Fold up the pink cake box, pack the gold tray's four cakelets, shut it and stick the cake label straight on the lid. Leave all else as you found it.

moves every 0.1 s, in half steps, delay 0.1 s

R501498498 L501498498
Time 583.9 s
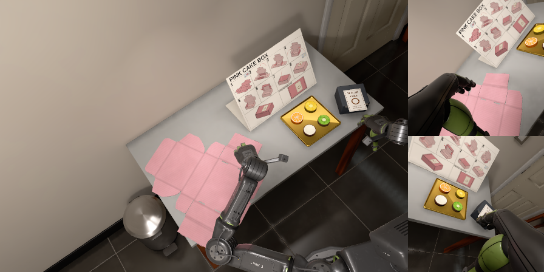C561 R613831415500600500476500597096t515488623i521606624m504606625r487607622l472604602e690810379 L501822387500600499524499403096t515512623i521394624m504394625r487393622l472396602e472814309

R501492498 L501492498
R501478498e500482500 L501478498e501482503
R503464499e500464500 L504462497e500464500
R503458499e500458500 L504456497e500458500
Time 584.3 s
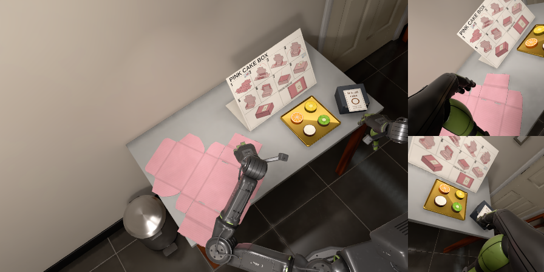C561 R613828415500600500476500597096t515488623i521606624m504606625r487607622l472604602e690809379 L501818387500600499524499403096t515512623i521394624m504394625r487393622l472396602e472812309

R502464496e500464500 L501464498e500464500
R502474496e500476500 L501474498e500474500
R501490498
hold
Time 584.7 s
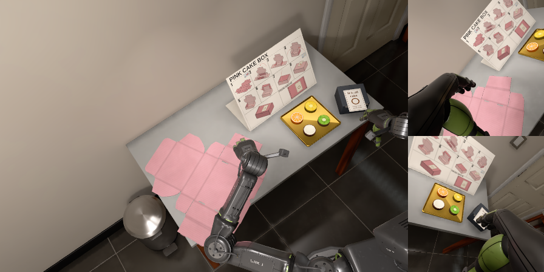C561 R613821414500600500476500597096t515488623i521606624m504606625r487607622l472604602e690801379 L501812387500600499524499403096t515512623i521394624m504394625r487393622l472396602e472804309

hold
hold
E499500
E484497
E457491
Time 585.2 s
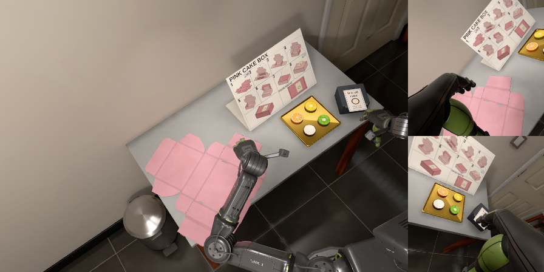C561 R613822415500600500476500597096t515488623i521606624m504606625r487607622l472604602e690801379 L501812387500600499524499403096t515512623i521394624m504394625r487393622l472396602e472804309

E432485
E422483
E435486
hold
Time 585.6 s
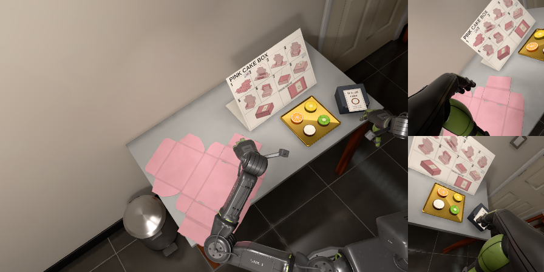C561 R613822415500600500476500597096t515488623i521606624m504606625r487607622l472604602e690801379 L501812387500600499524499403096t515512623i521394624m504394625r487393622l472396602e472804309

L502498498
hold
hold
R502498498
hold
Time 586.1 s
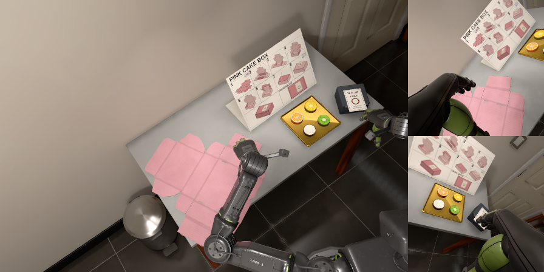C561 R613822415500600500476500597096t515488623i521606624m504606625r487607622l472604602e690801379 L501812387500600499524499403096t515512623i521394624m504394625r487393622l472396602e472804309

hold
B500502502
B502510508
B504521518
B506533528
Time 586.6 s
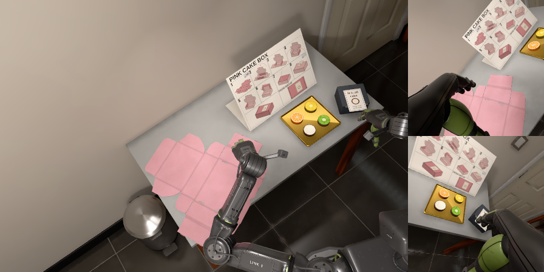C561 R610822415499600500475500597096t515488623i521606624m504606625r487607622l472604602e687801379 L498811385500600499525499403096t515512623i521394624m504394625r487393622l472396602e470804307

B507542536
B508550542
B508554545
B508556547
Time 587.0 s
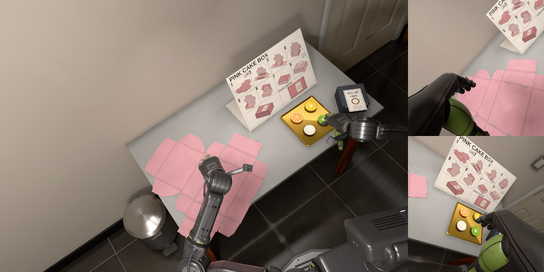C561 R568822412500600500462500592096t515488623i521606624m504606625r487607622l472604602e649801388 L461812368501600499538499408096t515512623i521394624m504394625r487393622l472396602e445804286

B508556547
B508553545
B508547540
B507539534
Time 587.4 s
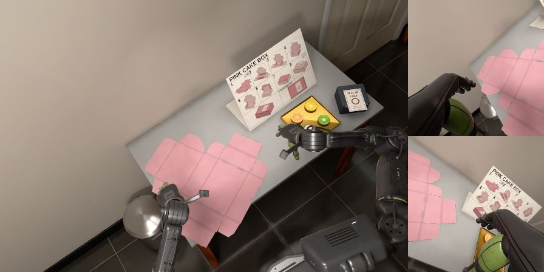C561 R531822404500600500451500587096t515488623i521606624m504606625r487607622l472604602e620801390 L431812347501600499549499413096t515512623i521394624m504394625r487393622l472396602e427804267

B505530525
B503519516
hold
hold
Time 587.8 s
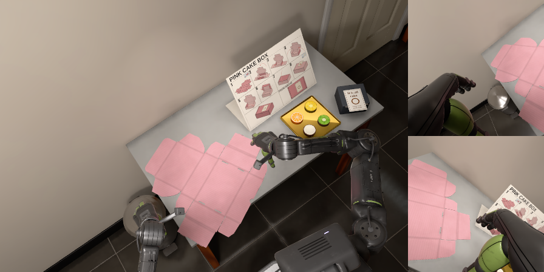C561 R512822397500600500445500584096t515488623i521606624m504606625r487607622l472604602e598801390 L415812334501600499555499417096t515512623i521394624m504394625r487393622l472396602e415804252

hold
hold
hold
hold
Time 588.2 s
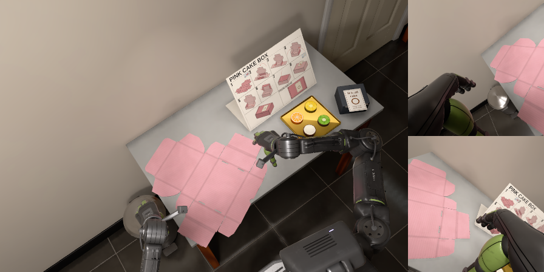C561 R514822399500600500445500584096t515488623i521606624m504606625r487607622l472604602e598801390 L417812335500600499555499416096t515512623i521394624m504394625r487393622l472396602e415804252

hold
hold
hold
R486532526498492499500 L515538511500492500500
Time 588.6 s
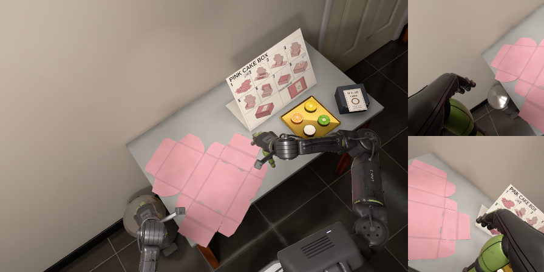C561 R513822398500600500445500584096t515488623i521606624m504606625r487607622l472604602e597801390 L416812335501600499555499416096t515512623i521394624m504394625r487393622l472396602e415804251

R465566552498482499500 L524580520498482499500
R458582564498480499500 L526598525497480497500
R459580565498480499500 L527594523499480497500
R461578561498478499500 L528592521498480499500
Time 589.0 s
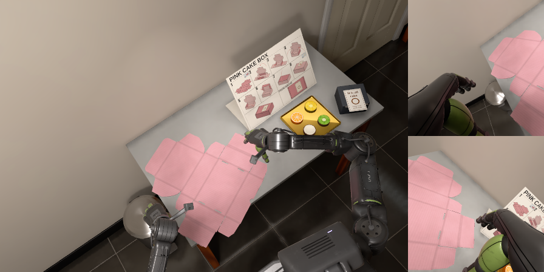C561 R506836409502600498436502577096t515488623i521606624m504606625r487607622l472604602e595807390 L421829339502600498565497424096t515512623i521394624m504394625r487393622l472396602e416810253

R459576561500478500500 L528592521498480499500
R459578561500480500500 L528592521498480499500
R459578561499480497500 L526594521498480499500
R458578562501480498500e439518494 L525594522499480497500e518542528
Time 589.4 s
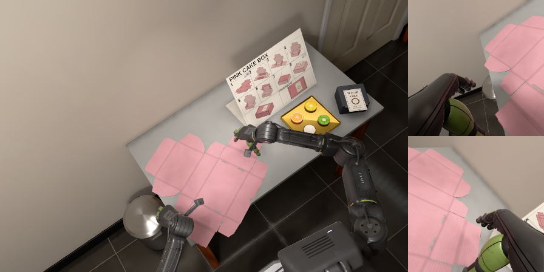C561 R497853423504600497424505565096t515488623i521606624m504606625r487607622l472604602e588814389 L427850344504600497576495435096t515512623i521394624m504394625r487393622l472396602e419820258

R458576562500480500500 L525592522499480497500e520540529
R463568558500482500500 L524582520500482500500
R466562550500484500500 L523574517500484500500
R476546539502488501500 L518556513498488499500
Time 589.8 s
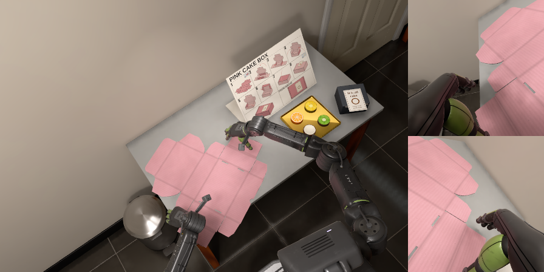C561 R488870436506600496416507553096t515488623i521606624m504606625r487607622l472604602e573818387 L432870349505600497584494447096t515512623i521394624m504394625r487393622l472396602e423829264

R490522517502494501500 L509526504500494500500
R498502504
hold
L503496499500500500500
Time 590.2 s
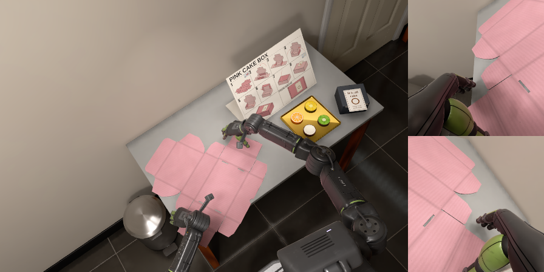C561 R485875440506600496414507550096t515488623i521606624m504606625r487607622l472604602e563819384 L433876350506600497586493450096t515512623i521394624m504394625r487393622l472396602e426833266

R503508499 L503510499
R506534501 L503534497
R506546501500498500500 L505546494
R504538500 L504538495
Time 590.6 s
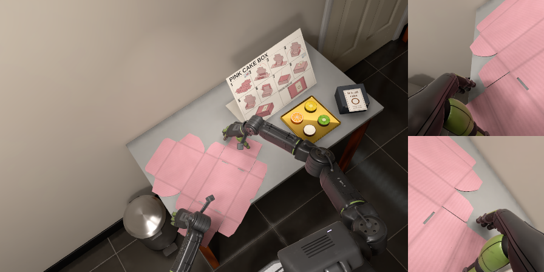C561 R486881441506600496413507549096t515488623i521606624m504606625r487607622l472604602e562821383 L434882349506600496587493450096t515512623i521394624m504394625r487393622l472396602e427836265

R501520498 L502522496
R504512495
L501510498
Rm500501501
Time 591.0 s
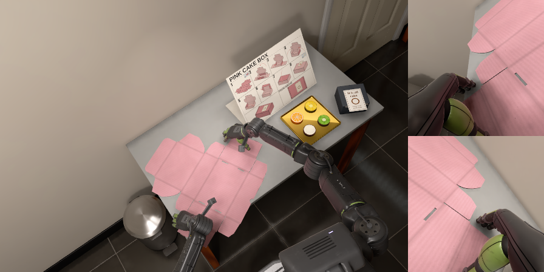C561 R486882441505600498413505549096t515488623i521606624m504606625r487607622l472604602e561822382 L434884349504600498587495450096t515512623i521394624m504393625r487393622l472396602e427837265

Lm500500501
R507508494 L504506495
R517506488 L513504491
R529504480497502497500m500502500 L517502488497504497500m500500501
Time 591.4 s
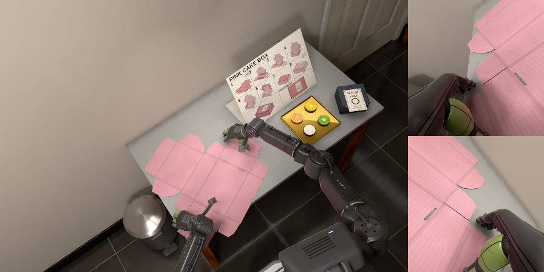C561 R486882440504600498413505549096t515488623i521606624m504607625r487607622l472604602e562822383 L435884349504600498587495450096t515512623i521394624m504392625r487393622l472396602e428837265

R544504467497508497500m501499501 L510502487497512497500m500503502
R554502459497512497500m501496501 L502500486497518497500m500505502
R556502453497512497500m501494501e577504509 L498500486497522497500m501507502e485482475
R555504452496512498500m500494501 L497502488497524497500
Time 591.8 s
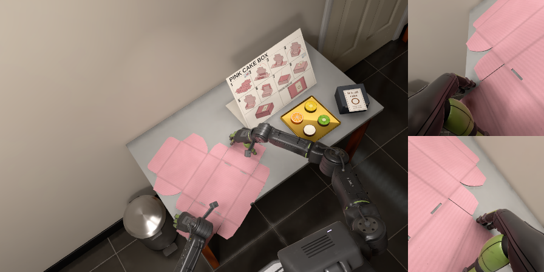C561 R495882434505600498416505555096t515488623i521606624m504610625r487607622l472604602e576825385 L435884347504600497581495442096t515512623i521394624m504389625r487393622l472396602e426836262

R552504453496514498500m500494501 L496502489499524497500m501507501
R553504452497514497500 L495502491499524497500m501507501
R551504451497512497500m500495501 L496502494497524497500m501507501
R551504451497512497500i500499500 L498502495497526497500
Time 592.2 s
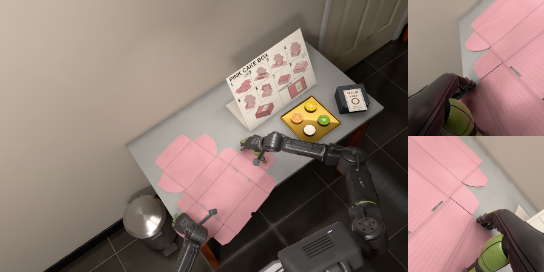C561 R505882424504600497422505562096t515488623i521607624m504607625r487607622l472604602e592826385 L434884345504600496570494429096t515512623i521394624m504393625r487393622l472396602e424833257

R551504451497514497500 L499504493498526499500
R548504452496512498500i500499500 L500504496498524499500
R542504455496510498500 L502504496499520497500m501502501
R535504461497510497500i500499501 L503504497499518497500m501501501
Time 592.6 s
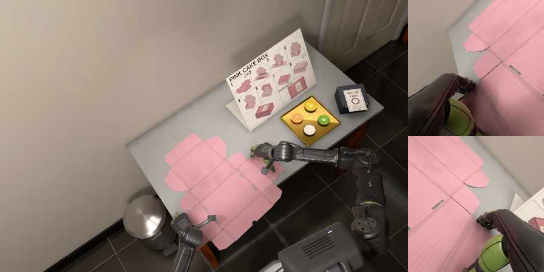C561 R515882415503600497428505569096t515488623i521606624m504606625r487607622l472604602e604827383 L433883345502600495556495418096t515512623i521394624m504397626r487393622l472396602e423830253

R530504468497508497500 L502504496497516497500
R527504470496508498500m499496501e520494496 L501504498496514498500m501499500
R527504470496508498500 L503504499496514498500
R522500477497506497500 L503500499499512497500m501498500
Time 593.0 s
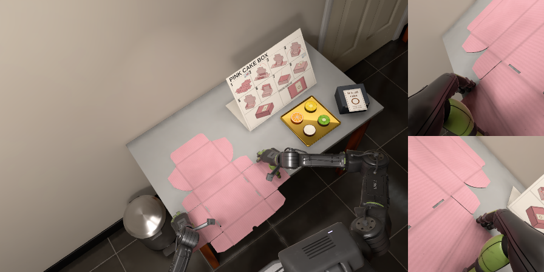C561 R520882408503600496432505573096t515488623i521606624m504606625r487607622l472604602e610826381 L432883345502600495547494412096t515512623i521394624m504397626r487393622l472396602e422829251

R511494490 L500492500m501498500
R506478501498500499500 L496476500m501498500
R507456508503500503500m500499501 L490454498504500502500
R510452507i500501500m500502500 L491452496505500504500m500499500
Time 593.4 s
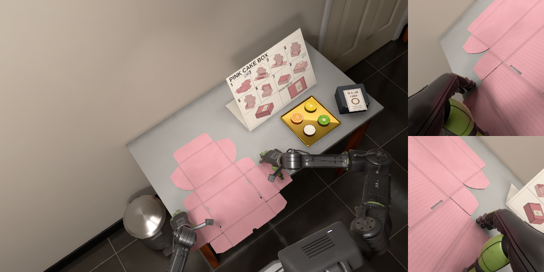C561 R522879407503600496433505574096t515488623i521605624m503603626r487607622l472604602e613825380 L431880345503600495543494410096t515512623i521394624m505394626r487393622l472396602e421827251

R506472501502500501500m501503499 L497472497
Lm499500500
hold
Rm500501500
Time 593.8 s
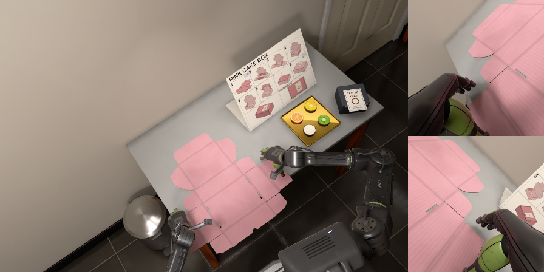C561 R523874408502600497433504574096t515488623i521605625m504606625r487607622l472604602e615823381 L430875345501600496544496410096t515512623i521394624m504394626r487393622l472396602e420825250

L501498498 B498500501
B493499501
B490499502
B492499501
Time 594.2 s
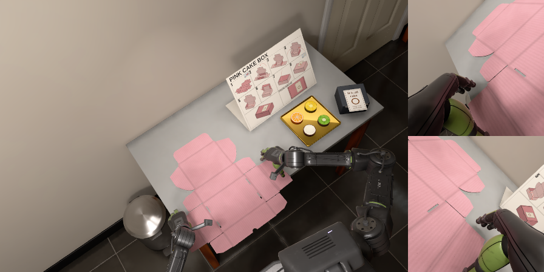C561 R524875407503600497433504574096t515488623i521605625m504607625r487607622l472604602e615823380 L431876343501600496544496410096t515512623i521394624m504394626r487393622l472396602e421825248

hold
hold
hold
hold
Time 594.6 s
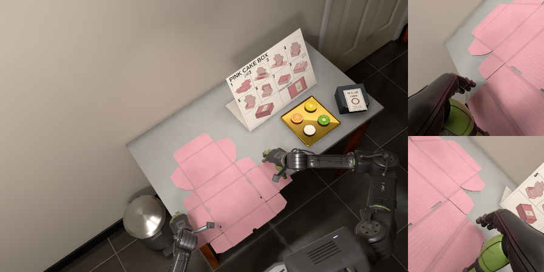C561 R525874405502600497433504574096t515488623i521605625m504607625r487607622l472604602e616823378 L432875342501600496544496410096t515512623i521394624m504394626r487393622l472396602e423825247

hold
hold
hold
hold
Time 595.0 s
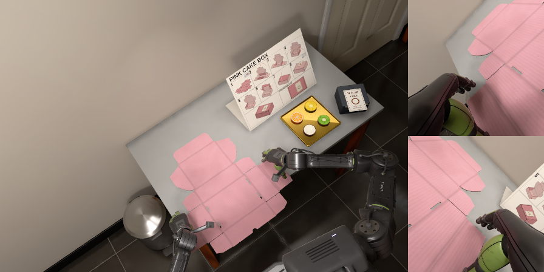C561 R525874405502600497433504574096t515488623i521605625m504607625r487607622l472604602e616823379 L432875342501600496544496410096t515512623i521394624m504394626r487393622l472396602e422825247

hold
R492494514486512507500t500503501i500497501m500496500r500497500l500498501 L528498497506510501500t500497501i500503501m500503500r500504500l500502501
R483490527471522515500t500512502i500488501m500488500r500488500l500491505 L554498496513520501500t500488501i500512501m500512499r500512500l500509505
R481490533465526519500t500511501r500488500l500492504 L566500495513524501500m500511500r500512500l500508504
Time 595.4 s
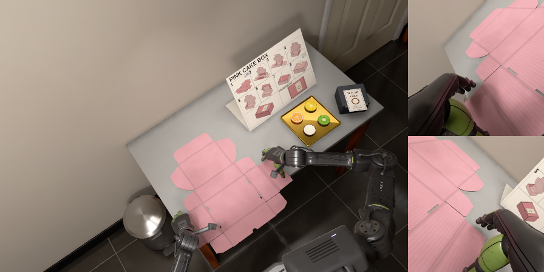C561 R523874407498599490437507578096t515489624i521602625m504604625r488604622l472603603e616823379 L436875342501600499539499408096t515511624i521396625m504396626r488396622l472397603e423825246

R481492533466526517500t500512500i500490499m500488500r500489500l501493503 L566500495513524501500t500488500i500511500m500512500r500512500l501507503
R481490533467526518500t500509499i500491499m500488500r500488500l501489503 L563500496513524501500t500489500i500511500m500512500r500512500l501511503
R481490531467526518500t500510500i500496500m500489500r500490500l500494502 L563500496513524501500t500487500i500512500m500512500r500512500l500513502
R481494531467526518500t500512500i500494500m500497499l499496500 L563500496513524501500t500487500i500511500m500512500r500512500l499511500
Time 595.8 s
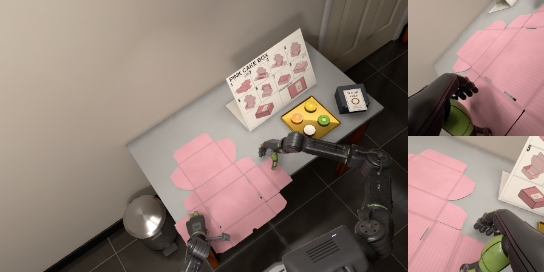C561 R518872414480592466452521585067t515505624i521587625m504587626r488588622l473587610e611824380 L450876341500600509522509403066t515494624i521413626m504413625r488413622l473413610e424828243

R481494531466526517500t500504500m500497500l499501499 L563500496514526502500t500489500i500511500m500512500r500512500
R482494529466526517500t501513499i500492500m500496500l499501499 L563500496514524502500t500490500i500511500m500512500r500511500l500508499
R482492529467526518500t500499500i500499500m499500500l499503498 L564500494513524500500t500492500i500506500m500505500r500505500l500505500
R482494529467526518500t500497500m499500500 L563500496513524500500t500498500i500504500m500504500r500503500l500505500
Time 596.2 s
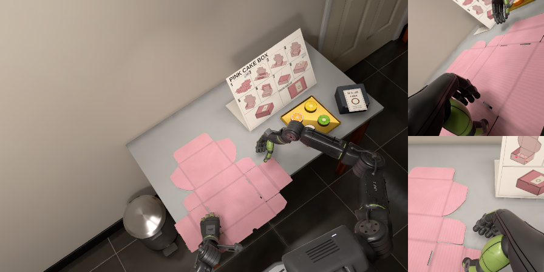C561 R513870420460577449465538585050t516517624i521581625m504582625r488584622l473582611e606826381 L464876341501598519503519402037t515480624i521427626m504428625r488427622l473425609e425831241

R482494529467526518500m500501500 L563500496513524501500i500501500m500501500
R480494528467526515500 L562502495513524501500t500494499i500506499m500503499l500501500
R480494528467526515500 L554508496513522501500t500498500i500501500m500501500r500501500
R480494528467526518500 L539520496511518501500t500492498i500504499m500503499e507512499
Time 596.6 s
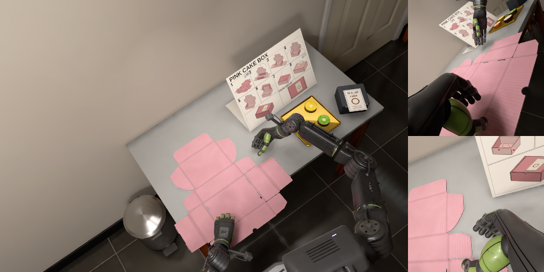C561 R508869427441556442475556579057t515511624i521582625m504583625r488584622l473582611e599829381 L478876341505596529485529405030t515476624i521432625m504430625r488429622l472428609e427835241

R481494527467528518500 L522528495507510499500t500501500i500498500m500500501
R479494526466526517500 L509528495507504499500m500499500
R480494524466526517500 L503526497508502497500
R480494524467526518500 L498522499508502497500
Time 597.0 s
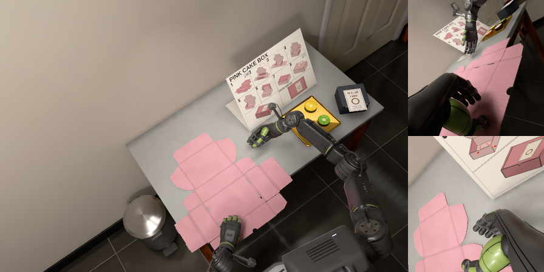C561 R503867433423531444480572567057t515511624i521582625m504583625r488584622l473583611e591830381 L483882341508594534479535409029t515475624i521431625m504430625r488430622l472428609e429838240

R478496523468526516500 L498520499508500497500t500502501
R477496520467526515500 L498518499510500498500
R475494515468524516500 L499518497507500499500
R464494501482516511500 L499512497504500500500
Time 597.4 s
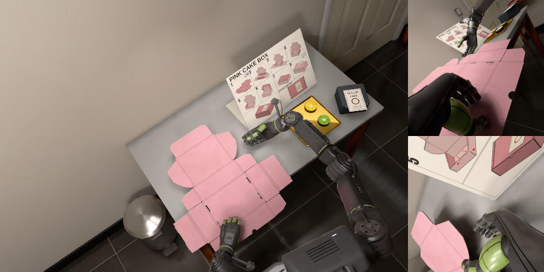C561 R497866439411507456482585550057t515511624i521582625m504583625r488584622l473583611e583832380 L482887341510591540479541411030t515475624i521430625m504430625r488430622l472428609e432841237

R452496489
R447498480 Lt500502500
R449498477
R450500475
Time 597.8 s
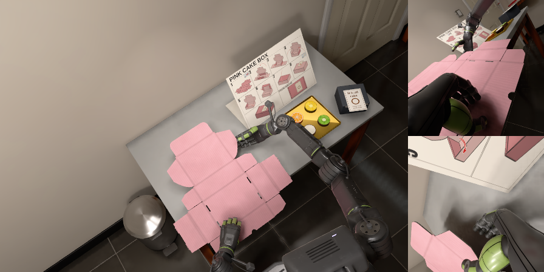C561 R487865437408502460481587546057t515511624i521582625m504583625r488584622l473583611e577832379 L482888341510591541479542412031t515476624i521430625m504430625r488430622l472428609e433842235

R455500477e475496497
R474498486e487494500
Lt499501500
R501496498
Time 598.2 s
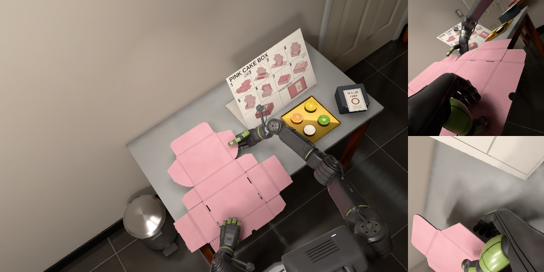C561 R479866433408502460481587546057t515511624i521582625m504583625r488584622l473583611e572832378 L482888341510591541479542412031t515477624i521430625m504430625r488430622l472428609e433842235

hold
R501498498
hold
L501486507496498500500
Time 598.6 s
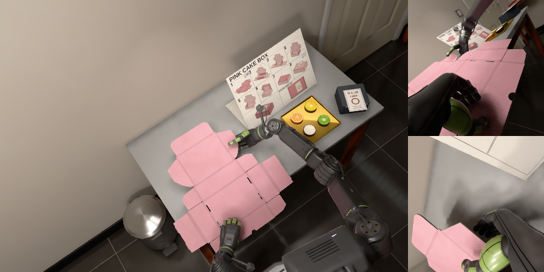C561 R479866433408502460481587546057t515511624i521582625m504583625r488584622l473583611e572832378 L482888341510591541479542412031t515477624i521430625m504430625r488430622l472428609e433842235

R501496498 L499462522488494503500
R503494499 L498448534483490503500
R503494499 L494452537485486504500
L490462535494478504500t500499500
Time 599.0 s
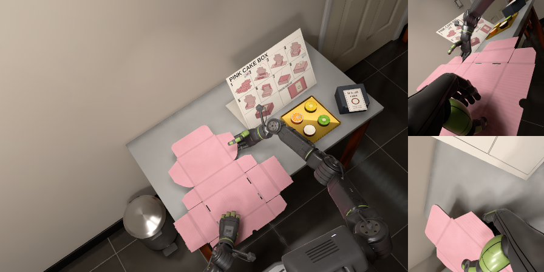C561 R479865433408502460481587547057t515511624i521583625m504583625r488584622l473583611e572832378 L481880346506594533484533407032t515477624i521430625m504430625r488430622l472428609e430840243

R502494496 L488472532504470502500e517524534
L486482531509466500500e525534527
R502494496 L484486535513464501500e531540528
R502494496 L484488535512464503500e537540530
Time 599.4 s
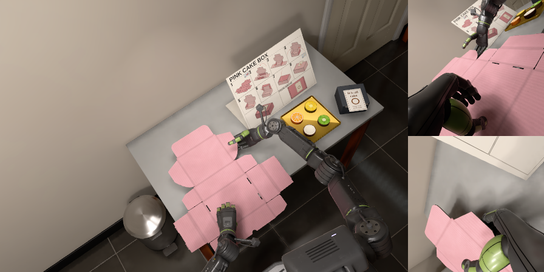C561 R479865433408502460481587546057t515511624i521583625m504583625r488584622l473583611e573832379 L478875354497594535505535407031t515476624i521430625m504430625r488430622l472428609e433844252

R501494498502500501500 L483486536510464502500
R501494498 L485490533510464502500
R502494496 L487494529512464503500
L490504522510474502500
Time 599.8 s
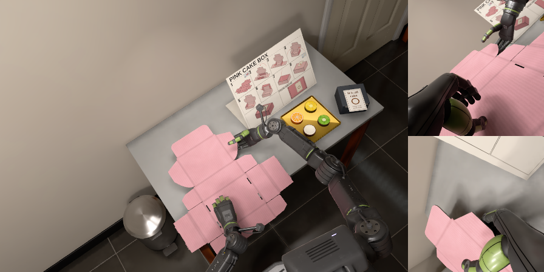C561 R479864433408502460481586547057t515511624i521583625m504583625r488584622l473583611e573832379 L473873362485591540530542414031t515476624i521430625m504430625r488430622l472428609e442853259

R503494497 L492518516504486500500
L494528508
R502494496 L497532501
R500494496502498501500 L499532497
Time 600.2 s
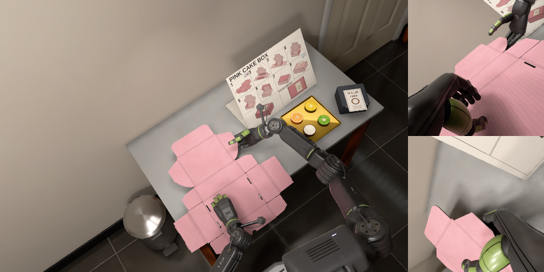C561 R479863433408502460481586547057t515511624i521583625m504583625r488584622l473583611e574832379 L471878366481589541538545419031t515476624i521430625m504430625r488430622l472428609e448857262

R500494496 L502532496
R505478489508498502500 L501532498e502504496
R515454476522494506500i501498500l499503499 L498526499499500502500t501505501
R526442462530492507500m500499500l499503498 Lt502509502
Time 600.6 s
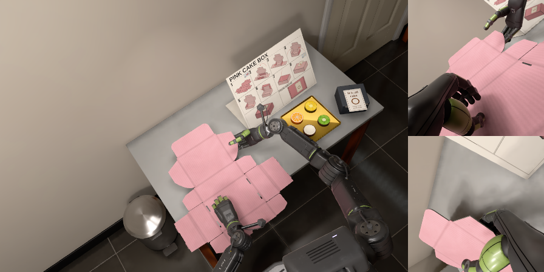C561 R480860431409503458479583551058t515511624i521584625m504584625r488584622l473583611e576833379 L472882365482589542537546419023t514469622i521430625m504430625r488430622l472428609e449859260

R532440453532492508500i500498500l499503498 Lt502511503
R536446446532490508500l499503498 Lt502513503
R536452440530490507500i499500500l499503497 Lt502515503
R538460436530490507500l499503497 Lt502516503
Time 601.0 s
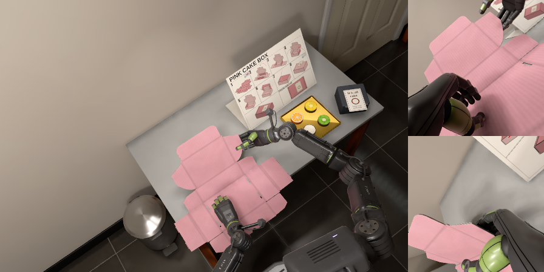C561 R488849421412509454471567568057t515511624i521582625m504583625r488584622l472585610e595835378 L472882365481589542537546419024t514469622i521430625m504430625r488430622l472428609e449859260

R541470435532492508500i500501500l499504496 Lt502517503
R543480434532492508500r500498500l499502497 Lt502518503
R544486432530492507500r500497500l499503498e576488478 Lt502519503
R543496434532492508500l500500499 Lt502520503
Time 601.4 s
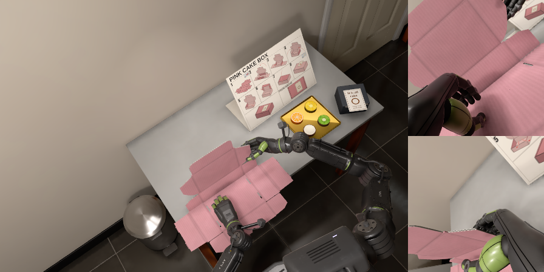C561 R497843407414516452464547581057t515511624i521583625m504583625r488586622l471590606e612835374 L472882365481589542537546419025t515470623i521430625m504430625r488430622l472428609e449858261

R540504437533494509500r500496500l500498501 Lt502521503
R537510442533496509500l501496502 Lt502522503
R536516446533496509500l501496503 Lt502523503
R531520451533496509500r500497499 Lt502524503
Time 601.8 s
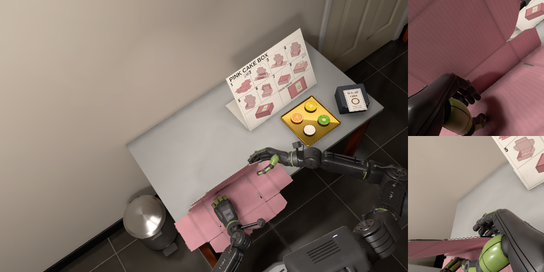C561 R507846392414524455458519589057t515511624i521583625m504583625r488584622l472589607e630832366 L471881366481589542537546420026t515472624i521430625m504430625r488430622l472428609e449858261

R529524452533498509500l501497502 Lt502524502
R519518467522498506500l501497502 Lt502525502
R504506495502500501500l501496502 Lt502526501
R490492522485500495500l501496501
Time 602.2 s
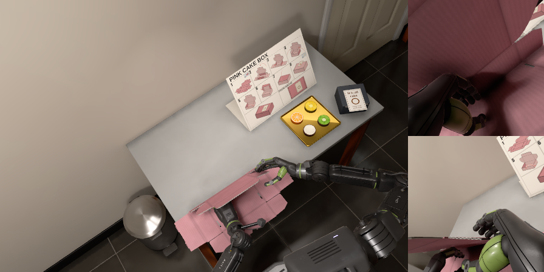C561 R511850386414527458457502590057t515511624i521583625m504583625r488583621l472587609e635833362 L472881366480588542537547420026t515472624i521430625m504431625r488430622l472428609e448858261

R479482541473502492500l500498500 Lt503527501
R476476553467502491500r500500501
R475478555465502490500r500501501l500499500 Lt502527501
R478482562465504490500l500501500
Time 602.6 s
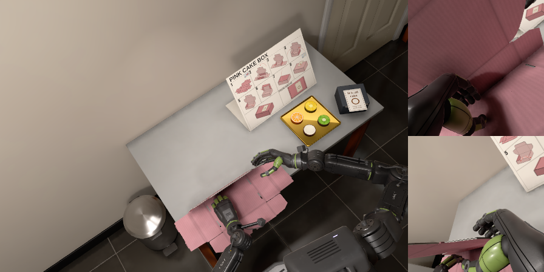C561 R507845395414523454459523588057t515511624i521583625m504583625r488583622l473584610e630830367 L471881366480588542537547420028t516473624i521430625m504430625r488430622l472428609e448858261

R483490571465504490500r499500500
R490498570477500487500 Lt502528500
R501504560497494483500
R513508552512488479500 Lt502528500
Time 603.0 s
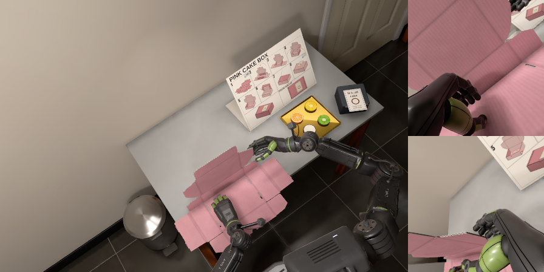C561 R505844410416520450462544581057t515511624i521583625m504583625r487583622l473585610e620831373 L471881366481588542537547420029t516474624i521430625m504430625r488430622l472428609e448858261

R520512547517484477500
R517512534515488483500r501500500
R509504515509494491500
R502500501
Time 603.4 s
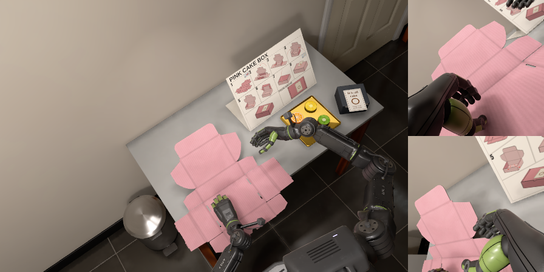C561 R509847419425536445460542582057t515511624i521583625m504583625r487583622l473585610e614829377 L471881366480588542537547420029t516475623i521430625m504430625r488430622l472428609e448858261

hold
Lt501528501
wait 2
R499496497
R497496497
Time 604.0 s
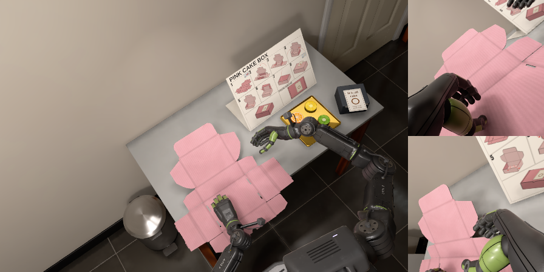C561 R509847419425537445460541582057t515511624i521583625m504583625r488583622l473585610e614828377 L471881366480588542537547420030t516475624i521430625m504430625r488430622l472428609e448858261

hold
hold
hold
R503530503512492497500
R506564507528484493500e488516497
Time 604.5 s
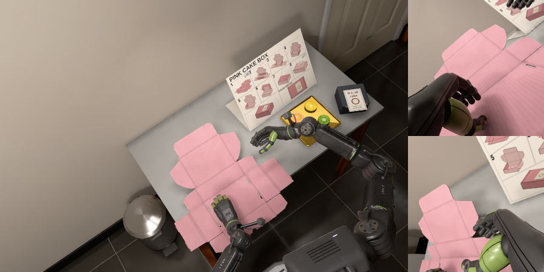C561 R509847419425537445460541582057t515511624i521583625m504583625r488583622l473585610e614828377 L471881366480588542537547420030t515475624i521430625m504430625r488430622l472428609e448858261

R506576507531480490500e486516498
R504574506531480490500 Lt501527500
R506574507530480492500
R505574504530480492500
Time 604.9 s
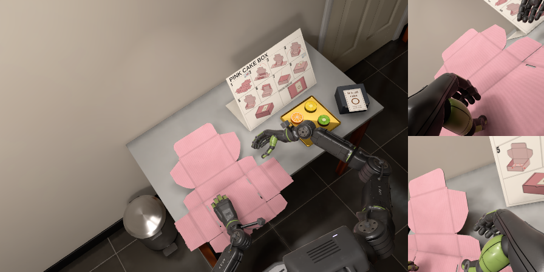C561 R511863421436554445451526583057t515511624i521583625m504583625r488583622l473585610e611832376 L471881366481588542537547420030t515475624i521430625m504430625r488430622l472428609e448858261

R501568503531480490500
R498560495529482489500 Lt501526501
R483536479522490490500
R473522459512496488500r499501500l497501500
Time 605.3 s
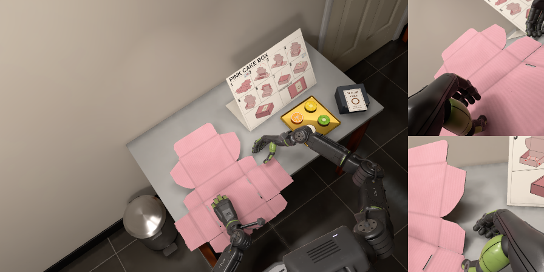C561 R511878422448569451440511579057t515511624i521583625m504583625r488582621l476584610e606837375 L471881366480589542537547420030t516475623i521430625m504430625r488430622l472428609e448858261

R472512450505498485500l496501500 Lt501525501
R482500448504500482500r498503501l496500500
R497486450508502482500r497502501l496499500 Lt501525502
R507470451513504482500l499500500e527470508 Lt501524502
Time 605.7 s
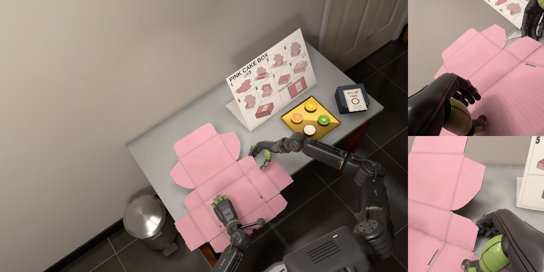C561 R507879414456579458440509580057t515511624i521583625m504583625r489584621l473586609e608835376 L471881366480588542537547420030t515475623i521430625m504430625r488430622l472428609e449858261

R507460451519506482500i500499500r499499500l501500500
R502462448525506483500r501499500
R488466450525504483500
R473470454523504484500
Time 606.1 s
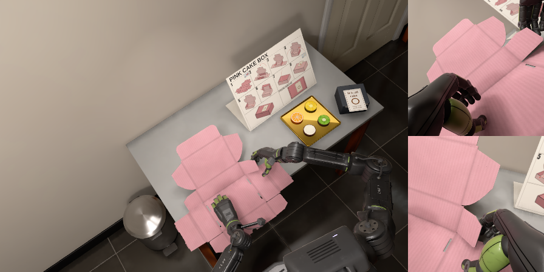C561 R509873404466590472445505583057t515511624i521584625m504583625r487584622l472586609e612830377 L471881366481589542537547420029t515475623i521430625m504430625r488430622l472428609e448858261

R460478462518504489500i500499500
R452484469516502494500
R450498475517504501500i501499500
R456508480520506509500
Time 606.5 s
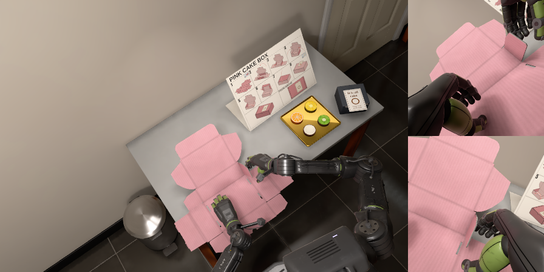C561 R501869397473595487448497585057t515511624i520583625m504583625r487584622l472586609e603832378 L471881366481588542537547420029t515475623i521430625m504430625r488430622l472428609e448858261

R486508487517506512500
R521498492513504515500e539506487
R559484481518498513500
R581472462524492509500
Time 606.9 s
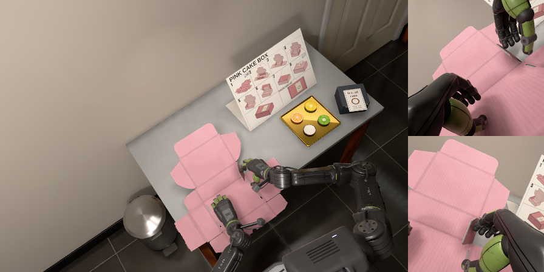C561 R498870395465594501452482586057t515511624i521582625m504583625r487584622l472586609e603837376 L471881366481589542537547420029t516475623i521430625m504430625r488430622l472428609e448858261

R588468452528488506500
R583468454527488504500i500501500 Lt500524501
R550480472517494501500
R516494490
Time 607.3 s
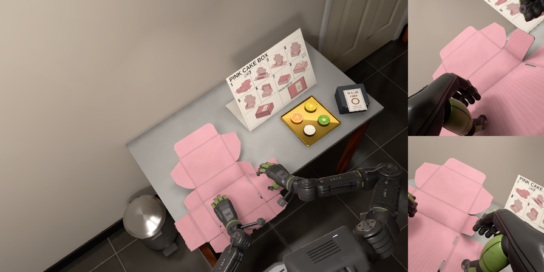C561 R517862385460590518447461576057t515511624i521583625m504583625r487584622l472586609e626831369 L471881366480588542537547420029t515474623i521430625m504430625r488430622l472428609e449858261

hold
Lt500525502
hold
hold
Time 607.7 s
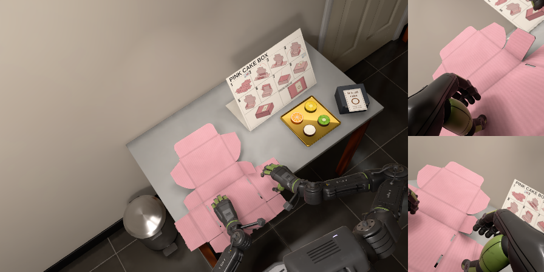C561 R518862385460590519447461575057t515511624i521583625m504583625r487584622l472586609e627831369 L471881366481588542537547420029t515474623i521430625m504430625r488430622l472428609e449858261

R495504473506498501500 L502500496496502498500
R492510446514496502500e488532488 L501482498496508500500t500526501
R491510432516498503500e483540484 L496484498493522501500
R492510430518498504500 L489492499488538501500t500510499
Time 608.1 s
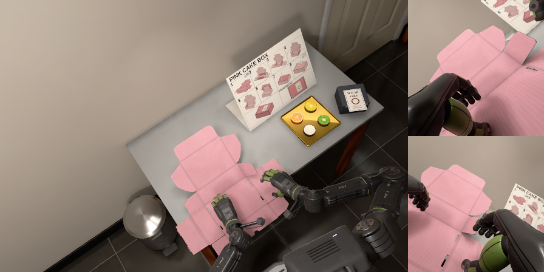C561 R517864378458588524446455571057t515511624i521583625m504583625r487584622l472586609e625835368 L472879366483590541534544417046t516492626i521430625m504430625r488430622l472428609e447857261

R494510431522498510500 L487496500487546500500t499501500
R496510432525498513500 L486498502487548500500t499489500
R495508434521500507500 L487498505487548500500t499482500
R492510435513500500500 L487496505487548500500t500483499
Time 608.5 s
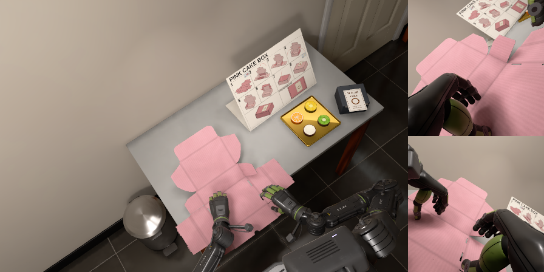C561 R515866363452580537449441562057t515511624i521583625m504583625r487584622l472586609e623846360 L469879367495593535503535407045t515491625i521430625m504430625r488430622l472428609e435845260

R491512439511498496500 L487496505487548500500t500489499
R493514439511496496500e475536473 L487498505487546500500e459408532
R493516444512496499500 L488496503488542501500
R491520452513496501500 L485496504488538501500
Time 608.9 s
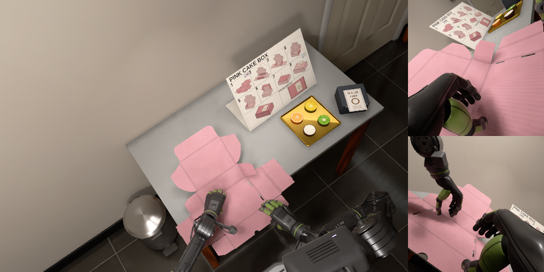C561 R513869350453577543447437556057t515511624i521583625m504583625r487584622l472586609e617856352 L467879368505597525469526408032t515477624i521430625m504430625r488430622l472428609e426828265

R492530461511496505500 L489500504489534499500e497468530
R488546473506496505500 L494510504491530500500e508506521
R483554484505496504500 L499522502494522499500e511520514
R482558492505496504500 L500532500e511520509
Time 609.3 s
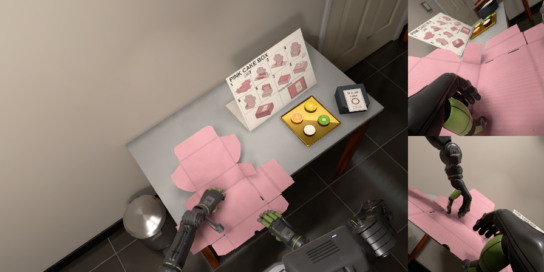C561 R511878343450573547447431550057t515511624i521583625m504583625r487584622l472586609e615861346 L465881369510598516448519417031t515477624i521430625m504430625r488430622l472428609e424820271

R475546511 L503528499
R465528543 L503528495
R464502554
R476472537e485492528 L503526497500502500500
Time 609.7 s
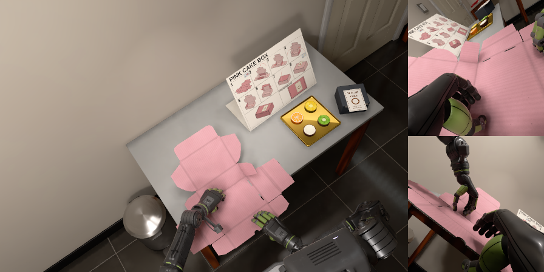C561 R504886348448571548448429548057t515511624i521583625m504583625r487584622l472586609e611862346 L464883369510598516447519418029t515474623i521430625m504430625r488430622l472428609e425821273

R488450521e491490524 Lt499503501
R495442511e494492517 Lt499503502
R495440511t500503500e492492516 Lt499505502
R490442517e488492521
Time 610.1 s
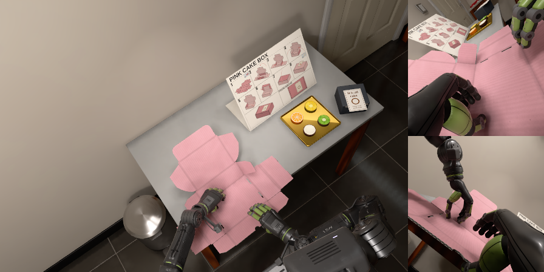C561 R502876352448571547448430548061t515507624i521583625m504583625r487584622l472586609e609860351 L464883369510598516446519418027t515473623i521430625m504430625r488430622l472428609e425821273

R484446526t500506500 Lt500507502
R479452532t501507500 L504526495t500509502
R474464537t501509501 Lt501511502
R471476544t502510501 Lt501512502
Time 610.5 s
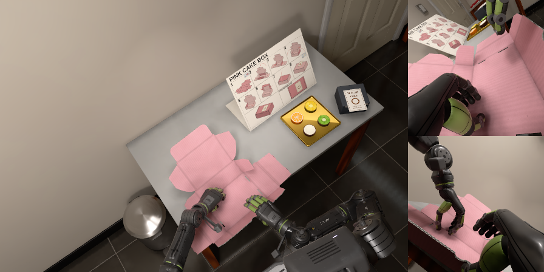C561 R498865358448571548448430548063t514505624i521583625m504583625r487584622l472586609e606858356 L464883369510598517446519418025t514470623i521430625m504430625r488430622l472428609e425821273

R469490548497498497500t502511500e478482529 Lt502513503
R467506549492500490500t501511500e475480530 Lt502514503
R468522547487500485500e472482527 Lt503515503
R469532543482500481500e470482526 Lt503516502
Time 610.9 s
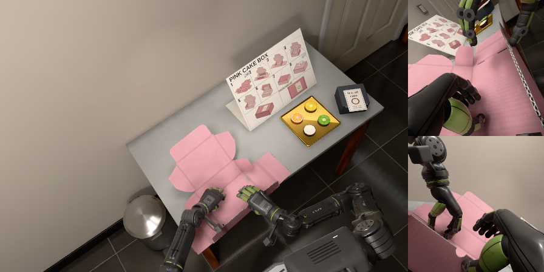C561 R492864367451576544444434551056t516512625i521583625m504583625r487584622l472586609e600855361 L465883370510598517446520418026t513471624i521430625m504430625r488430622l472428609e425822273

R477534536482500481500 Lt504517502
R487528525487500485500 Lt504518502
R498512510498500495500t499499500 Lt504519502
R508492493508500506500t498497500 Lt504519502
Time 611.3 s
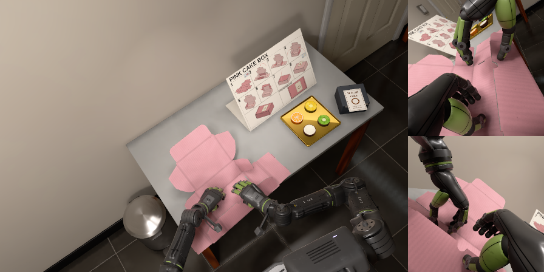C561 R488870373461585535437447557050t517518624i521583625m504583625r487584622l472586609e595851366 L464882370510598517446520418027t514472624i521430625m504430625r488430622l472428609e425822273

R521478474517502516500t497495500 Lt504520502
R534470460522502523500t497495500 Lt504520502
R550478463517498521500t498495500 Lt504521502
R566496480507494510500e578482494
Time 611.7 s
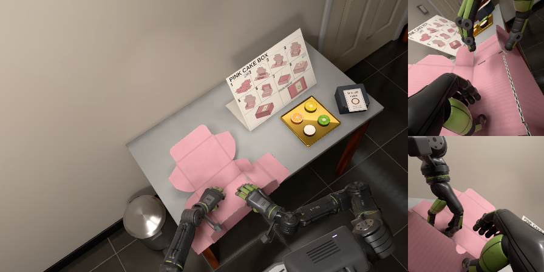C561 R492865367451575545445434550056t515512625i521583625m504583625r487584622l472586609e599854362 L464882370510598517446520418028t515473624i521430625m504430625r488430622l472428609e425822273

R578512498500492500500t499498499e592458507 Lt504522502
R582520509496490494500
R563516507496492494500t501500500 Lt504523502
R528506502
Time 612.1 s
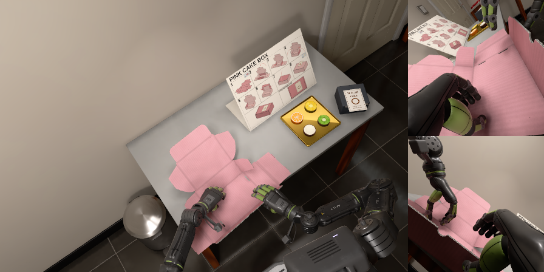C561 R509867368449575542441434547058t514510624i521583625m504583625r487584622l472586609e618847362 L465882370510598517446520418029t515474624i521430625m504430625r488430622l472428609e425822273

Lt505522501
hold
Lt506522501
hold
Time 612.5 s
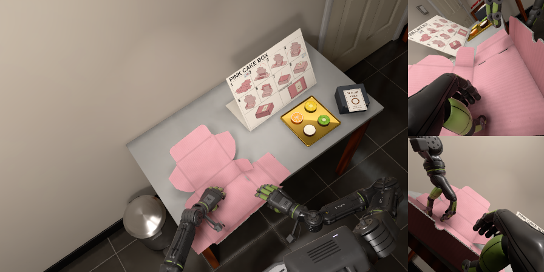C561 R511868368449575541441434547058t515510624i521583625m504583625r487584622l472586609e623844362 L465882370510598517446520418029t515474624i521430625m504430625r488430622l472428609e425822273

R504502502498498499500
R523514526495488496500
R542528552495478491500 Lt505523501
R550532565494472489500
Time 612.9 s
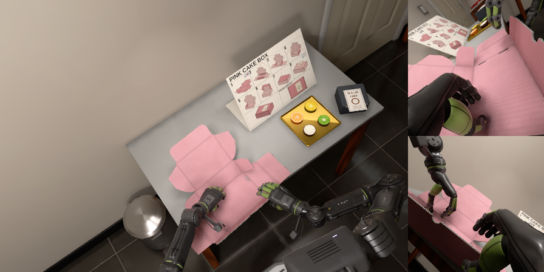C561 R516871373448578535435438543058t515510624i521583625m504583625r488584622l472586609e630836363 L465882370510598517446520418029t515475624i521430625m504430625r488430622l472428609e425822273

R545526565493472490500
R521508556494476493500
R488486545497480497500
R463476532500478500500
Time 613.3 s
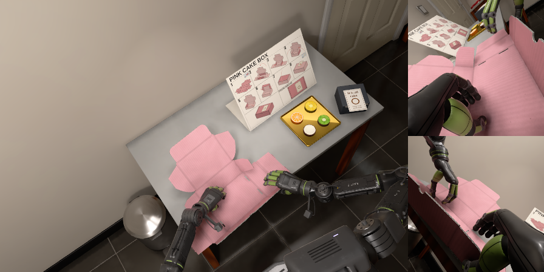C561 R521874385448582523425443533058t515510624i521583625m504583625r488584622l472586609e637825365 L465882371510598517446520418030t515476624i521430625m504430625r488430622l472428609e425822273

R452476522500474500500 Lt506522501
R450476508500472500500t499502500
R448476494502470501500 Lt506522502
R450478479502470501500t499503500
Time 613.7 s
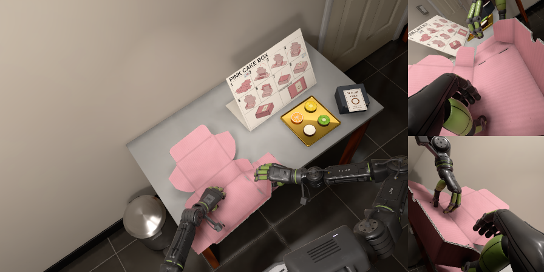C561 R511869388444582512420443518060t515509624i521583625m504583625r488584622l472586609e630821371 L465882371510598517446520418030t515475623i521430625m504430625r488430622l472428609e425822273

R456482467500472500500t500504500
R463490457500474500500
R472496456500476500500
R492498483500492500500t502503500
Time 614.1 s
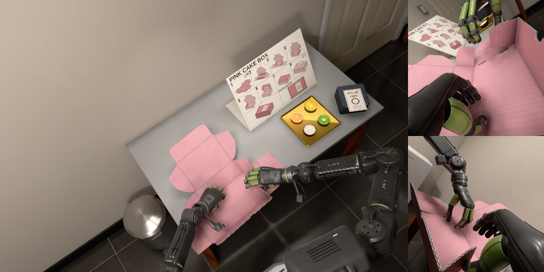C561 R502867381443582500418443500058t514510624i521583625m504583625r488584622l472586609e621817378 L465882371510598517446520418030t515475624i521430625m504430625r488430622l472428609e425822273

R514498517500510500500t502503500
R543498540499520497500
R566498552500524496500
R570498554499526493500t501499500
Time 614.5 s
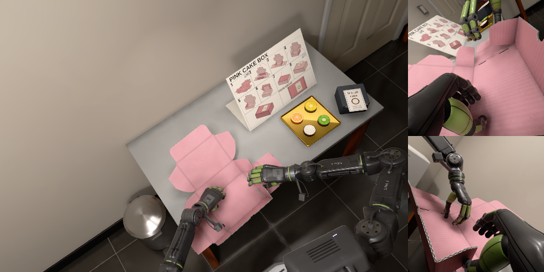C561 R508867386444583504418444507055t515513624i521583625m504583625r488584622l472586609e624816377 L465882371510598517446520418030t515475624i521430625m504430625r488430622l472428609e425821273

R557500553496524489500t500498500
R530500540494520484500
R506500529491518481500
R494500523489518480500
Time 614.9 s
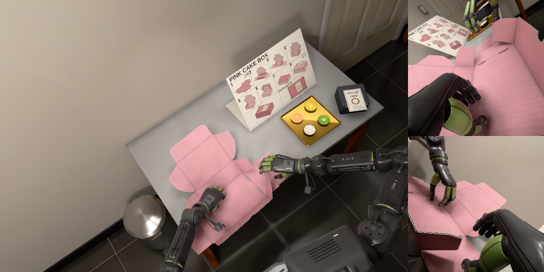C561 R519867396453587510416452523057t515511624i521583625m504583625r488584622l472586609e631809375 L465882371510598517446520418030t515475624i521430625m504430625r488430622l472428609e425822273

R489504528489520475500
R487504534488524473500e438436533 Le503514495
R487504538488524473500e435440527
R488504536487524472500e430446523 Lt505522501
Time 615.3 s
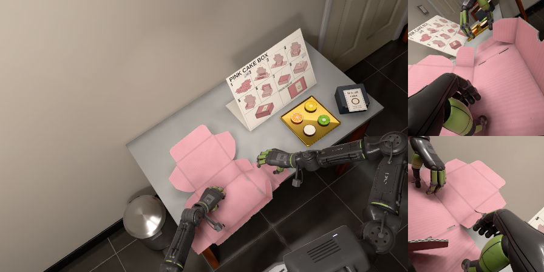C561 R517868403470595507414470541057t515511624i521583625m504583625r488584622l472586609e620795382 L465882371510598517446520418030t515475624i521430625m504430625r488430622l472428609e425822273

R485502537487524472500e430456518
R484504535488524473500e430464514
R484504535488526474500e433476511
R483504536488526474500e439490509
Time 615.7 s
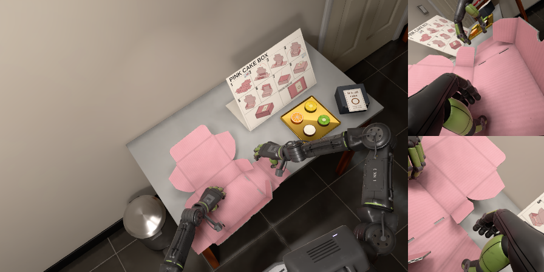C561 R515870412491600501419492558057t515511624i521583625m504583625r488584622l472586609e605785386 L465882371510598517446520418030t515475624i521430625m504430625r488430622l472428609e425822273

R483506536486524474500e441506508
R487504529487520476500e453518507
R492500514492512488500
hold
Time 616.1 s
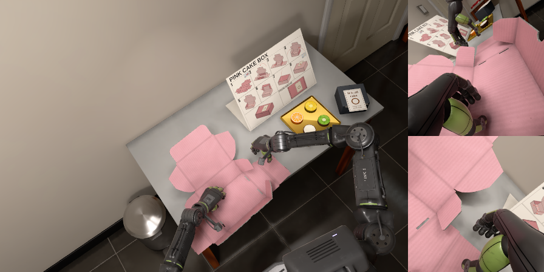C561 R513871419508599491430512570057t515511624i521583625m504583625r488584622l472586609e593785388 L465882371510598517446520418030t516475624i521430625m504430625r488430622l472428609e425822273

hold
hold
hold
R499530497e498532504 L501524483t504522501
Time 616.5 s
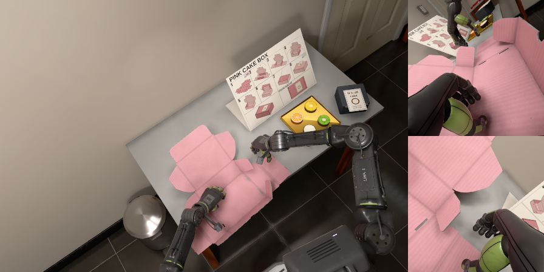C561 R513871419508599491431512571057t515511624i521583625m504583625r488584622l472586609e592786388 L465882371510598517446520418030t516475624i521430625m504430625r488430622l472428609e425822273

R500558496e496548505 L501520483
R503554495e497540503 L500518487
R503530495e497520501 L501514487t503519501
R508514488 L501512487t501517501
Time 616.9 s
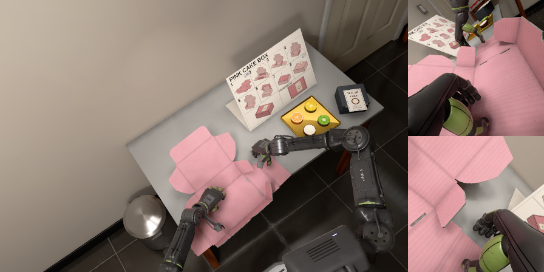C561 R513881418508599491431513571057t515511624i521583625m504583625r488584622l472586609e591793389 L465882370510598517446520418035t518480624i521430625m504430625r488430622l472428609e425821273

R514504478 L500510487t501514501
R523504469501504498500 L499510488t500511500
R527504466499510497500i499498500 Lt499507500
R528504467499512497500m500501500 Lt498505500
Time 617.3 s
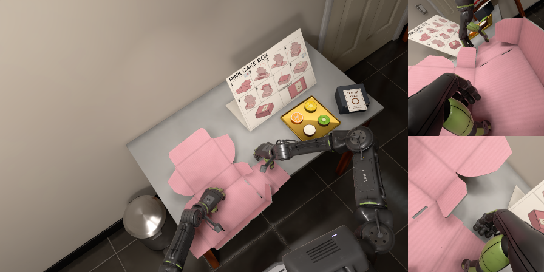C561 R516882414508599492432511573058t515511624i521585625m504583625r488584622l472586609e594794388 L465882369510598516446519418040t518485625i521430625m504430625r488430622l472428609e425821272

R526502468498512499500 Lt498503500
R514494484498508499500i500497500 L501512494t497501501
R502484501m500499500 Lt496498501
R505476494507494508500 L502514496t496497500
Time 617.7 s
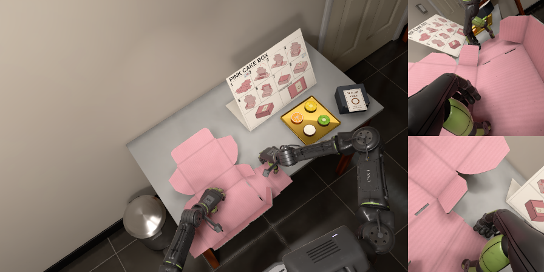C561 R520881410507599491438512577057t515511624i521583625m504584625r488584622l472586609e599794388 L465882369510598516446519418041t518486625i521430625m504430625r488430622l472428609e425821272

R514474478518486519500i500501500 L502516496t495495500
R525474470522482523500 L502518496t494493499
R526474468521480525500 Lt494492499
R524478467521480525500 Lt494491499
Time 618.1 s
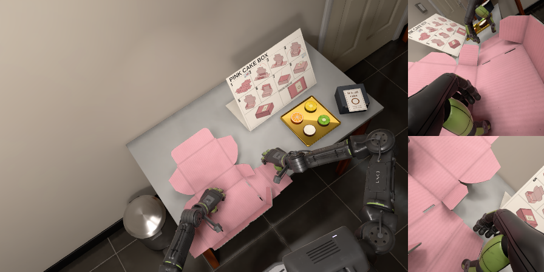C561 R523875406494600504429492570057t515511624i521583625m504583625r488584622l472586609e610795385 L464882369510598515446518418038t517484625i521430625m504430625r488430622l472428609e425821273

R524478467521482525500 L503518499t495492499
R526480468521482525500 L502520496t496493500
R528486469521482525500 L502520496t497494500
R530492468519484526500
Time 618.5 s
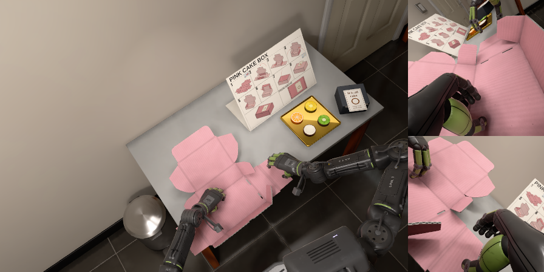C561 R528871399473595518424468557057t515511624i521583625m504583625r488584622l472586609e627801378 L464882369510598516446519418031t514476624i521430625m504430625r488430622l472428609e425821273

R531496470515484529500 L503520497
R531500477514486526500 L503522497
R529504480513488524500 Lt499499500
R526506481511490523500
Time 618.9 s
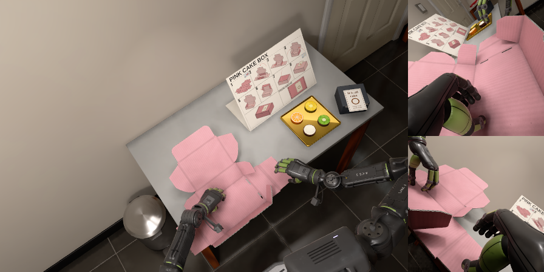C561 R535870393453585526427447543057t515511624i521583625m504583625r488584622l472586609e640806368 L464882369510598516446519418029t513474624i521430625m504430625r488430622l472428609e425821273

R524508480511490523500 L503524499t499500500
R525506479512490523500 Lt500501500
R528506478512488526500 L503526499
R531508475515486529500
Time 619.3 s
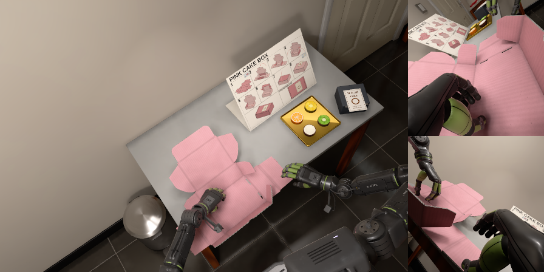C561 R540871389438573529435431532057t515511624i521583625m504583625r488584622l472586609e645807363 L464882369510598516446519418029t514475624i521430625m504430625r488430622l472428609e425821273

R523508478512488523500 L503526497t500501501
R508504486504492511500 Lt501501501
hold
R497500501500500500500 Lt501501501
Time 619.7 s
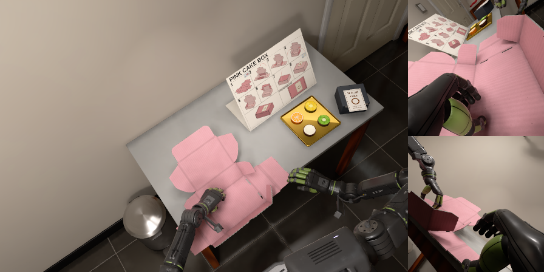C561 R545872385427562528443421523057t515511624i521583625m504583625r488584622l472586609e646809362 L464882369510598516446519418030t514475624i521430625m504430625r488430622l472428609e425821273

hold
Lt501502501
hold
R498500504
R497500505 Lt502502501
hold
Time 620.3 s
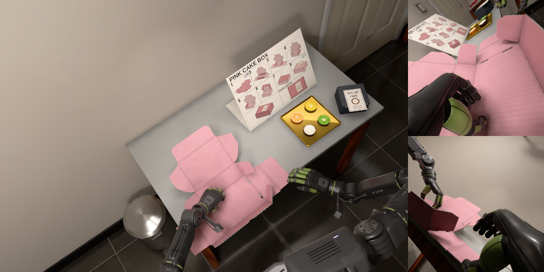C561 R544872385427562529443421523057t515511624i521583625m504583625r488584622l472586609e646809362 L464882369510598516446519418030t514475624i521430625m504430625r488430622l472428609e425821273

R497500503 Lt502503501
hold
L504528495
R497506503
R484542510500496500500
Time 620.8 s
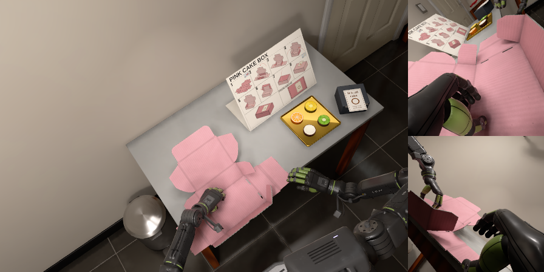C561 R544872385427562529443421523057t515511624i521583625m504583625r488584622l472586609e646809362 L464882369510598516446519418030t515476624i521430625m504430625r488430622l472428609e425821273

R470574522500492500500
R460558534
R456522544
R466484540
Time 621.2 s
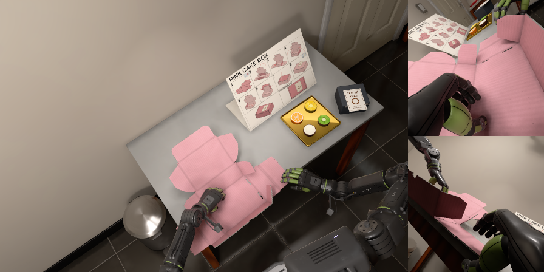C561 R538883391425561526442421520057t515511624i521583625m504583625r488584622l472586609e638818366 L464882369510598516446519418030t515476624i521430625m504430625r488430622l472428609e425821273

R481456531 Lt502503502
R488440521
R484434510
R479434502t499500500
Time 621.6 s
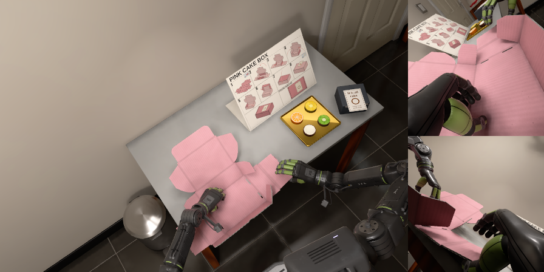C561 R533874396426562526442421521058t516510624i521583625m504583625r488584622l472586609e638816368 L464882369510598516446519418030t515475625i521430625m504430625r488430622l472428609e425821273

R473434496
R463434490500502500500t499501500 Lt502504501
R457436484499506497500t499502500 Lt502505501
R453448478498510495500
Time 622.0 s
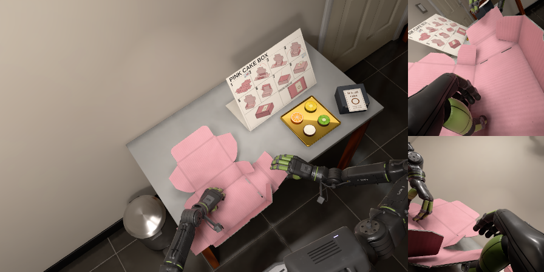C561 R527859395426562527442421522059t514509624i521583625m504583625r488584622l472586609e640812367 L464882369510598516446519418030t515475625i521430625m504430625r488430622l472428609e425821273

R449456477496512494500t500503500
R447462476495514491500t501503500
R444472474495516487500e452502537
R441480471492518483500t502504500e434500547 Lt502505500
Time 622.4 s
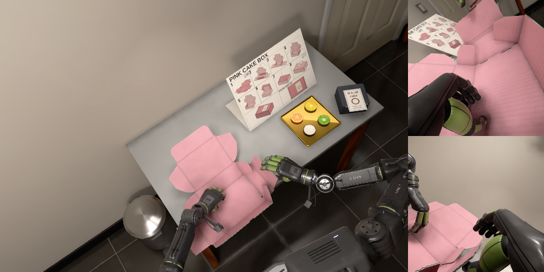C561 R516850390433567532441425530059t513509624i521583625m504583625r488584622l472586609e636812370 L464882369510598516446519418030t515475625i521430625m504430625r488430622l472428609e425821273

R435490468490518482500
R427500462487518481500 Lt502506501
R427514458483512479500t503502501
R430528457478504481500e395508533
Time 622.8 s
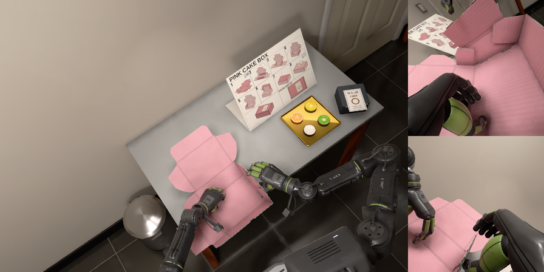C561 R502848382446577534436437544056t514512624i521583625m504583625r488584622l472586609e618814381 L464882369510598516446519418030t515475624i521430625m504430625r488430622l472428609e425821273

R436542462476498485500
R443550465477496487500t503499500
R480520486490498498500t504498500 Lt501506502
R526476516510504507500t505497500
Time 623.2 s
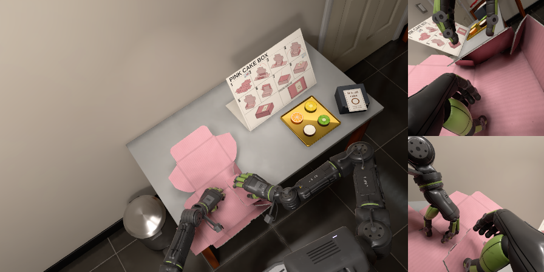C561 R490857374455587520429452551054t514514625i521583625m504583625r488584622l472586609e598817385 L464882369510598516446519418030t516475624i521430625m504430625r488430622l472428609e425822273

R562454537523506513500e576484489
R578458545526502516500t501496500e600480478
R584476532514500504500e602472474
R585492511494500484500t500497500e589458475 Lt501507501
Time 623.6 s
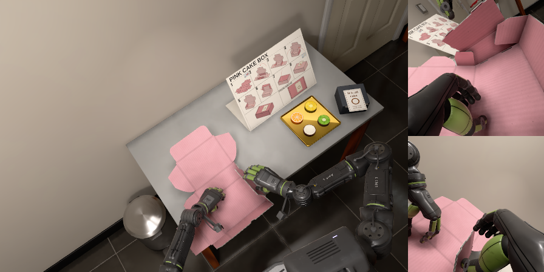C561 R503849381449579534434439545057t517511625i521583625m504583625r488584622l472586609e611814383 L464882369510598516446519418030t515475624i521430625m504430625r488430622l472428609e425821273

R565496488480494471500e558446483 Lt501507501
R539498472473488468500t499499500e525444494 L503528493
R519498473480490476500t498501500
R506498487492496490500
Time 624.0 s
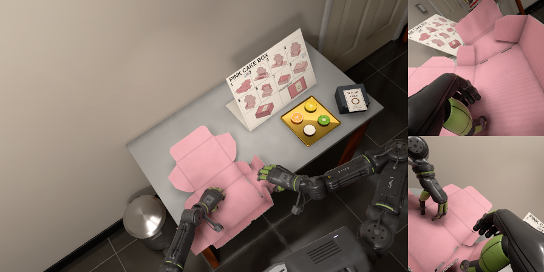C561 R516848377464591519422460548059t517509625i521583625m504583625r488584622l472586609e624804379 L464882369510598516446519418031t515476624i521430625m504430625r488430622l472428609e425822273

R499498497497500497500
hold
R499500502
Rt500502500i500497500m500498500r500498500l500498500 Lt501510501i500496500m500497500r500496500l500496500
R484506501499502497500t500511500i500488500m500488500r500488500l500488500 Lt501522500i500487500m500487500r500487500l500487500
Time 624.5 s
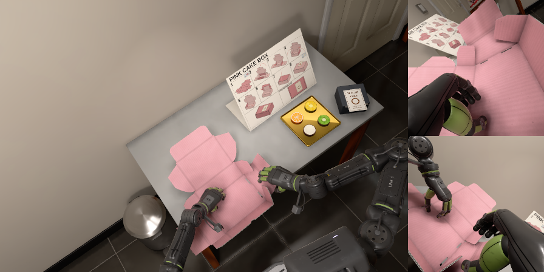C561 R516848376467593517421463548058t515510625i521583625m504583625r488584622l472586609e624802380 L464882369510598516446519418030t515476624i521430625m504430625r488430622l472428609e425822273

R464512501498502495500t500511500i500488500r500488500 Lt501525500
R451516502497504492500t500507500i500497500m500497500r500494500l500494500 Lt502526500
R448516503498504490500t501512498i500494499m500497499r500496500l500497500 Lt502526500
R451520502498504490500t500504500i500498500m500497500 L501500478498494499500t502526500
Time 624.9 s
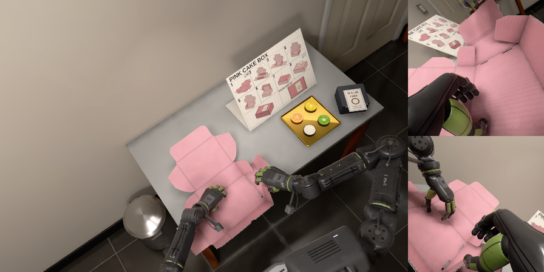C561 R510851377471594516420467550038t515520625i521572625m504573625r488573622l472575609e615803384 L465882370510598517446519418048t515481623i521418625m504417625r488417622l472415609e425822273

R455524502498504490500t501513497i500492499m500494499 L502464468498486499500t502526500
R456540504497502492500t499498501i500501501m500500501 L493450468502478492500e478464461
R456558509496500494500i500501501m500500501 L481456469500470485500t499492500e481474454
R460574515496500494500t499494501 L470472469497466483500t498485501
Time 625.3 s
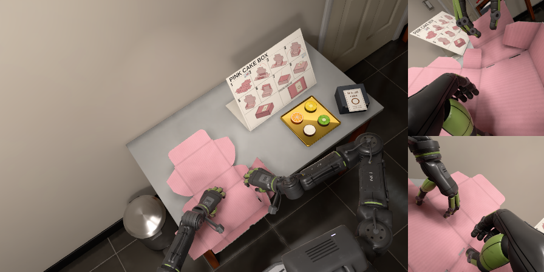C561 R500858378478597514419474553024t516530623i521567625m504569625r488570622l473573609e601805387 L464876366510598516454519413074t517506623i521417625m504417625r488417622l472415609e422817268

R466580517496500494500e454534499 L464478468497466483500t498485501
R477570511e464528497 L462480467498468481500
R489552506499500497500e480526495 L462482467496468480500t500496500
R497542501e489524495 L461482469496468480500
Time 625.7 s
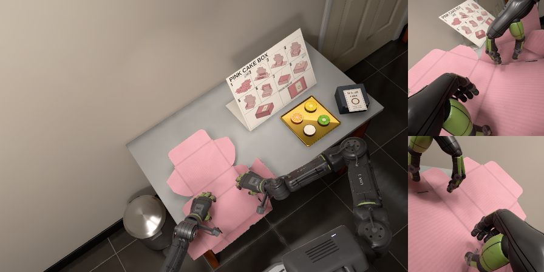C561 R492874381482598511418479554031t515524624i521570626m504570626r488570622l473573609e591812387 L456871359519597518481521404058t515491625i521417625m504417625r488417622l472415609e420814256

R500536500 L461482471497466483500
R503526499 L460488473495466482500
R503518499 L458492476496468480500
R502518501 L451500482495472473500
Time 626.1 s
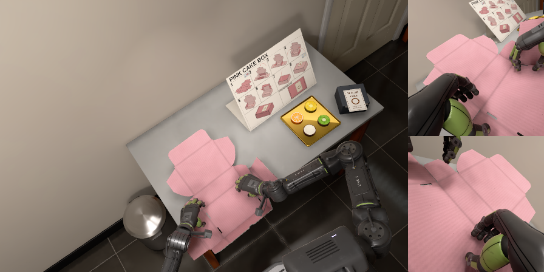C561 R492881382483598511418480553030t514525624i521570626m504570626r488570622l473573609e590816386 L448868353528594521509519402057t515489624i521417625m504417625r488417622l472415609e419813246

Rt502498501 L443506485493474466500
L439512490493474462500
L437518493492476461500
Rt503498502 L441524499493478464500
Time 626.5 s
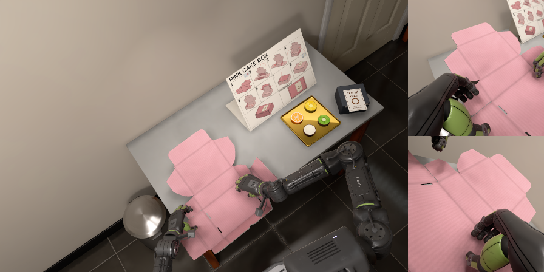C561 R492881381483598511418480553030t514525624i521570626m504570626r488570622l473573609e590816386 L436869349545586524533509406057t515489624i521417625m504417625r488417622l472415609e419813241

L445530505494478464500
Rt503497502 L457548527494480471500
Rt504497501 L474566552493484481500
L504556554494490495500
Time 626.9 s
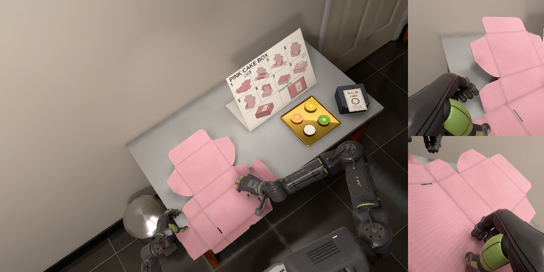C561 R491881381483598511418480553030t514525625i521570626m504570626r488570622l473573609e589816386 L425876351562573529548493413057t515489624i521417625m504417625r488417622l472415609e420819245

L533526539493496506500e499494541
L560516523489502510500r498494501
Rt505497501 L573508518488506508500r498493501l502498500
Rt507497501 L576494507488506508500r498495501
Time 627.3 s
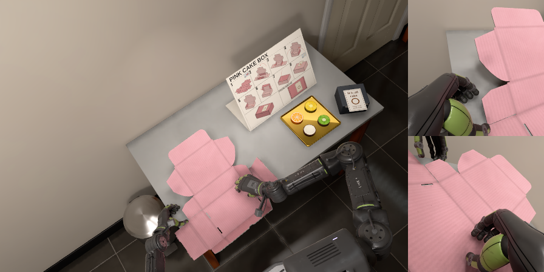C561 R491881381484598511418480553030t512524624i521570626m504570626r488570622l473573609e589816386 L425881357556577530556492417057t515489624i521417625m504417625r488419621l468413609e420817252

L576482493488506512500r499499500
Rt507497501 L553468480490500522500r500501500
L549464474492496527500r501502500
L548466487494496528500
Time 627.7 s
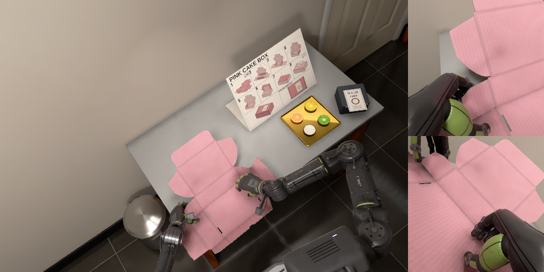C561 R492881382483598510418480554031t517524624i521570626m504570626r488570622l473573609e590816386 L438877357545586522556492418057t515489624i521416625m504417625r487415622l473414609e418811253

Rt503497501 L551468504495496526500e500490529
Rt503497501 L553472520496498523500i501502501
L551478532498500519500
L546490539503498517500
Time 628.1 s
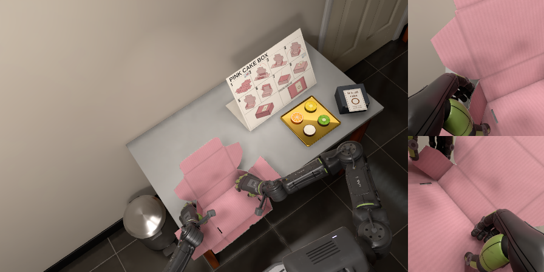C561 R491881382484598511418480553031t515524624i521570626m504570626r488570622l473573609e590816386 L447872356526595520561500421057t515489624i520416625m504417625r488416622l473414609e419810258

L542504539512496517500i502502500
L524508520518496513500
L503502495521496507500
L480484482515506507500
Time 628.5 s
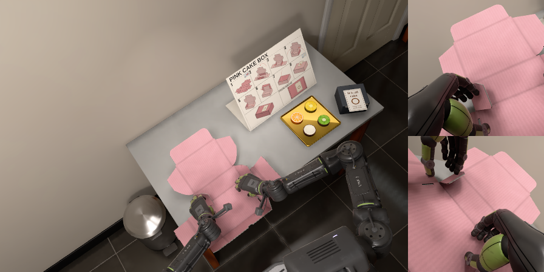C561 R492881382483598511418480553031t515524624i521570626m504570626r488570622l473573609e589816386 L454871363514595528563513423056t515489624i521418626m504417625r488416622l473414609e421815267

L469464481507522508500
L466452489502532510500e483450455
Rt504496501 L468448492500534509500e486442463
L479452497498536510500i499499499
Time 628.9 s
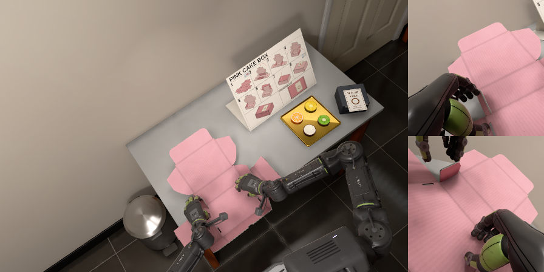C561 R491881382483598511418480553031t515524624i521570626m504570626r488570622l473573609e590816386 L448865360512594533551522417056t515489624i522418626m504417625r488416622l473414609e419810257

L494464499497538512500
L504476502495540511500i499499500
L512484503493540510500
Rt504495501 L517486506492542512500
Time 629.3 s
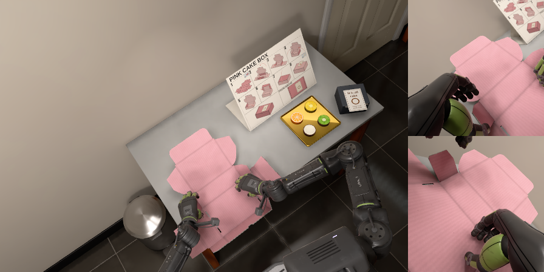C561 R491881382483598511418480553031t515524624i521570626m504570626r488570622l473573609e590816386 L447857359514596526519523405057t515489624i521417625m504417625r488416622l473414609e417798254

L520486505494542513500
L521486503494542513500
L522488504492542512500
L524488505492542512500
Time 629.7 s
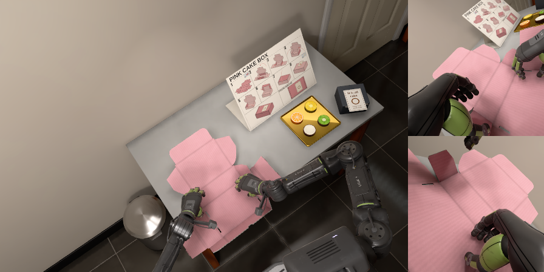C561 R491881382483598511418480553031t515524624i521570626m504570626r488570622l473573609e589816386 L450854360512598518491519402057t515489624i521417625m504417625r488416622l473414609e418791258

L522490504492542512500
L517492501497530507500
L509496500e502496510
Le501494503
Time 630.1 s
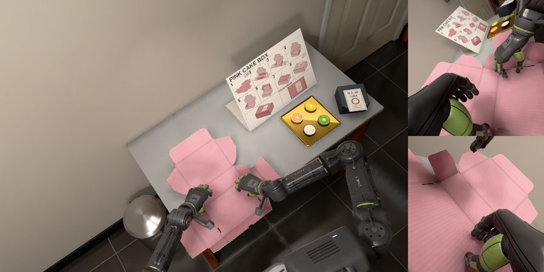C561 R491881382483598511418480553031t515524624i521570626m504570626r488570622l473573609e589816386 L455852360509599511462513408057t515489624i521417626m504417625r488416622l473414609e419789263

L500498500500500500500
hold
Lt500498500i500502500m500502500r500502500l500502500
L484504506494512499500t500493500i500508500m500508500r500508500l500507500e500524509
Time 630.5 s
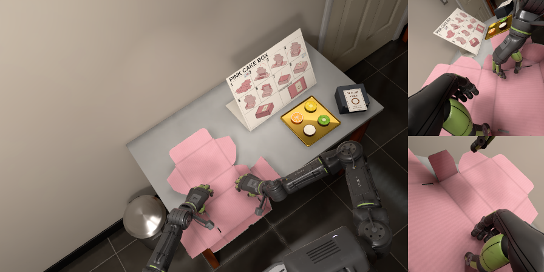C561 R491881382483598511418480553031t515524624i521570626m504570626r488570622l473573609e589816386 L455852360509599511461513409057t515489624i521417626m504417625r488416622l473414609e419788264

L465510515485530495500t501487499i500506500m500503500r500506500l499506500e504552530
L456514519481540489500t500496500i500505500m500505500r500505500e513556554
L456514524483542488500t500497500i500505500m500505500r500505500l500504500e522540572
L460514521484540491500t499499500m500505500l500504500e531526582
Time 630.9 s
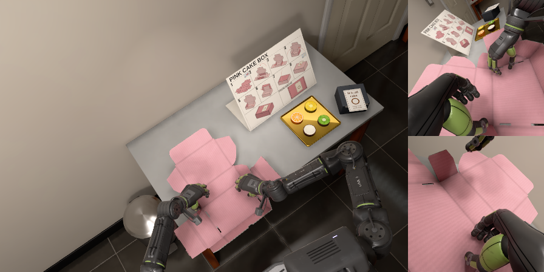C561 R491881382483598511418480553031t515524624i521570626m504570626r488570622l473573609e590816386 L449854363514599499446507416042t516480624i521424626m504422625r488423622l472421609e420797271

L463512518484536492500t500497500m500501500l500504500
L467514515485532493500t501480496i500511498m500504499
L470520513489528495500t500499500i500502500m500501500
L478528505490522498500i500498500
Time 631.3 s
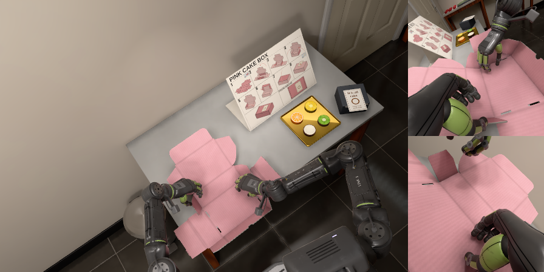C561 R491881382483598511418480553031t515524624i521570626m504570626r488570622l473573609e589816386 L441857366519597483425504434031t515474624i521430625m504427625r488427622l472425609e429802290

L491540496494514499500m500500501
Rt503495502 L501546489496506498500
L505550485
L506546487
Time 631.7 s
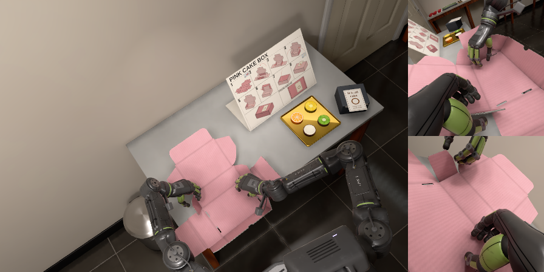C561 R491881382483598511418480553031t515524624i521570626m504570626r488570622l473573609e589816386 L439866366519595477417503444034t515478624i521429625m504428625r488427622l472426609e437808300

Rt503495501 L504526491
hold
L500498500
Rt503495501
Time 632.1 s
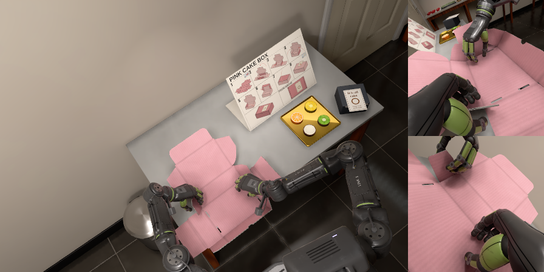C561 R491881382483598511418480553031t515524625i521570626m504570626r488570622l473573609e590816386 L440872364519595476418503443034t515478624i521428625m504428626r488427622l472426609e436811298

Lt500495500i500504500m500506500r500506500l500505500
L500498500499498502500
L503498499i500504500m500506500r500506500l500505500
L504498500499498502500t500496500i500504500m500506500r500506500l500505500
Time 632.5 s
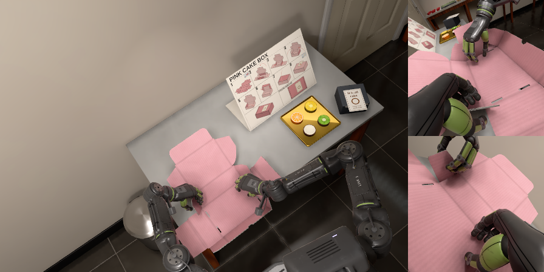C561 R491881382483598511418480553031t515524625i521570626m504570626r488570622l473573609e589816386 L440872365519595476418502443026t515474624i521432625m504433626r488433622l472430609e436811298

Li500504500m500506500r500506500l500505500
L502498501499500502500t500497500i500504500m500506499r500506500l501506500
Rt503494500 L504498500498498504500t500496500i500505500m500506499r500506500l501506500
Li500505500m500505500r500506500l500506500
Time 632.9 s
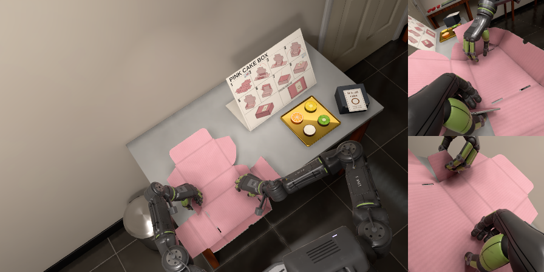C561 R491881382483598511418480553031t515524625i521570626m504570626r488570622l473573609e589816386 L441872365518595476418500442018t515471624i521436625m504440625r488439622l472435609e436810298

L503498499501498503500t500499500i500505500m500504500r500501499l500506500
L503498499t500501500i500505500m500505500l500506500
L503498499499498502500i500505500m500505500l500506500
Rt503495502 L504498500500498504500t500501500i500505500
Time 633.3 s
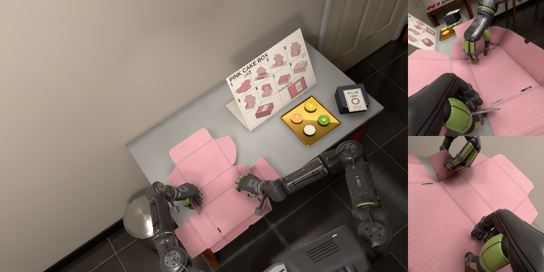C561 R491881382483598511418480553031t515524623i521570626m504570626r488570622l473573609e589816386 L442872365516596476419499441010t515470624i521442625m504446625r487441622l472443610e434810296

L510498498505496509500i500505500m500499500e480484476
L517498492514494517500t501495499i500501499m500501499l500503500e461474451
L525498489520492524500t501490498i500502499m500502499
L528500487523492526500t501486497i500504498m500505499r500501500
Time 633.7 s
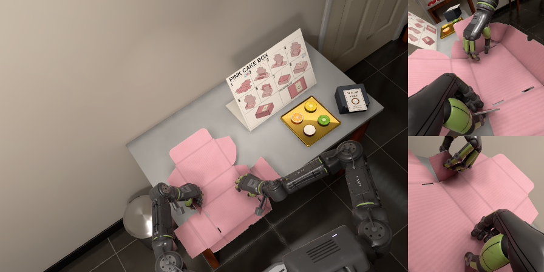C561 R491881382483598511418480553031t515524624i521570626m504570626r488570622l473573609e590816386 L443872365509598481421495439007t515470624i521448625m504447625r488441621l472448610e430806290

L527502488523490526500t501492498i500503499l501502499
L527504488523490526500t501494498i500502499m501506497
L526508488524490524500t501493498i500502499m501507496
L523510488524490524500t501491498i500503499r500501500
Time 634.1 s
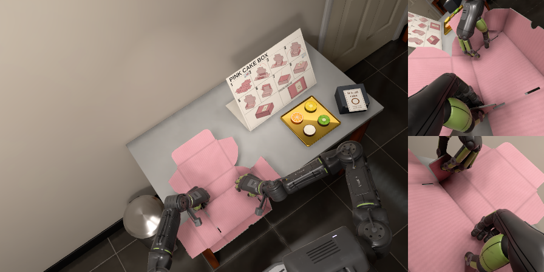C561 R491881382483598511418480553031t515524624i521570626m504570626r488570622l473573609e590816386 L448872363489599498427491432001t515465623i521450624m504448626r488442621l472450609e423800279

Rt503495502 L520510489522488523500
L520512489520486523500
L519512491519482522500t500491497i500504499m500507498r500501500e498498499
Re500514496 L518514495519480520500e499522497
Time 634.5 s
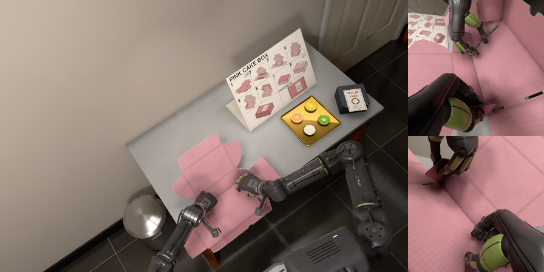C561 R491881382483598511418480553031t515524625i521570626m504570626r488570622l473573609e589816386 L452873361471595513436491424000t515464624i521450624m504449625r488443621l472451609e421795274

L515514496519478520500
L512514497521476521500t501490497i499505498m501507497r500501500
L512514499521476521500
Rt503494501 L509516500518478517500
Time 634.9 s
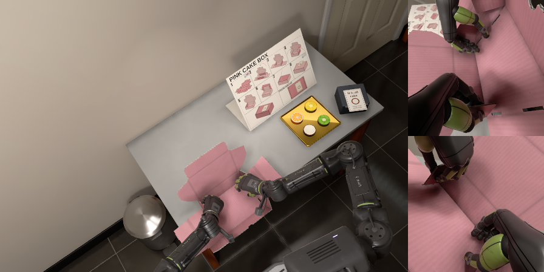C561 R491881382483598511418480553031t515524625i521570626m504570626r488570622l473573609e589816386 L455876361454586522449495414000t515464624i521451624m503450626r488444621l472451609e422803274

L509520500516480514500
L504526500509486509500
Rt503494500 L498530499
L495536497
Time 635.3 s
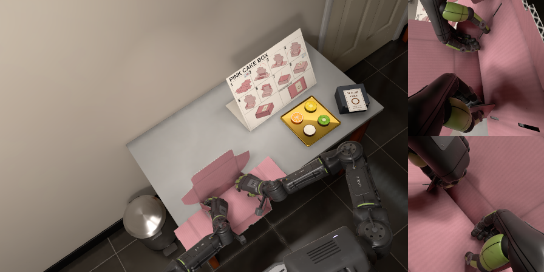C561 R491881382483598511418480553030t515525625i521570626m504570626r488570622l473573609e589816386 L458878361443578526461501408000t514464624i521451624m504450626r488444621l471451609e424813276

L493542497498498499500t504489497i500503499r500501500l504501500
Rt504492501 L492538498
L492534498
Rt505493502l498500500 L493528497
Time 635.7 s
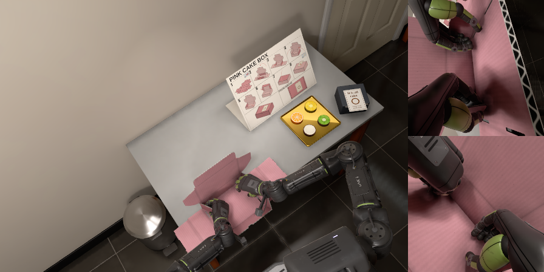C561 R491881382483598511418480553030t514525623i521570626m504570626r488570622l473572609e589816386 L458883361442577526461502408000t513465624i521452624m504451625r488445621l473449610e425817276

Lt503487496m500503498r500501500l499501500
Rt505492502 L491528496
Rl498500499
hold
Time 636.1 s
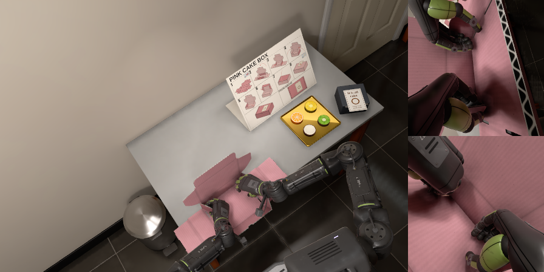C561 R492881382483598511418480553030t514525624i521570626m504570626r488570622l473572609e589816386 L458883361442577527461503408000t513466624i520453623m504452625r488446621l472450610e425817276

R503500499t506492502
R501468498498506499500t506491502
R504434502493512497500
R510420507486514492500t497503500l500500501e501440512
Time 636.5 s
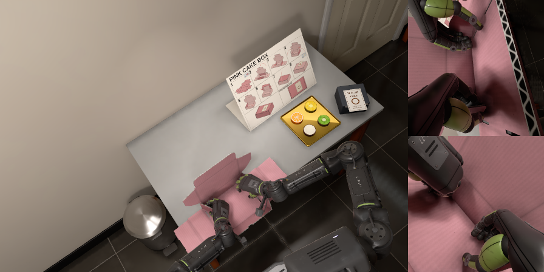C561 R492879381484598511418481555036t519519625i521570626m504570626r488570622l472572608e589815386 L458883362442577527461503408000t513466624i520454623m504452625r488446621l472450610e425817276

R520426514481514489500t495506499l501500501 Le501502503
R532436521476516489500
R544452533478518490500t498503499
R553472542479516493500
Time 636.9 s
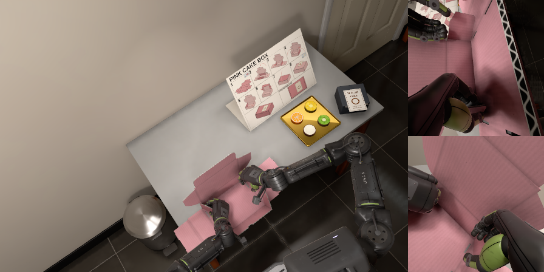C561 R497863383491600498425494565033t516522625i521570626m504570626r488570622l472572609e593802388 L458883362442577527461503408000t513466624i520454623m504452625r488446621l472450610e425816277

R555496547481514493500
R547520546483514494500
R529540533485512495500
R506552516491508496500
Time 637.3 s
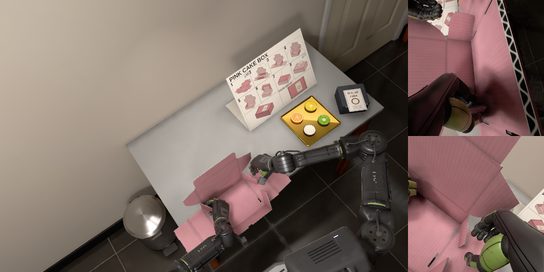C561 R509861392495599485433508574031t515523624i521570626m504570626r488570622l472572609e603800387 L458883362442577527461503408000t513466624i520454623m504452625r488446621l472450610e425816277

R484542497e479514503
R471522478498500499500e467508505
R464506468e463506505
R464500464e461506504
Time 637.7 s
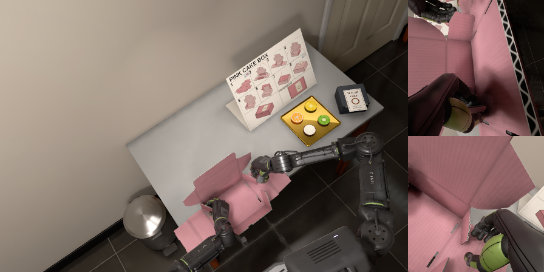C561 R507870392496598480435513575031t515523624i521570626m504570626r488570622l472572609e600803387 L458883362442577527461503408000t513466624i520454623m504452625r488446621l472450610e425816277

R472500470e468502503
Ri501500499e488500501
hold
hold
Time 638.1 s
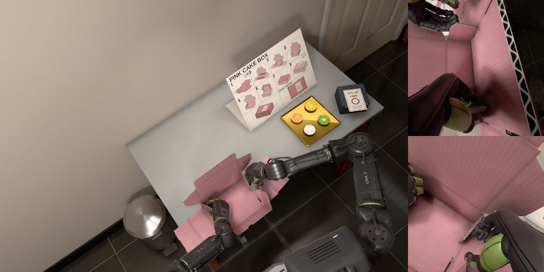C561 R502870386496598480435513575031t515523624i521570626m504570626r488570622l472572609e594804388 L458883362442577527461503408000t513466624i520454623m504452625r488446621l472450610e425816277

R498498499
R505490498504500500500t500488500i500514500m500512499r500512500l500512500 Lt505476491i500506497m501505497r500502499l501502499
R519472498512498503500t500476500i500530499m500519500r500520501l499523498 Lt507464482i499513493m501509495r501504498
R522460495520496509500t500470500i499540496m500528501r500532500l500528493 Lt508459478i499515491m501510494
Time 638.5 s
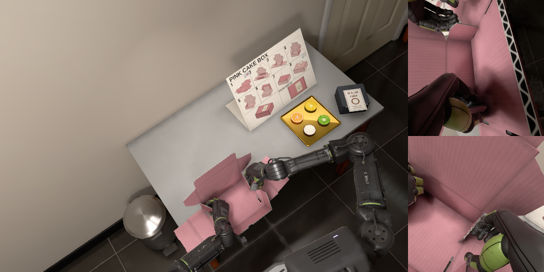C561 R503869386496598481435512575037t515521624i521573625m504573626r487573622l472575610e595804388 L458883362442577527461503408000t513466624i520454623m504452624r488446621l472451609e425816277

R515454483526492514500t500476499i499534494m500526500r500524499 Li498516492m502511495
R504458478529490518500t500483497i500513497r500515498
R494466480530490520500t500494498i500497501r500505499l500505497 Li499516491m501511494
R486476483529492524500i500491503
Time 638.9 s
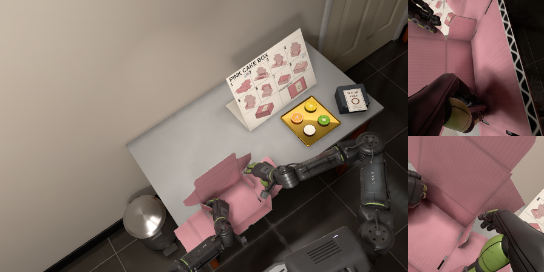C561 R506860384486599500431491572096t515489623i521615620m504605626r487605622l473601604e602802387 L458883362442577527461503408000t513465624i520454623m503453625r489450619l473451609e425816277

R481480485525494527500e506520496
R478484486525494527500l499502499
R476484485525494527500
R474484484525494527500
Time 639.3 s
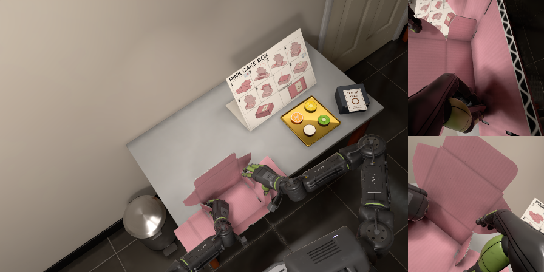C561 R502855381467593519432463564096t515487623i520602625m504606626r487607621l473603603e604807386 L458883362442577527461503408000t513465624i520454623m503453625r489450619l472451609e425816277

R475486487527494528500
R475486487527492528500
R475486487525492527500e493534492
R475486488525494527500e488534492
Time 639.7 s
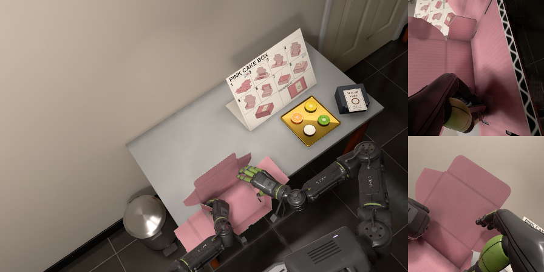C561 R496851378448578534440438550096t515487623i520602625m504606626r487607621l472604602e603816385 L458883362442577527461503408000t513465624i520454623m503453625r489450619l472451609e425816277

R476488491527494528500e487536490
R475490497524494524500
R470492508518496517500
R466494522512498512500
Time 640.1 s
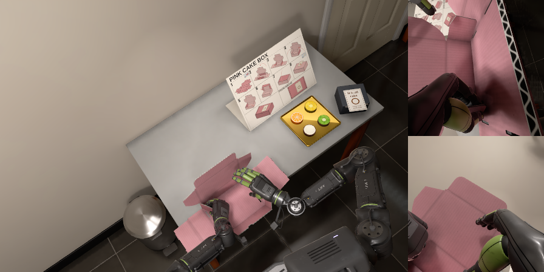C561 R491847377433559544452419534096t515487623i520602625m504606626r487607621l472604602e601823383 L458883362442577527461503408000t513465624i520454623m503453625r489450619l472451609e425816277

R466496535
R467498542e483488508
R467498544e481486509
R471500539e484490506
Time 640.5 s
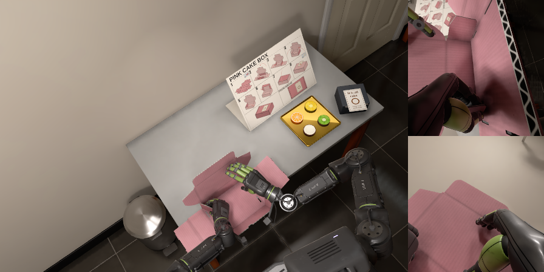C561 R484846384429553547456415529096t515487623i520602625m504606626r488606622l472604602e597824383 L458883362442577527461503408000t513465624i520454623m503453625r489450619l472451609e425816277

R477500531r500501500
R496500505r500502500
R526500463
R545500439496502500500e528510493
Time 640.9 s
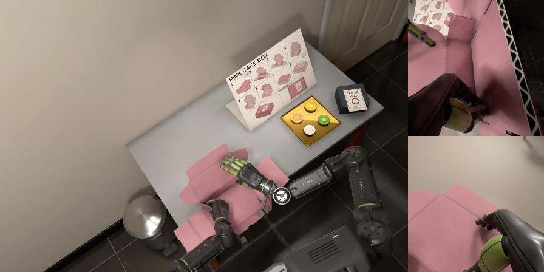C561 R480846389429553547456415529096t515487623i520602625m504606626r488606622l472604602e594823384 L458883362442577527461503408000t512465624i520454623m503453625r489450619l472451609e425816277

R554502441488506501500e526512492
R553502452481512502500e524516491
R554504463474516504500
R555504472470520504500r500499500
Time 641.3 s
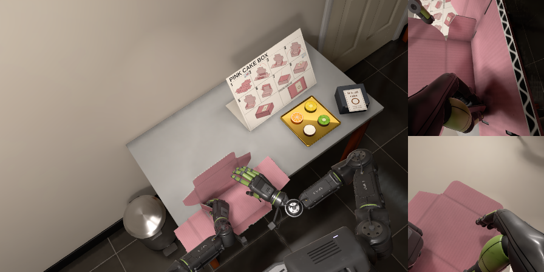C561 R491847377430555546459417538096t515487623i520602625m504606626r488608622l472604602e600826382 L458883362442577527461503408000t513465624i520454623m503453625r489450619l472451609e425817277

R556506475469520506500
R555506470473522512500e516528483
R556506469480524519500e513538477
R560512466487528525500e509554467
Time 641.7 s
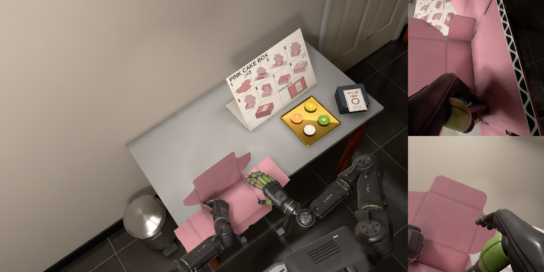C561 R504848370434561543471426561096t515487623i520602625m504606626r488607622l472604602e605831378 L458883362442577527461503408000t513465624i520454623m503453625r489450619l472451609e425816277

R562522460491532524500e502572453
R559538459486532516500e510584434
R551556462473530505500e526584419
R539568472465524499500e538566418
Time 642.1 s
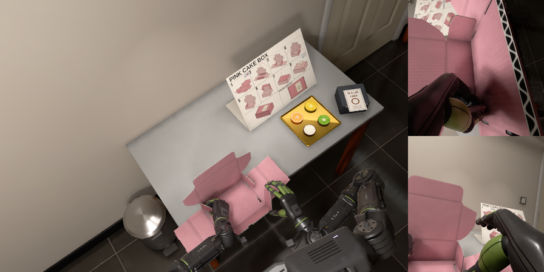C561 R518853362435555552498430572096t515487623i520602625m504606626r488607622l472604602e608846368 L458883362442577527461503408000t513465624i520454623m503453625r489450619l472451609e425816277

R528568487461516500500e546538433
R520556500460510506500e544514456
R510536507467508515500
R505524509472508522500
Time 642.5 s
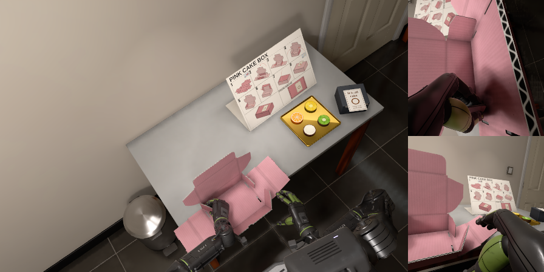C561 R526867358440568542510454588096t515487623i520602625m504606626r488607622l472604602e617855354 L458883362442577527461503408000t513465624i520454623m503453625r489450619l472451609e425816277

R501520512473510525500
R501520512475512526500
R503518512477514527500
R503518512479516528500e510498493
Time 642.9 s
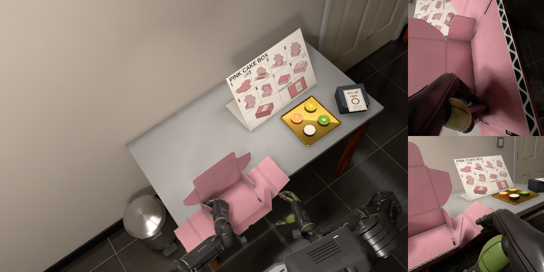C561 R527872360430563534524476594096t515487623i520602625m504606626r488607622l472604602e622854352 L458883362442577527461503408000t513465624i520454623m503453625r489450619l472451609e425816277

R501518512481516527500
R501520512481516527500
R501520512479516528500
R500520513479516528500e517506473
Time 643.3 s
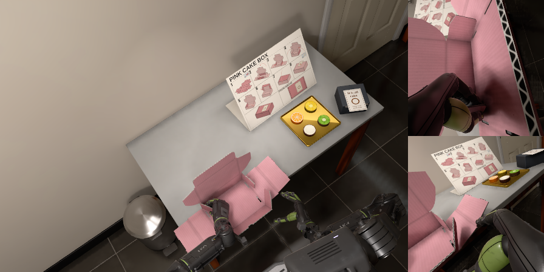C561 R527876362422552534538497593096t515487623i520602625m504606626r488607622l472604602e624854349 L458883362442577527461503408000t513465624i520454623m503453625r489450619l472451609e425816277

R500518513480516528500e523514455
R502514510486512522500e518512460
R500506504e509506480
hold
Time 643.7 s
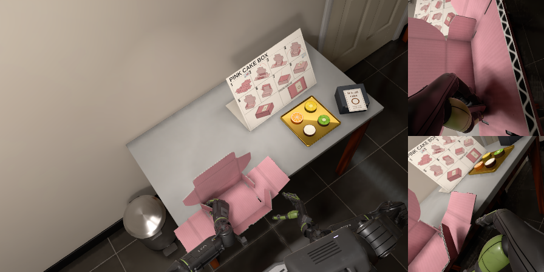C561 R528880364416541536546519587096t515487623i520602625m504606626r488607622l472604602e628856342 L458883362442577527461503408000t513465624i520454623m503452625r489450619l472451609e425816277

hold
hold
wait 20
R480498519495500502500e491512491
R466496535493500501500e482520483
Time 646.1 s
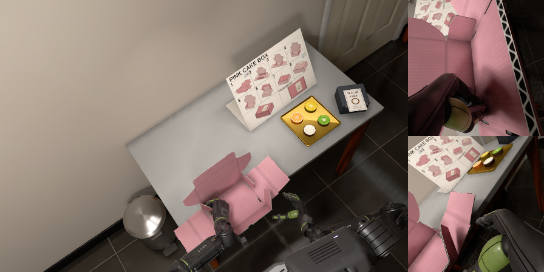C561 R528880365416540536546519587096t515487623i520603625m504606626r488607622l472604602e628856341 L458883362442577527461503408000t513465624i520454623m503453625r489450619l472451609e425816277

R471494531503494499500e490514482
R483490518517488497500e507504485
R489488510524484496500i501503499e514498489
R490486507527482495500i501504499e515490500
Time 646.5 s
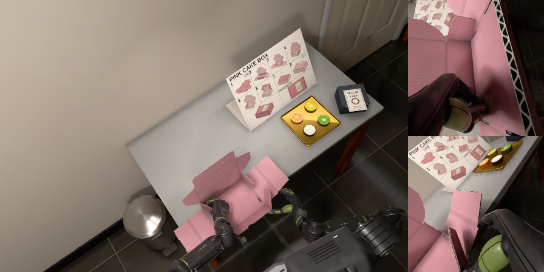C561 R523879370414540533542516589096t515487623i520603625m504606626r488607622l472604602e627859338 L458883362442577527461503408000t512465624i520454623m503452625r489450619l472450609e425816277

R490484507527482495500i502504499
R489486504527482495500i501502500
R490486502528482493500
R493488501525484494500
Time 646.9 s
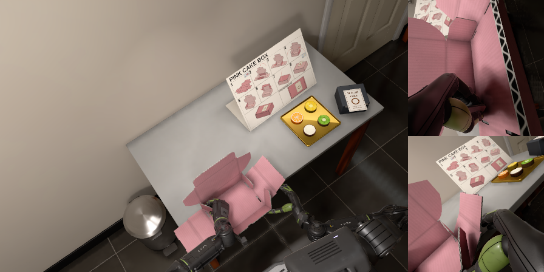C561 R521875371412537529530496595096t515487623i521607624m504606626r488607622l472604602e630856339 L458883362442577527461503408000t513465624i520454623m503452625r488450619l472451609e425816277

R495492502515490496500
hold
hold
hold
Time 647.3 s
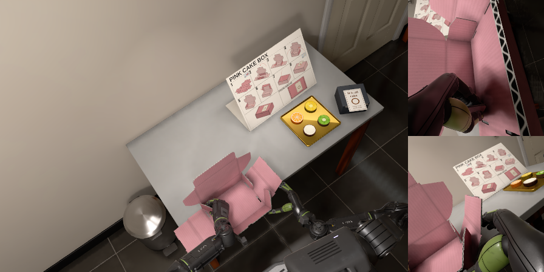C561 R520873371411537526522483596096t515487623i521606624m504606626r488607622l472604602e631854341 L458883362442577527461503408000t513465624i520454623m503452625r488450619l472451609e425816277

Ri499499501
hold
hold
hold
Ri501500500
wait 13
Ri500500499
hold
Ri499499500
R495498502503498497500
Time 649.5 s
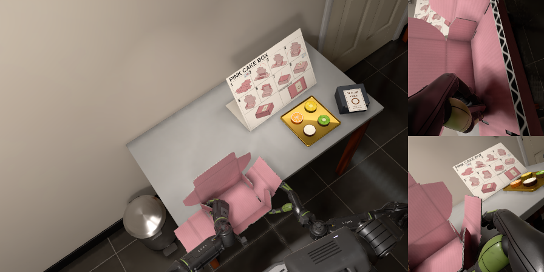C561 R520873371411537526522483596096t515487623i521605623m504606626r488607622l472604602e631854341 L458883362442577527461503408000t513465624i520454623m503452625r488450619l472451609e425816277

R488492501513490491500i500500501
R484486501522480486500i501500501
R482482501525478483500i501500500
R480482500524478480500
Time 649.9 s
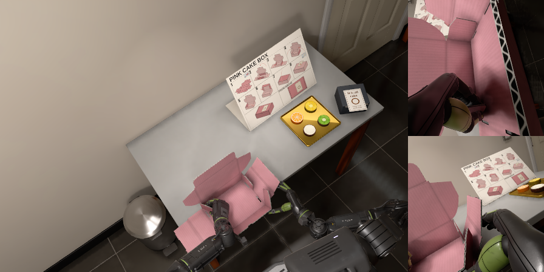C561 R518872371411540523513474596096t515487623i521606624m504606626r488607622l472604602e632853344 L458883362442577527461503408000t513465624i520454623m503452625r488450619l472451609e425816277

R479484497523480478500
R481484498522482475500e495478535
R479486497521482472500i501500500
R481488498518484475500
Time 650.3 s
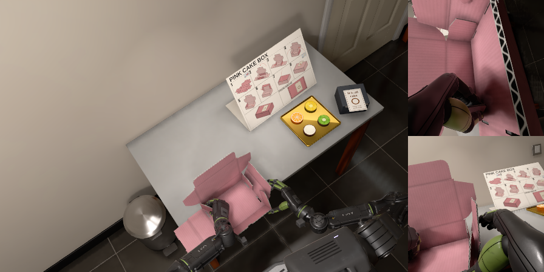C561 R515869370416551518493456590096t515487622i521606624m504606626r488607622l472604602e631848350 L458883362442577527461503408000t513465624i520454623m503452625r488450619l472451609e425816277

R488494497510490487500
Ri501498501
R497500501i501497501
Ri500496501
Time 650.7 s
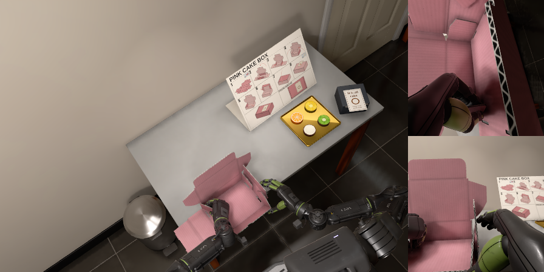C561 R513867370421558517481450584096t515487622i521606624m504606626r488607622l472604602e630846354 L458883362442577527461503408000t513465624i520454623m503452625r488450619l472451609e425816277

Ri500495501
Ri500496501
Ri500495502
Ri500494502
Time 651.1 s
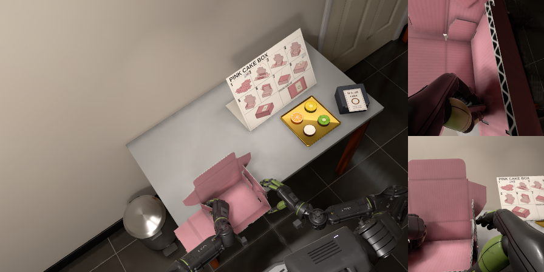C561 R513867370420558517481450584096t515487622i521602625m504606626r488607622l472604602e630846354 L458883362442577527461503408000t513465624i520454623m503452625r488450619l472451609e425816277

hold
hold
Ri500499500
hold
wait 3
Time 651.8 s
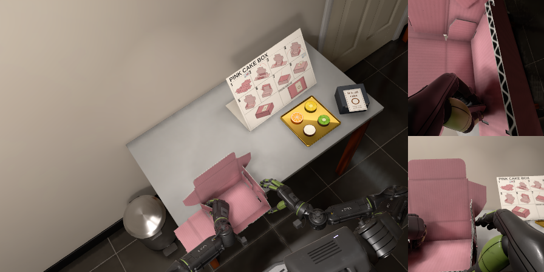C561 R513867370420558517481450585096t515487623i521598626m504606626r488607622l472604602e630846354 L458883362442577527461503408000t513465624i520454623m503452625r488450619l472451609e425816277

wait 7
Ri499500500
hold
hold
R487494505501502494500
R478490510501502487500i501499500
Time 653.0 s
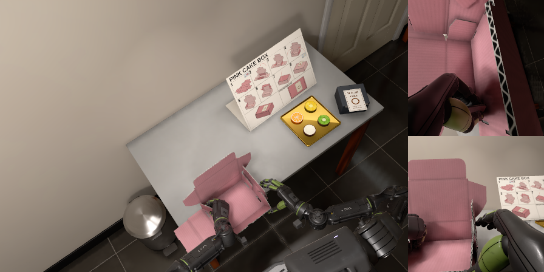C561 R513867370421559517481450585096t515487623i520599626m504606626r488607622l472604602e630846354 L458883362442577527461503408000t513465624i520454623m503452625r488450619l472451609e425816277

R474488512502502486500
R475490511503502484500t500501501
R478490510502500481500i501499501
R480492511503500479500t501502501
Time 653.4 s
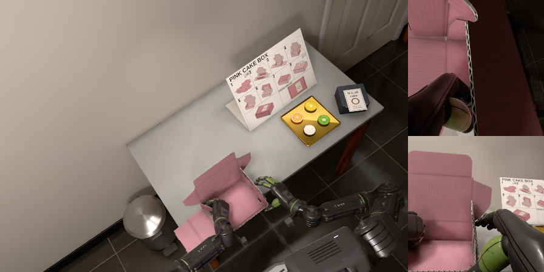C561 R508865372428567519477451584096t514486622i520598626m504606626r488607622l472604602e624848358 L458883362442577527461503408000t513465624i520454623m503452625r488450619l472451609e425816277

R481494509506500478500t501503501i501499500
R483494508509500480500i501500500
R483494503510500478500t502503501i501502499
R482496501512498475500t502503501i501503499e459500523
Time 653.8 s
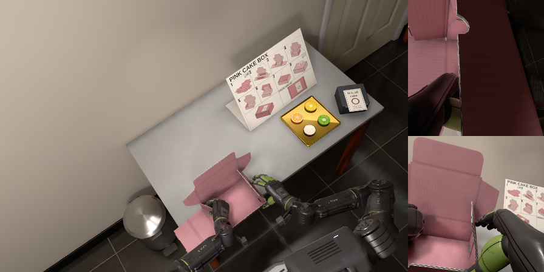C561 R506864374440576523470451582096t515486622i521598626m504606626r488607622l472604602e617848362 L458883362442577527461503408000t513465624i520454623m503452625r488450619l472451609e425816277

R481498498513496471500t502504501e452498524
R481498498515496467500i501502499e446498521
R479500497512494464500t501504501
R478504496508490464500t501504501i501499500
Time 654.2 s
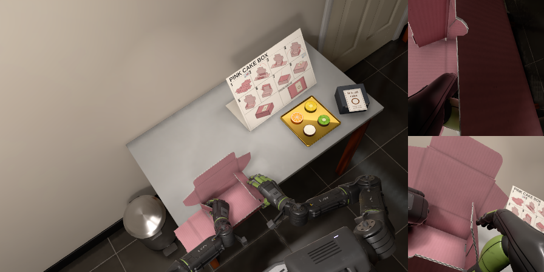C561 R504864374458586530457452576096t516487622i520600625m504606626r488607622l472604602e607848367 L458883362442577527461503408000t513465624i520454623m503452625r488450619l472451609e425816277

R478506496504488462500t501505501i501496502
R477510498501488463500i501495502
R478512501497490463500t500504501i502497501
R480514500493494462500
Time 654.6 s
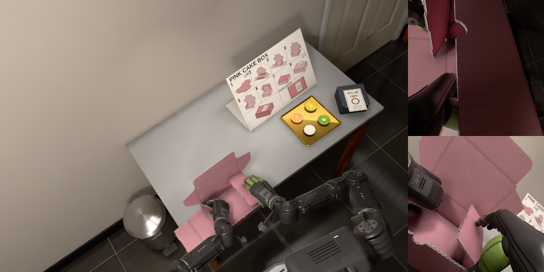C561 R501866373480593530439464571096t516490623i520597627m504606626r488607622l472604602e595846371 L458883362442577527461503408000t513465624i520454623m503452625r489450619l472451609e425816277

R484514501492498461500i502501500
R488510501491498463500
R496500500487494466500i501501500e456476515
R500490500481490469500
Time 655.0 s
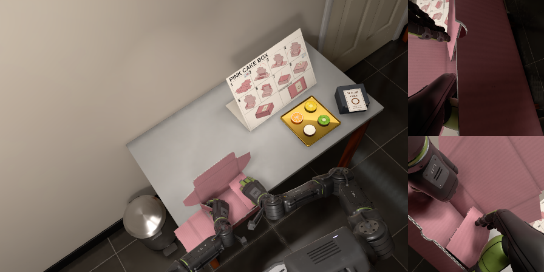C561 R499868372506597523430487570096t516490623i521599626m504606626r488607622l472604602e583843373 L458883362442577527461503408000t513465624i520454623m503452625r489450619l472451609e425816277

R504484500477490469500
R506484496476490471500i500500499
R506484496476488471500t500499500m500498500e473470512
R504486495478488472500t499497500i499504499m500497500e474456519
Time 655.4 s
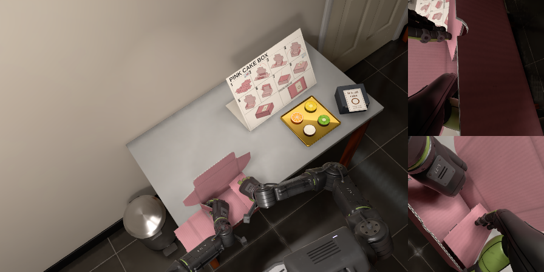C561 R501864371526596508425515564096t516491623i522599626m504609625r488607622l472604602e576837376 L458883362442577527461503408000t513465624i520454623m503452625r489450619l472451609e425817277

R503492497486494483500i499506499m500496501e484466515
R503500499494498493500t500498500m501496501
Ri500502499
Rm501496501
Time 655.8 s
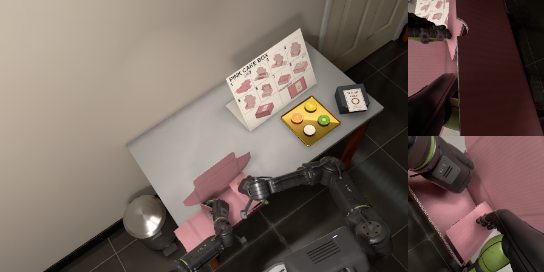C561 R502862370536593502424528559096t515488623i521605624m504608625r488607622l472604602e572831379 L458883362442577527461503408000t513465624i520454623m503452625r489450619l472451609e425816277

R499502502498500499500t500506502i500495501m500491501r500494500l500496502
R499502506494488495500t500512501i500490500m500487500r500488500l500491505e506480511
R499502511488474492500t500512501m500487500r500488500
R502502514487468490500t500511499i500493498m500488500r500488500l500494503e512478512
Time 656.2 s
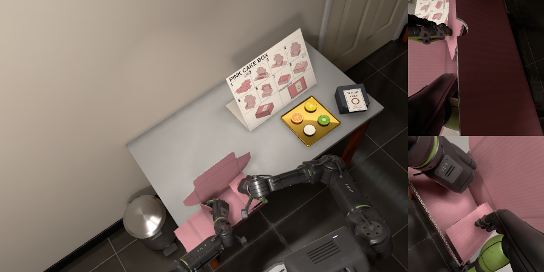C561 R502862371538593502421531553085t516497625i521595627m504598625r488597622l472598606e572829380 L458883362442577527461503408000t513465624i520454623m503452625r489450619l472451609e425817277

R500502513487466490500t499510499i500491499m500488500r500488500l501492503
R500500513486466492500t499512500i500487500m500488500r500488500l500490502
R500502513486468492500t500503500i500496500m500497500r500495500
R500502513489468491500t501513500i500494500m500498500r500496500l500493500
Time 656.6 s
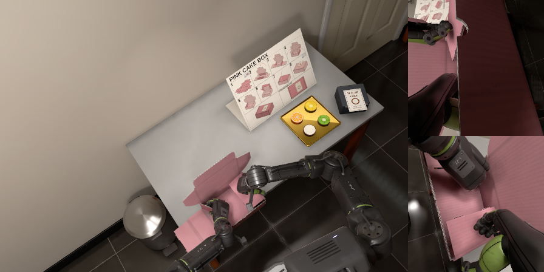C561 R502862374543590503413541527059t515510624i521584625m504583625r488583622l473587609e574825382 L458883362442577527461503408000t513465624i520454623m503452625r489450619l472451609e425816277

R499502513488466492500t502527496i500487499m500494499r500497500l500495500
R499504513489466499500t503541489i500478497m500490498r500496500l500496500
R501508512490468507500t503537487i500477496m500487498
R502510510490470513500t498480504i500507502m500502502
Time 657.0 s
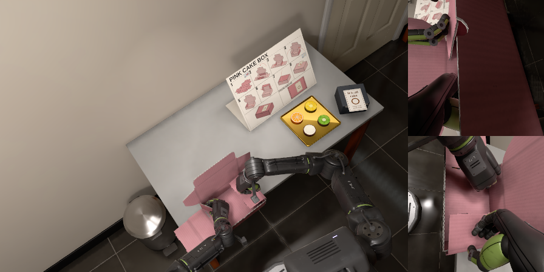C561 R502863377544589507410544501013t517543618i521567623m504574623r488578622l473581609e574824382 L458883362442577527461503408000t513465624i520454623m503452625r489450619l472451609e425816277

R502510510491468516500i500515503r499501500
R501512512491468516500t498469507m500508502r499504501e527520495
R499514511491470516500i500508500m500507502
R499516511491470516500i500505500m500508502r500501500
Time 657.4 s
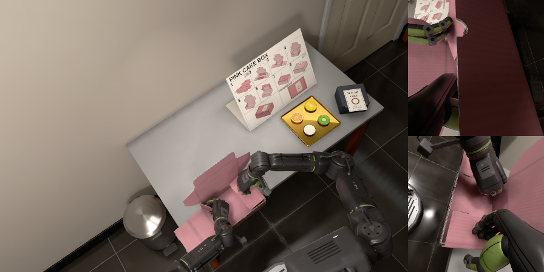C561 R502864379531594510409533476042t515517624i521576625m504573624r487578622l473580609e580827382 L458883362442577527461503408000t513465624i520454623m503452625r489450619l472451609e425816277

R499516511491470516500
R499518511490478517500i500499500m499509503r500499500
R498518508490484517500m499509503
R499518506489486515500
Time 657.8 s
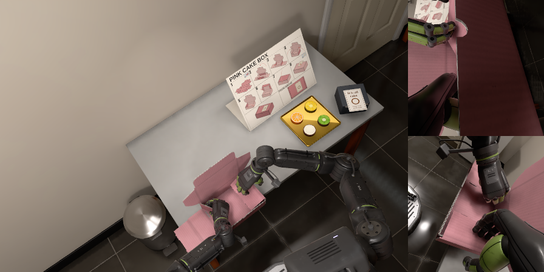C561 R501867381516598508412518456048t515516624i521579625m504578625r487578622l473580609e584830381 L458883362442577527461503408000t513465624i520454623m503452625r489450619l472451609e425816277

R499516506489486515500
R499516506491486516500
R499514506491488516500m500500501
R498510504494494508500m500498500
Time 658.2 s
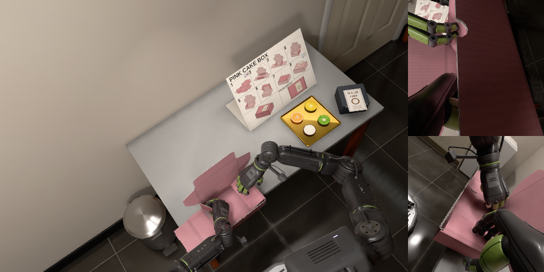C561 R500869382503600501416503446050t515516624i521578625m504583626r487578622l473580609e588833380 L458883362442577527461503408000t513465624i520454623m503452625r489450619l472451609e425816277

R499506502499498502500m500497499
Rm500496499
Rm500496499
R499504502t500505500i500501500m500499499r500495500l500494500 Lt505469486i499513493m502508495
R501512503501498498500 Lt502489496i500504498m501503498l500501500
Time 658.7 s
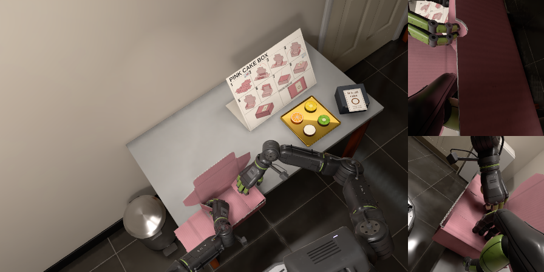C561 R500870382499600500417499444049t515516624i521578625m504582626r487578622l473580609e589834379 L458883362442577527461503408000t513465624i520454623m503452625r489450619l472451609e425816277

R503520503502496496500r500495500l500495500 Lt500501500i500499500m499499500r500499500l500499500
R505524503t500503500r500500499l500495500 L491528491t500503500i499497500m498497500r500496500l499496500
R505524503502498496500t500503500r500501500l500495500 Lt500504500i500494501m499494501r500494500l502498499
R505524503502496496500t500503500l500495500 L490524489t502506500i501485502m499487500r500491501l499484501
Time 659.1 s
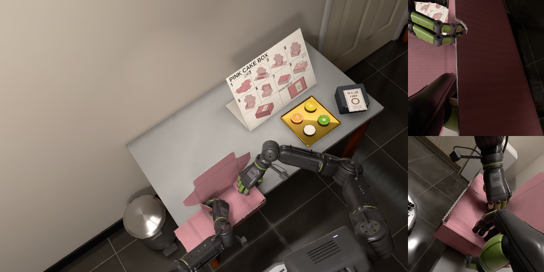C561 R501873382500600500419500442045t515520624i521578625m504581625r487574622l473573609e589835378 L458883362442577527461503408001t512469624i520454622m504451625r489448619l473450609e425817277

R504522502502496496500t500503500l500495500 L490524489i501481503m500488500r499492502l499487500
R504522502502496496500t500503500i500500501l500495500 Lt503503500i502479504r499494502l499491500
R505522503502496496500t500503500l500500501 L493522490i502479506l500497499
R507522503502496496500i500498500m500499500l500510500 Lt501493499i501486505m501501500r500503501l500503500
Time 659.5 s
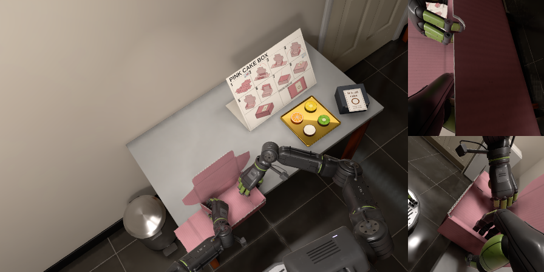C561 R501877383501600501421502439042t515524624i521580625m504581625r487576622l472568609e588836378 L457884361442577527461503408017t514475624i520446620m503438625r488439621l472436609e425817276

R506518505501496498500t500505499i500495499m500497500r500499500l500508500 Lt501485497i501496503m501504499
R505510504497498501500 L494524493t502475493i501504500m500507498r500503500
R505504504493498506500t500505499i500495500m500497500 Lt503468487i501510498m500508497
R506502505494498508500t500504499i500494500m500498500 L494524493t503471488i501509498m500505498l500501500
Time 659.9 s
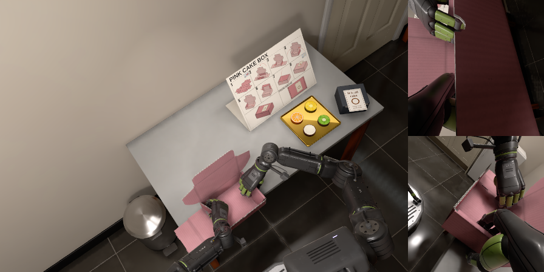C561 R502880384501600501422502437035t515529623i521578625m504579625r487576622l472576609e588837377 L457884361443577527461503408012t515469624i519441622m504442624r488441622l472439609e425817275

R508500506495500506500t500505499m500497500r500498500 L494524493t503476491i501507499m500501500
R510498507495500506500t500505499i500492499 L492524488t501495498i501503500r500503499l500502500
R510498507494500508500t500505499i500491499 Lt500499500i501501501m500502500r500502499
R509496509494500508500t500504499i500490499m501496499 Lt500502501i501499501m500501500
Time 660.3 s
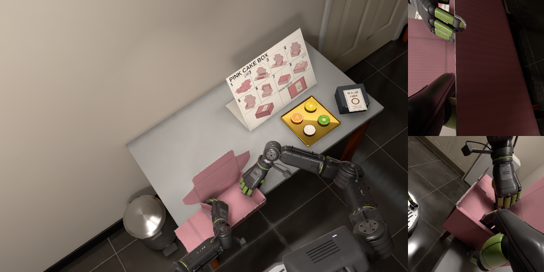C561 R503881384495600496423494436030t516534622i521579626m504579626r487577622l472576609e590839376 L457884361443577528461504408000t516456620i520442623m504442624r488441622l472440609e425817275

R511496509495500506500t501504499m501495499 L492524488t500504502i501498502m500500501
R509496509497500503500t501505498i500488498m500494498 Lt500504502r500501500l500502500
R508498506t501505498i500487498 L490526489t500504501
Rt500504499i500487498m500494499 L489526491t500503501m500501500l500502500
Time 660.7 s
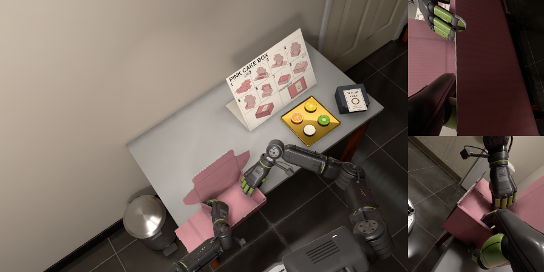C561 R503880384490599492424487436025t516539621i521579626m504579625r487577622l472576609e591839376 L457883360443577528461504408004t516461623i519441624m504442625r487442621l472441609e424817275

Rt500504499i500486498m500494499r501496499 Li502499501
Rt500504499m501493499 Lt500501501
R508498506500500500500t501506498i500485498 Lt500501500
R508496506498500504500t501507497i500484497m500492498l500499500
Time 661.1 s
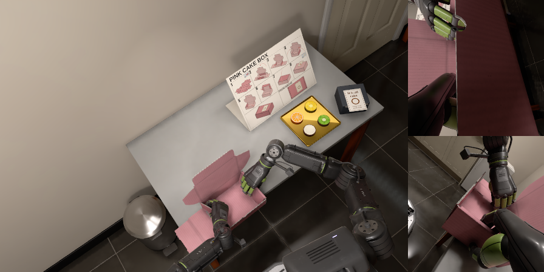C561 R503880384490599492424487436021t516541620i521578626m504577625r487576622l472576609e591840376 L457883360443577528460504408008t515465624i520440624m504443625r487443621l472443609e424817275

R508496506496502505500t501508497m500492498 Ll500501500
R508494506496502505500t501509496i500483497
R508492506496500505500t501510496m500492498r500496499
R507492508495500506500t501511496i499482497m500491498l500499500 Li501498501
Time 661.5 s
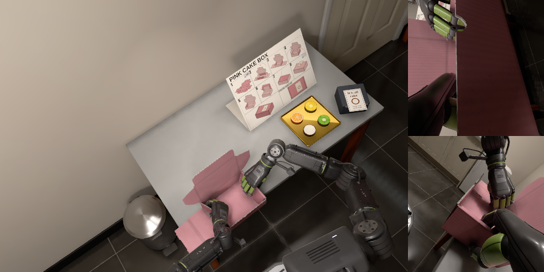C561 R503880384487599489424483437020t516542620i521577626m504577625r488576622l472575609e592840375 L457883360443577528460504408009t515466624i520440624m504443625r487443621l472443609e424817275

R508492506t502512495i499482496
Rt502513494i500482496m501492498r500497500
Rt502514494i500482496m501491498r500497500l500499500
Rt502514493i500482496r500497500
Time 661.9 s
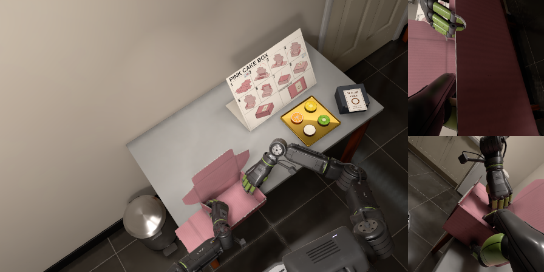C561 R504880385485598487425480437013t516545620i521573625m504573625r487573621l472574609e593841375 L457883360443577528460504408009t515466624i519440624m504443625r487443621l472443609e424817275

R503492503499500502500t502515493i499482496m500492498r500497500l500499500
Rt503516492i499482495m500492498r500496499l500499500
Rt503517491i500482495m500492498
Rt503518490i500482495m500493498r500497500l500499500
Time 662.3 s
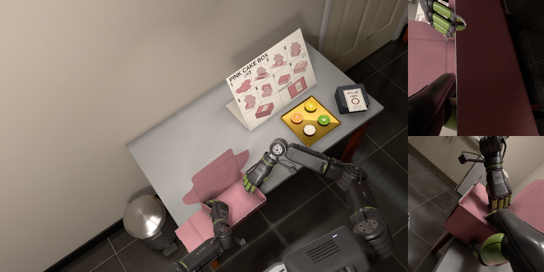C561 R504880385484598486425479437006t516548619i520568625m504568624r487569621l473573609e593841375 L457883360443577528460504408009t515466624i519440624m504443625r487443621l472443609e424817275

Rt503519489m500494498l500498500
R500490500t503520489i499482494m500493498r500498500
R500490500499500502500t504521488i499481494r500497499l500498500
Rt504523487m501492498r500496499l500498500
R500490500t504524486i499480493m501492497
R500490500498500504500t504525485i499479493m501491497l500498500
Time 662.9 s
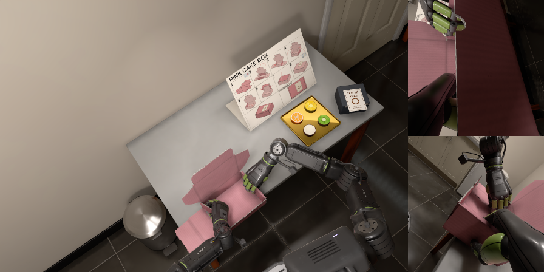C561 R504880385484598486425479437003t516548620i521566625m504566624r487566621l473571609e593841375 L457883360443577528461504408009t515466624i519440624m504443625r487443621l472443609e424817275

R499490502t505526484i500478492l500498500
hold
Rr501496499l500498500
hold
R500490500501502498500
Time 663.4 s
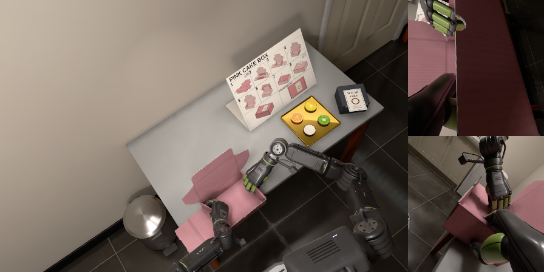C561 R504880385483598486426478437003t517548620i522566625m505566625r487566621l473568609e593841375 L457883360443577528461504408009t515466624i519440624m504443625r487443621l472443609e424817275

R498496499509502491500
R496500498515500483500t504527483m500491497l500498499
R495506496519500478500
R495512496520500476500
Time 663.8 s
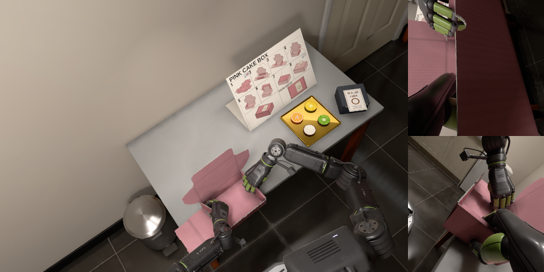C561 R504880385490599492424487436003t517548620i522566625m505566625r488566621l473567609e591839376 L457883360443577528461504408009t515466624i519440624m504443625r487443621l472443609e424817275

R495518496520500476500
R495522496519500478500
R497524497511500485500t503527483i498477491m500490496l500499500
R500524500504502491500
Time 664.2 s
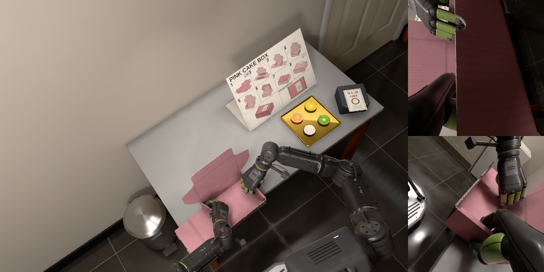C561 R504880385506600506424508436003t518547621i522566625m504565624r488565620l473566609e587836378 L457883360443577528461504408010t515466624i519439624m504443625r487443621l472443610e424817275

hold
hold
L492520494t500500501i501499501m500499500r500499500
R500524500 L492512494t500505501i501494502m500493501r500493501l499496501
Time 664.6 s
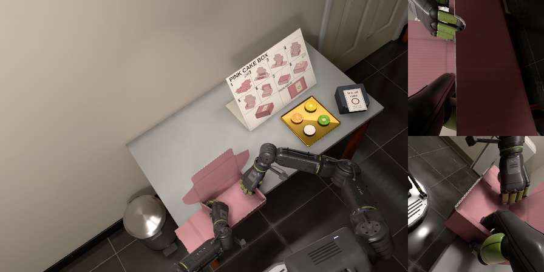C561 R504880385508599507424511436003t517546621i521565624m504564624r488564620l473565609e586836378 L457883360443577528461504408010t515466624i519439624m504443625r487443621l472443610e424817275

L494494495t500514501i501487502m500484501r500483501l500485501
L500470496t500518500i502483501m500484500r500480500l500478500
L512434497t500514499i501486499m500484499l500484500
R502522501 L524418491499498497500i501493499r500492499l501489499e494454508
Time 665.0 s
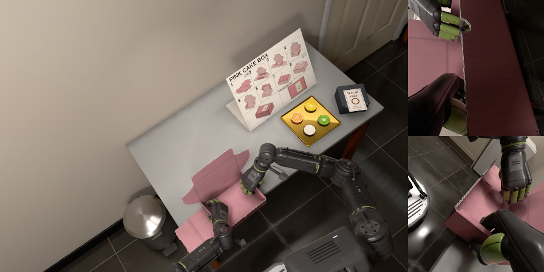C561 R504880385508599507424511436003t517546621i521564624m504564623r488563620l473565609e586836378 L457880359443578526461502408036t515479625i520427626m504429626r487427622l472429611e424815274

R502522501501500498500 L528434493504494486500l501494499e494470499
L527462495507488475500
L528480493510486469500
L532486493510486469500
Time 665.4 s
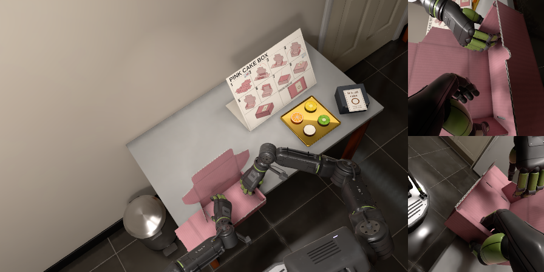C561 R504880385508599507424510436003t517546621i521564624m504564623r488563620l473565609e586836378 L464867357450583525466508406051t515486624i521420625m504420625r487420621l473418610e422809274

L534488494510486469500
L536488493511486467500
L535488492512488468500
L535490492512488468500e503522488
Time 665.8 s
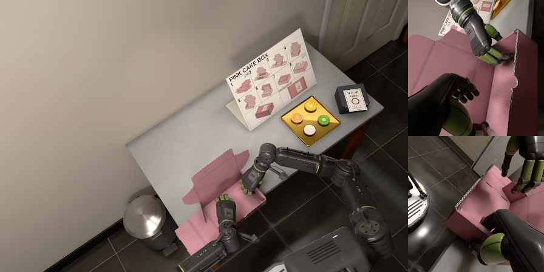C561 R504880385508599507424510436003t517546621i521564624m504564623r488563620l473565609e586836378 L473864355470591528482524405051t515486624i521420625m504420625r487419621l473417609e423815270

L536490493511486467500
R501522503 L536492494510486469500
L538494498512486470500
L542496499511484472500
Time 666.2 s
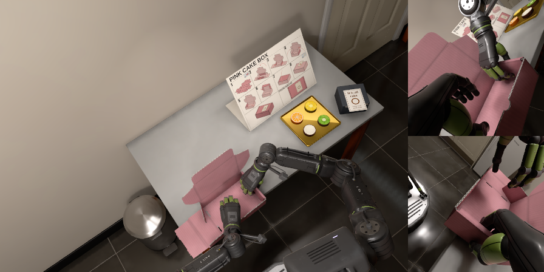C561 R504880385508599507424510436003t517546621i521564624m504564623r488563620l473565609e586836378 L481862353487593533497533406051t515486624i521420625m504420625r487419621l473417609e423820269

L557500506507478481500
L570502515505470489500e560558585
Re497500501 L578506522503466493500e581560601
L576510526503464493500e596558597
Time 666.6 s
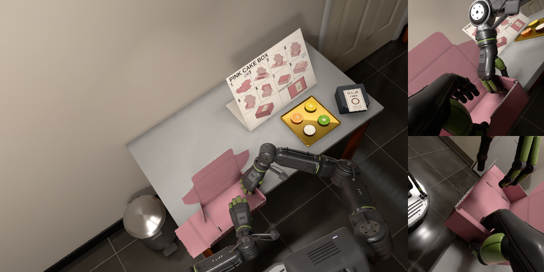C561 R503880385508599507424511436003t517546621i521564624m504564623r488563620l473565609e586836378 L493862355496592538519538409051t515486624i521420625m504420625r487419621l473417609e431831278

L571516537503464495500e606550586
L561524545501466498500e603538574
L536528532500480500500e566524539
R499524502 L511530514
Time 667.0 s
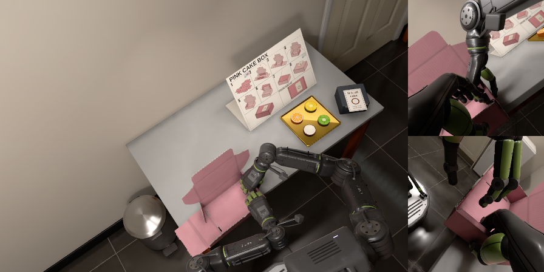C561 R503880385508599507424510436003t517546621i521564624m504564623r488563620l473565609e586835379 L509865362489592538544538419051t515486624i521420625m504420625r487419621l473417609e453842297

L497530503
L496528500
L496526500496500500500
L495524502
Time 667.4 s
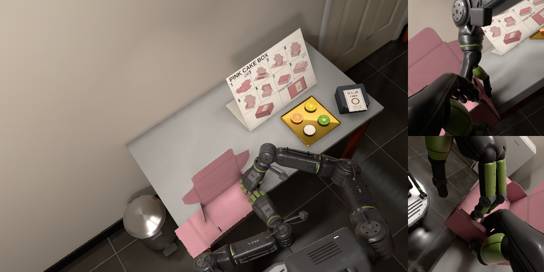C561 R504880385508599507424511436003t517546621i521564624m504564623r488563620l473565609e586835379 L511869364488591539546540421053t515486624i521417625m504420625r487419621l473417609e457844298

Li500505501
Li500506501
hold
Li500507500
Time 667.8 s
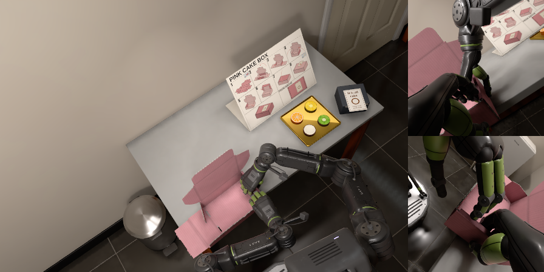C561 R504880385508599507424511436003t517546621i521564624m504564623r488563620l473565609e586835379 L511870363487591540546541421053t515486624i521416625m504420625r487419621l473417609e457845297

hold
Li500508500
Li500509501
hold
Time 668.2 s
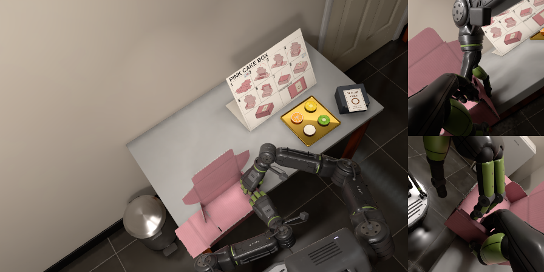C561 R504880385508599507424511436003t517546621i521564624m504564623r488563620l473565609e586835379 L511870364487591540546541421053t515486624i521417625m504420625r487419621l473417609e457845297

Li500509501
Li500510500
Rt502523487i500484495m500494498 L492518503t500494500i500509499m500505500r500506500l500505500
R499520502t501508497i500494499m500498500r500499500 L492496503t500490500i500512499m500510500r500510500l500510500
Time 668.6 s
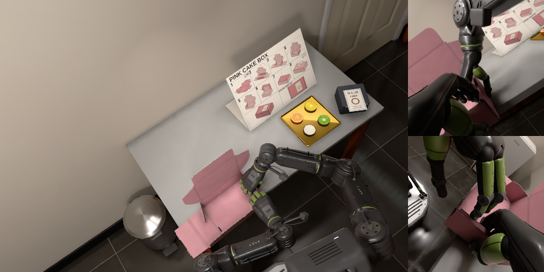C561 R504880385508599507424511436003t517546621i521564624m504564623r488563620l473565609e586835379 L511869364487591540546542421053t515486624i521418626m504420625r487419621l473417609e457845297

R499518502498502499500t500499500i500501500m500501500r500501500l500501500 L488472503490504498500t500495500m500506500r500505500
Rt500497500i499503500m500503500r500504500l500504500 L469462501489516499500t500497500i500505500m500504500r500505500l500504500e457466493
R501504498499502502500t499496500i499505500m500505500r500506500l500506500 L451466497488528501500t500498500i500503500m500503500l500502500e425452472
R500496496499502502500t498485502i500507501m500507501r500505501l500504500 L442472491488534503500t500497500e415450454
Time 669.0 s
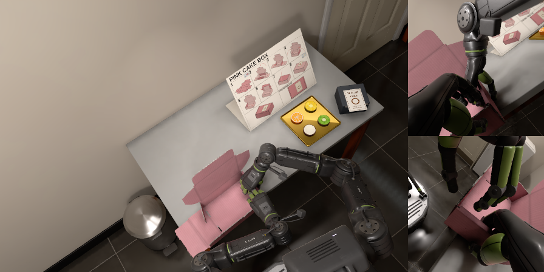C561 R503882385508600506424510436008t517543622i521566624m504566624r488565620l473566609e586836378 L508865365489593536542537417036t515479624i521428625m504427625r487427622l473427609e453841297

R500494496498502504500t498484502i500509501m500504501r500502501 L441474490486536502500t501492499i500505499e417446446
R499494497t499487502i500508501m500499501l499501501 L439478494487536500500t500499500i500501500e423442443
R499494497498502504500t499494501i500501500 L441482495488536501500t501491498i500505499m500503499
R499494497t500497501i500494500 L445492495490536502500t500502501i500499501m500500501
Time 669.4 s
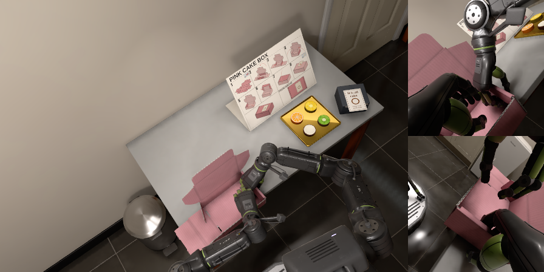C561 R503882385506600505423508437030t515528623i521575625m504571625r488569621l473571609e588836378 L495860363496596528517528406028t515474624i521431625m504430625r487430622l473428609e435829286

R501494498497502503500 L451500497490536502500m500499501
R501494498t500499500 L455510497493538501500
R501492498498502504500 L460518497496538500500i500499500
R499478497 L462522496496538500500t500501500
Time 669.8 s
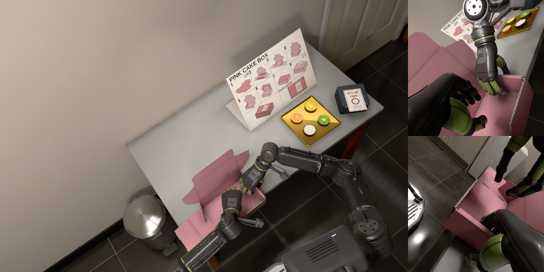C561 R503881385504600503422505438029t515525624i521569625m504569625r488569621l472571609e588836378 L484861363502598521489522403029t515475625i521431626m504430626r487430622l473428609e425819274

R501464498497502501500 L464524497496538500500
R501454498497502501500 L466532498496532500500
R503448499498502504500 L472546498497526501500
R503444499498504504500 L486564498497516501500e504506506
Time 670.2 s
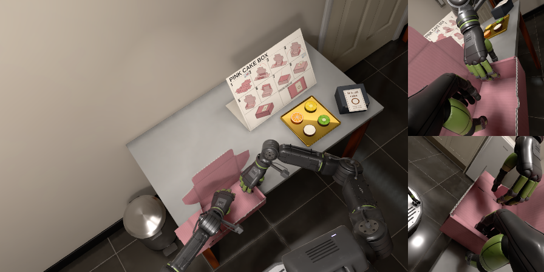C561 R503874384502600501421502439029t515525624i521569625m504569625r488569621l472571609e589835379 L476867362507598517464518409031t515476625i521430625m504430626r487430622l473428609e422813269

R504448500 L495574497
R511452505499502502500 L501566498
R521464507 L501548498
R518488504 L503524499502500501500
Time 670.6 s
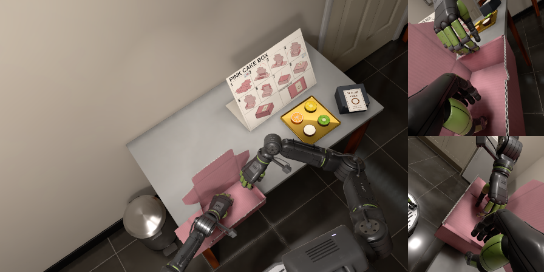C561 R504863385500600500419500441029t515525624i521569625m504569625r488569621l472571609e591831381 L473882362508599515457517411031t515476625i521430625m504430626r487430622l473428609e423817270

R507512503
R501524503
R499524502
R500524500
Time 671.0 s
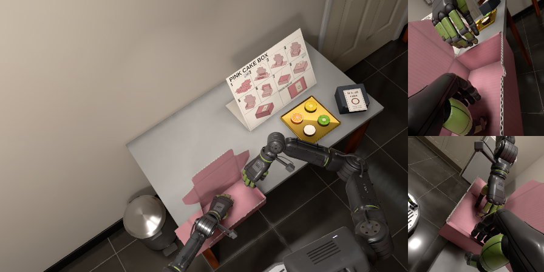C561 R506864386500600500419500441029t515525624i521569625m504569625r488569621l472571609e592831380 L474882362507598516457517411031t515476624i521430625m504430626r487430622l473428609e423818270

R502526501m500501501
Rm500503503
R506522505m499504504 Lt500501501
Lt500502501
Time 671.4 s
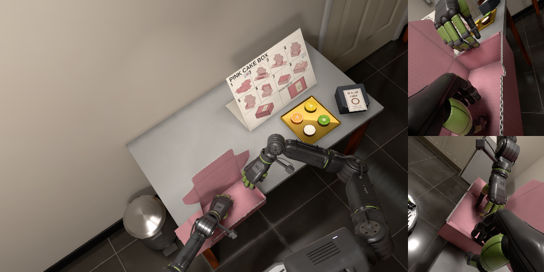C561 R505865385498600500420498441027t515525624i521569625m504565622r488569621l472571609e592832380 L474882362507598516457517411030t515475624i521430625m504430626r487430622l473428609e423818270

Rm499506505
Rt500499500i500501500m499508506r499501500l500501500 Lt501508501i500495500m500495500r500495500l500495500
Rm499509506 Lt501509501
R506522505m499510507 Lt501510501
Rm499511507 Lt501510501i500498500
Rm499512507 Lt501510501r500499500
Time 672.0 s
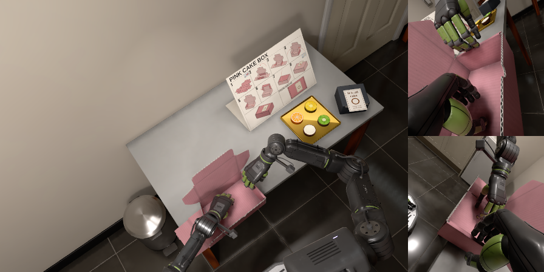C561 R505865385498600500420498441029t515524624i521570625m504566623r487570621l472572609e593832380 L474882362507598516457518411036t514477624i521426626m504425626r487425622l473423609e423818270

Lt502511501
Rm499513506 Lt502511501
Rm499514506 Lt502512501
hold
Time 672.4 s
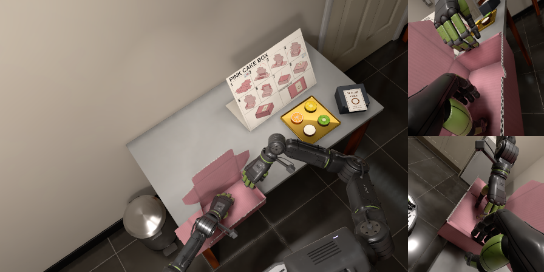C561 R506865385497600500420498441030t515524624i521570625m504567624r487570621l472572609e593832380 L474882362507598516457518412038t514479624i521425626m504425626r487424622l473423609e423818271

Rm499514506 Lt502512501
Rm499514506 Lt502513501
Rm499514506 Lt503513501
Rm499515506
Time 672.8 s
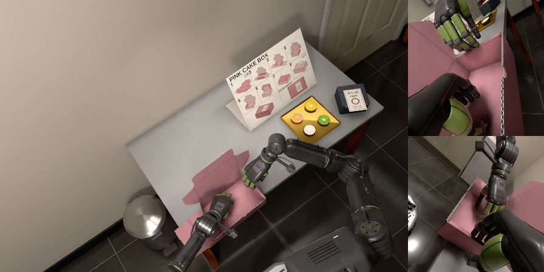C561 R506865386497600500420498441030t515524624i521570625m504568624r487570621l472572609e593832380 L474882363507598516457518412039t514479624i521425626m504425626r487424622l473423609e423818271

Lt503514502
R502520501 L497510492
R499496502m498515506 L494478489499496497500
R492472498501502494500 L491444485501492498500t503514501
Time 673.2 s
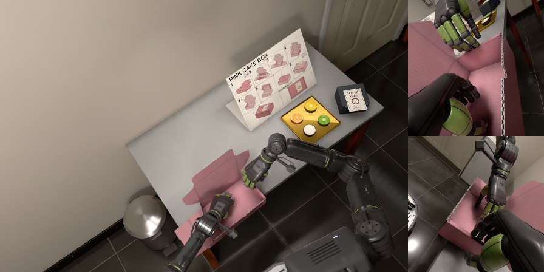C561 R506864386498600500419498441030t515524624i521570625m504569625r487570621l472572609e593832380 L474882362507598516457518412040t515481625i521425626m504425626r487424622l473423609e423818270

R466470478500516496500m499507502 L491416481508488497500t500499500
R446484460500530500500m501492497 L490412469510484498500t498491499
R442506454501534503500m501489496 L487424457510480498500t498490499
R446520460500534504500m501491496 L485442451511478496500t498493499
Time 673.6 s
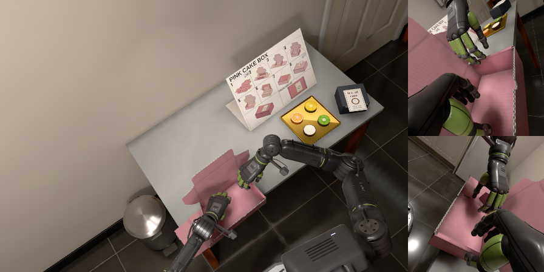C561 R499861382500600499413499451036t515524624i521570625m503579629r487570621l472572609e589831381 L471867358507598520465521409048t517489626i521425626m504425626r487424622l473423609e420814262

R457536469497534512500e498528486 L484466449511474496500
R470546475494530517500e516540479 L484484449512472499500
R479554479493528519500e522548471 L485490447512472499500e504506434
R483552484495526520500 L484492444510472498500
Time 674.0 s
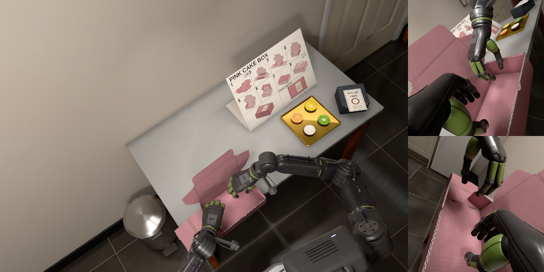C561 R488868375492600498404492474032t515524624i521570625m504571625r487570621l472572609e588838377 L467859348504595530484530406042t515482625i521425626m504425626r487424622l473423609e419815247

R492546490499516513500 L483496442512472499500
R498538495 L480502442512472499500
R499532497 L478512448510480492500
R501530498 L479526455510488487500
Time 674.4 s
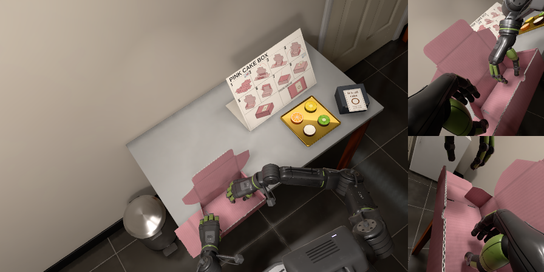C561 R485879373483599497402483486031t515524624i521570625m504570625r487570621l472572609e591845372 L463858335498592538505538408042t515482625i521425626m504425626r487424622l473423609e421815231

R503518499 L487544472514482498500
R503512499 L495558491517472512500
L493550510517476515500
Rt500499501 L481530527516494509500
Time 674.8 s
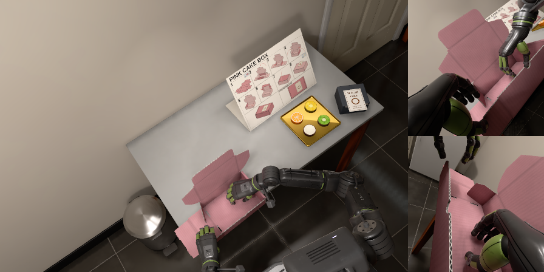C561 R485882372483598498403483486031t515524624i521570625m504570625r487570621l472572609e591846371 L459867329493588547519548414042t515482625i521425626m504425626r487424622l473423609e425820223

L474512537511514505500
L479502541510528502500
Rt499498501 L490498542510534502500t500499500
L498498543510534502500
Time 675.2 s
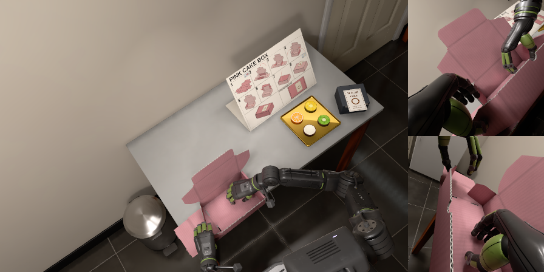C561 R485881373483599498402483486030t515525624i521570625m504570625r487570621l472572609e591846371 L455871338495582557508558419042t515482625i521425626m504425626r487424622l473423609e426824225

L508500545504530502500
L518500548489520499500
Rt500497501 L524498548478512501500
L526500543471504502500t501498500e474460585
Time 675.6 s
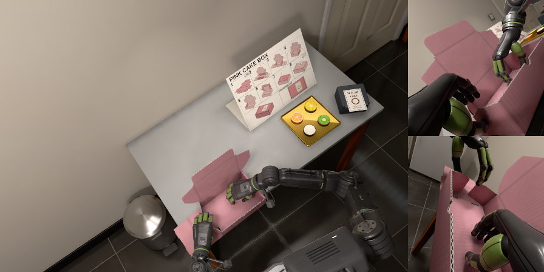C561 R485881372483599498402483486031t515525624i521570625m504570625r487570621l472572609e591846371 L457871346505582557493557418042t514482625i521425626m504425626r487424622l473423609e424823232

R504512500 L530502536468498503500
L530504527467490500500
L525502518469484501500
Rt499496500 L522504514469480501500t501498499
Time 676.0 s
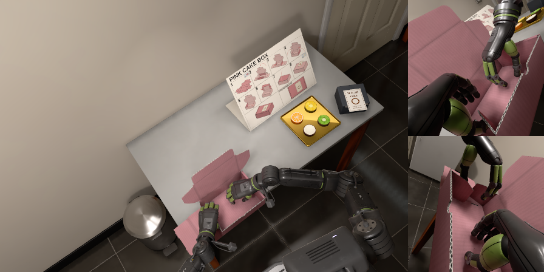C561 R485881373483599498402483486030t516525625i521570625m504570625r487570621l472572609e591846371 L462872354504593536494537407042t514482625i521425626m504425626r487424622l473423609e419815251

L522504514469480501500
L521502512470478499500
Rt499496501 L518502508474478499500t502500500
L512502503483482499500
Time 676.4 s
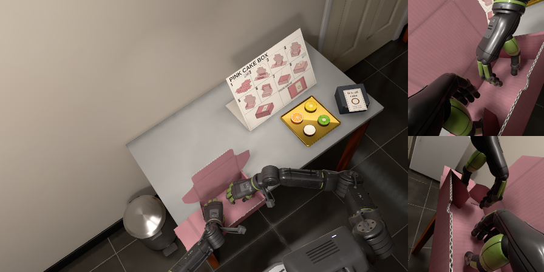C561 R485882373483599498402483486031t516525624i521570625m504570625r487570621l472572609e591846371 L466874356500599513508513401040t515480624i521425626m504425626r487424622l473423609e421812267

Rt498495501 L506500501492490498500
L497496497504502500500t501501501
L490494493515510500500
L486494487523516502500
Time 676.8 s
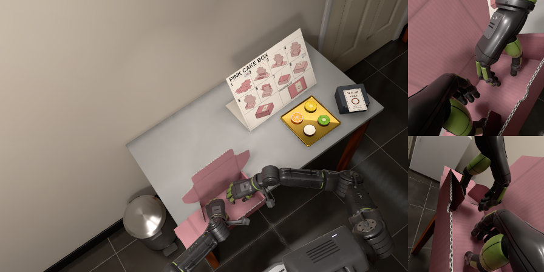C561 R485881373483598498402483486031t516525624i521570625m504570625r487570621l472572609e591846371 L468874356499600507515507401040t516480624i521425626m504425626r487424622l473423609e422812271

L484494486528520502500t500501500
Rt498494501 L482494487530522501500
L482492487530522501500t500501500
L481490480526516501500t500501500
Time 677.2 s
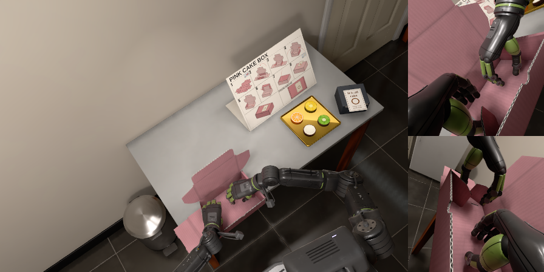C561 R485881373483598498402483486031t515525624i521570625m504570625r487570621l472572609e591846371 L464873354501596527501527404041t516481625i521425626m504425626r487424622l473423609e420814257

L477486469520508500500
L471476447506492501500
Rt498494501 L468466430496478500500
L480476451496482500500
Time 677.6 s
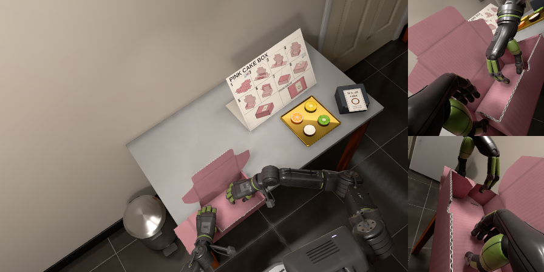C561 R485881373483598498402483486031t515524624i521570625m504570625r487570621l472572609e591846371 L458869347502592539496539408042t515482625i521425626m504425626r487424622l473423609e419814242

L494492484
Rt499494501
hold
hold
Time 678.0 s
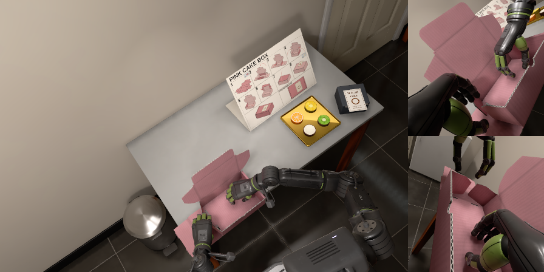C561 R485881372483598498402483486031t515524624i521570625m504570625r487570621l472572609e591846371 L455867341499593538504538407042t515482625i521425626m504425626r487424622l473423609e420812236

Rt498493501
L502496501
hold
hold
hold
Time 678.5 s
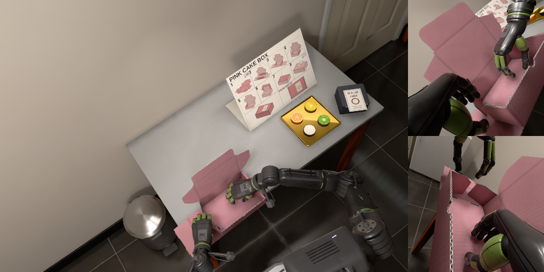C561 R485881373483598498402483486031t515524624i521570625m504570625r487570621l472572609e591846371 L455866341499593538504538407042t515482625i521425626m504425626r487424622l473423609e420812236

R499472497t499479500i500512500m500512500r500513500l500513500 L498498479511502501500t500511500i500489500m500488500r500489500l500489500
R490436493500496500500t499476500i500513500m500513500r500514500 L494496460520504500500t500513500i500487500m500487500r500487500l500487499
R467428476498484504500t501488499 L493494448524504500500l500490499
R453448459499472502500t501502500l500503499 L493496448524506500500
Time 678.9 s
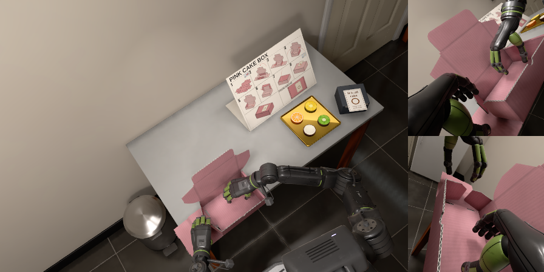C561 R483873372483598497403483484062t514504625i521581625m504581625r487582621l472584610e589844373 L454866336499589546502546411063t515492625i521414626m504414626r487413622l473411609e421812229

R449466457499468502500t501507500 L493498453522506499500
R450472460499470502500 L492500461520504500500
R452478460499474502500 L494502464517504501500
R452480460501474503500 L494508464517504501500
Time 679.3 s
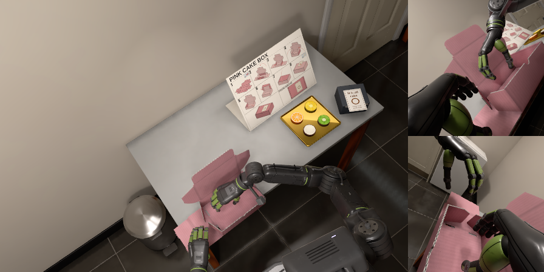C561 R471866362483598492409482462058t515510624i521583625m504583625r487584621l472585609e575841374 L452865327501580560499560420067t515495625i521412626m504412626r487411622l473409609e426810215

R451486458501474503500 L493512462520502500500
R448506456499476502500 L491524456520500500500
R449532457499480502500 L489540453520498500500
R469556471499488502500 L486550454521496498500
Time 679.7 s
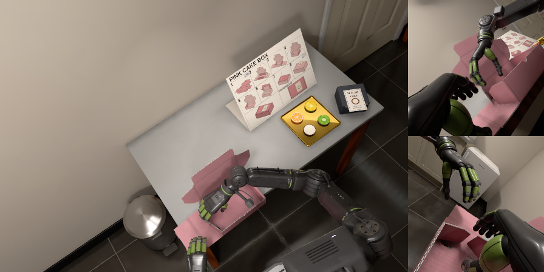C561 R459866352484598489418481446058t515510624i521583625m504583625r487584621l472585609e560838371 L449870318501571571499571429068t515495625i521412626m504412626r487411622l473409609e428808210

R492572490 L488552459520496500500
R503564499 L489554486513496501500
R504546500 L486554516504498500500
R504524502 L491534520
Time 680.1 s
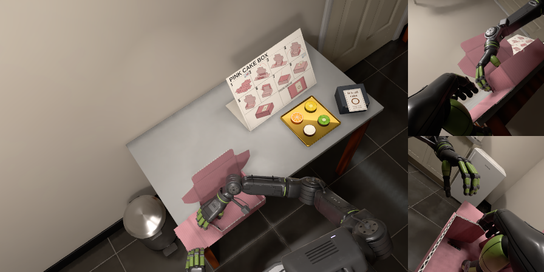C561 R457880350484598488420480443058t515510624i521583625m504583625r487584621l472586609e556843365 L446882313499562579501579438068t515495625i521412626m504412626r487411622l473409609e429815211

hold
hold
R503512499 L500498500
Rt499505500i500495500m500495500r500495500l500494500
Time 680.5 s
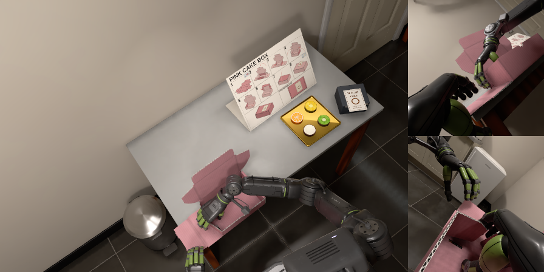C561 R456881350484598489420481443058t516510624i521583625m504583625r487584621l472585609e555843365 L445885314499562579501579438068t515495625i521412626m504412626r487411622l473409609e429820213

R506512501t499512500i500488500m500488500r500488500l500487500
R507512503i500488500m500488500r500488500l500487500
R507512503t500512500i500488500m500488500r500488500l500487500
R506512501497500503500t499511500i500488500m500488500r500488500l500488500
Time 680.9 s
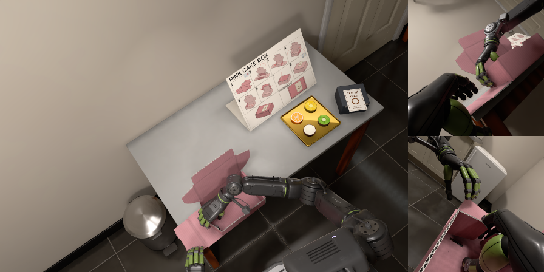C561 R457881351485598489420481443041t515516624i521571625m504572625r487573621l472572609e556843365 L445885314499562579501579438068t515495625i521412626m504412626r487411622l473409609e429820213

R506512501t499511500i500489500m500489500r500489500l500495500
R506512501498500504500t500512500i500494500m500494500r501495500l500496500
R508512502t500513500i500497500m500497500r501497500
R507510503t500506499i500496499m500498499
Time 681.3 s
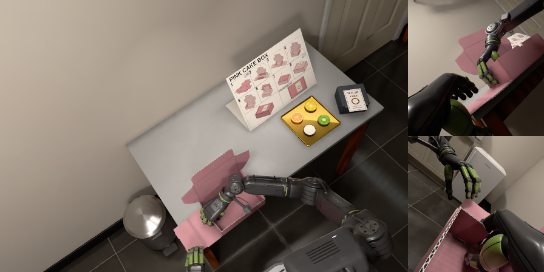C561 R458881351484598489420480443018t515527625i521560626m504560626r488562622l472563609e557844365 L445885314499562579501579438068t515495625i521412626m504412626r487411622l473409609e429820213

R508510502t502521493i499488496m500494497
R508510502497500501500t503533485i499481492m500490496
R508506502t503528487i499482493m501489496r500490500l500490500
R509498504499500502500t502516493m501493499 L502496501
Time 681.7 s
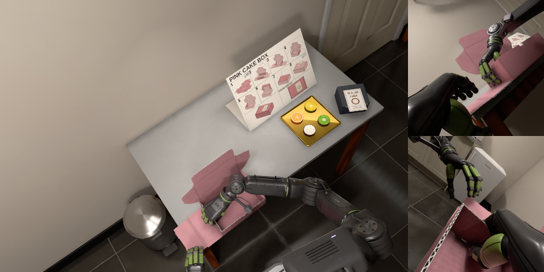C561 R459883352483598487421479443000t516542620i520554624m504553623r488560622l472562609e558845365 L445885314499562579501579438068t515495625i521412626m504412626r487411622l473409609e429820213

R509498504499500502500t501511495i500486495m500495499r500491500l501491500 L498496508
R509500504t500506498i501489497m500497500l501499500 L493496521
R509500504499500502500t500501500i501493498m500499500 L488498532
R507500503t499498501i500495498m500501500l500501500 L484496539
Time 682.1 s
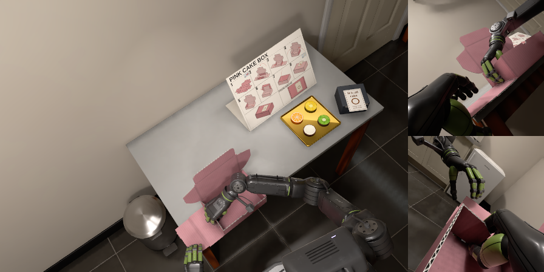C561 R460883353482598487421478443000t517541621i521554625m504551624r488550622l472554610e560845365 L443885317499562579501579438068t515495625i521412626m504412626r487411622l473409609e429821214

R507502503t498496501i499496498m500502500l499501500 L482492540
R507502503t498494502i499497499m500502501l500499500 L481488537
R507502503t498492502i499498499 L485470528
Rt499491502 L487452514
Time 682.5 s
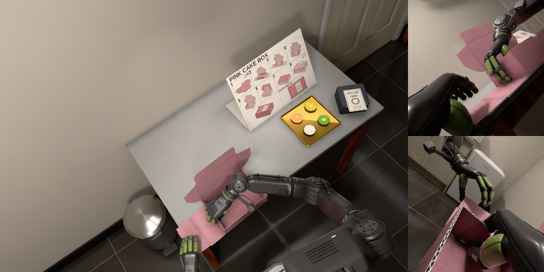C561 R461883353482597487421477443000t516539622i521554625m504554625r488550622l472554610e561846365 L439883326499562579501579438068t515495625i521412626m504412626r487411622l473409609e429824218

Ri500499500 L494442508t499499500
Rt499492502l500499500 L501438512
Rt499494502i500498500m500499500r500499500 L509438515
Ri500499500 L514440517
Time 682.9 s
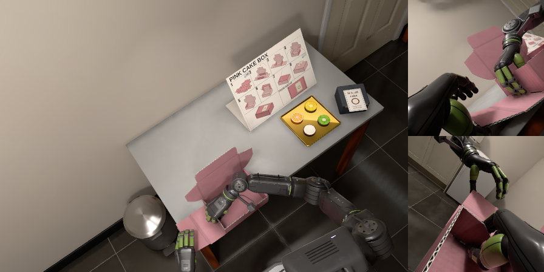C561 R461882353482597487421477443002t516537622i521554625m504554625r488550622l472553610e561846366 L437871329499562578501578438068t515495624i521412626m504412626r487411622l473409609e427818216

Rl500499499 L521444521501496498500
Rr500499499 L525448522501492498500
Rr500498499 L529452522500482496500t501498500
Rr500499500 L529460522502474492500
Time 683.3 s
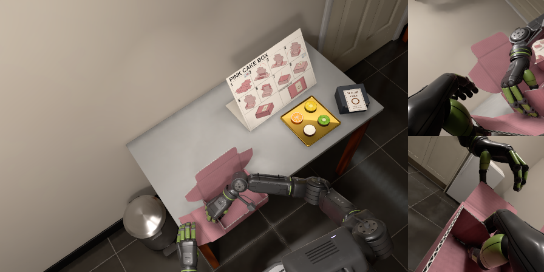C561 R461882353482597487421477443002t516537622i521553625m504553625r488548622l472553609e561846366 L441859333496562579505579438068t514495624i521412626m504412626r487411622l473409609e427815215

Rl500501500 L520478514498482495500
R504506502 Lt502499500
L502498501500498500500
hold
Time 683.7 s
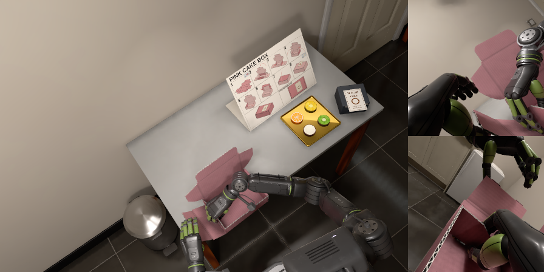C561 R461882353482597486421477443001t516536622i520552625m504553625r488548622l472553609e561846366 L444855336490563577514578438067t514494624i521412626m504412626r487411622l473409609e427817217

Lt502499500
Rt499496501 L503500499
R509502504500500500500t500499501 L500512496
R516498509t500499500i500501500m500501500r500501500l500501500 L497524492502500501500
R519492511t500496500i500503500m500503500r500503500l500503500 L495532491501498503500
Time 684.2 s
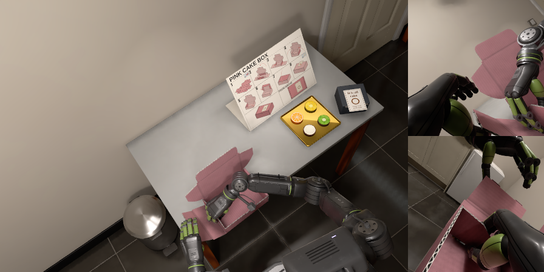C561 R462882354482597487421478443001t516537622i520552625m504553625r488548622l472554609e561846366 L444856335490563577514578439066t515494624i521412626m504412626r487411622l473409609e427818217

R517484510t500494500i500505500m500506500r500505500l500505500 L495530491501498503500t501500500
R509448504t500487501i500516500m500514500r500520500l499515500e503476521 L499518493
R504412500t500490501i500520499m500514500l500512501
R522418514501508498500t499495501i500512500l500510500 Lt499501500
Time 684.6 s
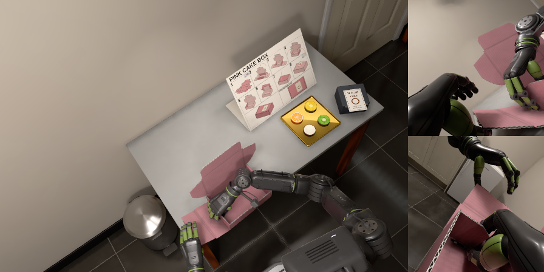C561 R465877356482597486421477443015t516530623i521559625m504560625r487556622l472560609e564844369 L443863333489562578514579440066t516494624i521412626m504412626r487411622l473409609e428820217

R546450534502520496500i500503500r500505499l501506500
R565482550502530496500t500500501i500498501
R574504558502536496500l500502500
R574518558502538496500r500501500
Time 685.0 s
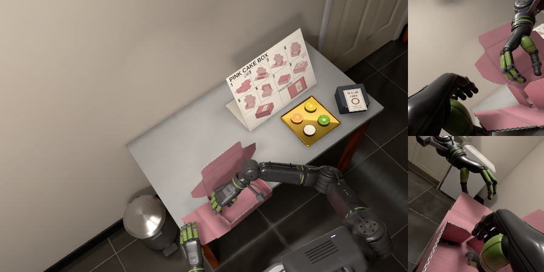C561 R473866362482598490413480454031t515524624i520570625m504570625r488570621l473572609e574840374 L442863333489562578514579440067t515495624i521412626m504412626r487411622l473409609e428820217

R566530552502538496500
R549546538501532498500
R530560525501526498500
R515558511501514498500
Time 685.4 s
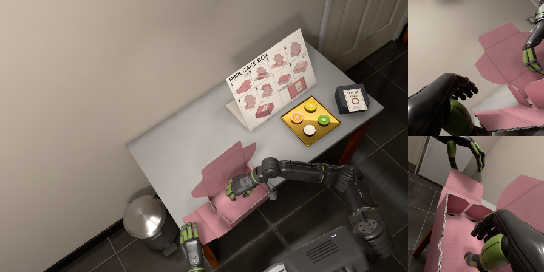C561 R487873374482598496404482480031t515524624i520570625m504570625r488570621l472572609e591842374 L443863333489562578514579440068t515495624i521412626m504412626r487411622l473409609e428820217

R505546503500504500500
R502526501
hold
Rt499499500 Lt500499500
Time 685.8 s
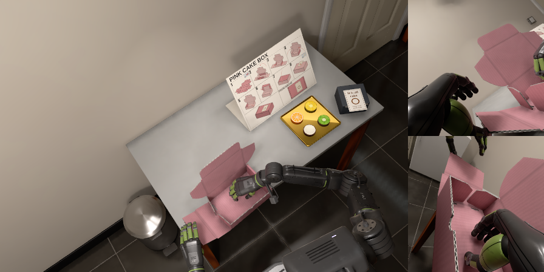C561 R489881376482598497403482486030t516524624i520570625m504570625r488570621l472572609e594846371 L443863333488562578514579440068t515495624i521412626m504412626r487411622l473409609e428820217

hold
Rt498498501 L503496503500498500500
L519484515499488497500e497514516
L537468530499476493500e499536537
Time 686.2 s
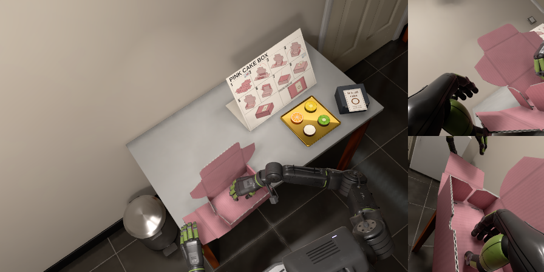C561 R489881376483598498402483486030t516525624i520570625m504570625r488570621l472572609e594845371 L443862334487562578515579440068t514495624i521412626m504412626r487411622l473409609e427821218

L547462537498470490500e503556552
Rt498498500 L547466537497470488500t502499501e508566563
L536476527496470485500
L522486519497468483500
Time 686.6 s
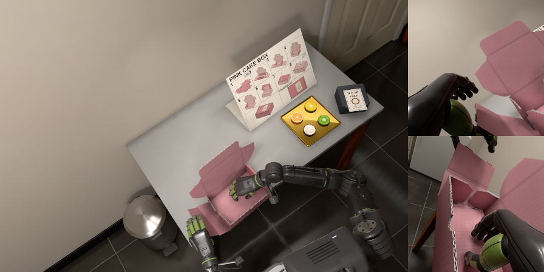C561 R489881376483599498402483486030t516525624i520570625m504570625r488570621l472572609e594845371 L451856340477564574531576443067t514495624i521412626m504412626r487411622l473409609e428831227

Rt497497501 L517490516498466481500
L515494516498468479500
L519504522497468479500
R503512499500500500500 L522518528494472480500
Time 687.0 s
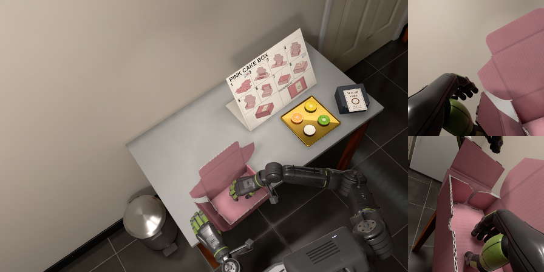C561 R489881376483598497402483486030t516525624i520570625m504570625r488570621l472572609e594845371 L455854343470569566554569452066t515494625i521412626m504412626r487411622l473409609e434844241

L525530531492484483500t502501500e536538561
Rt497496500 L524540529492496490500t502501499e523520537
L520538523494510495500e507506510
L519532515497520501500e492494488
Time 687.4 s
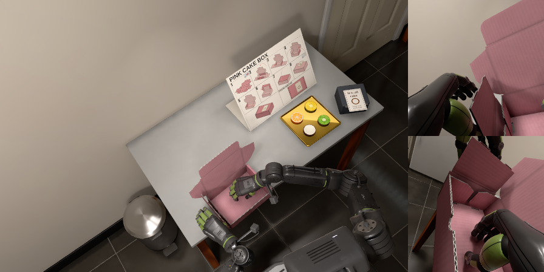C561 R489881376483599497402483486030t516525624i520570625m504570625r488570621l472572609e594845371 L460860349472577557568558456066t515494625i521412626m504412626r487411622l473409609e441853253

R501510498t496495501 L514520508501528507500
L509508504504534511500t501502500
L509500500505536513500
L511496501505534513500
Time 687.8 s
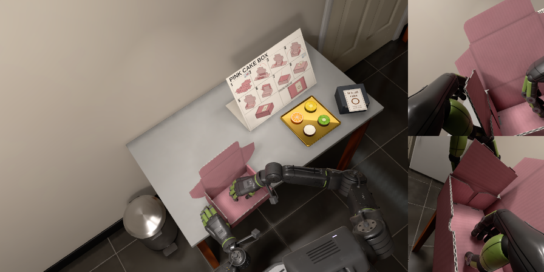C561 R488881376483599497402483486031t515524624i520570625m504570625r488570621l472572609e593845371 L463865352480576562555561443066t515493624i521412626m504412626r487411622l473409609e438849248

L510496502506534511500
L510496502508536512500t499500500
L510496502507536514500
L510496502505536513500i502501500e478466481
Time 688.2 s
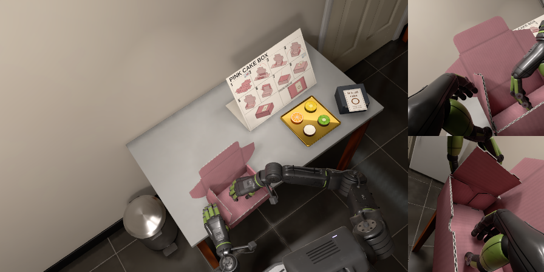C561 R488881376483599497402483486031t515524624i520570625m504570625r488570621l472572609e593845371 L465865352491571569532568434068t516495624i520412625m504412626r487411622l473409609e432842241

L512496503505536513500e481468485
L514498504503536512500e486474487
L511500505495532511500e485472500
L509502509487528509500i502501500e478462514
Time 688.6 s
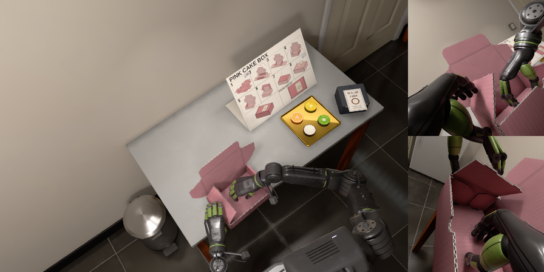C561 R488881376483599497402483486031t515524624i520570625m504570625r488570621l472572609e593845371 L468864353502568573507573432068t515495624i520412625m504412626r487411622l473409609e428836237

L508502510479524508500e470446532
L508502512471518506500
L506504516464514506500
L503506517463512505500
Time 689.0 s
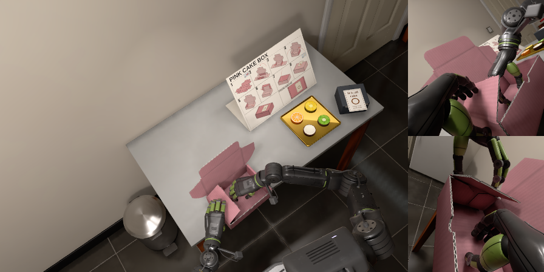C561 R488881376483599497402483486031t515524624i520570625m504570625r488570621l472572609e593846371 L470865354511579561490562422067t515495624i521412625m504412626r487411622l473409609e422825243

Rt498496501 L501508518463508503500
L498508519462504502500
L496508518463506505500i499500500
L496510514464510507500m500499500
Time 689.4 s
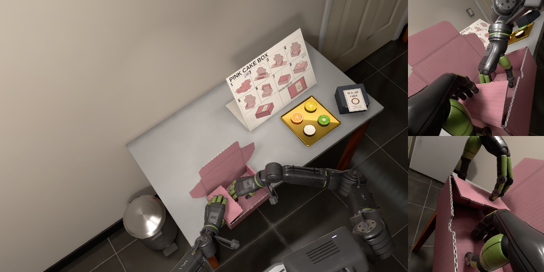C561 R488881376483599498402483486031t515524625i520570625m504570625r488570621l472572609e593846371 L470867357512592536483538409067t515495624i522413625m504412625r487411622l473409609e418806259

L495510511467514509500
L494508508471518511500
Rt497495500 L494504504481512507500
hold
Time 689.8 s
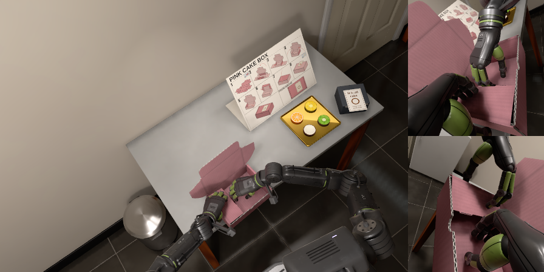C561 R488881376483599497402483486031t515524625i520570625m504570625r488570621l472572609e593846371 L468870359508599512470514406068t515495624i521412625m504412625r487411622l473409609e424782277

L499502497
hold
hold
hold
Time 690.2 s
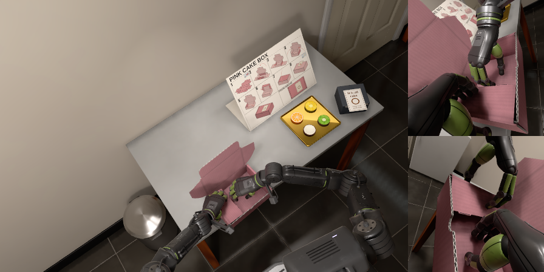C561 R488881376483599497402483486031t515524624i520570625m504570625r488570621l472572609e593846371 L468870359507599509469511406068t515495624i521412625m505411625r487411622l473409609e426779279

Lm499501500e493516492
Le487532485
Lm499501500e486538483
Le484546477
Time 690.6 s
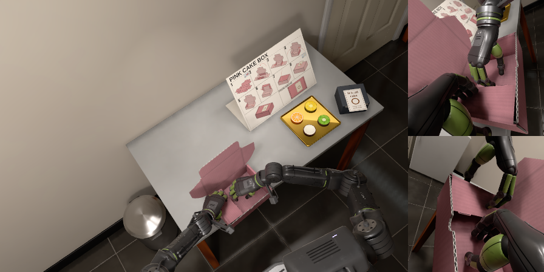C561 R488881376483598497402483486031t515524624i520570625m504570625r488570621l472572609e593846371 L468870359507599509469511406068t515495624i521412625m504411625r487411622l473409609e424782278

Rt497495501 Lm499502500e485548475
Le489550480
L501500498499500502500e491554481
Re500504496 Lm500502501e492554479
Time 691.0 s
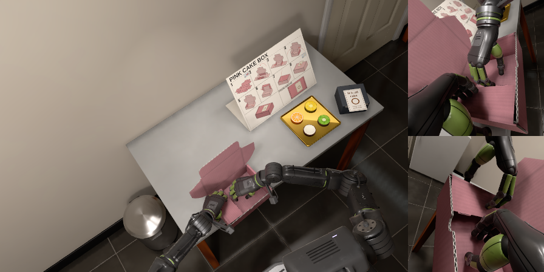C561 R488881376483598497402483486031t515524624i520570625m504570625r488570621l472572609e593846371 L468870359507599509469511406068t515495624i521412625m504411625r487411622l473409609e421792273

Le496554480
Le499558482
Le501556483
Lm500503500e503554484
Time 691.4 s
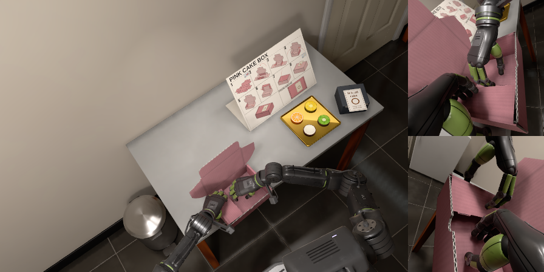C561 R488881376483598497402483486031t515524624i520570625m504570625r488570621l472572609e593846371 L468870359506599509468511406068t515495624i521412625m504411626r487411622l473409609e420804268

L498502499497508501500t500494500i500506500m500512499r500510500l500510500e504538491
L498504499496522505500
Rt496494501 L499506497495532506500t500494500i500505500r500505500l500504500
L500508496495534506500t500495500i500505500m500505500r500504500l499501500
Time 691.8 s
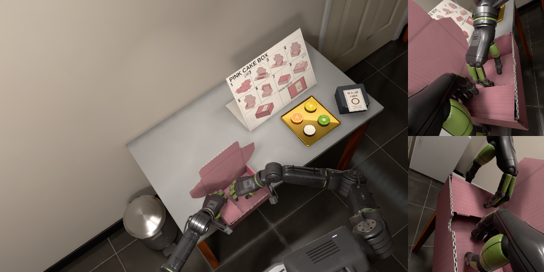C561 R488881376483598497402483486031t515524624i520570625m504570625r488570621l472572609e593846371 L468870359506600508461509408059t515491624i521417625m504417625r487418622l473418609e421811267

L499506497493536506500t500495500
L499506497493536506500t500497500i500501500m500501500r500505500l500505500
L501506498495536506500t500495500i499502500m500502500
L502506496495536506500
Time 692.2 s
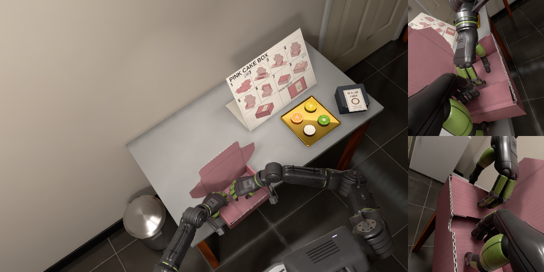C561 R488881376483598497402483487031t515524625i520570625m504570625r488570621l472572609e593846371 L467871358502600503435504424050t515485624i521421625m503419625r487423622l473421609e422810272

L501504498496528505500
hold
L501502498t500502500i501500500m501503500r500497500l500497500
L502502496497500501500
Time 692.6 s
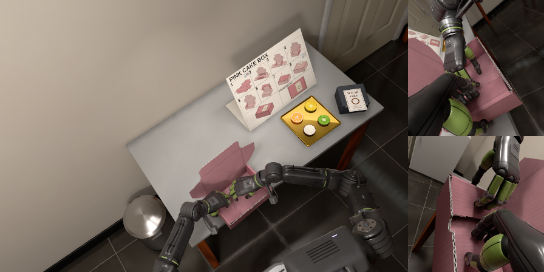C561 R488881376483598497402483487031t515524625i520570625m504570625r488570621l472572609e593846371 L467872358500600501424501435045t515482624i520422625m503420625r487424622l473422609e423811274

Lm501503500r500498500
L501502498m501504500
Rt496495500 L499506497t500495500i500505500m500501500r500505500l500504500
L499512497499504502500m500499500
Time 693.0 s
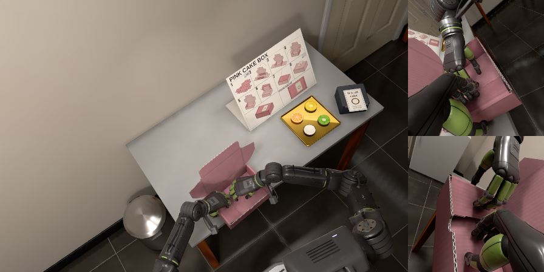C561 R488881376483598497402483486031t515524625i520570625m504570625r488570621l472572609e593846371 L467872358500600500424500435047t515484624i521422625m504421625r487422622l473420609e423811274

L497520497i499500500m500499500r500505500l500504500
L495522496497504501500t500496500i500499500r500505500l500504500
L495522496497504503500r500501500l500504500
L497522497498504504500t500497500l500504500
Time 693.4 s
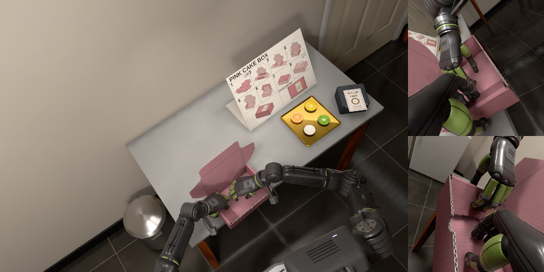C561 R488881376483598497402483486031t515524624i520570625m504570625r488570621l472572609e593846371 L467875357500600500422500437042t515479624i521423625m504420625r487427622l473425609e423813275

L495522496498504504500t500497500l500504500
L495522496497504501500t500497500l500504500e502502505
L495520496497504501500t500497500r500501500l500505500
L495516496499504502500t500497500l500505500
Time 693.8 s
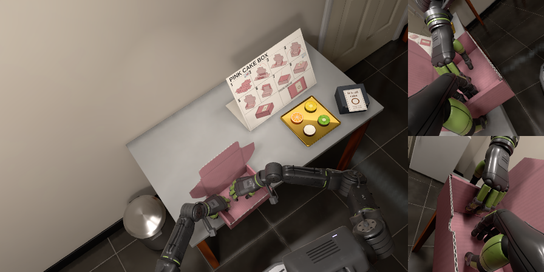C561 R488881376483598497402483486031t515524624i520570625m504570625r488570621l472572609e593846371 L466879357499600499420498440038t515475624i521423625m504420625r487426622l473430609e424814275

L495514496500504500500t500497500l500502500
L494510495502502496500t500497500l500499500
L493506492503500495500t500495499i500504500m500502500l500493500
L491504491505500494500t501482494i499512498m500506499r501503499
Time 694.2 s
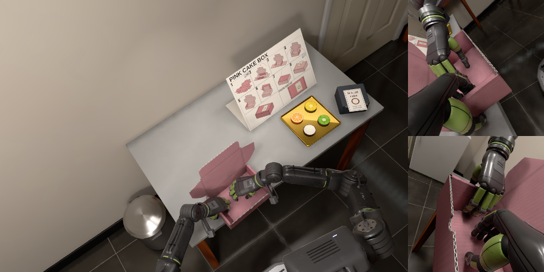C561 R489881376483598497402483487031t515524624i520570625m504570625r488570621l472572609e593846371 L465882357499600500418499443035t516471624i521422625m504420625r487426622l473431609e424816275

Rt496494501 L491502491506500492500t503469487i499521496m500510498r501506499
L491500491504500491500t504468483i499524494m500511497l500500499
L490498493503500493500t503474486i500524494r500506499l500501500
L490496493505500494500t504474486i500526493m500511497r500507499l500502500
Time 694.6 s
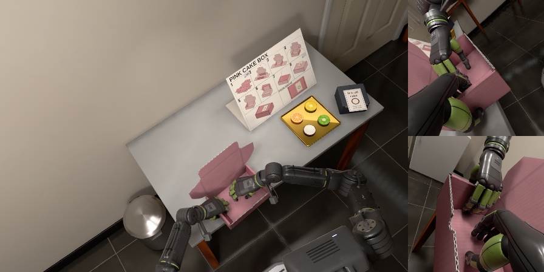C561 R488882376483598497402482487030t515525624i520570625m504570625r488570621l472572609e593846371 L464882356506600504418507443019t516459621i521424625m504424625r487426622l473426609e424818272

L494494495505500494500m500510498r500506499l500503500
Rt496493501 L499492497504500495500t503479489i499522494m500508499l500502500
Lt503480490i499520494m500506499r500504500l500502500
L502492501t503479489i499521493m501507498l500502500
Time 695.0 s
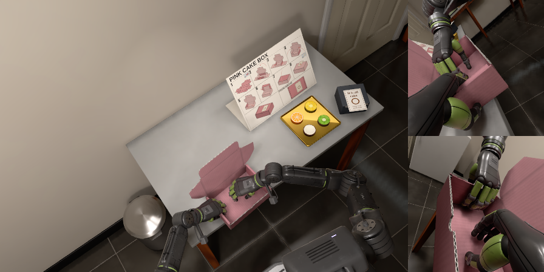C561 R488881376483598497402483486030t515525624i520570625m504570625r488570621l472572609e593846371 L463883355510599507418512444003t516451618i522433624m504433623r487433621l473428609e423820269

Lt503478488i499522493m501507498
L502494501498500504500t503477486i498522492m500508497r501504499l500502500
Rt496493501 L504498502493500510500i498523492r501505499l500502500
L505502503489500515500
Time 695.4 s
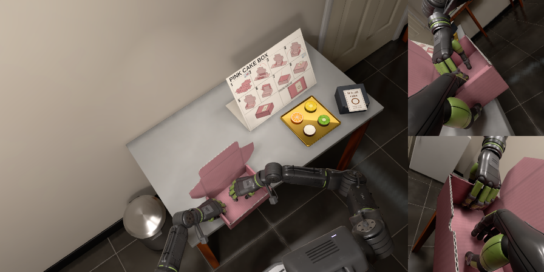C561 R488881376483598497402483486030t515525624i520570625m504570625r488570621l472572609e593846371 L463882355507600505418508444003t516452620i520434625m504434624r488434621l473431609e423819270

L505506503487500518500
Rt497492501 L505510503487500518500t504475486m501508498r500504499l500502500
L505512503487500518500
R510502507500498500500t498492501 L507512503488500517500
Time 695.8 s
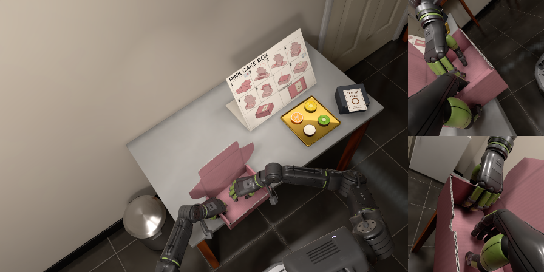C561 R488881376483598498402483486030t514525624i520570625m504570625r488570621l472572609e593846371 L463882355496600497418495444003t516453620i521435625m504435623r488436621l473433609e424816275

R522480523500494500500 L511502505t504473484i499520493m500506498l500502500
R529466538500492500500t499493501 L512494512e506488520
R524472539499498502500t501502500 L512494526499504502500
R520488538500504500500t502505499 L513496539499506502500t504471483i500521492m501507497l500502500
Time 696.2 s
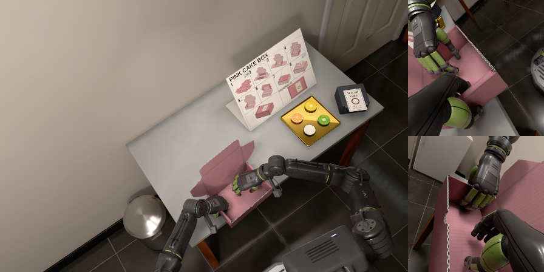C561 R492877382483598497403483483038t512517625i520570625m504570625r488571621l472572609e596843373 L465881358491599493418488445003t516454621i520435625m504435624r488437621l473435609e425813280

R521498540500508500500t502506499 L516498547499506502500
R520498547500508500500 L515498553500508500500
R520498553500508500500 L516496562502510501500i500522492m500508497l500502500
R520498553500510500500 L516498562502508501500
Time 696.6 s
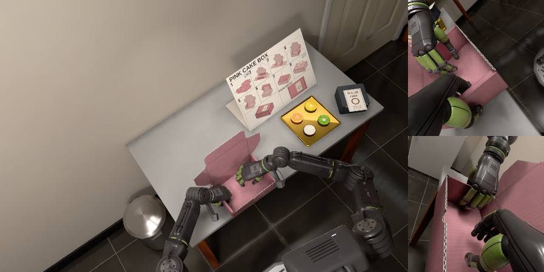C561 R497877392483598497402483489032t514523624i520570625m504570625r488571621l472572609e599841374 L468881369490599493414488450003t516454621i521435625m505435624r488437621l473437609e431814290

R521498551500510500500 L515498559499508502500
R520496547500508500500 L514498555499508502500
R517498541502506501500 L513498548502508501500
R511498529502504501500 L509500533
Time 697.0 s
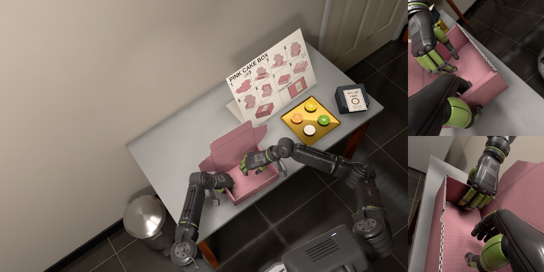C561 R501877403482598498402482495031t514523624i520570625m504570625r488571621l472572609e600839375 L471882383490599494411488455003t516454621i522435625m504435624r488436621l473438609e442815303

R505498513 L502504514
R502498501501502498500 L497510501
L495514496
L495518496499500502500
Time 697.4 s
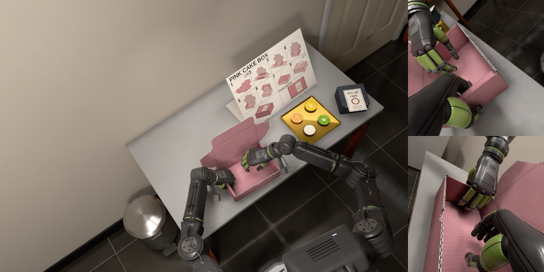C561 R503877406483598499402483497031t514523624i520570625m504570625r488571621l472572609e601839375 L472882386490599495411489456003t516454621i522435625m504436624r488436621l473438609e448816308

hold
hold
L496518494
Lt504470481r500504499l499499500
R499496497
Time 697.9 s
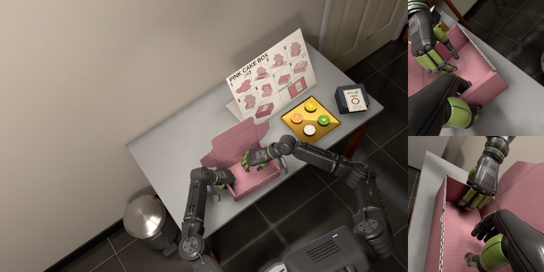C561 R503877406483599499402483497031t514523624i520570625m504570625r488571621l472572609e600839375 L472882386490599495411489457003t517454621i522435625m504436623r488436621l473438609e448816308

R500496496
hold
hold
hold
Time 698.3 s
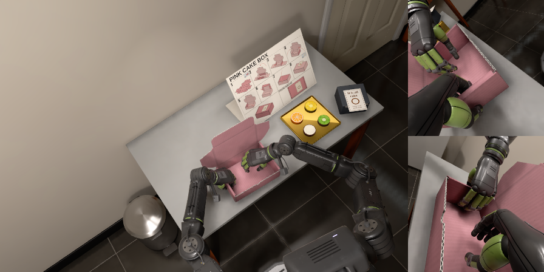C561 R503877406483599499402483497031t514523624i520570625m504570625r488571621l472572609e601839375 L472882386490599495411489457003t517454621i522435625m504436623r488437621l472437609e448816308

R500504500 L497514497500498500500t502481490i499513496m500505499r500502499
R502508501 L499510497502498496500t500497499i500502500m500501500r500501500
R502510501 L501506498502498496500t500502500i500498500m500498500r500498500l500498500
R502510501 L500504500502496496500t500503500i500496500m500496500r500496500l500496500
R503508499 L503496499503496495500t499510501i500493500m500493501r500493500l500492500
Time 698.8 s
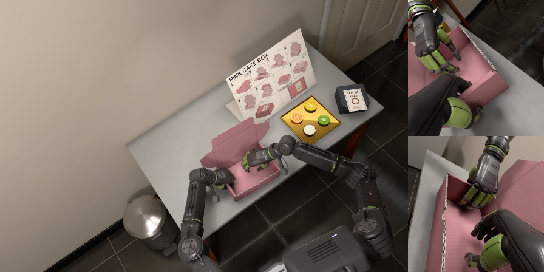C561 R503879406483599499402483497031t514523624i520570625m504570625r488571621l472572609e601839375 L472883386493600496411492456006t517456622i522435625m504435624r488436621l472437609e448817308

R503506497 L503484497505498494500t499517502i499493500m500493501r500494500
R503506497 L502452496505496494500t499515502i499498500m500497501r500498501e480478491
R503508499 L498420495503494495500i499503500m500502501e474460490
R503510499 L490406489502494496500e468454483
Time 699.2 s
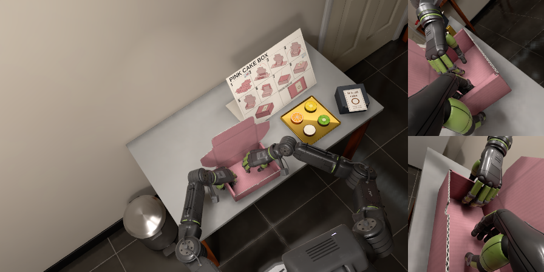C561 R504881406483599499402483497031t514523624i520570625m504570625r488571621l472572609e601840374 L473879387498600499412497453028t516471624i522427625m504428625r487429621l472429609e445816306

R503512499 L484418482502496496500
L487460485t500501500m500501500
L493502492
L498522499
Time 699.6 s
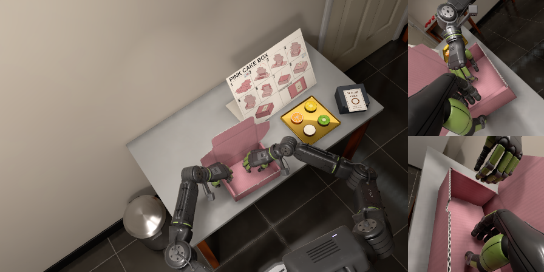C561 R504881407483598499402483497030t515525624i520570625m504570625r488571621l472572609e601840374 L471863385500600500413500451028t515474624i521431625m504431625r488430622l472429609e439809302

Rt499498501 L500522500
Rt499498501 L499524497
L497530497
Rt499497501 L495530496m499496503
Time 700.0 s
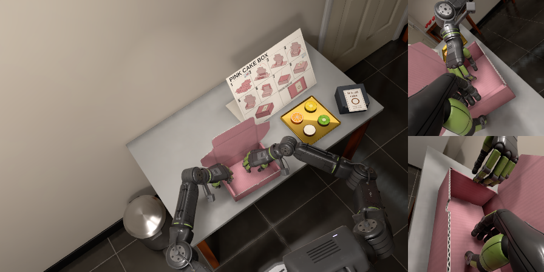C561 R504881407483599499402483497029t515525624i520570625m504570625r488571621l472572609e601840374 L471866385501600501413501451027t515475624i521431625m504434623r488430622l472429609e439811302

Rt499496501
hold
Rt499495501 Lm499493505
Rt500498500r500499500l500499500 Lt500502500i500499500m499491506r500499500l500499500
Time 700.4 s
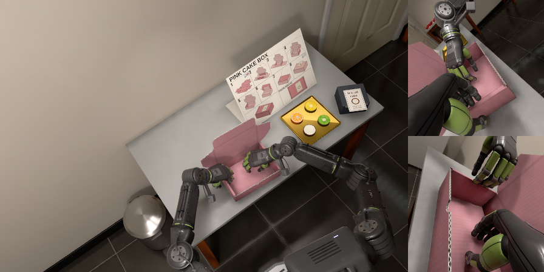C561 R504881407483599499402483497029t515525624i520570625m504570625r488571621l472572609e601840374 L471866385501600502413502451026t515475624i521431625m504436621r488430622l472429609e440811302

Ri501499500m500499500 Lm499489507
Li500499500m500488507
Ri500499500 Lm500487508
Lm499486508
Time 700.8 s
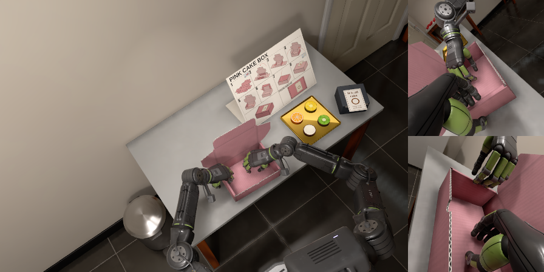C561 R504881407483599499402483497029t515525624i521569625m504569625r488570621l473572609e601840374 L471866385501600502413502451029t515477624i521430625m504435622r488429622l473428609e440811302

Rt499498501 Lm499485508
Lm499484508
R499498497t500497501e505494503 Lm499484507
R500482500
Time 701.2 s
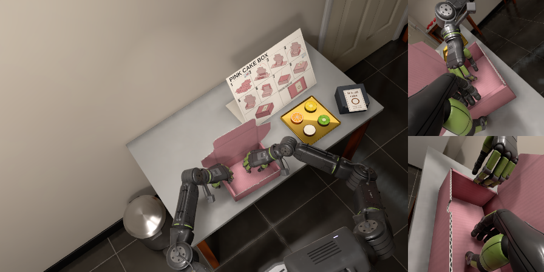C561 R504881406483599499402483497029t514525624i521569625m504569625r488570621l473572609e601840374 L471866385501600502413502451030t515477624i521430625m504433624r487429622l473428609e439811302

R504450502 Lm498484507
R510426502499504502500t500501500 L495524496m498483507
R520430500496512500500 L500496500497496503500
R527446499490522498500 L511472505497490503500m498482506
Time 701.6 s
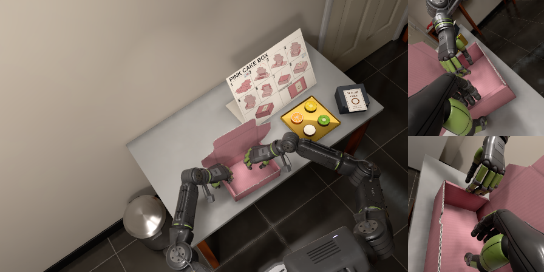C561 R506870407482598499402482499031t515523625i521569625m504569625r488570621l473571609e603836376 L471865385501600502413502450030t515477624i521430625m504432625r488429622l473428609e439811301

R534458498487526499500 L530472516498478499500m499494500
R542460495487528500500 L544482520501468498500m501508497e500478504
R544466496487528499500 L547498517503464499500m501512496e501484503
R543468502487528499500 L543504517503462497500m501509497e504490506
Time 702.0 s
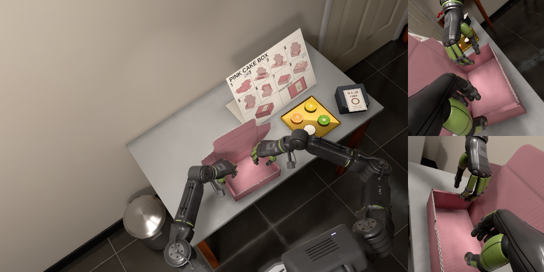C561 R514861407482598493404484521030t515524625i521569625m504569625r488570621l473571609e612832376 L477862389501600501424502435035t515477624i521430625m503423628r488429622l473428609e439808302

R544474514483528503500 L536514518506462496500
R546480525480528506500 L531524519508462497500
R549484538475526511500 L528528515509462495500
R553490547474526514500 L525532513509462495500
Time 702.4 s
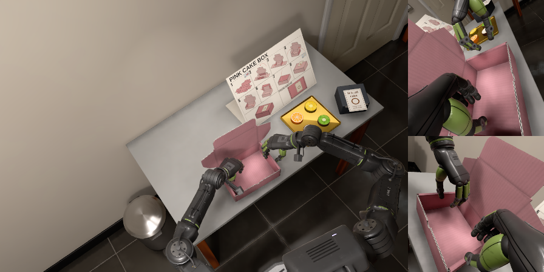C561 R524856411477596484411485543030t515524625i521569625m504569625r488570621l473571609e621828374 L485866394502600506446506416032t515477624i521430625m504429626r488429622l473428609e440806303

R554494551474526514500 L523534513509462495500
R552494555475524515500 L525534512509464495500
R552494555475524517500 L522536510507466494500
R549496556473526516500e508496497 L516536509506470496500
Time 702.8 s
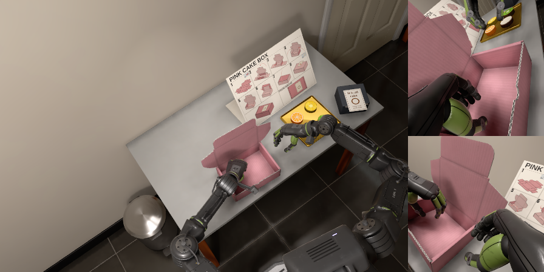C561 R535854422461588471423486562030t515524625i521569625m504569625r488570621l473571609e627827371 L491874397503599512471513405032t515477624i521430625m504429626r488429622l473428609e442807305

R531496556473524512500 L508534506505482498500
R508496554474520508500 L504532502
R483496556473516505500 L500534500
R466496555472512503500 L499530497
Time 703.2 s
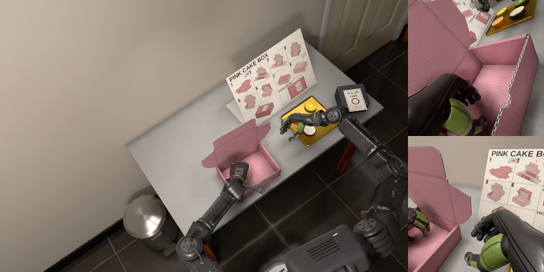C561 R540854435448576462435494576030t515524625i521569625m504569625r488570621l473571609e625827372 L493882399503599515481516403032t515477624i521430625m504429626r488429622l473428609e445816306

R459496551473512501500 L498522495
R458500544475512502500 L497522497
R454500514484508501500 Lt500501501
R452500480 Lt500501502
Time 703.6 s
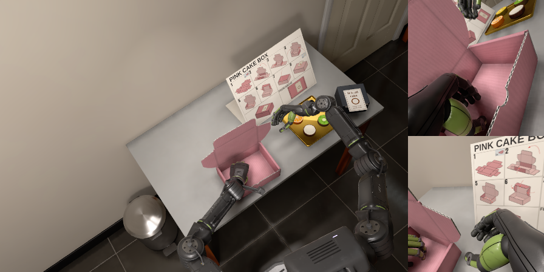C561 R531853444443566452442509581030t515524625i521569625m504569625r488570621l472571609e607826380 L493883399503599515481515403031t515476623i521430625m504429626r488429622l473428609e446817306

R468500459
R487500448503502499500
R501500441507510503500
R501500435512516508500t500501500e586506460
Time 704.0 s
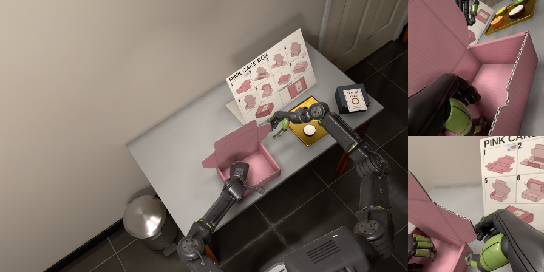C561 R525853435442567454444508582030t515524625i521569626m504569625r488570621l473571609e610829378 L493882399503599515481515403031t515476624i521430625m504429626r488429622l473428609e446816307

R489498433510512507500e567498469 Lt501500501
R470498436506508505500
R455504449510514507500
R446506460517522510500i501495499
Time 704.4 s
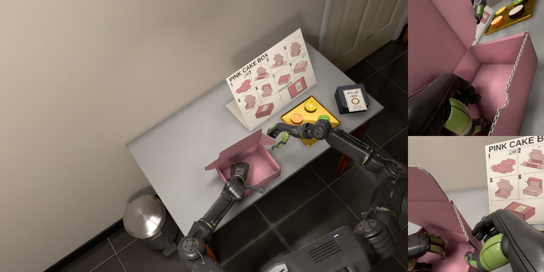C561 R522853423434567466453499588031t515525625i520572626m504569625r488570621l473571609e624829372 L493882399503599515481515403032t514477625i521430625m504429626r488429622l473428609e446816307

R439506470519522511500
R442504482517520510500 Lt503500500
R469500497i501499500
R499498502502500501500i501501500
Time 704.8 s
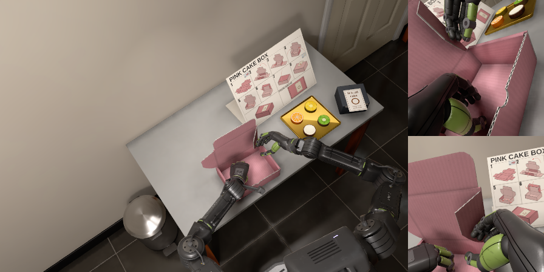C561 R511854419425565486468484593028t515525625i521566624m504569625r488570621l473571609e623835369 L493883399503599515481515403030t515475624i521430625m504429626r488429622l473428609e446816307

R541496501500488496500i501502501
R578494498501480489500i501503501
R598492492509478484500i500503501
R594492488517480486500 Lt502501501
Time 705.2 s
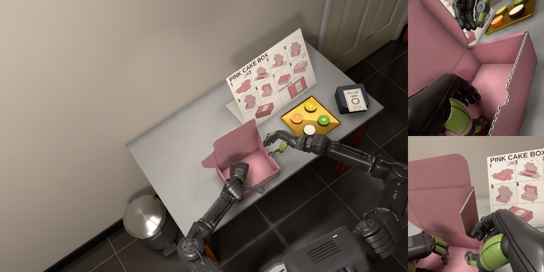C561 R523853418431569480458485590029t515525625i522568625m504569625r488570621l473571609e630828369 L493883399503599515481515403031t515476624i521430625m504429626r488429622l473428609e446816307

R557496491513486491500 Lt502501501
hold
hold
Lt503502501
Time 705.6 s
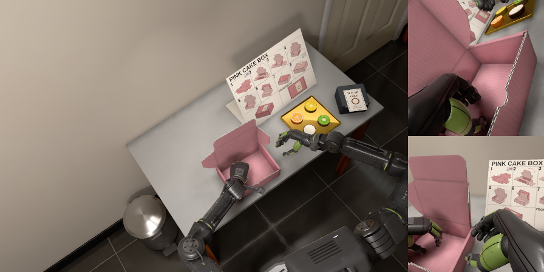C561 R534853417437575480450480585029t515525625i522569625m504569625r488570621l473571609e640818365 L493883399503599515481515403031t515476624i521430625m504429626r488429622l473428609e446816307

hold
hold
R500500500
hold
hold
Lt502502501
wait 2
R491504485509494489500 L497486497e493488497
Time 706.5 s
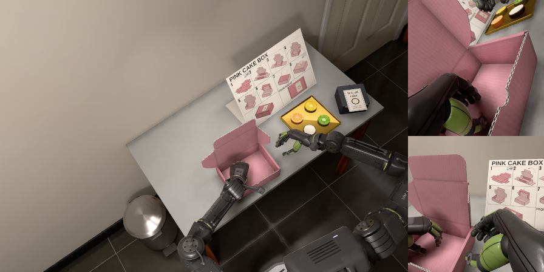C561 R534853417437575480450481585029t515525625i521569625m504569625r488570621l473571609e640818365 L493883399503599515481515403031t515476624i521430625m504429626r488429622l473428609e446816307

R483506470520490476500 L494450493501498498500t503503501e483468494
R479504464524488471500 L489420486503494495500t501501500e473460487
R476502461524488471500 L486420469502490490500t499499499e463464474
R458504457521486472500 L481430454501488483500t498498499
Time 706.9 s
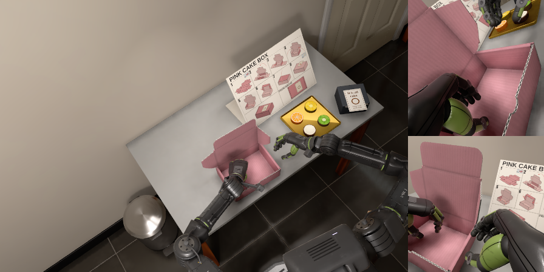C561 R531855413449585485442479579029t515525625i521569625m504569625r488570621l473571609e638818366 L492874398504599515484515403033t517478625i521430625m504429626r488429622l473428609e443811305

R439508455518484471500 L474440446499484478500
R428510456517484468500 L462452449496482474500
R426512460517482468500 L450462455497482472500
R433520469516480474500 L436474462500484471500
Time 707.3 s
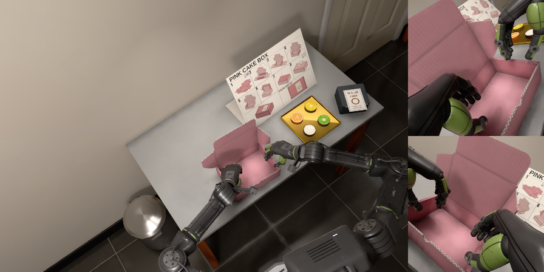C561 R520858404471595494430483569029t515525625i521569625m504569625r488570621l473571609e625826373 L486860388518597516498516401031t515476624i521430625m504429626r488429622l473428609e432807294

R443530485515476483500 L423484467501484470500
R454546503513470491500 L416490472501484470500e468498435
R465556519512466497500 L413494478501486470500
R471560524511468501500 L413496480501486470500
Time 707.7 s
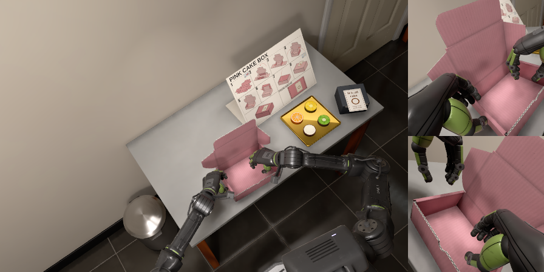C561 R508865401486599501416487553029t515525625i521569625m504569625r488570621l473571609e610831377 L471856381537591519514515402031t515476624i521430625m504429626r488429622l473428609e424807279

R477558520511474501500 L413496484501486470500
R486548511506484501500 L425498501498486471500
R497538503 L440496521495486472500
R502534501 L457496542490486473500
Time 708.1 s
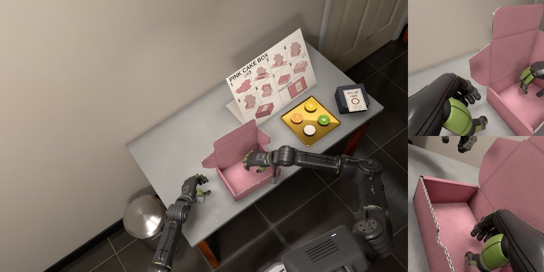C561 R502878406486599505407485534029t515525625i521569625m504569625r488570621l473571609e605834377 L453856379554580524528510404031t515476624i521430625m504429626r488429622l473428609e421810269

R503530499e497506497 L471496555489488475500
R503522499 L480496559489488475500
L485500557489488475500
L512502545493492486500
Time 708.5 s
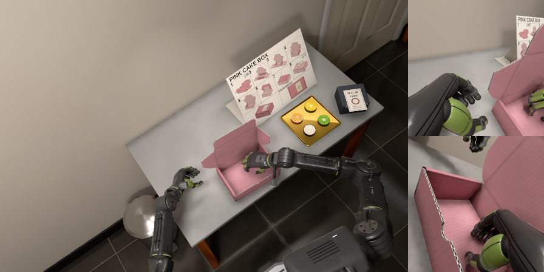C561 R502881406485599505407484534029t515525624i521569625m504569625r488570621l473571609e605835376 L446854390567570524537496407031t515476624i521430625m504429626r488429622l473428609e426814280

L542500528
Rt499500500 L553498504e496482500
L549500485
L543500473505492504500
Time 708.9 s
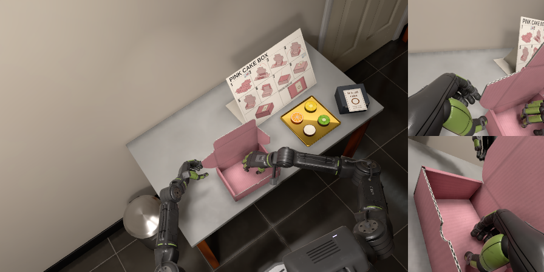C561 R502881406486599505407485534029t516524624i521569625m504569625r488570621l473571609e604835377 L453855396571566524540491409031t515476624i521430625m504429626r488429622l473428609e429813286

L543504469510486507500
Rt499501500 L550502472511486505500
Rt499501500 L564502485508492502500i500502500m500501499
L568502500507492503500i500504500e508540502
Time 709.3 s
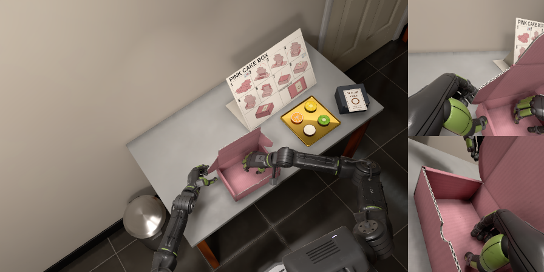C561 R502881406486599505407485534030t515524624i521569625m504569625r488570621l473571609e604835377 L461855391565568534548498412033t515476624i521427626m504429626r488429622l473428609e424806280

Rt499502501 L560504512511488505500e519584502
L550502521515482507500i501505499e528592506
L543502531517478510500i501505499e538586518
L534502540519478511500
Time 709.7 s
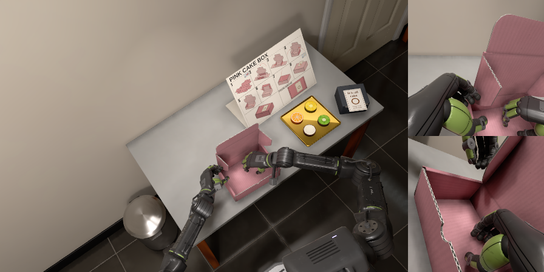C561 R502881406486599505407485534030t515524624i521569625m504569625r488570621l473571609e604835377 L473856392559567545556507417031t515476624i520431625m504430625r488429622l473428609e428819281

L520502529513484506500
Rt499501500 L500500509504494502500i501498500
L479498473496508500500
L462496439489518504500i500496501
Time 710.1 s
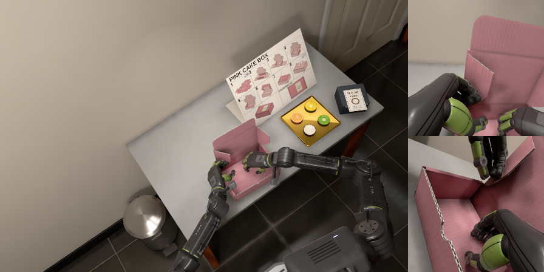C561 R502881406486599505407485534029t515525624i521569625m504569625r488570621l473571609e604835377 L478856398550565557564517425029t515476624i521434624m504430625r488429622l473428609e434830284

L452492417492522514500i500496501
L456490409494522522500i500497501e450436422
L470494436496516518500i500499500e470454446
Rt499501500 Le489480480
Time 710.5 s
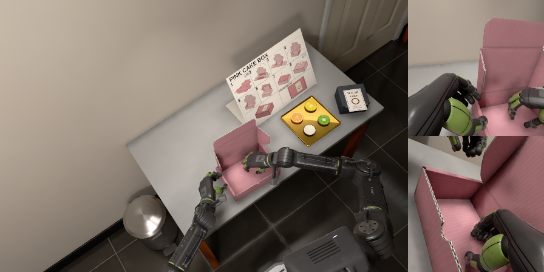C561 R502881406486599505407485534029t515525624i521569625m504569625r488570621l473571609e604835377 L469855381551573546550518416031t515476624i521430625m504430625r488429622l473428609e423818270

hold
hold
hold
Rt499500501 L498500499
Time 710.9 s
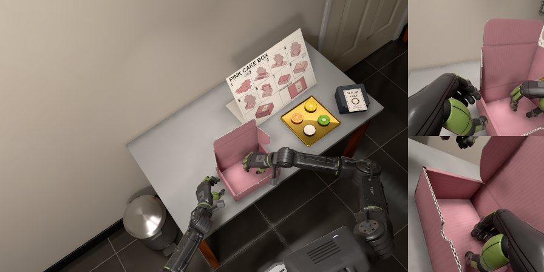C561 R502881406486599505407485534029t515525624i521569625m504569625r488570621l473571609e604835376 L468855378550575544547519414031t515476624i521430625m504430625r488429622l473428609e422816267

R501506498t499489501i500510500m500510500r500510500l500509500 L489494495500502504500
R502468501t499474500i500522500m500522500r500519501l500518500 L468478483500508515500
R505426498t499467499i499522500m500522500r500518501l500519498 L452464471498514523500
R514402484499504497500t500481499r500515500 L446460464498516528500
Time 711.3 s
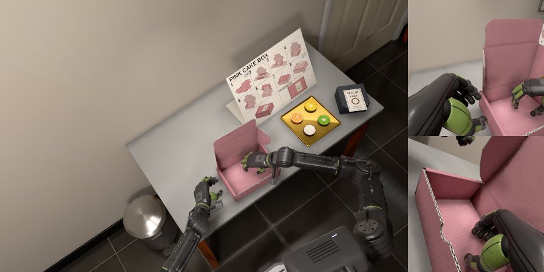C561 R502879406486599504407486534049t514515625i522579626m504579625r487579622l472582610e604834377 L464853377547577542544521413031t515476624i521430625m504430625r488429622l473428609e421812265

R528408469498508490500t501496500l500506498 L441466460496518527500e487420470
R537416462497512488500t501504500e507482508 L431476459495518524500e493418468
R549432461495508487500e524462509 L424484460496518522500
R563454467494494489500 L424488463496518522500
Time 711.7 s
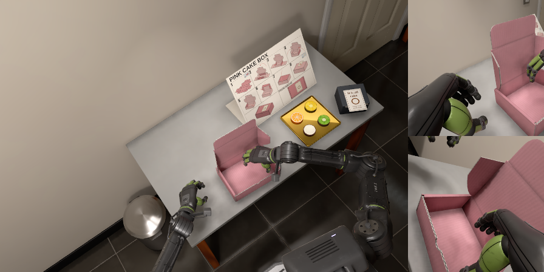C561 R507860401492600504409491540080t515498625i521593626m504593625r487594622l473593608e608828379 L450847368536586535527526407031t515476624i521430625m504430625r488429622l473428609e417795257

R579470472495484491500 L424490465496516522500
R587482474496480494500 L427492462495518520500
R583486477496480494500 L433490463495518520500
R551492484497486497500 L462494478499512513500
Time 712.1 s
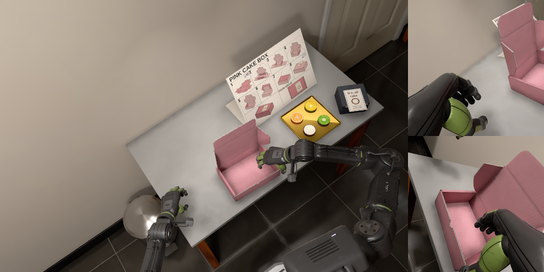C561 R524852395498600501405498532078t515500624i521593626m504593625r487594622l472595607e621819378 L432845360526592528511526404031t515476624i521430625m504430625r488429622l473428609e417791249

L490498493
hold
hold
hold
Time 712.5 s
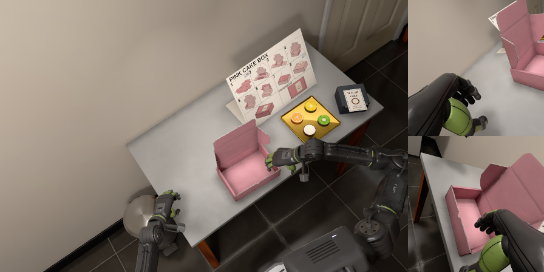C561 R530852393500600500403500526078t515500624i521593626m504593625r487594622l472595607e627816375 L427845358523594527504526404031t515476624i521430625m504430625r488429622l473428609e417793247

Rt500498500i501503500m500501500r500498500
Rt500494500i502507500m501505500r500481496l501491503 L502496496
Rt500490500i502508500m501509501r501454478l504464499
Rt500490499i502507499m502511500r502451454l507446477
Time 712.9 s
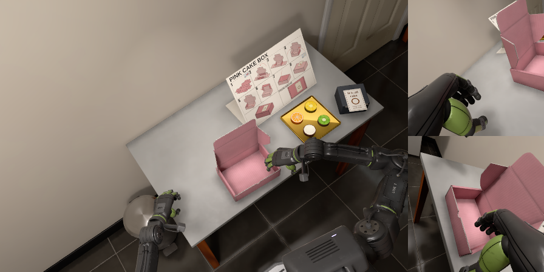C561 R530852393500600499403500526083t515498624i522597626m504595625r487588621l473592608e627816375 L427845357522594527504526404031t515476624i521430625m504430625r488429622l473428609e417793247

Ri501506499m501508500r502470451l505457453
Ri501504499r502492469l502483458
Rl499501477
Rr500501497l500501494
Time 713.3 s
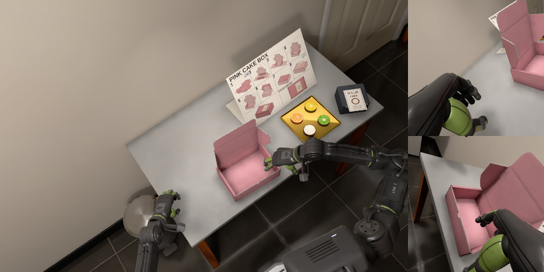C561 R530852393500600499403500526096t515488623i523605624m506606626r490540569l479537568e627816375 L427845357522594527504526404031t515476624i521430625m504430625r488429622l473428609e417793247

Rr500500498l501501496 B501499499
Rr500500499l501500498 B505490496
B511477491
B517464486
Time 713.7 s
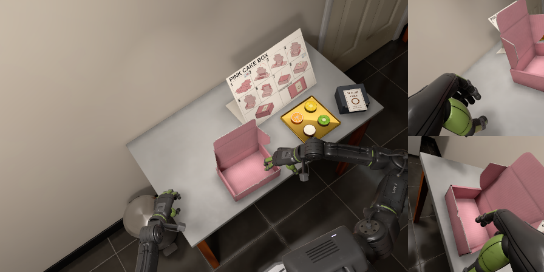C561 R531851393500600500404500526096t515488623i524606624m506606626r490540566l479539560e628816377 L427845359523594527504527404031t515476624i521430625m504430625r488429622l473428609e418793249

B520456482
B520456482
B517464486
B511478491
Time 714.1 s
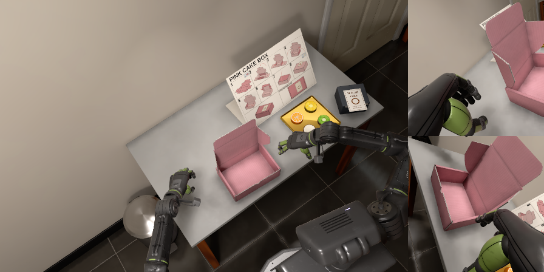C561 R548852412500600499405500531096t515488623i524606624m506606626r490540566l479539560e644816388 L444845383524594525499526403031t515476624i521430625m504430625r488429622l473428609e427792272

hold
hold
hold
hold
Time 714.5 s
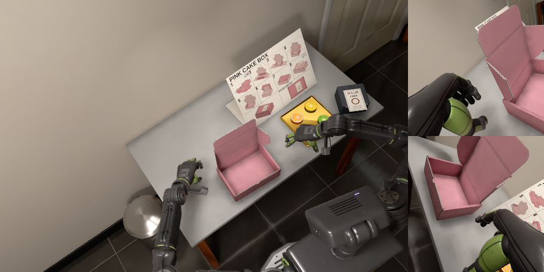C561 R553851416500600500405500533096t515488623i524606624m506606626r490540566l479539560e648816393 L448845388524594525497526404031t515476624i521430625m504430625r488429622l473428609e430793278

hold
hold
hold
hold
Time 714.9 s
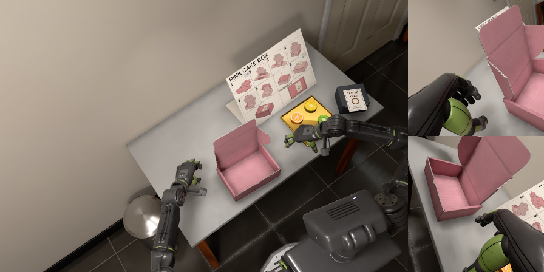C561 R553852417500600499406500533096t515488623i524606624m506606626r490540566l479539560e648816392 L448845389524594525497526404031t515476624i521430625m504430625r488429622l473428609e430793279

hold
hold
R511508523511488500500t500508501i500492501m500492499
R520518548520478499500t500511501i500488501m500488499
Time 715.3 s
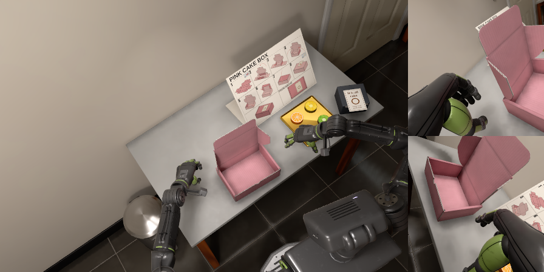C561 R553852416500600500405500533096t515488623i524606624m506606626r490540566l479539560e649816393 L448845388524594525497526404031t515476624i521430625m504430625r488429622l473428609e430793279

R526522557524474498500t500507501i500494500m500489500
R526520555524474498500t500505500i500496500
R526520555524474498500t500510501i500496501m500495501r500500499l500500499
R525520554524474498500t500503500i500498500m501500500r499500500
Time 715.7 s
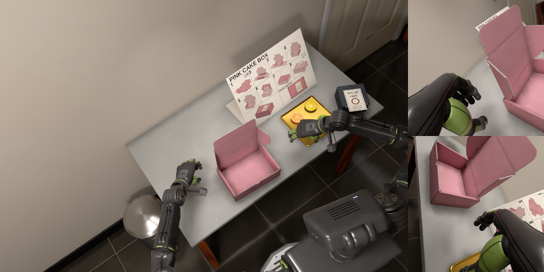C561 R558856429500599516401498514082t515498624i524596625m506594625r490540566l479539560e651816391 L448845389524594525497526404031t515476624i521430625m504430625r488429622l473428609e430793279

R525522554524474498500r500500501
R524522554524474498500m500502500r500500501
R525524552524476498500t500498500
R524530550522478500500
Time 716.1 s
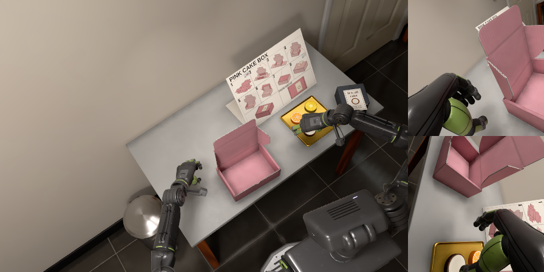C561 R563861442497594533400498494077t515501625i524594625m507593625r490540566l479539559e652817390 L448845389524594525497526404031t515476624i521430625m504430625r488429622l473428609e430793279

R525544546513486500500
R525554537
R516536521
hold
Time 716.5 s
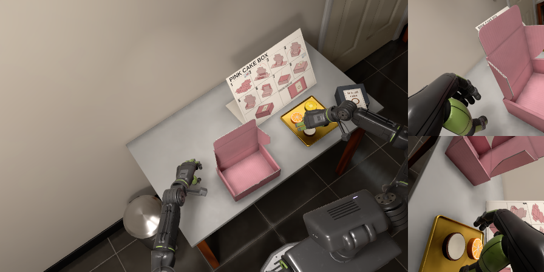C561 R568871453493591541401500484079t515500625i524594625m506594625r490540566l479539559e651820390 L448845389524594525497526404031t515476624i521430625m504430625r488429622l473428609e430793279

hold
hold
R501498498
hold
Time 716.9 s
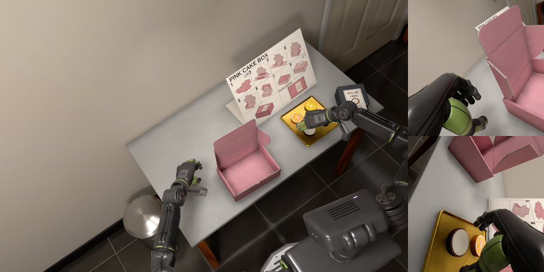C561 R569872453493591541401500484079t515500625i524594625m506594625r490540566l479539559e650821390 L448845389524594525497526404031t515476624i521430625m504430625r488429622l473428609e430793279

R500508496t500504500i500495500m500495500
R499526491
R499538491t500504500i500495500m500495500
R498538493t500504500i500495500m500495500
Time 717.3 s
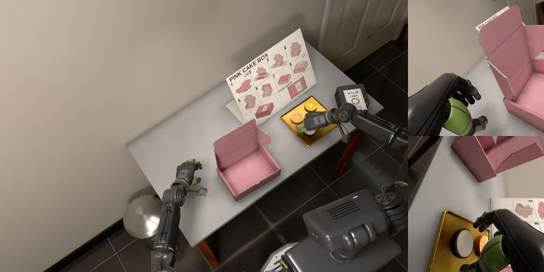C561 R569876453493591541401500484071t515503625i524589625m506589626r490540566l479539559e650822389 L448845389524594525497526404031t515476624i521430625m504430625r488429622l473428609e430793279

R500526496t500504500i500495500m500495500
Ri500495500m500495500
Rt500504500i500495500m500495500
Rt500504500i500495500m500495500
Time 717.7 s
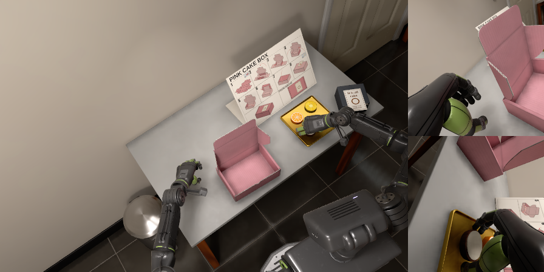C561 R569881452493591541401500484061t515507625i523584625m506583626r490540566l479539559e649824389 L448845389524594525497526404031t515476624i521430625m504430625r488429622l473428609e430793279

Rt500504500i500495500m500495500
Rt500504500i500495500m500495500
Rt500504500i500495500m500495500
Rt500499500i501500500m500499500
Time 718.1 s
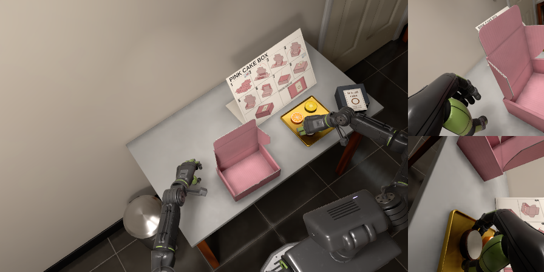C561 R569881452493591541401500484053t515511625i523579625m506577626r490540566l479539559e649824389 L448845389524594525497526404031t515476624i521430625m504430625r488429622l473428609e430793279

Rt500504500i500499500m500498499r500500498l500500499
Rm500499499r500500497l500501498
Rt500506499i500498500m500498499r500500497l501500497
Rr500500497l501501498
Rt500504500i500497500m500497500l500501498
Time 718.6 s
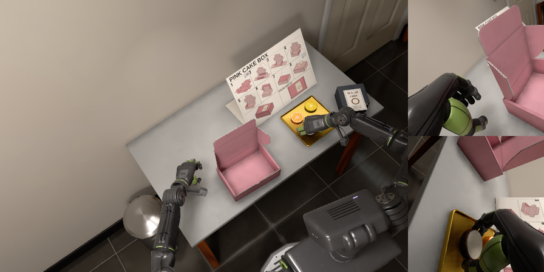C561 R569881452493591541401500484052t515512624i523580625m506577625r490540563l479539557e650824389 L448845389524594525497526404031t515476624i521430625m504430625r488429622l473428609e430793279

Rr500501498
hold
R501484498
R498456495
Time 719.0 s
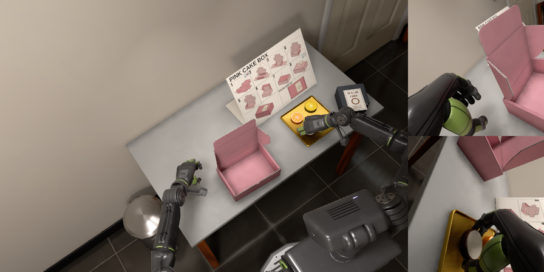C561 R569881452493591541401500484052t515511625i523579625m506577626r490541561l478540555e650824389 L448845389524594525497526404031t515476624i521430625m504430625r488429622l473428609e430793279

R487430478
R471418446e516464502
R456422424
R445434413
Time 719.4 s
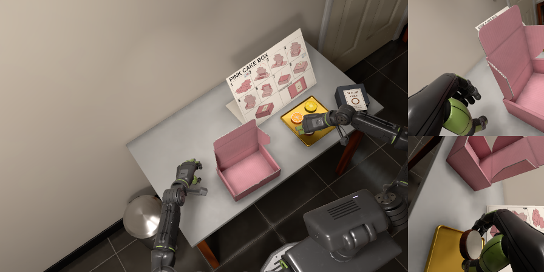C561 R564866444493591542401500484052t515511625i523579625m506577626r490541561l478540555e652819389 L448845389524594525497526404031t515476624i521430625m504430625r488429622l473428609e430793279

R438454408
R433476406
R427488404500498500500
R425492403
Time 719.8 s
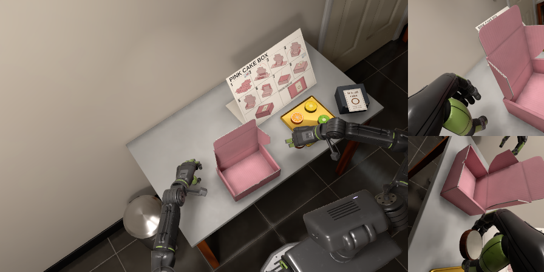C561 R550858424493591542401500484052t515511625i523579625m506577626r490541561l478540555e650818391 L448845389524594525497526404031t515476624i521430625m504430625r488429622l473428609e430793279

R421494410
R413496420
R401498433
R395502445
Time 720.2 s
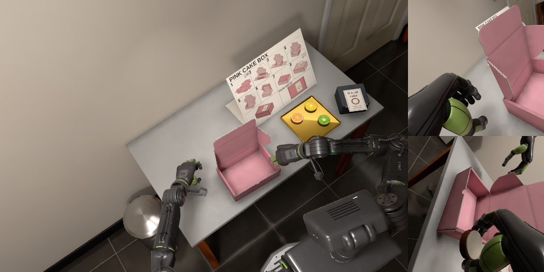C561 R531857406493591542401500483052t515511625i523579625m506577626r490541561l478540555e634827396 L448845389524594525497526404031t515476624i521430625m504430625r488429622l473428609e430793279

R399506462500492500500
R412508478500476500500
R423512490499466502500
R427512496499462502500
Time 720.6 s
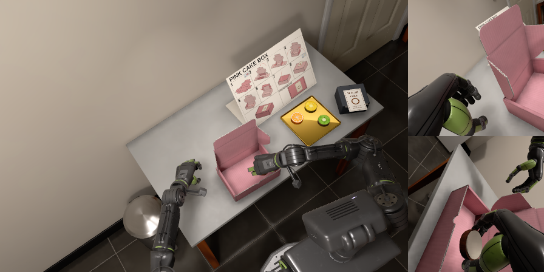C561 R509860399489591540404501472052t515511625i523579625m506577626r490541561l478540555e610833400 L447845389524594525497526404031t515476624i521430625m504430625r488429622l473428609e430793279

R427514500501460503500
R425514502501462503500
R442512500499472502500
R475504499499486502500
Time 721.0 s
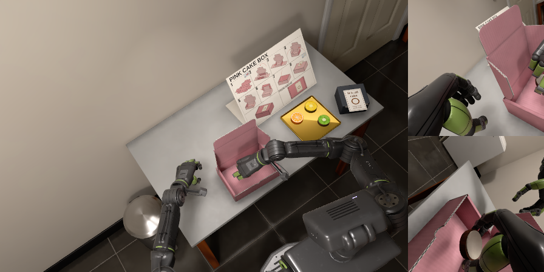C561 R492863399478591536416500446052t515511625i523579625m506577626r490541561l478540555e596832400 L447845389524594525497526404031t515476624i521430625m504430625r488429622l473428609e430792279

hold
hold
hold
hold
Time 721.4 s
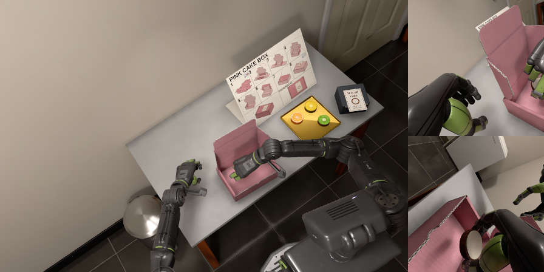C561 R490864399476591535418500443052t515511625i523579625m506577626r490541561l478540555e594832400 L448845389524594525497526404031t515476624i521430625m504430625r488429622l473428609e430792279

R503498499
R505496498
R507496498
hold
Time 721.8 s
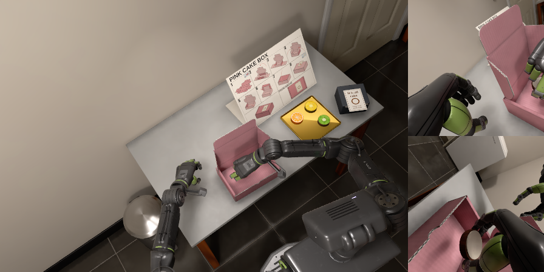C561 R490863399476591535418500443052t515511625i523579625m506577626r490541561l478540555e594832400 L447845389524594525497526404031t515476624i521430625m504430625r488429622l473428609e430793279

hold
hold
R494516517
R485536533
R483544534
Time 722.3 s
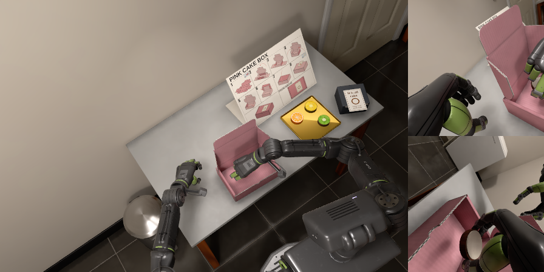C561 R490865400476591535418500443052t515511625i523579625m506577626r490541561l478540555e594832399 L448845388524594525497526404031t515476624i521430625m504430625r488429622l473428609e430792279

R488544527
R494546517
R498546506
R502534501
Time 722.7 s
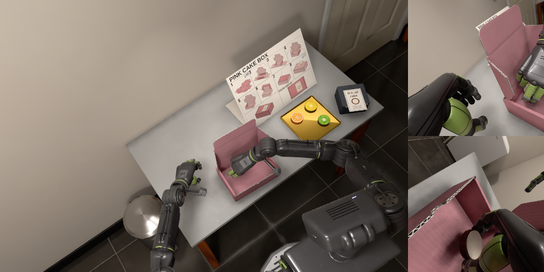C561 R486876406476591534418500443052t515511625i523579625m506577626r490541561l478540555e591835397 L447845389524594525497526404031t515476624i521430625m504430625r488429622l473428609e430792279

R503520499e499502497
R503508499
hold
hold
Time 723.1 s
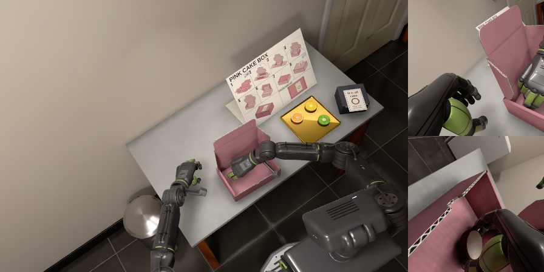C561 R486881407476591535418500443052t515511625i523579625m506577626r490541561l478540555e590837396 L447845389524594525497526404031t515476624i521430625m504430625r488429622l473428609e430792279

hold
Rt501503500i500499500m500499500
Rt500499500i500499500m500499500
Rt500498500i500502500m500502500
Rt500496500i500505500m500505500
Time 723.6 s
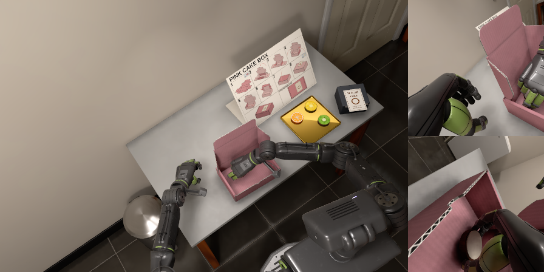C561 R486881407476591535418500443053t515510625i523579625m506577626r490541561l478540555e591837396 L447845389524594525497526404031t515476624i521430625m504430625r488429622l473428609e430792279

Rt500490500i500512500m500514500r500500501l500500501
R503498499t500490500i500516500m500515500r500500502l500500502
Rt500494500i500515499
Ri500504499r500500502l500500502
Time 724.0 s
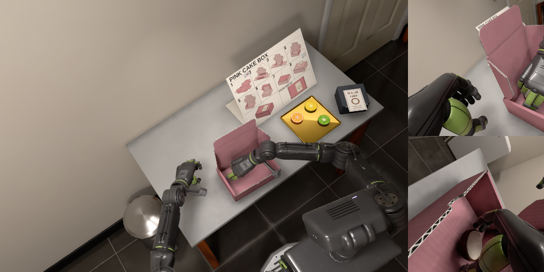C561 R486881407476591535418500443077t515501625i523593626m506591626r490541563l478540557e591837396 L447845389524594525497526404031t515476624i521430625m504430625r488429622l473428609e430792279

Ri500498500r500500502
Rr500500502
R503478499l501499501
R505446498r500499501
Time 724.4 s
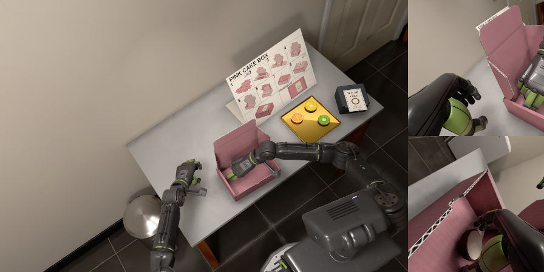C561 R486881407476591535418500443079t515500625i523594625m506594626r490541565l478540558e591837396 L447845389524594525497526404031t515476624i521430625m504430625r488429622l473428609e430792279

R515424482500508500500
R534422460500524500500
R551426451500536500500l500500501
R563436457500538500500
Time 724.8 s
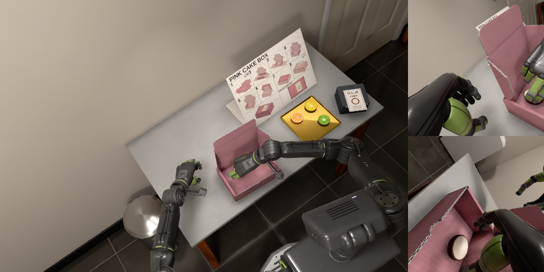C561 R491866401480590538412500453079t515500625i523594625m506594626r490540566l479539559e594833399 L447845389524594525497526404031t515476624i521430625m504430625r488429622l473428609e430792279

R580454481500538500500
R601478510498538499500
R617492531498538499500
R621498537499536497500
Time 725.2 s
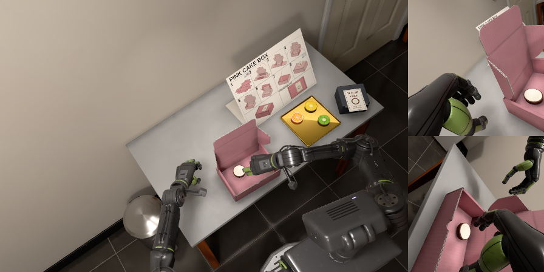C561 R514857401493590542401499484079t515500625i523594625m506594626r490540566l479539560e613832400 L447845389524594525497526404031t515476624i521430625m504430625r488429622l473428609e430792279

R616498544499536497500
R607500555500534500500
R588506574500526500500
R563510599499516497500
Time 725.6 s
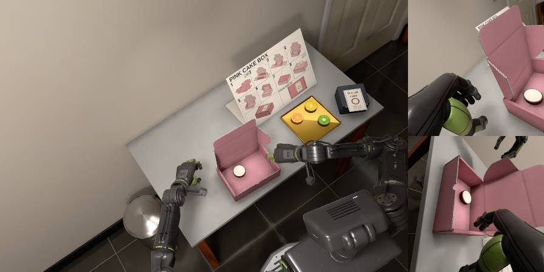C561 R536858411502591542400499507079t515500625i523594625m506594626r490540566l479539560e630830397 L448845389524594525497526404031t515476624i521430625m504430625r488429622l473428609e430792279

R546512616499508497500
R536510620500504500500
R534512620502504501500
R534510620502506501500
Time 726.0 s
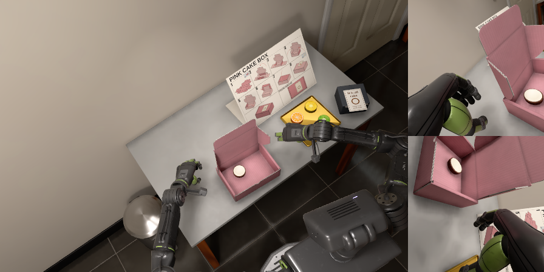C561 R546860436506591541401500513079t515500625i523594625m506594626r490540566l479539560e639825395 L448845389524594525497526404031t515476624i521430625m504430625r488429622l473428609e430792279

R535512618502506501500
R535516618502506501500
R532530602
R529550571
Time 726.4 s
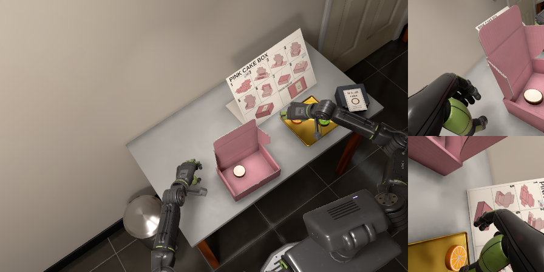C561 R553864462507591541402500517079t515500625i523594625m506594626r490540566l479539560e636823397 L448845389524594525497526404031t515476624i521430625m504430625r488429622l473428609e430792279

R522548538
R510524512
R503504499
hold
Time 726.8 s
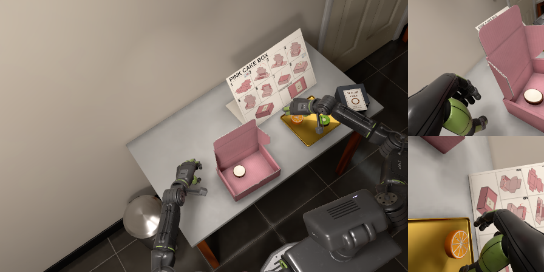C561 R557872470507591542402500517079t515500625i523594625m506594626r490540566l479539560e633826397 L448845389524594525497526404031t515476624i521430625m504430625r488429622l473428609e430792279

hold
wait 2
R499496497
R497496497
hold
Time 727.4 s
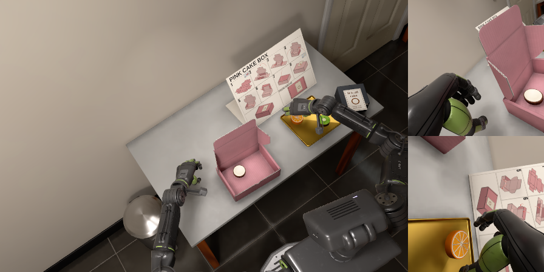C561 R557872470507591542402500517079t515500625i523594625m506594626r490540566l479539560e633826397 L448845389524594525497526404031t515476624i521430625m504430625r488429622l473428609e430792279

R501498498
hold
R503502499t500503500i500495500m500496500
R504518495
R505534493t500503500i500495500m500496500
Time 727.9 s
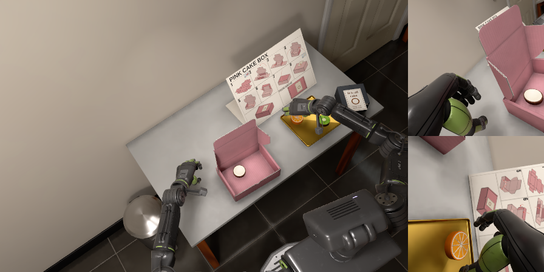C561 R557872470507591542402500517077t515501625i523593625m506593626r490540566l479539560e633826397 L448845389524594525497526404031t515476624i521430625m504430625r488429622l473428609e430792279

R504540495t500503500i500495500m500495500e499508497
R503534497t500503500i500495500m500495500e496506500
R503516499500502500500t500503500i500495500m500495500
Rt500503500i500495500m500495500
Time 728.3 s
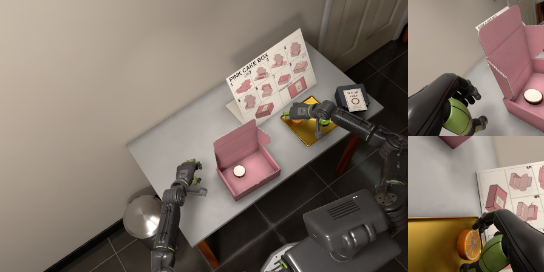C561 R557880469507591542402500517067t515505625i523585625m506587626r490540566l479539560e633828397 L448845389524594525497526404031t515476624i521430625m504430625r488429622l473428609e430793279

Rt500503500i501495500m500495500
Rt500503500i501495500m500495500
Rt500503500i500495500m500494500
Rt500503500i500495500m500494500
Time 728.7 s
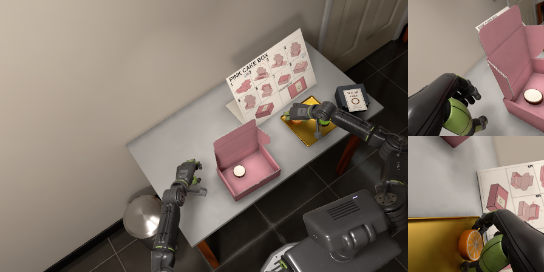C561 R557881469507591542402500518058t515508625i524581625m506580626r490540566l479539560e633828396 L448845389524594525497526404031t515476624i521430625m504430625r488429622l473428609e430792279

Rt500503500i500495500m500494500
Rt500499500i500495500m500499500
Ri500495500m500500499
Rt500503500i500499500m500497499l500500499
Rt500506500m500496499r500501498l500500498
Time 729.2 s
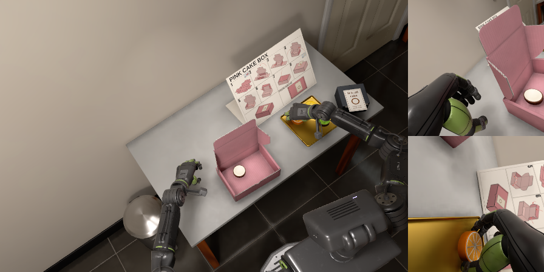C561 R557881469507591542402500518053t515508625i523576626m506576626r490540566l479539560e633828396 L448845389524594525497526404031t515476624i521430625m504430625r488429622l473428609e430793279

Rr500500497l500500497
Rr500500497
Ri500499500r500500497l501500498
R501496498l501501498
R501472496r500501498
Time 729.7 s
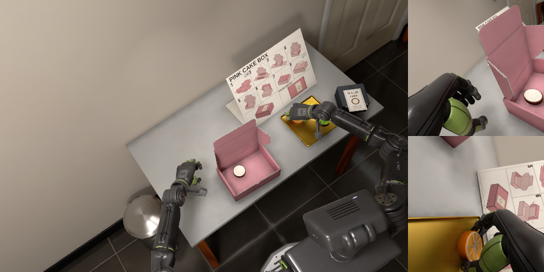C561 R557881469507591542402500518052t515509625i523577626m506575625r490540562l479539557e633828396 L448845389524594525497526404031t515476624i521430625m504430625r488429622l473428609e430793279

R499446487
R494430455
R492432418
R490436402
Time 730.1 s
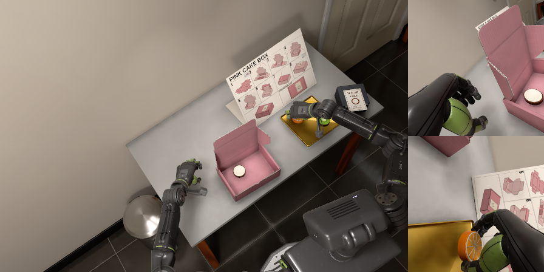C561 R557872465508591542402500518052t515509625i523577626m506575625r490541561l479540555e637825396 L448845389524594525497526404031t515476624i521430625m504430625r488429622l473428609e430793279

R486442396
R476456395
R466470393
R455484391
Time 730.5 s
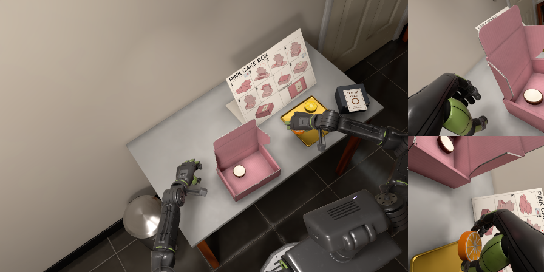C561 R553860443508590542402500518052t515509625i523577626m506575625r490541561l479540555e644822394 L448845389524594525497526404031t515476624i521430625m504430625r488429622l473428609e430793279

R451492392
R448494393
R445494396
R431496412
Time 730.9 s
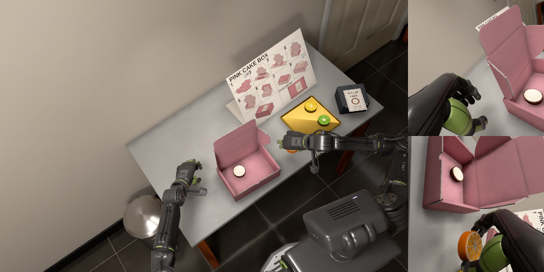C561 R542857419507590542402500518052t515509625i523577626m506575625r490541561l479540555e637827395 L448845389524594525497526404031t515476624i521430625m504430625r488429622l473428609e430793279

R414500433
R403508461e388524513
R404516489
R411522514500498500500
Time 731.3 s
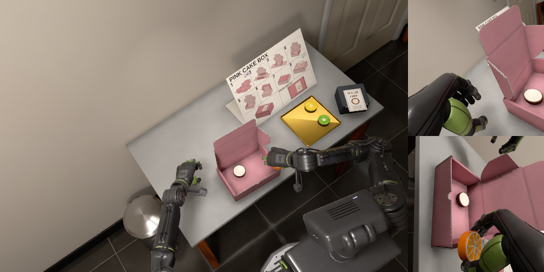C561 R524858405508591542402500518052t515509625i523577626m506575625r490541561l479540555e615834398 L448845389524594525497526404031t515476624i521430625m504430625r488429622l473428609e430792279

R424526527
R455516522
hold
hold
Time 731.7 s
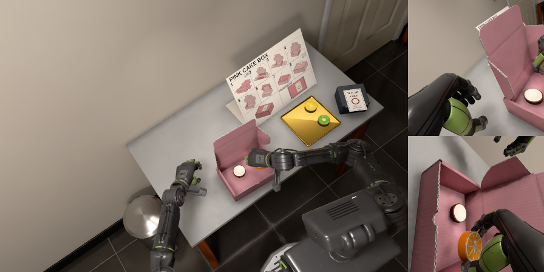C561 R507863408508591541402501518052t515509625i523577626m506575625r490541561l479540555e600836398 L447845389524594525497526404031t515476624i521430625m504430625r488429622l473428609e430792279

hold
hold
hold
hold
R504498501
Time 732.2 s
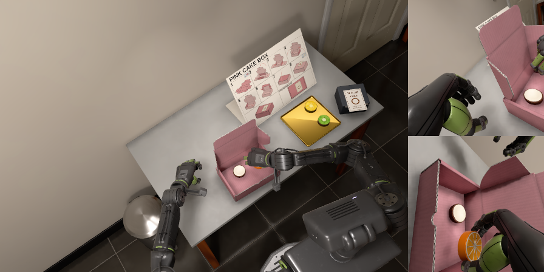C561 R508863409508591542402500518052t515509625i523577626m506575625r490541561l479540555e601836398 L447845389524594525497526404031t515476624i521430625m504430625r488429622l473428609e430792279

hold
hold
hold
R492518516
R482536532
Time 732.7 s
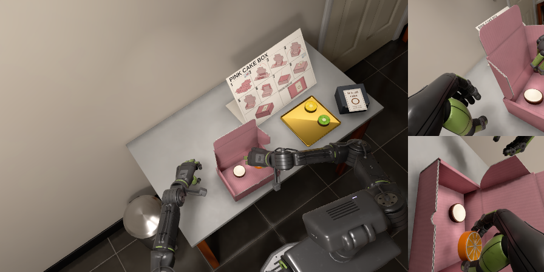C561 R508863409507591542402500518052t515509625i523577626m506575625r490541561l479540555e601836398 L448845389524594525497526404031t515476624i521430625m504430625r488429622l473428609e430792279

R480544535
R482544530
R492546516
R498546506
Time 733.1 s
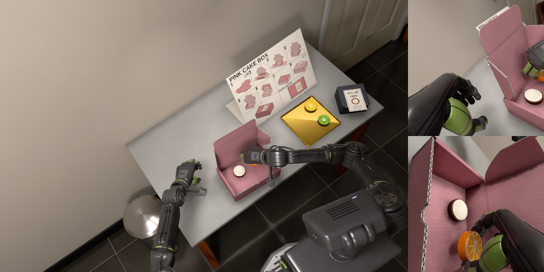C561 R503873416508591541402501518052t515509625i523577626m506575625r490541561l479540555e599838396 L447845389524594525497526404031t515476624i521430625m504430625r488429622l473428609e430792279

R502536501
R503522499
R503508499
hold
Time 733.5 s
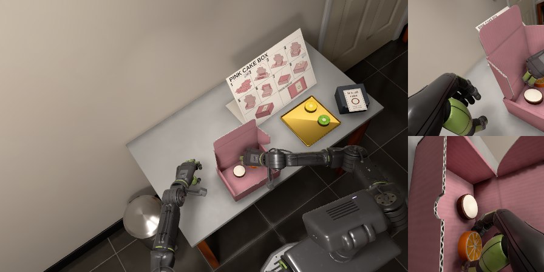C561 R503881417508591542402500518052t515509625i523577626m506575625r490541561l479540555e599842394 L448845389524594525497526404031t515476624i521430625m504430625r488429622l473428609e430792279

hold
R503500499t500502500m500498500
Rt500501500i501500500m500499500
Rt500498500i500502500m500502500
Rt500496500i500505500m500505500
Rt500489500i500516500m500517500r500500501l500500501
Rt500489500i500521500m500517500r500500502l500499502
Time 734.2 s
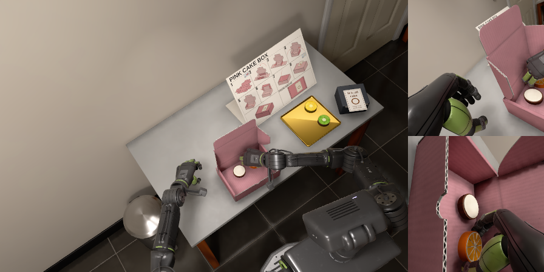C561 R503881417507591542402500518055t515507625i523577625m506577626r490541561l479540555e599842394 L448845389524594525497526404031t515476624i521430625m504430625r488429622l473428609e430792279

Rt500495499i501519498m500514499r500499504l500499503
Rt500502500i501512498m500507499l500499503
Rt500503500i501502499
Ri500495501r499500502
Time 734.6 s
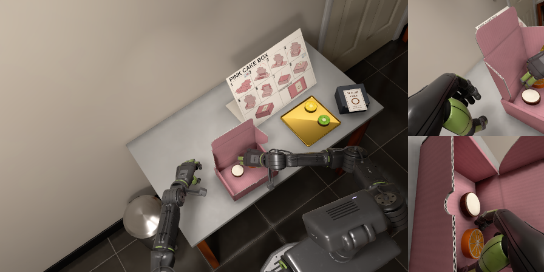C561 R503882417508591542402500518083t515499624i524600624m506595625r491540564l479539558e599842394 L447845389524594525497526404031t515476624i521430625m504430625r488429622l473428609e430792279

R503480499i500493501l500500501
R503450499i500495501r500500501
R513430488m500498500
R530424466e514474518
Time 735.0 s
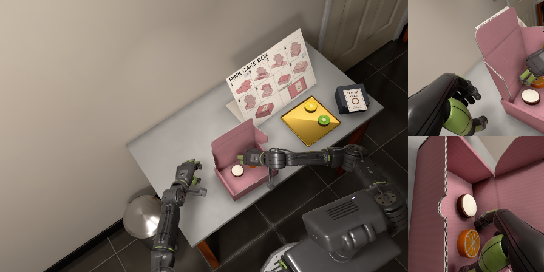C561 R503877417507591542402500518080t515500625i524594625m506596625r490540566l478539560e599840395 L448845389524594525497526404031t515476624i521430625m504430625r488429622l473428609e430792279

R549428454m500498500e528476517
R563432451498500499500e538480512
R579446466489498500500e563480509
R597470492476494502500e599476503
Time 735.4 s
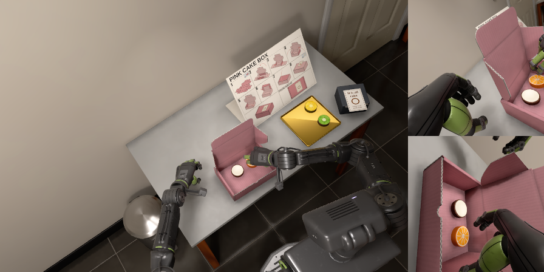C561 R512861408507591542401500517079t515500625i524594625m506594625r490540566l478539560e605835399 L448845388524594525497526404031t515476624i521430625m504430625r488429622l473428609e430792279

R607488517467490503500
R610496533464490504500
R605500550471494504500
R595504570479500505500
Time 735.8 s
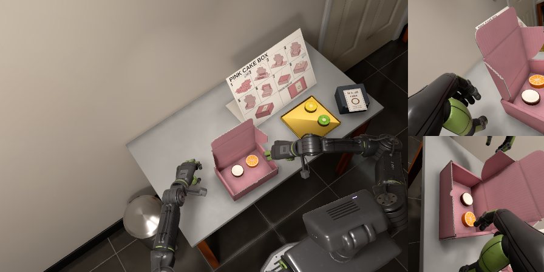C561 R534858409503597522401501511079t515500625i524594625m506594625r490540566l479539560e629829397 L448845389524594525497526404031t515476624i521430625m504430625r488429622l473428609e430792279

R586506584484504503500
R583508591485506501500
R581510592487506501500
R581510592487504501500
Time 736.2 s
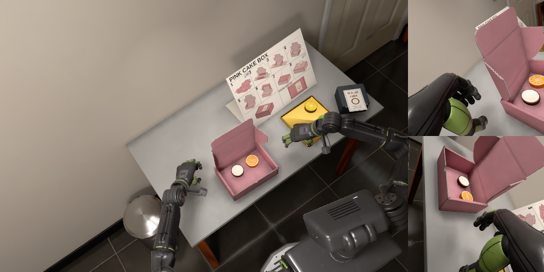C561 R556859429501600507401500513079t515500625i524594625m506594625r490540566l479539560e647822392 L448845389524594525497526404031t515476624i521430625m504430625r488429622l473428609e430792279

R581510592487504501500
R581508590489504502500
R579510590489504500500
R577516591489504500500
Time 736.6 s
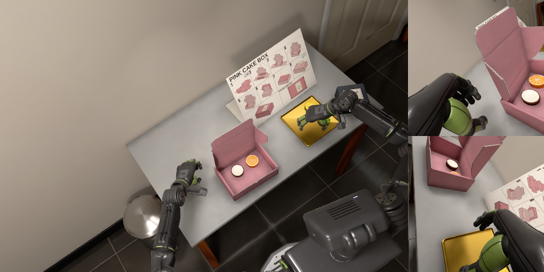C561 R571862447499600498401499516079t515500625i524594625m506594625r490540566l479539560e647821392 L448845389524594525497526404031t515476624i521430625m504430625r488429622l473428609e430792279

R567530579492504499500
R546550558496502499500
R528548534
R513524511
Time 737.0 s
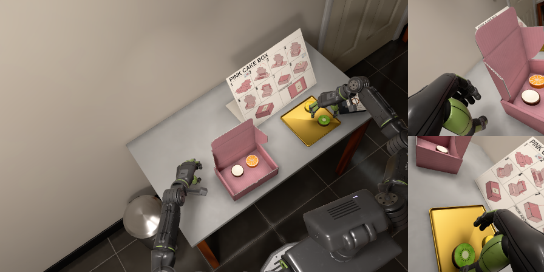C561 R585869463498600491402499518079t515500625i524594625m506594625r490540566l479539560e637822397 L448845389524594525497526404031t515476624i521430625m504430625r488429622l473428609e430792279

hold
hold
R499498497
R498508495t500504500i500495500m500495500
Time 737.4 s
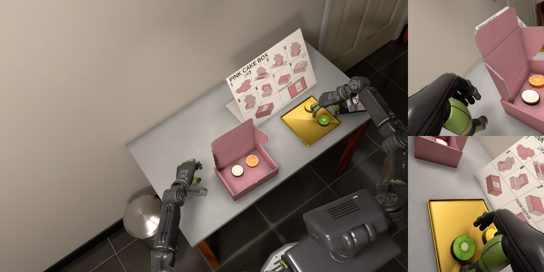C561 R587872465498600491402500518079t515500625i524594625m506594625r490540566l479539560e636823398 L448845389524594525497526404031t515476624i521430625m504430625r488429622l473428609e430792279

R497526490
R498538489i500495500m500495500
R498536493t500504500i500495500m500495500
R500526496i500495500m500495500
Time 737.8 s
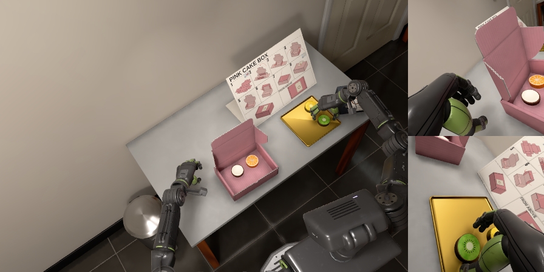C561 R587877464499600491402500518070t515504625i524589625m506589625r490540566l479539560e636825397 L448845389524594525497526404031t515476624i521430625m504430625r488429622l473428609e430792279

Rt500503500i500495500m500495500
R501500498t500503500i500495500m500495500
Rt500503500i500495500m500495500
Rt500504500i500495500m500495500
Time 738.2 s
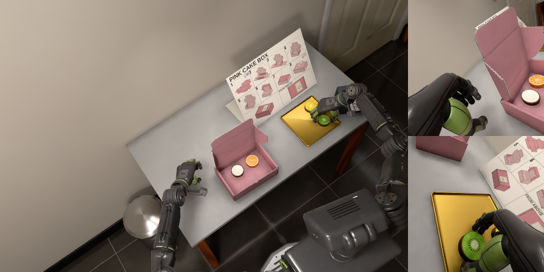C561 R586881464499600491402500518059t515508625i524581625m506582625r490540566l479539560e635827396 L448845389524594525497526404031t515476624i521430625m504430625r488429622l473428609e430792279

Rt500504500i500495500m500495500
Rt500504500i500495500m500495500
Rt500504500i500495500m500495500
Rt500499500i500499500m500495500
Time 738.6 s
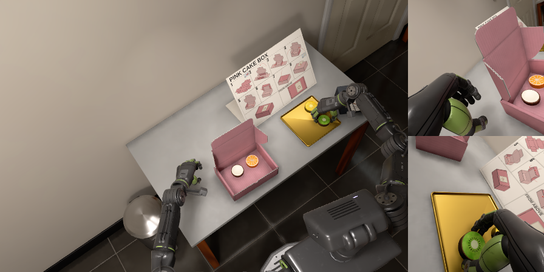C561 R586881464499600491402500518050t515511625i524576626m506576625r490540566l479539560e635827396 L448845389524594525497526404031t515476624i521430625m504430625r488429622l473428609e430792279

Rt500503500i500499500m501500500
Rt500505500i500499500r500501498l500500498
Rt500507500i500497500m500500499r500500497
Rm500498499r500500497l501500497
Rm499497499r500500497
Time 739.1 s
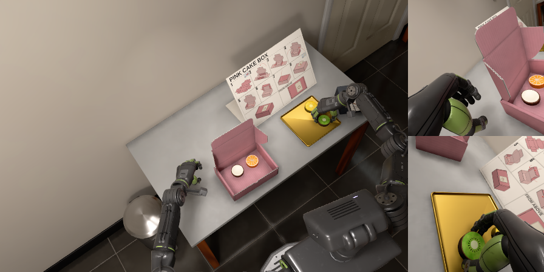C561 R586881464499600491402500518049t515512625i524576626m507576625r490540564l478539558e635827396 L448845389524594525497526404031t515476624i521430625m504430625r488429622l473428609e430792279

Rm500497500l500501498
Rr500501498
hold
R500496496
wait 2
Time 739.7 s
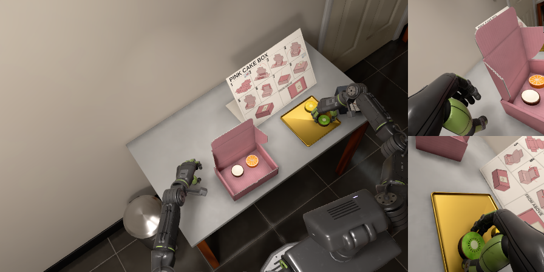C561 R586881463499600491402500518048t515512625i524575626m506575625r490541561l478540555e635827396 L448845389524594525497526404031t515476624i521430625m504430625r488429622l473428609e430792279

hold
R498470495
R493442489e521476501
R481424465500496500500
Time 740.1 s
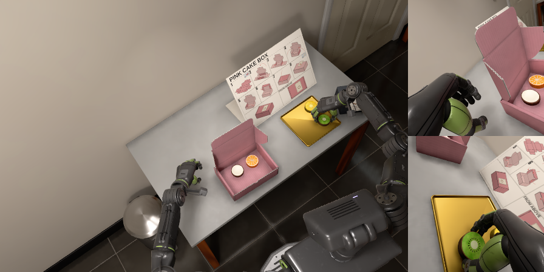C561 R586877463499600491402500518048t515512625i524575626m506575625r490541561l478540555e636826396 L448845389524594525497526404031t515476624i521430625m504430625r488429622l473428609e430792279

R466420438500494500500
R451428420500494500500
R440440415499492502500
R431462416499492502500t501505499i499497499
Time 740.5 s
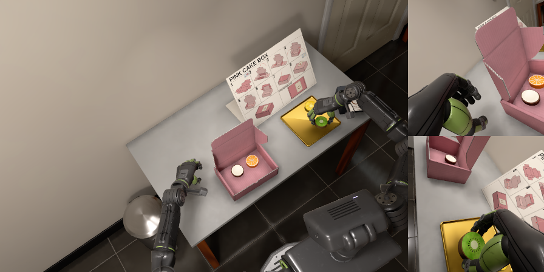C561 R577861449499600492401500514048t515512625i524575626m506575625r490541561l478540555e645821393 L448844389524594525497526404031t515476624i521430625m504430625r488429622l473428609e430793279

R423482415498494499500
R417492415498494499500
R417494415499494502500e479510509
R418494416499496502500
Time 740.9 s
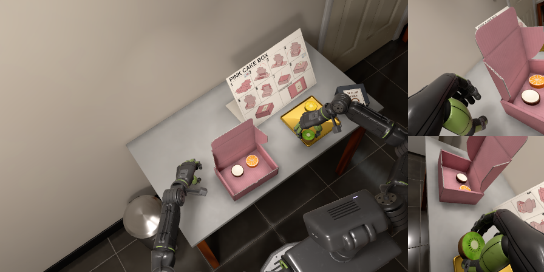C561 R560858431500600491400501509048t516512624i524575625m506575625r490541561l478540555e645822393 L448845389524594525497526404031t515476624i521430625m504430625r488429622l473428609e430793279

R418494416499496502500
R415496419500494500500
R413496425500494500500
R406496431499494502500
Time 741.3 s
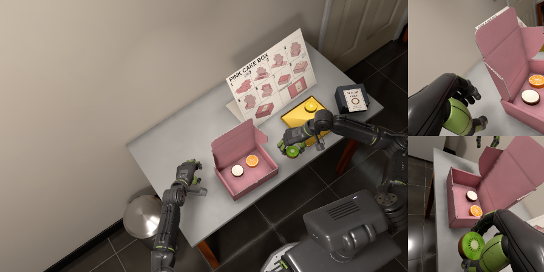C561 R541857413500600491400501505048t516512624i524575625m506575625r490541561l478540555e637825396 L448845389524594525497526404031t515476624i521430625m504430625r488429622l473428609e430793279

R401498439
R400500447500496500500
R402502454500496500500
R407504458
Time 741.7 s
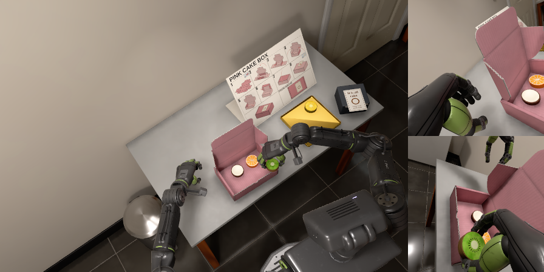C561 R519858401500600491400501501048t516512624i524575625m506575625r490541561l478540555e617830400 L448845389524594525497526404031t515476624i521430625m504430625r488429622l473428609e430793279

R412504462
R415504466
R422504469
R452502480
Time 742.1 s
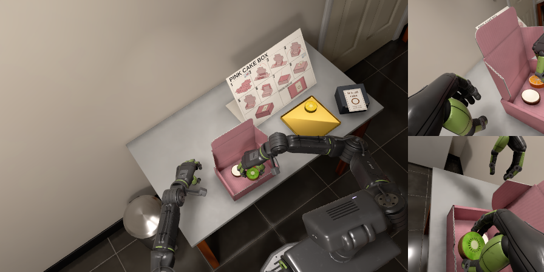C561 R498859393501600491400501501048t516512624i524575625m506575625r490541561l478540555e597832400 L447845389524594525497526404031t515476624i521430625m504430625r488429622l473428609e430793279

hold
R504498500501500503500
hold
R503502499
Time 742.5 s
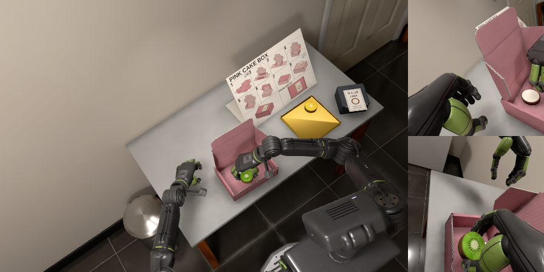C561 R494860391500600491400500501048t516512624i524575625m506575625r490541561l478540555e591833399 L448845389524594525497526404031t515476624i521430625m504430625r488429622l473428609e430793279

R497522503500498500500
R493544506e498510493
R493554506500498500500
R496554505
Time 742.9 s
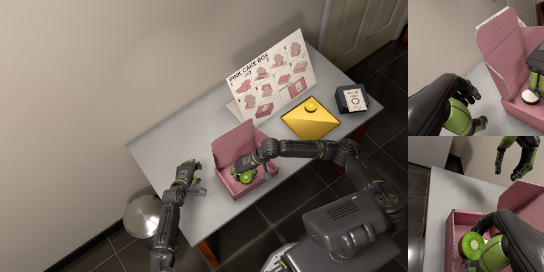C561 R493866392500600491400500500048t516512624i524575625m506575625r490541561l478540555e591834398 L447845389524594525497526404031t515476624i521430625m504430625r488429622l473428609e430793279

R499554502500498500500
R502548501
R501538503
R500526506
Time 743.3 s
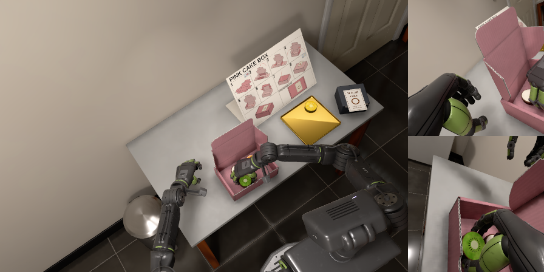C561 R492878393501600491400501499048t516512624i524575625m506575625r490541561l478540555e591838395 L448845389524594525497526404031t515476624i521430625m504430625r488429622l473428609e430792279

R496514509
R494504511
R497498507
hold
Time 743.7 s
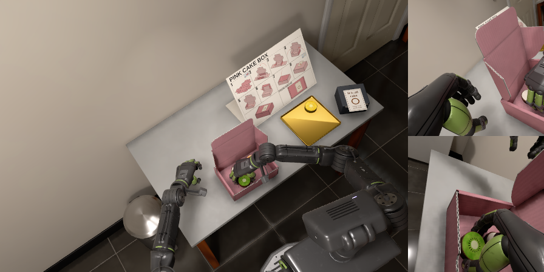C561 R491881395501600491400500499048t516512624i524575625m506575625r490541561l478540555e590840394 L447845389524594525497526404031t515476624i521430625m504430625r488429622l473428609e430792279

hold
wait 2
R504498501
hold
hold
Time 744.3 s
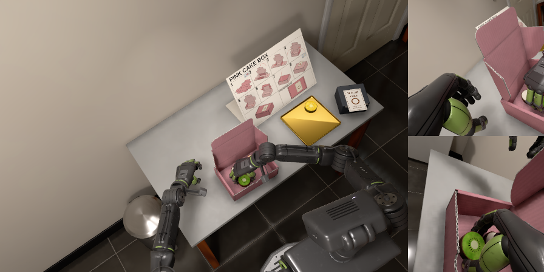C561 R491881396501600491400500499048t516512624i524575625m506575625r490541561l478540555e590839394 L447845389524594525497526404031t515476624i521430625m504430625r488429622l473428609e430792279

hold
Rt500502500i500499500m500499500
Rt501500500i500499500m500499500
Rt500498500i500502500m500502500
Rt500496500i500504500m500505500
Rt499490500i500514500m500514500r500500501l500500501
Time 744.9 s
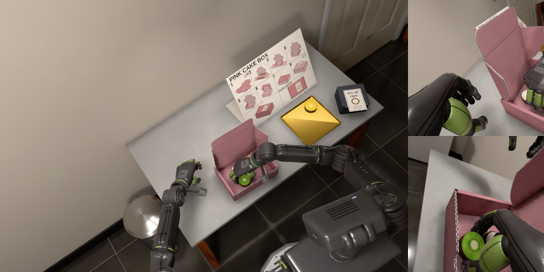C561 R491881396501600491400500499051t516510624i524576625m506576625r490541561l478540555e590839394 L447845389524594525497526404031t515476624i521430625m504430625r488429622l473428609e430792279

Rt499488500i500516500m500516500r500500502l500500502
Rt499493500r500499503
Rt500498500r500499503l500500502
hold
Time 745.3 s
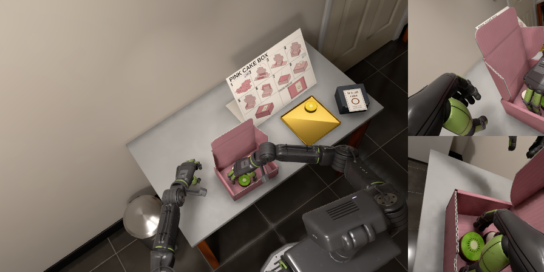C561 R491881396501600491400500499078t515499624i524592625m507592626r490540563l478540557e590839394 L447845389524594525497526404031t515476624i521430625m504430625r488429622l473428609e430792279

Rt500501500r500500502
Rl501499501
Rl501499501
R503482499
R503454499
R503430499
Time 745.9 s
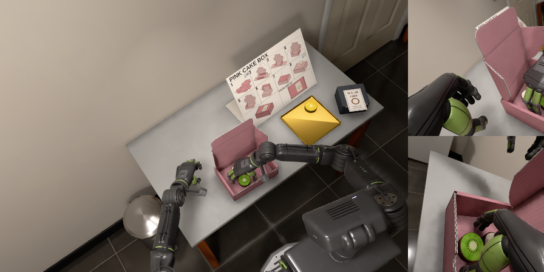C561 R491879396501600491400500499078t515500624i524593625m507593625r491540566l479539559e590839395 L447845389524594525497526404031t515476624i521430625m504430625r488429622l473428609e430792279

R504422500
R518424503
R544428508500502500500
R573446517
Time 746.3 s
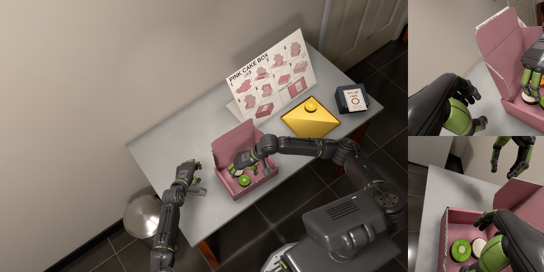C561 R494862396500600491400500499078t515500624i524593625m507593625r491540566l479539559e590833398 L447845389524594525497526404031t515476624i521430625m504430625r488429622l473428609e430792279

R600474525500504500500
R617492531500506500500
R621498531498508499500e617490497
R616498533498508499500
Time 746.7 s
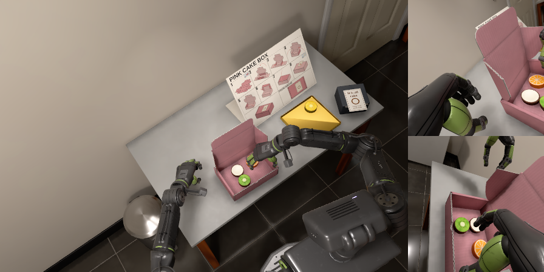C561 R516857402499600492400500503078t515500624i524593625m507593625r491540566l479539559e609831401 L448845389524594525497526404031t515476624i521430625m504430625r488429622l473428609e430792279

R611498540498506499500
R600502557500512500500
R580506582500524500500
R566506597498532499500
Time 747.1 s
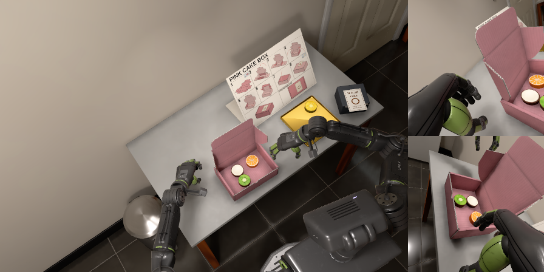C561 R539857413498600492401499512078t515500624i524593625m507593625r491540566l479539559e633827397 L448845389524594525497526404031t515476624i521430625m504430625r488429622l473428609e430792279

R557508605499536497500
R552508607501534498500
R552508607502534501500
R552506607502534501500
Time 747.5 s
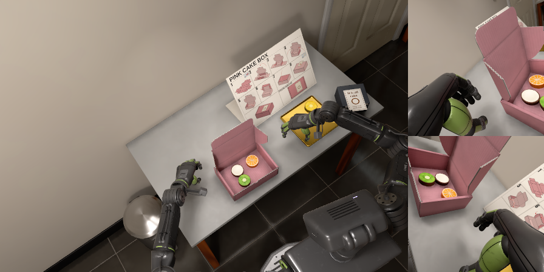C561 R551859436497600491407500537078t515500624i524593625m507593625r491540566l479539559e639824395 L448845389524594525497526404031t515476624i521430625m504430625r488429622l473428609e430793279

R552508607501534498500
R550506606501534498500
R552506607503534499500
R550510606503534499500e470488518
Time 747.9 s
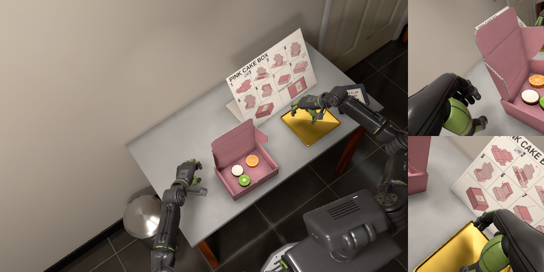C561 R563861460495600492420501560078t515500624i524593625m506593625r491540566l479539559e638823396 L448845389524594525497526404031t515476624i521430625m504430625r488429622l473428609e430792279

R550514604503534499500
R543526589502526501500
R534548564
R520546537503502499500
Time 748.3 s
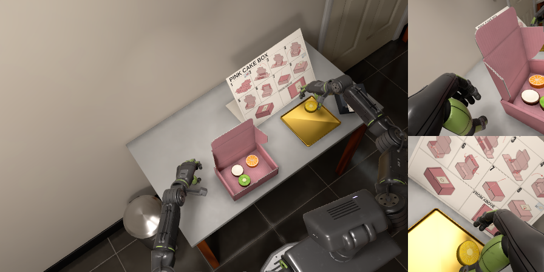C561 R573867482493600493435500576078t515500624i524593625m506593625r491540566l479539559e630822400 L448845389524594525497526404031t515476624i521430625m504430625r488429622l473428609e430792279

R508522514
hold
hold
hold
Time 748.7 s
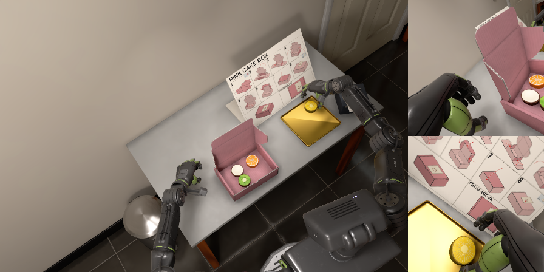C561 R575872485493600494435500576078t515500624i524593625m506593625r491540566l479539559e625823401 L448845389524594525497526404031t515476624i521430625m504430625r488429622l473428609e430792279

hold
hold
R497498497
R497498497
hold
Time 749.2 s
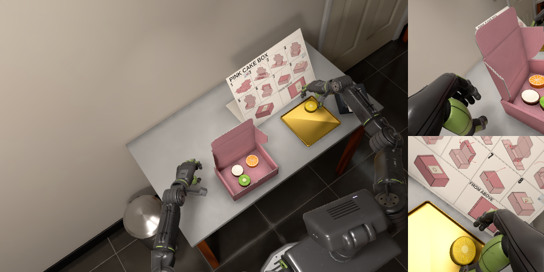C561 R575872485493600494435500576078t515500624i524593625m506593625r491540566l479539559e625823401 L448845389524594525497526404031t515476624i521430625m504430625r488429622l473428609e430793279

hold
R503516493t500505500i500495500m500495500
R505536487
R504540489t500505500i500495500m500495500
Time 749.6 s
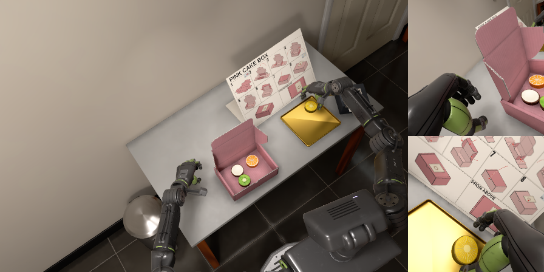C561 R575875484494600494435500576073t515503624i524590625m506590625r491540566l479539559e625824401 L448845389524594525497526404031t515476624i521430625m504430625r488429622l473428609e430792279

R501532496t500505500i500495500m500495500
R501518498t500505500i500495500m500495500
R501504498t500505500i500495500m500495500
Rt500504500i500495500m500495500
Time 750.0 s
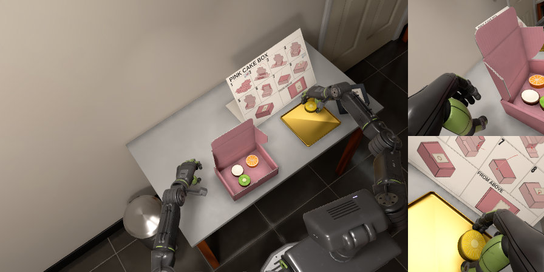C561 R575881484493600494435500576061t515509624i524584625m506584625r491540566l479539559e624827400 L448845389524594525497526404031t515476624i521430625m504430625r488429622l473428609e430793279

Rt500504500i500495500m500495500
Rt500504500i500495500m500495500
Rt500504500i500495500m500495500
Rt500501500i500499500m500499500
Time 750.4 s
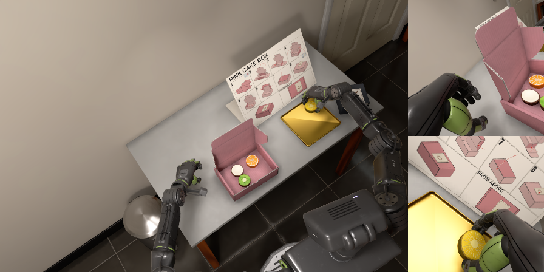C561 R575881483493600494435500576052t515511624i524579625m506579626r491540566l479539559e624827400 L448845389524594525497526404031t515476624i521430625m504430625r488429622l473428609e430792279

Rt500505500i500499500m500499499r499500498l500500499
Rr500500497l500500498
Rt500506500i500498500m500498500r500500497l500500497
Rm500497500r500501497
Rl500501498
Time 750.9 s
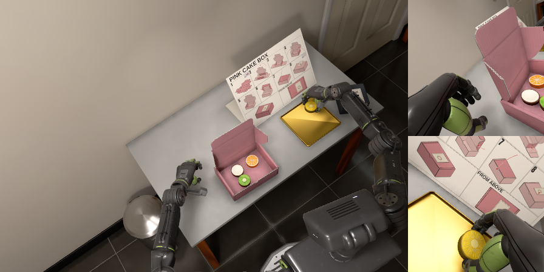C561 R575881484493600494435500576052t515512625i524579626m506579626r490540563l479539557e624827400 L448845389524594525497526404031t515476624i521430625m504430625r488429622l473428609e430793279

hold
hold
R500470494 L508480495497488501500
R499442485500498500500 L516462491495478502500
R498428454500486500500 L519450488492474504500
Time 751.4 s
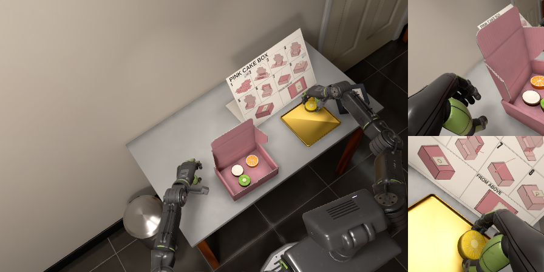C561 R575877483494600494435500576051t515512625i524579626m506579626r490541561l478540555e626826400 L449842388522594525503525403031t515476624i521430625m504430625r488429622l473428609e430791278

R492430418500474500500 L518454487492474503500
R486436401500470500500 L516454491495474502500
R479442396499470502500e557480479 L515456493493472502500e507468509
R464458397497470501500 L517458496493472502500e508464514
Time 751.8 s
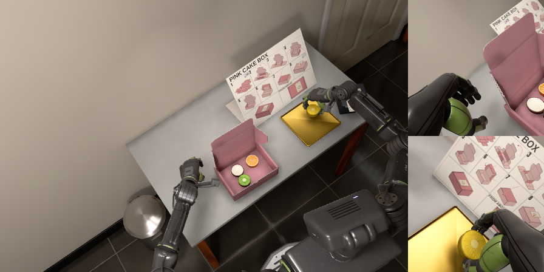C561 R573863466495600494422500563051t515512625i524579626m506579626r490541561l478540555e639823396 L452832386515596524521520404031t515476624i521430625m504430625r488429622l473428609e431782277

R449474397497470501500 L516460497492474504500
R435486401497474501500 L516462502492474504500
R430492403500474500500 L519462505494474504500
R427496404500474500500 L524462515496482505500
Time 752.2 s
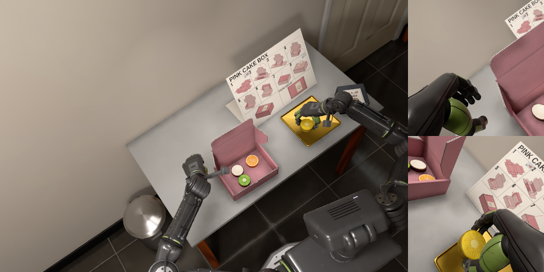C561 R561858444496600493411500545051t515512625i524579626m506579626r490541561l478540555e644821393 L455824386508598521540516410031t515476624i521430625m504430625r488429622l473428609e433775281

R427494404497476501500 L529460526496490505500
R429494405497476501500 L532464535495496507500
R428494407500476500500t501505499i499497499r500500499 L532468544497500507500
R424496412500474500500 L531472548499500508500e531470561
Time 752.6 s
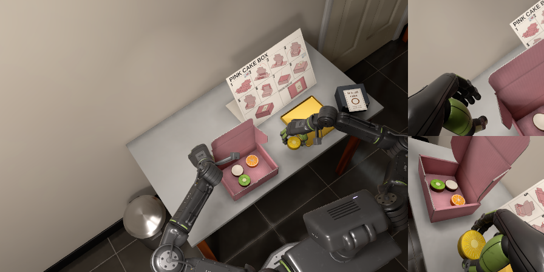C561 R545857423498600492404500527051t515512625i524579626m506579626r490541561l478540555e639825395 L461816393502598518546515412031t515476624i521430625m504430625r488429622l473428609e437768291

R420496417500472500500 L531476548499500508500e533472560
R409498429499470502500 L532476551499500508500e535478560
R399502445499468502500 L532476551498500506500e536482558
R398506464500478500500 L530478550498500506500e538484557
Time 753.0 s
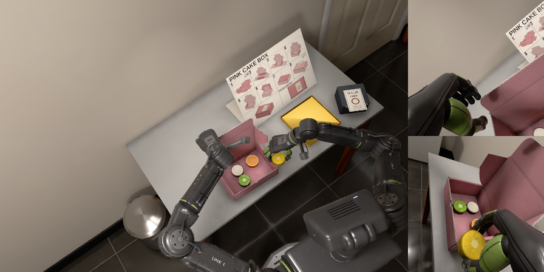C561 R526857407499600491400500506051t515512624i523579625m506578626r490541560l478540555e624830399 L468811405496599516545517412031t515476624i521430625m504430625r488429622l473428609e444762304

R410510477 L527478547500500506500
R448506485 L520484527500500504500
R485500494501500503500 L509492505
hold
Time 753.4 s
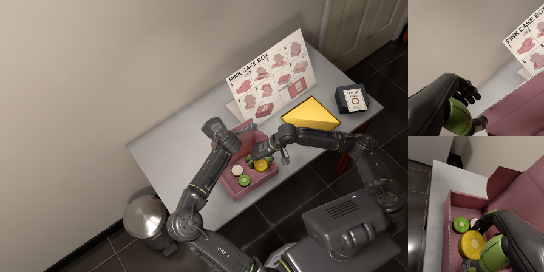C561 R510860403501600491400501499051t515512624i523579625m506578626r490541560l478540555e606832401 L472808413493599515544517412031t515476624i521430625m504430625r488429622l473428609e451759314

hold
R503498499
hold
R503498499 L499500497
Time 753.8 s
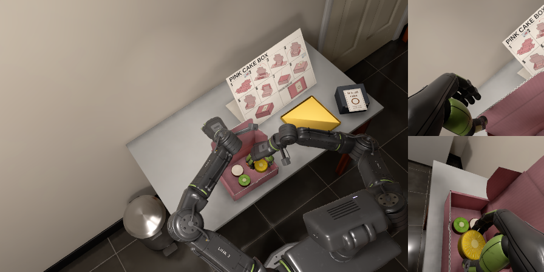C561 R510860403500600491400500499051t515512624i523579625m506578626r490541560l478540555e606832400 L473808413493598516544517412031t515476624i521430625m504430625r488429622l473428609e451759314

R503498499 L497500497
R503498499
hold
hold
R498522499
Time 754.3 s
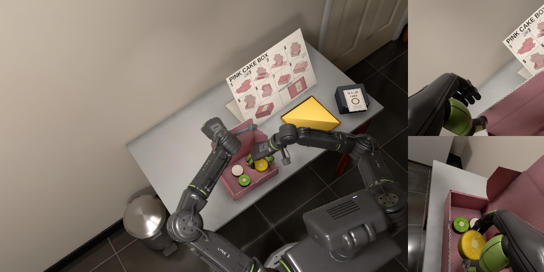C561 R511860403500600491400500499051t515512624i523579625m506578626r490541560l478540555e607832400 L472808413493598516544517412031t515476624i521430625m504430625r488429622l473428609e451759314

R497548503
R494556504500498500500e499516491
R497554503
R497552501
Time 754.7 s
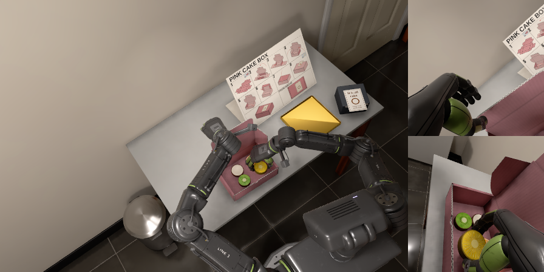C561 R510868404500600491400500498051t515512624i523579625m506578626r490541560l478540555e607835399 L472808413493598516544517412031t515476624i521430625m504430625r488429622l473428609e451759314

R500550500
R500538500t499505500i500498500
R497526503
R495512509
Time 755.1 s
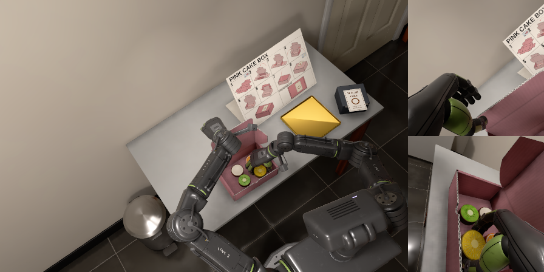C561 R509879404500600491400500498051t515512624i524579625m506578626r490541560l478540555e607839397 L472808413493598516544517412031t515476624i521430625m504430625r488429622l473428609e451759314

R494504511
R495498507
hold
hold
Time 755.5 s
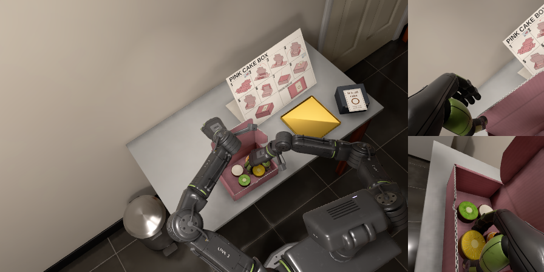C561 R508881406500600491400500498051t515512624i524579625m506578626r490541560l478540555e605839396 L472808413493598516544517412031t515476624i521430625m504430625r488429622l473428609e451759314

hold
hold
Rt501503500m500498499 L501516496t500496500i500505500m500504500r500506500l500505500
Rt500501500i500499500m500499500 L500534496500498500500
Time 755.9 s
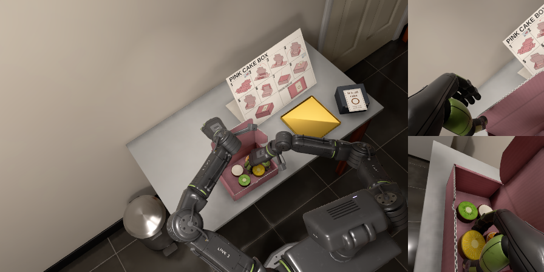C561 R508881406500600491400500498051t515512624i524579625m506578626r490541560l478540555e605839396 L472808413493598516544517412031t515476624i521430625m504430625r488429622l473428609e451759314

Rt500499500i500501500m500501500 L499540497t500496500i500505500m500504500r500506500l500505500
Rt500497500i500504500m500504500 L501534498t500496500i500505500m500504500r500506500l500505500
Rt500495500i500506500m500506500 L501520498i500505500m500504500r500506500l500505500
Rt500493500i500507500m500508500r500500502l500500502 L501506496t499496500i500505500m500504500r500506500l500505500
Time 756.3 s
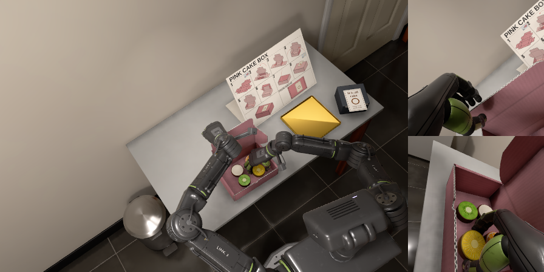C561 R508881407500600491400500498055t515511624i524580625m506580626r490541560l478540555e605839396 L472816413493599515545517412021t516471624i521436625m504435625r487437622l472434609e450763315

R501498498t500497500i500505500 L505498491t499496500i500505500m500504500r500506500l500505500
L507496488t500496500i500505500m500504500r500506500l500505500
Rr500500502l500500502 L509498488t500496500i500505500m500504500r500506500l500505500
L507498488t500496500i500505500m500504500l500505500
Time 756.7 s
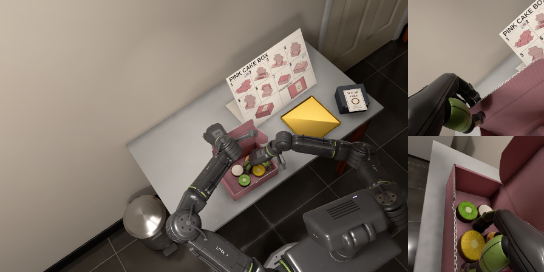C561 R508881407500600491400500498067t515506624i524587625m506588626r490541562l478540557e605839396 L472817411492599516545517412010t515467624i521442626m504440625r487444622l472441609e449763315

Rr500500502 L508498486t500496500i500506500m500504500r500503499l500505500e503492497
Rr500500502l501499501 L511500483t500496500m500505500
L518508470501500503500t500499500i499502499m500505500
Rr500499501 L524514460505500504500t500499500i499503499m500499500l500503500
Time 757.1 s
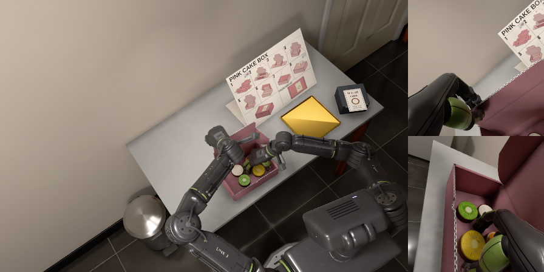C561 R508881407500600491400500498067t515506624i524587625m506588626r490541565l478540559e605839396 L474817409492598516545517412001t515463625i522447626m504445625r487448622l472447609e449762313

L520518465514500508500t502483494i499511496m500502498r500502499l500504500
L514516473525500514500t504468485i498519492m501506496r501504498
L512518479530500516500t506460477i497526487m501510495r501505498
L511522483532500516500t505462477r501506498e495522509
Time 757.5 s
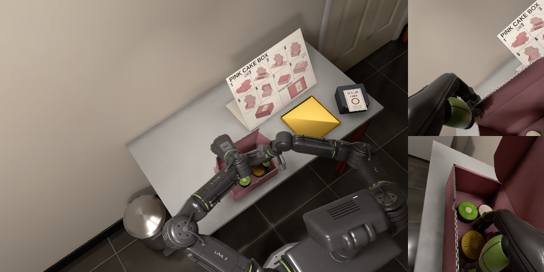C561 R508881406500600492400500498067t515506624i524587625m506588626r490540566l479539559e605839396 L478820402486595527544530415000t515460624i522447626m504447624r487449621l472450609e447762310

R500500500499500502500 L510526485532500516500i496527486e496526516
L509530486532500516500t505463478m500510495r501507497e496536522
L507536488530500516500i497527487r501506497e496544526
R500502500499500502500 L505540491530498516500e500546534
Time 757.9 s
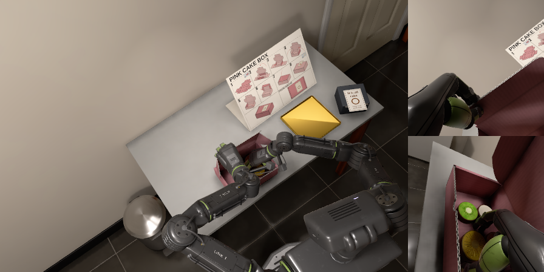C561 R508881406499600492400498498067t515506624i524587625m506588626r490540566l479539559e605840396 L480821399474582551538557427000t515458623i521447626m504447624r487448622l473451609e446767312

L503544493530498518500
L501546496530500518500e499572536
R500502500499498502500 L501544498532500516500e497592531
L501542498532500516500e496602522
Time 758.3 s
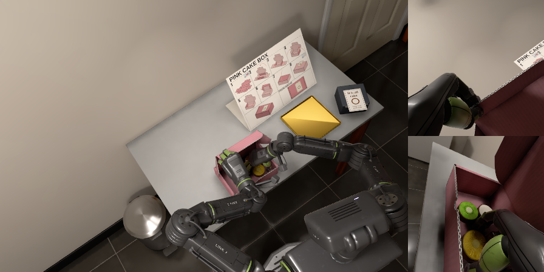C561 R508882406497600491400497498067t515506624i524587625m506588626r490540566l479539559e606840396 L481826398463560571527580447000t515459623i521447626m503447624r487448622l473451609e445782320

R501500498499500502500 L501538496530500516500t506462477e498602512
R501500498e501502498 L501536496530500516500e500596506
R503500499501500503500e505502498 L501536498532498516500e504594501
R503502499500500504500t501500500e507502498 L499536502532498518500e508592496
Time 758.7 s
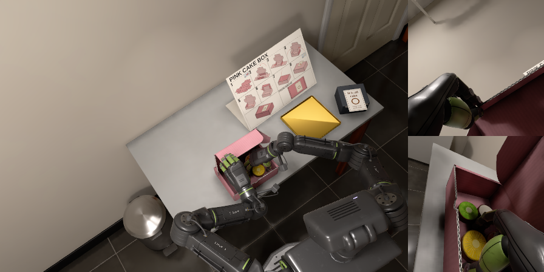C561 R508882406496600491400496498066t514506624i524587625m506588626r490540566l479539559e606840395 L481830397458538583517593467000t515460624i521448626m503447624r487448621l473451609e445798321

L497536503530500518500e510588491
R501504498499500502500 L496538505530500516500e513586488
L495542509530500516500e521584491
R501506498499500502500 L494544511529500515500e524576492
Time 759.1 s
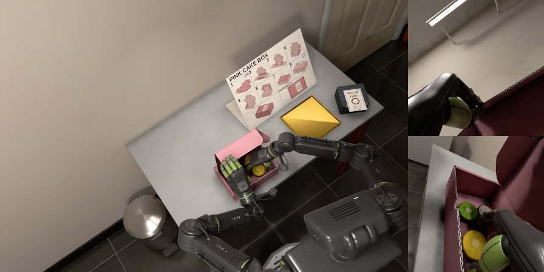C561 R508882406494599491400494497067t514506624i524587625m506588626r490540566l479539559e607841395 L481834398454509588504600493000t515460624i521448626m503446624r487448622l473451609e447816320

L495536509516500508500e517550494
hold
Rt502500501
hold
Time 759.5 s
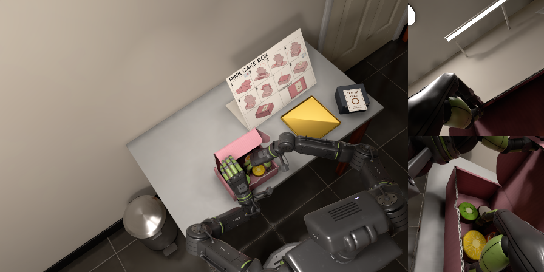C561 R508882406494599491400494497067t514506624i524587625m506588626r490540566l479539559e607841395 L480837399454489588495599510000t515460624i521447626m503445625r486446622l473451609e451826319

L497516501489502496500t505469485i498520492m501509496r501505498
L498506499478500490500t501489496i499507498m501503499r501502499e484498479
L501494498468500484500t500501500i500499500m500499500r500499500l500499500e474494467
Rt502500500 L501486496463500480500t500503500i499497500m500497500r500497500l500496500
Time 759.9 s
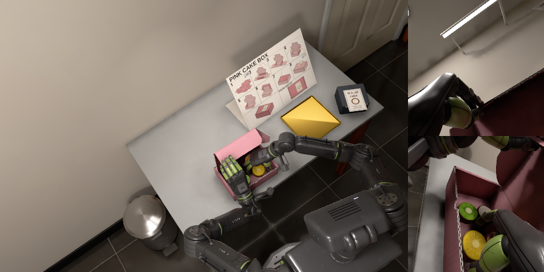C561 R508882406494599491400494497067t515506625i524587625m506588626r490540566l479539559e607841395 L480837399454498589499600502001t515461624i521446627m504445625r487446622l473451609e449825318

R503508499t502500500 L501478496463500480500t500504500i500496500m499495500r500495500l500495500
Rt502501500 L501474498464500482500t500515500i500480498m500483500r500487500l499478500
L500474500466500483500t500529499i500465496m500476500r501478500l499471500
L499474502468500484500t500528500i500462492m501474500r501475500l500470500e484462492
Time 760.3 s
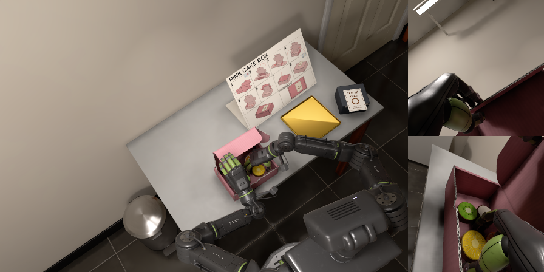C561 R508882407494599491400494497067t515506625i524587625m506588626r490540566l479539559e607841395 L480833398456528585513596475023t515472625i521434628m503433625r487436622l472436610e444821312

L497474503468500484500t500517499i500478496r500482499l499480499e485458494
Rt501501500 L496474505468500484500t500506500i500497501r500487499l501491499e485458494
R503504497 L498476506468500484500i500506503r500494499l501497499e490462498
R503496497 L498476506468500484500r500498500e490460498
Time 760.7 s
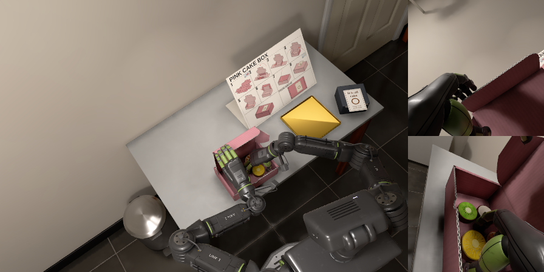C561 R508882407494599491400494497067t515506624i524587625m506588626r490540566l479539559e607840395 L480829399461554575525584452069t515494624i521407624m504412625r487412622l472410609e440812311

R503482497 L500474500470500484500i500503501e492458499
R501462498 L515464476473500486500
R501450498501500498500t499500500 L523454455477500487500
R503444499500500494500 L504458456478506485500
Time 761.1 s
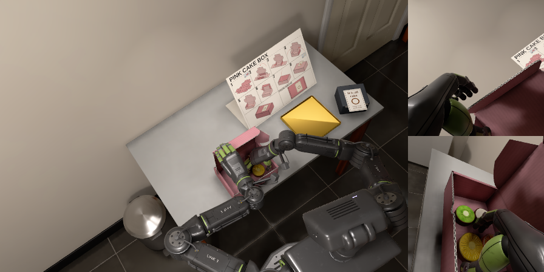C561 R508877406494599491400494497066t516506625i524587625m506588626r490540566l479539559e608839396 L482823396469573561533569435067t515494624i521412625m504412625r487411622l473413610e439803311

R503438499501500492500 L475470469477512483500
R508438497500500494500 L456478481478516479500
R520440493500500494500 L447482487479518477500
R544448491500502496500 L446486490477518476500
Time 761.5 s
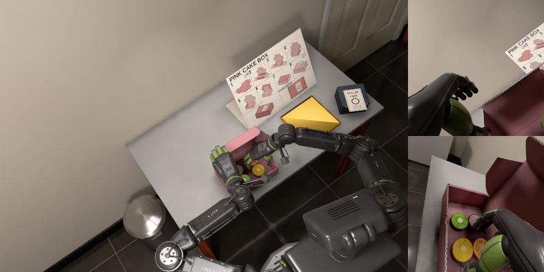C561 R510864406499600491400499498066t515506625i524587625m506588626r490540566l479539559e606833400 L476818390485586550535552422067t515494624i521412625m504412625r487411622l473413610e434797299

R567458493500504500500 L447492493478518479500e489478434
R585474500500506500500 L445506499482524485500
R593488507498508499500 L443520504485530490500
R589490519500510500500 L441534510485532494500
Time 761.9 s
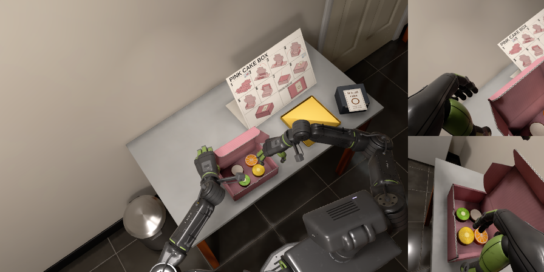C561 R528856406499600492400500502066t515506625i524587625m506588626r490540566l479539559e623829400 L463819389506593535524533409067t515494624i521412625m504412625r487411622l473413610e430793282

R582486531503512499500 L439542513487532495500
R567478549505514498500 L441544514487534495500
R555474564507514498500e541468494 L441544514486534497500
R545470573509514499500 L441544514486534497500
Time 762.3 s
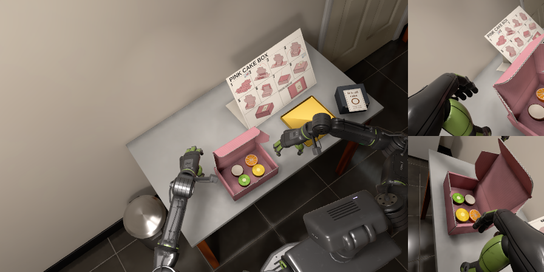C561 R542853414499600495401500511066t515506625i524587625m506588626r490540566l479539559e635826397 L451828391516596523504523403067t515494624i521412625m504412625r487411622l473413610e430795281

R537472572509512499500 L446540514489530496500
R522482543507508498500 L469524508494520498500
L492506499
R503498497
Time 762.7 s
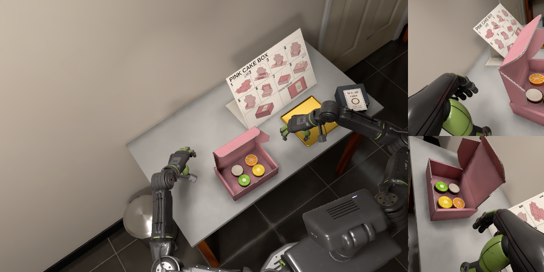C561 R548848427500600500402500519066t515506625i524587625m506588626r490540566l479539559e639821397 L442835394522597514487517402067t515494624i521412625m504412625r487411622l473413610e431799289

R501498496 L501496496
R497496503497500501500t500499500i500501500 L502498501498500499500
R474482529493504508500 L510500508497500492500
R451466556490510515500 L518500515495502485500
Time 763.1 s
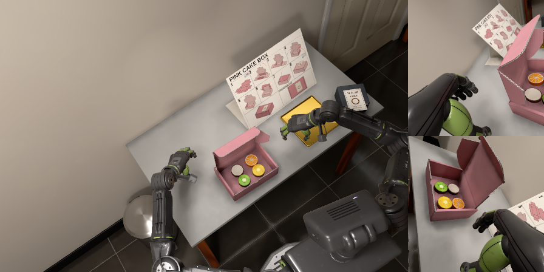C561 R547848427499600499402499519067t515506625i524588625m506588626r490540566l479539559e639821397 L443835394523596513487516402067t515494624i521412625m504412625r487411622l473413610e431799289

R440460567487512518500 L519502518494502483500
R439460567486512520500 L519502518492502482500
R438462556485512518500 L520502516491502484500
R439466543481510516500 L522500517493504485500
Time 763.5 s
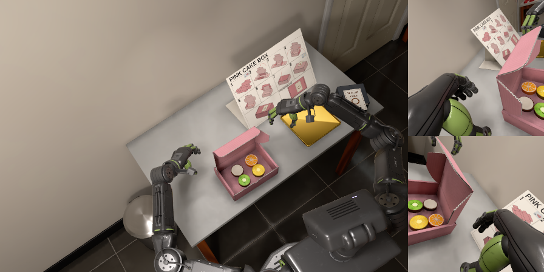C561 R533839442484598489405488528067t515506625i524588625m506588626r490540566l479539559e625821402 L447836398536593507487512402067t515494624i521412625m504412625r487411622l473413610e433801295

R444478524477504511500 L522500517494504483500
R449488504470498506500 L522500517494502483500
R452494492467496503500 L521502519494502483500
R452496486467496503500 L520502516493502485500
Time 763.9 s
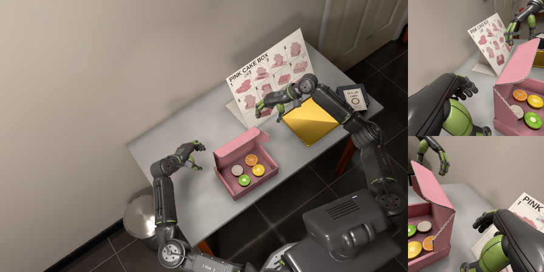C561 R519835445478591465406489532067t515506625i524588625m506588626r490540566l479539559e605818406 L452836402549587500486508401067t515494624i521412625m504412625r487411622l473413610e436803304

R453498482467496503500 L522502515493502485500
R455498479470494501500 L525502514493502485500
R464502465481490499500 L538504508495508490500
R475504454494486500500 L548504503499514497500e512500526
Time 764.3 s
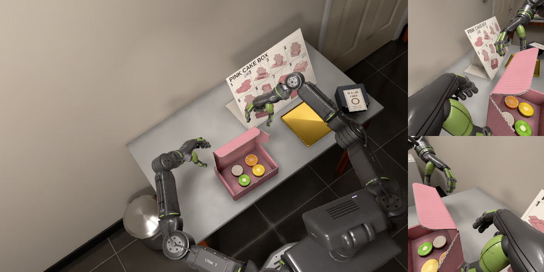C561 R510835440479582446405495530067t515506625i524588625m506588626r490540566l479539559e593816406 L457837405558582495485505401067t515494624i521412625m504412625r487411622l473413610e438804309

R489502468500490500500 L536502501499510502500
L515498499
hold
hold
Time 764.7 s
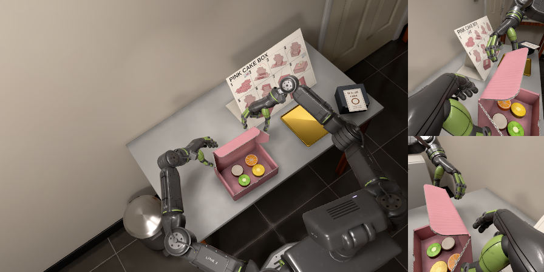C561 R508836435482581445403495524067t515506625i524588625m506588626r490540566l479539559e590816405 L463838406557582491479505402067t515494624i521412625m504412625r487411622l473413610e440804312

hold
hold
R503498497 L505496498
hold
R503498497
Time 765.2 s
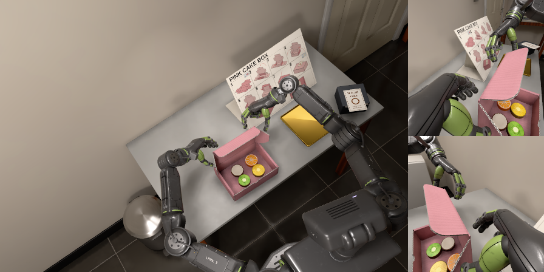C561 R508836435482581445403495524067t515506625i524588625m506588626r490540566l479539559e590816405 L463838406557582492479505402067t515494624i521412625m504412625r487411622l473413610e439804312

hold
hold
R493498478504490501500 L516498497502512501500
R486498463506482502500 L530498499503520503500
R486500463506482502500 L535500498505518504500
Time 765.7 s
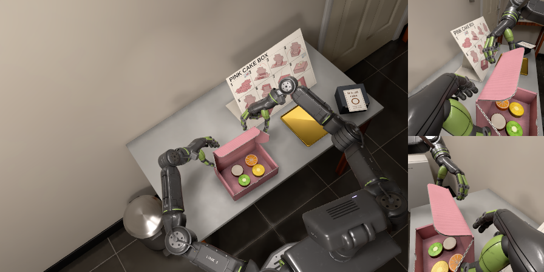C561 R507836433484582445402494520067t515506625i524588625m506588626r490540566l479539559e590817405 L465838405556582489473505404067t515494624i521412625m504412625r487411622l473413610e440804313

R490500470506486502500 L529498496505514504500
R493500472506488502500 L526500493504512506500t501500500
R497502473509490504500 L527502491508510507500
R508508469517494511500e536524501 L527508480517506511500
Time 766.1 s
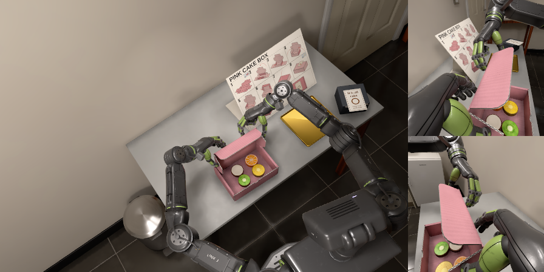C561 R504837427489584448401492509069t515505624i524588625m506588626r490540566l479539559e588818404 L471838405552585486463508407068t514495624i521412625m504412625r487411622l473413610e441805315

R517514460523498517500 L527514468525502514500t501499500
R525516456526500521500t500502500 L527518461529502513500
R524518458525498520500 L526518460531502514500t501498500e477514436
R519518467522498517500 L521516467525500512500
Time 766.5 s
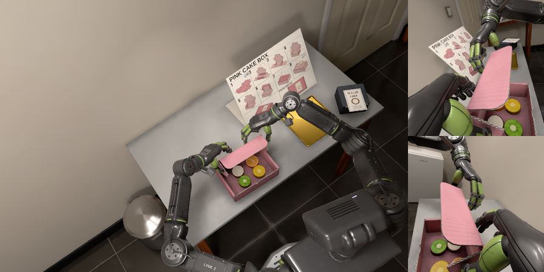C561 R508840419478591464402479505069t515504624i524589625m506588626r490540566l479539559e601826403 L476842399543590502459521411069t515496624i521411625m504412625r487411622l473413610e437808304

R514516475518498515500t500502500 L515516476520500510500
R514516480515498512500i500498501 L513518482518502509500t500498500
R514518480515498512500t500503500 L513520482518502509500
R516524474522498517500 L515524476525502514500t500498501
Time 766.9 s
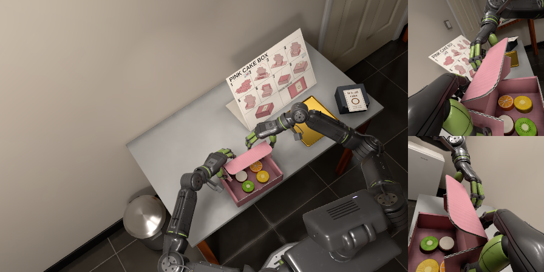C561 R510844415469592476405468500069t515505624i523589626m506588626r490540566l479539559e611833400 L479846394535592517457532416069t515495624i521411625m504412625r487411622l473413610e434810294

R520532469528498521500 L518530468532502516500i501501501
R522534470529496524500i501497500 L517532466534504517500t500497501i501502501
R520530475529496519500 L513530471530504518500
R516520487522498504500t501502500 L507520481513502516500t500495500i500504500m500502500r500505500l499502499
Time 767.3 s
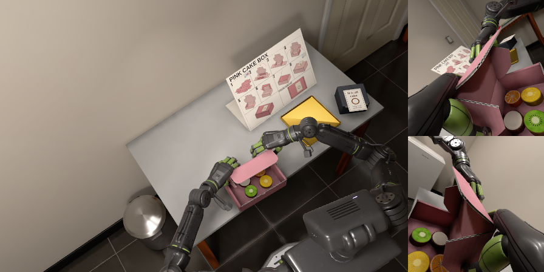C561 R514851410455589494411455490067t515506624i524588626m506588626r490540566l479539559e622841393 L482852389525589538450545426068t515494625i521411626m504412625r487411622l473413610e433814284

R513510494514498490500 L500510487496502516500t500487499i499508500m500504500
R511504498510498485500t501501500 L497506490489502517500t501478498i499514500m500507500
R513504499510496480500t500499500 L498504489487504518500t501484499i500510500m500504500e495472513
R513502499508490478500i500499499 L498504489483510517500t500491499i501511499m500508500r500506500l500504500e497476520
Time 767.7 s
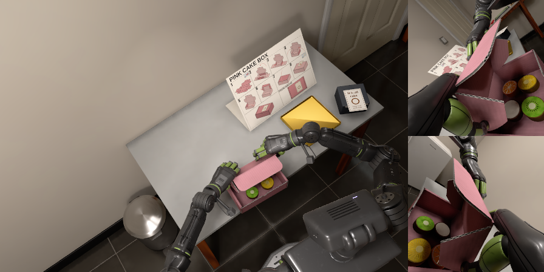C561 R517853409461592504409463484065t516507624i524587626m506588626r490540566l479539559e625841392 L481855386514592536444537426048t516480624i520418626m504417625r487416622l472415609e432813281

R509502499507486475500i499501500 L497504490480514518500t500496499i501508499m500509500r500512500l500511500
R507506498508482473500 L500506494480516518500t499510501i500494500m500497500r500501500l500506501
R505510498506482472500 L500508494478518518500t499519501i500487500m500490500r500491500l500491500
R507522494502482473500 L503522493475518514500t499518501i500484500m500489500r500487500l500486500
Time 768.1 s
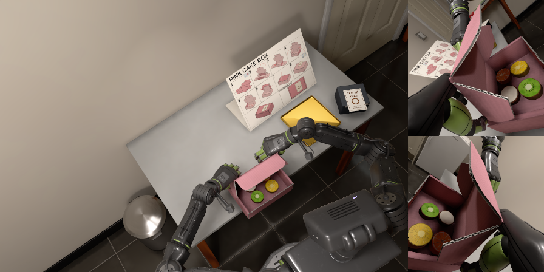C561 R519855409480598506406482471067t515506624i523588626m506588626r490540566l479539559e621836397 L480857384504598521432518429044t515480624i521421625m504420625r487422622l472422609e432809287

R507532492498484476500 L505530493477516511500i500488499
R505524493497490484500i501499500 L504520495485508505500i500495499
Ri502499500 L503506497i501500500
Li500504500
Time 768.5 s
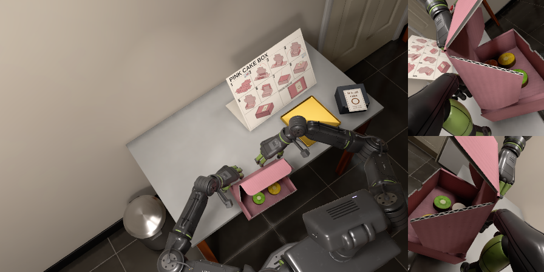C561 R520860408494600504407495463067t515506624i523588626m506588626r490540566l479539559e614833399 L480862382499600507425504434069t514494625i521408625m504412625r487411622l473411609e433808295

Li500504501
hold
Ri499500500
hold
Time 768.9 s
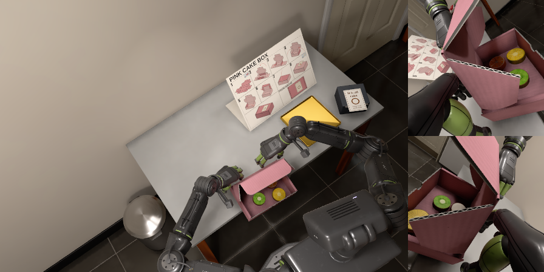C561 R520860408494600504407496463067t515506624i524588626m506588626r490540566l479539559e614833399 L480862382499600507425504434068t514495625i521411625m504412625r487411622l473411609e433808295

hold
R499502502496500499500 L497502503497502497500
R495506507491500495500 L495506507491500495500
R492508510490500492500 L495508509489500494500
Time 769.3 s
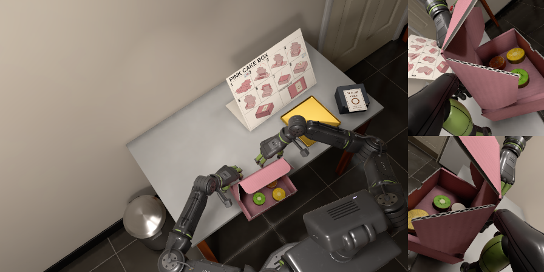C561 R520861409496600501407496463067t515506624i523588626m506588626r490540566l479539559e612833399 L480863383502600504425504434067t514495625i521412626m504412625r487411622l473411609e434809296

R492506510490500492500 L494508511489500494500
R494506511489500494500 L495508509490500492500
R495506509489500494500 L495506507490500492500
R495508507491500495500 L496506505489500494500
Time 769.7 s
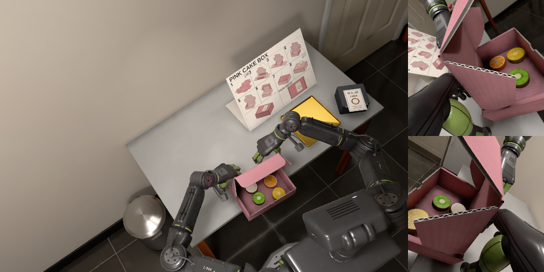C561 R519863411500600493407498463067t515506624i523588626m506588626r490540566l479539559e608833400 L479865385507600497425503434067t514495625i521412626m504412625r487411622l473411609e435810299

R496506505491500495500 L496506505491500495500
R498504506492500493500 L498506506491500495500
R500502506493502495500 L496504505494498493500
R509502510492512503500 L490500503501490492500
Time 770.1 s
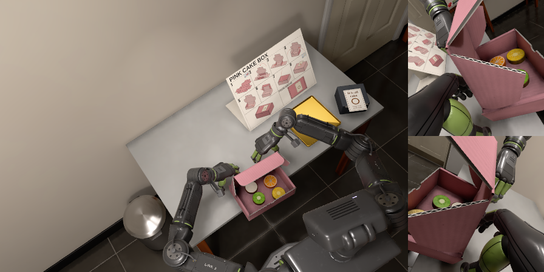C561 R518865412505599487407500463067t515506624i523588626m506588626r490540566l479539559e604832400 L478867386511599490426502433067t514495625i521412626m504412625r487411622l473411609e437812303

R517498511493524512500 L487496501507480488500
R524496511492530516500 L487494500510476485500
R524496509492530516500 L488496498512474485500
R521498508492530516500 L491500495510474485500e491506462
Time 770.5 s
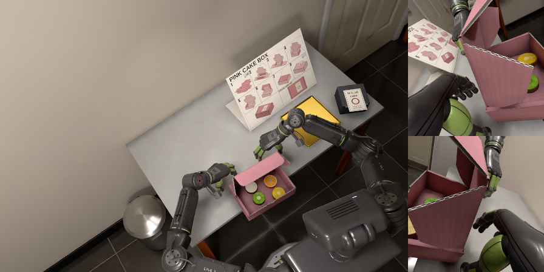C561 R521865415494598481402490481067t515506624i523588626m506588626r490540566l479539559e611835399 L475866387522598498437513423067t514495625i521412626m504412625r487411622l473411609e436814299

R518502504490530515500 L492502493506476483500
R515506501488528515500e546514481 L495506492504476482500
R513508499486528514500 L499508491503474482500
R513508494484528513500 L502510490503474482500
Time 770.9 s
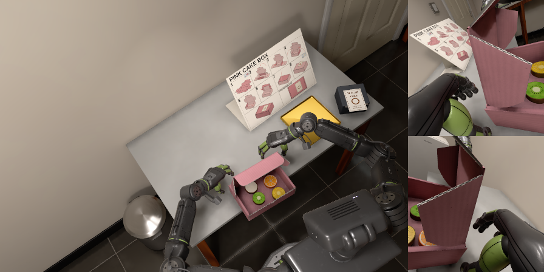C561 R524866415476594476403477507067t515506624i523588626m506588626r490540566l479539559e624840393 L474868386535593508458524412067t514495625i521412626m504412625r487411622l473411609e434817288

R512510492482528513500 L502510488503476482500
R510512491482526513500 L500510487503476480500
R509512493484524513500 L500510487504478482500
R506506496490516509500 L501506492502486490500
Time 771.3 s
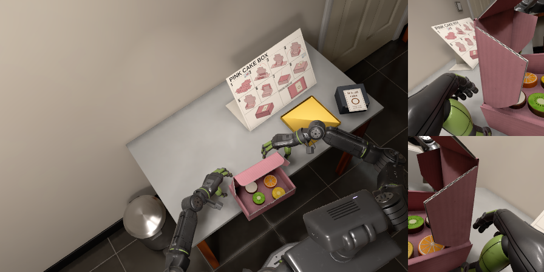C561 R525868414463588471408470527067t515506624i523588626m506588626r490540566l479539559e630843389 L474870384545588517476530408067t514495625i521412626m504412625r487411622l473411609e434819282

R503500497
hold
hold
L503498499
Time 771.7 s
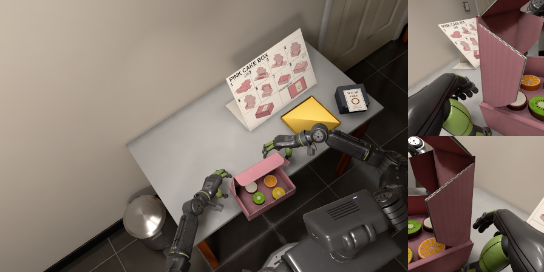C561 R526869414459586470411469532067t515506624i523588626m506588626r490540566l479539559e633844386 L475870384547586519481531407067t514495625i521412626m504412625r487411622l473411609e434820280

hold
R496498494 L510498502
R488498487 L521498508
R482498485 L526498510
R483498487 L522496508
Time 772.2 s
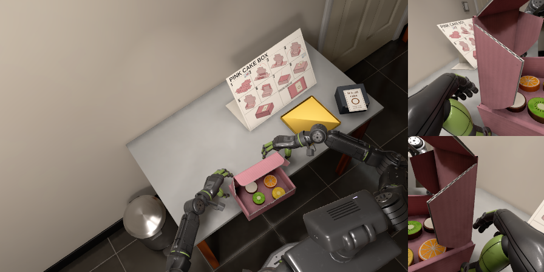C561 R524869413459586470411469532067t515506624i523588626m506588626r490540566l479539559e632844386 L477870384547586519481531407067t514495625i521412626m504412625r487411622l473411609e434820281

R488498491 L515498506
hold
Lt501499500
L503498499
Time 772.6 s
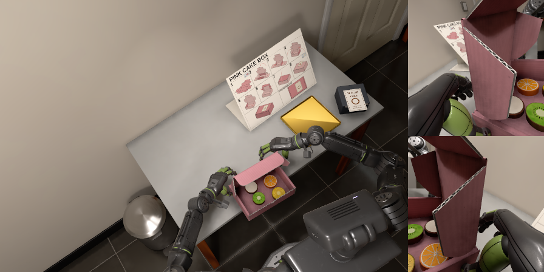C561 R522869411459586470410469532068t514505624i523588626m506588626r490540566l479539559e630845387 L480870386546587519481531407068t514496625i521412626m504412625r487411622l473411609e434820284

Lt502499500
R499498497 Lt502498500
R498498495 L506498502t503498500
R496498494t502502501
L504498500t503497500
L504498500
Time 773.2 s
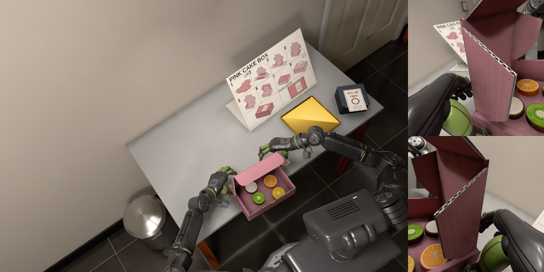C561 R521868411459586470410469532070t513503624i523588626m506588626r490540566l479539559e630845387 L480870386546587519481530407070t513497624i521412626m504412625r487411622l473411609e434820284

Rt504504501 Lt504496500
Lt504495500
Rt505505501 L504498500t505494500
R498500495t505506500 L506498500
Lt505494501
Rt505506500 Lt506494501
R498500495t506507500 Lt506493501
L506498500
Lt507492501
R494500500t506508501 L504498506
R488498508t507508501 L499498515t507491501
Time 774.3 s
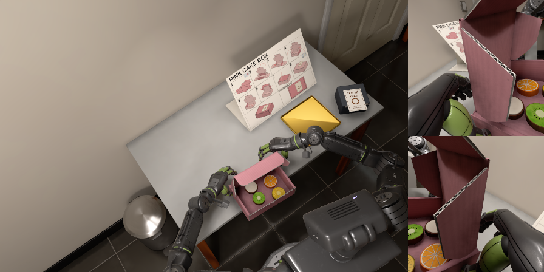C561 R521869411460587470410469532069t514503624i523588626m506588626r490540566l479539559e630845387 L480870386546587518480530407070t514497624i521412626m504412625r487411622l473411609e434820284

R485498518 L493498523t507490501
R479500526t506511501 L488498532
R475498531 L487498536t507489501
R475498533t505512501 L485496539t506488500e509506533
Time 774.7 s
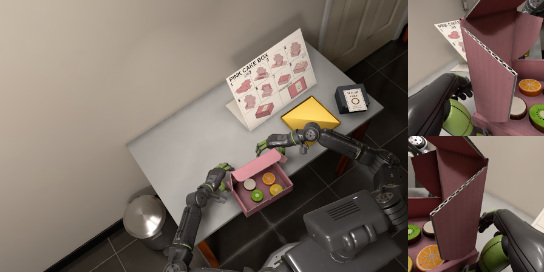C561 R518869416460587470410469532071t516502624i523588626m506588626r490540566l479539559e626845389 L477870392546587518480530407070t515497624i521412626m504412625r487411622l473411609e435821288

R474500535t505513501 L484498541e510504536
R473498537t505513500 L484496543t506487500
R471498536t505514500 L484496543
R472498534 L486496542
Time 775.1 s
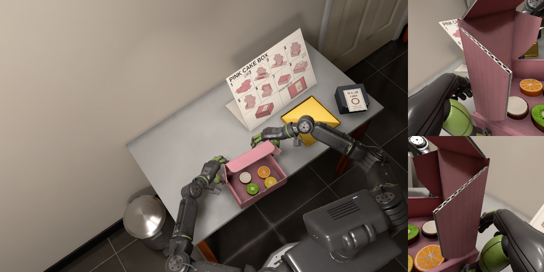C561 R514869425460587470410470532069t515504624i523588626m506588626r490540566l479539559e618844392 L472870400546587518480530407068t514496624i521412626m504412625r487411622l473411609e437822295

R473498532501502503500t505513500 L487496540t508488501
R476498529 L488496538
R477498526 L492496533
R479498522 L494496528t508487500
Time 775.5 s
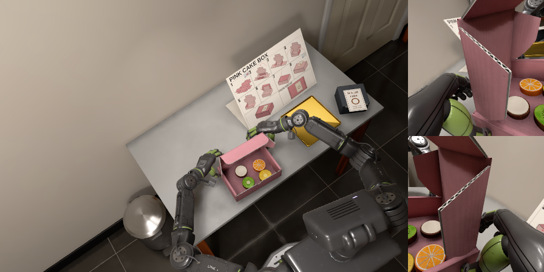C561 R509869433460587470410469531068t515505624i523588626m506588626r490540566l479539559e609842394 L468871408546587518480530407068t514495625i521412626m504412625r487411622l473411609e440824303

R482498513 L499496521
hold
hold
hold
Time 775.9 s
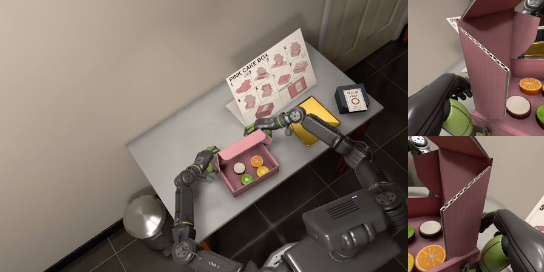C561 R507869436460587470410469532067t514505624i523588626m506588626r490540566l479539559e605841395 L466871412546587518480530407067t514494624i521412626m504412625r487411622l473411609e442825307

R503498497t503507501i500499500m500499500 L503496497
R510498502t504507501 L495496492
R513498505 L489494489
R521496508500500500500 L485492488t505494500
R551484517503498497500t502503500 L478484485t502498500
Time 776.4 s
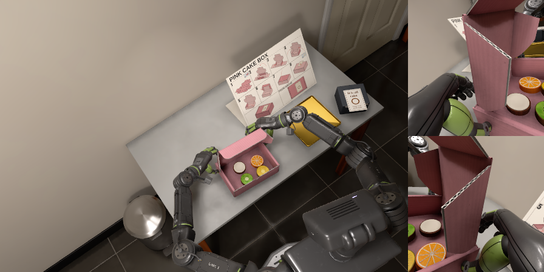C561 R509869437459586470410469532063t516509625i523587626m506587626r490540566l479539559e606841395 L464870410547587519480531407059t520486625i521412626m504412625r487411622l473411609e442825306

R581472524508496495500t499498500 L472472483499498504500t498504500e486478491
R589468514512494490500t498495500 L471464485t494509500e486472492
R581470494515492484500 L473462486499500504500t494509500
R566472467519492479500 L479460488498500506500
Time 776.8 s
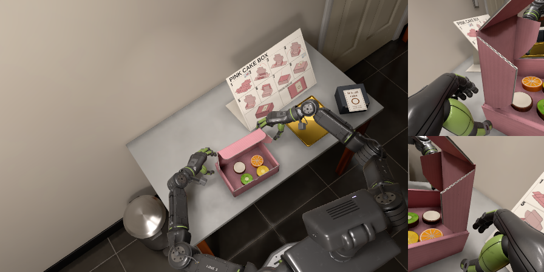C561 R524864441464590474408471527062t517510625i523587626m506587626r490540566l479539559e616838396 L458865408545587519481530407061t519488625i521412626m504412625r487411622l473411609e439821303

R551476444520492475500t499499499e565470499 L485454488500500506500t498503500
R544478433521490474500 L492452488500502506500
R542476433523490472500 L495452490500500506500
R536478432523490472500 L498452493500500506500
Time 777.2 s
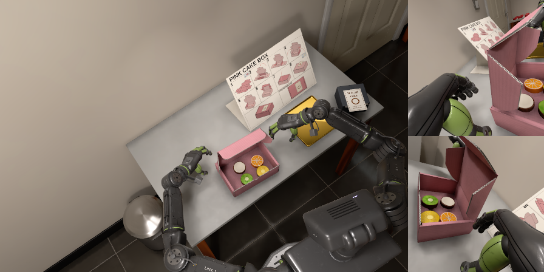C561 R537859431482598487403485518065t515507624i523587626m506587626r490540566l479539559e631832396 L454856405541589518479528406067t515494625i521412626m504412625r487411622l473411609e437815300

R525482433521490474500 L501452492
R499490429516488480500 L504456491505504504500
R471494425511488487500 L508462490509506505500
R443500425507488492500 L511470489516510504500
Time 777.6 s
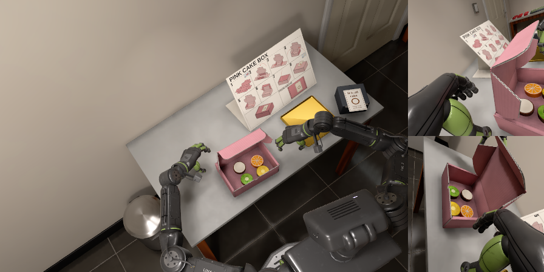C561 R542856417501600502400501509065t515507624i523587626m506587626r490540566l479539559e635827396 L454846404538591519477529407067t515494625i521412626m504412625r487411622l473411609e435811298

R423506432504488495500 L511472489521514501500
R418508446503492499500 L513476488523514502500e497508486
R417508458504496500500 L515476489523514502500
R420506468 L518476487523514502500
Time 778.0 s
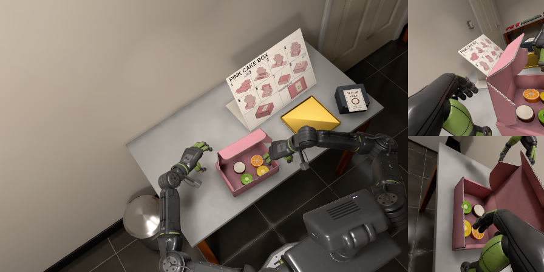C561 R525858402505600507400505502065t515507624i523587626m506587626r490540566l479539559e615832399 L457840402538588529467542416067t515494625i521412626m504412625r487411622l473411609e434812293

R421506472 L518476487523514502500
R419506476504500501500 L518476487523514502500
R422508479 L518476487523514502500
R430516487 L517476489523514502500
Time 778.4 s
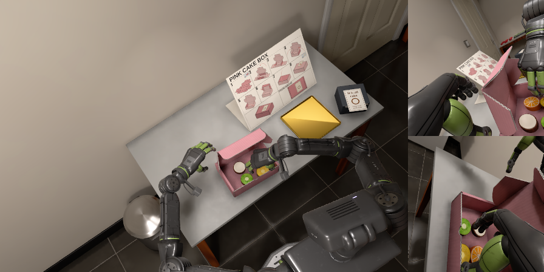C561 R508859397506599509400506501065t515507624i523587626m506587626r490540566l479539559e601834399 L460835400540583539459554427067t515494625i521412626m504412625r487411622l473411609e434815291

R442530495502500501500 L519480490520514503500
R466544500 L532490489516512502500
R486550503 L539496487511508500500
R499532502 L527498491
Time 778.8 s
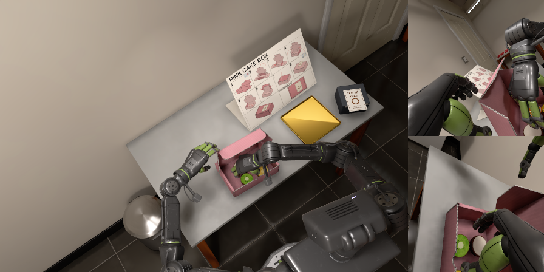C561 R495866396506599510400506501065t515507624i523587626m506587626r490540566l479539559e590836397 L464832398543577547451564440067t515494625i521412626m504412625r487411622l473411609e435819289

R502508501 L512498496
R503500499
hold
hold
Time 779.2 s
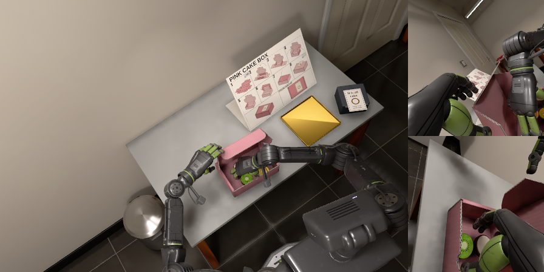C561 R495871396506599510400506501065t515507624i523587626m506587626r490540566l479539559e590838395 L468832397544576548450565442067t515494625i521412626m504412625r487411622l473411609e435820288

hold
hold
L504498501
hold
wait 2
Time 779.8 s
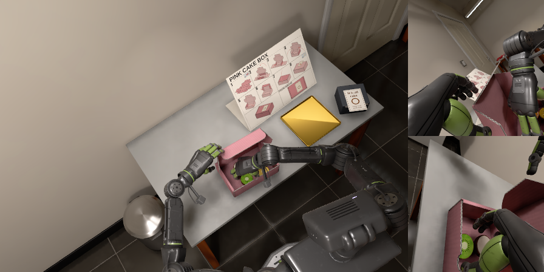C561 R495871396506599510400506501065t515507624i523587626m506587626r490540566l479539559e590838395 L468832397544576548451565442067t515494625i521412626m504412625r487411622l473411609e435820288

R500516500
R500534500
R501536498
R503530499
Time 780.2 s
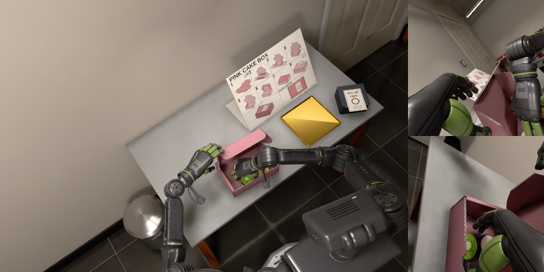C561 R495876396506599510400506501065t515507624i523587626m506587626r490540566l479539559e590839394 L468832397544576548451565442067t515494625i521412626m504412625r487411622l473411609e435820288

R503524499
R502520501
R503510499
hold
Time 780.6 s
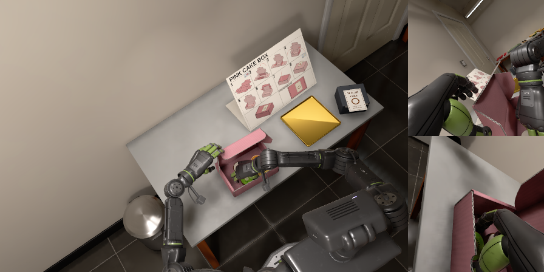C561 R494881396506599510400506501065t515507624i523587626m506587626r490540566l479539559e590842393 L468832397544576548451565442067t515494625i521412626m504412625r487411622l473411609e435820288

hold
Rt500506500i500496500m500495500
hold
Rt500506500i500496500m500495500
Rt500504500i500496500m500495500
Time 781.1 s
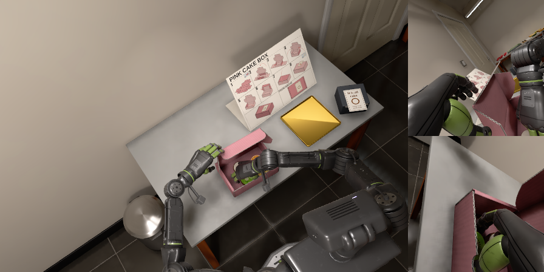C561 R495881396506599510400506501058t515511624i523584626m506583626r490540566l479539559e591842393 L467832397544576548451565442067t515494625i521412626m504412625r487411622l473411609e435820288

Rt500504500i500495500m500495500
Rt500504500i500495500m500494500
Rt500499500i500495500m500499500
Ri500498500
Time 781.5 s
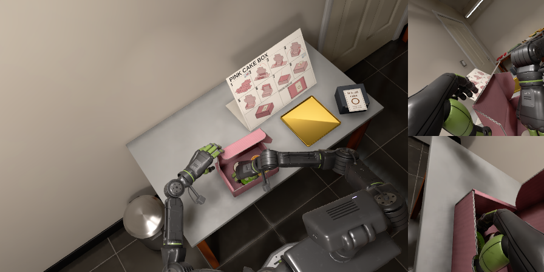C561 R495881396506599510400506501050t515514624i523579626m506579626r490540566l479539559e591842393 L467832397544576548451565442067t515494625i521412626m504412625r487411622l473411609e435820288

Rt500505500m500497499r500500499
Rr500501498l500500498
Rr500500497
Ri500498499r500500497l500500497
Rm500497499r500500497l500501498
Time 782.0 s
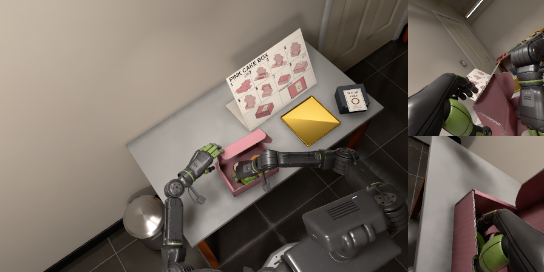C561 R495881396506599510400506501049t515514625i523578626m506578626r490540563l479539557e591842393 L468832397544576548451565442067t515494625i521412626m504412625r487411622l473411609e435820288

Rl500501498
Rr500501499
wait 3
R497498503
R493498506
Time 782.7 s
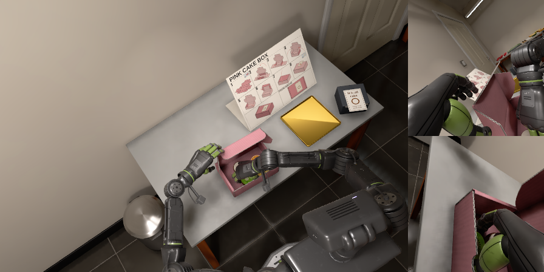C561 R495881396506599510400506501049t515514625i524578625m506578625r490541561l478540555e591842393 L468832397544576548451565442067t515494625i521412626m504412625r487411622l473411609e435820288

R493496508
R493496506
R497496503
hold
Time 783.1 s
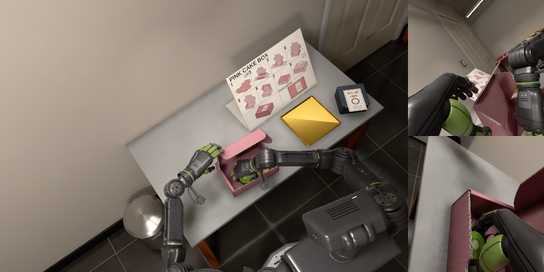C561 R493881398506599510400506501049t515514625i524578625m506578625r490541561l478540555e589841393 L467832397544576548451565442067t515494625i521412626m504412625r487411622l473411609e435820288

hold
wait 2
Rt500503500i500499500m500499500
Rt499500500i500500501m500499500
Rt500498500i500502500m500502500
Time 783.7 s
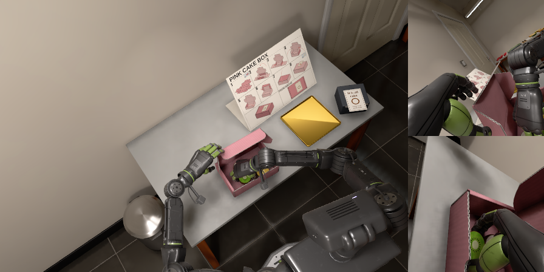C561 R492881398506599510400506501049t515514625i524578625m506578625r490541561l478540555e589841393 L467832397544576548451565442067t515494625i521412626m504412625r487411622l473411609e435820288

Rt500496500i500504500m500504500
Rt500493500i500508500m500509500r500500501l500500501
Rt500495500m500507500r500500502l500500502
Rr500499503
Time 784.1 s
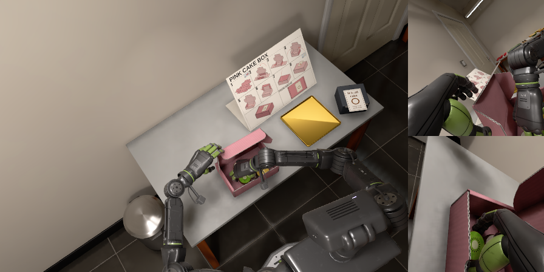C561 R492881398506599510400506501061t515508625i524584626m506584625r491541561l478540556e589841393 L467832397544576548451565442067t515494625i521412626m504412625r487411622l473411609e435820288

Rr500499503l500500502
hold
Rr500500502l500500501
R503490499l501499502
R503472499
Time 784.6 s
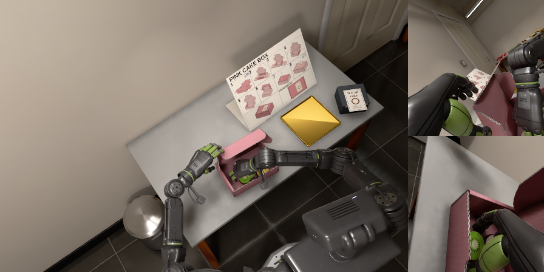C561 R492881398506599510400506501065t515507625i524586626m506586625r491540565l478540558e589841393 L467832397544576548451565442067t515494625i521412626m504412625r487411622l473411609e435820288

R515464506499496502500
R541466516494492504500
R561478521492490505500e561488519
R567488521490490505500
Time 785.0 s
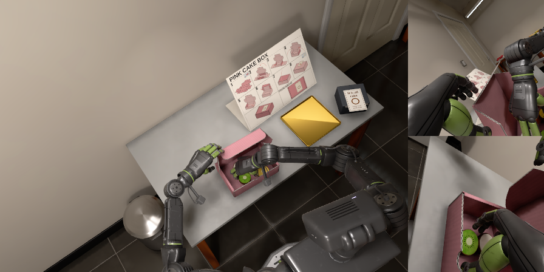C561 R496875399504600509400504498065t515507625i524586626m506586625r491540566l479539560e592839395 L467832397544576548451565442067t515494625i521412626m504412625r487411622l473411609e435820288

R568496519490490505500
R564502518492490504500
R546504513495492502500
R522502504
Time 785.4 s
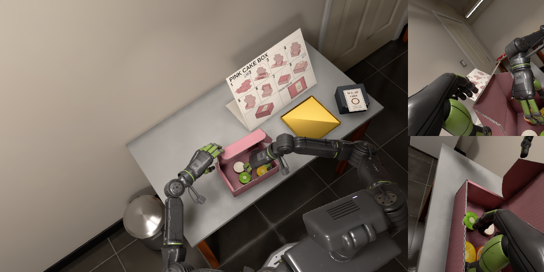C561 R510874404500600503400500490065t515507625i524586626m506586625r491540566l479539560e607838397 L468832397544576548450565442067t515494625i521412626m504412625r487411622l473411609e435820288

hold
hold
hold
R502514501
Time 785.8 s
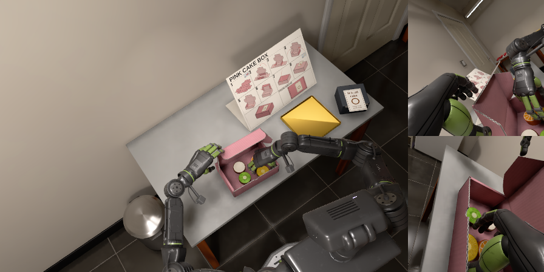C561 R513874404500600501401500489065t515507625i524586626m506586625r491540566l479539560e610838397 L467832397544576548451565442067t515494625i521412626m504412625r487411622l473411609e435820288

R502530501
R501532498
R501526498
R502514501500500500500
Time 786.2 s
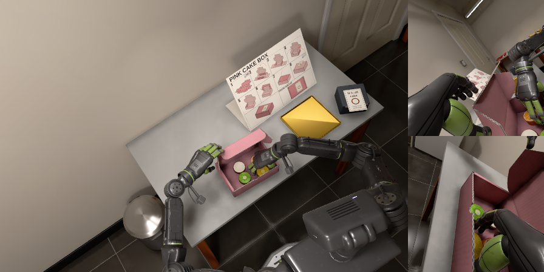C561 R513880404500600501401500489065t515507625i524586626m506586625r491540566l479539560e610840396 L468832397544576548451565442067t515494625i521412626m504412625r487411622l473411609e435820288

hold
hold
hold
Rt500504500i500496500m500495500
hold
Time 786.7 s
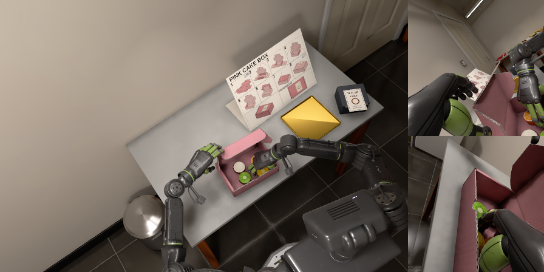C561 R513882405500600501401500489064t515507625i524586626m506586625r491540566l479539560e610841395 L468832397544576548450565442067t515494625i521412626m504412625r487411622l473411609e435820288

Rt500504500i500495500m500495500
Rt500504500i500495500m500495500
Ri500495500m500495500
Rt500504500i500495500m500495500
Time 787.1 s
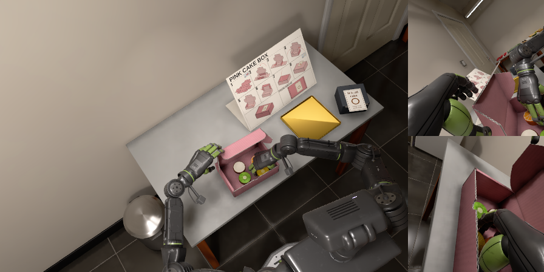C561 R513882405500600501401500489053t515511625i524580626m506580625r491540566l479539560e610841395 L468832397544576548451565442067t515494625i521412626m504412625r487411622l473411609e435820288

Rt500501500i500499500m500499500
Rt500504500i500499500r499500498l500500498
Rr500500497
Rt500505499i500498499m500498499r500500497l500500497
Rm500497499r500500497
Ri500497500r500501498l500501498
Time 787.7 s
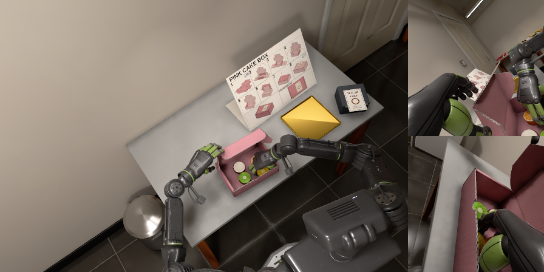C561 R513882405500600501401500489052t515512624i524579625m506579625r490540563l479539557e610841395 L468832397544576548451565442067t515494625i521412626m504412625r487411622l473411609e435820288

hold
hold
R499496502
R495496507502502501500
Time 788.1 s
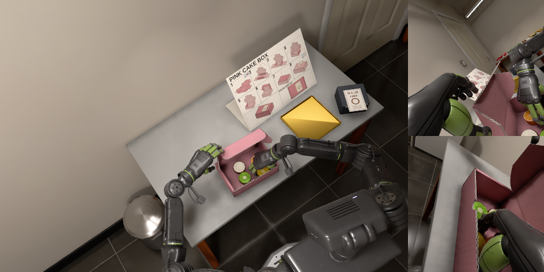C561 R513882405500600501401500489052t515512624i524579626m506578625r490541561l479540555e610841395 L468832397544576548451565442067t515494625i521412626m504412625r487411622l473411609e435820288

R493498508
R495498509502502501500
R495496507
R495496507504502501500
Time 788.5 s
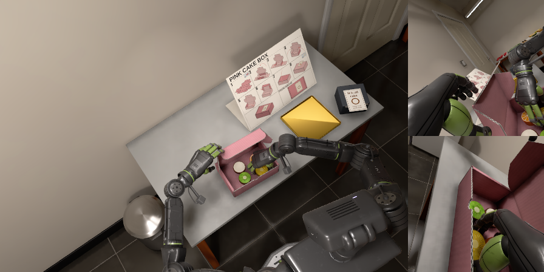C561 R511882407500600502400500490052t515512624i524579626m506578625r490541561l479540555e608841395 L468832397544576548451565442067t515494625i521412626m504412625r487411622l473411609e435820288

hold
Rt501505500r499501499
R502498501
hold
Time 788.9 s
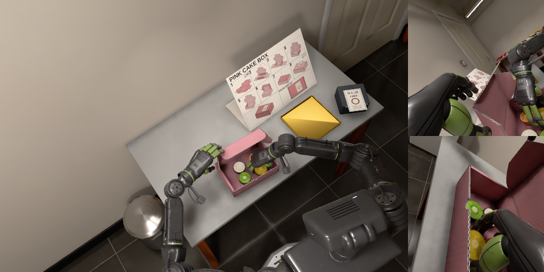C561 R510881408499600504400500491052t515512624i524579626m506578625r490541561l479540555e608840395 L468832397544576548451565442067t515494625i521412626m504412625r487411622l473411609e435820288

Rt501504500i499498500m500498500
Rt500501500i500499500m500499500
Rt500499500i500501500m500501500
Rt499497500i500503500m500503500
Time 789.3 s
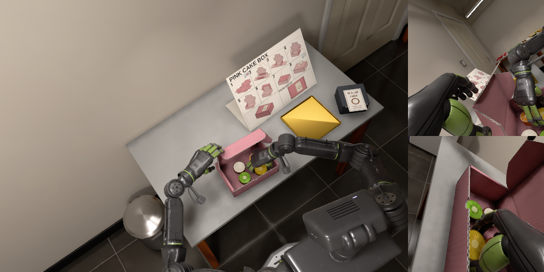C561 R510881408499600504400500491053t516511624i524579626m506578625r490541561l478540555e608840395 L468832397544576548451565442067t515494625i521412626m504412625r487411622l473411609e435820288

Rt500495500i500505500m500506500
Rt500493500i500509500m500509500r500500502l500500502
Rt500496500i500507500m500507500
Ri500504500r500500502
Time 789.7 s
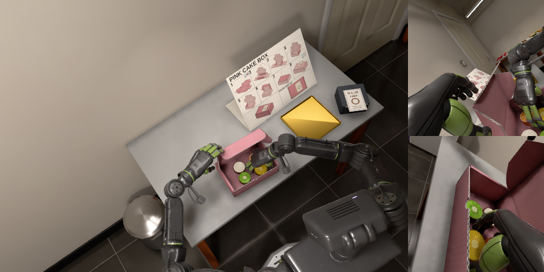C561 R510881408499600504400500491066t515505624i524587626m506586625r490541562l478540556e608840395 L468832397544576548451565442067t515494625i521412626m504412625r487411622l473411609e435820288

Rr500500502l500500501
Rt500501500r500500502l500500501
R503494499
R503476497504502500500r500500501
R501452496506504500500r500499501l501499501
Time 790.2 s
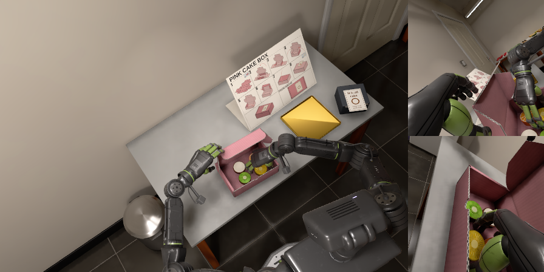C561 R510881408500600504400500491068t515505624i524589626m506588625r490541564l478540558e608840395 L468832397544576548451565442067t515494625i521412626m504412625r487411622l473411609e435820288

R503432493506506500500
R509422486504510500500r500499501
R532424478498516499500
R559434475489518500500
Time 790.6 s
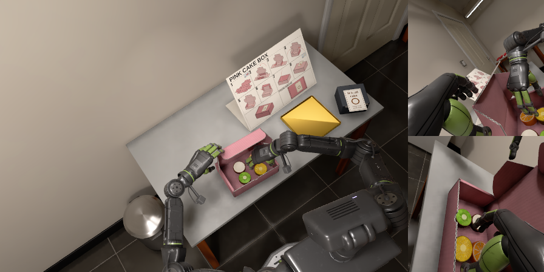C561 R512866406500600508400500498068t515506624i524589626m506588625r490540566l479539559e608836398 L468832397544576548451565442067t515494625i521412626m504412625r487411622l473411609e435820288

R590452489487514500500
R609470507489508500500
R615478524491506501500
R613478536491508501500
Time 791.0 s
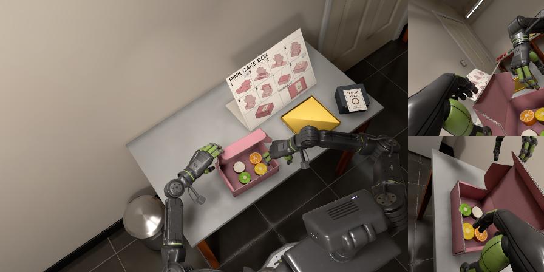C561 R535856406499600500400500508068t515506624i524589626m506588625r490540566l479539559e631830397 L468832397544576548451565442067t515494625i521412626m504412625r487411622l473411609e435820288

R594472557496512499500
R574464577501516498500
R540456588499516504500
R508452586496512509500
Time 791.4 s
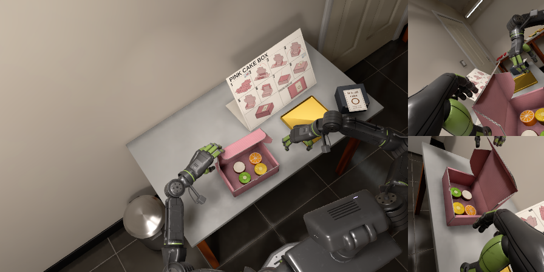C561 R550850419499600498402499517068t515506624i524589626m506588625r490540566l479539559e642824394 L468832397544576548450565442067t515494625i521412626m504412625r487411622l473411609e435820288

R469454572491506518500
R438456556486502525500
R422458548485502529500e430506527
R422458543487500529500
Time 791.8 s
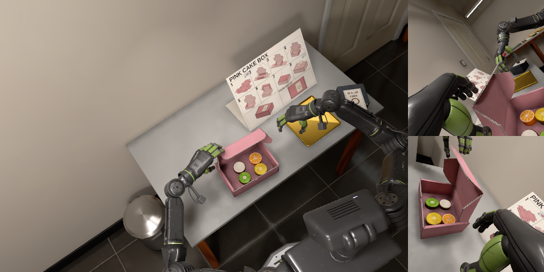C561 R541840434483598490404486522068t515506624i524589626m506588625r490540566l479539559e634824398 L468832398544576548450565442067t515494625i521412626m504412625r487411622l473411609e435820288

R434462527491496529500
R448470508498492529500
R465478496506488530500
R480486486513484528500
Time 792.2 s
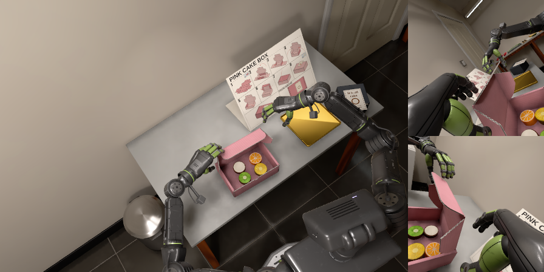C561 R527833438463591483408466519068t515506624i524589626m506588625r490540566l479539559e622825401 L468832397544576548450565442067t515494625i521412626m504412625r487411622l473411609e435820288

R486490482515482527500
R487490478515480527500
R487490478515480527500
R486490475515482527500 L503498499
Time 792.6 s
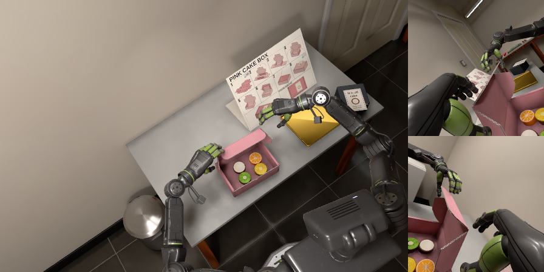C561 R522830435447584487416446501068t515506624i524589626m506588625r490540566l479539559e620832399 L468832397544576548450565442067t515494625i521412626m504412625r487411622l473411609e435820288

R486496465511484521500 L507496503
R485502456510488514500 L511494506
R490502470505494508500 L509496505
R498500489
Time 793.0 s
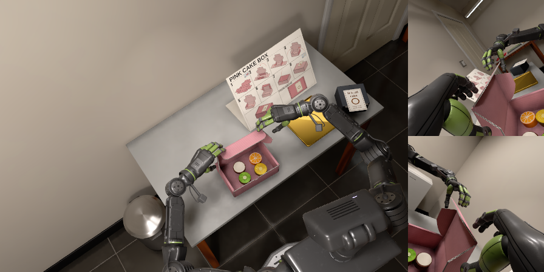C561 R519830428437577488424436487068t515506624i524589626m506588625r490540566l479539559e619838395 L469831398544576548450565442067t515494625i521412626m504412625r487411622l473411609e435820289

hold
hold
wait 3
L500498496
hold
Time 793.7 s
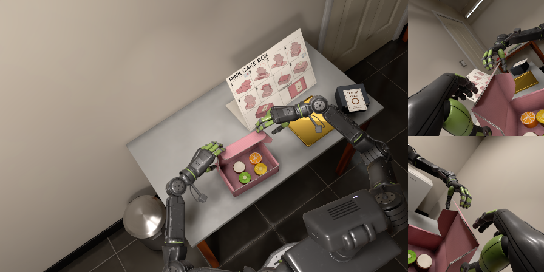C561 R518830427436576488425435487068t515506624i524589626m506588625r490540566l479539559e619839395 L469831399544576548450565442067t515494625i521412626m504412625r487411622l473411609e435820290

hold
hold
R491500496499502502500 L508500507
R481502493 L516502515501498498500
R478504492497502503500 L519502518501498496500
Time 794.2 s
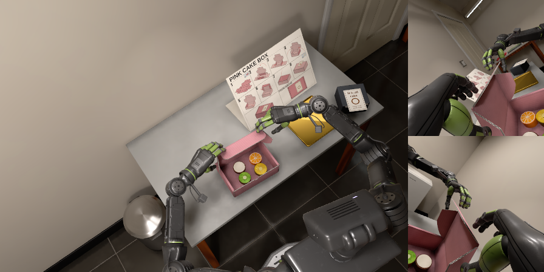C561 R518830427436576488425435488068t515506624i524589626m506588625r490540566l479539559e618839395 L469832399544576548450565442067t515494625i521412626m504412625r487411622l473411609e435821290

R479504494 L518504515501500496500e504502518
R482506497501488498500 L511502515499514502500
R485504501504472495500 L510502514499528508500
R485502505507464494500 L507502515499536508500
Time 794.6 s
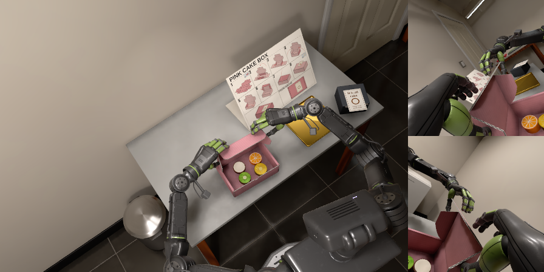C561 R513832426436576485426434486068t515505624i524589626m506588625r490540566l479539559e614840395 L473833403546576546449565444068t515495625i521412626m504412625r487411622l473411609e437821295

R483502504507464494500 L504504517497536507500
R484502503507464494500 L505502515496536509500t500499499
R487502501507466494500i500499499 L508502512496534509500
R494500500504478495500 L508500507498522506500
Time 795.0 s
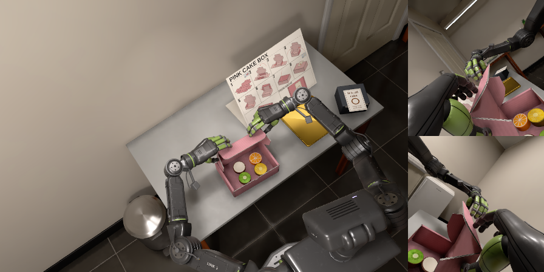C561 R509833427445579472430439464069t515505624i524589626m506588625r490540566l479539559e600832400 L474834406552579532432561459069t515496624i521411626m504412625r487411622l473411609e442819311

R499498497 Lt500497500
Rt499503500 Lt499496500
Rt499503501 L503498497
R501500496500504500500i500499501 L503498497502496501500t499495500
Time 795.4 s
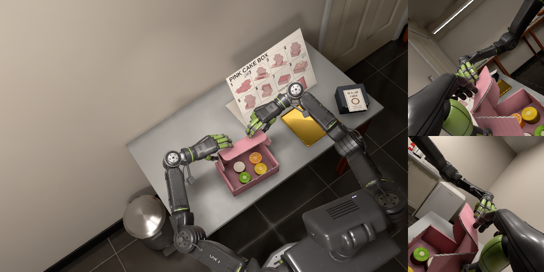C561 R509833427450581468432441456070t516503624i524588625m506588625r490540566l479539559e594828402 L474834407553581526427559466070t516497624i521411626m504412625r487411622l473411609e445817317

R502500494499514504500t499504501 L504500495503486497500t499495501i501501500
R506502489497526507500t499505500 L506502489504474495500t499494501
R508504486497532507500i500496500m500497500e561544480 L509502486505468493500t499494501e473522434
R508502484496532509500t501506500i500496500m500496500r500500498l500500499e560540478 L509502486507468492500
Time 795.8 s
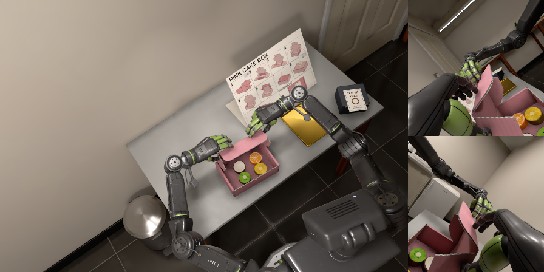C561 R509833426445579473429439463069t514504625i524588626m506588625r490540566l479539559e600833400 L474835406551580532432561459069t515496624i521412626m504412625r487411622l473411609e442819310

R506502485496532509500t502507501i500496500m500496500l500500498 L509502486507468492500
R506502485496534509500t502501500i500503500m500502500r500500501l500500501 L509502488505466493500t501494500
R506502485496534509500t502501500 L511502489505466491500t502494500i499500500
R506500485496530509500t503501500 L511502489507470492500t503494500
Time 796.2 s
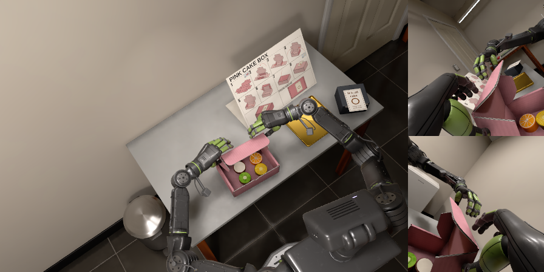C561 R510834425436576487426435483065t513505625i524584626m506585625r490540565l478539558e613840395 L475835404545576547446565446068t512495624i522412626m504412625r487411622l473411609e438823296

R504500491497518507500t504503500 L508500490504482495500
Rt504504500 L506498496t504495501
R499500497t504505500 Lt505495501
Rt504505501 Lt505495501
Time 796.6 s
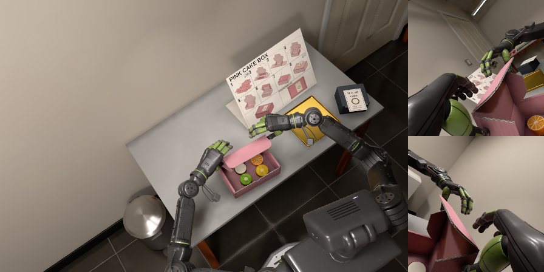C561 R511834423432573495427431494070t513503624i524588626m506588625r490540566l478539560e619844392 L476835403540573555457568441067t512494624i521412626m504412625r487411622l473411609e436824290

Rt505505501
Rt505506501 Lt505495500
hold
hold
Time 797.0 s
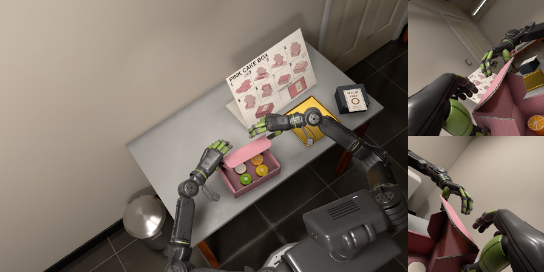C561 R511834423432573495427431494069t514503624i524588626m506588625r490540566l478539560e619844391 L476835403540573555457568441067t514494625i521412626m504412625r487411622l473411609e436823290

Rt504506500 Lt504496500
Rt504507500
R500498496500498500500 L506498500500502500500
R498498493503486497500 L510500497500514504500
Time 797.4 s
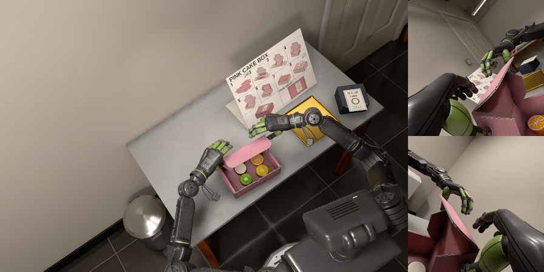C561 R511834423432573495427431494068t515505624i524588626m506588625r490540566l478539560e619844391 L476835403540573555457568441067t515494624i521412626m504412625r487411622l473411609e436823290

R498500489508472496500 L510502495501526509500
R500500489508466495500 L508502495500532511500
R502500490509466493500t501503501 L509500493498534512500
R502502488511464493500 L509500493500534513500t499498501i501500500e508486541
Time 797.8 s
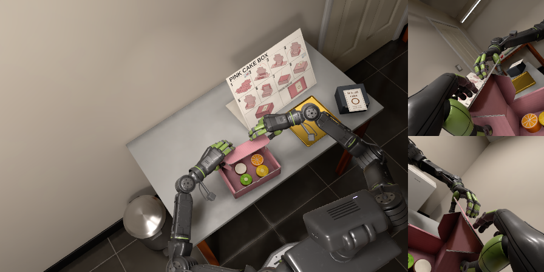C561 R511835421437576486428435475066t519507624i524588626m506588625r490540566l478539560e612840395 L478836402545576547441565451066t519493624i520411625m504412625r487411622l473411609e438824297

R503502486511466493500t498503501 L512502492500530511500
R505506481511478498500t496503500 L514508486503520510500t497498500i501501500
R508512478512490502500t495503500 L514514480508512507500t496498500
R512514475511494504500t494503500 L515516476511506506500t495498500i501502500
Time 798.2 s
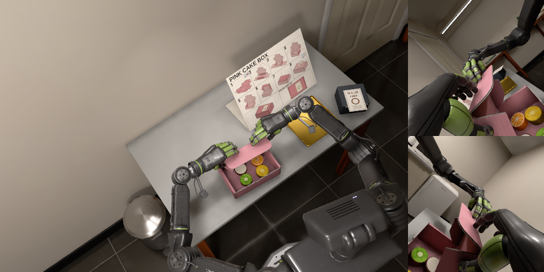C561 R511836418442579479432440458067t520506625i523589625m506588625r490540566l478539560e608838397 L480837400547579539430561463067t519494625i521411625m504412625r487411622l473411609e439822301

R513516477511496506500 L515518476511504506500t495498500
R512518479511498506500t495502499 L513520477512504507500
R512520479512498507500i500498500 L512522479512504507500
R510522478512496507500 L511524481511504506500t497498499i500503500
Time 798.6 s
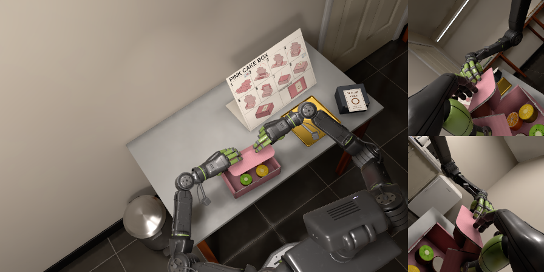C561 R514839413440578484436441451067t516507625i524589625m506588625r490540566l478539560e612842394 L483840395546577545426561471068t515494625i521411625m504412625r487411622l473411609e439826296

R510522480511496506500 L511526481511504506500
R509522482510498508500 L511526483511502504500
R511522483510498508500e521514484 L511526483511504504500t499498500
R511524483511496506500 L511526483511504506500
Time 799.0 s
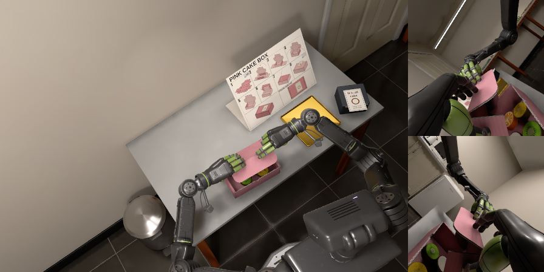C561 R516844409436576489441442444067t513506624i524588625m506588625r490540566l478539560e616846390 L485845391544575550423560478068t513494624i521411625m504411625r487411622l473411609e439829291

R508522484511496506500t500502500i501500500 L508524484511504506500i500503501
R504514489t501502500i500501500 L506518489t501497501
Lm501501501
Rt502502501 Lt502497501
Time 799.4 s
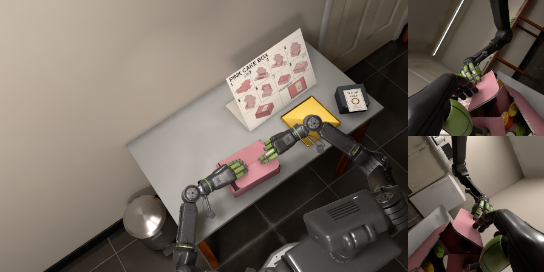C561 R518848406433574492444443439068t513505624i524588625m506588625r490540566l478539560e619848388 L486849388543572554421559484068t513495624i522412626m504411625r487411622l473411609e440832288

Li499503500m500502501
Rt501503501 Lt502497500m500502500
Rt501503500
R503498499501502498500 L500502500499498502500
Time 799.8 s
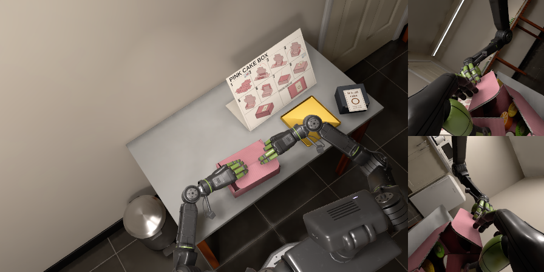C561 R518848406433574492444444439068t514505625i524588625m506588625r490540566l478539560e619848388 L486849388543572554421559484068t514495625i521412626m504411626r487411622l473411609e440832287

R507502494499512491500t501503500 L502504494492490505500e489482489
R512504490495522485500 L502506488482480508500i499502499
R516504487494526483500 L504506484480476507500
R515504489494526481500 L504506484480474507500t501498500
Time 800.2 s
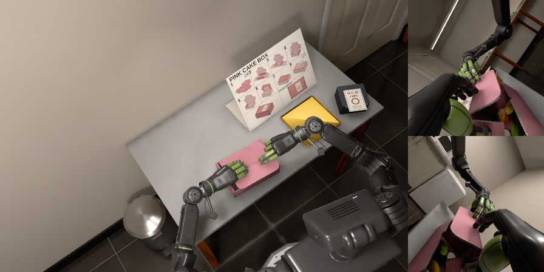C561 R519849406438578497435446446068t515506624i524588625m506588625r490540566l478539560e623848387 L486850387537577552420555475067t515494624i521413626m505410626r487411622l473411609e438829285

R512506490494526481500 L503508486480474507500i500501500m499504499
R511508489494524481500t501500500 L502508488478478509500i501500500m499505499
R508508490497512475500t500498500 L504508491474490512500t500501500i501498500
R507510492499500470500 L505510491473500515500t499502500m500504500
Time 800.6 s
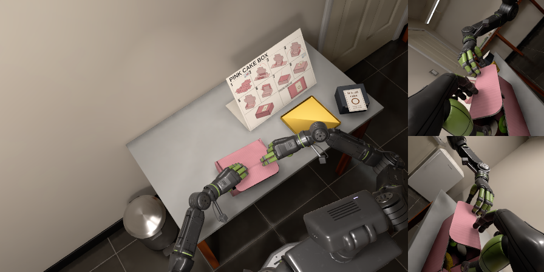C561 R522852403452588504418457463066t516507625i524588625m506588625r490540566l478539560e629843389 L487853383522588543424543451065t516492624i521414625m504411625r487411622l473411609e434820283

R505512493498494465500 L505512493470506517500m500504500
R503512493498494465500 L505514493470506517500e500472545
R503512493498496471500 L505514493474504514500i500500501
R503512493498496478500 L505514493479504511500
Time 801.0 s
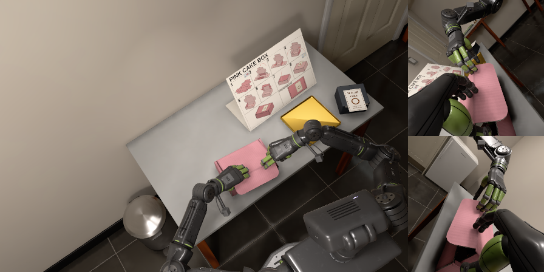C561 R524854402473596502411476461067t515506625i524588625m506588625r490540566l478539560e624839393 L487856382513596524419525448066t515494624i521412625m504413625r487411622l473411609e434815289

R502512494497496480500 L505514493479504509500m500502501
R500508496496496482500 L504508495482500508500m500501501
R498492499500498489500 L504486500492488505500m501501501
R497470503503500497500 L504464501499476504500m501500500
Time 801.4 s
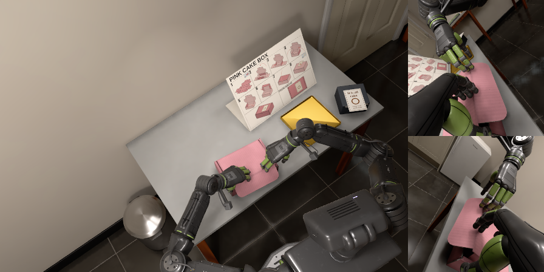C561 R525858401489599499409490459067t515506625i524588625m506588625r490540566l478539560e619837396 L488859380507599509416510446066t515494624i521412626m503414626r487411622l473411609e435813296

R497460507506500502500 L504452501499470504500
R498460510 L504450506495470502500m500498500
R497458514502500501500 L503454510491472501500m500498500
R495458519503500499500 L502458511489472500500
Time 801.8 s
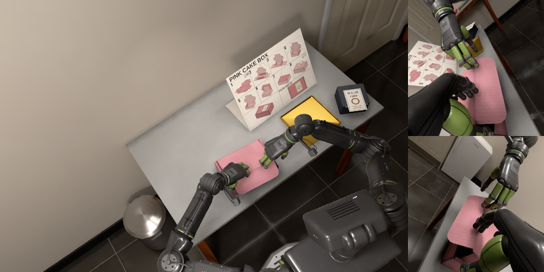C561 R524849403489599502409491458067t515506625i524588625m506588625r490540566l478539560e615832399 L488849381502600506431506428066t515494624i521412626m504413626r487411622l473411609e434806297

R496458522 L501458513487470501500
R495456524501500498500 L501460515485470501500e509464533
R487454540497500497500 L497466520482468502500e510464536
R479456556495500496500 L493472529480466501500e517468547
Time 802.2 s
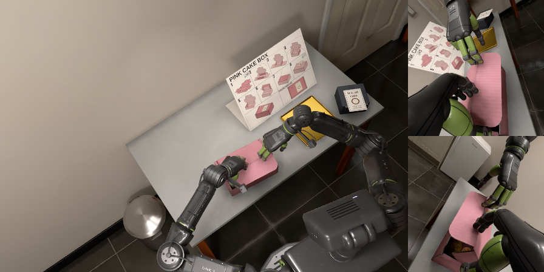C561 R523841408490599502409492458067t515506625i524588625m506588625r490540566l478539560e612828402 L488842384501600497446498416067t515494624i521412626m504412626r487411622l473411609e435801301

R468480563496500494500 L494478534478464500500
R456504565498500495500 L493478536478464502500
R451528561498500493500 L499486532480464503500
R449534556 L507488526484462503500
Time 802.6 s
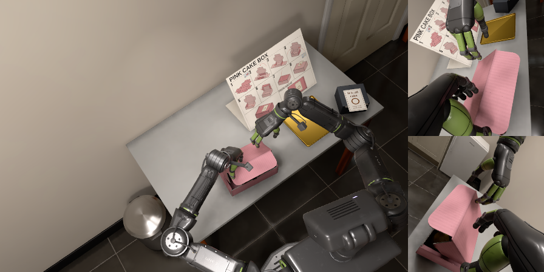C561 R516837422494600499409494458067t515506625i524588625m506588625r490540566l478539560e599821405 L486837391503598481471482406067t515494624i521412626m504412626r487411622l473411609e439794312

R445540543501500498500 L514494520486462503500
R440544533500502500500 L519496518488460504500
R441546527500502500500 L520500514492462505500
R444546524500500500500 L522502510494464504500
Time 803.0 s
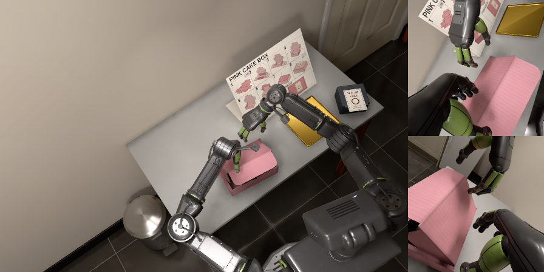C561 R504846432497600497409496459067t515506625i524588625m506588625r490540566l478539560e583817403 L488835396508595471500470404067t515494624i521412626m504412626r487411622l473411609e445790321

R445548516503504503500 L527504502501464503500e516486519
R445554503508510507500 L533506493509462504500
R452558486511510506500 L538508489515460506500
R458560469 L541510488515460506500
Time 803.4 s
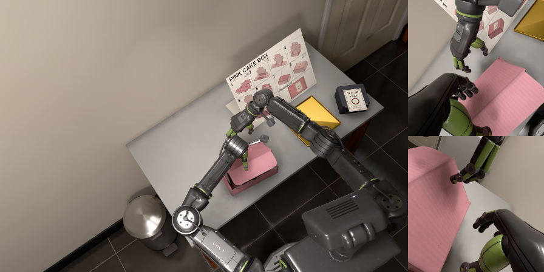C561 R491857436495600498408494462067t515506625i524588625m506588625r490540566l478539560e568814398 L494837397513596474527471408067t515494624i521412626m504412626r487411622l473411609e448787325

R473542470 L529506492511472504500
R492516486 L512502496
R501502496
R503498499
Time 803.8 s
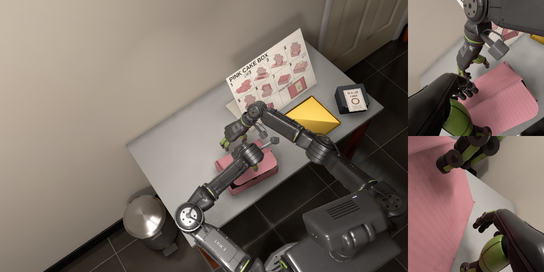C561 R484866432494600501407495463067t515506625i524588625m506588625r490540566l478539560e565819395 L500839396514598485546480414067t515494624i521412626m504412626r487411622l473411609e450786327

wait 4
R503496497
hold
hold
R507514494498502499500 L500506494511502506500
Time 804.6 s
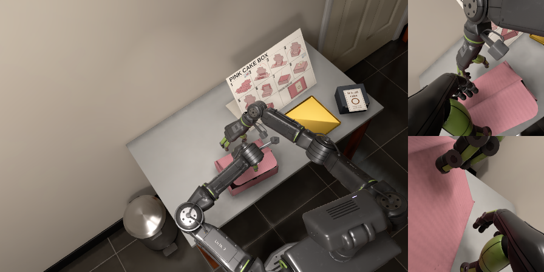C561 R484866432494600501407495463067t515506625i524588625m506588625r490540566l478539560e565819395 L500839396514598484546480414067t515494624i521412626m504412626r487411622l473411609e450786327

R507530492496504499500 L501516492520504510500
R509524486494500498500 L502520490524504511500
R509508482493496497500 L502520490525504514500
R508500486 L502520488529502515500
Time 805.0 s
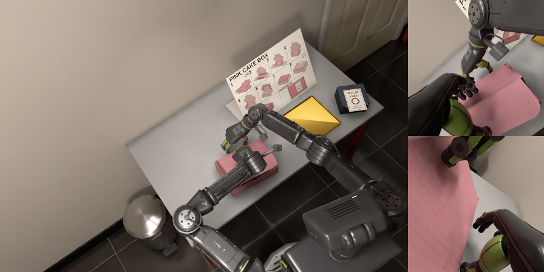C561 R485871431495600498407495465067t515506625i524588625m506588625r490540566l478539560e566821394 L499842395508600496545493411067t515494624i521412626m504412626r487411622l473411609e448788325

L504522489530500516500e495514496
R505498498 L505524493532500516500
Ri500499500 L503524499532500516500
L499522502532500516500
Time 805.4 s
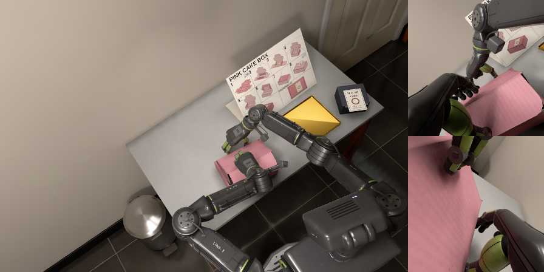C561 R486871429496600496407495464067t515506625i524589625m506588625r490540566l478539560e566821394 L499847394496598519544519412068t515495624i521412626m504412626r487411622l473411609e447792324

L498518506532500516500
L496520511530500516500e507528509
L493522519525500514500t500498500
L491526518512500507500
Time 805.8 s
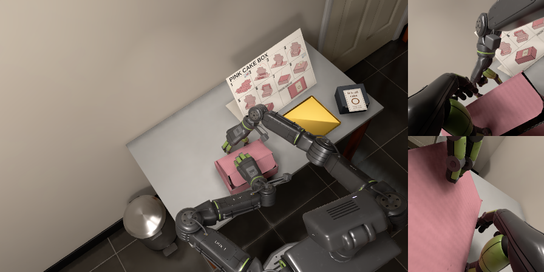C561 R486871429496600496407495464067t515506625i523588625m506588625r490540566l478539560e566821394 L498851396485590541540544419069t515496624i521412626m504412626r487411622l473411609e448799325

Ri501500500 L493530512498500499500
L495526509489500494500t500496501
L498522506484500492500
L499516504480500490500t500494501
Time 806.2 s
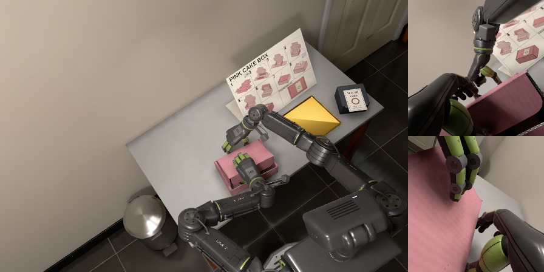C561 R486871429496600496407495464067t515506625i523588625m506588625r490540566l478539560e566821394 L497857400485589543539545420070t515497624i521412626m504412626r487411622l473411609e448803325

L498510506478500490500t500494500e501484503
L496506505476500489500
Rt500499500 L499506504475500488500t500494500
L499506504475500486500
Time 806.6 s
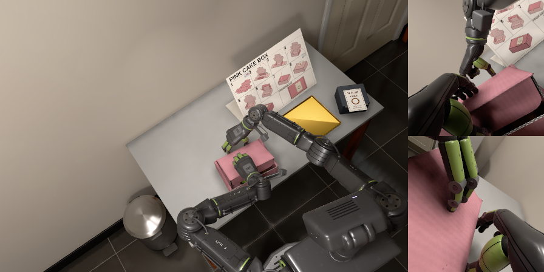C561 R486871429496600496407495464067t515506625i524588625m506588625r490540566l478539560e566821394 L497861400493596525542526413070t515496624i521412626m504410625r487411622l473411609e448799326

Rt500499499 L499510502477500487500
L500508500484500492500t500493500
Lm500503501
Lt501491500
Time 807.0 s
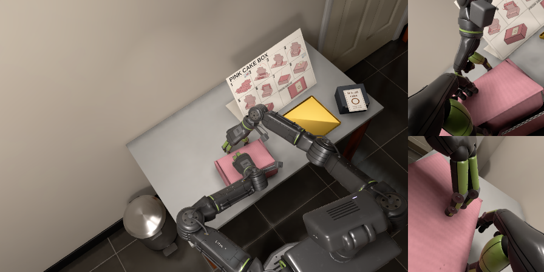C561 R486871429496600496407495464068t515505624i523588625m506588625r490540566l478539560e566821394 L497862400499599514544513411071t515497624i521412626m504410625r487411622l473411609e448798326

Li500500499
Rt501500501 Lt501498501i500492500m500495501r500493500l500492497
L501502498491500495500t501504501i500488500m499489501r500488500
L501500498486500492500t501505501m499487501l500492497
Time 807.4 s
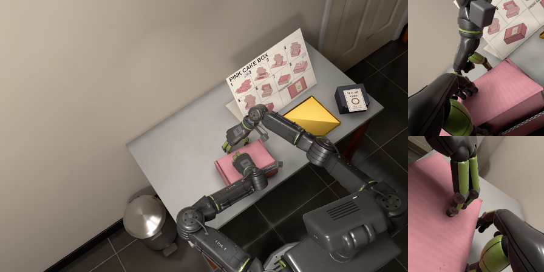C561 R486871429496600496407495464068t515505624i523588625m506588625r490540566l478539560e566821394 L497862400499599513544512411077t515500624i521407626m504408625r487407622l473407608e448798326

L500496500484500492500t500503501m500490500l499495498
L503496497482500491500t500502500
L504496495483500489500t500502500e502490505
L504498495483500489500t500497501i500503501m500501501
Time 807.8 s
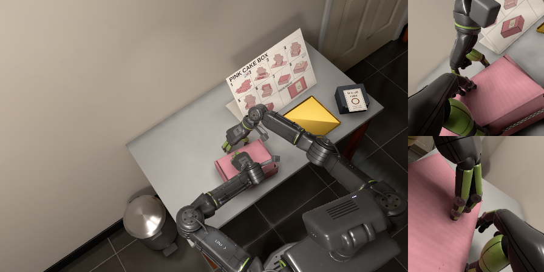C561 R486871429496600496407495464068t515505625i524588625m506588625r490540566l478539560e566821394 L497862400505600501544499410092t515505625i521399625m504395625r487399622l472400605e449797326

L504502495482500491500t500488502i500508502m500506501
L505506493485500494500t500478502i499512502m500509501
L507498488491500496500t501471500i499515502m500512501r500504500l500503501
L510494480496500499500t501475500
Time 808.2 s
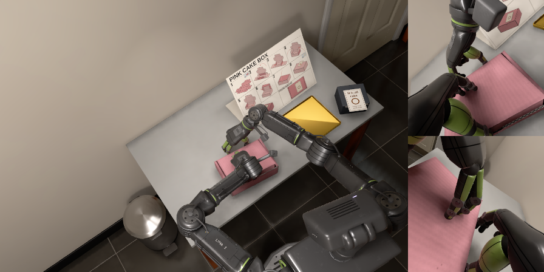C561 R486871429496600496407495464068t515505625i524588625m506588625r490540566l478539560e566821394 L497861399510599492544488411082t515497627i521405627m504394625r487399622l472400605e449795327

R503492499 L516490468502500501500t501481500i500510501
R499486502502502501500 L523492455506500502500t500492500i500506500m500506501r500503500l500501501
R498476506504502501500 L527500446509500504500t500505499i500500499m500501500r500503500l500502501e490498488
R500470506504502501500 L527510444511500506500t499517498i501500498m500512499r500511500l501510503e494502493
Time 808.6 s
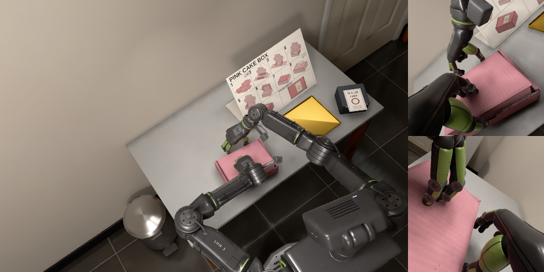C561 R486870430495600497407495464068t515505625i524588625m506588625r490540566l478539560e566821394 L501859392508600496544493411056t516479627i520413627m504404626r487404622l472403606e448794325

R500462504 L521522461507500505500t499522498i501491498m500503500r500498500l500499500
R501454503498500499500 L511530483504500501500t500520498i500487499m500497500r500492500l500493497
R501452498496498499500 L505534493502502501500m500491500
R501452496 L501530496502500501500i500496499m501491499
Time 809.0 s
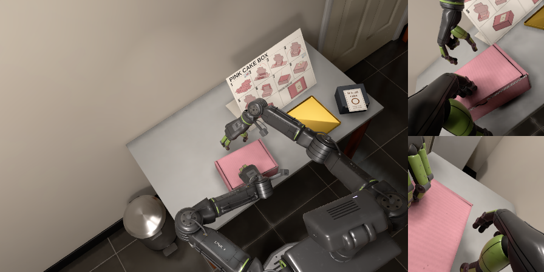C561 R485861431495600497407495465068t515505625i524588625m506588625r490540566l478539560e565817395 L504864386505600501544499410085t515503625i521401626m504405626r487402622l472403606e447797324

R503470497498498499500 L501518498502500501500
Lm501494500
R501498498500500500500 Lm500494501
Li500500501m500494501
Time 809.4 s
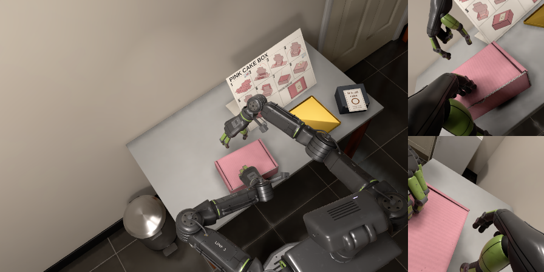C561 R485856431496600496407495463068t515505625i524588625m506588625r490540566l478539560e564813396 L504866385504600504544502410090t515506624i521400625m504402624r487400622l473402606e448799325

Lm500493501
hold
Lm501493501
R502500501 Lm501492501
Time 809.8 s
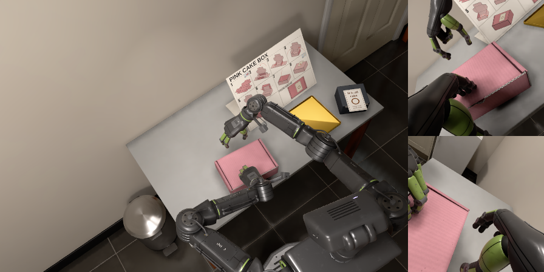C561 R485856431496600496407495464068t515505625i524588625m506588625r490540566l478539560e564813396 L504866385504600504544502410090t515506624i521400626m504402625r487400622l473402606e448799325

R501500503
hold
L501508498
Lm501492501
hold
R518494503500502500500t500511500i499488500m500488500 L500500500t500488500i500511500m500510501r500511500l500505502
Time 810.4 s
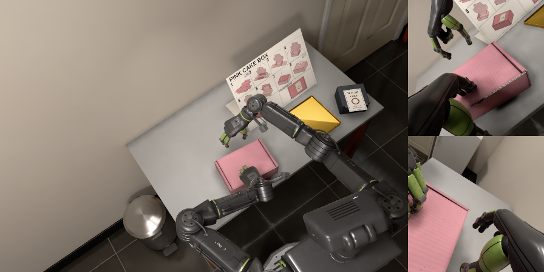C561 R485856431496600496407495464068t515505625i524588625m506588625r490540566l478539560e564813395 L504866385504600504544502410091t515506624i521400626m504400625r487400622l473402605e448799325

R546484509499508502500e570528531 L498488499m500511500
R570476513501512503500t500510500i500488500m500488500 L498476499i500509499l500505502
R586470511501514503500t500510500i500490500m500493500 L497462497i500502499l499502501
R594462512500514504500t500509500i500495500m500495500 L493456495t500495500l499500500
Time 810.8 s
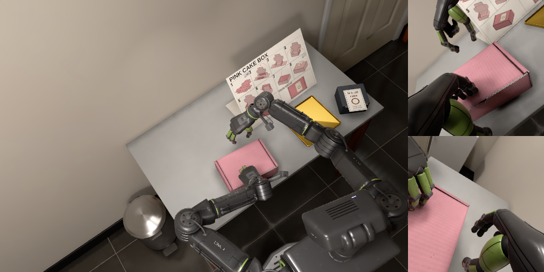C561 R494854434495600497405494469046t515515625i523576625m506576625r490540566l478539560e577818401 L503864386504600503544500410069t515495624i521411626m504409626r487410622l474410609e447798324

R597464515500516506500t500501500i500499500m500499500 L485462494500506500500t499500500m500502500e486470480
R594470518500520506500t500511497i499492498m500491498r500500498l501500499 L478472496499514502500t500501500
R587478518499524508500t500503499i500498499m500498499r500500499l501500500 L470482495499520502500t500502500
R580482520499528515500t501515497i499493499m500494498r500500498l500500498e596516489 L465488496500524500500
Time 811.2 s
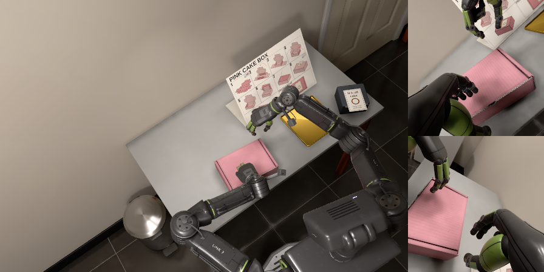C561 R514847437490600499402490482032t515523624i523570625m506570625r490540566l478539560e600824404 L500857385504600502539500408067t515493624i521412625m504411626r487411622l473412609e444792320

R577490518500530517500t500499501i500502501m500500501r500500501l500500501e597518481 L464494493497526501500
R577492518502532518500t500508498i500496499m500495499r500500499l500500499e595518476 L462494494497526501500
R577496518500532517500t499493502i501503501m500503502r500500501l500500501 L462496492499524502500
R577494518499530519500i501503501m500503501 L462494492499524502500
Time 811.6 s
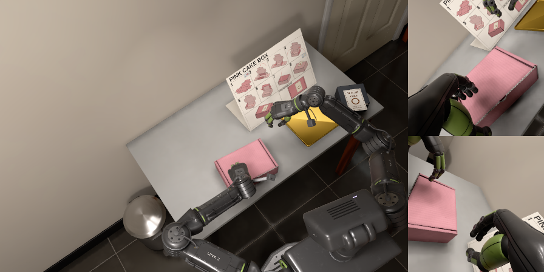C561 R534844443477597504403477507018t516532623i523565624m506565624r490540565l479539559e627828399 L491855384503600500519499402067t515494624i521412625m504412626r487411622l473412609e437790307

R575496516501530520500 L462492494499524502500
R571498510504532518500 L462494494500524500500
R566500506506530519500 L462496494499526502500
R563500502510530519500 L462494494499526502500
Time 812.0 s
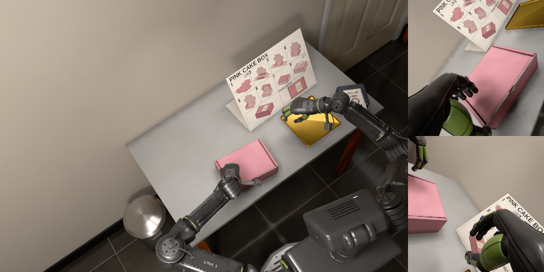C561 R548843446466593511410464527028t515526625i524569626m506569625r490540566l478539560e642830391 L484854383503600499502499400067t515494624i521412625m504412626r487411622l473412609e435789301

R564502501510530519500 L462494492497524501500
R563502498509528521500 L462494492497524501500
R563504498510528519500 L463494495499526502500
R562506495510530519500e560454450 L463494495501526503500
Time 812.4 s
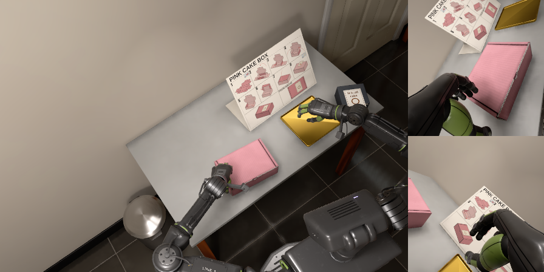C561 R562844447456586526425449542028t515525625i524569626m506569625r490540566l478539560e659826379 L475853382501600497483497401067t515494624i521412625m504412626r487411622l473412609e433788294

R550506491511528517500e543486448 L464494493499524502500
R542506486511524515500e518552436 L464494493499522502500
R543510488512528513500e494608419 L464496493499524502500
R545510489514532509500 L464496493499524502500
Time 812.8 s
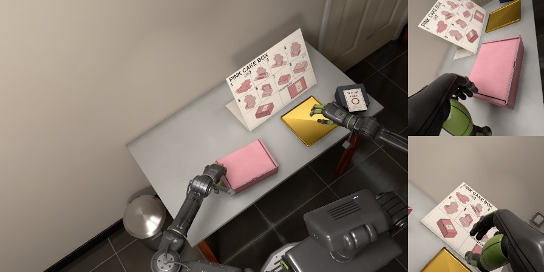C561 R573844447453577543442436550028t515525625i524569626m506569625r490540566l478539560e669825367 L468852381500600497466497406067t515494624i521412625m504412626r487411622l473412609e432789291

R541510488514534508500 L464494493499524502500
R537510486512536507500 L462494494499526502500
R533512485512536507500 L462496494499526502500
R533512485514534508500 L462494494499526504500
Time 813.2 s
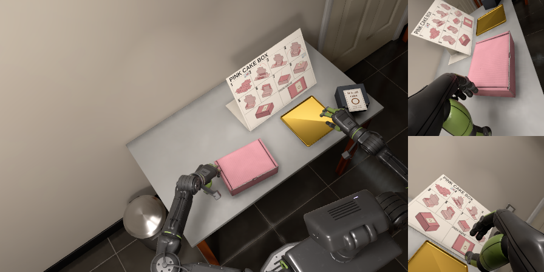C561 R583847445461569561460427556028t515525625i524569626m506569625r490540566l478539560e659851347 L460851380498600496449496414067t515494624i521412625m504412626r487411622l473412609e431792289

R534512483515534506500 L462494492497526503500e502502507
R536512484513534505500 L464494493499524502500e502498511
R533512485512534507500e405546430 L464494493499524502500
R533512485514534508500e396536435 L463492495499526502500
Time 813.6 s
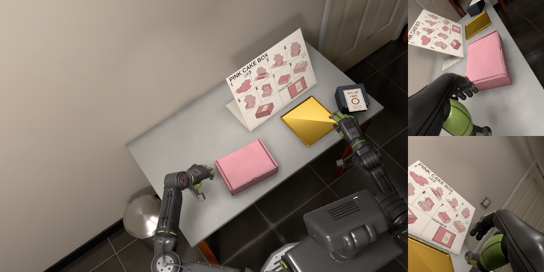C561 R591850442476560576479420556028t515525625i524569626m506569625r490540566l478539560e640868329 L451851379496600496433494426067t515494624i521412625m504412626r487411622l473412609e432793291

R528508489512526507500e406524448 L472494496499520502500
R515504495506514502500e449510477 L486498497499510502500
Re485502494
hold
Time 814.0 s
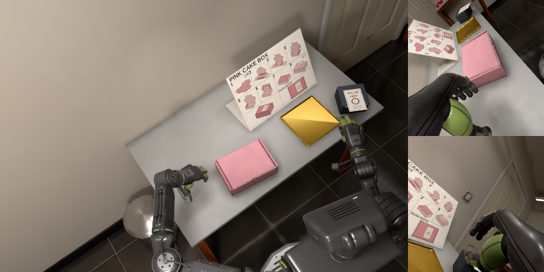C561 R597852440488553584493415553028t515525625i524569626m506569625r490540566l478539560e623873318 L445850378495600496423494436067t515494624i521412625m504412626r487411622l473412609e432793293

hold
hold
B500499500
B503492497
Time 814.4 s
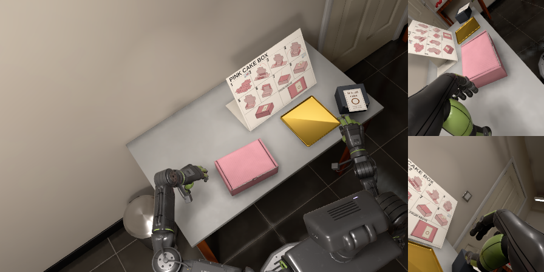C561 R597852440489553584493415553028t515525625i524569626m506569625r490540566l478539560e622873318 L445850378495600496423493436067t515494624i521412625m504412626r487411622l473412609e432793293

B507478491
B511464486
B514456484
B514457484
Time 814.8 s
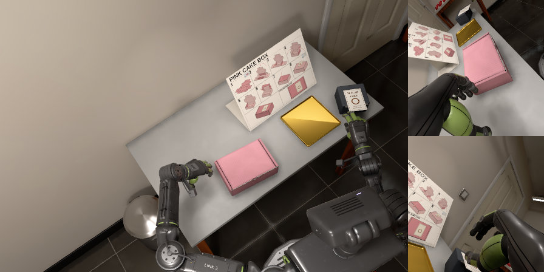C561 R605851445491553584494415552028t515525625i524569626m506569625r490540566l478539560e629873324 L452850387495600497422494438067t515494624i521412625m504412626r487411622l473412609e439793303

B511465487
B506481492
hold
hold
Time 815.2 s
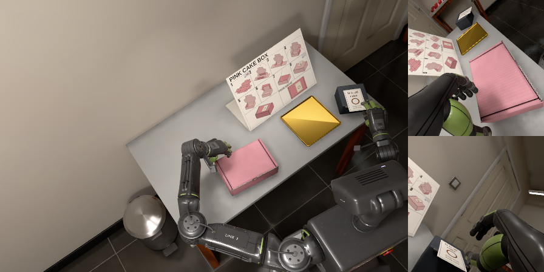C561 R625853457494554584497416554028t515525625i524569626m506569625r490540566l478539560e641873332 L469850405494600495420492441067t515494624i521411625m504412626r487411622l473412609e450793319

hold
L505498504
hold
hold
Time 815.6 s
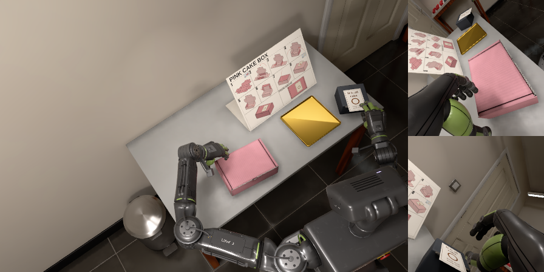C561 R622851454494553585496415553028t515525625i524569626m506569625r490540566l478539560e640873332 L466850402495600496420494441067t515494624i521412625m504412626r487411622l473412609e449793319

hold
hold
hold
hold
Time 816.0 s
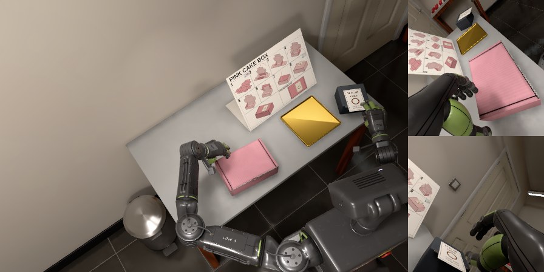C561 R623852455494553584496415553028t515525625i524569626m506569625r490540566l478539560e641873332 L467850403494600496420493441067t515494624i521411625m504412626r487411622l473412609e449793319

R501524504506500500500t500506499i500498499m500498499
R501550511512500502500t501515496i499493498m500494498r500500498l501500498
R500558513514502502500t500507499i499497500m500498500r500501500l501500500
R498552512514502502500t501512496i499494499m500495498r500501498l501500498
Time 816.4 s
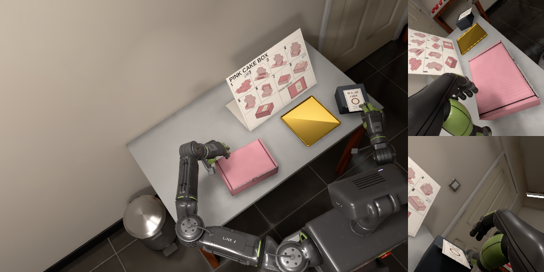C561 R623857457494549587496413549020t515531624i524566625m506566624r490540565l478539559e638873331 L467850403494600496420493441067t515494624i521411625m504412626r487411622l473412609e449793319

R499540518510500501500t499493502i501501501m500500501r500500501l500500501
R499526529506500500500i501501501
R500512534
R501506532
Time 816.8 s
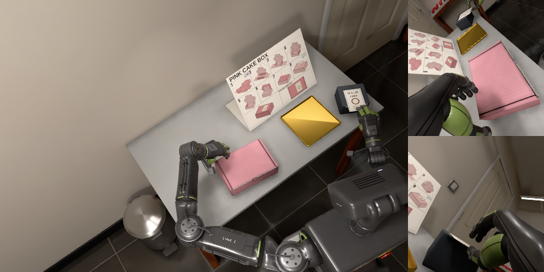C561 R622866462494542591497409542017t515532624i524564625m506564625r490540565l479539559e632874333 L467850403494600496420493441067t515494624i521411625m504412626r487411622l473412609e449793319

R500500519
R501498504
hold
hold
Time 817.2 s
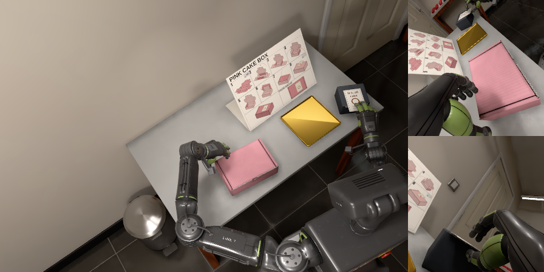C561 R622867466494542591497409542021t514529624i524565626m506565625r490540566l479539560e632875338 L467850403494600496420493441067t515494624i521411625m504412626r487411622l473412609e449793319

hold
Rt501506500i500494500m500495500
hold
Ri500493500m500495500
Rt500504500i500493500m500495500
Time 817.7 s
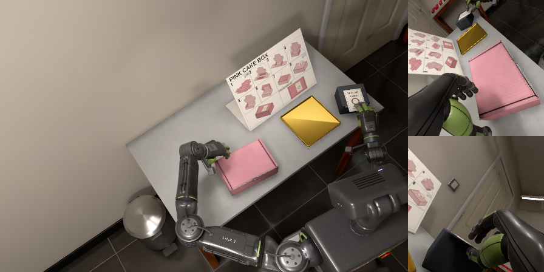C561 R622867466494542590497409542011t515534624i524560626m506560625r490540566l479539560e632875338 L467850403494600496420493441067t515494624i521411625m504412626r487411622l473412609e449793319

Rt500504500i500493499m500495500
Rt500504500i500494499m500495500
Rt500504500m500495500
Rt500501500i499499500m500499500
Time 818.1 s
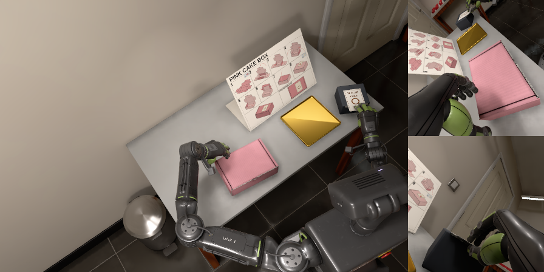C561 R622867466494542591497409542001t515538625i524553626m506554625r490540566l479539560e632875338 L467850403494600496420493441067t515494624i521411625m504412626r487411622l473412609e449793319

Rt500502499i499499499m500500499r500500499l500500499
Rr500500498l500500498
Rt500504499i499496500m500498500
Rm500498500r500501498l501500498
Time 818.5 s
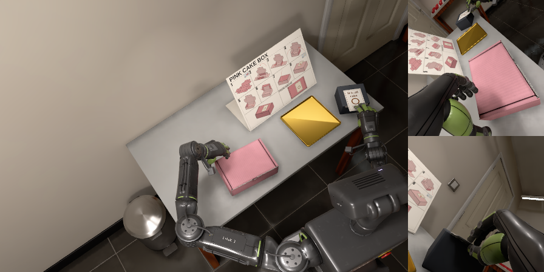C561 R622867466494542591497409542000t515538624i524553625m506554625r490540564l478539558e632875338 L467850403494600496420493441067t515494624i521411625m504412626r487411622l473412609e449793319

Ri499496499
Rt500504499
Ri500498499r500500499
hold
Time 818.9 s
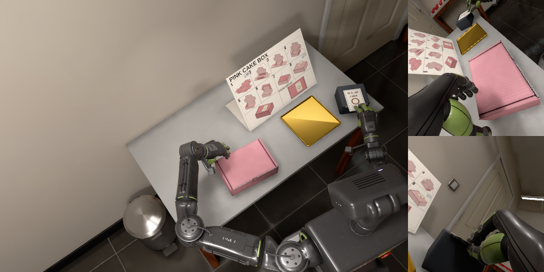C561 R622867466494542591497409542000t515537625i523551626m507553625r490541563l479539557e632875338 L467850403494600496420493441067t515494624i521411625m504412626r487411622l473412609e449793319

hold
R501486496
R502470492
R503454484498500501500
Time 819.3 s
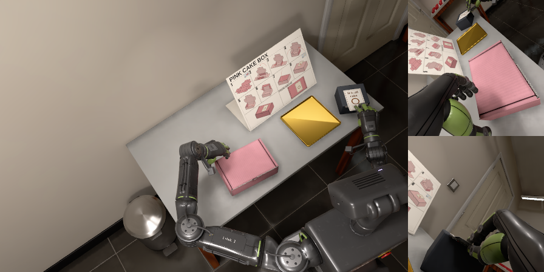C561 R622865466494542590497409542000t515538625i523549625m507552625r490541562l479539557e632875338 L467850403494600496420493441067t515494624i521411625m504412626r487411622l473412609e449793319

R503444478496500501500i501502501
R503440478496500499500
R503438482496500499500
R504430489496500501500
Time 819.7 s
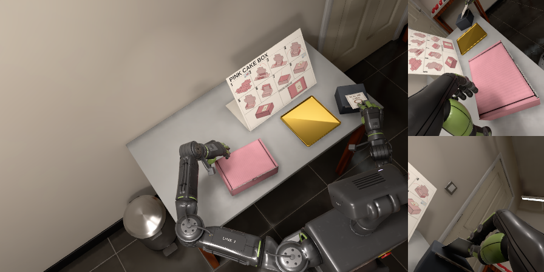C561 R622853462495545589497411545000t515539624i524551626m507553625r490541562l479539557e635874336 L467850403494600496420493441067t515494624i521412625m504412626r487411622l473412609e449793319

R502428494496500501500i499499499
R501452498
hold
hold
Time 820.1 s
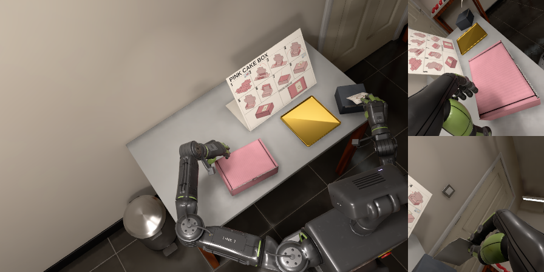C561 R622842461494547588497412547000t514538625i523549625m507553625r490541562l479539557e639874340 L467850403494600496420493441067t515494624i521412625m504412626r487411622l473412609e449793319

hold
Rt501504499i501502501m499498499e513498500
Re529494502
Re537492503
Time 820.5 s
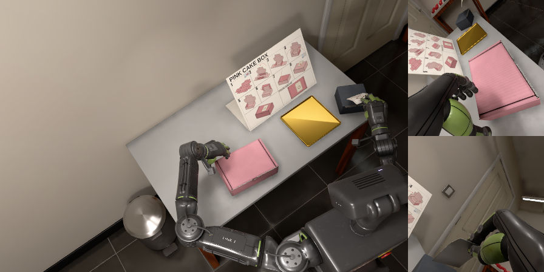C561 R622842461495547588497412547000t514538625i524550626m506553625r490541562l479539557e640874340 L467850403494600496420493441067t515494624i521411625m504412626r487411622l473412609e449793319

Re537490503
Re538488505
R485496500500496500500
R445492502499486502500e513496525
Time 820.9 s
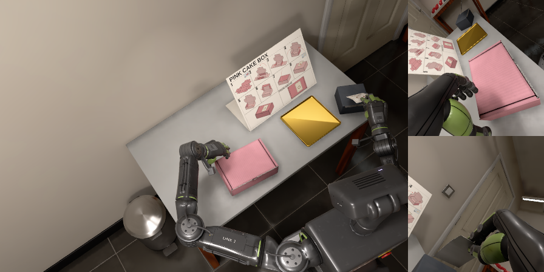C561 R622842461494547588497412547000t515539624i524551626m506553625r490541562l479539557e648872341 L467850403494600496420493441067t515494624i521411625m504412626r487411622l473412609e449793319

R411488504499478504500t501503499i499499499e502500540
R401486503498476506500e492502546
R400488499498478506500e487502544
R400488490499478504500e480502538
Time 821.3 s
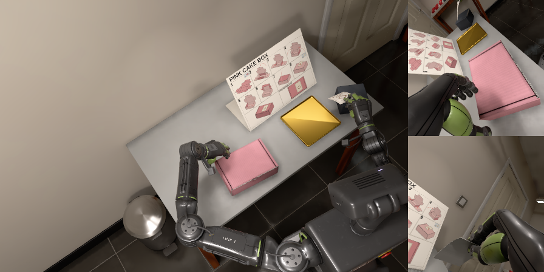C561 R602840462479547586493412547000t514538625i523549625m506553625r490541562l479539557e648872348 L467850403494600496420493441067t515494624i521411625m504412626r487411622l473412609e449793319

R403490481499480504500
R405492469499484502500
R405494461502486501500e456510501
R408494453502488501500i501502500e468506503
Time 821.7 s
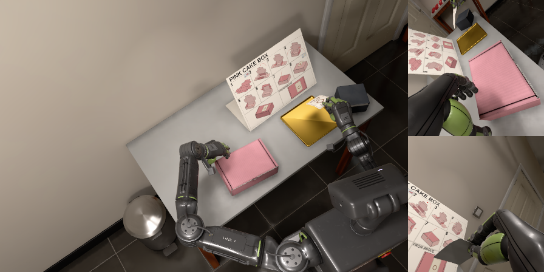C561 R579838457468548582488412546000t514538625i523549625m506553625r490541562l479539557e641873353 L467850403494600496420493441067t515494624i521411625m504412626r487411622l473412609e449793319

R411496448499488502500e481502509
R414500446499488502500e485500514
R414500446500490500500e486500519
R415500445500490500500e482498524
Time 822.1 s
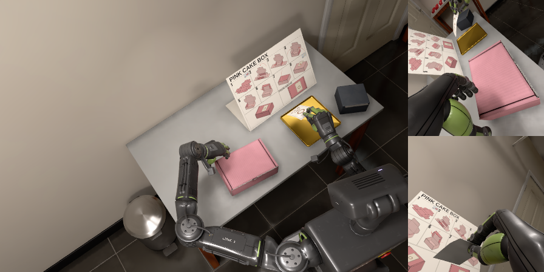C561 R559838446461547579484412545000t514538625i523549625m506553625r490541562l479539557e635874355 L467850403494600496420493441067t515494624i521411625m504412626r487411622l473412609e449793319

R415502443499492502500e478498525
R416504441499494502500e471498527
R416504441499494502500e463496531
R416506439499496504500e460494534
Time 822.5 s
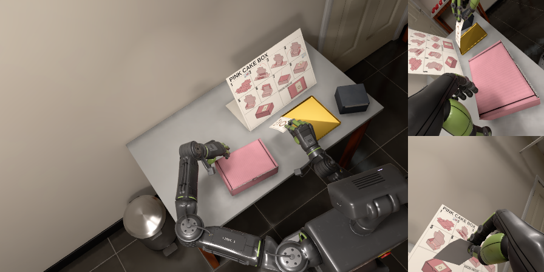C561 R539839433456547577483412544000t514538625i523549625m506553625r490541562l479539557e629874360 L467850403494600496420493441067t515494624i521411625m504412626r487411622l473412609e449793319

R417508437499496504500e455490538
R419506437499496502500e447490530
R422508441499496502500e439496502
R426514442501496502500e439500479
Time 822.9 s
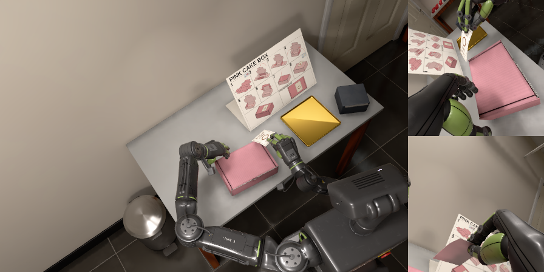C561 R520841419454546576484412544000t514538625i523549625m506553625r490541562l479539557e619872366 L467850403494600496420493441067t515494624i521411625m504412626r487411622l473412609e449793319

R434520442506496502500e447500473
R444526445510498501500e461494490
R458536454508500500500e473490513
R480542469506500500500e490492524
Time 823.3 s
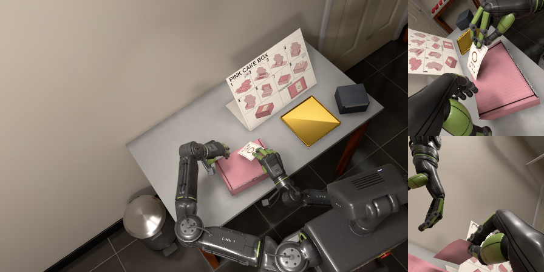C561 R506847407452542577484409539000t514538625i523549625m506553625r490541562l479539557e608872362 L467850403494600496420493441067t515494624i521411625m504412626r487411622l473412609e449793319

R498542480e502496520
R507536483e508500507
R509526486
R507512492
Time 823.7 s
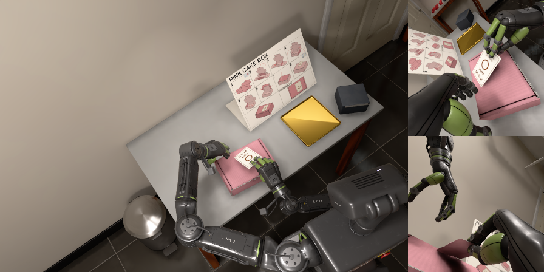C561 R504855403452540578484408537000t514538625i523549625m506553625r490541562l479539557e607871366 L467850403494600496419493441067t515494624i521411625m504412626r487411622l473412609e449793319

hold
hold
hold
Re495494517
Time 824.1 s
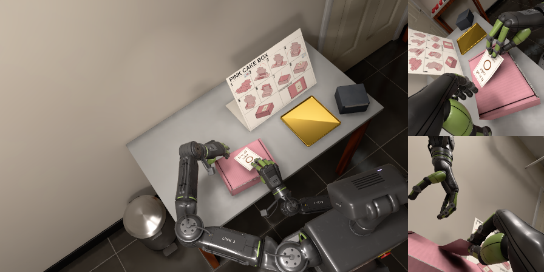C561 R505856402452540578484409537000t514538625i523549625m506553625r490541562l479539557e608871366 L467850403494600496420493441067t515494624i521411625m504412626r487411622l473412609e449793319

Re492486539
R502498499e491480551
Re489476551
R502498501498504499500e479478540
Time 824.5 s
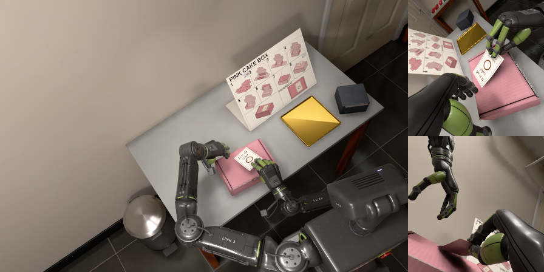C561 R505856402452540578484408537000t514538625i523549625m506553625r490541562l479539557e607869373 L467850403494600496420493441067t515494624i521411625m504412626r487411622l473412609e449793319

R501496498497514503500e469486513
R499494498497520503500
R497494497497522503500e455490488
R499498498494522505500e453484496
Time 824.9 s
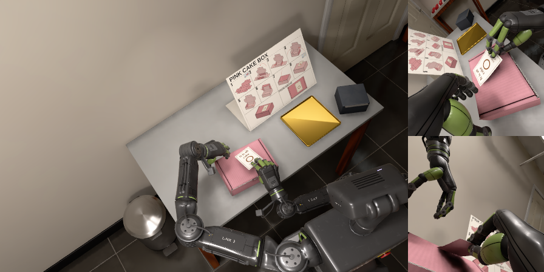C561 R505856402460541582490409540000t514538625i523549625m506553625r490541562l479539557e601866376 L467850403494600496420493441067t515494624i521411625m504412626r487411622l473412609e449793319

R498500499494522505500e453482498
R498500499497518503500
Re480492496
hold
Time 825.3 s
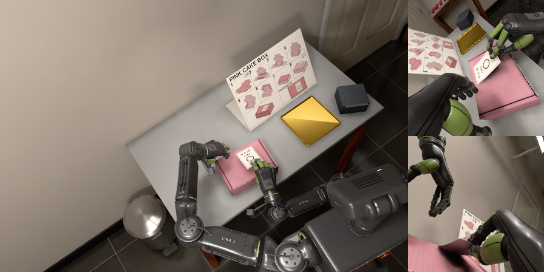C561 R504856402471542586498410544000t514538625i523549625m506553625r490541562l479539557e592863375 L467850403494600496420493441067t515494624i521411625m504412626r487411622l473412609e449793319

hold
hold
R504500499 L523504507
R505502497500502500500 L545508516
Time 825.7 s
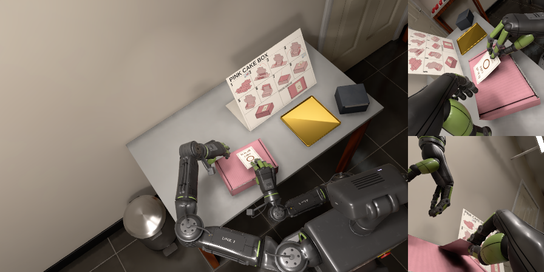C561 R504856402471542586498410544000t514538625i523549625m506553625r490541562l479539557e592862375 L467850403494600496420493441067t515494624i521412625m504412626r487411622l473412609e449793319

R505502497 L555510519
R503502497 L553510518
R504506495 L553510518
R504510495 L551510518e509498524
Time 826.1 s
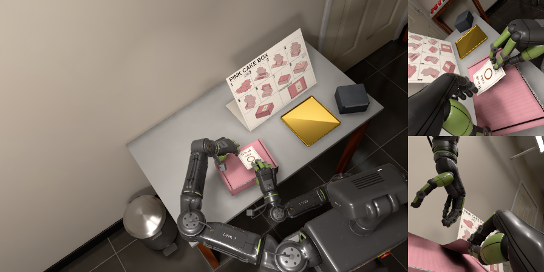C561 R505857402472542586499410544000t514538625i523549625m506553625r490541562l479539557e592862375 L479853408494600496420493441067t515494624i521412625m504412626r487411622l473412609e451794323

R504512495 L552512516e511498526
R504512495 L548516515500500500500e510502522
R506508495 L534528504
L521536492
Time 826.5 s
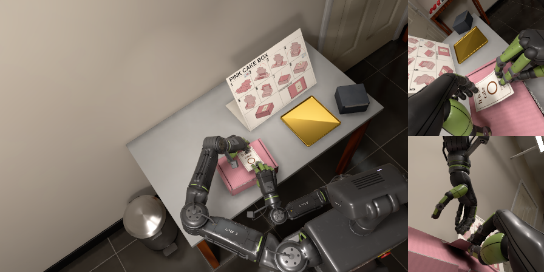C561 R505860401472542586499410544000t514538625i523549625m506553625r490541562l479539557e592863374 L489857411494600496420493441067t515494624i521411625m504412626r487411622l473412609e453794329

L510538488
L502532492
L503526497
R502498501 L504522499
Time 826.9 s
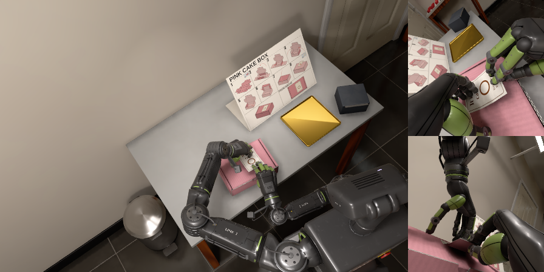C561 R505861401472542586499410544000t514538625i523548625m506553625r490541562l479539557e592863373 L490864410495600496420493441067t515494624i521412625m504412626r487411622l473412609e453798329

L502520499
Lm500498500
L499518496
Li500497501m499497500
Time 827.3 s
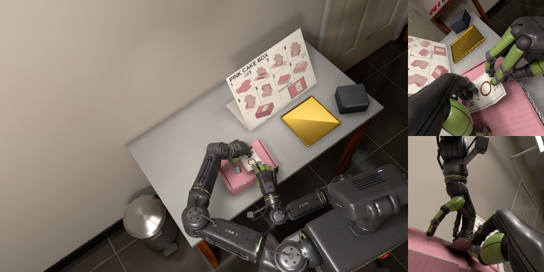C561 R505861401472542586499410544000t514537625i523548625m506553625r490541562l479539557e592863373 L491865410496600498419496441065t515494624i521414625m504414625r487411622l473412609e453799329

Rt501504499 Lm499496500
R502494501t500502500i500501501m500499500 Li500497501
R502492501t500499500m500501500 Li500496501
R502492501t500497500i500504501m500504500 Lm500501500
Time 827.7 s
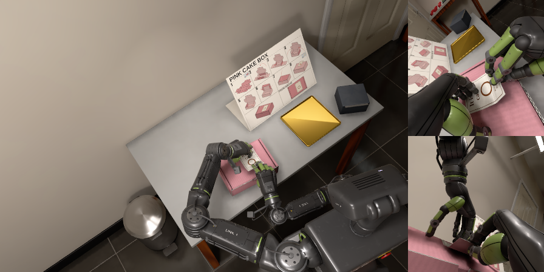C561 R505860401472542586499410544000t514535625i523549625m506552625r490541562l479539557e592863374 L491865410497600498419496441067t515494624i521414626m503410625r487411622l473412609e453799329

R502494501t500496499i500505501m500506500 Li499495500
R502494501t501494498i500515501m500509500r500500502l500500501
R502492501i501514501l500500502 Li499494499
Ri500507499r500500502
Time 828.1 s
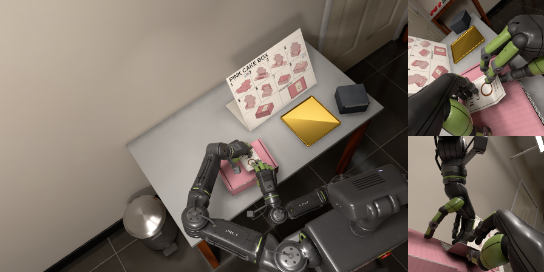C561 R505859402472542586499410543017t514527625i523559626m506560625r490541563l479539557e592863374 L491865410497600498419496441066t515494624i521414626m503411625r487411622l473411609e453799329

R501496498t502501499i500501499r500500502l500500502 Lm501501501
Li499493500m501501501
Rt503503500
Li500494500
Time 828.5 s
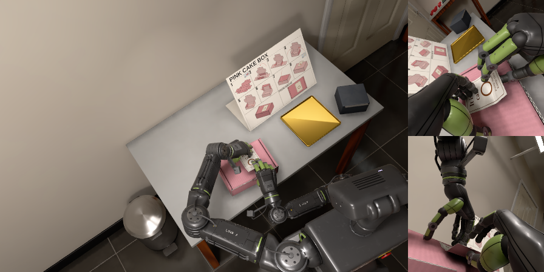C561 R505859402472542586499410543021t514526624i523563626m506563625r490541566l479539559e592863374 L491865410497600498419496441067t515494624i520412625m504412625r487411622l473411609e453799329

Rt503503500
R504498495498500499500
R504498493t503502500 Li501496500
R504498493
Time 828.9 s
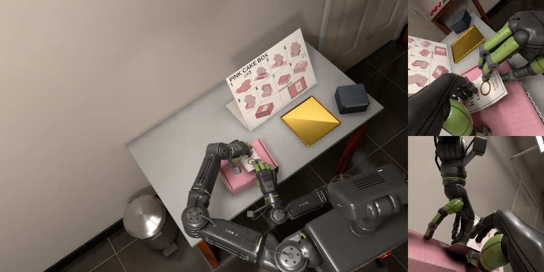C561 R505859401472543586498410544019t515529624i523563626m506563625r490541566l479539559e592863374 L491865410496600498420496441068t515494624i520410625m505412625r487411622l473411609e453799329

R505496491
R507496492t499502501 Li502499500
R506498494498500499500 Li502500500m499501502
R506498495t498501500 Li502501500
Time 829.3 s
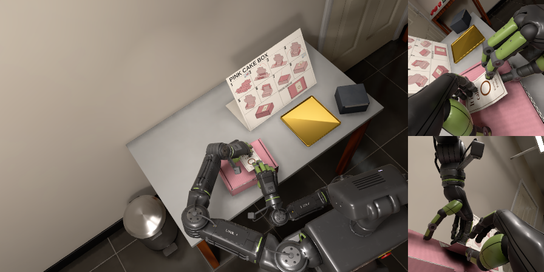C561 R506858399472543586498411545017t516531625i523563626m506563625r490541566l479539559e592863373 L491865410496600499420496441069t515494624i520409625m505412625r487411622l473411609e453799329

R506496495
R506496494 Li501502500m499500502
R506496494498500499500 Li501502500
R507496492496500499500 Li501503500
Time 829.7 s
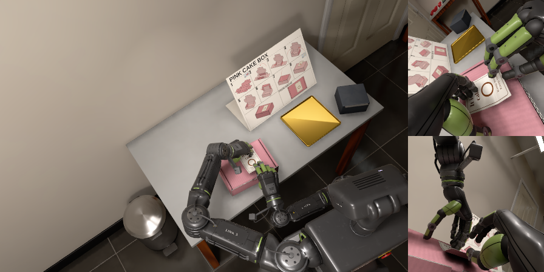C561 R507858398472544585498411545016t515531624i523563626m506563625r490541566l479539559e593864373 L491865410496600499420496441068t515494624i521409625m504413625r487411622l473411609e453799329

R507496492496500501500 Lm499499502
R505496491496500501500 Li500503500
R504496493496500499500
hold
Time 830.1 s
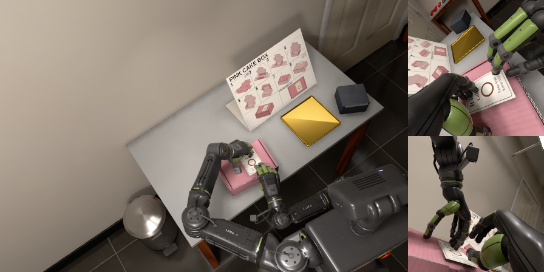C561 R508857396472547584498412548016t515531624i523563626m506563625r490541566l479539559e593864372 L491865410496600499419496441067t515494624i522411625m504413625r487411622l473411609e453799329

Lm499498502
R502500501 Li499502501
Lm500498502
R506496494498498499500t500489500i500511500m501511500 L497508495
R517492480492498498500t500482500i500518500m501518500 L497490495i499502500
R533486481490494499500e524508510 L506480487i500501500e499478498
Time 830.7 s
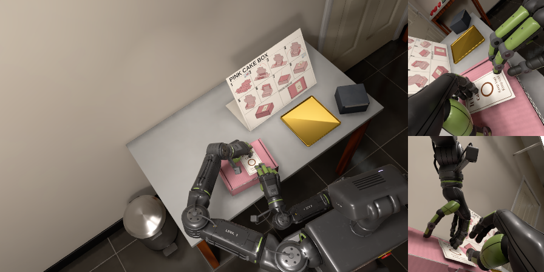C561 R508857395472548583497413549021t515529624i523565626m506565625r490541566l479539559e594864371 L491865410496600498419496441067t515494624i521413626m504412626r487411622l473411609e453799328

R558478501496484501500m500508500e561506540 L518484468i500499500e491478481
R579474522501478502500e594502560 L526496458m500501499
R585474530503476505500e607492566 L521512467m500501498
R579476537503476505500e608480564 L512518483
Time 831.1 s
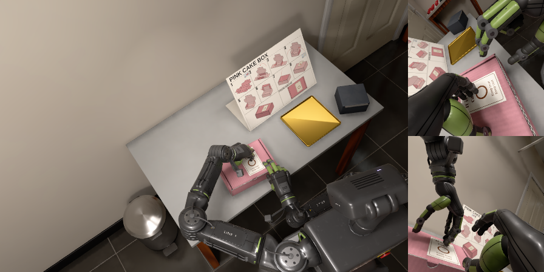C561 R521853396461550577491415551052t515514624i523581626m507580625r490541566l479539559e613865382 L494863403494600496419493441067t515494624i521413626m504411626r487411622l473411609e451796324

R572476545501480502500e605470559 L502516494i500499499
R564476551501486502500e597462553 L501504498
R555478559501492502500e585458545 L501492496
R551480566502496501500e576456538 L507484485m501500501
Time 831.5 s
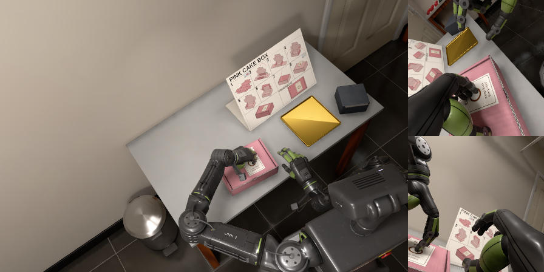C561 R535848404450549572486414549052t515513624i523581626m506580625r490541566l479539559e630860392 L494865402495600497420494441067t515494624i521412625m504412625r487411622l473411609e451797324

R548480567500496500500e574452533 L516484467
R543480559e563454526 L521494458
R534484546 L518510468
R520490529502500501500 L509518484
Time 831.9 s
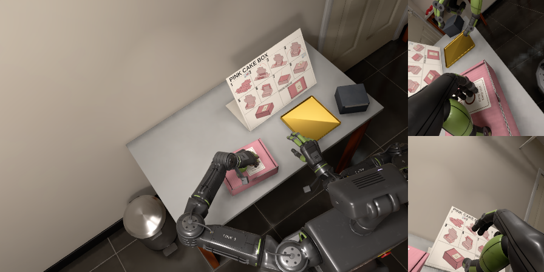C561 R545844419448549570484414548052t515513624i523581626m506580625r490541566l479539559e646849399 L497863396494600496420493441067t515494624i521412625m504412626r487411622l473411609e449795319

R509496513 L502516494
L501504496m499500500
R500498500500500500500 L499490496
L491466501m499499500
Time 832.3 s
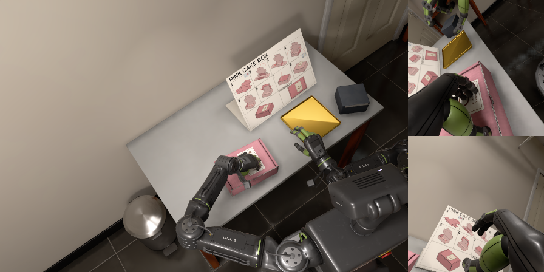C561 R547843423448548570484413548052t515513624i523581626m506580625r490541566l479539559e650846400 L498865395495600497420494441067t515494624i521412625m504412625r487411622l473411609e449796318

R502498499 L476432511500496500500
L454422507501492498500
L427438484503486497500m501500500e488482444
L411454464503482497500e487490427
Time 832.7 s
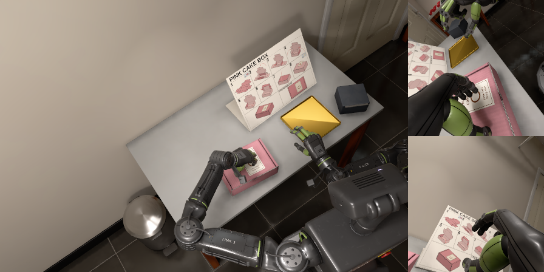C561 R547843423448548570484414548052t515513624i523581626m506580625r490541566l479539559e650846400 L492854396495600496421494439067t515494624i521412625m503412625r487411622l473411609e448792315

L404460458503480497500e490496424
L406462459504480495500e494498429
L407460461504482495500
L426468467502486499500
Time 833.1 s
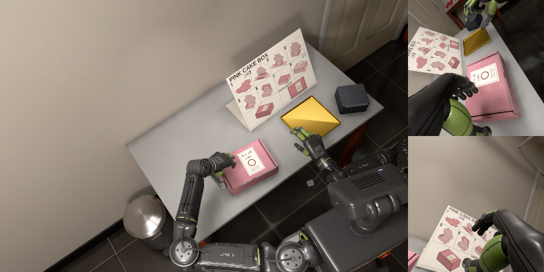C561 R547843423448548570484414548052t515513624i523581626m506580625r490541566l479539559e650846400 L472845388499600499431498428067t515494624i521412625m504412625r487411622l473411609e446791299

L464484483502492501500
hold
L504498501
hold
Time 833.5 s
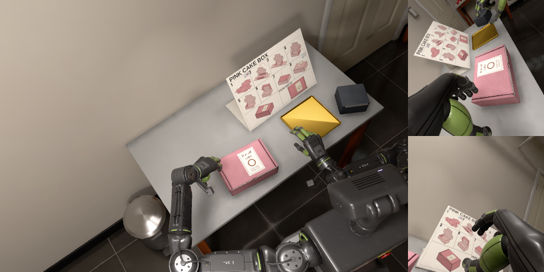C561 R547843423448548570484414548052t515513624i523581626m506580625r490541566l479539559e650846400 L461841384500600501436501423067t515494624i521412625m504412625r487411622l473411609e446791292

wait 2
L504496499
hold
L504498501
hold
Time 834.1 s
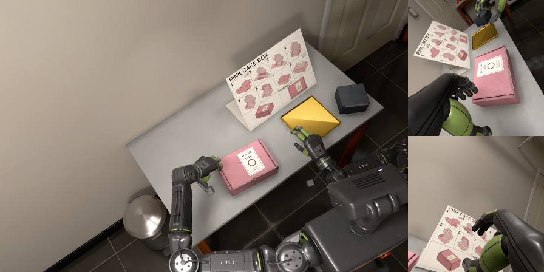C561 R547843423448548570484414548052t515513624i523581626m506580625r490541566l479539559e650847400 L462841384500600500436500423067t515494624i521412625m504412625r487411622l473411609e446791292

hold
hold
hold
hold
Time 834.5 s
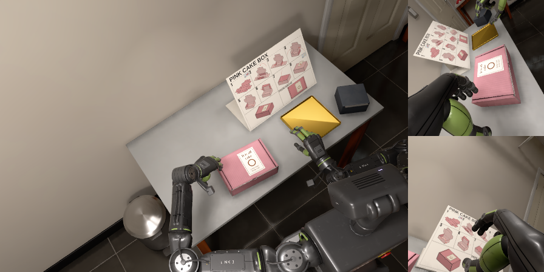C561 R547843423448548570484414548052t515513624i523581626m506580625r490541566l479539559e650847400 L462841384500600500436500423067t515494624i521412625m504412625r487411622l473411609e446791292

R502498499
hold
hold
hold
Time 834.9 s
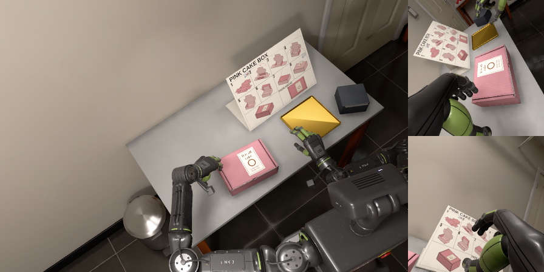C561 R547843423448548570484414548052t515513624i523581626m506580625r490541566l479539559e650847400 L462841384500600500436500423067t515494624i521412625m504412625r487411622l473411609e446791292

done
